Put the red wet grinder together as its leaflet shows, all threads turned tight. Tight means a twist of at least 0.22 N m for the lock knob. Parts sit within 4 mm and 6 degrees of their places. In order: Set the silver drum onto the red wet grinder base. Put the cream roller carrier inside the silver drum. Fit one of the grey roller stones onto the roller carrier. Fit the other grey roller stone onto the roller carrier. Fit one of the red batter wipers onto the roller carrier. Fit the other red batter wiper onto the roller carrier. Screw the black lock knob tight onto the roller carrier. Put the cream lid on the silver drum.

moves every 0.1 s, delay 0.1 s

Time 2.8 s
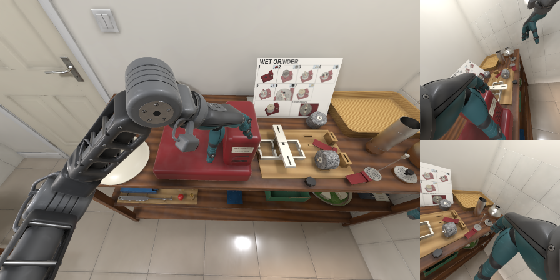C552 R615581277500599517587492548096t515488623i521606624m504606625r487607622e636545176 L514577309518598496417513445096t515512623i521394624m504394625r487393622e417591280 E501552

hold
Rt507504501i500503499m500501500
Rt537527501i501509496m500509499r500504499
Rt558557487i503525486m500522495r499513495
Rt552583467i505531479m500539482r497528485
Rt513589453i505531475m500536479r495531480
Rt487564462
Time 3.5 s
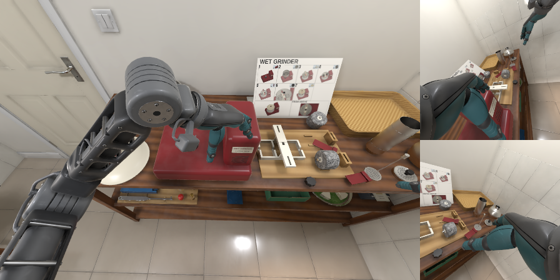C552 R615581277500599517587492548075t573537613i524627613m504629620r486620617e636545176 L514577309518598496417513445096t515512623i521394624m504394625r487393622e417591280 E501552

Ri501506493m501510491r498511489
Rt486512494i500501498r499505494
Rt492505498r500503497
Ri500500499 B500503499
Ri500500499 B500510498
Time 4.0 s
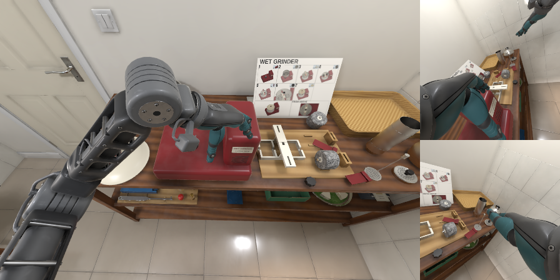C552 R615581277500599517587492548030t557603576i526641600m505653602r482645597e636545176 L514577309518598496417513445096t515512623i521394624m504394625r487393622e417591280 E501552

Rt499501499 B500520495
Ri500501499 B500530493
Ri501504495 B500540490
B499549489
B499557487
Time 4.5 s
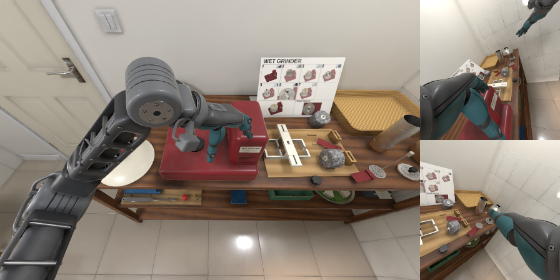C552 R615581277500599517587492548027t555604575i526639602m505653602r482645598e636545176 L514577309518598496417513445096t515512623i521394624m504394625r487393622e417591280 E501552

Ri500503496 B499563485
B498568484
B496572483
B495574482
B495574482
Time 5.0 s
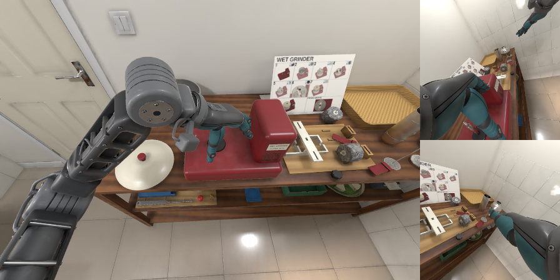C552 R615581277500599517587492548028t555604574i526640601m505653602r482645598e636545176 L514577309518598496417513445096t515512623i521394624m504394625r487393622e417591280 E501552

B494573483
B493571483
B493567484
B493562485
B493555487
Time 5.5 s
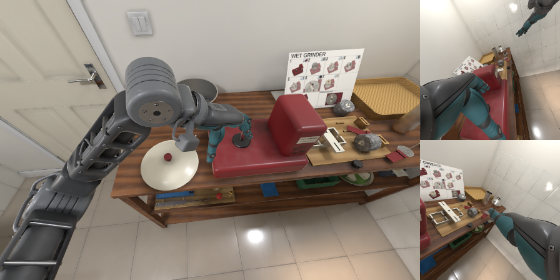C552 R615582277500599517587492548028t555604574i526640601m505653602r482645598e633545175 L514577308518598496417513445096t515512623i521394624m504394625r487393622e415591280 E501552

B493547489
B494538491
B496529493
B497519495
hold
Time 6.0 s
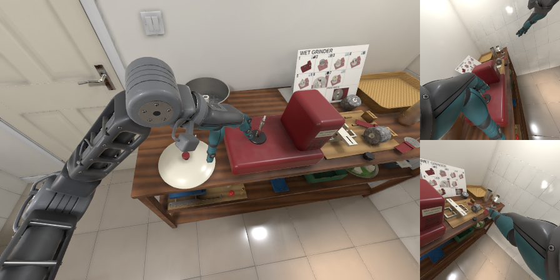C552 R615582277500599517587492548028t555604574i526640601m505653602r482645598e636545176 L514577309518598496417513445096t515512623i521394624m504394625r487393622e417591280 E501552

hold
hold
hold
hold
hold
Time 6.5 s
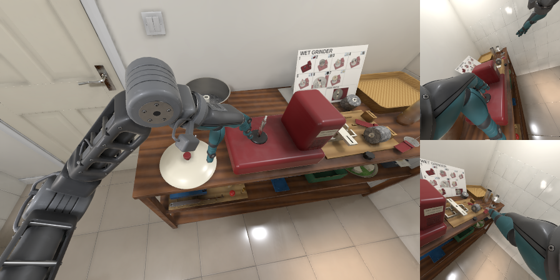C552 R615581277500599517587492548028t555604574i526640601m505653602r482645598e636545176 L514577309518598496417513445096t515512623i521394624m504394625r487393622e417591280 E501552

hold
hold
hold
hold
L501501502
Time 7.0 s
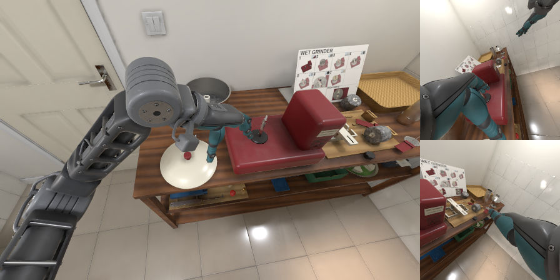C552 R615581277500599517587492548028t555604574i526640601m505653602r482645598e636545176 L514577309518598496417513445096t515512623i521394624m504394625r487393622e417591280 E501552

L504503507499499499500
L507507515498498499500e500497501
L511511525498497498500e501493502
L512515535498496498500e502490503
L513520543497494497500e503491503
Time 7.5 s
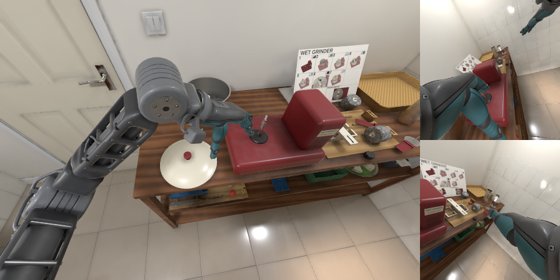C552 R615581277500599517587492548028t555604574i526640601m505653602r482645598e636545176 L516580314520598495419513443096t515512623i521394624m504394625r487393622e418590280 E501552

L510526552498492497500e503490503
L505530560499490497500e503489503
L498533567501488498500e503488503
L489534572504487498500e502487503
L479534575506485499500e502487503
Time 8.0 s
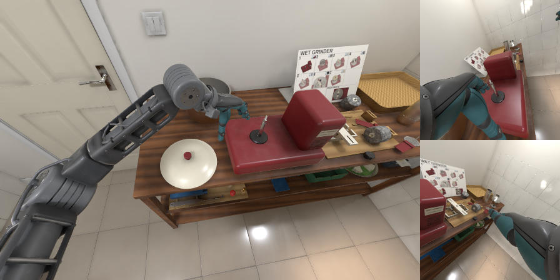C552 R615582277500599517587492548028t555604574i526640601m505653602r482645598e636545176 L520593341524597495428514432096t515512623i521394624m504394625r487393622e420585282 E501552

L469531575508485500500e501487502
L461527572509485501500e502488502
L455521567511485502500e501490501
L452515560511486502500e500489501
L453509551511488503500e500490501
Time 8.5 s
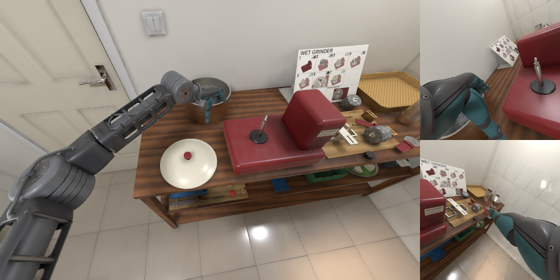C552 R615582277500599517587492548028t555604574i526640601m505653602r482645598e636545176 L501608381522596516449525418096t515512623i521394624m504394625r487393622e422578283 E501552

L457504541510490503500e500491502
L467501530508492503500e500494500
L478500519505495502500e500497499
L490499509
hold
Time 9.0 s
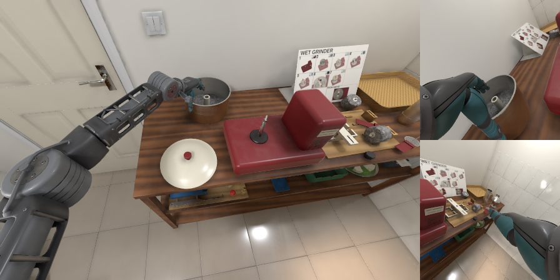C552 R615581277500599517587492548028t555604574i526640601m505653602r482645598e636545176 L485608397515594530459534415096t515512623i521394624m504394625r487393622e422575284 E501552

L500500500
hold
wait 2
R499501501500500501500
R496502503501501504500
R492504507503501509500
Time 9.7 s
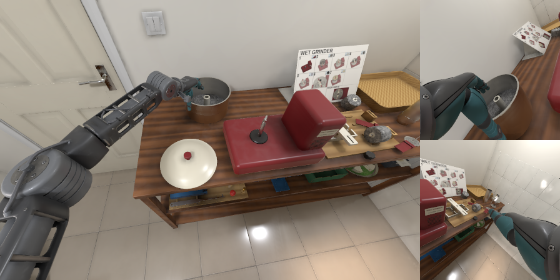C552 R614582277499599517588493548028t555604574i526640601m505653602r482645598e636545176 L484608398515594530459534415096t515512623i521394624m504394625r487393622e422575284 E501552

R487505510504502514500
R482506513505503518500
R477507516505505523500
R472506519505507528500
R468504522505508533500
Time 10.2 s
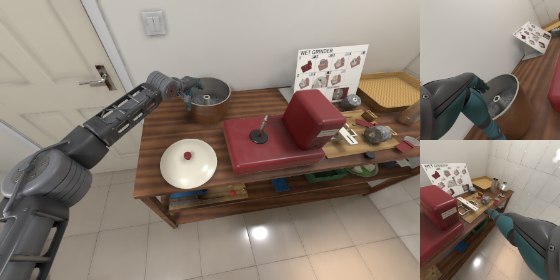C552 R605585283471593525589516543028t555604574i526640601m505653602r482645598e638549180 L484608398515594530459534415096t515512623i521394624m504394625r487393622e422575284 E501552

R464500524505510537500
R460496526503512541500
R458491527501514545500
R457485529497516549500
R458479530493518553500
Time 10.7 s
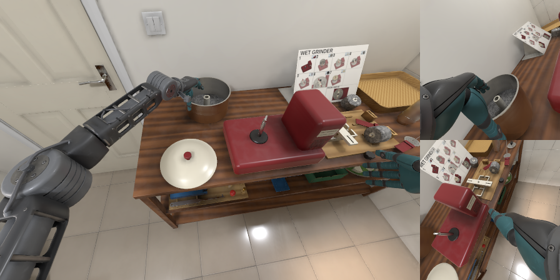C552 R581580298422547541559577525028t555604574i526640601m505653602r482645598e643558192 L484608398515594530459534415096t515512623i521394624m504394625r487393622e422575284 E501552

R460474533489519556500
R465469535484520558500
R470466537478520560500
R475465540473519561500
R480467543467517562500e497521538 Le499500500
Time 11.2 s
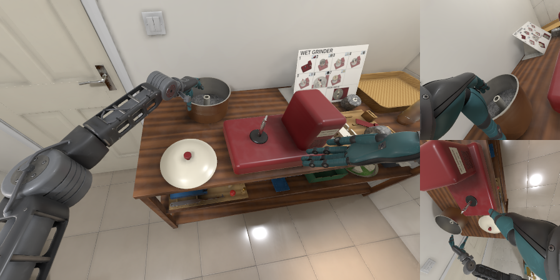C552 R564562317428482567467594489028t555604574i526640601m505653602r483645598e644568209 L484608398515594530459534415096t515512623i521394624m504394625r487393622e422575284 E501552

R485471546462515562500e495518540
R489476548458513562500e492516540
R492484551454511562500e489515541
R492492553452508561500e487515540
R491499554450506560500e484512541
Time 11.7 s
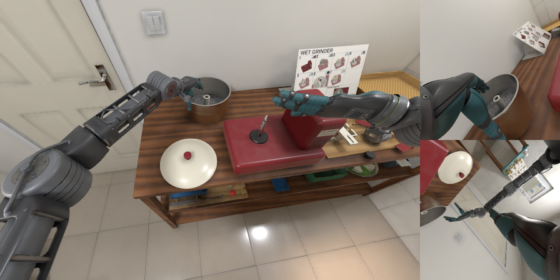C552 R560551340465485593406507466028t555604574i526640601m505653602r483645598e641575225 L484608398515594530459534415096t515512623i521394624m504394625r487393622e422575284 E501552

R488509553448505559500
R485515551447503557500
R481523548448503555500
R477528545448503553500
R473534540449503551500
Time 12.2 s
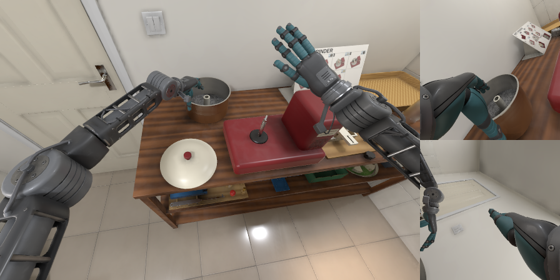C552 R553560365460537584452414515028t555604574i526640601m505653602r483645598e631580245 L484608398515594530459534415096t515512623i521394624m504394625r487393622e422575284 E501552

R470536535450504548500
R467539530452506544500e473504529
R465539524453507540500
R465540519455508536500e472502525
R465538513458508533500e473500523
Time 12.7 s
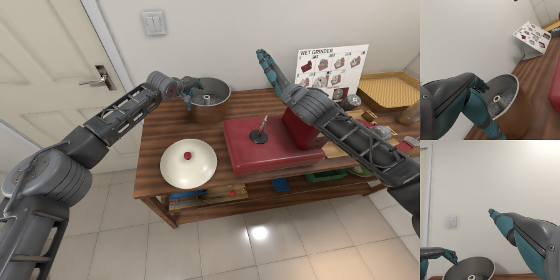C552 R536579379428550548519448583028t555604574i526640601m505653602r483645598e618582261 L484608398515594530459534415096t515512623i521394624m504394625r487393622e422575284 E501552

R466537508461509529500e474497521
R468534504464510525500e475497519
R470531501466510521500e476498516
R472528498470509517500e478498514
R475525496473508514500e480497512
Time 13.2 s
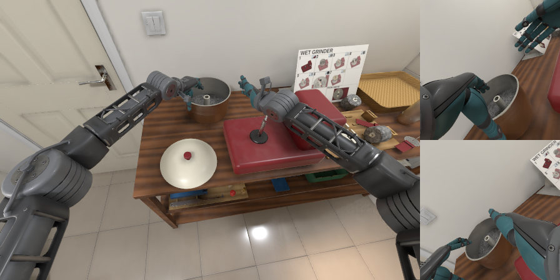C552 R519596381413538531541523588028t555604574i526640601m505653602r483645598e605581271 L484608398515594530459534415096t515512623i521394624m504394625r487393622e422575284 E501552

R479521495477508511500e483496510
R482517495481507509500e486495508 L500500500
R485513495485506507500e489496506
R489511496488504505500
R493506497492503503500
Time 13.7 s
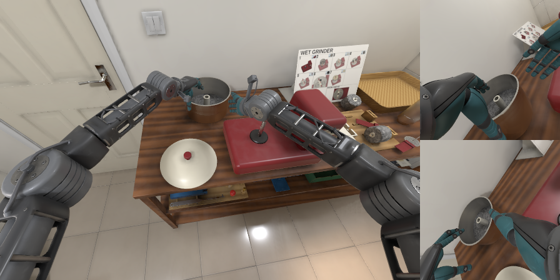C552 R508606378410533529544560567028t555604574i526640601m505653602r483645598e596579276 L484608398515594530459534415096t515512623i521394624m504394625r487393622e422575284 E501552

hold
hold
R501500500
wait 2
Lt500496501i500504501m500505500r500505500
Lt500489501i500512501m500512500r500512500
Li500513501m500512500r500512500
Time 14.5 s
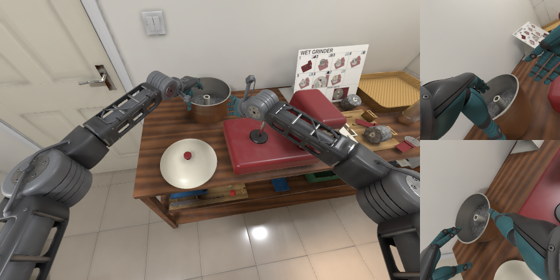C552 R508607378410533529544562565028t555604574i526640601m505653602r483645598e596580276 L484608398515594530459534415096t515510624i521397625m504396625r488396622e422575284 E501552

Lt500487500i500512500m500512500r500512500
Lt500488500i500511500m500512500r500512500
Lt500487500i500511500m500512500r500512500
Lt500495500i500501500m500501500r500506500
Lt501483499i500508500m500504500r500505500
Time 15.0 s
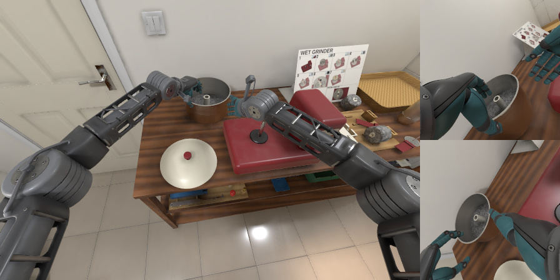C552 R508607378410533529544562565028t555604574i526640601m505653602r483645598e596580276 L484608398515594530459534415063t515492624i521415626m504414625r488414622e422575284 E501552

Lt500498500i500502500m500501500r500504500
Lt501482498i500512499m500508499
Lt499503500i500501500m500503500
Lm500503500
Lt499508501
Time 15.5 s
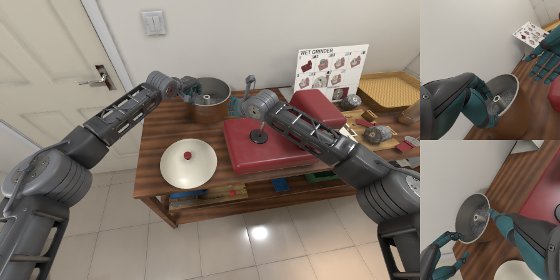C552 R508607378410533529544562565028t555604574i526640601m505653602r483645598e596580276 L484608398515594530459534415040t516477624i521424625m504420625r488420622e422575284 E501552

hold
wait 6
L500501500
L501508502
L502516503
L502527503
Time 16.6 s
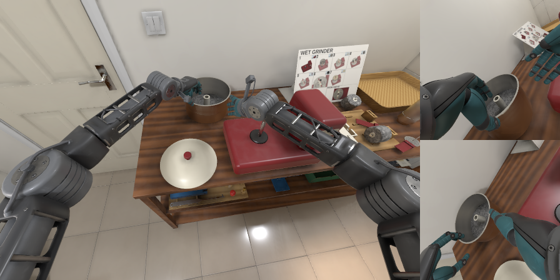C552 R508607378410533529544562565028t555604574i526640601m505653602r483645598e596580276 L484610398515594530459534415050t515485625i521421626m504421625r488420622e424576284 E501552

L501533502
L500535501
L501532500e505513499
L500527500e503509498
L499522499
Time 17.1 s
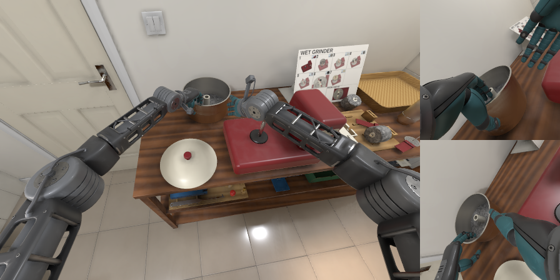C552 R508607378410533529544562565028t555604574i526640601m505653602r483645598e596580276 L484624399515594530459534415050t515485625i521421626m504421625r488420622e426582284 E501552

L497513495
L494506489
L492500485
L491500483
R499501499499500500500 L490501480500500500500i500505500
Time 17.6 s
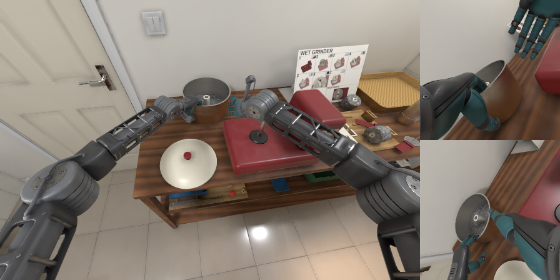C552 R508607378410533529544562565028t555604574i526640601m505653602r483645598e596580276 L483630396515594531459534415052t515485625i521417626m504421625r488420622e421585282 E501552

L490502479i500506500
L489502479i500508500
L490501479
L490501479i500509500r500503500
L490501479i500509499e477499489
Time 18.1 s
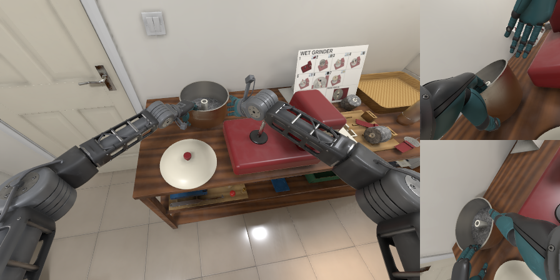C552 R507607378410533529544562565028t555604574i526640601m505653602r483645598e595580276 L479630387515594531459534415052t515486625i521417625m504420625r487418622e408585278 E501552

L489501479i500509499m500501500r500504499e478498490
L489501479i500509499e479498490
L489502480r500504499
L490501480
L490501480
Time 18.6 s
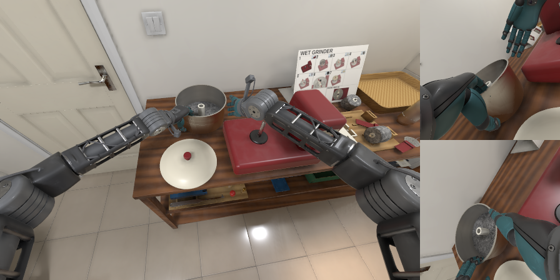C552 R507607378410533529544562565028t555604574i526640601m505653602r483645598e595580276 L474630377515594530459534415050t515486625i521421625m504421625r487419621e397584272 E501552

L491501482
L493501487i501507500r500504500
hold
Lr500504500
Li500504500
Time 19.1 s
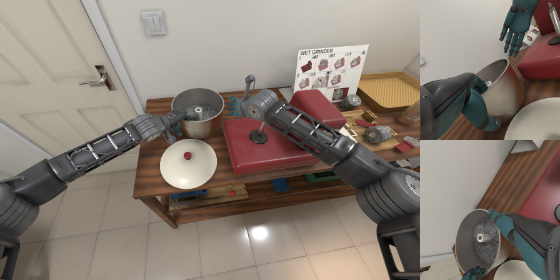C552 R507607378410533529544563565028t555604574i526640601m505653602r483645598e595580276 L471630372515594530459534415049t515486625i522423625m504421625r488421622e393585270 E501552

hold
L500502500i499503500
L502502505i499502500r500502500
R500500499 L503498507r500501500
L503488505501500500500i500499500r500499500
L501478502500499499500i500496500r500497500
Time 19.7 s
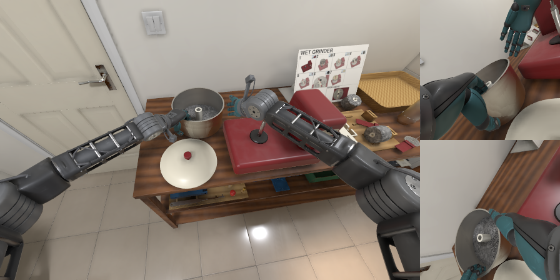C552 R507607378410533529544563565028t555604574i526640601m505653602r483645598e595580276 L472629374515594530459534415048t515485625i521425625m504421625r487423622e394584271 E501552

L500472501498497497500
L499473501495495494500i500497500
L499480501492492490500
L498488501490490487500e499494500
L498492501490489486500e500496501
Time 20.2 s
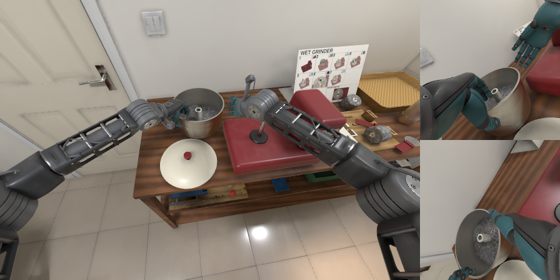C552 R507607378410533529544563565028t555604574i526640601m505653602r483645598e595580276 L472618374525594523472530409050t515485625i521421625m504421625r487420622e394581271 E501552

L497491502490489486500e500500500
L497493502489490487500e501503500
L496493502489490487500e500502499
L495494503490489486500e500502500
L493495503490489486500e499500500
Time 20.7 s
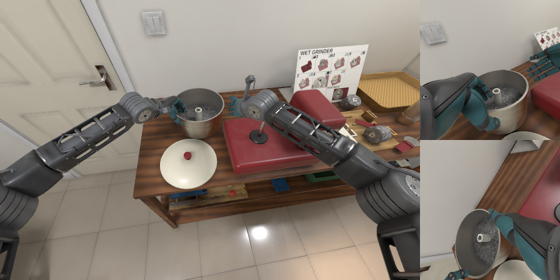C552 R507607378410533529544563565028t555604574i526640601m505653602r483645598e595580276 L471614374541590514493518402050t515485625i521421625m504421625r487420622e394581271 E501552

L492496504489489486500
L491496505489489487500
L492497504489489487500
L492497504490490486500
L491497504490490486500
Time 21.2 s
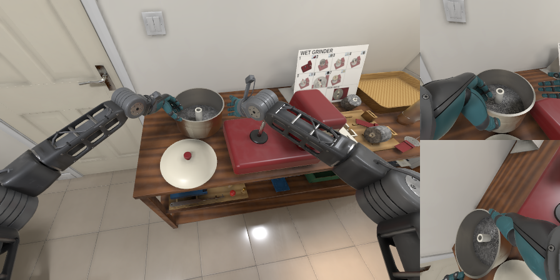C552 R507607378410533529544563565028t555604574i526640601m505653602r483645598e595580276 L468612376560579508514499401050t515485625i521421625m504421625r487420622e394582271 E501552

L490498505490489486500
L491498504489489487500
L492498504489489487500
L492496504490489486500
L492497504490489486500
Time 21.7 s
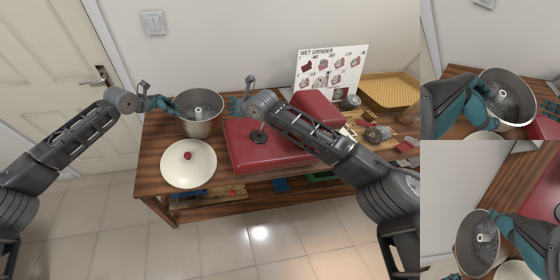C552 R507607378410533529544563565028t555604574i526640601m505653602r483645598e595580276 L464610378578562508530473408050t515485625i521421625m504421625r487420622e393584270 E501552

L491498503489489486500
L492498503489490487500
L492497504490490487500
L492497504490489487500
L492498503490490487500
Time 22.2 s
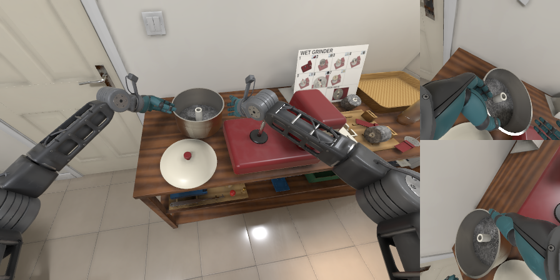C552 R507607378410533529544563565028t555604574i526640601m505653602r483645598e595580276 L461608380588546513536452420050t515485625i521421625m504421625r487420622e393585270 E501552

L493498502491491489500
L495499502494494492500
L498499501496496495500
hold
hold
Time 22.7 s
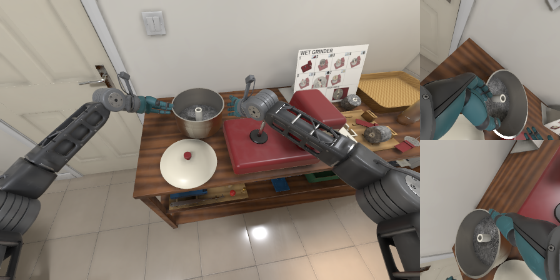C552 R507607378410533529544563565028t555604574i526640601m505653602r483645598e595580276 L458607381592533519537437431050t515485625i521421625m504421625r487420622e392586269 E501552

Li500499500
Lt513494501i501490500m500496501
Lt540474494i502472496m500485502r499490501
Lt553451479i504449483m500451495r498471499
Lt541434461i504451477m500443486r497454490
Lt504432453i503470482m500446476r496453482
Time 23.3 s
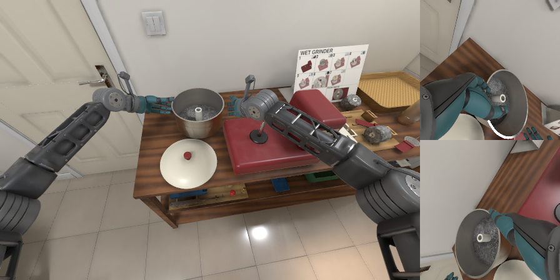C552 R507607378410533529544563565028t555604574i526640601m505653602r483645598e595580276 L458607381592534519537438431051t552465621i523394622m504403628r487409623e392586269 E501552

Lt485453467i502487489m500470480r497464478
Lt486477483i501493493
Lt495493494i501493493m500495495r499491491
R500501501 L500500501t498498498r500496496
R500504504 L501504504t497499501e503499502
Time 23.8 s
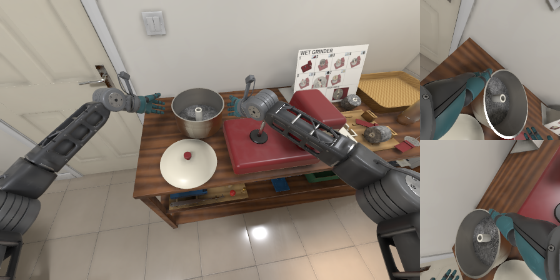C552 R507607378410533529544563565028t555604574i526640601m505653602r483645598e595580276 L458607381592534519537438431029t558397574i526358598m504348603r482357599e392586269 E501552

R500510508 L503509508t498500501r500499499e507500504
R500518516 L505518515e516503510
R500526522 L507526522
R501532528 L508532527
R500533529 L510533529500500499500
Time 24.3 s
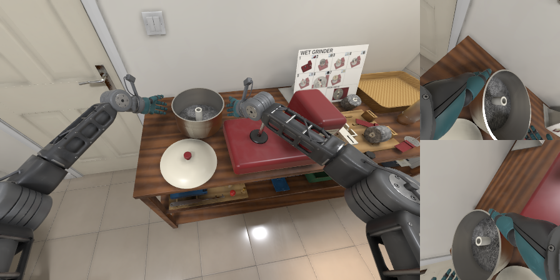C552 R507613384410533528543563565028t555604574i526640601m505653602r483645598e590583278 L460613387592534518537438431030t556396574i527356597m504347602r482355597e398588273 E501552

R494527523 L513527522
R488516515 L517517513
R484507508 L517507505
R484503504 L516503501
R484500501 L516501499t499500500
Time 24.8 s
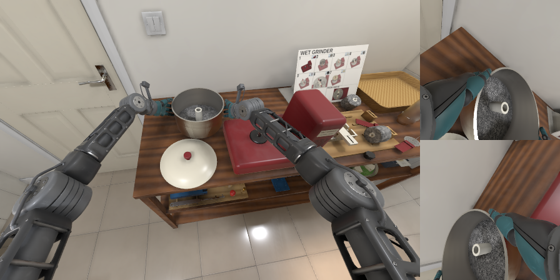C552 R503625394410533528544563565028t555604574i526642599m505653602r483645598e572588281 L467624396592533519536437431030t556396574i527356597m504347602r482355597e415590280 E501552

R482499499i501501498 L519501498i500499499
R478499499i501501498 L522501498t499501503m501501502
R475499498i501497503 L525500497t501502503i501500500m501502503
R474499497t497500502i501496503m500498503 L528500496t500502505m501504504
R473499496t496500502i502496504m500496505 L530500495t498503507i501502502m501503503
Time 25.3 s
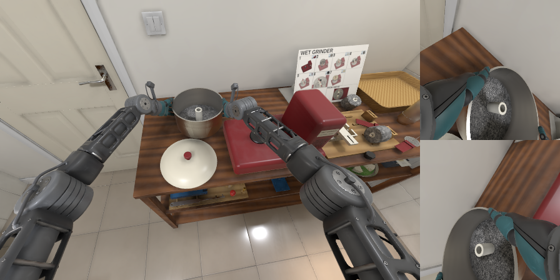C552 R500625396413536532548561562034t558603574i526647592m504656598r481648593e568586282 L470624397591535523541439432031t557394568i526353593m504343598r482353594e416590280 E501552

R473499495i503495504 L527500495t498502506i501504505m501505506r501503504
R474499494501494504500t495501502i503494505m500494507r502495506 Lt494501505i501507509m501508510
Rt497501501i503493507r502494508 Lt495500503i501508510m501509511r501505507
R478498493t497501500i502492508m500493509r502491511 Lt495499502i501509512m501510512r501506508
Rt497501499m500491511r502489513 Li501510512m501511513r502507509
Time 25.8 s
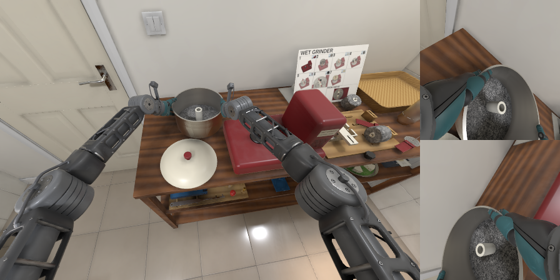C552 R499625396414538534551560562035t556603576i527647590m504659595r481651590e566586282 L471625397590537524543440433037t555398577i526350587m504342595r481350591e416590280 E501552

Rt498501499i501492509m500490512r502490512 Li502511513m501511513r502509510
R477496493i501492510m499491510r503489513 L525498493t500499498i501511513m501512513r502509511
R475493493t497502499i501492511m499489513r503487515 L528495493i501511512m501510512r502509511
R473491493i500491511m499487514r503486515 L530491493i501511511m500511512r502509511
R472488493i500490512m500487515r503485516 L532489493t499498498m500511513r502511512
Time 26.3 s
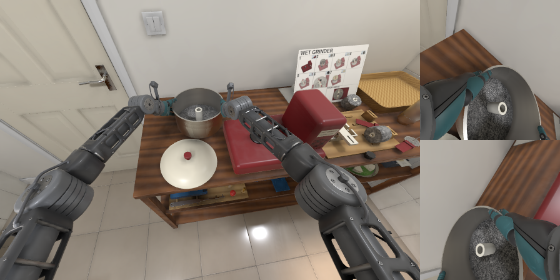C552 R499625396414538534551560562034t555603576i527647591m504658596r481650590e565586282 L471625397589538525544440433036t554398578i527351590m505343597r482352593e416589280 E501552

R470484493t498502498i500488513m500486515r504484517 L532485493m500513514r502512513
R469479493i501487514m500486516r504484518 L531480494t500498497m501513515r503514515
R469471492m501485517r505483519 L531472494t501500498i502512513m502516518r504515516
R468462491502494506500t498502498i502489514m502484517r506482519 L532462493502509494500i503513514m503516518r505515516
R468454489i502488514m502485516r506484518 L532453492502510494500t502500499i503513515m504517518r505514515
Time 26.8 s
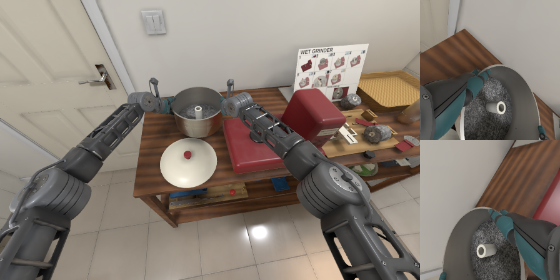C552 R499620396415539535552561560033t556604574i526646592m503658597r480650591e568582283 L472620396589538525545438435034t554396575i526352589m502341595r480350591e414587280 E501552

R468447487502494507500i502487514m502484517r506483518 L533446490502511494500t500500499i503514515m504518519r506517518
R468444486i502488513m503483517r507482518 L534442489502512494500t502500500i503514516m504519520r506518519
R469441486502493507500i502488513m503482518r507481519 L535440488t500499500i503515516m504521521r506519519
R470441485502493506500i502488513r507480520 L536440488502512494500i503515517m505520520r507520520
R472442484i502487514m503481518r507479520 L538440487502512493500i503516517m505520520r507519519
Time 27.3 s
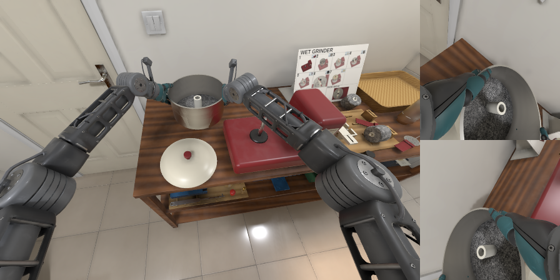C552 R499600392416539538555561558032t557604573i527646594m504656598r481649592e574575283 L472601393589539523544439434034t557397574i526352590m503342596r480351592e410580280 E501552

R474442484502492507500t496501501i501486514m503481518r507478520 L540441487502513493500t496498500i503516517m505521520
R476443484503492507500m502480518r507477521 L542442486502513493500t493497500i503516517m505522521r507520519
R478444482503493507500i501486514m502480518r508476521 L544443483502513493500t498499500i503516518
R481447478t496501501i501486514m502480519 L546446478502513493500t500500499i503517518m504523521r508521520
R485453471502492508500m502480519r508475521 L549452472502513493500i503518518m504523521r508522520
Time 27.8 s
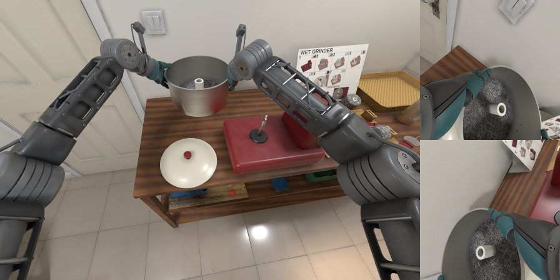C552 R503577387418540542558560555031t557604574i527645595m504655600r481648594e580565282 L475577389590539521542439433034t557397575i527353592m504343598r481352593e411570281 E501552

R490462464502492508500i501486514m502479519r508475522 L552461465502514493500t498499499i502520519m504524522r508522520
R492472461503492508500i500485514m502479519r508474522 L553470461i501520519r508523520
R492481463503491507500i500485514 L552480461501513493500i501521519m504525522r508524521
R489488469r508473522 L547487466501513493500i501521519
R485491476503490508500m502479519 L541490473m503525521
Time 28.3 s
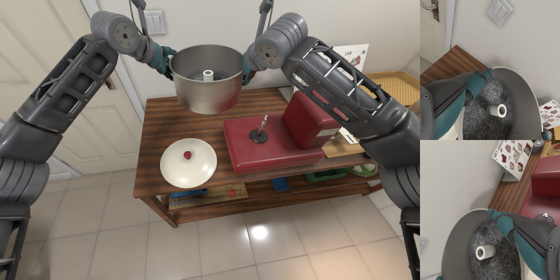C552 R513563373420540546560560553031t557603574i527644596m504654601r482647595e595561277 L485563377590540518540439432032t559398574i528355595m505345600r482354596e408566280 E501552

R481493484i500485514r508472523 L536491480t496498499i501520518r508523519
R476494491m502478519 Lt495498500i501520518
Rt495501500r508471523 Li501520517m503524520
R472493497 L529493491t494498500i501519517
Lt494497500i501519516
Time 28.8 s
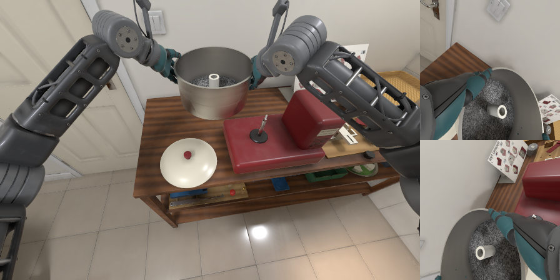C552 R517563366421540546561560552030t556604575i527644597m504654601r482646595e601562274 L488562372590540517540439431030t558397574i527357597m504347602r482355598e406566279 E501552

Rm503478518
R472493498503490508500t499500500 Lt494497500i502518516m503524519
Lt492497500i502519516
Lt494498500 B500501496
Rt500500499 Lt492498501 B500504484
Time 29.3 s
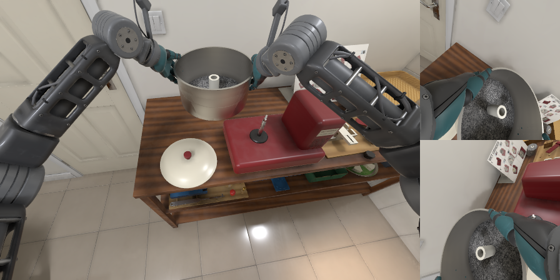C552 R517563366421540546561560552030t556603574i527643597m504653602r482646595e601562274 L488563371590540516540439431029t557396574i526357597m504347602r482355598e406567279 E501552

Lt493498501i503518516 B499509466
Rt494503500r509471522 Lt492498501i503518515m504523518r508522517 B497513448
Rt493503500 B496516436
Rt494503500m502478518 B496518430
Li504518515 B495518429
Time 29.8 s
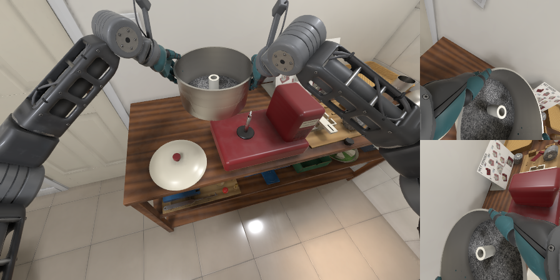C552 R517563366421540546561560552029t556604574i526643597m504653602r482646596e602562271 L488563371590540516540439431029t556396574i526357598m504347603r482356598e407566281 E501552

Rt494502500 Lr508521517 B494516435
Rt495502500i501487513 Li504517515m504522518 B494513446
Rm502478519 Lr508521517 B496509461
B498504479
Ri501486513r508472522 Li504517515m503521518
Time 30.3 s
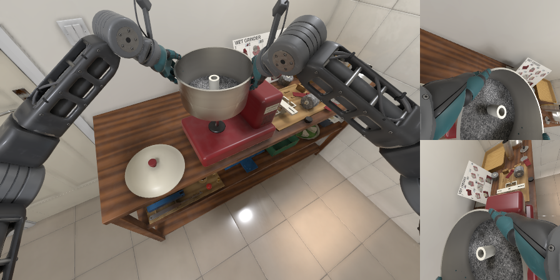C552 R517563366421541546561560552029t556604574i526643597m504653602r482646596e601562274 L489563371590540516540439431029t555396574i526357597m504347602r482356598e406566279 E501552

Rt496501500m502479518 Lr508520517
Rr508472522 Li504517514
hold
Ri502488511
Rt495501501 Lt495499501
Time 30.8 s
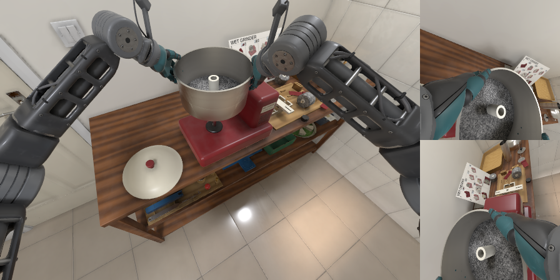C552 R517563366421540546561560552029t555604574i526643598m504653602r483646596e601562274 L488563371590540516540439431029t554395574i527357597m504346602r483355597e406567279 E501552

Rt495502501 Li503517515
Ri502488511
Lr508522518
Rt496501500i502488510 Lt496499501
hold
R474494499503490508500i502489510 L530494493500511492500
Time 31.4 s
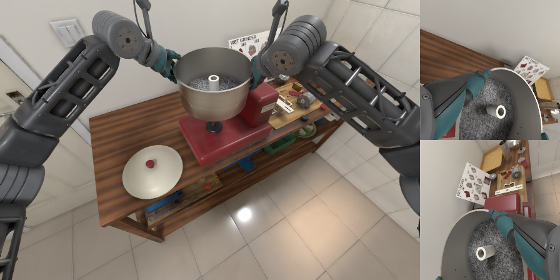C552 R517563366421540546561560552029t555604574i526643597m504653602r482646596e601562274 L488563371590540516540439431029t555396574i527357597m505346602r483355597e406567279 E501552

R475495500502490509500 L531496495499511492500t496499501
R476497502501490510500 L533498496498511493500m503523519
R477498503500490510500t495501501i502489511 L534498496498511493500t497499501i502517515r507522518
R477498503 L533497496498511493500
R475496502501490509500t495502501i502488511m503479518 L532496495t496499501
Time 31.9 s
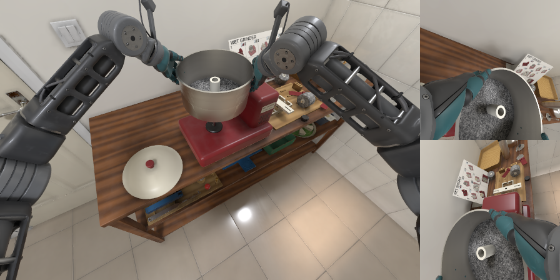C552 R519565368420541544560563549029t554604574i527643597m504654602r482646596e601563274 L490565373590542514540437433030t555396575i528357597m505346602r483355597e409566280 E501552

Ri502489511 L531495493t497499500r507522518
R472493498503490509500t496501500r507472522 L530494491500510492500
R472493498t497501500 Li501516515
Lt496499500
Lr506523518
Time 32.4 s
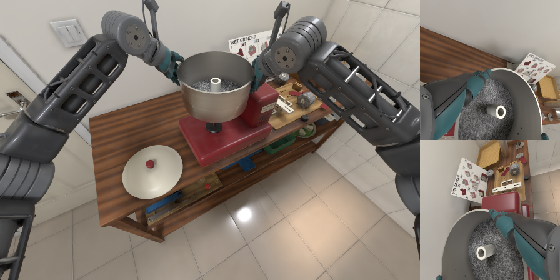C552 R519566369420541543559564549029t555604574i527643597m505654602r483646595e600563274 L490565374589543514541436434030t555396575i527357597m505347602r483355597e410566281 E501552

R472495498m502478518 L529494492500511492500m502523518
R473498498502490510500r507471523 L529498492499511492500
R473502499t498501500 L530501492t496499500m502522518r506522518
R473504499i502489510 L530504492499510492500
R473505498503491509500 L529506492t495498500m503523519
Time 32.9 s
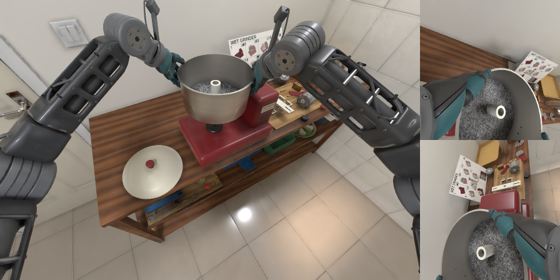C552 R519569369419541542558565548029t555604574i527643597m505654601r483646596e601565274 L490568374589543513541436435029t554396575i527357597m504347602r482355597e411567281 E501552

R472506498t499500501m502478519 L529508491t498499500m503522519
R472506498t497501501 L529508491
R472506498r506471523 L528507491i502516514
R472506498i501489510 L528507492
R473506498t498501500 L529508492m503522518
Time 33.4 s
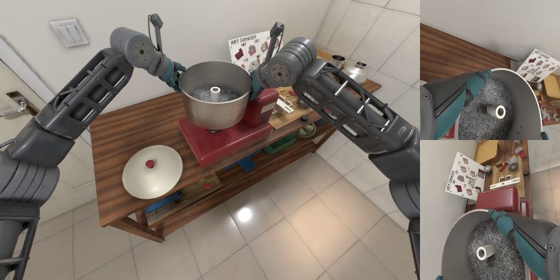C552 R519575369419541542558566547029t555604575i527643597m505654601r483647595e602568274 L490574374589544513541435435029t554396575i527357597m504347602r482355597e410570281 E501552

R473509498t499500500 L529510492i502515514
R473512498i501489511 L529514491t499499499
R472518498t496501500 L529520491i502515513
R472522498t498501500 L529524491i502515513
R473525498t498501500i501490511 L529526492
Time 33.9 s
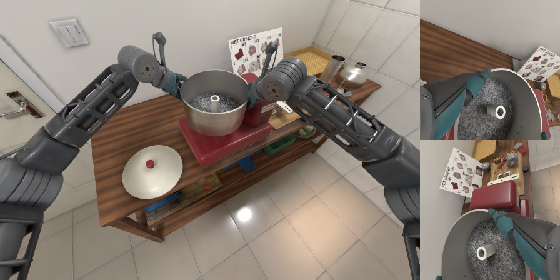C552 R519585369419541542558566548030t555604575i527643597m504654601r482647595e603572273 L490585374589544512541436435029t555396574i527357598m504347602r482355598e408575280 E501552

R473523498t500500499m502477519 L529524492
R472517498t499500500 L529518492i502514513r506521518
R472511498i501488511 L529511492t499500501
R472504499t498501500i500488511 L530504492
R472501499t499500500 L530501492t500500501i502514513
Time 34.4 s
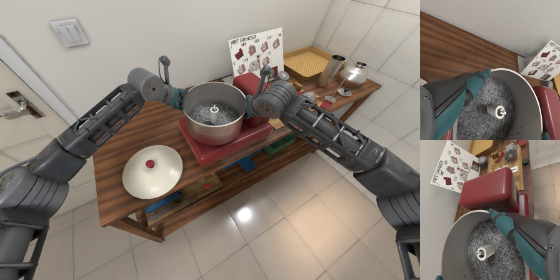C552 R519599369419541542558566548029t555604574i527642599m504653603r482645597e604580272 L490599374589544512541435435029t555396574i527357597m504347602r482355597e407582278 E501552

R472498499t498501500i500491508m502479518 L530500492t500500501
R471499498 L529501492t498500500
R472499499t497501500 L529501492t497499500r506522519
R472500498t498500500i500492508m502479518 L530502491t499500500
R472500497 L530501490
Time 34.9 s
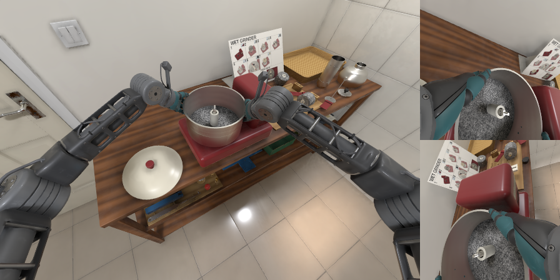C552 R519602369419542542559565548029t555604574i528642598m504653603r482646597e604581271 L490602374589544512541436435029t555396574i528357597m504347602r483355598e407584278 E501552

Rt497501501i499492507 Lt500500501m503521518r506521517
Rt498501501
Ri498493507m502480517
Li500513512
R475497497i497493507m501480517 L528497491t499499500i499513512
R480497496504491510500r505472522 L523497492501510489500
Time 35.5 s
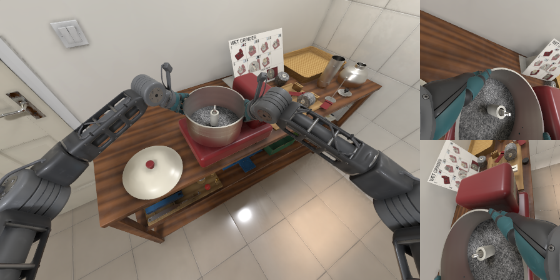C552 R519602369420542542559564548029t556604574i528643598m505653602r483646597e604581271 L490602374588545513542436435029t556396575i528357597m505347603r483356598e407584278 E501552

R488497495505491510500i497493507 L515498493502510489500t500500499
R496497494506492509500i497493507 L507498494503509488500i499512511m503519516r505519516
R503496494507493508500t499500500i497495505m501482514r504474519 L500497495504509489500t498499500
R507494493507494506500i498498502m501484513r504475517 L495495495505508490500t499499500i498509508m502517513r504517513
R509490490506495505500t501500500i500503498m501486510 L491491493504506492500i498509507m501513510r504516511
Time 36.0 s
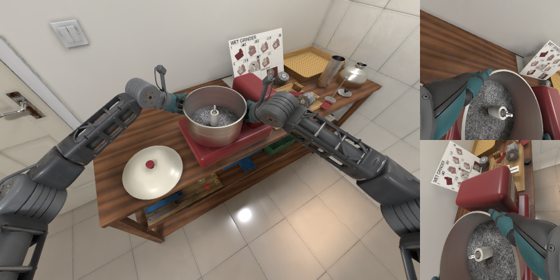C552 R523602367417538542556563554021t554604575i525636604m505644611r483636606e610584267 L486602373591540510535437430022t556396574i528364604m506354610r484363606e402587275 E501552

R505481483i502506494m500490507e519495486 L490483486i498505504r503512508
R501474474t501500500i502506494m500496503r502488507 L490475476t501500500i499501501m500504503r501507505
R498467466m499500500r501494503 L490469468500503497500t501501500i499498499m499500501r500503502e474492485
R497465463m499503498r500499501 L489465465i500497497m499497498r499499500e474488485
R498466465t502499500m499505496r499504498 L488465467t498499500i501494494m498496497r497491494
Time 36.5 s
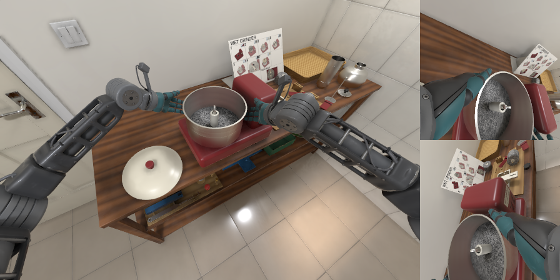C552 R526593357415534541553562558020t556604575i527643598m506636618r487622616e617581262 L481593365593535508529438427017t557397574i525368608m506360615r487374613e394587270 E501552

R502472470501498500500m499511492r497516489 L489471473501501501500t499500501i501492492m499490491r496487490
R512486479503493496500t500500499m500511490r496518487 L490482483503502507500t497499501i501491491m499489489r497488489
R522499486505489492500t499501500m500509491r497514488 L491492493505504512500t499500500i501494495m499492492r498492492
R528506490507486489500m500506494r498508492 L491496498506505515500i500496497m499496495r499493493
R529507490507485488500m500505495r499504495 L490497498507505517500i500499499
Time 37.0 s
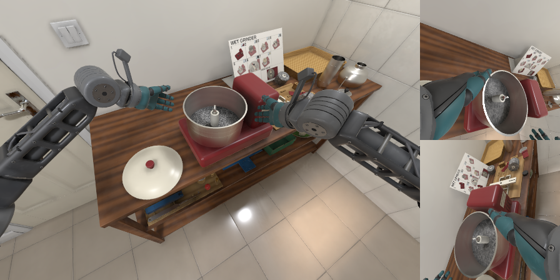C552 R530583344414537535551557564027t556604574i527643597m505648607r483640604e625577255 L476581354591541507532443424029t556396575i527358598m505348604r483359602e386581265 E501552

R529508490507485488500r500504495 L490497497508505518500i500500499
R530507490507486488500m500501498 L490497497508505518500i500498498
R530507490507486488500 L491497497507505518500i500498497
R530507490507485488500 L491497497507505518500
R529508490507485488500e512495478 L491497498507505517500
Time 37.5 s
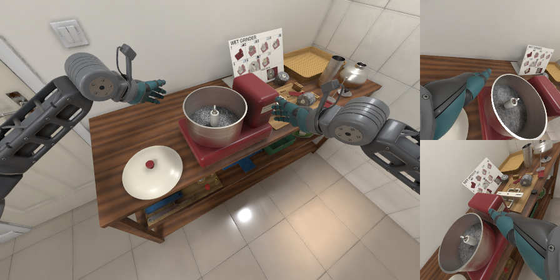C552 R544587339416551519542538582029t556604574i527643597m505653602r483644597e633576243 L470581353575566507539464415029t555396574i526357598m504347602r482355597e386575266 E501552

R529507490508485488500e512494476 L491497497508505517500e497487500
R529507489508485488500 L491498497508505518500
R529508489507485488500 L491497497508505518500
R528508490507486488500 L492498497507504517500
R528508490507486488500 L492498497507504517500
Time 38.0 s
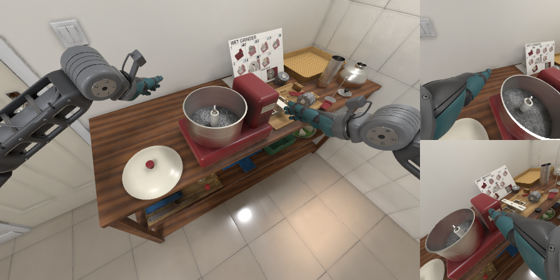C552 R559592333425566506525520595029t556604574i527643597m505653602r483644597e639574232 L465580352552584512539488409029t555396574i526359600m504347602r482355597e385570266 E501552

R528508489507485488500 L491498497508505518500
R529508489507485488500 L491499496508505518500
R529507489507485488500 L491498496507505517500
R528508489508485488500 L492499496507505517500
R528508489507485488500 L492499497507505518500
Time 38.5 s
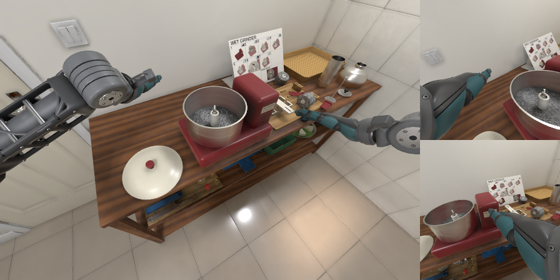C552 R574596327440580498503504600029t556604574i527643597m505653602r483644597e642573223 L460580350526594520532512406029t555396574i526359600m504347602r482355597e385567265 E501552

R528508488507486488500 L492499497507504517500
R528508488507486488500 L492499497507504516500
R528509488507485488500 L493500497506504515500e496494496
R528508489507485488500 L495500497505503511500
R528508489508485488500 L497499498503502507500
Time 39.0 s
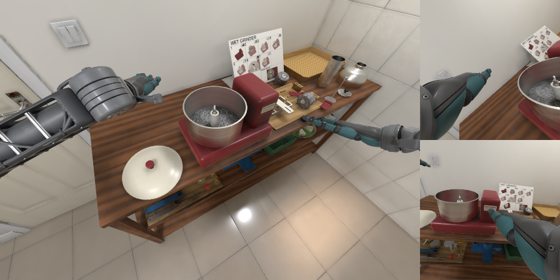C552 R590601321460592496474493596029t556604574i527643597m505653602r483644597e644571214 L454579349498595532517532407029t555396574i526359600m504347602r482355597e383564263 E501552

R528508488508486488500
R528509487507486487500 L499500500
R528508488507486487500 L500500500500500500500
R528509488507485488500
R528509488507485488500 L500500500
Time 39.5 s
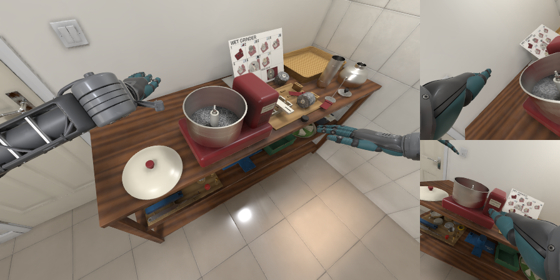C552 R604605316479598501452489587029t556604574i527643597m505653602r483644597e644570208 L453579349495594533515534407029t555396574i526359600m504347602r482355597e383564263 E501552

R528509487507485488500
R528509487507486488500
R528509487507486488500
R528509488507486488500
R527509488507485488500
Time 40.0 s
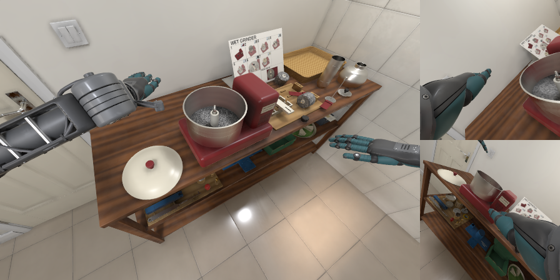C552 R620610309500599512427492568029t556604574i527643597m505653602r483644597e644566200 L453579349495594534515534407029t555396574i526359600m504347602r482355597e383564263 E501552

R527509488506486488500
R524508489506488490500
R518506492504491492500
R511504494503494495500
R505502497501497497500
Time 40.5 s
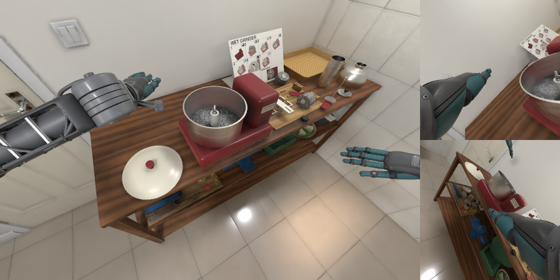C552 R631614305512597522415498552029t556604574i527643597m505653602r483644597e644565196 L453579349495594533515534407029t555396574i526359600m504347602r482355597e383564263 E501552

hold
hold
hold
Rt505497502i500498503m500499501
Rt521476515i499488512m500491509r500487512
Rt519446533i498476520m501478517r502443523
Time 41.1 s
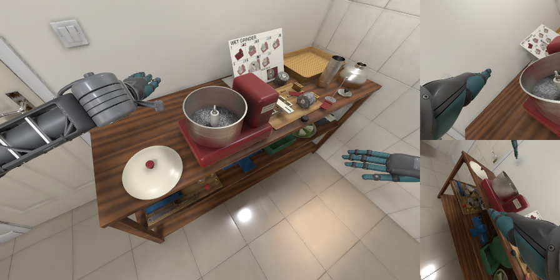C552 R633614304514596524413500550030t558602575i527642598m505653602r483644597e644565195 L453579349495594533515534407029t555396574i526359600m504347602r482355597e383564263 E501552

Rt494419546i497467523m502463521r506405499
Rt448408537i498476515m502464515r507412459
Rt443431519i499484508r505450450
Rt461463504m500488502
Rt487484496
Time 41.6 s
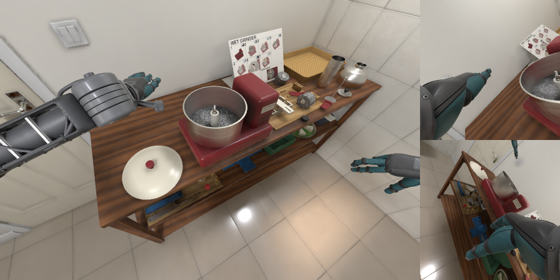C552 R633614304514596524413500550091t534503626i524609623m507611625r490541578e644565195 L453579349495594534515534407029t555396574i526359600m504347602r482355597e383564263 E501552

Rt492494498r500500495
B501498503
Rt495499500 B504494509
B507487517
B511480526
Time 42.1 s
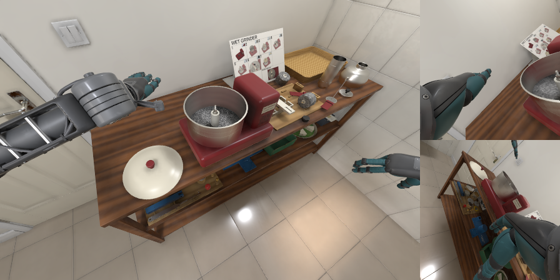C552 R633614304514596524413500550096t515488623i524606624m506606626r490540566e645565196 L453579349495594533515534407029t555396574i526358600m504347602r482355597e383564263 E501552

B514474534
B517467542
B519460549
B521454556
R502499501 B521448562
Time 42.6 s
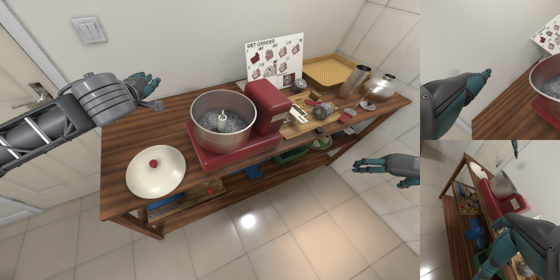C552 R633614304514596524413500550096t515488623i524606624m506606626r490540566e644565195 L453579349495594534515534407029t555396574i526358599m504347602r482355597e383564263 E501552

B521442567
B520436572
B518431575
B515426578
B511424579
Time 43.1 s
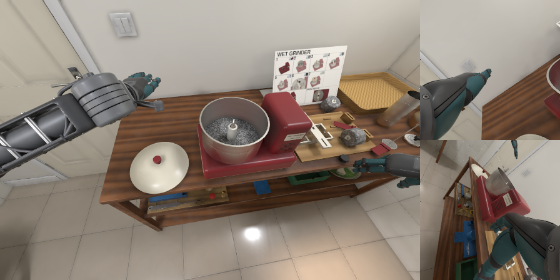C552 R633614304514596524413500550096t515488623i524606624m506606626r490540566e644565195 L453579349495594534515534407029t555396574i526358599m504347602r482355597e383564263 E501552

B507423580
B503423580
B499424579
B494427576
B491431573
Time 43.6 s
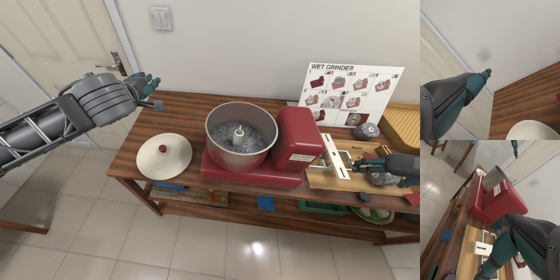C552 R633614304514596523413500550096t515488623i524606624m506606626r490540566e647565198 L453579349495594534515534407029t555396574i526358599m504347602r482355597e384564259 E501552

B488436569
B486442565
B485448559
B485455553
B485462546
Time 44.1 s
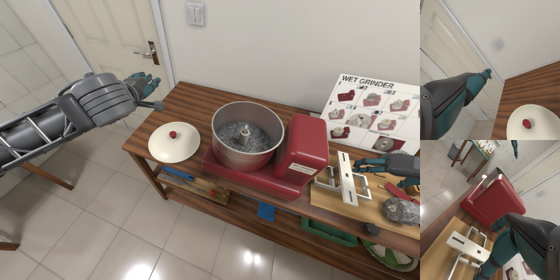C552 R633614304514596523413500550096t515488623i524606624m506606626r490540566e644565195 L453579349495594534515534407029t555396574i526358599m504347602r482355597e383564263 E501552

B487470538
B489476530
B492483522
B495490513
hold
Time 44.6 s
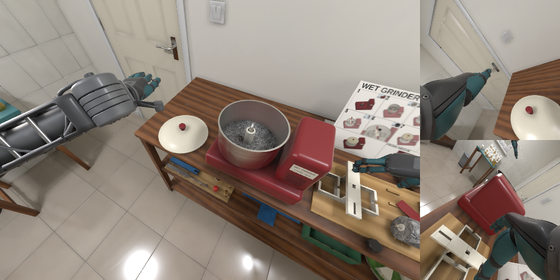C552 R633614304514596524413500550096t515488623i524606624m506606626r490540566e644565195 L453579349495594534515534407029t555396574i526358599m504347602r482355597e383564263 E501552

hold
hold
hold
hold
hold
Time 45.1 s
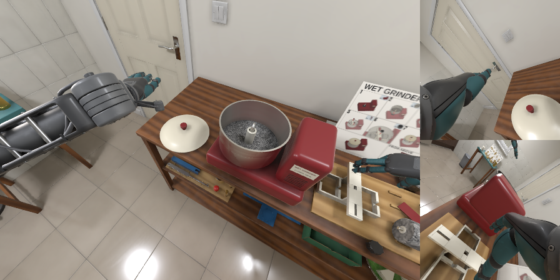C552 R633614304514596524413500550096t515488623i524606624m506606626r490540566e644565195 L453579349495594533515534407029t555396574i526358599m504347602r482355597e383564263 E501552

hold
R500507500t500509501i500488501m500492500
R500517500500499500500t500513501i500485501m500488500
R499530500t500514501i500486501m500489500
R499538500500498500500i500489500m500489500
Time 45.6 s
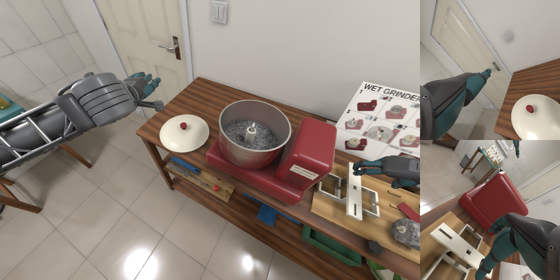C552 R633618304514596524413500549084t515496624i524593625m506597626r490540566e644565195 L453579349495594533515534407029t555396574i526358599m504347602r482355597e383564263 E501552

R499538500i500489500m500488500
R500531500501499500500t500503499i500491500m500488500
R500524500501499500500t500501498m500495500
R500520500t500508499m500495500
R500518500t500503500i500497500
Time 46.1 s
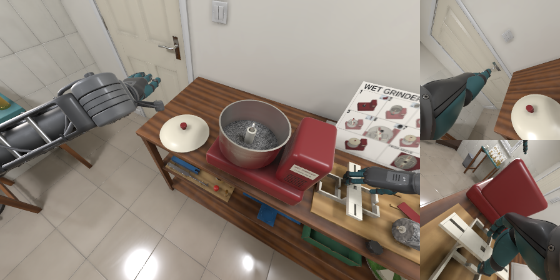C552 R632634304513596525412500547062t515505625i524581626m506583626r490540566e644566197 L453579349495594533515534407029t555396574i526358599m504347602r482355597e383564263 E501552

R500515500t501517499i499491499m500489498r500501498
R500509499t500503500i500499500m500498500r500501500
Rt501517498i500494499m500493498r500500498 Li500499498
R500500500t499497500i501506500m500505501r500500501
Ri500504500 Li501498497
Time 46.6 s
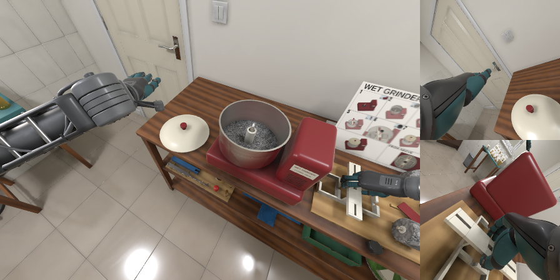C552 R632639304513596525412500547041t516520624i524575625m506575624r490541565e644567199 L453579349495594533515534407029t555396574i526358599m504347602r482355597e383564263 E501552

Rt499492501m500505501r500500501 Li501497497
hold
Rt500506500i500495500m500495500
Rt500507500i500495500 Li500498497
Ri500495500m500495500 Li500499499
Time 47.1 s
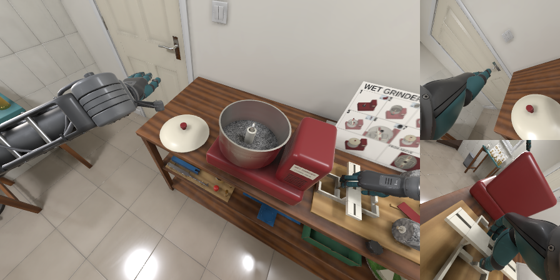C552 R632639304513596525412500547044t515518625i524576625m506577625r490540566e644567199 L453579349495594534515534407030t555396574i527356597m504347602r482355597e383564263 E501552

Rt500505500i500495500m500495500 Li499500500
Rt500504500i500495500m500495500 Li500501501
Rt500505500i500495500m500495500
Rt501508498i500497499m500496498
Rt502525493i499489497m500489496r500500498
Rt504539485i498482495m499482493r500500497
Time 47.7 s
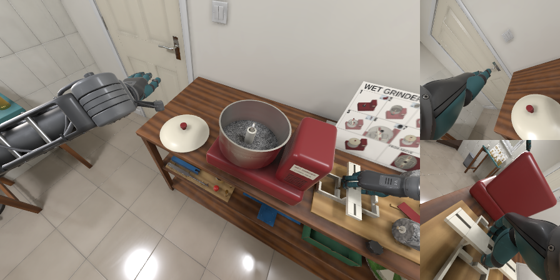C552 R632639304513596525412500547035t515522624i524572625m506572625r490540566e644567199 L453579349495594534515534407030t555396574i527356597m504347602r482355597e383564263 E501552

Rt504542482i498479494m499480492
Rt504542482i498478494m499479492r500500497
Rr500500497
Ri497477493
Rr500500497
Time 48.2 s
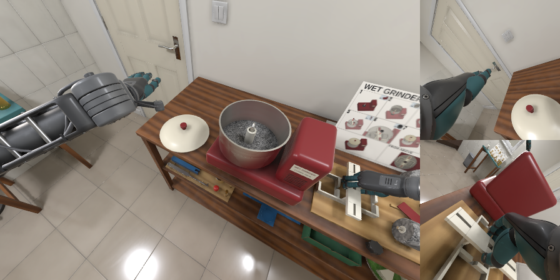C552 R632639304513596525412500547034t515524624i524572625m506572625r490541560e644567199 L453579349495594533515534407030t555396574i527356597m504347602r482355597e383564263 E501552

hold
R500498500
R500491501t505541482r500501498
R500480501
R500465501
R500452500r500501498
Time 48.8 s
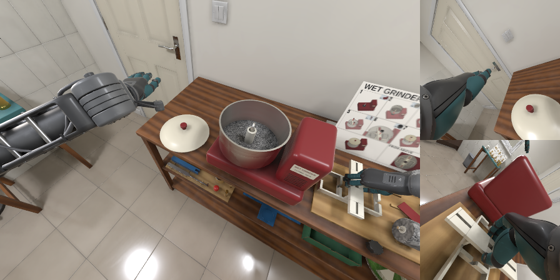C552 R632635304513596525412500547033t515524624i523572625m506572625r490541557e644567198 L453579349495594533515534407030t555396574i527356597m504347602r482355597e383564263 E501552

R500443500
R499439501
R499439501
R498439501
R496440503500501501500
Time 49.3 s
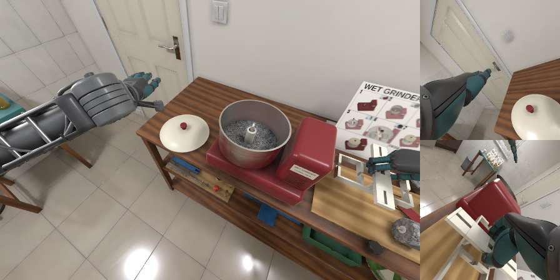C552 R632606305513596525412500547033t515524624i523572625m506572625r490542556e644564195 L453579349495594534515534407030t555396574i527356597m504347602r482355597e383564263 E501552

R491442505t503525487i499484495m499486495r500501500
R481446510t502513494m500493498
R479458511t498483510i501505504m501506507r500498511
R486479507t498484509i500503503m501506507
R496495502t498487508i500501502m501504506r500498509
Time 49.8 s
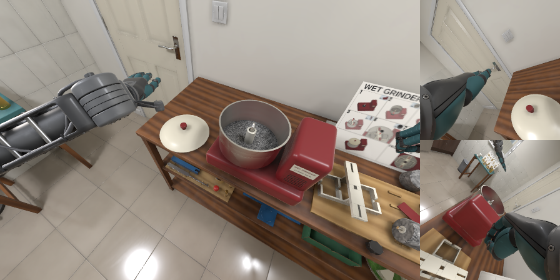C552 R625580308513596525412499548000t516544622i523561625m506556624r490540564e644567205 L453579349495594534515534407030t555396574i527356597m504347602r482355597e383564263 E501552

Rt499498503i500496501m500498502
Ri500495500m500495500
Rt500501500i500499500m500499500
R501505499t500483500i500512500m500516500
R503512498500499500500t500470500i500525500m500527500
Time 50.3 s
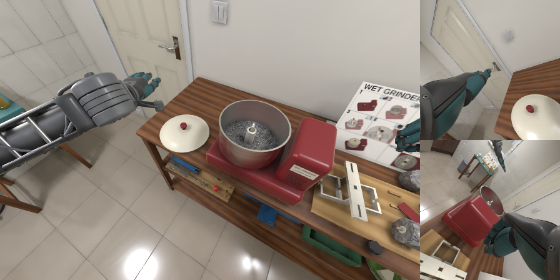C552 R625580308513596525412499548000t515541625i524557626m506554626r490540566e644567205 L453579349495594534515534407030t555396574i527356597m504347602r482355597e383564263 E501552

R506525497500497500500i500523500
R508537497500496500500m500515499
R510547496500495500500
R511551495500495500500
R512551495500495500500m500501500
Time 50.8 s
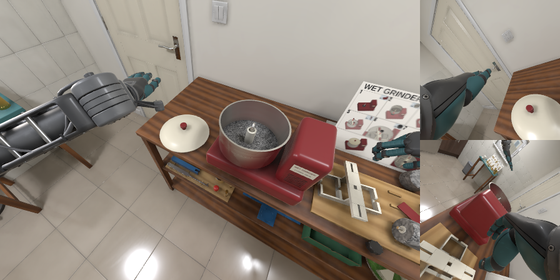C552 R628597307511596525410499543056t515511625i524582626m506582625r490540566e644565201 L453579349495594533515534407030t555396574i527356597m504347602r482355597e383564263 E501552

R511548495500495499500
R509539496500496499500
R506528497500497500500
R503515498
R501506499
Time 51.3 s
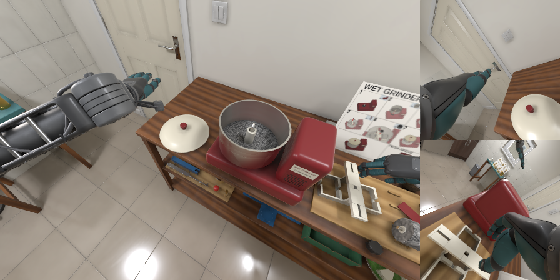C552 R633617305509596526407499536056t515511625i524582626m506582625r490540566e644565198 L453579349495594533515534407030t555396574i527356597m504347602r482355597e383564263 E501552

hold
hold
R500507500t500502500i500498500m500498500
R500515500t500504500
R500526500500499500500t500511499i500495499m500495499r500500498
R501533500t500504500i500498500m500498500r500500499
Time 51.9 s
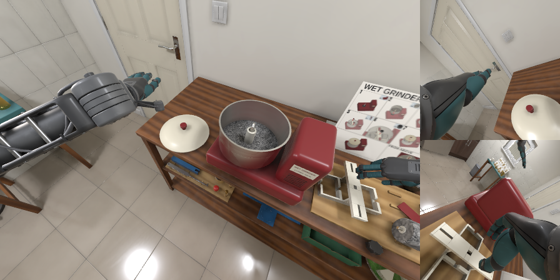C552 R633620305510596526407500536054t515512625i524581626m506581625r490540566e644565198 L453579349495594534515534407030t555396574i527356597m504347602r482355597e383564263 E501552

R500533500t500498500i500501500m500500501r500500501
R500527500i500502500m500502501r500500501
R500521500
R500518500
R500516500
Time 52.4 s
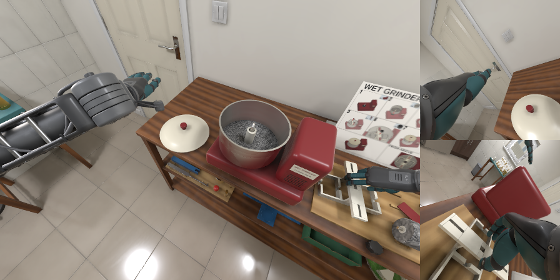C552 R633635305509596526406499535052t515513625i524580625m506580626r490540566e644567201 L453579349495594534515534407030t555396574i527356597m504347602r482355597e383564263 E501552

R500514500
R500509500
hold
hold
hold
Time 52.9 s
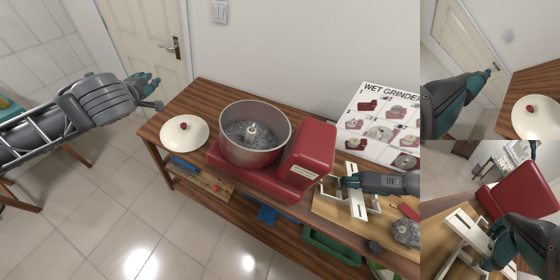C552 R633639305509596526406499535052t515513625i524580625m506580626r490540566e644568202 L453579349495594534515534407030t555396574i527356597m504347602r482355597e383564263 E501552

Rt500506500i500495500m500495500
hold
Rm500495500
Rt500505500i500495500m500495500
Ri500495500m500495500
Rt500499500m500495500
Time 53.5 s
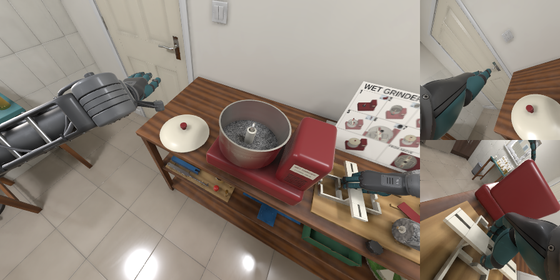C552 R633639305509596526406499535038t515519625i524573625m506573626r490540566e644568202 L453579349495594533515534407030t555396574i527356597m504347602r482355597e383564263 E501552

R500500500i500496500m500499500
Rt500510498m500496498
Rt502527493i499489497m500488495r500500497
Rt504541485i498482494m499481492
Rt504542483i498479493m499480492r500500497
Rt504542483m499479492r500500497
Ri497479493r500500497
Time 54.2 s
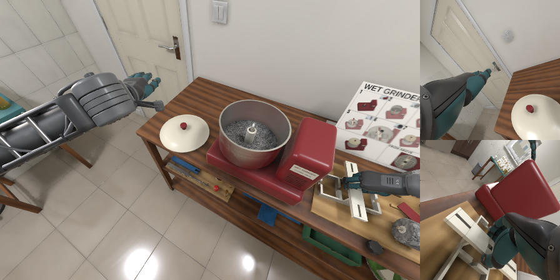C552 R633639305509596526406499535034t515522624i524570625m506571625r490540563e644568202 L453579349495594533515534407030t555396574i527356597m504347602r482355597e383564263 E501552

hold
Rr500500497
R500498500
R500491500
R500480501r500501498
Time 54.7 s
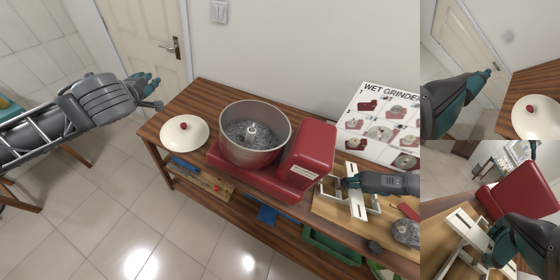C552 R633639305509596526406499535034t515522624i523570625m507570625r490540559e644568202 L453579349495594533515534407030t555396574i527356597m504347602r482355597e383564263 E501552

R500465501
R500451501
R500442500500501500500r500501499
R499439501500502500500
R499439501
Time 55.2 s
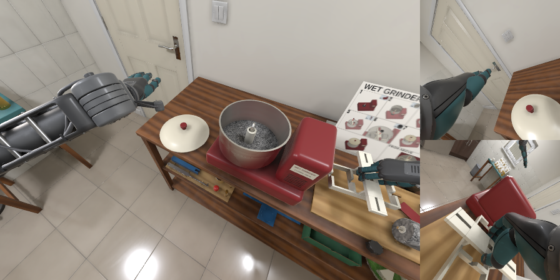C552 R633615305510596526407500537034t515522624i523570625m507570625r490542557e644565198 L453579349495594533515534407030t555396574i527356597m504347602r482355597e383564263 E501552

R498439501500502500500
R496439503
R491441505500502501500
R481444510500502501500
R472450514499502500500
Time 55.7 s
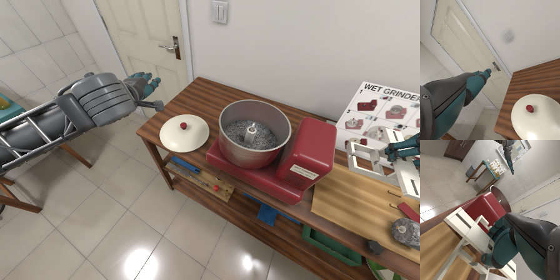C552 R630588306510596526408499539034t515522624i523570625m507570625r490542556e644565201 L453579349495594534515534407030t555396574i527356597m504347602r482355597e383564263 E501552

R462460520499502500500
R454470524500502500500e495508542 Le500500499
R449480526500502500500
R447487526
R446492527500501500500
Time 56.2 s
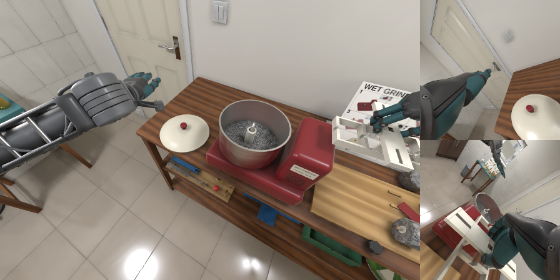C552 R609572317512596524410500543034t515522624i523570625m507570625r490542556e642570220 L453579349495594533515534407030t555396574i527356597m504347602r482355597e383564263 E501552

R445492527501502500500
R445492527
R445493527500502501500
R446494527e477496541
R446496527500502500500e475495539
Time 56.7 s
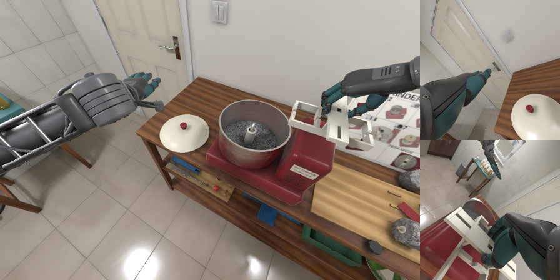C552 R579568331512596524411500546034t515522624i523570625m507570625r490542556e631571247 L453579349495594533515534407030t555396574i527356597m504347602r482355597e383564263 E501552

R446500526e473495536
R446507526501502500500e472499534
R449516526e474503529
R452524524500502500500e474505525
R457530521500502500500
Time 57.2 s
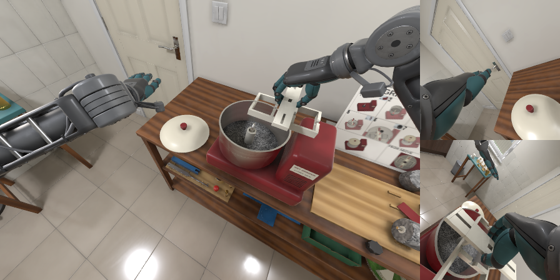C552 R555572343513596524412500548034t515522624i523570625m507570625r490542556e620570260 L453580349495594533515534407030t555396574i527356597m504347602r482355597e383564263 E501552

R462532518
R473529514501501500500
R483521509
R493510504
R498504501
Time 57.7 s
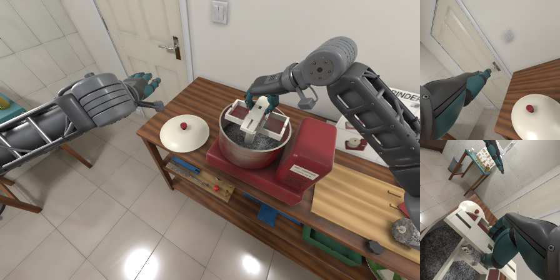C552 R541585350514596524413500550034t515522624i523570625m507570625r490542556e611574268 L453580349495594533515534407030t555396574i527356597m504347602r482355597e383564263 E501552

hold
hold
R500499500
R500504500
R501512500
R501520499501499499500
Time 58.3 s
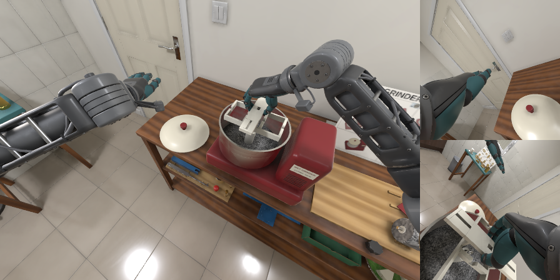C552 R541586350514596524413500550034t515522624i523570625m507570625r490542556e611575268 L453580349495594533515534407030t555396574i527356597m504347602r482355597e383564263 E501552

R501525499
R500525499
R501522500
R500514500
R500507500
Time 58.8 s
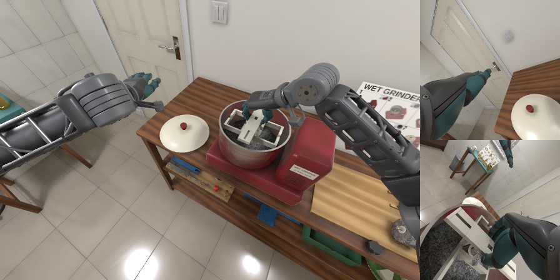C552 R541599350514596525413500549034t515522624i523570625m507570625r490542556e613581265 L453580349495594533515534407030t555396574i527356597m504347602r482355597e383564263 E501552

hold
hold
hold
R500501501
R500503501
R500505500
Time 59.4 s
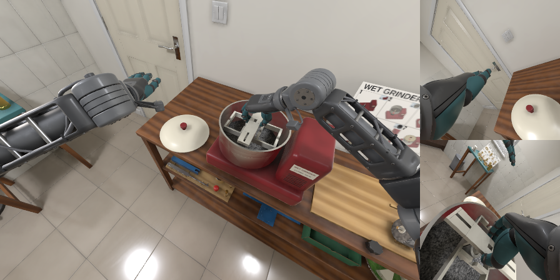C552 R541600350514596525413500549034t515522624i523570625m507570625r490542556e613582265 L453580349495594533515534407030t555396574i527356597m504347602r482355597e383564263 E501552

R500505499
R500506500
R501506500
R501506500e502499499
R500505500
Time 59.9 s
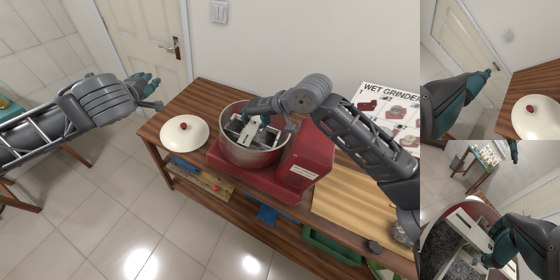C552 R541603350514596525413500549033t515522624i523570625m507571625r490542556e613583265 L453580349495594533515534407030t555396574i527356597m504347602r482355597e383564263 E501552

R500505500
R500504500
R500505500
R501505500
R501506500500499499500
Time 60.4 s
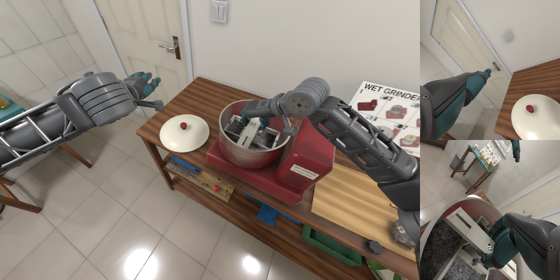C552 R541605350514596525413500549033t515522624i523570625m507570625r490542556e614583264 L453579349495594533515534407030t555396574i527356597m504347602r482355597e383564263 E501552

R500499500500500500500
hold
hold
hold
hold
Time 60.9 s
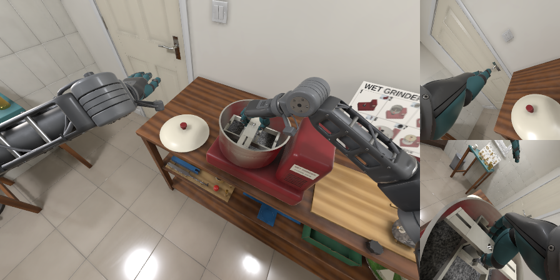C552 R541605350514596525413500549033t515522624i523570625m507570625r490542556e614583264 L453579349495594533515534407030t555396574i527356597m504347602r482355597e383564263 E501552

hold
hold
R500499500500500499500
R500498501
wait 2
R500501500
R500504500
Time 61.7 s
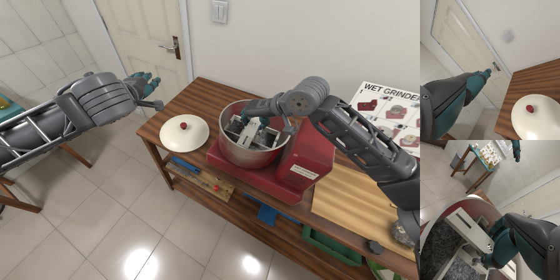C552 R541605351515596525413501549034t515522624i523570625m507570625r490542556e613583265 L453579349495594533515534407030t555396574i527356597m504347602r482355597e383564263 E501552

R501506500
R501506500
R500505500
R500505500
R500504500t504542483i499479494r500501499
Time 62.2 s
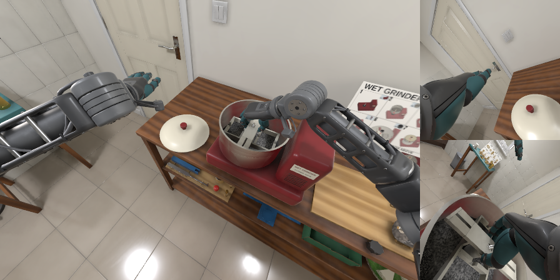C552 R541608351515596525413501549034t515522624i523570625m507570625r490542556e614584264 L453579349495594533515534407030t555396574i527356597m504347602r482355597e383564263 E501552

hold
R500499500
hold
hold
hold
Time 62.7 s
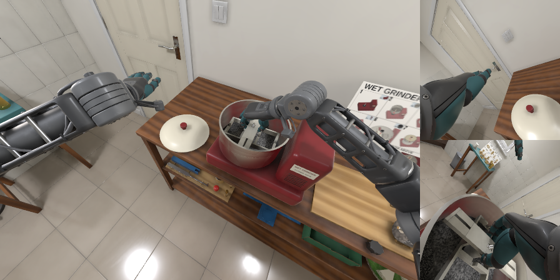C552 R541607351515596525413501549033t515522624i525570625m507571625r490543555e614584264 L453579349495594533515534407030t555396574i527356597m504347602r482355597e383564263 E501552

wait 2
R500501500t503533489i498485496m498484494
Rt501512498i499495499m499494499
Rt500499500i500501500m500501500
Rt500497500i500503500m501503500
Rt500496500i500505500m501505500
Rt500494500i500508500m500508500r500498504
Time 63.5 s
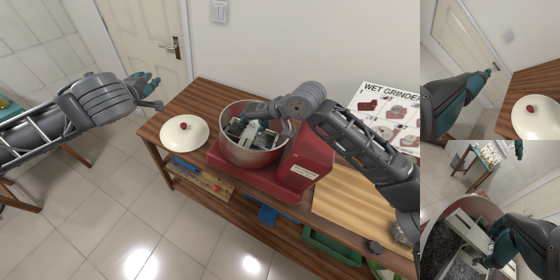C552 R541608351515596525413500549039t515519624i525573625m507573625r490543555e614584264 L453579349495594534515534407030t555396574i527356597m504347602r482355597e383564263 E501552

Rt500496500i499505500m500505500r500499505
Rt500499500i499502500m499502500r500500506
Rr500499506
Ri500499500r500499505
Rt500501500m500499500r500498504
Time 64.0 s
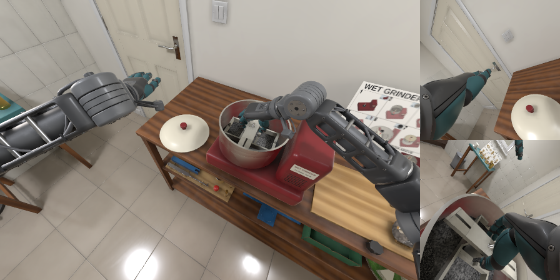C552 R541608351515596525413501549048t515515624i524578625m506578625r490541563e614584264 L453579349495594533515534407030t555396574i527356597m504347602r482355597e383564263 E501552

hold
hold
E492501
E468504
E434508
E402512
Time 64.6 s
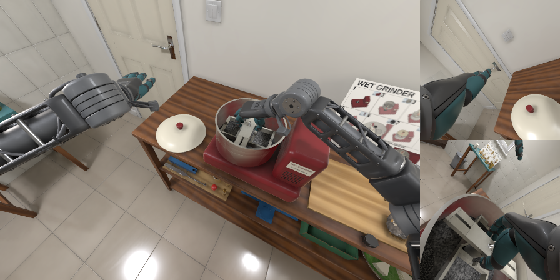C552 R534608353513596526410501544047t515516624i524577625m506577625r490540566e612584271 L447579346493594533520534408030t555396574i527356597m504347602r482355597e381564256 E498553

E385515
E388514
E412511
E446507
hold
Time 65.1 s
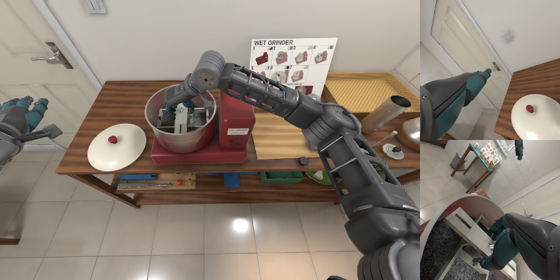C556 R471607354499596529400501494047t515516624i524577625m506577625r490540566e579583321 L398578305477594525563534430030t555396574i527356597m504347602r482355597e386563195 E468557

hold
hold
hold
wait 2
R500491500t500491500i500510500m500510500
R500481500t500479500i500521500m500522500
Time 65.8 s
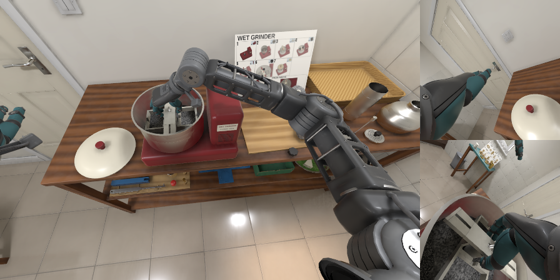C557 R464606353497596529401501488049t515515625i524579625m506579625r490540566e573582326 L394578299476594524567534434030t555396574i527356597m504347602r482355597e388563189 E465557

R501465500499502501500t500476499i500524500m500525500
R504457500499506501500
R520457501499510502500
R538466501499514503500
R553477502498516504500
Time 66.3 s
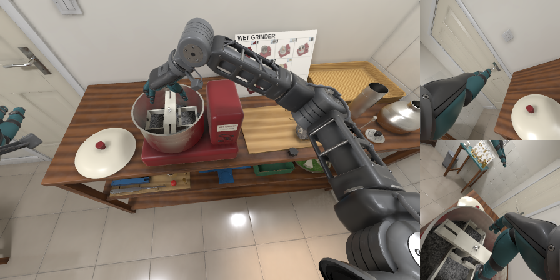C557 R469589353498596528400498498096t515491624i524603625m506603625r490540566e574577326 L394578299476594524567534434030t555396574i527356597m504347602r482355597e388563188 E465557

R557484501498516504500e554494490
R559491502498515503500e555494486
R559495502498515503500e557494481
R559500502498515503500
R559499502499516503500
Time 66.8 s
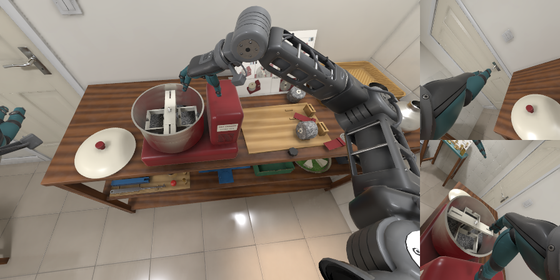C557 R501583354499596526404491528096t515491624i524603625m506604625r490540566e606573318 L394578299476594524567534434030t555396574i527356597m504347602r482355597e388563188 E465557

R559500502498515503500
R560500502498515504500
R560502502498516503500
R560503502498516503500
R559506502498516503500
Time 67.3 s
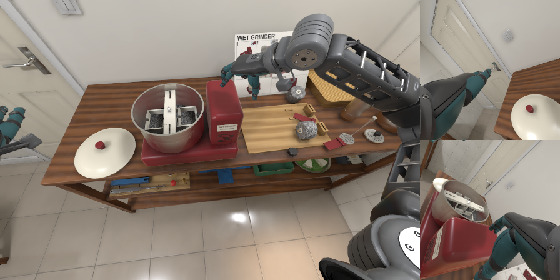C557 R528583354500597524415487551096t515491624i524603625m506604625r490540566e627568303 L394578299476594524567534434030t555396574i527356597m504347602r482355597e388563188 E465557

R559509502499516504500e536480445
R558513502499516504500
R557515502498516504500
R556518502498516503500
R556521502498516503500
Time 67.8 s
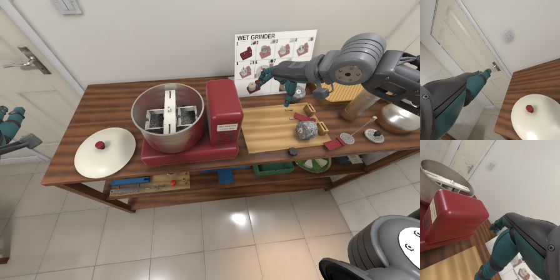C557 R557589355499598522433483572096t515491624i524603625m506604625r490540566e644559276 L394578299476594524567534434030t555396574i527356597m504347602r482355597e388563188 E465557

R555525502499516504500
R553528502499516504500e507493460
R550531501499516503500e504497468
R549533501498516503500
R548535501498516503500
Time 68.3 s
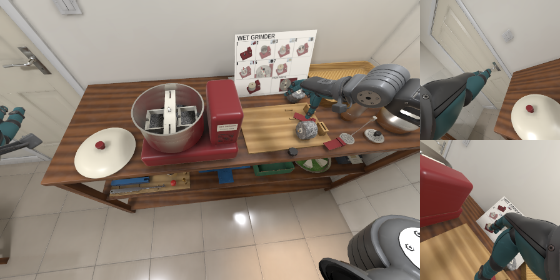C557 R583603356499598520457482588096t515491624i524603625m506604625r490540566e649554255 L394578299476594524567534434030t555396574i527356597m504347602r482355597e388563188 E465557

R548536502498516503500
R545534502499515503500
R541532501499513503500
R532525500499511502500
R522517500499507501500e501508497
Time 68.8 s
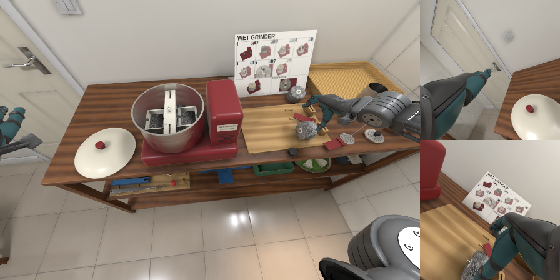C557 R607621357497599517483483597096t515491624i524603625m506604625r490540566e649553246 L394578299476594524567534434030t555396574i527356597m504347602r482355597e388563188 E465557

R511508501500504500500e501506498
hold
hold
hold
hold
R500508500i500499500m500499500
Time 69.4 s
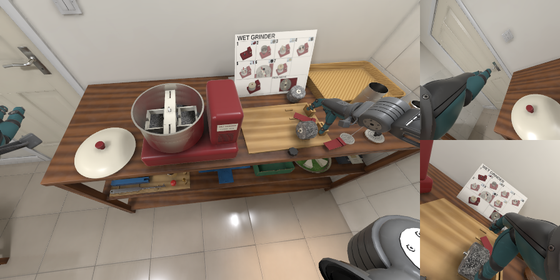C557 R609623357498598517487483598096t515491624i524603625m506604625r490540566e650555245 L394578299476594524567534434030t555396574i527356597m504347602r482355597e388563188 E465557

R501516501
R501523501
R501525501
R501525500
R500521500
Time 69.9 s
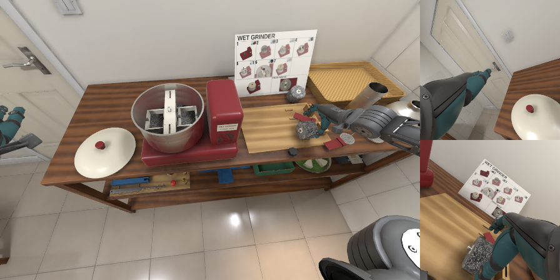C557 R610633357498598517487483598096t515491624i524602625m506603625r490540566e650558248 L394578299476594524567534434030t555396574i527356597m504347602r482355597e388563188 E465557

R500518500
R500515500
R500510500
hold
R500500500
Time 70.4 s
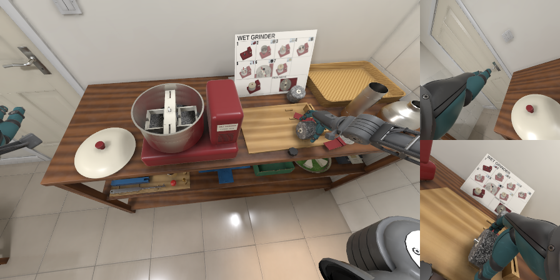C557 R610639358498598517487483598096t515491624i524602625m506603625r490540566e650561250 L394578299476594524567534434030t555396574i527356597m504347602r482355597e388563189 E465557

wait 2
Rt500508501i500494500m500495500
hold
Rm500495500
Rt500505500i500496500m500495500
Rt500504500i500495500m500495500
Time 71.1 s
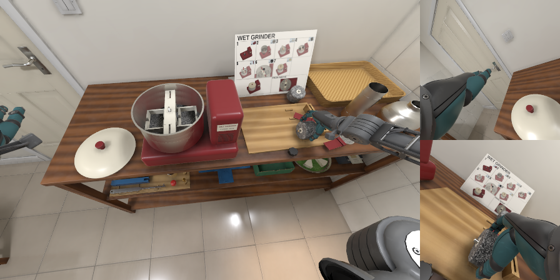C557 R610639357498598517487483598083t515499625i524596625m506598625r490540566e650561250 L394578299476594524567534434030t555396574i527356597m504347602r482355597e388563188 E465557

Rt500504500i500495500m500495500
Rt500504500i500495500m500495500
Rt500499500i500501500m500495500
Rt500507501i500496501m500497500
Rt501525499i499487500m500489499r500500498
Rt502542494i499478499m500481497r500500497
Rt503547491i498476498m500478496
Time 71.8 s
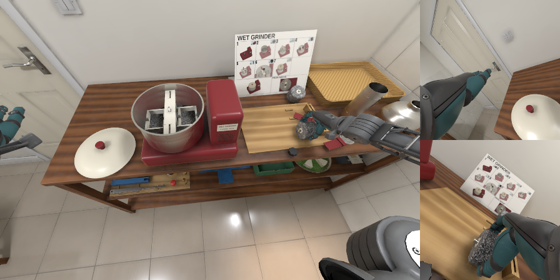C557 R610639358498598517487483598074t515502625i524591626m506592625r490540566e650561250 L394578299476594524567534434030t555396574i527356597m504347602r482355597e388563188 E465557

Ri498475498m499477496r500500497
Rt503546490r500500497
hold
Rr500500497
hold
R500499500r500501497
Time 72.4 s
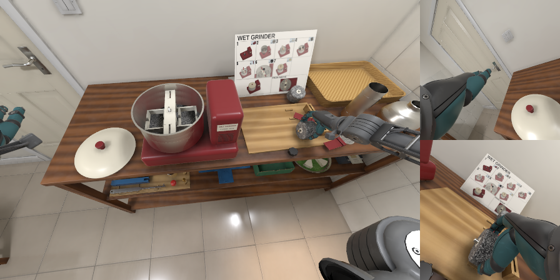C557 R610639357498599517487483598072t515504625i523591625m506591625r490540560e650561250 L394578299476594524567534434030t555396574i527356597m504347602r482355597e388563188 E465557

R500492500
R500484500e500495494
R498471501r500501499
R494462502
R480457501500500500500
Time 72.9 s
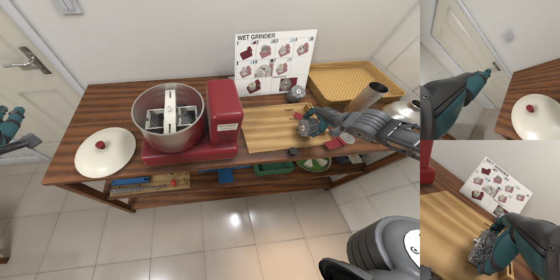C557 R609632357498599517487483598072t515504625i523591625m506591625r490542557e650559248 L394578299476594524567534434030t555396574i527356597m504347602r482355597e388563189 E465557

R465458500499500500500r500501499
R455459499498500500500
R454461500e499503519
R455461500499499500500e499506522
R455461499499499500500e497508528
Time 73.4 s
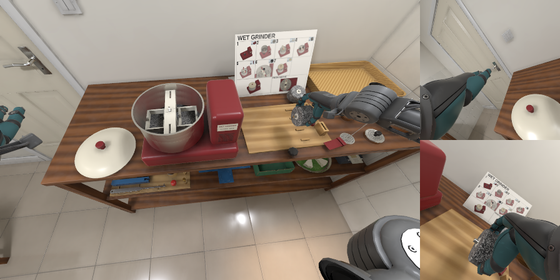C557 R591613357498599515487485598072t515504625i523591625m506591625r490543556e650556252 L394578299476594524567534434030t555396574i527356597m504347602r482355597e388563189 E465557

R454461499498500500500
R453461499
R454461500499500500500
R454462499499500500500
R454463499498500500500
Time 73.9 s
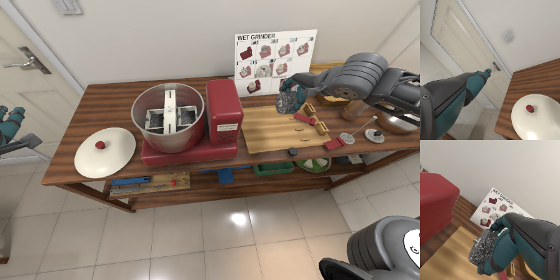C557 R568594356499599513487487598072t515504625i523591625m506591625r490543556e647559269 L394578299476594524567534434030t555396574i527356597m504347602r482355597e388563189 E465557

R453463500
R451466500498499500500
R449469499
R447473498498500500500
R445476498499500500500e446509552 Le500501500
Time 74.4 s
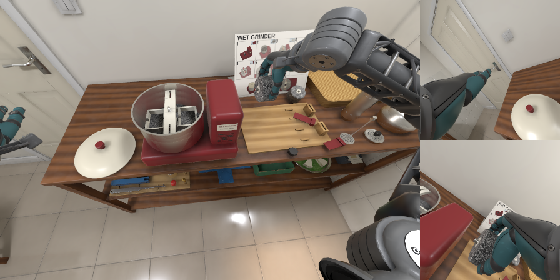C557 R544578355499600509486490599072t515504625i523591625m506591625r490543556e632566298 L394578299476594524567534434030t555396574i527356597m504347602r482355597e388563189 E465557

R444481498499500500500
R443485499499500500500
R442491499498500499500
R441495498
R441499498499500500500e444495519
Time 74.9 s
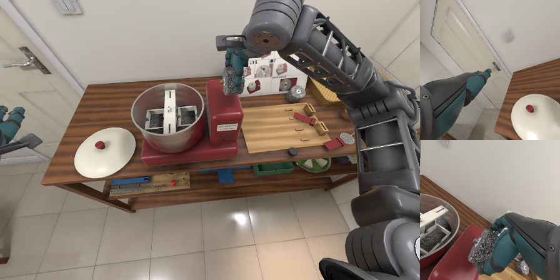C557 R516572354499600506487494599072t515504625i523591625m506591625r490543556e603568320 L394578299476594524567534434030t555396574i527356597m504347602r482355597e388563189 E465557

R442504498499499500500e451490513
R443508498499499500500e454489509
R444511498499500500500e454493506
R444512498
R444513498499500501500
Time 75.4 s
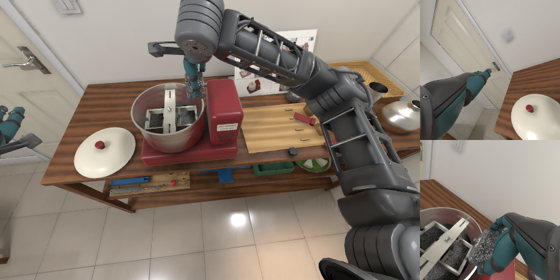C557 R484576352500600504486496599072t515504625i523591625m506591625r490543556e572564327 L395577299476594524567534434030t555396574i527356597m504347602r482355597e388563189 E465557

R444514499499500501500
R444515499498500500500
R444514498
R446515498499500500500
R457522499e466504490
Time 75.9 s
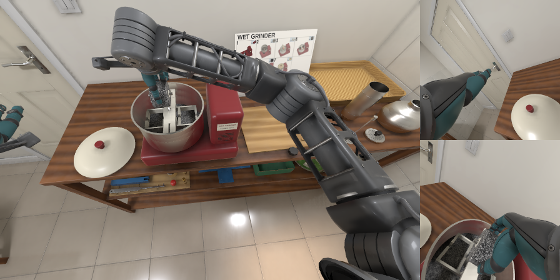C557 R459583351500600501486499599072t515504625i523591625m506591625r490543556e551565325 L394577299476594524567534434030t555396574i527356597m504347602r482355597e388562189 E465557

R470528500499500501500e478507493
R486528500
R495522501
R500511501
hold
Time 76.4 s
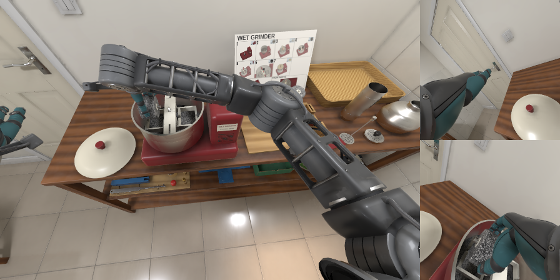C557 R448597351500600500486500599072t515504625i523591625m506591625r490543556e540570322 L394578299476594524567534434030t555396574i527356597m504347602r482355597e388563189 E465557

hold
Rt502546490
hold
hold
R500497501
hold
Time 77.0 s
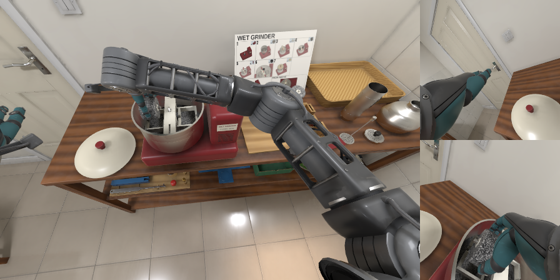C557 R448597351499600500486500599072t514504625i523591625m506591625r490543556e541571322 L394578299476594524567534434030t555396574i527356597m504347602r482355597e388563189 E465557

hold
R500504502
R501512504500501499500
R501521503500502499500
R500523501
R500520500
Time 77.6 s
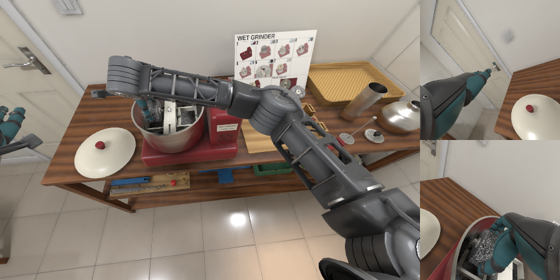C557 R448604352500600500488500599072t514504625i523591625m506591625r490543556e541573322 L394578299476594524567534434030t555396574i527356597m504347602r482355597e388563189 E465557

R500516501
R500510501
R500508501
R500503500
R500500501
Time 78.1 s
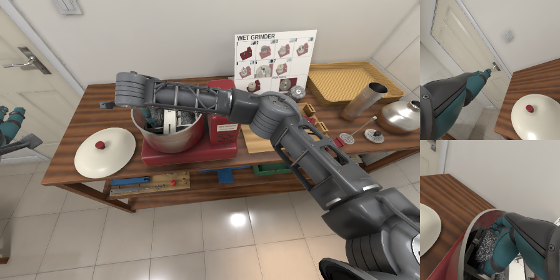C557 R448611352500600500488500599072t514504625i523591625m506591625r490543556e542578322 L394578299476594524567534434030t555396574i527356597m504347602r482355597e388563189 E465557

hold
hold
hold
R499499500t502524498i500488500m500488499
Rt500499500i500499500m500499500
Rt500498500i500502500m500502500
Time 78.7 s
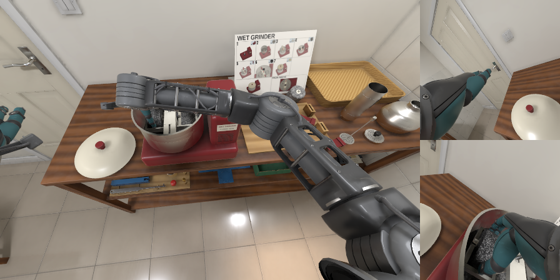C557 R448612352500600500488500599072t514504624i524591625m506591625r490543556e542578322 L394578299476594524567534434030t555396574i527356597m504347602r482355597e388563189 E465557

Rt500493500i500507500m500507500
R501502500t500487499i500511500m500511500r500499502
Rt501491500i500506500m500506500r500499505
Rt501495500r500499505
Rr500499506
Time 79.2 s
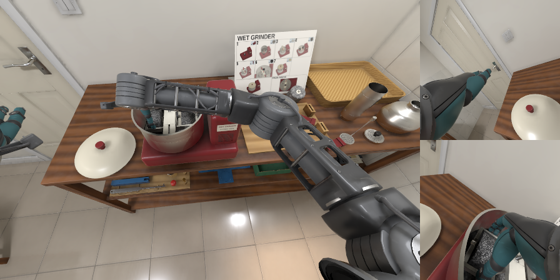C557 R448611352500600500488500599090t514494624i524599625m506599625r490542559e542578322 L394578299476594524567534434030t555396574i527356597m504347602r482355597e388563189 E465557

Rr500499505
Rt500501500r500499505
hold
hold
R500492500t500495499i500505500m500505500e500492501
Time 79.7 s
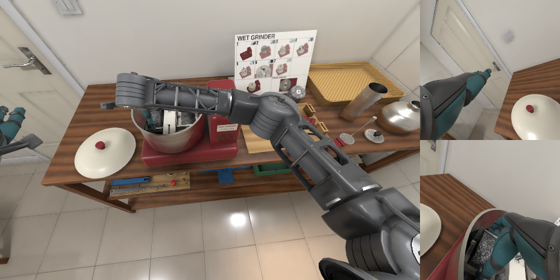C557 R448612352500600500488500599088t515495625i524598625m506598625r490540566e542578322 L394578299476594524567534434030t555396574i527356597m504347602r482355597e388563188 E465557

R500482500
R500466501
R501458501
R509454504501503500500
R520460508501505499500
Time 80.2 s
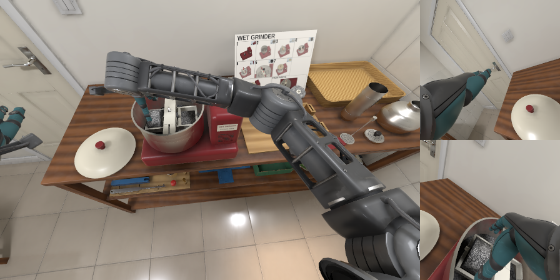C557 R449598352500600500488500599096t515490624i524602626m506603625r490540566e541572322 L394578299476594524567534434030t555396574i527356597m504347602r482355597e388563189 E465557

R536472514501507498500
R547484519501507498500e534491510
R553490521502507498500
R553491522502507498500
R552492522501507498500
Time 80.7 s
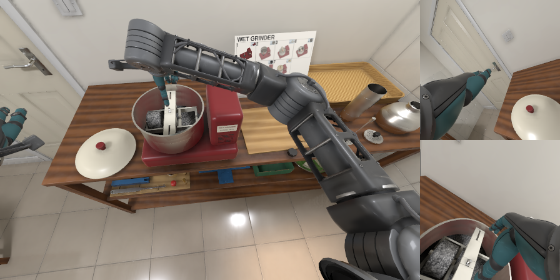C557 R472587361503600503501497600096t515490624i524602626m506603625r490540566e557568326 L394579299476594524567534434030t555396574i527356597m504347602r482355597e388563188 E465557

R552491522501507498500
R553491522502507498500
R553492522502507498500e539497499
R553494521501507498500e538497498 Le500503500
R553495521501507498500e538500496
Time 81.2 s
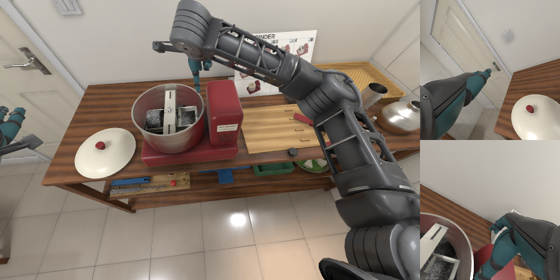C557 R496582371506600505512494599096t515490624i524602626m506603625r490540566e573565327 L394577299476594524567534434030t555396574i527356597m504347602r482355597e388562188 E465557

R553495522501508499500e536498495
R553501522502508498500
R554503522502507498500
R553506521502507498500
R553507522501508498500
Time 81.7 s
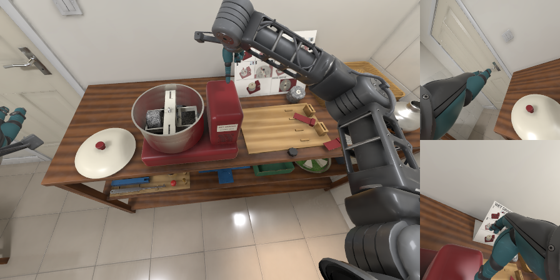C557 R523583382509599507524491597096t515490624i524602626m506603625r490540566e591567324 L394578299476594524567534434030t555396574i527356597m504347602r482355597e388563188 E465557

R552510521501508498500
R552513521502507498500
R552515521502507498500
R551518521502507498500
R550520521502508499500
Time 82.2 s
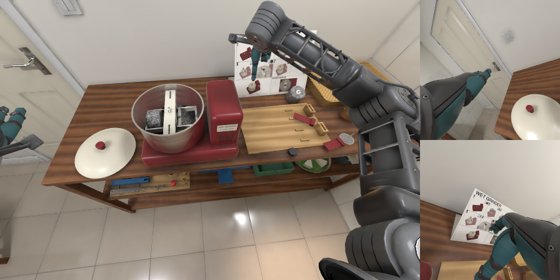C557 R549588393513599508536488592096t515490624i524602626m506603625r490540566e606569318 L394578299476594524567534434030t555396574i527356597m504347602r482355597e388563189 E465557

R549523520502507499500e522501488
R548525519502507498500e520500488
R548526519502507498500
R547528519502507498500
R547528519502507499500
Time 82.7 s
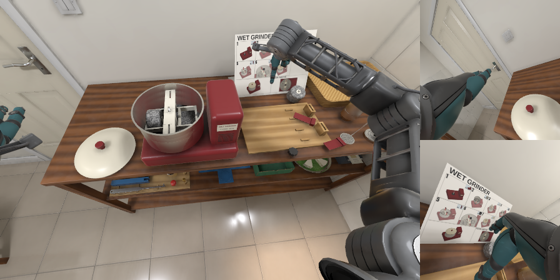C557 R576601404517598509548484586096t515490624i524602626m506603625r490540566e617571311 L394578299476594524567534434030t555396574i527356597m504347602r482355597e388563189 E465557

R546528519502507499500
R547528519502507499500
R546528519502507498500
R547528519502507498500
R546528518502507498500
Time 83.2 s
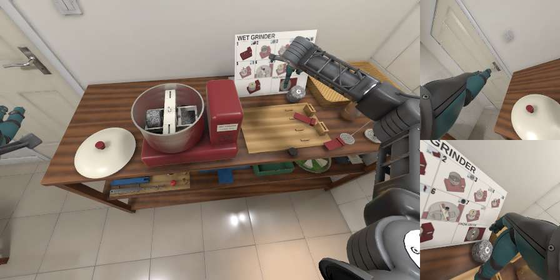C557 R597614413520598509557481580096t515490624i524602626m506603625r490540566e620573309 L394578299476594524567534434030t555396574i527356597m504347602r482355597e388563189 E465557

R544527518502507498500
R540524516502506498500
R530519513501504499500
R521513509501503500500
R510506505501502500500
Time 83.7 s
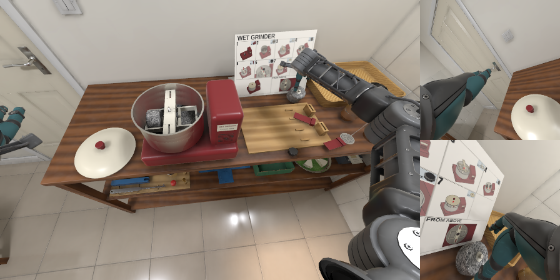C557 R616626421523597509564478574096t515490624i524602626m506603625r490540566e617576311 L394578299476594524567534434030t555396574i527356597m504347602r482355597e388563189 E465557

hold
hold
hold
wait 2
R500508500t500501501i500501500m500499500
R500516500501499500500
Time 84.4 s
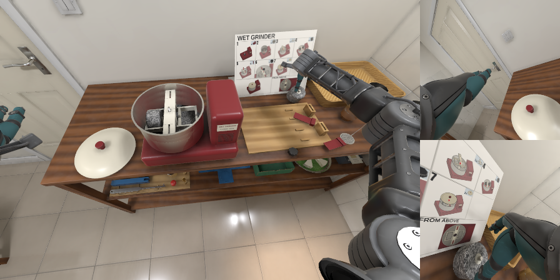C557 R618627422523597509565477573096t515490624i524602626m506603625r490540566e616577312 L394578299476594524567534434030t555396574i527356597m504347602r482355597e388563189 E465557

R500523499
R500524499e498502501
R500523500501500500500
R500519501i500499500
R501517500
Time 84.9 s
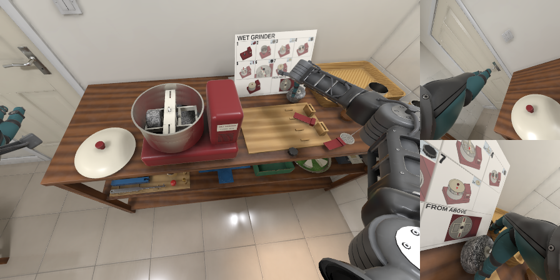C557 R618638422523597511564476573096t515491624i524603625m506602625r490540566e615579312 L394578299476594524567534434030t555396574i527356597m504347602r482355597e388563189 E465557

R500515499
R500509500
R500504500
hold
hold
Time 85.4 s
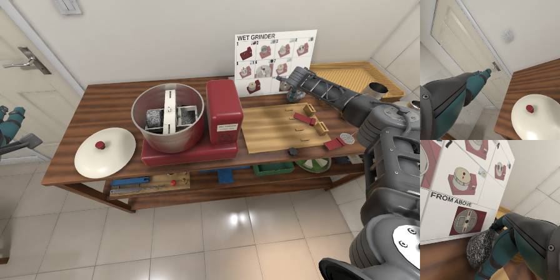C557 R618643422523597511564476573096t515492624i524602625m506602625r490540566e615580312 L394578299476594524567534434030t555396574i527356597m504347602r482355597e388563189 E465557

hold
Rt500506500i500495500m500495500
hold
Ri500495500m500495500
Rt500505500i500496500m500495500
Rt500506500i500495500m500495500
Rt500506500i500495500m500495500
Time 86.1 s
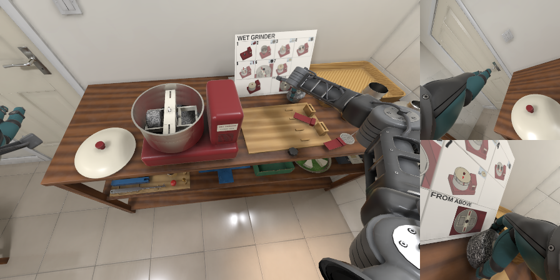C557 R618643422523597511564476573079t515500624i523594625m506595625r490540566e615580312 L394578299476594524567534434030t555396574i527356597m504347602r482355597e388563189 E465557

Rt500501500i500495500m500495500
Rt500501500i501500500m501500500
Rt501519501i500492501m500493500r500500499
Rt502537496i499485500m500485498r500500497
Rt503549491i498477499m499478497
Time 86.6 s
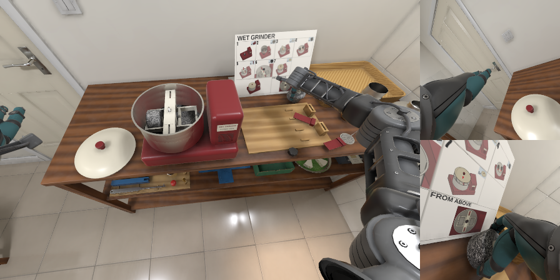C557 R618643422523597511564476573074t515502625i524591626m506592625r490540566e615580312 L394578299476594524567534434030t555396574i527356597m504347602r482355597e388563189 E465557

Ri498477499m500477497r500500497
Ri498476498m500476496r500500497
Rt503546490
Rr500500497
hold
Rm500477496r500501497
R501499500
R501493501
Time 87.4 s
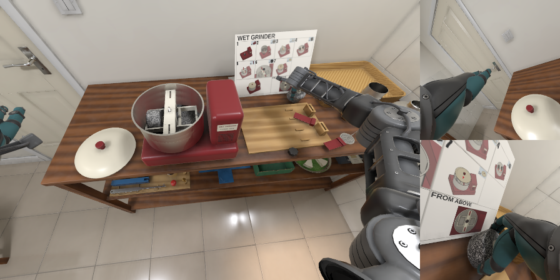C557 R618643422523597511565477573072t515504625i524591625m506592625r490541559e615580312 L394578299476594524567534434030t555396574i527356597m504347602r482355597e388563189 E465557

R501485500501500501500i498476499r500501498
R501476500502498505500
R500473498503495510500
R496476490504493514500
R490484479505492516500
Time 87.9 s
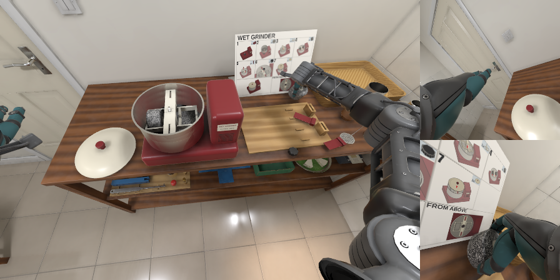C557 R618637421517598513564479574072t515504625i524591626m506592625r490542556e619577310 L394578299476594524567534434030t555396574i527356597m504347602r482355597e388563189 E465557

R486492471506491517500
R485497469505491517500
R484498469505492517500
R484498469505492518500
R484499468505491518500
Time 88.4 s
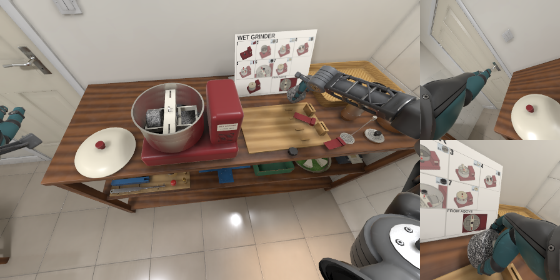C557 R609633407484596523556490582072t514504625i524591626m506592625r490542556e637567291 L394578299476594524567534434030t555396574i527356597m504347602r482355597e388563189 E465557

R485499468505491518500
R484499469505492518500e515490471
R484499469505492518500
R484499469505491518500
R485500469505491517500t506546490r500501499
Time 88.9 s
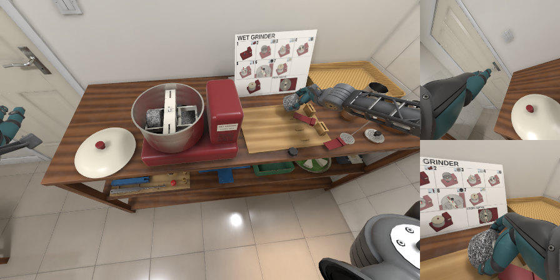C557 R601634392455586526547498588072t513504625i524591626m506592625r490542556e643562279 L394578299476594524567534434030t555396574i527356597m504347602r482355597e388563189 E465557

R485500469505492517500
R484501469505492517500
R483501469505491518500
R483501469505491518500
R483501470505491517500
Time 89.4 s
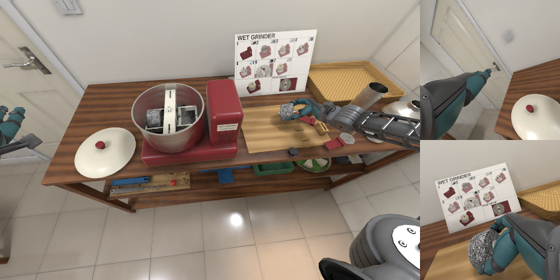C557 R592634376429566524533501594072t513504625i524591626m505592625r490543555e647558269 L394578299476594524567534434030t555396574i527356597m504347602r482355597e388563189 E465557

R483502471505492517500t507546490i497476498
R486506475505492517500
R489510481504492516500
R494513489503493512500
R498514497503496508500
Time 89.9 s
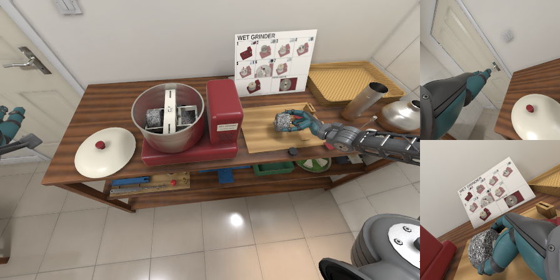C557 R583637362409539516518501598072t514504625i523591625m505592625r490543555e646559271 L394578299476594524567534434030t555396574i527356597m504347602r482355597e388563189 E465557

R501512500502498504500
R501510501
R500505501
hold
hold
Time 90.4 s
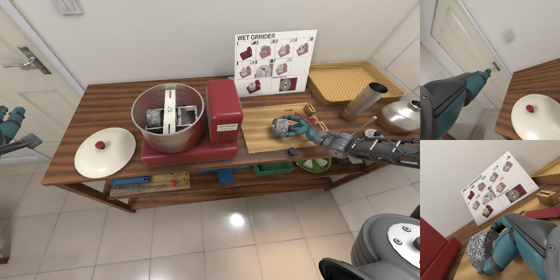C557 R583642361407534514515500599072t516504625i523591625m505592625r490543555e645562274 L394578299476594524567534434030t555396574i527356597m504347602r482355597e388563189 E465557

R500499500
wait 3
R500500501t502540493i499479499m501480497
Rt500517500i499491501m501492500
Rt500499500i500501500m500501500
Rt500497500i500503500m500503500
R499500500t500496500i500505500m500505500
Rt500490499i500507500m501510500r500498504
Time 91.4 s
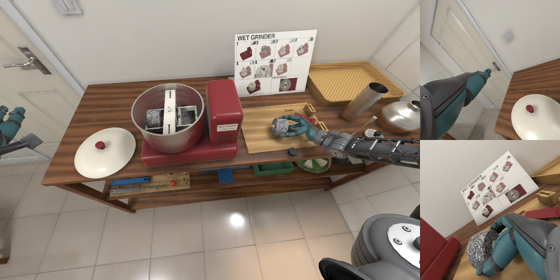C557 R583641362407534514515500599078t517501624i523593625m505594625r490543555e645562274 L394578299476594524567534434030t555396574i527356597m504347602r482355597e388563189 E465557

Rt499493500i500507500m501508500r500497506
Rt499497500i501502500m501504500r500497507
Rt499502500i501498500m501497500r500499506
Rm501495500r500500505
hold
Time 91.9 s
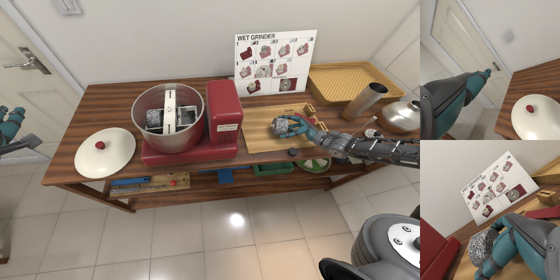C557 R583642362407534514515500599090t516495624i524599626m506601625r490540563e645562274 L394578299476594524567534434030t555396574i527356597m504347602r482355597e388563189 E465557

hold
hold
R499499500499500493500t500498500i500502500m500502500
R498498500497500485500
R498496500497500481500
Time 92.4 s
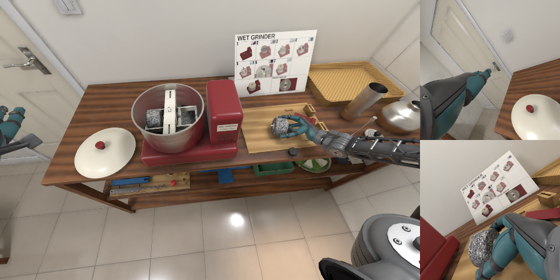C557 R583642362409540514515500599089t515495624i524599625m507598625r490540566e645561274 L394578299476594524567534434030t555396574i527356597m504347602r482355597e388563189 E465557

R498496501497500481500
R497496501497500481500
R497496501497500480500
R497496500497500480500
R497496500497500481500
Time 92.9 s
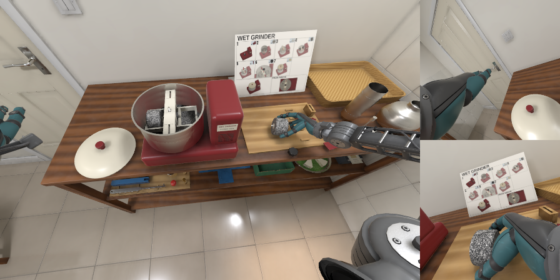C557 R582641362430571511515500599091t515494624i524599625m507599625r490540566e647557267 L394578299476594524567534434030t555396574i527356597m504347602r482355597e388563189 E465557

R496497500497500481500
R495497501497500481500e500502502
R496497501497500481500e498498507
R496498501497500481500e496498512
R496498501497499480500e497502512
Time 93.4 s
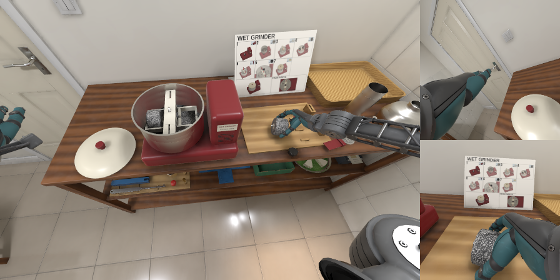C557 R582640362454589507515500599091t515494624i524599625m507599625r490540566e647558267 L394578299476594524567534434030t555396574i527356597m504347602r482355597e388563189 E465557

R495498501497500480500
R495498501497500481500
R495499501496500481500
R495500500496500481500
R495500500497500482500
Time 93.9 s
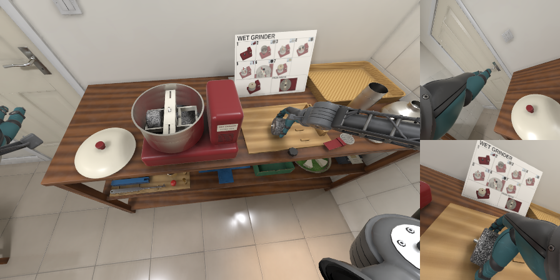C557 R581640362486599502515500599091t515494624i524599625m507599625r490540566e645560275 L394578299476594524567534434030t555396574i527356597m504347602r482355597e388563189 E465557

R496500500498500488500
Rr500500501
R500501500500500499500
hold
hold
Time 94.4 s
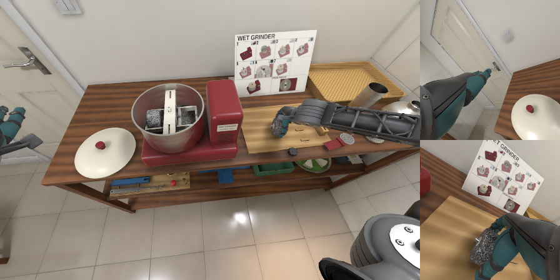C557 R580640362500600500515500599091t515494624i524599625m507599625r490540566e642562281 L394578299476594524567534434030t555396574i527356597m504347602r482355597e388563189 E465557

Rt500506500i500495500m500495500
hold
Rt500506500
Rt500506500i500501500m499500500
Rt500506500m500501500
Rt500506500
Rt500506500
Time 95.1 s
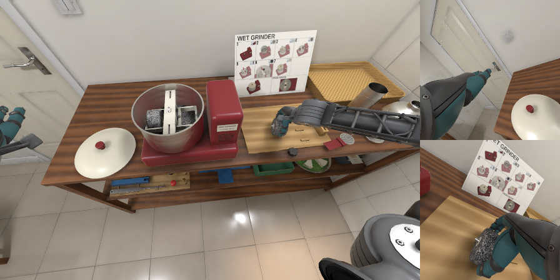C557 R580640362500600500515500599078t515504624i524597626m506597625r490540566e642562281 L394578299476594524567534434030t555396574i527356597m504347602r482355597e388563189 E465557

Rt500516500i499492501m500492500r500500499
Rt501533496i499483501m500483499r500500497
Rt503546490i498476500m499476497
Rr500500497
Rt503546489i499476500m499476497r500500497
hold
Rr500500497
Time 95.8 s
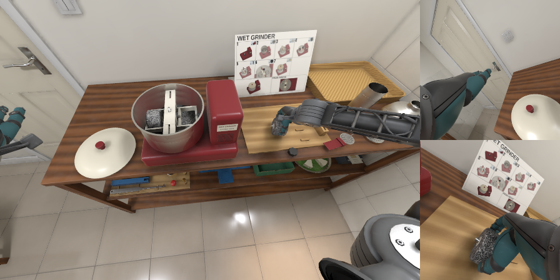C557 R580639362500600500515500599072t515507625i523594626m506595625r490540562e643561281 L394578299476594524567534434030t555396574i527356597m504347602r482355597e388563189 E465557

Rr500500497
R500500500
R500493500r500501497
R500485500
R499472501501499500500
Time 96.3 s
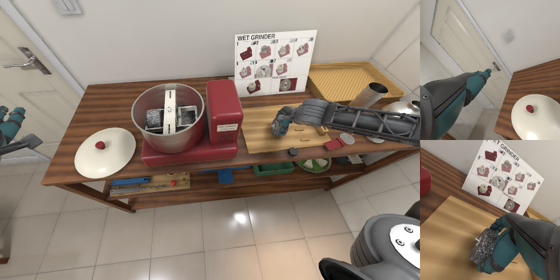C557 R580639361500600499515501599072t515507625i524594626m506595625r490541558e643561281 L394578299476594524567534434030t555396574i527356597m504347602r482355597e388563189 E465557

R496461502r500501499
R484452502500498500500
R472451500500497500500
R464451499500496500500
R463452498500497500500
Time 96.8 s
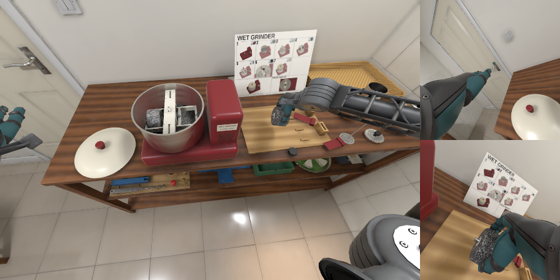C557 R573619361500600500512500599072t515507625i524594626m506594625r490542556e643561280 L394578299476594524567534434030t555396574i527356597m504347602r482355597e388563189 E465557

R464452498500497500500
R464452498500497500500
R464453499500497500500
R463453499500497500500
R463453499500497500500
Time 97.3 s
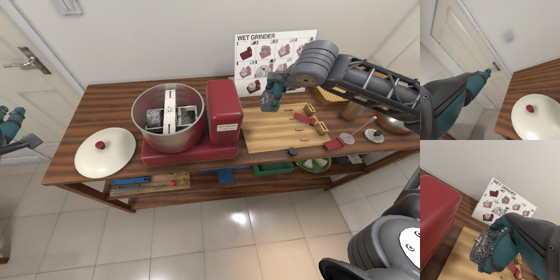C557 R555596360500600500507500600072t515507625i524594626m506594625r490542556e635565294 L394578299476594524567534434030t555396574i527356597m504347602r482355597e388563189 E465557

R463452498500497500500
R462454498500497500500e460501536 Le500500499
R460456498500497500500
R456462498500497499500
R451471497500497499500
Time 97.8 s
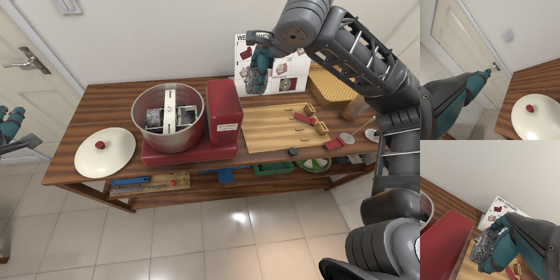C557 R533572359500600499501500600072t515507625i524594626m506594625r490542556e611567315 L394578299476594524567534434030t555396574i527356597m504347602r482355597e388563189 E465557

R446484496501496500500e451492524
R443495496501496500500e458486517
R443506496500497500500e461485513
R445511497500497500500e460490511
R445516497e461496509
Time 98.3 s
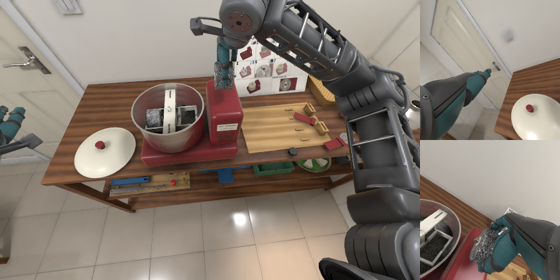C557 R509571356501600499496501600072t515507625i524594626m506594625r490542556e593563323 L394578299476594524567534434030t555396574i527356597m504347602r482355597e388563189 E465557

R447521497501497500500
R449525496501497500500
R454529497500497500500
R464536498500497501500
R477538499t504546488i498476499r500501499
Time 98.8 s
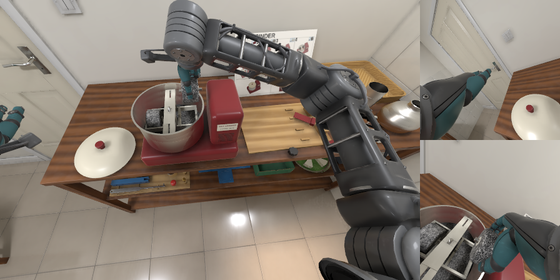C557 R482585355501600500491501600072t515507625i524594626m506594625r490542556e571565327 L394577299476594524567534434030t555396574i527356597m504347602r482355597e388563189 E465557

R490533500501499500500
R497522500501499500500
R500510501
hold
hold
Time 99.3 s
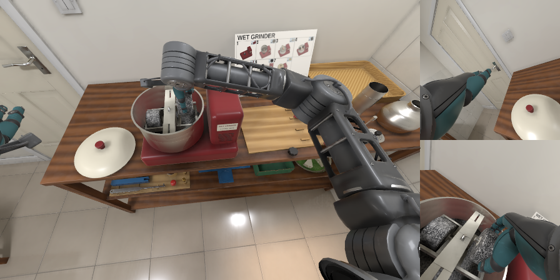C557 R479597355501600500489500599072t515507625i523594625m506594625r490543555e570570327 L394578299476594524567534434030t555396574i527356597m504347602r482355597e388563189 E465557

hold
R500505500500500499500e500498500
R500513500500500497500
R501522501500500496500
R500524501
R501521501
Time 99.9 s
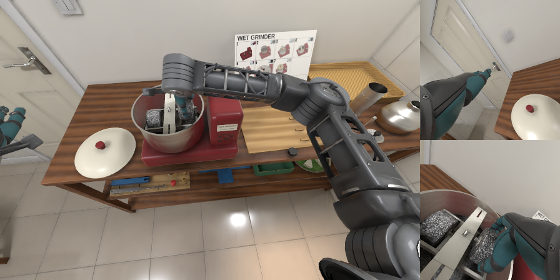C557 R479604355505600500489500599072t515507625i523594625m506594625r490543555e570571327 L394578299476594524567534434030t555396574i527356597m504347602r482355597e388563189 E465557

R500515500
R500511501
R500508501
R500503501
hold
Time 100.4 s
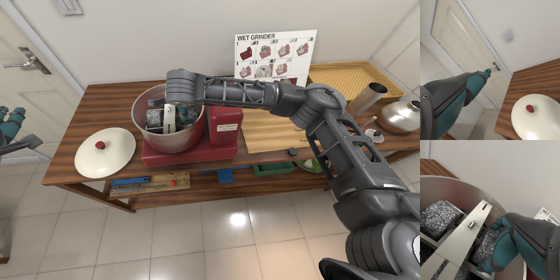C557 R480612355505600500489500599072t516507625i523594625m506594625r490543555e571575327 L394578299476594524567534434030t555396574i527356597m504347602r482355597e388563189 E465557

hold
R500500500t502535494i499482500m500482498
Rt500512500i500494501m500494500
Rt500499500i500501500m500501500
Rt500497499i500503500m500503500
R500501500500500499500t500491499i500508500m500508500
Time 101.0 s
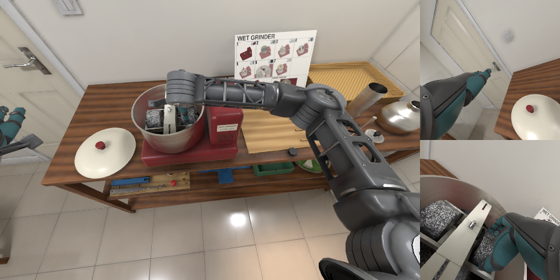C557 R480612355505600501489500599069t515509625i523593626m506593625r490543555e571576327 L394578299476594524567534434030t555396574i527356597m504347602r482355597e388563188 E465557

Rt500481498i500511499m500512500r500498504
Rt500487500i500505500m500507500r500499505
R500500500t500493500i500499500m501500500r500500507
Rt500501501i500495501m500494500r500499506
Rr500499505
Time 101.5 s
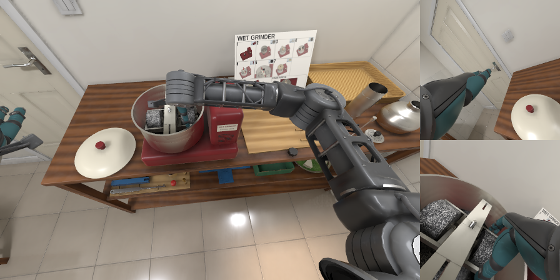C557 R480612355505600501489500599094t515492624i523601626m506602626r490542561e571576327 L394578299476594524567534434030t555396574i527356597m504347602r482355597e388563188 E465557

Rt500502501i500498500r500498503
Rt500502500r500499502
Rt500501500
hold
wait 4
R500492500
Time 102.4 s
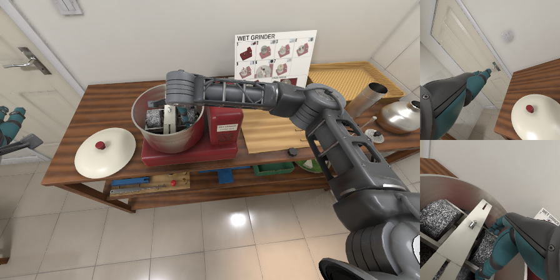C557 R480612355505600501489500599088t515495625i523598626m506598626r490540566e571576327 L394578299476594524567534434030t555396574i527356597m504347602r482355597e388563188 E465557

R500482500
R500469500e497484501
R500462500
R500464500
R500474500
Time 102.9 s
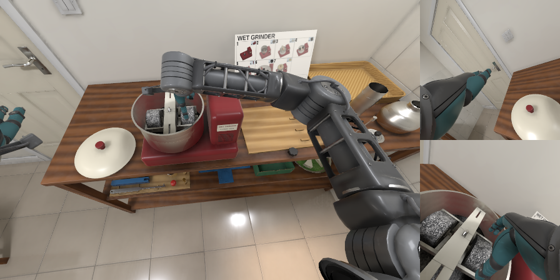C557 R480599355505600501489500599088t515495625i523598626m506598626r490540566e570570327 L394578299476594524567534434030t555396574i527356597m504347602r482355597e388563188 E465557

R500486500
hold
hold
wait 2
Rt500499500i499501500m500494499
Rt500497499i497504499m499472492
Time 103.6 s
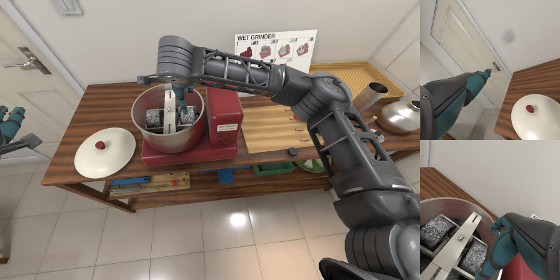C557 R480594355506600501489500599088t515495625i523598626m506598626r490540566e569568327 L394578299476594524567534434030t555396574i527356597m504347602r482355597e388563189 E465557

Rt500495499i494506499m499451471
Rt500494498i493506498m500454455
Rt500495499m501473459
Rm501492480
Rm501498493
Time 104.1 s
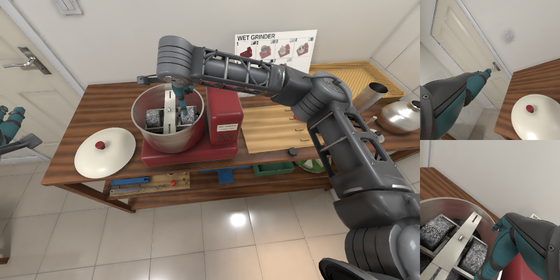C557 R480594355505600501489500599071t515488623i516605624m506544580r490540566e569568327 L394578299476594524567534434030t555396574i527356597m504347602r482355597e388563189 E465557

Rm500500496
hold
hold
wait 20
R500499500t500501501i500498501
R500492500t500512502i500482502
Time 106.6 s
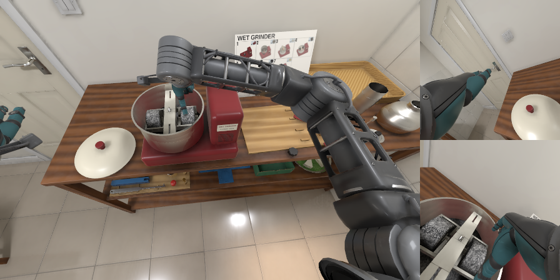C557 R480594355505600501489500599072t515488623i515605624m506544574r490540566e569568327 L394578299476594524567534434030t555396574i527356597m504347602r482355597e388563189 E465557

R501484500i500483502
R510475500t500514501
R522473499500499500500t500508500i500491499
R539479499500498500500i500492500
R551489498500497500500t500503498i500496500e548497495
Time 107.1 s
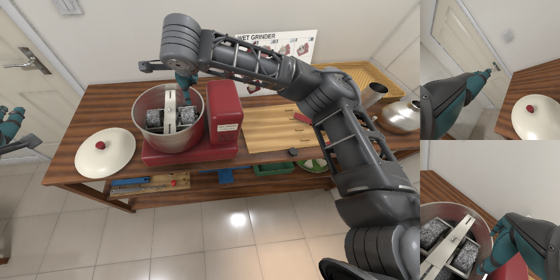C557 R488583354505600501488500599045t515504625i515583625m506544574r490540566e575565327 L394578299476594524567534434030t555396574i527356597m504347602r482355597e388563188 E465557

R557496498t500508499i500497500e556499491
R558496497500498499500t500502500i500496500
R558498498500498499500t500515499i501481497m500500498r500500498
R558500498500498499500t500503500i500497500m501500500r499500500
R558504498499498500500t501519498i501487498m500500498r500500499
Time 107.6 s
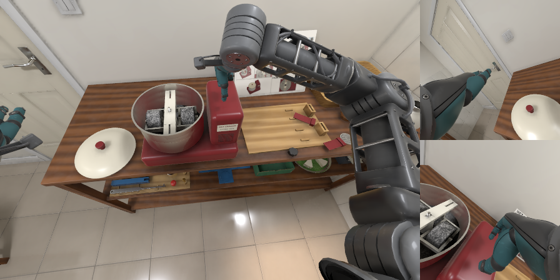C557 R517582353506600502484499599026t515515624i516570624m506544573r490540565e603566319 L394578299476594524567534434030t555396574i527356597m504347602r482355597e388563188 E465557

R557506498500497500500t500498500i499510501m500500501r500500501
R557510498
R556512498500498499500i499511501
R555516498499498499500
R555519498500498500500
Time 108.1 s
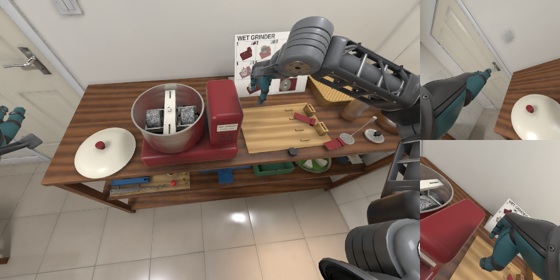C557 R542587352506600502481499598032t515514624i515579625m506543574r490540566e625567305 L394578299476594524567534434030t555396574i527356597m504347602r482355597e388563188 E465557

R554522498500498500500
R554524498500498500500e534497443
R552524498500498500500e527499445
R553524498500498500500e522499445
R553524498500498499500e517498448
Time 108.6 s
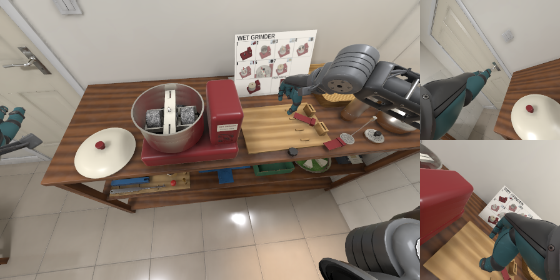C557 R569598351506600503477499597033t515513624i515580625m506544574r490540566e644565277 L394578299476594524567534434030t555396574i527356597m504347602r482355597e388563188 E465557

R553525498500498499500e513498450
R552524498501498500500e509501453
R553524498501498500500
R553524498500498500500
R553525498500498499500
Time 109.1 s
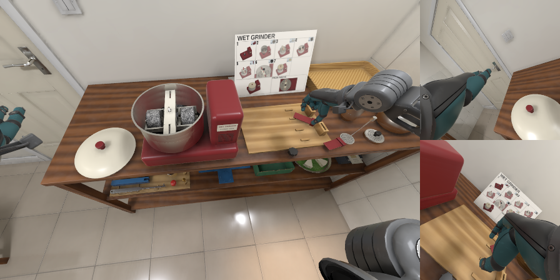C557 R598611350507600503472499596033t515513624i515580625m506544574r490540566e651564249 L394578299476594524567534434030t555396574i527356597m504347602r482355597e388563189 E465557

R553524498500498499500e500502473
R553524497500498499500e500505475
R553524498500498500500e499507482
R553524498501498500500e499509486
R553525498501498499500
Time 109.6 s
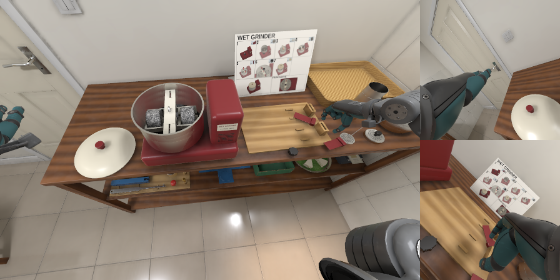C557 R622622349507600503469499595033t515513624i515580625m506544574r490540566e651565240 L394577299476594524567534434030t555396574i527356597m504347602r482355597e388562189 E465557

R552523498501498499500
R549524498500498499500
R546521498500498500500
R535516498
R524511499500499499500
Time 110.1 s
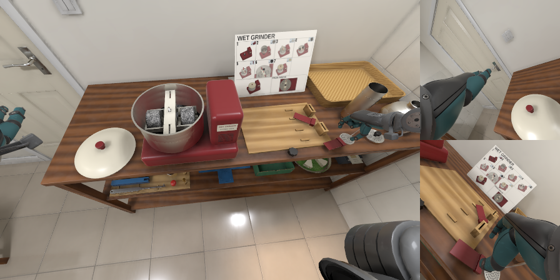C557 R646634349507600504466498594033t515513624i515580625m506544574r490540566e650571236 L394578299476594524567534434030t555396574i527356597m504347602r482355597e388563188 E465557

R512506500
R504502500
hold
hold
R500500500
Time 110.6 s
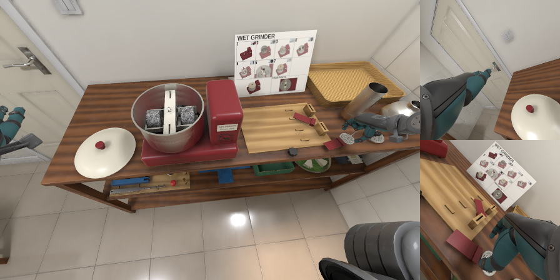C557 R651636348508600504465499594033t515513624i515580625m506544574r490540566e650573237 L394578299476594524567534434030t555396574i527356597m504347602r482355597e388563188 E465557

R500504500
R500510500
R500516501
R500520501e500509505
R500520501500499500500e500509505
R501518500e500507504
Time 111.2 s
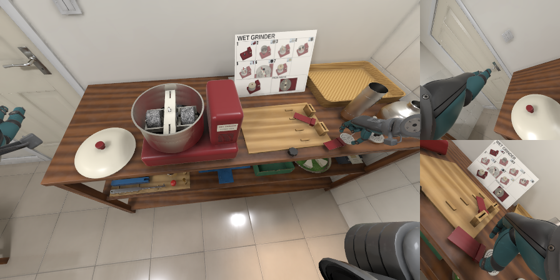C557 R651641349508600504465499594033t515513624i515580625m506544574r490540566e650575238 L394578299476594524567534434030t555396574i527356597m504347602r482355597e388563188 E465557

R501514500e500504504
R501513500e499506501
R501512501
R501512501
R501509500
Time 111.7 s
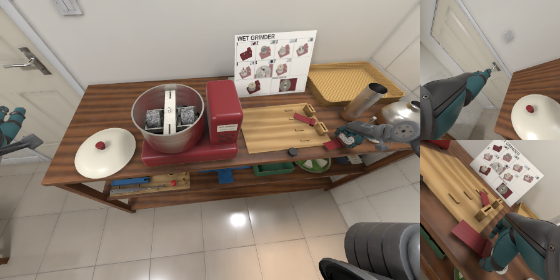C557 R651650349508600505464498593033t515513624i515580625m506544574r490540566e650579239 L394578299476594524567534434030t555396574i527356597m504347602r482355597e388563188 E465557

hold
R500501500
hold
hold
Rt500506500i500495500
hold
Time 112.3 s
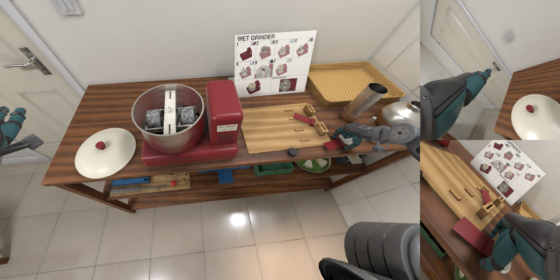C557 R651652349508600505464498593032t515514624i515579626m506544574r490540566e650580239 L394578299476594524567534434030t555396574i527356597m504347602r482355597e388563188 E465557

Rt500506500i500495500
Rt500504500i500495500
Rt500499500i500499500
Rt500501500i500498500m500500499
Rt500501500r500500499
Rt500503500i500497500m500500498
Rr500500498
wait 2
R499493500
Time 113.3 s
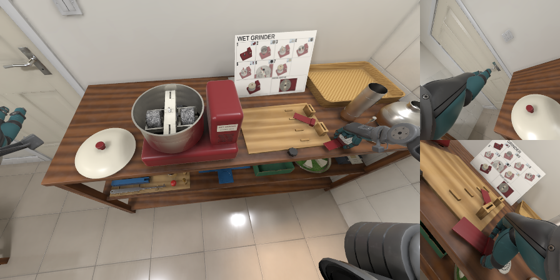C557 R651652349508600505464499593026t515519624i515575626m506543572r490540564e650580239 L394578299476594524567534434030t555396574i527356597m504347602r482355597e388563188 E465557

R498485499
R497477499
R497475498
R496476498499502503500
R495478498498504507500
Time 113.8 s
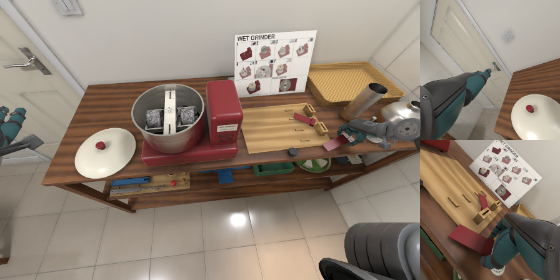C557 R650643348508600505464499593026t515518625i515575626m506543572r490540564e650576237 L394578299476594524567534434030t555396574i527356597m504347602r482355597e388563188 E465557

R494478498497506511500
R494478498496508514500
R493478498496509516500
R492477497496509517500
R492479497496509517500
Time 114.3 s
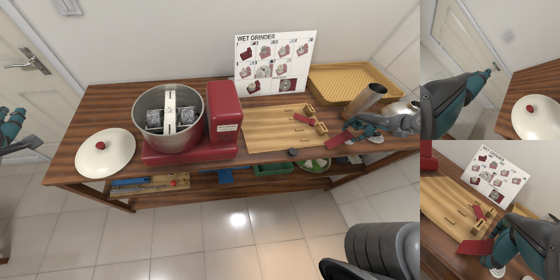C557 R646632347487599499477498597026t515518625i515575626m506543572r490540564e650575236 L394578299476594524567534434030t555396574i527356597m504347602r482355597e388563188 E465557

R493481497496508515500
R495486497497506511500
R496490498498504508500
R498495499
hold
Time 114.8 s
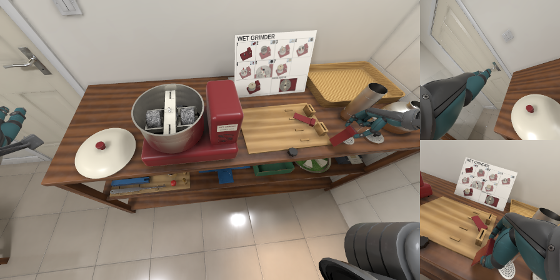C557 R643625345467594496487499599026t515519625i515575626m506543572r490540564e650575235 L394578299476594524567534434030t555396574i527356597m504347602r482355597e388563188 E465557

hold
hold
R493496501t501506499i501494499m500500499r500501499
R484491503500500499500t500506499m500500497r500501498
R471483505500500498500t500507499i501493499r500500497
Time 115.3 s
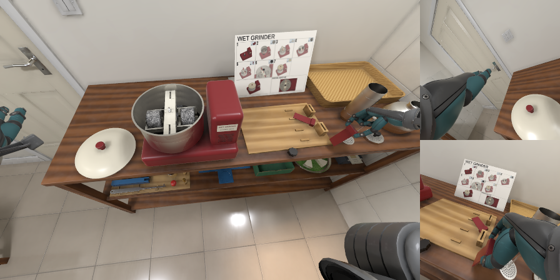C557 R641623346466594496488500599025t515519624i515574626m506544572r490541563e650574235 L394578299476594524567534434030t555396574i527356597m504347602r482355597e388563188 E465557

R461477507500500498500m500500497r500500497e501487502
R453472508501500498500m500500497e501486505
R450470508501500498500t501507499r500501498e501484508 Le500499499
R449469508501500497500e501482512
R448471509500500497500 Le500504501
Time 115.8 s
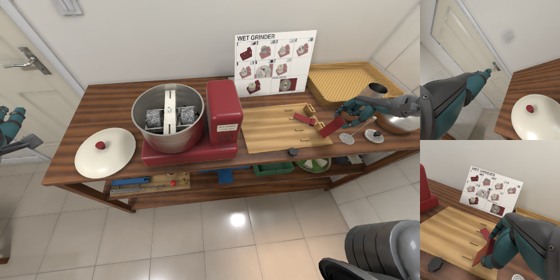C557 R622612349470595497488499599025t515519624i515574626m506544567r490541560e650568237 L394578299476594524567534434030t555396574i527356597m504347602r482355597e388563188 E465557

R448469509500500498500e500484522
R448471509500499498500e499484526
R449469508500499498500e499486528
R449470508501500497500e497491534
R449470509e496494537
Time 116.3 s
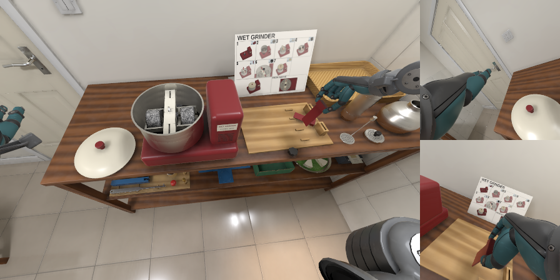C557 R594595353475597497488500599025t515519624i515574626m506544567r490542559e650559251 L394578299476594524567534434030t555396574i527356597m504347602r482355597e388563189 E465557

R448470509500500498500e493498545
R449470509500499498500
R448470508500499497500
R449470508501500497500
R448471508500500497500
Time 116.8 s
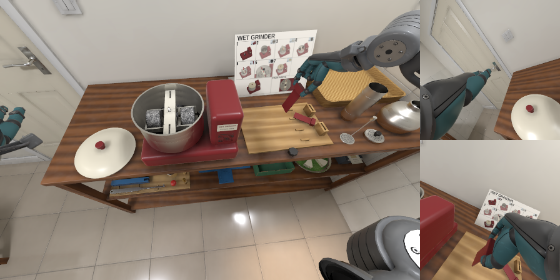C557 R569580357480598498488500599025t515519624i515574626m506544567r490542559e644559276 L394578299476594524567534434030t555396574i527356597m504347602r482355597e388563189 E465557

R448472509500500497500
R446474509500500497500
R445476509501500497500
R444478508501499497500e441515559
R444482508501499497500e438506549
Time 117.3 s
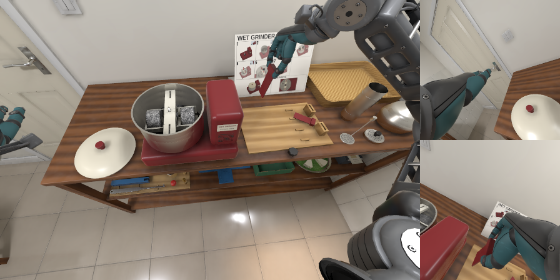C557 R545568361484599499488500599025t515519624i515574626m506544567r490542559e627567303 L394578299476594524567534434030t555396574i527356597m504347602r482355597e388563189 E465557

R443486509500500497500e438500540 Le500499499
R441492509500500497500
R441497509501500497500
R441502509501500497500
R441507510501500497500
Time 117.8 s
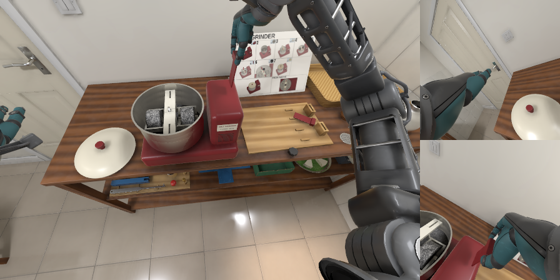C557 R517561366489599499488500599025t515519624i515574626m506544567r490542559e596568322 L394578299476594524567534434030t555396574i527356597m504347602r482355597e388563189 E465557

R441509509501499497500
R442510509501499497500
R442510509501500498500
R442510510501500498500e447490499
R442509510501500497500e448488494
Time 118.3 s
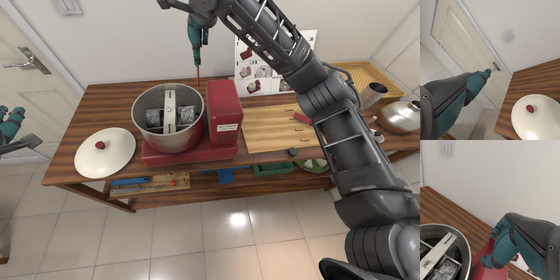C557 R488565370495600499487500599025t515519624i515574626m506544567r490542559e569566327 L394578299476594524567534434030t555396574i527356597m504347602r482355597e388563189 E465557

R444510509
R452517508501500498500
R463522506501500498500
R479525504
R492522502501500500500
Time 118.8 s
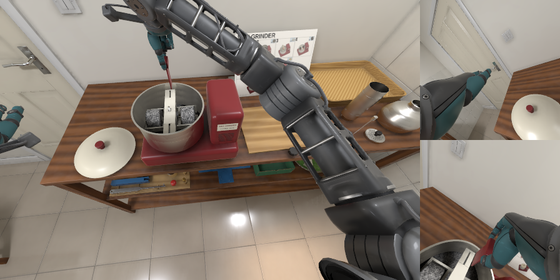C557 R461573375500600500487500599025t515519624i515574626m506544567r490542559e543562322 L394577299476594524567534434030t555396574i527356597m504347602r482355597e388563189 E465557

R500514501
hold
hold
hold
R500501500
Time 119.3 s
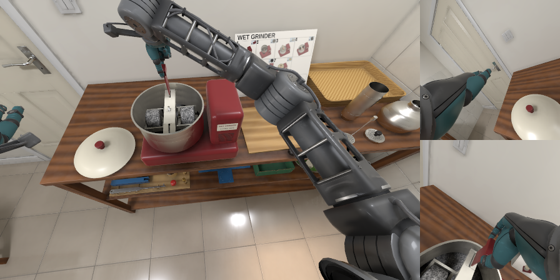C557 R460578375500600501487499599025t515519624i515574626m506544567r490542559e544564323 L394577299476594524567534434030t555396574i527356597m504347602r482355597e388563189 E465557

R500502499
R500504499501500501500
R500504499
R500504500
R500502500500501500500
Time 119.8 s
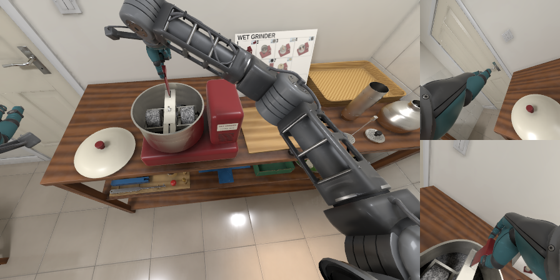C557 R460579375499600501487498599025t515519624i515574626m506544567r490542559e545566323 L394577299476594524567534434030t555396574i527356597m504347602r482355597e388563189 E465557

R500502500
R500503500
R500505500
R500506500
R500506500
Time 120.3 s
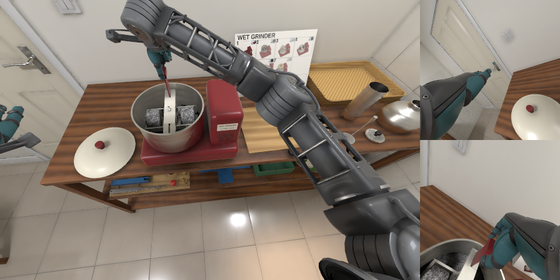C557 R460581375499600501488498599025t515519624i515574626m506544567r490542559e545567323 L394577299476594524567534434030t555396574i527356597m504347602r482355597e388563189 E465557

R500506500
R500505500
hold
hold
hold
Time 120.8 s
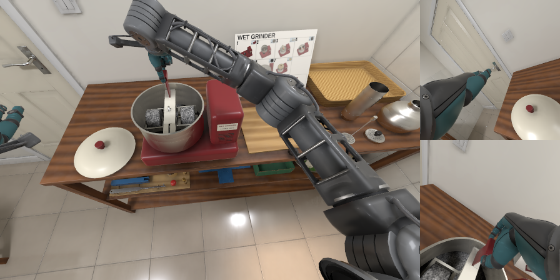C557 R460583375499600501488498599025t515519624i515574626m506544567r490542559e546568323 L394577299476594524567534434030t555396574i527356597m504347602r482355597e388563189 E465557

R500508500
R500517500
R501526500e507510502
R500527500
R500524500
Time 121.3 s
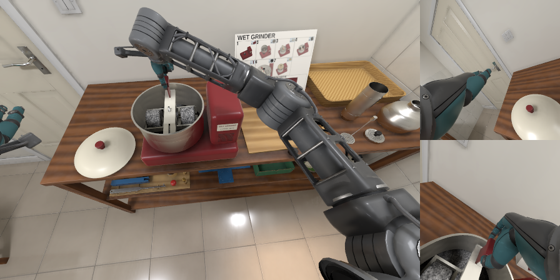C557 R460591375499600501488498599025t515519624i515574626m506544567r490542559e547571324 L394578299476594524567534434030t555396574i527356597m504347602r482355597e388563189 E465557

R500519500
R500512500
R500510500
hold
hold
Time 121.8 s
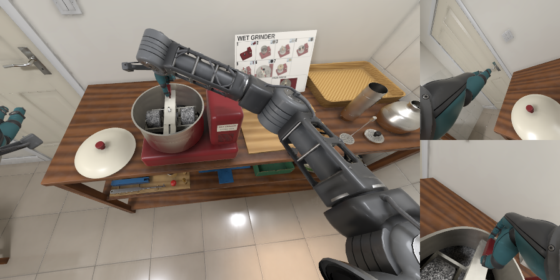C557 R460599375499600501488498599025t515519624i515574626m506544567r490542559e549576324 L394578299476594524567534434030t555396574i527356597m504347602r482355597e388563189 E465557

hold
R500499500t501505499i500496499
R500498499t500502500i500499500
Rt500499500i500501500
R500499499t500497500i500503500
Rt500495500i500505500
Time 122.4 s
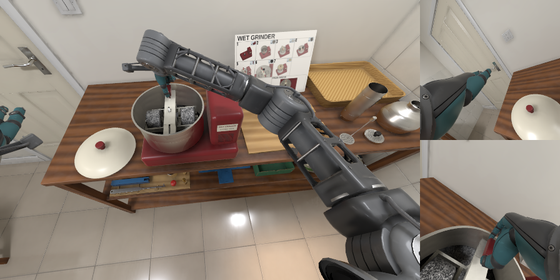C557 R460599374499600502488498599026t515518624i515575626m506544567r490542559e549576324 L394578299476594524567534434030t555396574i527356597m504347602r482355597e388563189 E465557

Ri500504500
Rt500498500i500504500
Ri500504500
R500495501t500499500i500506500m500500503r500499503
R500487501i500507500m500500505r500499505
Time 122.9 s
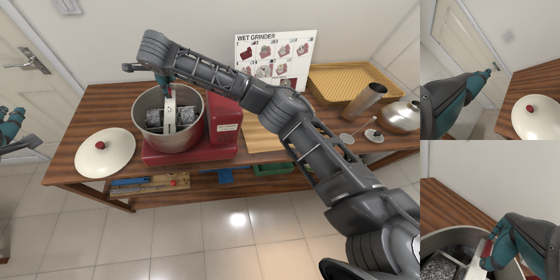C557 R460599374499600501488498599031t515514624i515576625m506544567r490542559e549576324 L394578299476594524567534434030t555396574i527356597m504347602r482355597e388563189 E465557

R507477501500501501500i500508500m500500506r500499505
R518472500500503502500i500502500r500500504
R535475500500505502500i500498500m500500503
R549483501500506502500
R559491501500506502500r500500501e552502506
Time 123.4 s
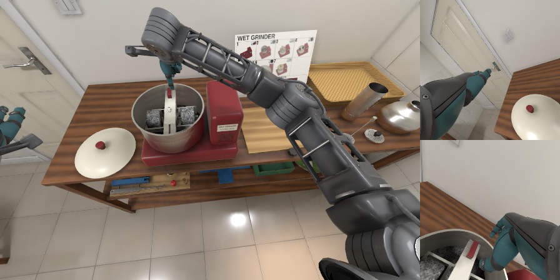C557 R472587374496600502494498600034t515513624i515581625m506543574r490541565e558573326 L394578299476594524567534434030t555396574i527356597m504347602r482355597e388563188 E465557

R561493501500506502500i500499500
R561494500500506502500
R561494500500506502500
R561494500500506502500
R561495501499506502500
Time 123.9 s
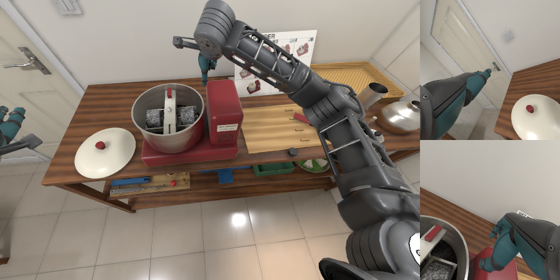C557 R500584375492600504503497600034t515513624i515581625m506543574r490540566e581575326 L394578299476594524567534434030t555396574i527356597m504347602r482355597e388563188 E465557

R561497501499506502500e554497484
R561499501500506502500
R561503500500507502500
R561507500500507502500
R560510501500506502500
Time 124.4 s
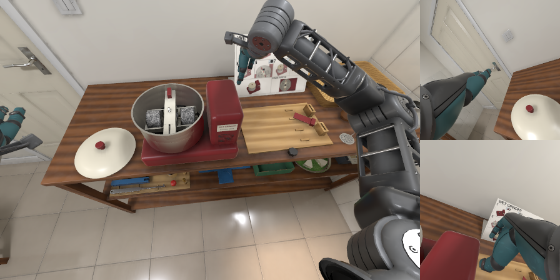C557 R533585375488599505516497599034t515513624i515581625m506543574r490540566e613573314 L394578299476594524567534434030t555396574i527356597m504347602r482355597e388563188 E465557

R560513501500506502500
R559516500500506503500
R558519500500507503500
R557522500500506502500
R556525501500506502500e530480456
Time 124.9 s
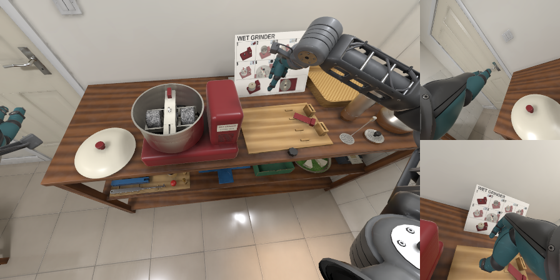C557 R560592375485599507525497597034t515513624i515581625m506543574r490540566e632567298 L394578299476594524567534434030t555396574i527356597m504347602r482355597e388563188 E465557

R555528500500506502500
R553530500500507503500
R552532500500506502500
R552533501501506502500
R552533500501506502500
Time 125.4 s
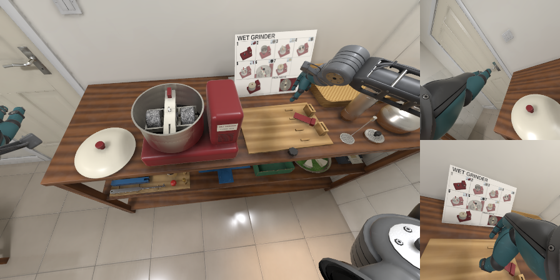C557 R586606376482598508535499594034t515513624i515581625m506543574r490540566e643557278 L394578299476594524567534434030t555396574i527356597m504347602r482355597e388563189 E465557

R552533500501506502500
R552533500500506502500
R551533500500506502500
R550532500500506502500e503501490
R548531500501506502500
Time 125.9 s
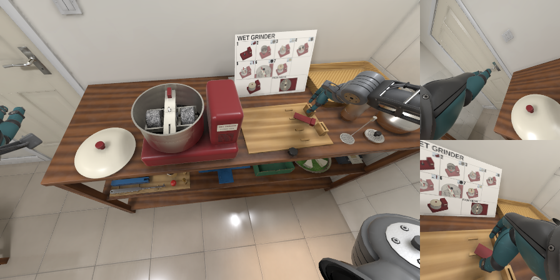C557 R614625376479597511545500589034t515513624i515581625m506543574r490541566e646552267 L394578299476594524567534434030t555396574i527356597m504347602r482355597e388563189 E465557

R541526500501505502500
R531519499500504501500
R518511500
R507505500500501500500
hold
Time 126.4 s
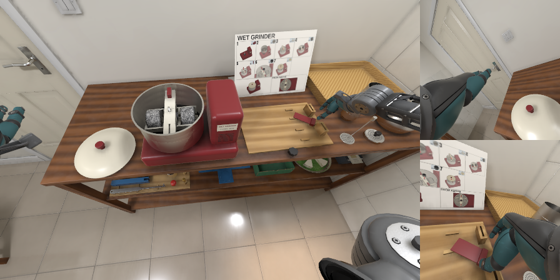C557 R628633376477597512550501586034t515513624i515581625m506543574r490541566e647553266 L394578299476594524567534434030t555396574i527356597m504347602r482355597e388563189 E465557

hold
R500499501
R500500501
R501506500
R501513500
R501519500
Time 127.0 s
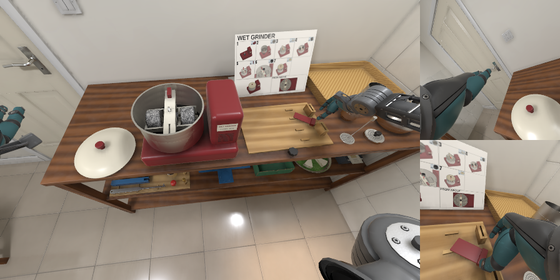C557 R628634376478597512550501586034t515513624i515581625m506543574r490541566e647553266 L394578299476594524567534434030t555396574i527356597m504347602r482355597e388563189 E465557

R501521501
R501519500
R501515500
R501512500
R500513500
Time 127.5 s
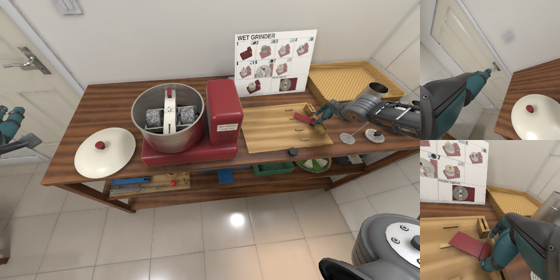C557 R628644376477597512550501586034t515513624i515581625m506543574r490541566e646555270 L394578299476594524567534434030t555396574i527356597m504347602r482355597e388563189 E465557

R499512500
R500511500
hold
R500503500
hold
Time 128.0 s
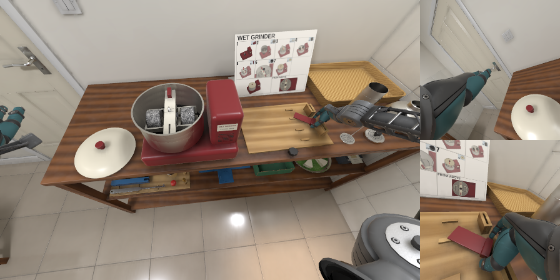C557 R629648376477597512550501586034t515513624i515581625m506543574r490541566e646557272 L394578299476594524567534434030t555396574i527356597m504347602r482355597e388563189 E465557

hold
hold
Rt500505500i500495500
hold
Ri500495500
Rt500504500i500495500
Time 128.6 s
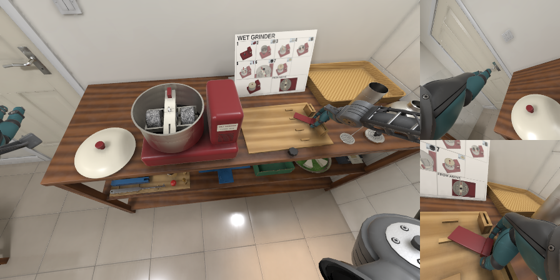C557 R628649376478597512550501586028t515517624i515576626m506543574r490541566e646557272 L394578299476594524567534434030t555396574i527356597m504347602r482355597e388563189 E465557

Rt500504500i500495500
Rt499500500i500499500
Rt500501500i500498500m500500499r500500499
hold
Rt500503500i500497500m500500498r500500498
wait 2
Ri500497499
hold
R500499500
R500493500
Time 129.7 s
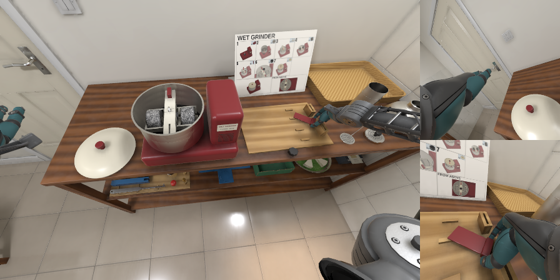C557 R628648376478597512550501586026t515518625i515574625m506543572r490540564e646557272 L394578299476594524567534434030t555396574i527356597m504347602r482355597e388563189 E465557

R499485500
R498478502
R496475503
R494477505501496500500
R492481505501491501500
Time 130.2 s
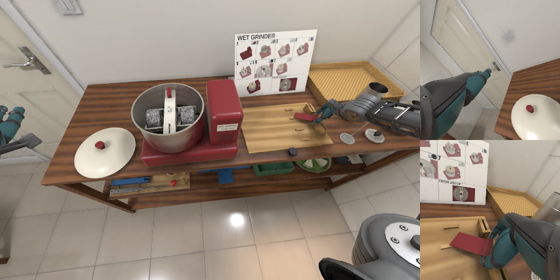C557 R627640377478597513550500586026t515518625i515574625m506543572r490540564e646554269 L394578299476594524567534434030t555396574i527356597m504347602r482355597e388563189 E465557

R490484506500486502500e501501498
R488484508500483503500e501503499
R486484510501481503500e500505504
R485485511501481502500
R483486512501481502500
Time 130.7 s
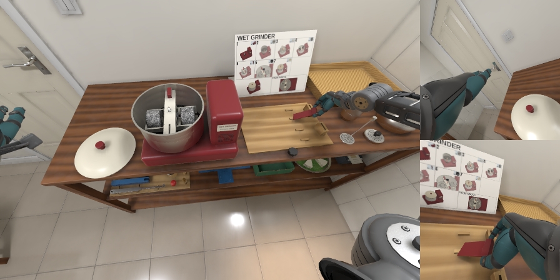C557 R622633380472596507529501596026t515518625i515574625m506543572r490540564e646555269 L394578299476594524567534434030t555396574i527356597m504347602r482355597e388563189 E465557

R482486512501481503500
R483487511501482503500
R485488509501483502500
R488491507501487501500
R492493505501491501500
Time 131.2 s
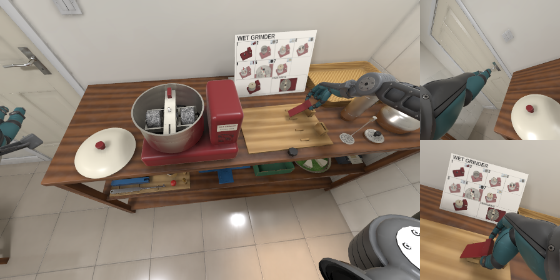C557 R613625385467594498495500600026t515518625i515574625m506543572r490540564e645562275 L394578299476594524567534434030t555396574i527356597m504347602r482355597e388563189 E465557

R496496503
hold
R500500500
R500500500500500500500
hold
R497497499t501506499i501495500m500500499r500500499
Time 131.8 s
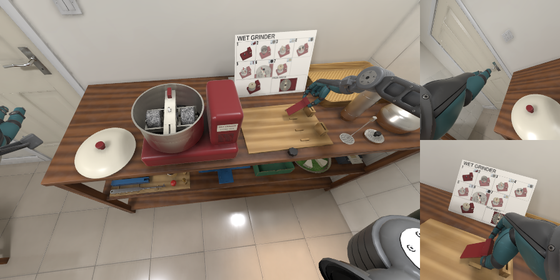C557 R611624386466594497489499599026t515518625i515574625m506543572r490540564e645563276 L394578299476594524567534434030t555396574i527356597m504347602r482355597e388563189 E465557

R491492497500500499500t501507499i501494500m500500497r500500497
R481484493500500497500i501494499
R470476489500500495500i500493499m500500497r500500497
R461469486500500494500m500500497r500501498
R457465485500500493500
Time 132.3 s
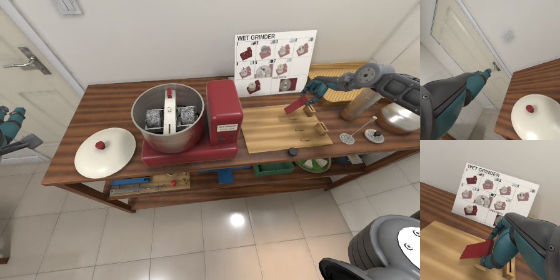C557 R602617383471596497489500599025t515519625i515574626m506543569r490541561e645559274 L394578299476594524567534434030t555396574i527356597m504347602r482355597e388563189 E465557

R456463485500500493500
R455462484501500493500e497500507
R454462484501500493500
R454462484500500494500
R455463484500500494500
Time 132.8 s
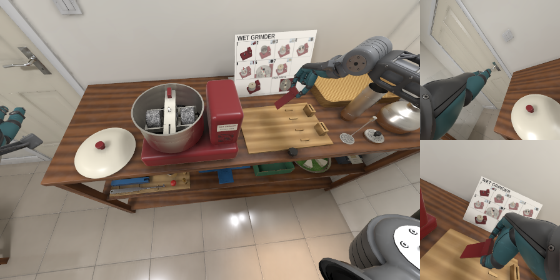C557 R583600376482598499490499599025t515519625i514574626m506543567r490542560e644558276 L394578299476594524567534434030t555396574i527356597m504347602r482355597e388563189 E465557

R455463485500500493500
R455463484500500493500
R454463484500500493500
R455463484500500493500
R455464484500500493500t499506499i501493499m500501499r500500499
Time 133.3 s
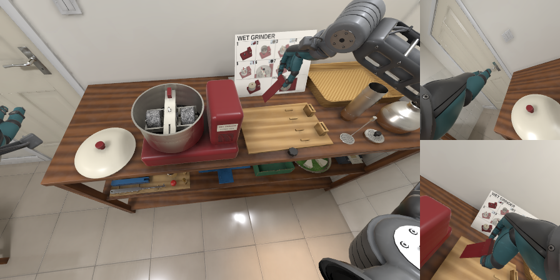C557 R559579367495600500491500600025t515519625i514573626m506543567r490542560e632565297 L394578299476594524567534434030t555396574i527356597m504347602r482355597e388563189 E465557

R454465484500500492500
R452468483500500492500e440506549 Le500501500
R450474483500500492500e444492538 Le500501500
R450482483501499493500e455476525
R450490482501500493500e461466517
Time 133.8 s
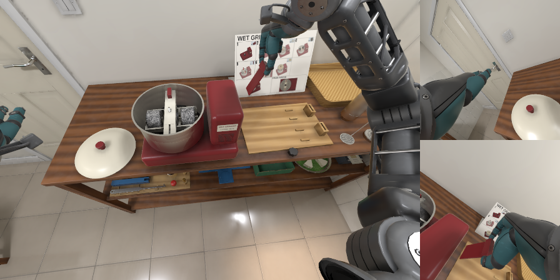C557 R539565359506600501491500600025t514518624i515573626m506544566r490541559e611568316 L394578299476594524567534434030t555396574i527356597m504347602r482355597e388563189 E465557

R448497481500500493500e464460511
R445501480500500493500e460461509
R443505480501500493500e455465507
R443507479501500493500e451467504
R444508480501500493500e447471501
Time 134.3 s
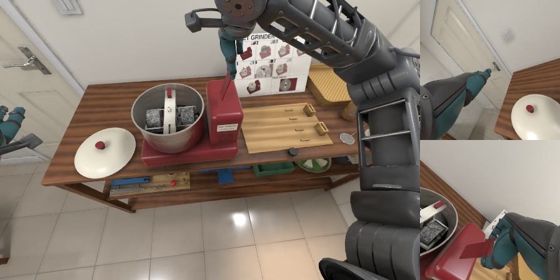C557 R512563350519598502491500600025t514518624i515573626m506544566r490541559e590550322 L394578299476594524567534434030t555396574i527356597m504347602r482355597e388563189 E465557

R444509480500500493500e445473497
R443509479500500494500e443471491
R443509479501500494500e443467484
R444509479501500494500e442467477
R447511480501500493500e442471473
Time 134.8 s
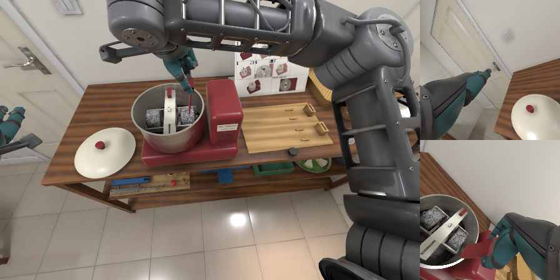C557 R485567340531595503492500600025t514518624i515573626m506544566r490541559e562535319 L394578299476594524567534434030t555396574i527356597m504347602r482355597e388563189 E465557

R455517484501500494500e449480473
R467523488501500495500e460487477
R483525494e478494486
R495519498500500499500e492499496
R500511501
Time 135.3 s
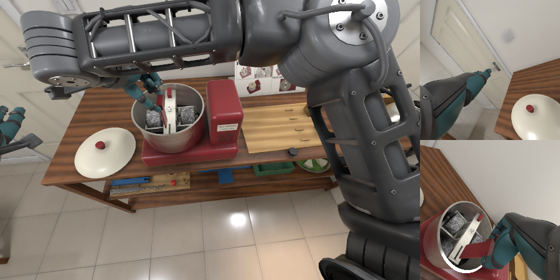C557 R465577332540591504492500600025t514518624i515573626m506544566r490541559e539525307 L394578299476594524567534434030t555396574i527356597m504347602r482355597e388563189 E465557

hold
Rt501507499i501494499
hold
hold
R500501499501499499500
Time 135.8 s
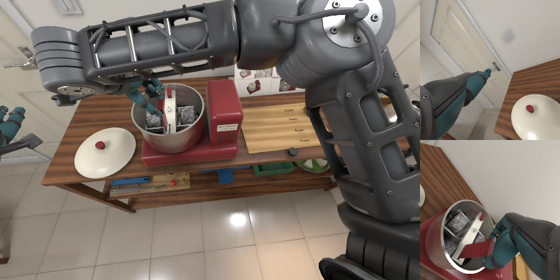C557 R465579333540591503492500600025t515519624i515573626m506544566r490541559e539526308 L394578299476594524567534434030t555396574i527356597m504347602r482355597e388563189 E465557

R500504499502498498500
R500505498502497497500
R501505498502497497500
R501504498502497498500
R500503500
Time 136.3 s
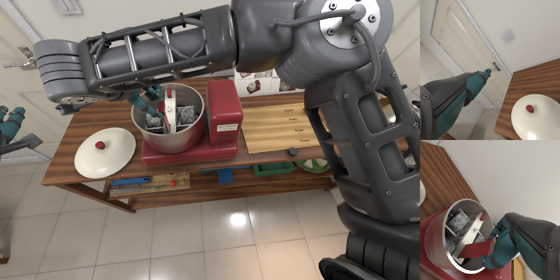C557 R466580332544590508488497599025t515519624i515574626m506544566r490541559e538526307 L394578299476594524567534434030t555396574i527356597m504347602r482355597e388563189 E465557

R500502501
R500504500
R500505500
R500506500
R500506500
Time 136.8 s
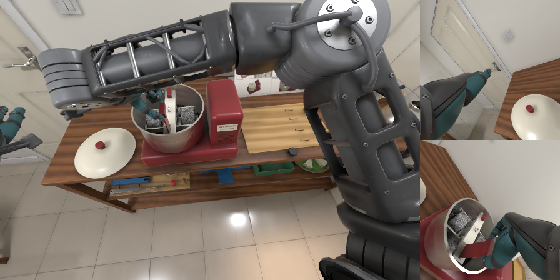C557 R466582332544589509487496599025t515519624i515574626m506544566r490541559e538527308 L394578299476594524567534434030t555396574i527356597m504347602r482355597e388563189 E465557

R500506500
R500504500
R500502500
hold
hold
R500508500
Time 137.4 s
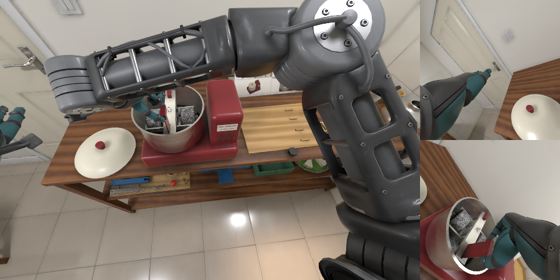C557 R466584332544589509487496599025t515519624i515574626m506544566r490541559e538528308 L394578299476594524567534434030t555396574i527356597m504347602r482355597e388563189 E465557

R500517500
R500526500e496508503
R500528500e496508503
R500524499
R500518500
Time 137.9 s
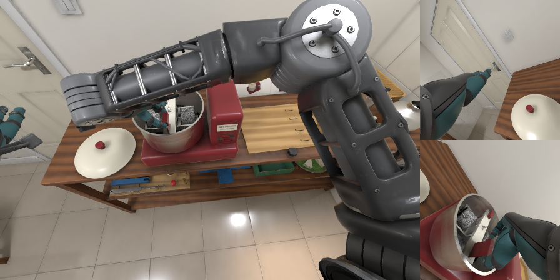C557 R466595332544589509487496599025t515519624i515574626m506544566r490541559e536531310 L394578299476594524567534434030t555396574i527356597m504347602r482355597e388563189 E465557

R500512500
R500509500
R500505500
hold
hold
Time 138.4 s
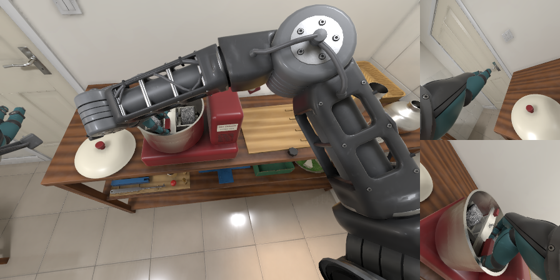C557 R466600332544589509487496599025t515519624i515574626m506544566r490541559e536533311 L394578299476594524567534434030t555396574i527356597m504347602r482355597e388563189 E465557

R500499501t501505499i500495499
R500498502t500502500i500498500
Rt500499500i500501500
Rt500497500i501503500
Rt500495500i500505500
Rt500496500
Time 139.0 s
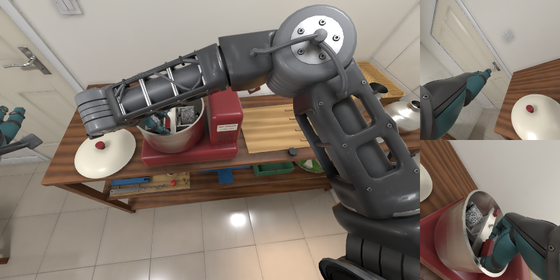C557 R466599332544590509487496599029t515516624i515576626m506544566r490541559e536533311 L394578299476594524567534434030t555396574i527356597m504347602r482355597e388563189 E465557

Rt500498500i500503500m500499503r500499502
Rr500499503
hold
hold
R500492500
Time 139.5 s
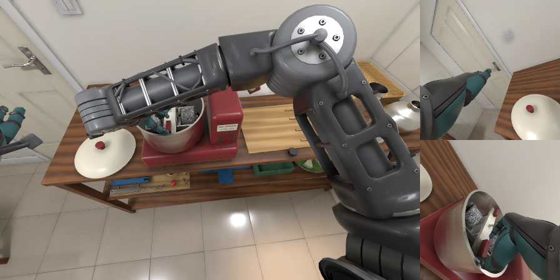C557 R466599333544590509487496599032t515515624i515579626m506543569r490540561e536533311 L394578299476594524567534434030t555396574i527356597m504347602r482355597e388563189 E465557

R501484500499499500500t500498500
R510475500498495502500
R523474500497490503500t500499500m500500503r500500502
R541480501496487503500t500501500m500500504r500500503e559485511
R553490501496486503500m500500504r500500503e571491511
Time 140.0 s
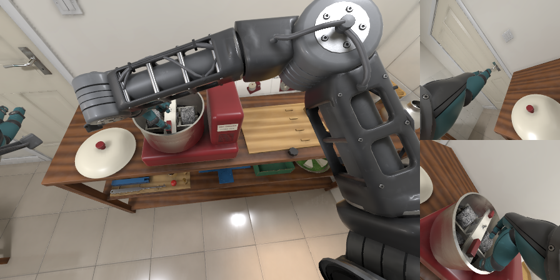C557 R471590333540591510478499598033t515513624i515579626m506543570r490540563e550528313 L394578299476594524567534434030t555396574i527356597m504347602r482355597e388563189 E465557

R559494500496486503500m500500503r500500503e578498509
R559493500496486503500e580506505
R558492501496486503500e581513500
R558492501495486503500e581522495
R559491500495486503500e580530489
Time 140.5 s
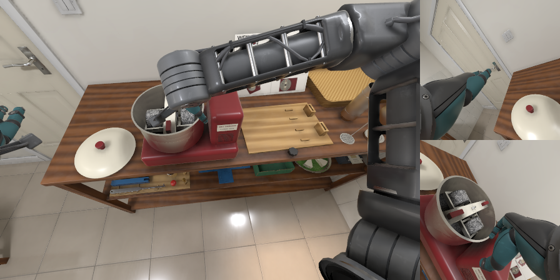C557 R497586333533593513457502590032t515514624i515579626m506543574r490540566e582529315 L394578299476594524567534434030t555396574i527356597m504347602r482355597e388563189 E465557

R559491501496486503500e578539483
R559494501496486503500e573548477
R559498502495485503500e567556471
R559504501495485503500
R559510501495484503500
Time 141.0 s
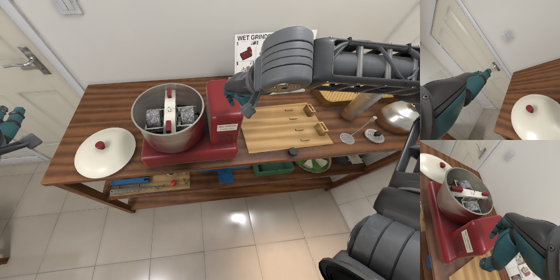C557 R526583333524596514435505576032t515514624i515579626m506543574r490540566e621550306 L394578299476594524567534434030t555396574i527356597m504347602r482355597e388563189 E465557

R557516501495484503500
R555521502495484503500
R552528502495484503500e520564452
R549534502496484503500e512558451
R545539501496485503500e506549453
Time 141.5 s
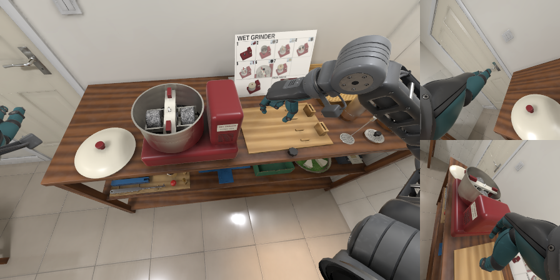C557 R556594334513599510415506552032t515514624i515579626m506543574r490540566e640591279 L394578299476594524567534434030t555396574i527356597m504347602r482355597e388563189 E465557

R542541501496486503500e503538456
R539544501496486503500e500530461
R537545501496486502500e498524466
R536547501496485502500e497518471
R536546501496486503500e497513477
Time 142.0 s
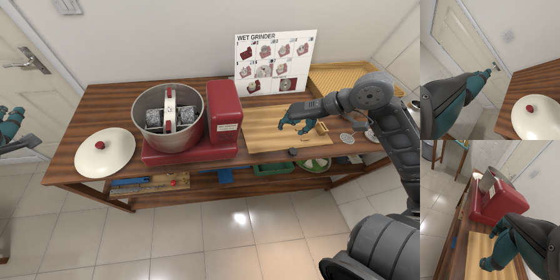C557 R574613334506600506405504531032t515514624i515579626m506543574r490540566e641604262 L394578299476594524567534434030t555396574i527356597m504347602r482355597e388563189 E465557

R535544501496487503500e498509483
R532540501497488502500e499506489
R525531501498490501500
R517521501498493501500e503495497
R509510500e503493499
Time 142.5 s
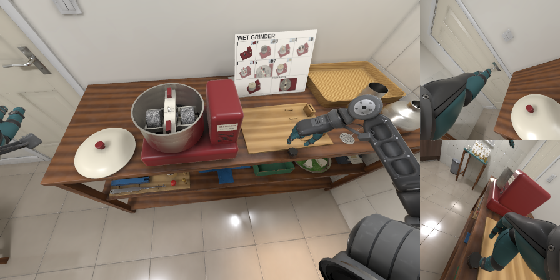C557 R591634335500600501400500508032t515514624i515579626m506543574r490540566e640608254 L394578299476594524567534434030t555396574i527356597m504347602r482355597e388563189 E465557

hold
hold
R499500500
hold
R499504500
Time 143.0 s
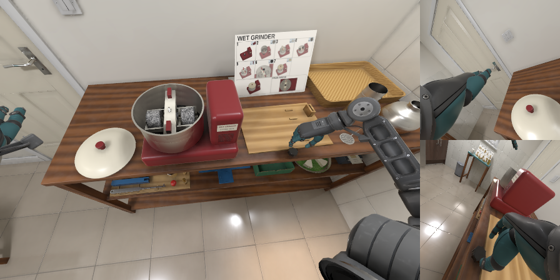C557 R592636334500600500400500507032t515514624i515579626m506543574r490540566e641608254 L394578299476594524567534434030t555396574i527356597m504347602r482355597e388563189 E465557

R499512500501499500500
R498519500e504493498
R499520500e506490497
R500518500
R500516500
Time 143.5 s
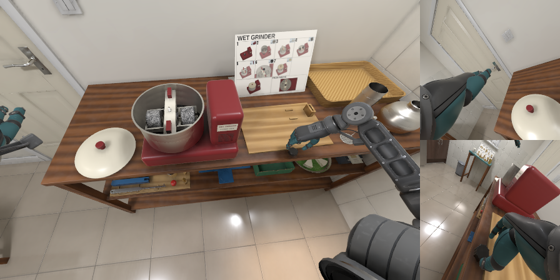C557 R591642335500600500400500506032t515514624i515579626m506543574r490540566e642605253 L394578299476594524567534434030t555396574i527356597m504347602r482355597e388563189 E465557

R499515500
R499514500e502497499
R500510500e502495500
R501505500
hold
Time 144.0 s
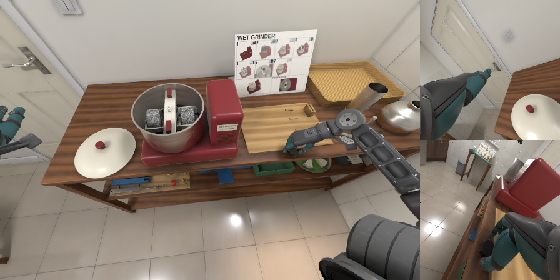C557 R591650335500600500400500506032t515514624i515579626m506543574r490540566e643604252 L394578299476594524567534434030t555396574i527356597m504347602r482355597e388563189 E465557

hold
hold
Rt500505500i500495500
hold
Ri500495500
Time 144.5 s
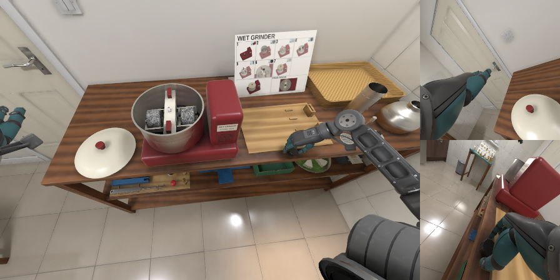C557 R591650335500600500400500506027t515517624i515576626m506543574r490540566e643604252 L394578299476594524567534434030t555396574i527356597m504347602r482355597e388563189 E465557

Rt500504500i500494500
Rt500504500
Rt500504500i500494500
Rt500504500i500494500
Rt500499500i500494500
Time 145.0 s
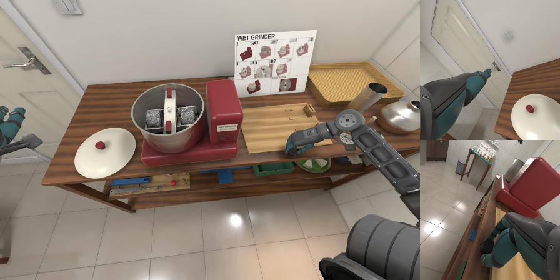C557 R591650335500600500400500506020t515521625i515570626m506543574r490540566e643604252 L394578299476594524567534434030t555396574i527356597m504347602r482355597e388563189 E465557

Rt500505499i500494499r500500499
Rt501512498i501490497m500500497r500500497
Rt501518496i502486496
Ri502486496m500500497r500500497
Rt501518496i502484496m500500497r500500497
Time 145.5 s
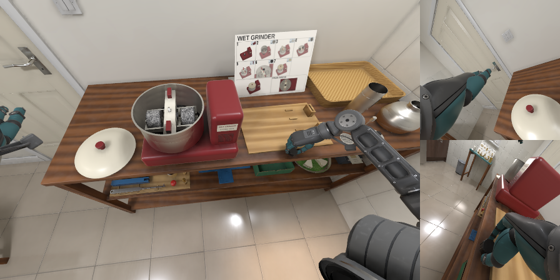C557 R591650335500600500400500506017t515523624i515568626m506543571r490540563e643604252 L394578299476594524567534434030t555396574i527356597m504347602r482355597e388563189 E465557

Ri502483495m500500497
Rm500500497r500500497
Rt500511498i501488497m500500497r500500497
R500496500t500508498i501492498m500500497
R500488500m500500497r500501498
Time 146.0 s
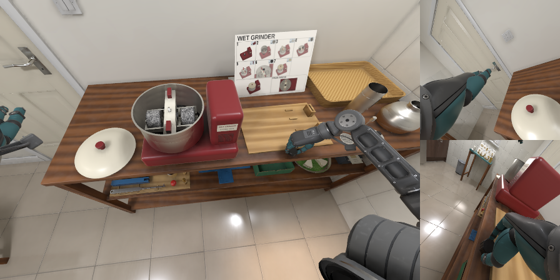C557 R591650335500600500400500506018t515523624i515568625m507543567r490541559e643604252 L394578299476594524567534434030t555396574i527356597m504347602r482355597e388563189 E465557

R497475501r500501498
R492462502500498500500m500501498e502494509
R482456503500497500500e502492517
R471455505500497500500r500501499e501490525
R462457506500497500500e500486532
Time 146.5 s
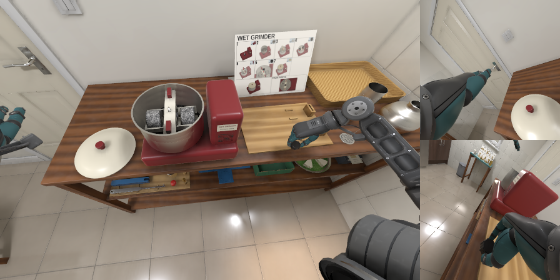C557 R587634335500600501400500503019t515523624i515568625m507544564r490542557e643601255 L394578299476594524567534434030t555396574i527356597m504347602r482355597e388563189 E465557

R459457507500496500500e498483536
R459458507499496500500e497480538
R459458506499497501500e495478538
R459458506500497501500
R459458506500497501500
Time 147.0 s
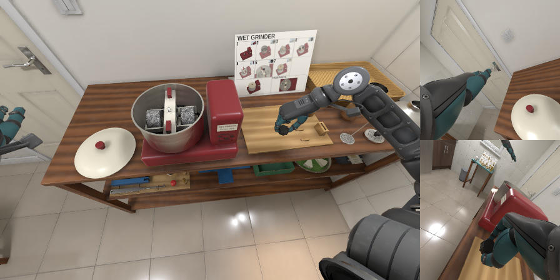C557 R565611339500600500400500497019t515523624i515568625m507544564r490542556e642590277 L394578299476594524567534434030t555396574i527356597m504347602r482355597e388563189 E465557

R459458507500496500500
R459458507500496500500t499509499i502491498
R459458506500497501500
R458459506500497501500
R456462507500497500500
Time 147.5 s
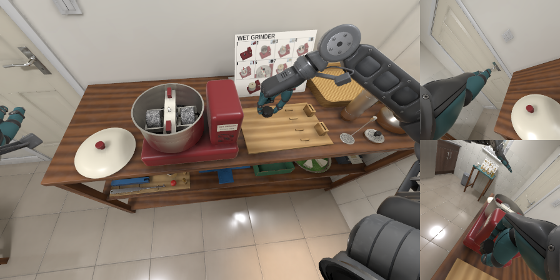C557 R546592341500600500400500491019t514523625i515568626m507544564r490542556e636574292 L394578299476594524567534434030t555396574i527356597m504347602r482355597e388563189 E465557

R453465508500496500500
R450472508500496501500e468456526
R446480508500496501500t501510498i501490498
R444489508501497500500t501512497i501489497
R442498509501497500500t501514497i501487497m500501499r500501500
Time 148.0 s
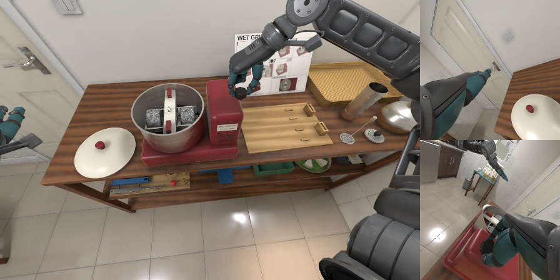C557 R518577345501600500401501484018t514523625i515568626m507544564r490542556e616549309 L394578299476594524567534434030t555396574i527356597m504347602r482355597e388563189 E465557

R443505509500497501500t501515497i502485496
R443510509500496501500t501516496i502483495e452481519
R443513509501496501500t502518496i503482495e451485517
R443513509501497501500e449490515
R444512509500497501500e447496513
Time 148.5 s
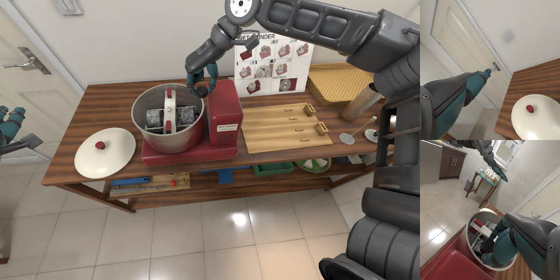C557 R492581349500600500402500478018t515523624i515568625m507545563r490543556e597541317 L394578299476594524567534434030t555396574i527356597m504347602r482355597e388563189 E465557

R444512509500497500500e444499511
R447513508501497500500e447503508
R453517507501497500500e452506505
R468521505501497501500
R485522503
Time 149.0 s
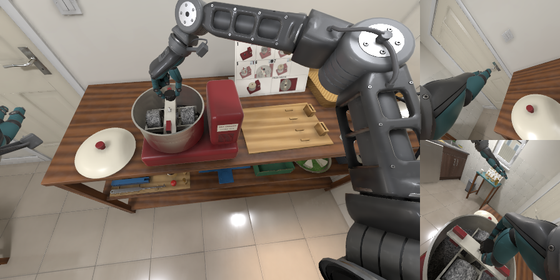C557 R466588353501600500404501473018t515524624i516568626m507545563r490543556e570540322 L394578299476594524567534434030t555396574i527356597m504347602r482355597e388563189 E465557

R497517501
R501509500500500500500t501512497i501487497
Rt500508498i500491498
hold
Ri501491498
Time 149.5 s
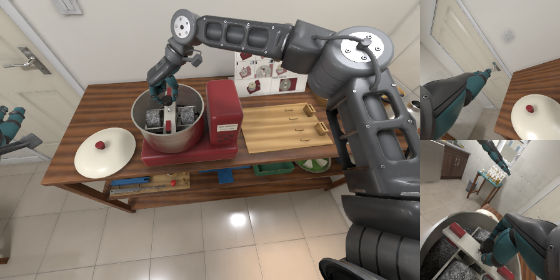C557 R464593353500600500404500472019t515523624i515568626m507545563r490543556e566544323 L394578299476594524567534434030t555396574i527356597m504347602r482355597e388563189 E465557

hold
R500502500
R500503499
R500504498
R500503498
R500503498
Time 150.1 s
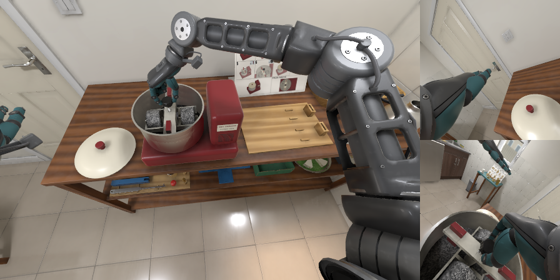C557 R464595353500600500404500472019t515523624i515568626m507545563r490543556e566544323 L394578299476594524567534434030t555396574i527356597m504347602r482355597e388563189 E465557

R500503499
R500504500
R500506500
R500506500
R500506500
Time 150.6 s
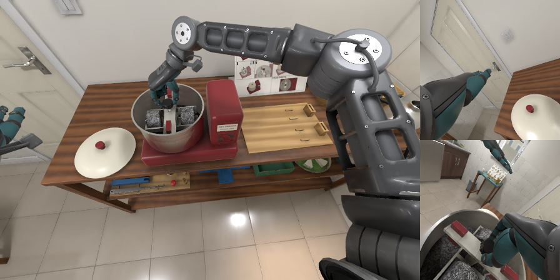C557 R464597353500600500404500472019t515523624i515568626m507545563r490543556e566545323 L394578299476594524567534434030t555396574i527356597m504347602r482355597e388563189 E465557

R500505500
R500505500
R500505500
R500504500
R501503500
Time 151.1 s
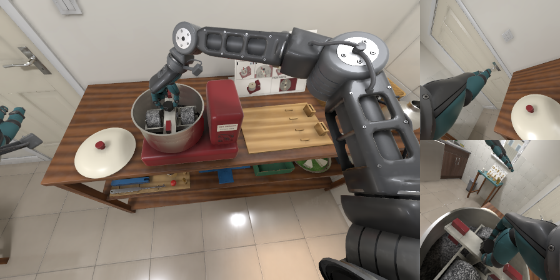C557 R464600353500600500404500472019t515523624i515568626m507545563r490543556e566546324 L394578299476594524567534434030t555396574i527356597m504347602r482355597e388563189 E465557

hold
hold
R494501489t501507499i501492498e497494498
R486501480t500502500i500497500
R477500478t501500500i500503500
R472501485t500501499i499509501
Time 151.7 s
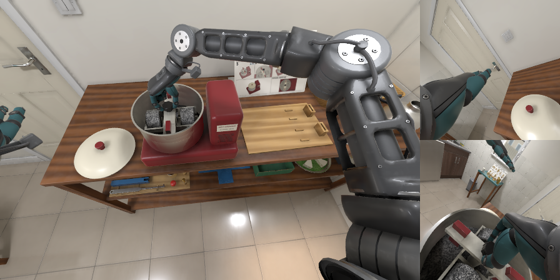C557 R462600350500600500404500472021t514519625i516563625m507545563r490543556e566545323 L395578299476594524567534434030t555396574i527356597m504347602r482355597e388563188 E465557

R471501499t498501499i500509500
R476500511t496495499i500511500m500499505r500498504
R487500520m500498507r500499505
R499501523t493491500m500498507r500499505e488506500
R512502521t492489500m500500506r500499505e502503501
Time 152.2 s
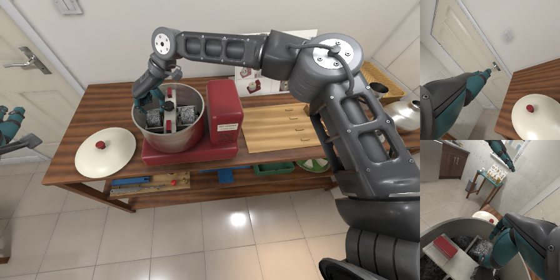C557 R451600349500600500404500472026t520520624i515578625m507544567r490542559e555547323 L394578299476594524567534434030t555396574i527356597m504347602r482355597e388563189 E465557

R522503515t492485500m500500505r500499505e516500502
R526504502t496482501r500499504
R523504488t503482501r500499502
R511502478t506490501
R499499477t507497500
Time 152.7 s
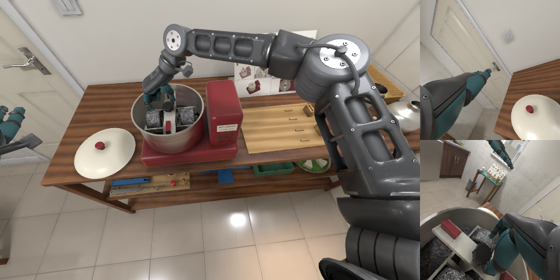C557 R459601352500600500404500472042t509505624i515579625m507543574r490540566e563546323 L395578299476594524567534434030t555396574i527356597m504347602r482355597e388563189 E465557

R487498483t504505501
R481500491t503511500
R478500501t501513500e477500497
R480499512t498515500
R489499521t495513500
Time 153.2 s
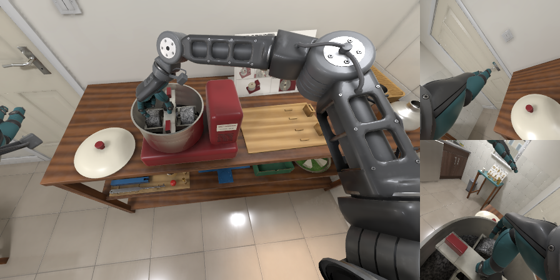C557 R454601346500600499404500472040t520507624i515579625m507543574r490540566e558545323 L395578299476594524567534434030t555396574i527356597m504347602r482355597e388563189 E465557

R501501526t492507500
R514502521t492501500
R522502513t492495500
R525502501t495489501
R523503491t500482502e526493501
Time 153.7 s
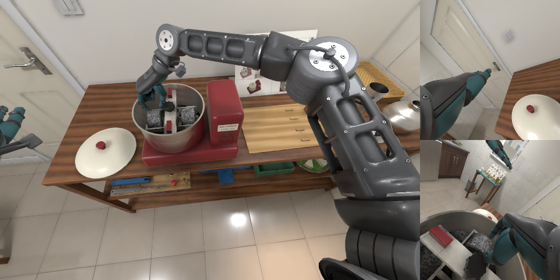C557 R454600354500600500404500472015t511531622i515579625m507543574r490540566e556548323 L394578299476594524567534434030t555396574i527356597m504347602r482355597e388563189 E465557

R514504480t505480502
R503504474t511483502
R489502476t516494502
R479500486t517503502
R475500499t512508501
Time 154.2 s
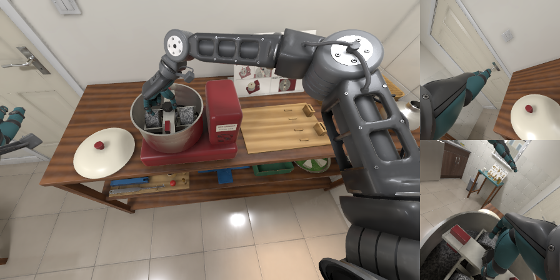C557 R458601347500600500404500472044t510502624i515579625m507543574r490540566e562545323 L395578299476594524567534434030t555396574i527356597m504347602r482355597e388563189 E465557

R480500512t505512500
R490500520t499512500
R501500524t495508500
R513501522t493502500e503502501
R522502515t491495501
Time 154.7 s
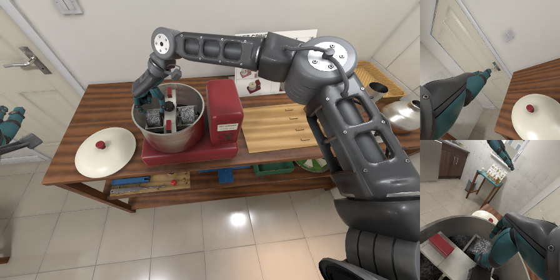C557 R451601352500600500404500472023t527524623i515579625m507543574r490540566e554548323 L394578299476594524567534434030t555396574i527356597m504347602r482355597e388563189 E465557

R527503504t490487501
R526504493t488478503
R519506485t491469504
R510508481t496462504
R499509484t500456504
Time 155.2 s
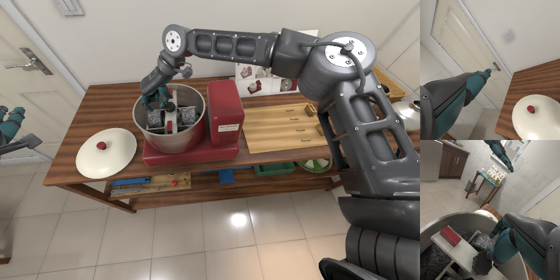C557 R457599349499600501404499472008t511539619i515579625m507543574r490540566e563545323 L394578299476594524567534434030t555396574i527356597m504347602r482355597e388563188 E465557

R491510492t502455502
R486509505t501460499e481504499
R486504516
R492501523t495491498
R501500527t488500500
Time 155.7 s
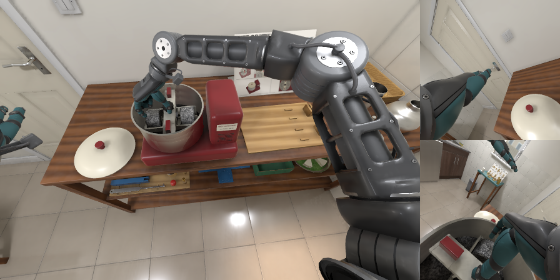C557 R451602347501600499404500472057t529490622i515579625m507543574r490540566e555547323 L394578299476594524567534434030t555396574i527356597m504347602r482355597e388563189 E465557

R512499526t484506501
R519499521t478514503
R519498507t475520503
R517500492t485520500e521495501
R519499491t497514501
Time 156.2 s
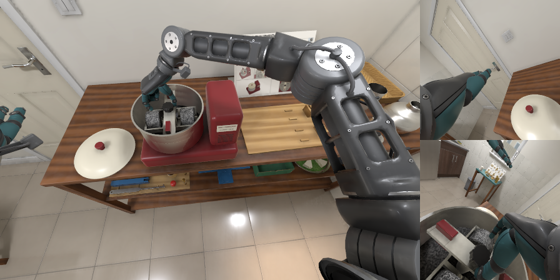C557 R457602354500600500404500473047t515499623i515579625m507543574r490540566e559548323 L394578299476594524567534434030t555396574i527356597m504347602r482355597e388563188 E465557

R518497499t503511501
R512497504t507509501
Rt504503501
hold
Rt501498500
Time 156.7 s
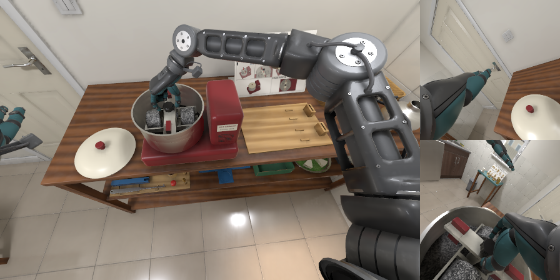C557 R464601353500600500404500472030t514516624i515579625m507543574r490540566e566547324 L394578299476594524567534434030t555396574i527356597m504347602r482355597e388563189 E465557

hold
R495499494t500499500
R486499483
R479498478
R477500482t500501500e484494497
R477500493t500507500
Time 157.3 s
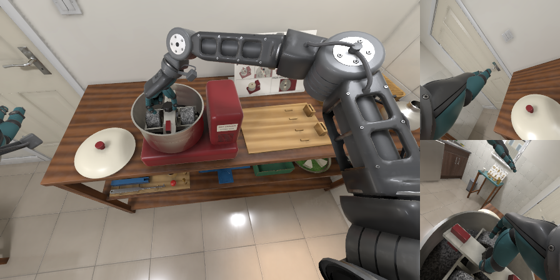C557 R459600347500600500404500472039t516508624i515579625m507543574r490540566e562545323 L395578299476594524567534434030t555396574i527356597m504347602r482355597e388563189 E465557

R477500504t498509500
R483501515t496508500
R493501523t494505499
R505502523t494501499
R515503519t494497500
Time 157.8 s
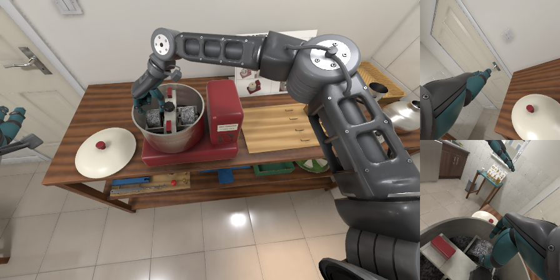C557 R451601349500600500404500472026t518520624i515579625m507543574r490540566e554547323 L394578299476594524567534434030t555396574i527356597m504347602r482355597e388563189 E465557

R521504511t495492501
R525504501t498488501e524496502
R522504488t503485502
R514503479t508485502
R501503475t513491502
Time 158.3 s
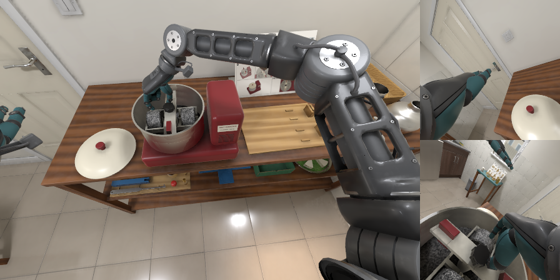C557 R458601353500600501404500472030t502517623i515579625m507543574r490540566e561547323 L394578299476594524567534434030t555396574i527356597m504347602r482355597e388563188 E465557

R488501478t515499501
R480500487t511505501
R477500498t507509500
R482501510t502510500e477503498
R489500519t497509500
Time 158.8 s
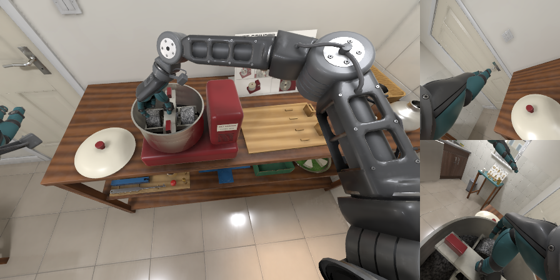C557 R454601346500600500404500472039t522507625i515579625m507543574r490540566e559546323 L394578299476594524567534434030t555396574i527356597m504347602r482355597e388563189 E465557

R499500523t495506500
R510501523t493501500
R520502517t491495500
R526503507t489489501
R526504496t491481502
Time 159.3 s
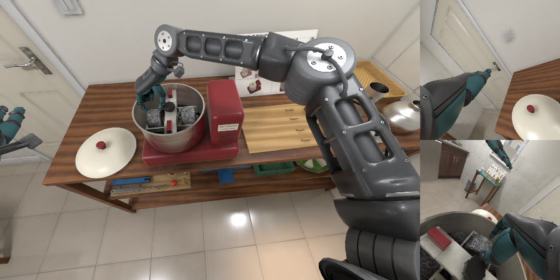C557 R453601353499600500404499472016t520531622i515579625m507543574r490540566e555548323 L394578299476594524567534434030t555396574i527356597m504347602r482355597e388563189 E465557

R522505485t497474503e525493501
R520505485t504470503e521493500
R520503495t515475502e517496500
R515500505t516491501
R507497509t507505501
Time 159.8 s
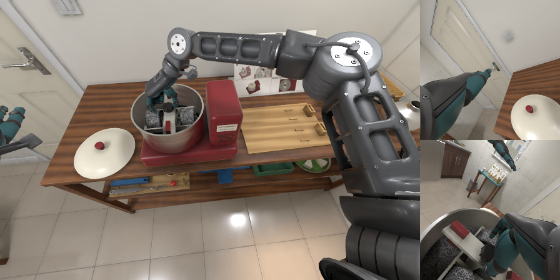C557 R463601351500600500404500471043t511504624i515579625m507543574r490540566e566546324 L395578299476594524567534434030t555396574i527356597m504347602r482355597e388563189 E465557

Rt503511501
Rt500511501
hold
Rt500503500i500495500
Rt500503500
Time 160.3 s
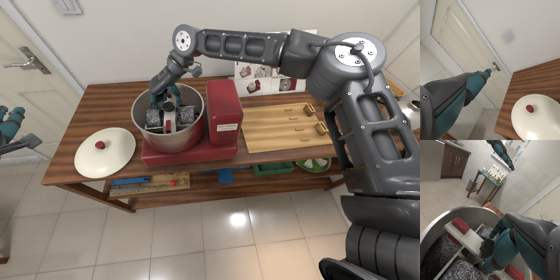C557 R464601353500600500404500472034t515513625i515579625m507543574r490540566e566546324 L394578299476594524567534434030t555396574i527356597m504347602r482355597e388563189 E465557

Rt500503500i500495500
Rt500504500i500495500
Rt500504500i500495500
Rt500505500i500495500
Rt500505500i500495500
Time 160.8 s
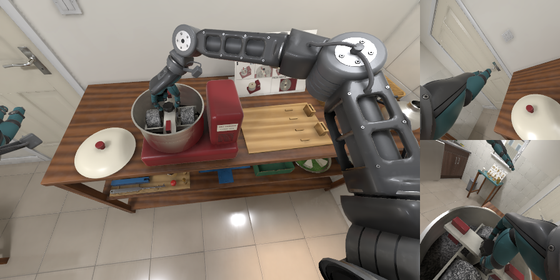C557 R464601353500600500404500472024t515518625i515571625m507543574r490540566e566546324 L394578299476594524567534434030t555396574i527356597m504347602r482355597e388563189 E465557

Rt500505500i500495500
Rt500505500i500495500
Rt500501500i500499500
Rt501517496i502484495m500500499r500500499
Rt503532489i505470487m500500497r500500497
Rt505543481i508460479
Ri507461480m500500497r500500497
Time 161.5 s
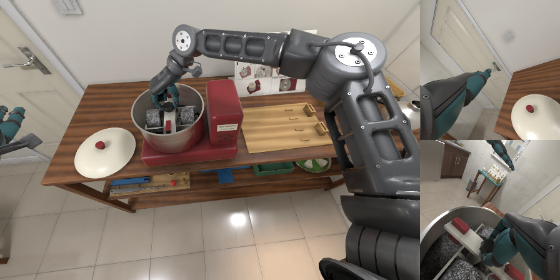C557 R464601353500600500404500472016t515523624i515566625m507543573r490540565e566546324 L394578299476594524567534434030t555396574i527356597m504347602r482355597e388563189 E465557

Rt505542481i508460479m500500497r500500497
Ri508460479m500500497
Rm500500497r500500497
hold
R500499500500510500500m500500497r500501497
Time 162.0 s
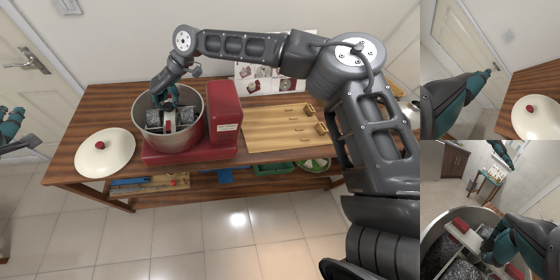C557 R464601353500600500404500472015t515525624i515566625m507544568r490540560e566546324 L394578299476594524567534434030t555396574i527356597m504347602r482355597e388563189 E465557

R499499500500527500500
R499499500500540500500m500500497r500501498e514466488
R499499499500544500500
R499499499500542500500m500501498r500501499e491448475
R499499499500539500500
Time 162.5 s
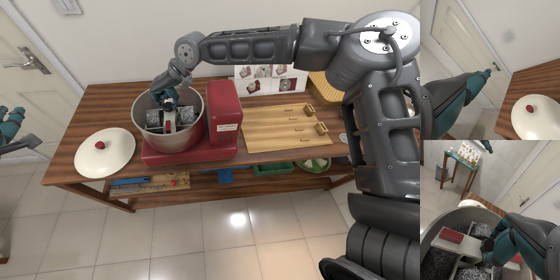C557 R464601353500600500403500525015t514525624i515566625m507544564r490541557e569530317 L394578299476594524567534434030t555396574i527356597m504347602r482355597e388563189 E465557

R499498499500536500500
R500498499500536500500m500501499r500501499e475468474
R500498499500537500500e479482483
R500499499500538500500e481494491
R499499499500542499500t508539483e479502498
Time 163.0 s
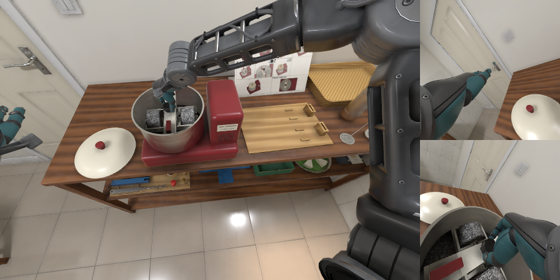C557 R464601353500600499432500573015t513526624i515568625m507545563r490543556e560517307 L394578299476594524567534434030t555396574i527356597m504347602r482355597e388563189 E465557

R499499499500545499500e478512505
R499499499500547499500e475520510
R499499499500547500500e473527512
R499499498499548500500e471534513
R499499498499548499500e466533508
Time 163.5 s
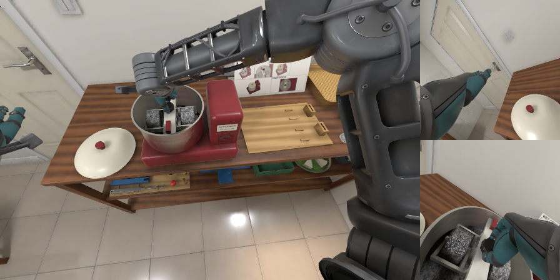C557 R464601353499600500501500600015t515527624i515568625m507545563r490543556e549523310 L394578299476594524567534434030t555396574i527356597m504347602r482355597e388563189 E465557

R499499498499548499500e462530502
R499499498499548499500
R499499498499548500500
R499499498499543500500
R499499498499527500500
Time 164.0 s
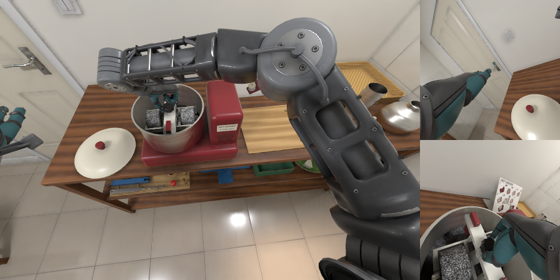C557 R464601353500600501574500567015t516527624i515568625m507545563r490543556e531538310 L394578299476594524567534434030t555396574i527356597m504347602r482355597e388563189 E465557

hold
R499499497499502500500
hold
R499499498t503537484i508459480
Rt501519494i504478493
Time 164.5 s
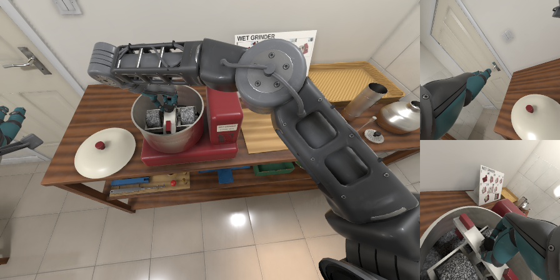C557 R464601353500600501588500547015t517527624i515568625m507545563r490543556e525542309 L395578299476594524567534434030t555396574i527356597m504347602r482355597e388563189 E465557

Rt500499500i500501500
Rt500498500i500503500
Rt499496500i499504500
Rt499487500i500510500m500499503r500499503
Rt499488500i500511500m500498507r500499505
Rt499492500m500498507r500499506
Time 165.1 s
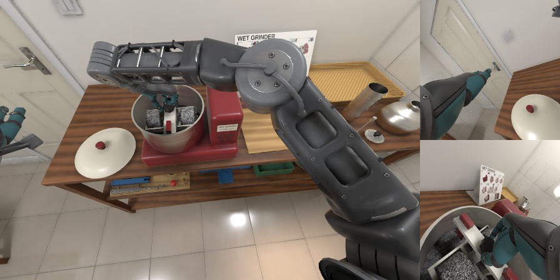C557 R464601353500600500588500548027t516518624i515576626m507545564r490542557e525542309 L394578299476594524567534434030t555396574i527356597m504347602r482355597e388563189 E465557

Rt499498500i500501500m499499507r500499506
Rm499500505r500499505
Ri500497500r500499504
Rm500501502
hold
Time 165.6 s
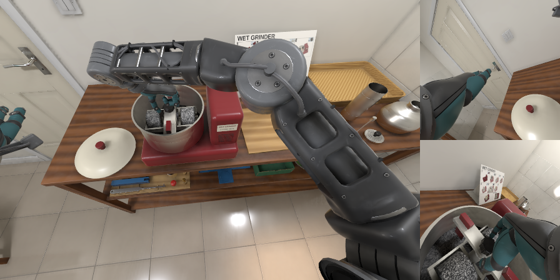C557 R464601353500600500588500548033t515514624i515580626m506543573r490541565e525542309 L394578299476594524567534434030t555396574i527356597m504347602r482355597e388563189 E465557

Rm500500501
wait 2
R500500500500479500500
R500500500500458500500
R501499500500446500500
R500500500500446500500e548482513
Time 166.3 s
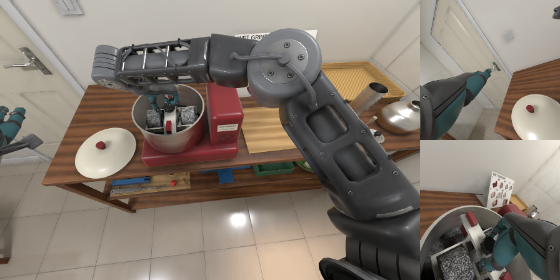C557 R464601353500600500572500569033t515514624i515580626m506543574r490541566e532538311 L394578299476594524567534434030t555396574i527356597m504347602r482355597e388563189 E465557

R499499500500446500500
R500499500500446500500e551494512
R501499500500446501500
R501500500500446501500e550508512
R500500500500447501500
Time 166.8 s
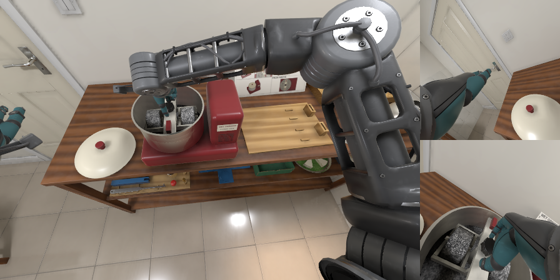C557 R464600353500600500477500597033t515514624i515580626m506543574r490541566e561535319 L394578299476594524567534434030t555396574i527356597m504347602r482355597e388563189 E465557

R500500501500448501500
R500500502500452501500e529522509
R501500502500456501500
R500500502500464501500
R500501502499479500500
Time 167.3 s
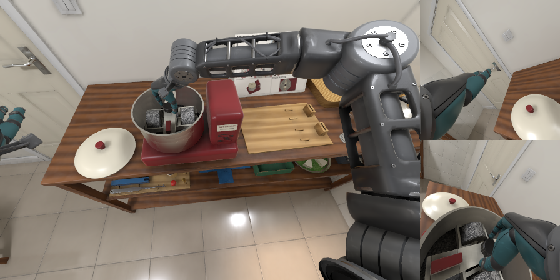C557 R464600352500600501415500553033t515514624i515580626m506543574r490541566e573542322 L394578299476594524567534434030t555396574i527356597m504347602r482355597e388563189 E465557

hold
hold
hold
Rt500505500i500495500
hold
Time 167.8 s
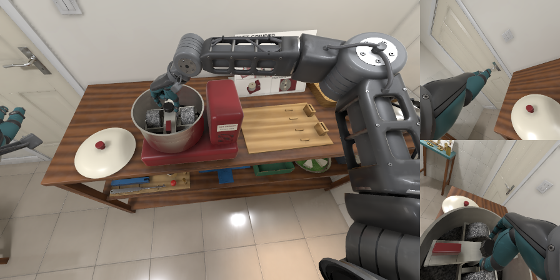C557 R464601353500600500407500537033t515514624i515580626m506543574r490541566e574546324 L394578299476594524567534434030t555396574i527356597m504347602r482355597e388563189 E465557

Ri500495500
Rt500504500i500494500
Rt500504500i500494500
Ri500494500
Rt500504500i500494500
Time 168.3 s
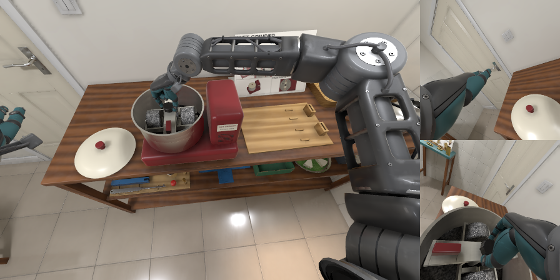C557 R464601353500600500407500537022t515521624i515571626m506543574r490541566e574546324 L394578299476594524567534434030t555396574i527356597m504347602r482355597e388563189 E465557

Rt500504500i500494500
Rt500504500i500494500
Rt501512497i502487496m500500499
Rt502527491i504472489m500500497r500500497
Rt504541482i507460479
Rt504541482i508460479m500500497
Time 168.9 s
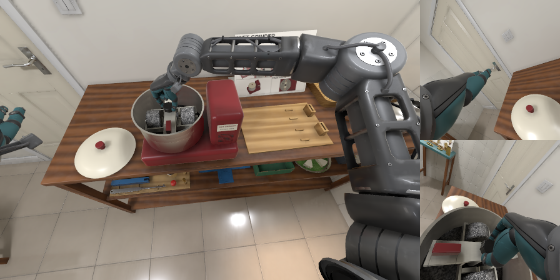C557 R464601353500600500407500537016t515524624i515566625m506543572r490541563e574546324 L394578299476594524567534434030t555396574i527356597m504347602r482355597e388563189 E465557

Rt505541482i509459479m500500497r500500497
Ri508459478m500500497
Rm500500497r500500497
hold
R500500500500501500500m500500497r500501497
R500500500500513500500
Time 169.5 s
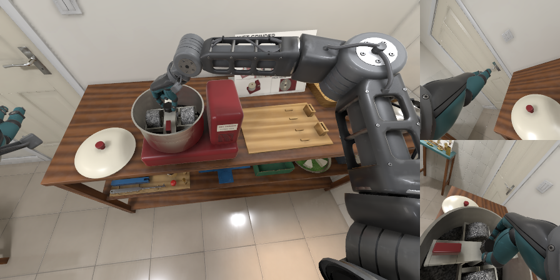C557 R464601353500600500407500537015t515525624i515566625m506543568r490541560e574546324 L394578299476594524567534434030t555396574i527356597m504347602r482355597e388563189 E465557

R500500500500528500500m500500497r500501497e493478493
R500500499500540500500
R500500499500544500500
R500500499500546499500m500501498r499501499
R500500499500546499500e465483491
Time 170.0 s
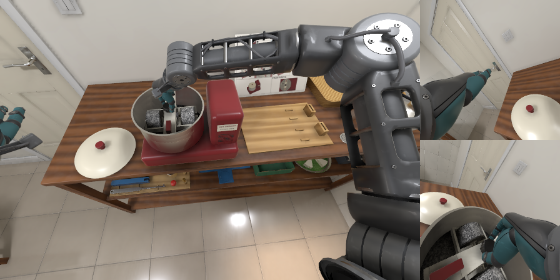C557 R464601353499600500441500580015t515526624i515567625m506544564r490542556e567536320 L394578299476594524567534434030t555396574i527356597m504347602r482355597e388563189 E465557

R500500499500547500500
R500500499500547500500e458490488
R500500499499547499500
R500500498499546499500
R500500498499546499500e456506488
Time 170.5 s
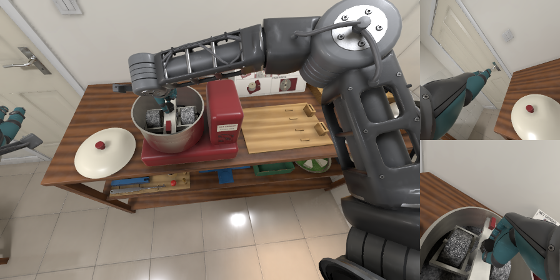C557 R464601353499600500509500600015t515526624i515567625m506545563r489543556e551532316 L394578299476594524567534434030t555396574i527356597m504347602r482355597e388563189 E465557

R500500498499546500500
R500500497499546500500
R500500497499546500500
R500500497499535499500
R499500496498519499500
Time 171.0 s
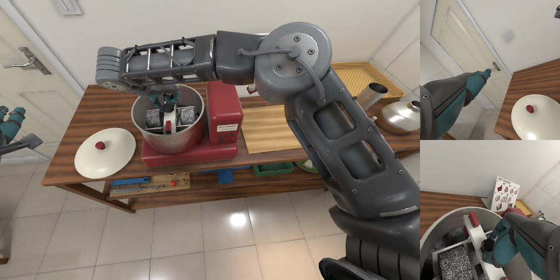C557 R464601354500600501581500558015t515526624i515567626m506545563r489543556e528541310 L394578299476594524567534434030t555396574i527356597m504347602r482355597e388563189 E465557

Re493501495
hold
hold
hold
R500500499500500500500
hold
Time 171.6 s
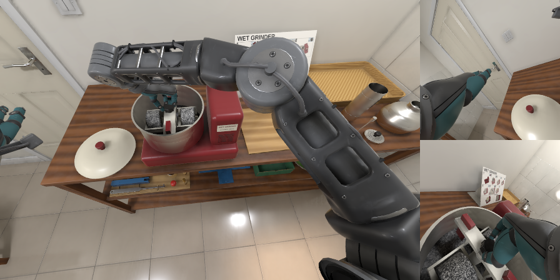C557 R464601353500600501586499550015t515526624i516567626m506545563r489543556e526542308 L394578299476594524567534434030t555396574i527356597m504347602r482355597e388563188 E465557

hold
hold
R500500500500500500500
hold
hold
hold
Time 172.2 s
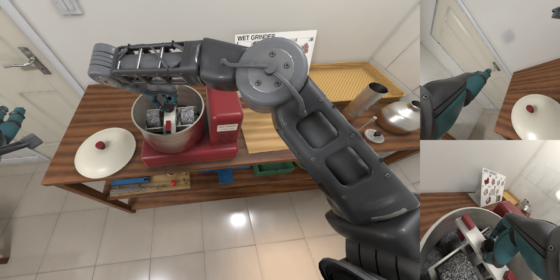C557 R464601354501600502586498551015t514526624i515567625m506545563r489543556e526541308 L394578299476594524567534434030t555396574i527356597m504347602r482355597e388563189 E465557

Rt506535486i507461481
Rt503517495i503481494
Rt500499500i500501500
Rt500498500i500503500
Rt500496500i500505500
Rt501488500i500512500m500499504r500499503
Rt501488500i500512500m500499506r500499505
Rt501493500i500507499r500500506
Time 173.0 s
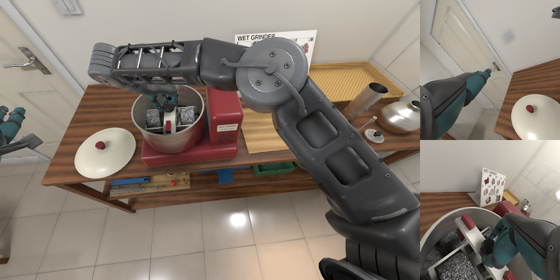C557 R464601354501600502586499550024t514520624i516573626m506544563r489542556e526541308 L394578299476594524567534434030t555396574i527356597m504347602r482355597e388563189 E465557

Rt500499500i499501499m500500506r501499506
Rm500500506r501499505
Rr501498504
Rr500499502
hold
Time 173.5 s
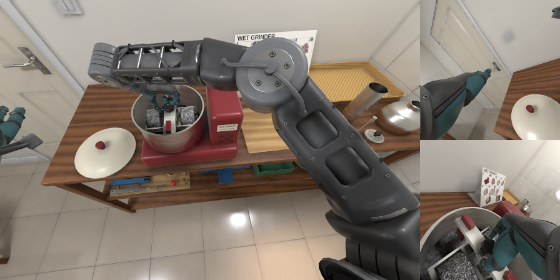C557 R464601354501600502586499550033t515514624i515580625m506543573r490541565e526542308 L394578299476594524567534434030t555396574i527356597m504347602r482355597e388563189 E465557

hold
R500500499498479500500
R500500497498458500500
R501499497499446500500e549474514
R500500498500445500500
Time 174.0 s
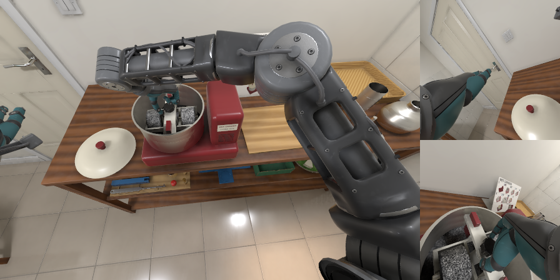C557 R464601353500600500563500578033t515514624i515580625m506543574r490540566e532538311 L394578299476594524567534434030t555396574i527356597m504347602r482355597e388563189 E465557

R500499499500446500500
R500500500499446501500e552496513
R501499500499446501500
R500500500500446501500
R500500500500448501500e543515511
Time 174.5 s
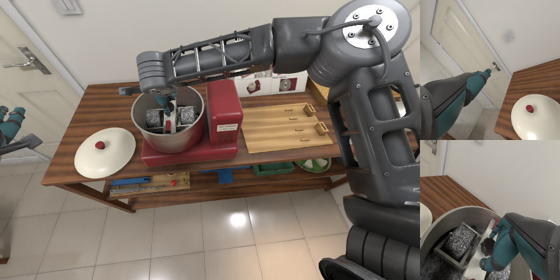C557 R464601353501600500473500596033t515514624i515580625m506543574r490540566e557533317 L394578299476594524567534434030t555396574i527356597m504347602r482355597e388563189 E465557

R500500501500450500500
R501500502500453500500
R500501502499456501500
R500500502499463501500e511522507
R500500502499478501500
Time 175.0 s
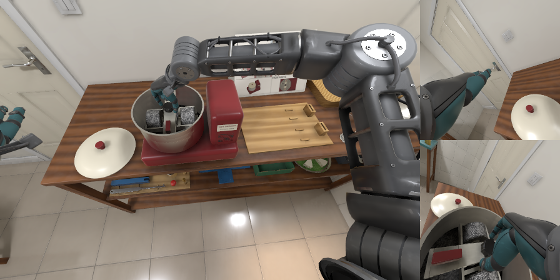C557 R464601352500600500411500545033t515514624i515580625m506543574r490540566e573543322 L394578299476594524567534434030t555396574i527356597m504347602r482355597e388563189 E465557

hold
R500501500500499500500
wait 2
Rt500502500i500498500
Rt500505500i500495500
hold
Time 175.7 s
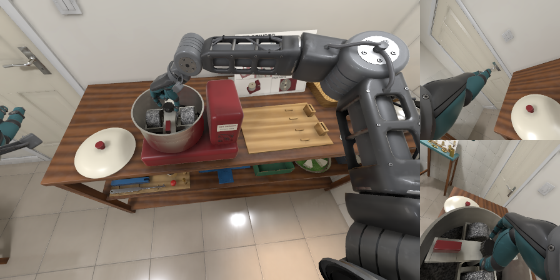C557 R464601353500600500406500534033t515514624i515580625m506543574r490540566e574546323 L394578299476594524567534434030t555396574i527356597m504347602r482355597e388563189 E465557

Rt500504500i500495500
Rt500504500i500496500
Ri500496500
Rt500503500i500496500
Rt500503500i500496500
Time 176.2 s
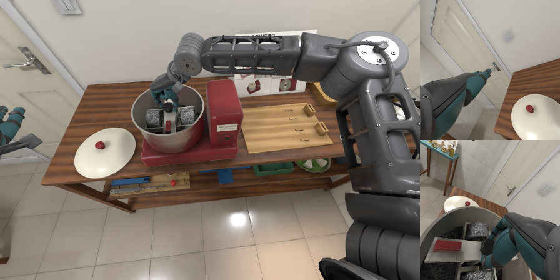C557 R464601353500600500406500534023t515520624i515573625m506543574r490540566e574546323 L394578299476594524567534434030t555396574i527356597m504347602r482355597e388563189 E465557

Rt500504500
Ri500496500
Rt500499500
Rt500502500i500499500
Rt502519496i503484496m500500499r500500499
Rt503535488i505469488m500500497r500500497
Rt505542482i507462482
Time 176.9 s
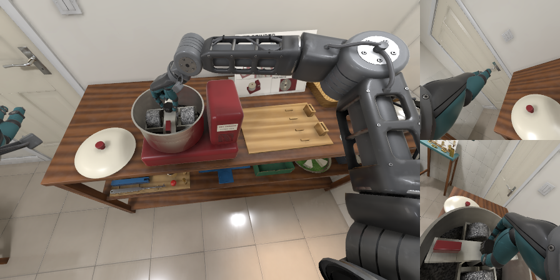C557 R464601353500600500406500534018t515523624i515568625m506543574r490540565e574546323 L394578299476594524567534434030t555396574i527356597m504347602r482355597e388563189 E465557

Rm500500497r500500497
Rt505541482i504461481m500500497r500500497
Rm500500497
Rt507541481m500500497r500500497
Rm500500497r500501497
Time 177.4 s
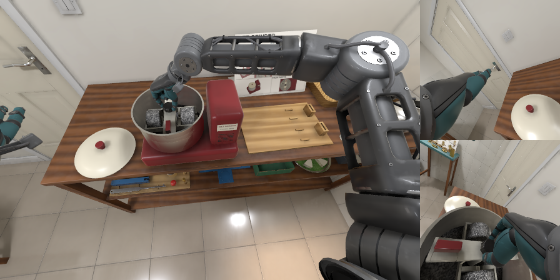C557 R464601353500600500406500534015t514525624i515567625m506543568r490540560e574546323 L394578299476594524567534434030t555396574i527356597m504347602r482355597e388563189 E465557

R500500501500505500500
R499500501500519500500m500500497r500501498
R499500501500533500500
R500500500500543500500e486483495
R500500501500548500500t511541481m500501498r500501499
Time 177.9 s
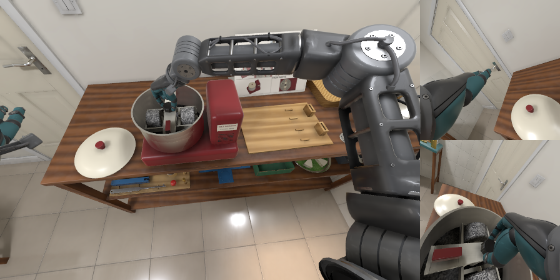C557 R463601352500600500420500559014t511526624i516567625m506543564r490541557e571540322 L394578299476594524567534434030t555396574i527356597m504347602r482355597e388563189 E465557

R501500503500551500500
R502500503500551499500
R504500503500551498500e457488489
R505500503500551498500t514538482i505463481m500501500r500501499e455491488
R502500500500494500500e506502502
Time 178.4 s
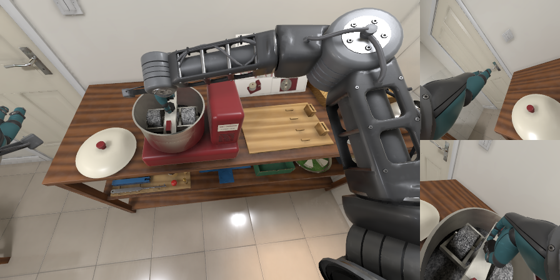C557 R462601352499600500490500600011t507529623i519565625m506544563r490542556e553535318 L394578299476594524567534434030t555396574i527356597m504347602r482355597e388563189 E465557

Rt519538482
hold
Rt496521489i506465481
Rt494506499i506467482
Rt494504500i506468482
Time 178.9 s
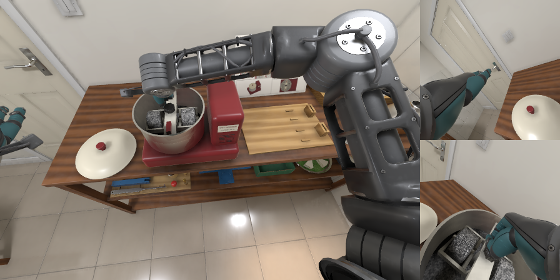C557 R461601353498600500477499597000t526560611i517558623m506545563r490543555e559537319 L394578299476594524567534434030t555396574i527356597m504347602r482355597e388563188 E465557

Rt494501500i506470483m500500499r500501499
Rt493496503i504477489m500501497r500501498
R502501499500500500500t492489506i503484493
Rt492482508i501492498r499501498
R503501498t491476509i499502501m500501498
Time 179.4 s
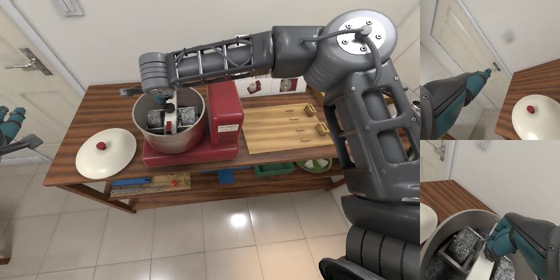C557 R461601353497600500477499597000t525557613i516558624m506546560r490544554e559537319 L394578299476594524567534434030t555396574i527356597m504347602r482355597e388563188 E465557

Rt490475509i498505502m500499502r500500501
Rt491480507i499503501m500498505r500499503
Rt492488505i500499500m500498506r500498505
Rm500499505r500498505
R501500500500500500500m500500504
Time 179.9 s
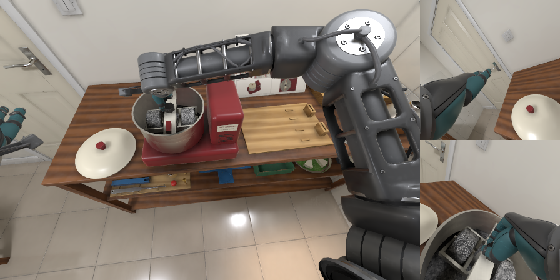C557 R461601353497600500477499597003t521535622i516562625m507544564r489542557e558537320 L394578299476594524567534434030t555396574i527356597m504347602r482355597e388563189 E465557

Rt495502500m500500503
Rr500500501
Rt497502500i500498500
Rt497502500
R501500500500500500500
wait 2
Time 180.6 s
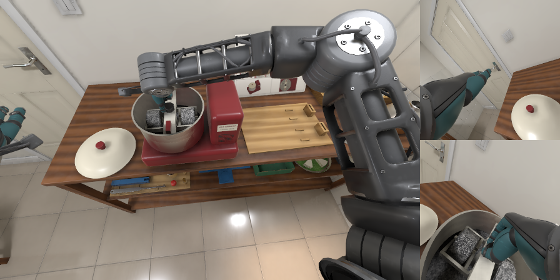C557 R460601353496600500477499597003t520534624i516561626m507544568r490542560e558537320 L394578299476594524567534434030t555396574i527356597m504347602r482355597e388563189 E465557

hold
Rt499501500i500499500
Rt500501500i500500501
Rt500498500i499503501
Rt500496500i499504500
Rt498491500i499509499m500500501r500500501
Rt496478500i500518499m500500502r500499503
Rt496479500i500515500r500499504
Rt497488500m500500502r500499504
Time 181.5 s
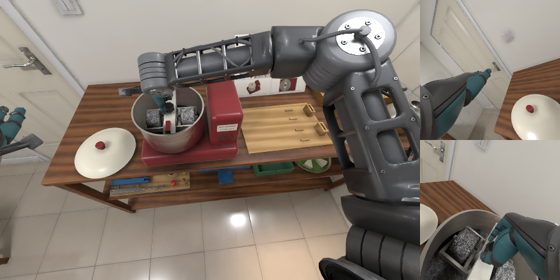C557 R461601353497600500477499597024t518520624i515575626m507544569r490541562e558537320 L394578299476594524567534434030t555396574i527356597m504347602r482355597e388563189 E465557

Rt498498500i500502500m500499505r500500503
Ri500500499
hold
hold
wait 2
R503500499500481498500
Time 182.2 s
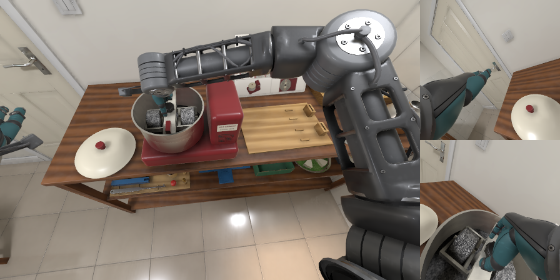C557 R460601353497600500477499597032t516514624i515580625m507543574r490541565e558537320 L394578299476594524567534434030t555396574i527356597m504347602r482355597e388563189 E465557

R506500498500461497500
R507500499500451499500e539515508
R504500500500452500500e531517507
R500500500500454501500e520521507
R499500501500456501500
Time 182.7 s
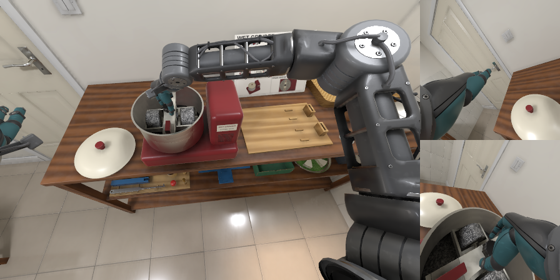C557 R462601352500600499428501569032t515514624i515580625m507543574r490541565e570542322 L395578299476594524567534434030t555396574i527356597m504347602r482355597e388563189 E465557

R500500501500466501500
R501500501500482501500
hold
R500500500
hold
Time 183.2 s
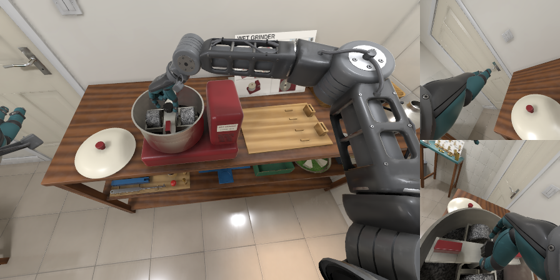C557 R462601352499600499404500529032t515514624i515580625m507543574r490541565e573550325 L394578299476594524567534434030t555396574i527356597m504347602r482355597e388563189 E465557

Rt499505500i500495500
R502500501
R505500501i500495500
Rt500504500i500495500
Ri500495500
Rt500504500i500495500
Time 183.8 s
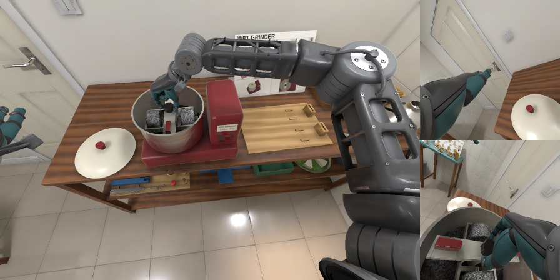C557 R464601353499600499404500529025t515519624i515574625m507543574r490541565e575550325 L394578299476594524567534434030t555396574i527356597m504347602r482355597e388563189 E465557

Rt500504500i500495500
Rt500504500i500495500
Rt500501500i500499500
Rt501514497i502486496m500500499r500500499
Rt502527491i504473490m500500497r500500497
Rt504538485i506463483
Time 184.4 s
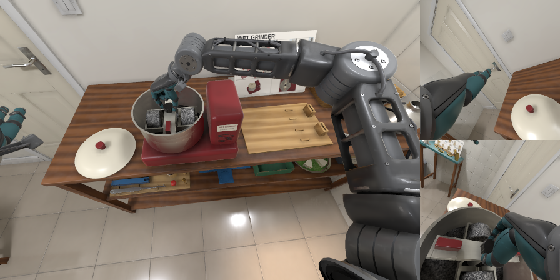C557 R464601353499600499404500529017t515524624i515568625m507543574r490541565e575550325 L394578299476594524567534434030t555396574i527356597m504347602r482355597e388563189 E465557

Rt504537485m500500497r500500497
Rt505539483i507462481m500500497r500500497
Rt504537484i505464483m500500497
Rt503530489i503470488m500500497r500501497
R500499502500503500500t505536485i505465484m500500497r500501497
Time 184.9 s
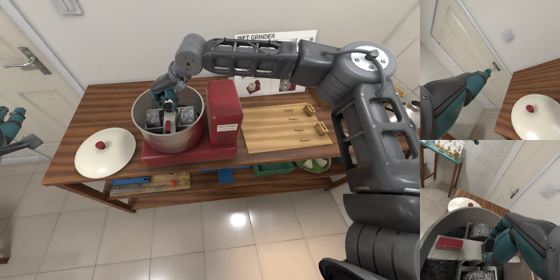C557 R464601352499600499404500529014t515526624i517567625m507543569r490541560e575550325 L394578299476594524567534434030t555396574i527356597m504347602r482355597e388563189 E465557

R500499501500516499500t505539482i505462480m500500497e498487497
R500500501500532499500t505540482m500500497r500501497
R500499502500542499500t508540482i505462481m500500497
R501499503500547500500t513539482i505463481m500501498r500501498e482475492
R502499504500549500500
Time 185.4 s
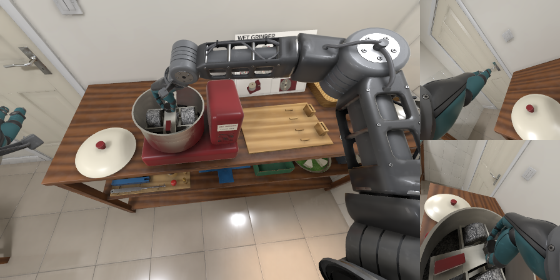C557 R463601351499600498430500572012t505527623i518564624m507544564r490543556e571542323 L394578299476594524567534434030t555396574i527356597m504347602r482355597e388563189 E465557

R504499505501551499500t519539482i504465482m500501499
R502500501500498500500t523539482m500501499e501500500
Rt506535483i504463480e516506503
Rt498517492i506471483
Ri505469482
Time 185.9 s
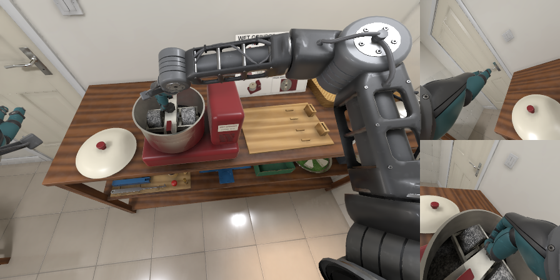C557 R461601351497600498440500580000t523550616i518556622m507545563r490543555e568540322 L394578299476594524567534434030t555396574i527356597m504347602r482355597e388563189 E465557

R507500503t498517491i506467481
R503500501500500500500t498518490
Rt498519489i507466480
Rt498520488i507466479
Rt498521488
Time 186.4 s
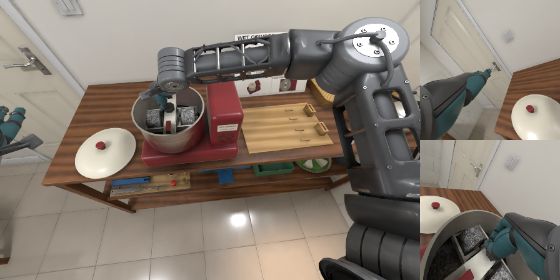C557 R460601351497600498440499580000t522550618i517554623m507545563r490543555e568540322 L394578299476594524567534434030t555396574i527356597m504347602r482355597e388563189 E465557

Ri507466479
Rt498522487
R501500500500500500500
Rt498521486
Rt499521485
hold
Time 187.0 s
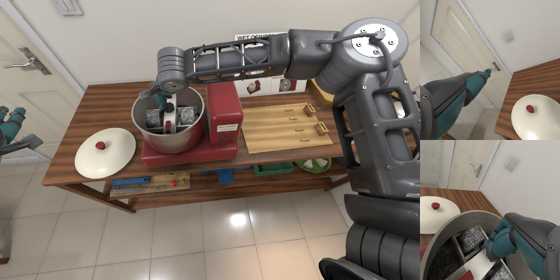C557 R460601351496600498440499580000t523550618i517553624m507545563r490543555e567540322 L394578299476594524567534434030t555396574i527356597m504347602r482355597e388563189 E465557

R501500500t499520485i507467479
Rt499520485i507469480
Rt499520484i506470480
Rt499519485
Rt500519485i505472482
R501500500t498508492i502483491m500500502r500499502
Rt495485501i498510503m500500504r500498506
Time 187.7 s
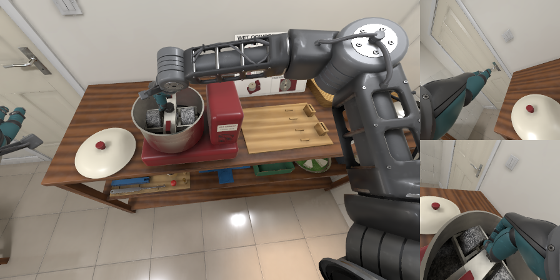C557 R460601351496600498440499580000t524547616i518551623m507545563r490543555e567540322 L394578299476594524567534434030t555396574i527356597m504347602r482355597e388563189 E465557

Rt493467504i495532506m499500508r500498506
Rt494466504i495535505m500498509r500499505
Rt497476503i496525502m500499508r500499506
Rt498489502i499510499m500499504
Rt498498502
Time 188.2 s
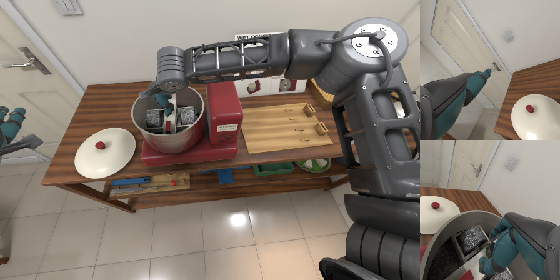C557 R460601351497600498440499580036t518512621i514582629m507543574r490540565e567540322 L394578299476594524567534434030t555396574i527356597m504347602r482355597e388563189 E465557

hold
Rt499501501i499504499
Rt499501501
hold
hold
Rt500501501
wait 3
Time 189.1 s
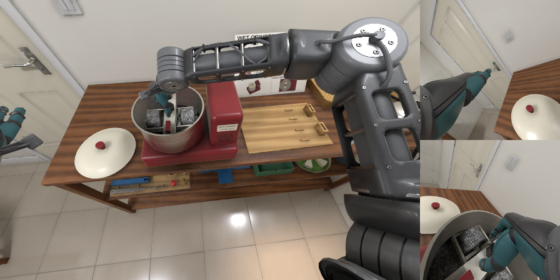C557 R460601351497600498440499580034t515514624i514583628m506543574r490540566e567540322 L394578299476594524567534434030t555396574i527356597m504347602r482355597e388563189 E465557

hold
Rt499501500
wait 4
R504501501500487498500
R508501502500473498500
R507501503500464499500
R503500501500465501500
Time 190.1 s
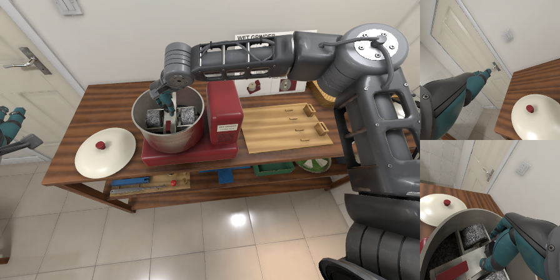C557 R462601351499600498423501564034t515514624i514583628m506543574r490540566e570543323 L394578299476594524567534434030t555396574i527356597m504347602r482355597e388563189 E465557

R500500500500477501500e506511503
R500499500500490501500
hold
hold
hold
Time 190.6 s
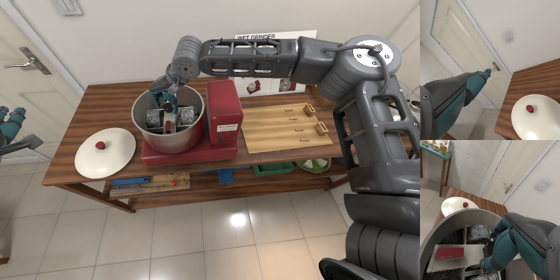C557 R462601351499600497409500541034t515514624i514583628m506543574r490540566e574548324 L394578299476594524567534434030t555396574i527356597m504347602r482355597e388563189 E465557

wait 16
R502500503t500504500i500518496
R504500505
R504499504t500504500
R502499502t500504500
Ri500505498
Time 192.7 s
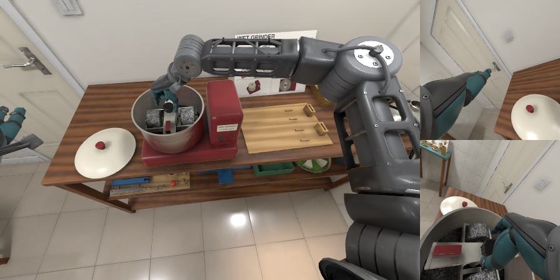C557 R464601353499600497409500541036t515519624i514596626m506543574r490540566e574548324 L394578299476594524567534434030t555396574i527356597m504347602r482355597e388563189 E465557

Ri500508498
Rt500502500i501508498
Rt500501500i501506498
hold
Rt500502500i500494502
Rt500501500
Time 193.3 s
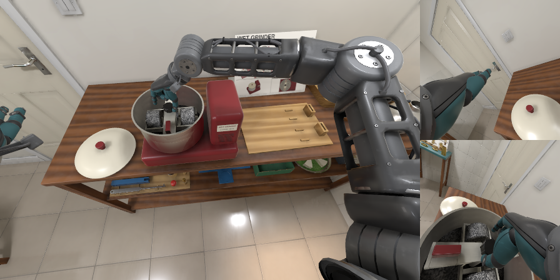C557 R464601353499600497409500541037t515521624i515603624m506543574r490540566e574548324 L394578299476594524567534434030t555396574i527356597m504347602r482355597e388563189 E465557

Ri500493501
Ri500499500
hold
Ri500504498
hold
Rt500502500i500501500
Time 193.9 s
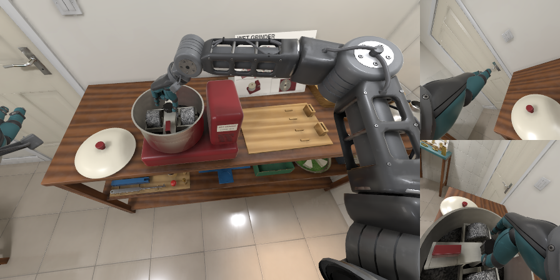C557 R464601353499600497409500541032t515522624i515593627m506543574r490540566e574548324 L394578299476594524567534434030t555396574i527356597m504347602r482355597e388563189 E465557

Rt502519495i501483501m500500498r500501498
Rt503534488i502465499m500500497r500500497
Rt504538484i503460496m500500497
R498498501500500500500t504536485i503470494m500500497r500500497
Rt505552478i505460480m500500497r500500497
Rm500500497
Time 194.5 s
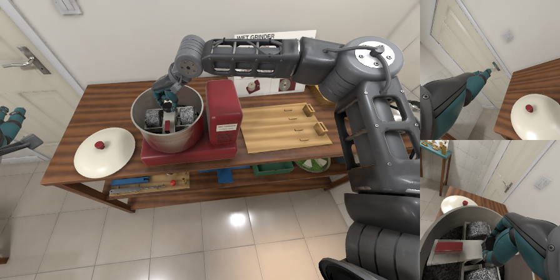C557 R464602352500600497409501541013t516530623i516572628m506543570r490540562e575548324 L395578299476594524567534434030t555396574i527356597m504347602r482355597e388563189 E465557

R496498501t505553476m500500497r500501497
Rt505553473m500500497
Ri504461482m500500497r500501497
Rm500500497r500501497
R495498501501508502500
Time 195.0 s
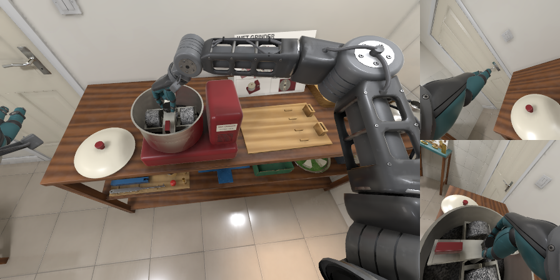C557 R465601352501600496409502541012t516532627i516573626m506543565r490541558e574548324 L395578299476594524567534434030t555396574i527356597m504347602r482355597e388563189 E465557

R495498501501524502500
R495499501501538501500t506553471m500501499r500501499e487479494
R496499502501545501500e480476492
R497498504501546501500e474479492
R498498505501547501500t519552471m500501499e468483492
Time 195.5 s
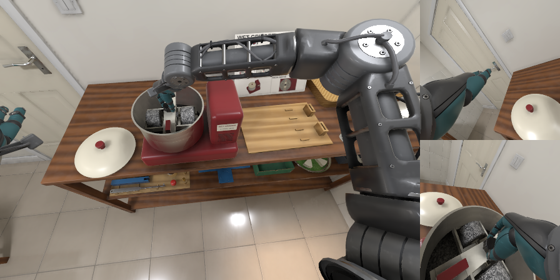C557 R464601351499600496447502585008t502534624i519571626m506544563r490543556e568539321 L394578299476594524567534434030t555396574i527356597m504347602r482355597e388563189 E465557

R500498506502548501500t523551472i501464484e463487492
R501497506502548500500t528550472e460490490
R502497506502543499500t532548473e463494490
R502499502500486500500e512502503
hold
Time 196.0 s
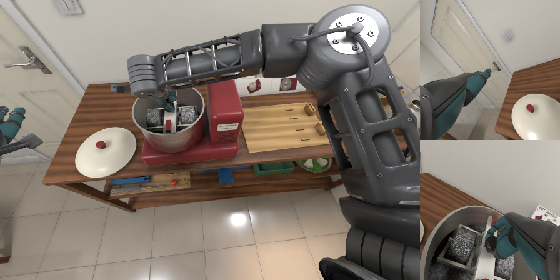C557 R462602351496600499507501600000t492543620i524567625m506545563r490543556e553535318 L394578299476594524567534434030t555396574i527356597m504347602r482355597e388563189 E465557

Rt527542479
Rt520543477
R500499504500501499500
R500499501500500500500
hold
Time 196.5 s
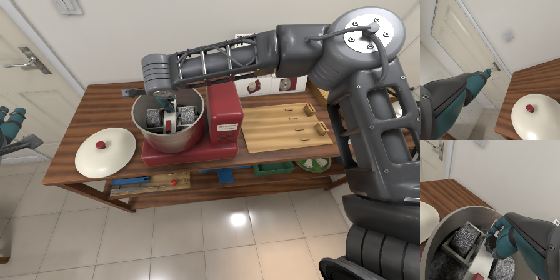C557 R463602351496600497479502598003t495540621i522571625m506545563r490543556e560536320 L394578299476594524567534434030t555396574i527356597m504347602r482355597e388563189 E465557

L500499501
hold
R500500501500500500500
Rt522542479
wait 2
Rt517532487i499472490
Rt506512498i499490498
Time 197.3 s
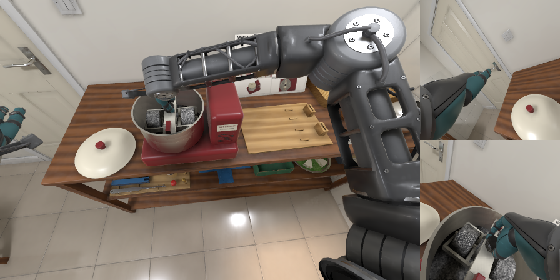C557 R462602350495600498479501598002t493541621i521571625m506545563r490543556e561536320 L394578299476594524567534434030t555396574i527356597m504347602r482355597e388563189 E465557

Rt500499500i500501500
Rt499497500i498504500
R500500500t500496499i499505500
Rt508473500i499519500m500499505r500498504
Rt518469501i495519500m500498507r500499505
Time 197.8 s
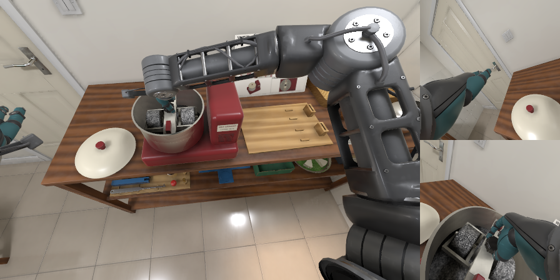C557 R463602350495600498479501598007t493537621i522574626m506545563r490543556e560536320 L394578299476594524567534434030t555396574i527356597m504347602r482355597e388563189 E465557

Rt519478503i495511500m500499508r500499505
Rt514494502i495498499m500500506r500499506
Rt506503502i497492500m500500505
Rt503504501i498491500r500499504
Ri499493500
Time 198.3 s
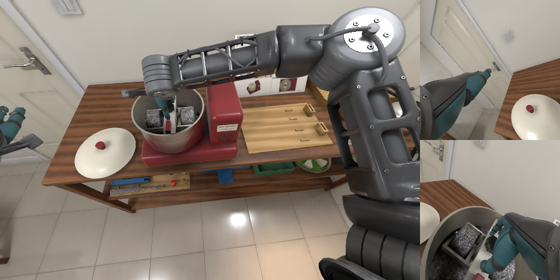C557 R463602350495600498478501598037t513513624i516585626m506544573r490540564e560536320 L394578299476594524567534434030t555396574i527356597m504347602r482355597e388563189 E465557

Rt501501500
hold
hold
R500500502500485498500
R501499504500468498500i500498500
R502499504500459499500i500499500e529513507
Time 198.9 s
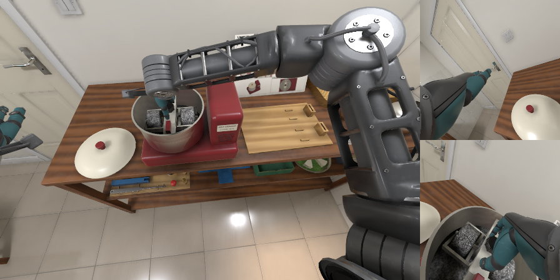C557 R462602351497600497466502594032t515514624i515580625m506543574r490540566e564538321 L394578299476594524567534434030t555396574i527356597m504347602r482355597e388563189 E465557

R501499502500458501500e526514506
R499500501499458501500
R500500501500461501500
R500499501500474501500
hold
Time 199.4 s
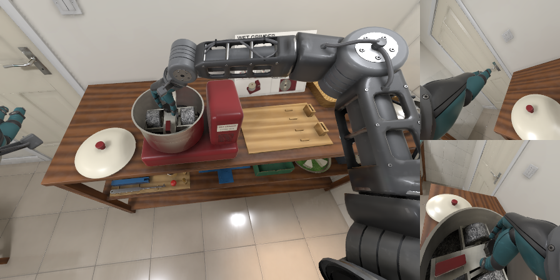C557 R463602351500600495417503555032t515514624i515579625m506543574r490540566e572545323 L394578299476594524567534434030t555396574i527356597m504347602r482355597e388563189 E465557

R500500500
hold
hold
hold
R501499503t500505500i500495500
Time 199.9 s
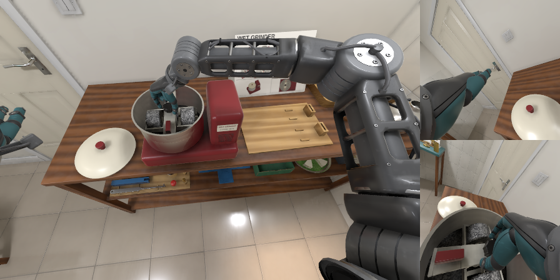C557 R463602351500600495412502547032t515514624i515579625m506543574r490540566e573547324 L394578299476594524567534434030t555396574i527356597m504347602r482355597e388563189 E465557

R503498505
R503498505i500495500
Rt500504500i500495500
Rt500504500i500495500
Rt500504500i500495500
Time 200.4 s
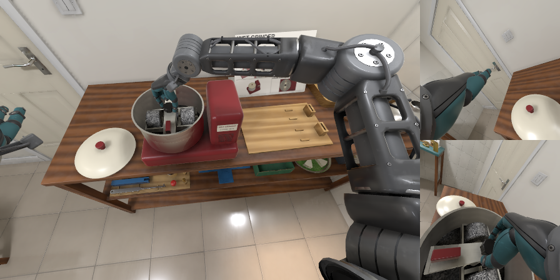C557 R464601353500600495412502547022t515521624i515572626m506543574r490540566e574547324 L394578299476594524567534434030t555396574i527356597m504347602r482355597e388563189 E465557

Rt500504500i500494500
Rt500505500i500494500
Rt500501500i500498500
Rt501516496i502483495m500500499r500500499
Rt503532489i505469487m500500497r500500497
Rt505542481i508459479
Rm500500497r500500497
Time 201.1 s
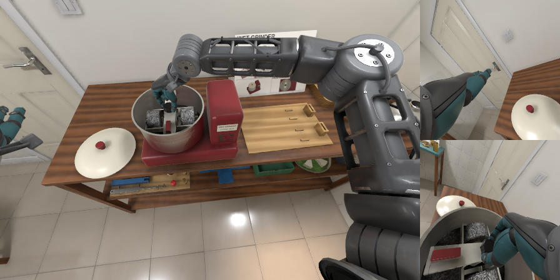C557 R464601353500600495412502547015t516525624i516567625m506543572r490540564e574547324 L394578299476594524567534434030t555396574i527356597m504347602r482355597e388563189 E465557

Rt504541481i507459479m500500497r500500497
Rm500500497
Rm500500497r500501497
hold
R499499500500500499500m500500497r500501497
R499498500
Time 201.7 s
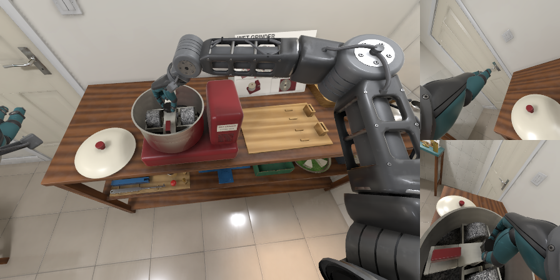C557 R464601353499600495412502547014t516526624i515567625m507544567r490541559e574547324 L394578299476594524567534434030t555396574i527356597m504347602r482355597e388563189 E465557

hold
Rm500501498r500501498
hold
hold
R500498500500517500500
R500499500499534500500e490479494
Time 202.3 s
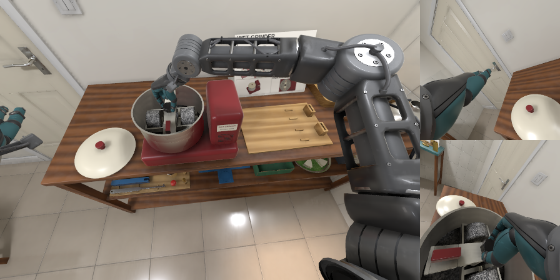C557 R464601353500600495412502548015t516526624i515567625m507545564r490543556e574547324 L394578299476594524567534434030t555396574i527356597m504347602r482355597e388563189 E465557

R500499500499545499500
R500499501499548499500
R501499502500551499500e466481491
R503498502500551499500t519539482i505460479m500501499r500501500
R501500501500496500500t525538483
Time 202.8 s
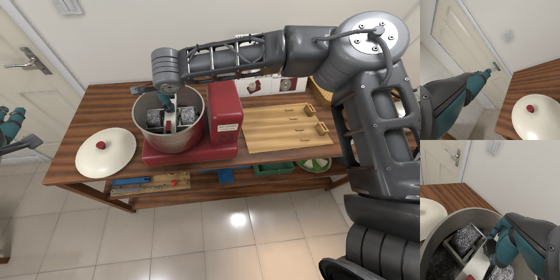C557 R463601352495600496471502596010t497529621i519565625m507545564r490543556e564538321 L394578299476594524567534434030t555396574i527356597m504347602r482355597e388563189 E465557

Rt530538483
R504499500t532540482i504465481
hold
Rt527541481
Rt528542480
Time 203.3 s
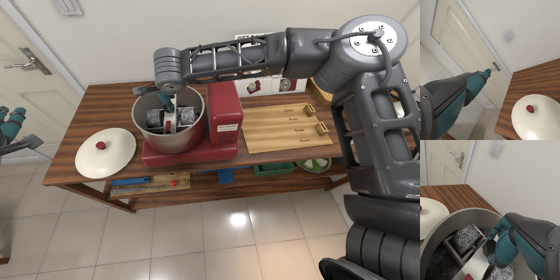C557 R463601352496600496459502591013t502527622i518565625m507546563r490543556e566539321 L394578299476594524567534434030t555396574i527356597m504347602r482355597e388563189 E465557

R502500500500505499500
R501500499500510499500e492494497
R501500499500510499500
hold
hold
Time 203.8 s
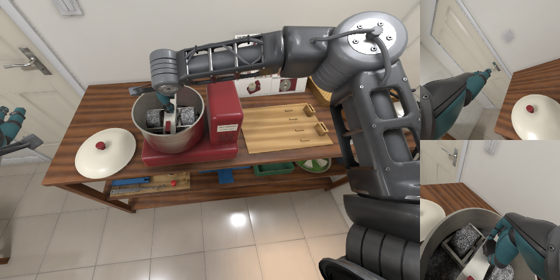C557 R463601352496600497466502594013t502527622i518565625m507546563r490543556e564538321 L394578299476594524567534434030t555396574i527356597m504347602r482355597e388563188 E465557

Lr500499499
Lt507505503i499503504m500501501
Lt522527517i499513513m501510509r501517514
Lt518557535i498525521m502526518r503565523
Lt490583546i497533523m502535520r507599494
Lt443592535i498524515m501533515r507586459
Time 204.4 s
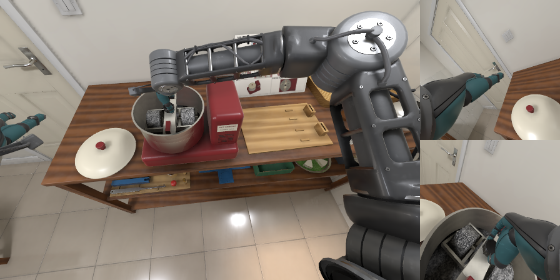C557 R463601352496600497466502594013t502527622i518565625m507546563r490543556e563538321 L394578299476594524567534434056t575445607i525379617m506370619r484416619e388563189 E465557

Lt447564518i499515508m501523507r506544450
Lt459537501m500512502
Lr500501491
R501500500500500500500 Lt492505498r500500495
hold
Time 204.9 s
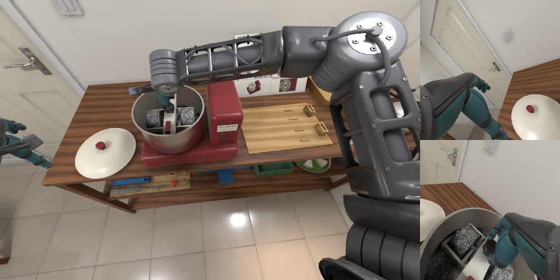C557 R463601353496600497465501594013t502527622i518565625m507546563r490543556e564538321 L394578299476594524567534434096t517512623i524396625m506393625r490460569e388563189 E465557

hold
Lt500501500
R500500500500500500500
hold
hold
hold
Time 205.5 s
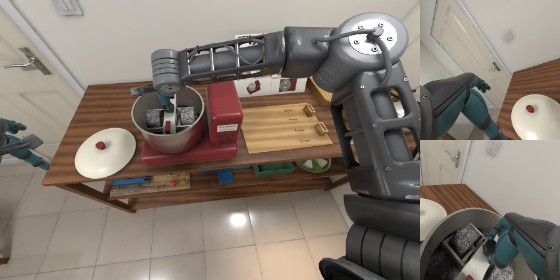C557 R462601353495600497462501593013t502527622i518565625m507546563r490543556e564538321 L394578299476594524567534434096t515513623i524396625m506393625r490460566e388563189 E465557

hold
R501500500499504500500t517525493i501477491 L499506504499502499500t500489502i500511501m500511500
R501500499499506499500t502502500i500498500 L497513510497505499500t500488502i500512501m500512500
Rt500498500i500502500 L494525519495510498500t500486501i500511500m500511500
R502498500t502496500i501504500 L493533526494514497500t499489500i500509499m500512500
R502492500t505489501i500509500m500499502r500499502 L492540531493516496500t499491500i500510500m500512500
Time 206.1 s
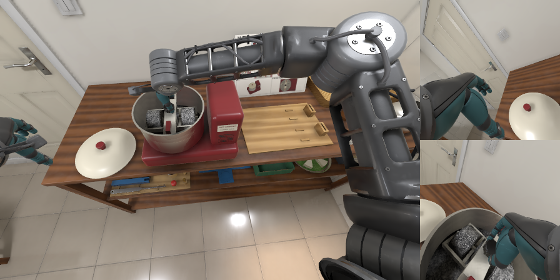C557 R462601352496600496467502594016t500525622i518567626m507546563r490543556e563538321 L393585304480596521561529426077t516499625i524408626m506405625r490460566e388566191 E465557

R502483501t510480501i498521500m500498506r500498506 L492542533492517496500i500500499m500507500
R505470501502498500500t510485502i497522499m500498507r500497506e501496499 L491544535492518496500t501489499i500505500m500504499r500499499e507511523
R514463502503494500500t508492501i497511499m500499507r500498507e520487495 L490544535492518495500t500498500m500503500r500499500
R532468503504491500500t505500501i498499500m500500506 L491543535493518495500t500498499
R548478505505489500500r500500504 L492544535493518496500t500490499i500506500m500507499r500500499
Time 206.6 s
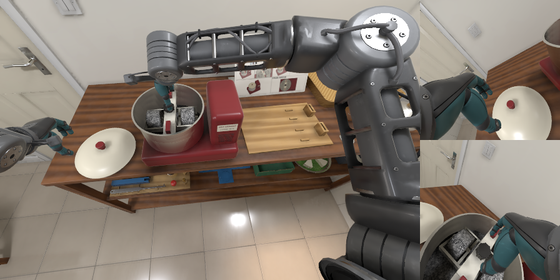C557 R465591353496600498464500593044t512508624i516590625m507543570r490540562e567535320 L389604319491599512540515410057t515487624i524416625m506416625r490460566e391571201 E465557

R557487506506489499500t502501500 L493543533493517496500t502475496i499512499m500513498r500500497
R558487506506489500500e564512491 L493538530493516496500t500501500i500499500m501500500r500501500
R558488506505489500500e563516487 L494528524495512497500i500496500
R558489506505489500500e561522484 L496520517497508499500m500492501r500500502
R559494506505489499500 L498510508499504500500
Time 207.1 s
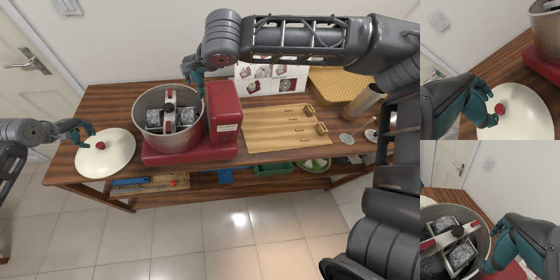C557 R491582356496600508447491585040t515509624i515585626m507544574r490540566e597539316 L385624334500600501515501401046t515482624i523420625m507421625r490460565e401578220 E465557

R559498506505489499500
R559503506505489499500 L498500499500500500500
R558508506506489499500
R557515506506489499500 L500500500
R555520505506488500500
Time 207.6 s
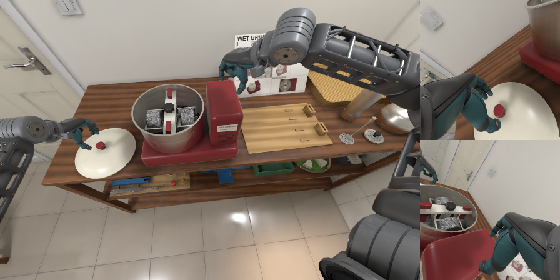C557 R524583360494598517431483570040t515509624i515585626m507544574r490540566e629563301 L385626336500600500511500401055t515488624i523418625m506418625r490460566e404579223 E465557

R552528505505488500500
R547535505506488499500e525546462
R541543504506489499500e517544464
R535548503506489499500
R529549502505489499500
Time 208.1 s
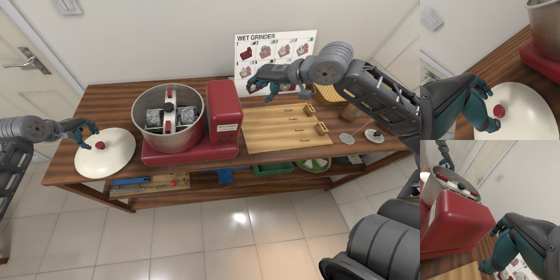C557 R546596362490596525419478554040t515509624i515585626m507544574r490540566e639581286 L385626336500600500511500401055t515488624i523418625m506418625r490460566e404579223 E465557

R525548502505490499500
R518536502504493500500e504515481
R512525501503495500500e502512487
R506512501e500507494
hold
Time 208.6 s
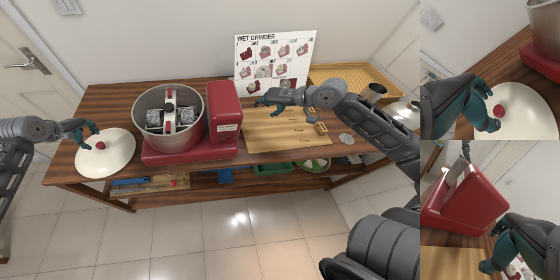C557 R557617363486594531412474539040t515509624i515585626m507544574r490540566e643592273 L385626336500600500511500401055t515488624i523418625m506418625r490460566e404579223 E465557

hold
hold
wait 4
R500501499
hold
hold
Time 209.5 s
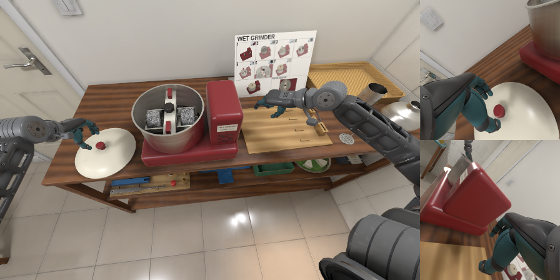C557 R557618363486594531411475539040t515509624i515585626m507544574r490540566e642592273 L385627336500600500511500401055t515488624i523418625m506418625r490460566e404579223 E465557

hold
L499507502t500498500
L499515503t500499500i500502500m500502500
L499522503501499501500
L499523503
L499522502
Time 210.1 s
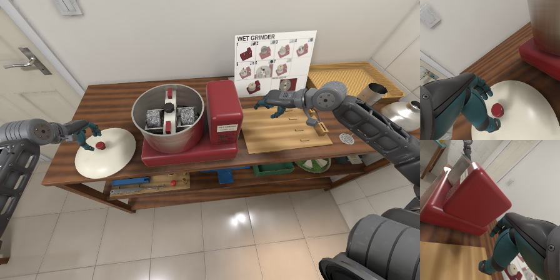C557 R557618363486594531412475539040t515509624i515585626m507544574r490540566e643592273 L384631337500600501511501401053t515487624i523419625m506419625r490460566e405581224 E465557

L500519502
L500516501
L500515500
L500509500
hold
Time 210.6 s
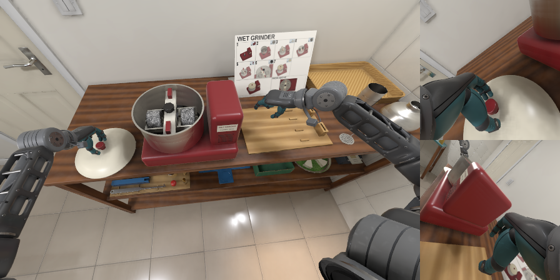C557 R557618363486594531412475539040t515509624i515585626m507544574r490540566e643592273 L384641337499600501512501401052t515487624i523420625m506420625r490460566e407586226 E465557

hold
hold
Lt500495500i500505500m500505500
hold
Li500505500m500505500
Lt500496500i500505500m500505500
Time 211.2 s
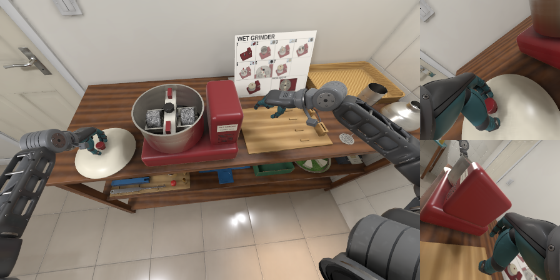C557 R557618363486594531412474539040t515509624i515585626m507544574r490540566e643592273 L384642337499600501512501401046t515484624i523423625m506423625r490460566e407586226 E465557

Lt500496500i500505500m500505500
Li500505500m500505500
Lt500496500i500505500m500505500
Lt500496500i500505500m500505500
Lt500496500i500505500m501500500
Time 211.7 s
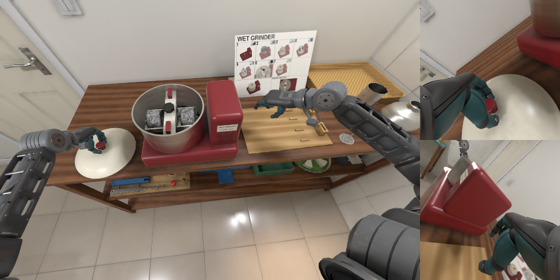C557 R557618363486594531412474539040t515509624i515585626m507544574r490540566e643592273 L384642337499600501512501401034t515479624i523431625m506430625r490460566e407586226 E465557

Lt500496500i500505500m500498500
Lt500499500i500501500m500501500
Lt501490498i499504498m500507498r500500499
Lt501481495i499509497m500511497r500500497
Lt502476492i499512496m499512495
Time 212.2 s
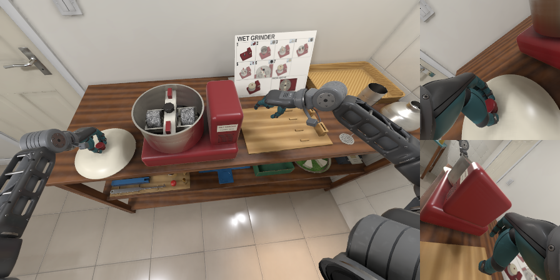C557 R557618363486594531412474539040t515509624i515585626m507544574r490540566e643592273 L384642337499600501512501401027t515475624i523434625m506433625r490460566e407586226 E465557

Lt501483495i499509498m499508497r500500497
Lt501486496i499509498m500508498r500500497
Lt501488497m500508498
Lt501487497r500500497
Lt501486496r500500497
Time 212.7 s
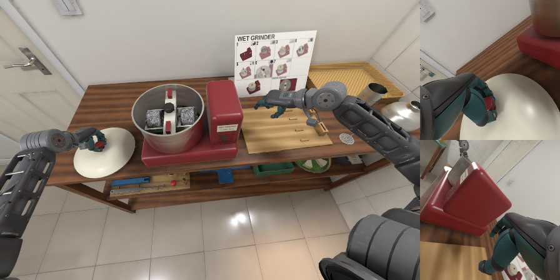C557 R557618363486594531412474539040t515509624i515585626m507544574r490540566e643592273 L384642337499600501512501401018t515470623i524438625m506436624r490460561e407586226 E465557

Lt502484495i498509497m500509497
Lt502483495r500499497
hold
L499499500
Lr500499499
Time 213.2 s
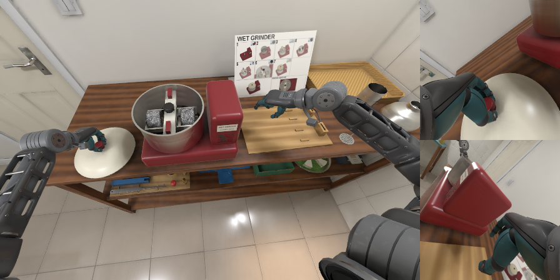C557 R557618363486594531412475539040t515509624i515585626m507544574r490540566e642592273 L384642337499600501512501401018t515470623i523438624m506437625r490459557e407586226 E465557

hold
L500499501
hold
hold
L500492500
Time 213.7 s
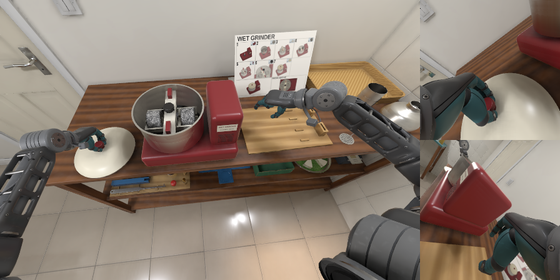C557 R557618363486594531412475539040t515509624i515585626m507544574r490540566e642592273 L384642338499600501512501401018t515470623i523438624m506437625r490458556e407586226 E465557

L500482500
L500468500500501500500
L501457501500502500500e494479498
L504448501500503500500t502480494i499510497m499510496r500499500
L507444502500503500500t502478493i498512497m499511496
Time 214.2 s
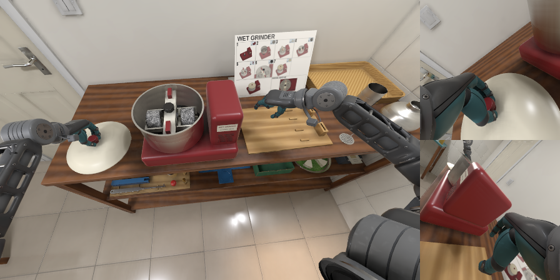C557 R557618363486594531412474539040t515509624i515585626m507544574r490540566e642592273 L384628338499600501510501401018t515470623i523438624m506437625r490458556e406581225 E465557

L509444502500503500500t502475491i498513496m499512495
L511444503499503500500
L511444503499504500500
L511444503500504499500e507470507
L516447504500504500500e509471507
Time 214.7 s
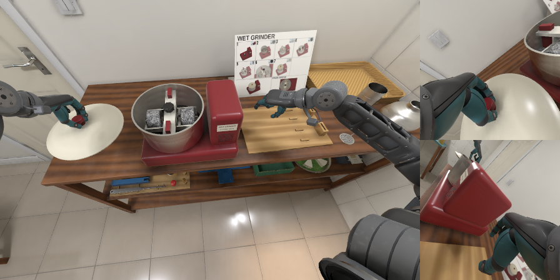C557 R557618363486594531412474539040t515509624i515585626m507544574r490540566e642592273 L389600339499600501504501400017t515470623i523439625m505438625r490457556e406569227 E465557

L523450505500504500500
L535459507499504500500
L542467508500504500500
L549479510500504500500
L552488511500504500500
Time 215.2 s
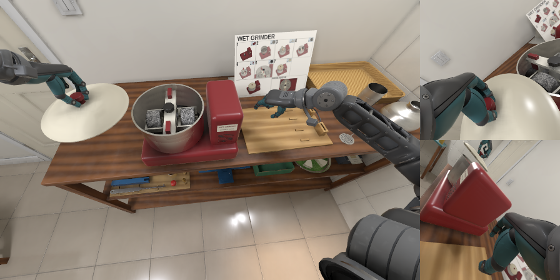C557 R557618363486594531412475539040t515509624i515585626m507544574r490540566e643592273 L407579342499600501497501400017t515470623i523439625m505438625r490457556e412557232 E465557

L555495511499504500500
L555498511500503500500e514496512
L555500511500503500500e515496510
L555500511500503499500e518496513
L555500511500504499500e521497515
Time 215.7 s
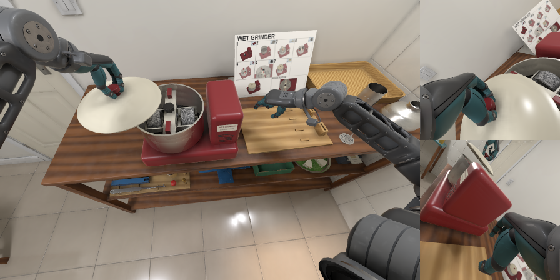C557 R557618363486594531412475539040t515509624i515585626m507544574r490540566e643592273 L432577348499600500491500400017t515470623i523439625m505438625r490457556e418555237 E465557

L554500511500504500500
L552500510500503500500
L548500510500503500500e525493513
L537500508e520489508
L524500505e514489505
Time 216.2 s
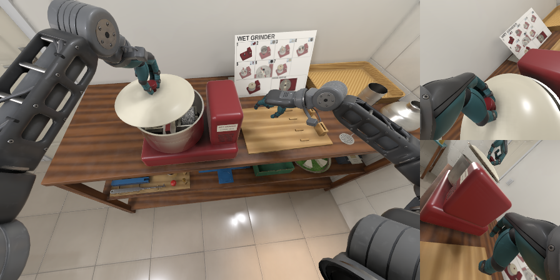C557 R557618363486594531411475539040t515509624i515585626m507544574r490540566e642592273 L460578353500600500485500401017t515470623i524439625m505438625r490457556e432552245 E465557

L511500502e507494503
Le502497500
hold
hold
L500499500
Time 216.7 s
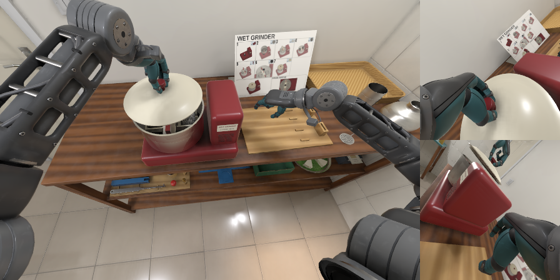C557 R557618363486594531412475539040t515509624i515585626m507544574r490540566e643592273 L463578354500600500486500401017t515470623i524439625m505438625r490457556e433550246 E465557

L500500500
L501503500
L501505500
L501505500
L500504501500501500500
L500505501
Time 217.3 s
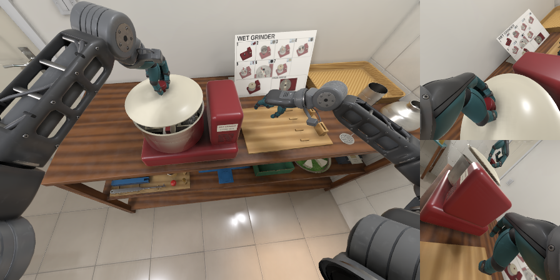C557 R557618363486594531412474539040t515509624i515585626m507544574r490540566e643592273 L463580354500600500486500401017t515470623i524439625m505438625r490457556e433551246 E465557

L501505500
L501505500
L500505500
L500505501
L500505500
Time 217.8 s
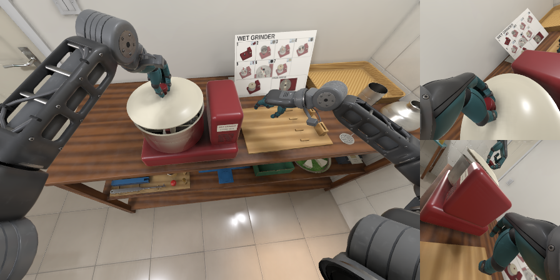C557 R557618363486594531412474539040t515509624i515585626m507544574r490540566e643592273 L463583354500600500485500401017t515470623i524439625m505438625r490457556e432553246 E465557

L501505500
L500505500
L501505501
L500504501
L501504500
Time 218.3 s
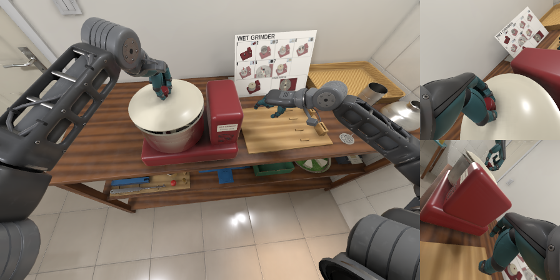C557 R557618363486594531412474539040t515509624i515585626m507544574r490540566e643592273 L463585354500600500485500401017t515470623i524439625m505438625r490457556e432554246 E465557

L500504500
L500505500
L499505500
L500505500
L500504500
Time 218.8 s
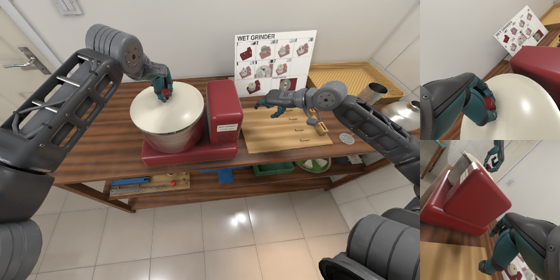C557 R557618363486594531412475539040t515509624i515585626m507544574r490540566e642592273 L463588354500600500485500401017t515470623i524439625m505438625r490457556e431555246 E465557

L500503501
L499502501
L500503500t502476491i498514495
hold
hold
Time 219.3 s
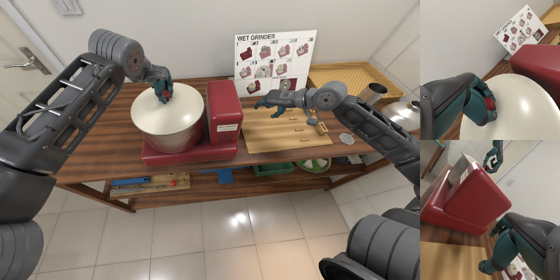C557 R557618363486594531412474539040t515509624i515585626m507544574r490540566e643592273 L464589354500600500485500401017t515470623i524439625m505438625r490457556e431556246 E465557

hold
L500501500t501487497i499507498m500506498
L500500500t501500500i500500501m500501500
Lt500502500i500498500m500498500
Lt500504500i500496500m500496500
Lt500509500i500488500m500489500r500501502
Lt500524500i500473500m500476500r500502506
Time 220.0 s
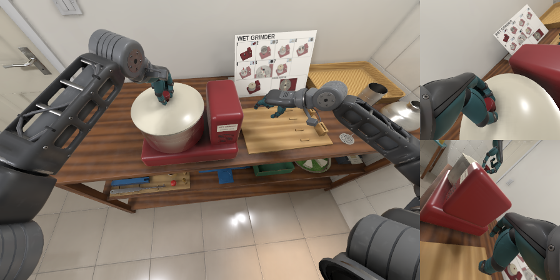C557 R557618363486594531412474539040t515509624i515585626m507544574r490540566e643592273 L464589354500600500485500401026t515475624i524435625m505433625r490457556e431556246 E465557

Lt500524500i499468499m501472499r500503507
Lt500515500i499470497m501474498r500502506
Li499487499m501482498r500501504
Li500503501r500500503
Lt500499500i501509502m500505501
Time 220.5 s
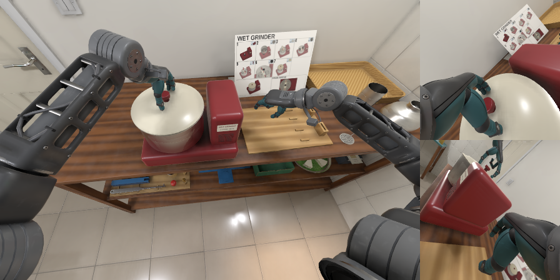C557 R557618363486594531412474539040t515509624i515585626m507544574r490540566e643592273 L463590354500600500485500401081t515496624i523402624m507399623r490460565e431557246 E465557

Li501508501m500511502
Li500505501
Lm500506501
R500500500 L500496500i500501500m500504501
L500488500m500504501
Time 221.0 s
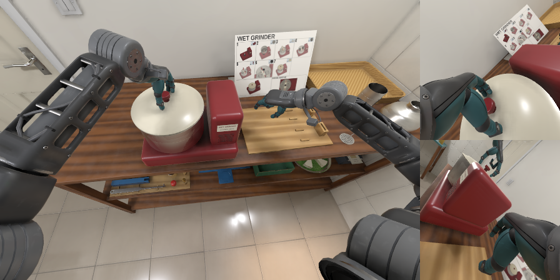C557 R557618363486594531412474539040t515509624i515585626m507544574r490540566e643592273 L464589354500600500485500401071t515496624i523411626m506409625r490460566e431556246 E465557

L498475498500501501500m500502500
L495462496502504503500m500499500e501479496
L486461487503507505500e488476488
L471469475504510506500m500499500e467482476
L459480466504511507500
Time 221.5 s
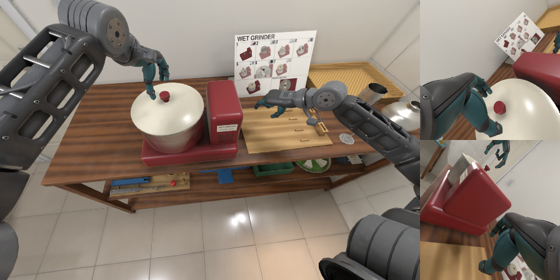C557 R557618363486594531412474539040t515509624i515585626m507544574r490540566e642592273 L460575351495600503478502402070t515496624i524411625m506411626r490460566e430549244 E465557

L455483462504511507500
L456485462504511507500
L456485462504511506500e461501460
L456485462504511507500e466500460
L456483462504511507500e470502460
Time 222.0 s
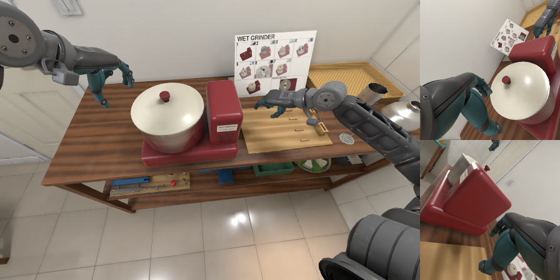C557 R557618363486594531412474539040t515509624i515585626m507544574r490540566e642592273 L437567333484598513460506409070t515496624i524411625m506411625r490460566e408548226 E465557

L458484463504511507500e474504463
L459486465503510506500e478505465
L465488471503509505500e484503471
L474491479502507504500
L485494487
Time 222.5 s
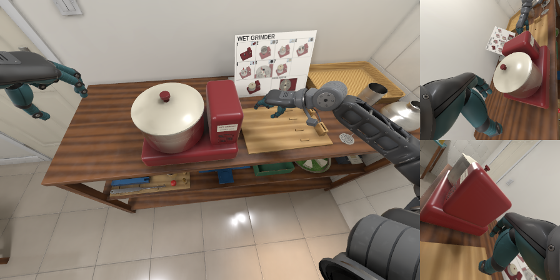C557 R557618363486594531412474539040t515509624i515585626m507544574r490540566e643592273 L418559316477594523444507417070t515496624i524411625m506411625r490460566e396550207 E465557

L494498494500501501500
L498500499
hold
hold
hold
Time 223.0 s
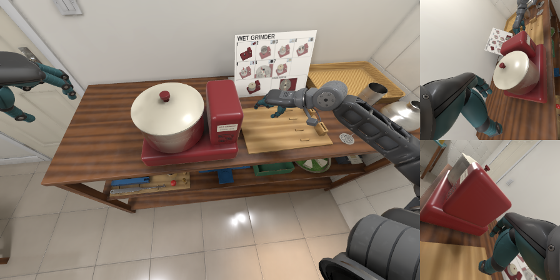C557 R557618363486594531412474539040t515509624i515585626m507544574r490540566e643592273 L415558314476594524442506419070t515496624i524411625m506411625r490460566e394550204 E465557

hold
hold
hold
hold
hold
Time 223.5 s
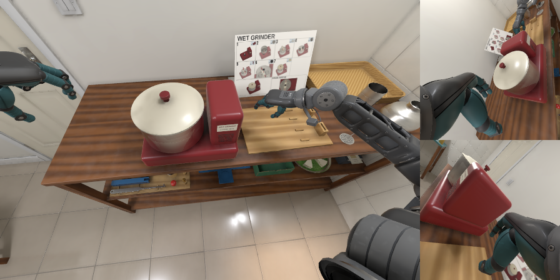C557 R557618363486594531412474539040t515509624i515585626m507544574r490540566e643592273 L415558314476594524442506418070t515496624i524411625m506411625r490460566e395550204 E465557

done
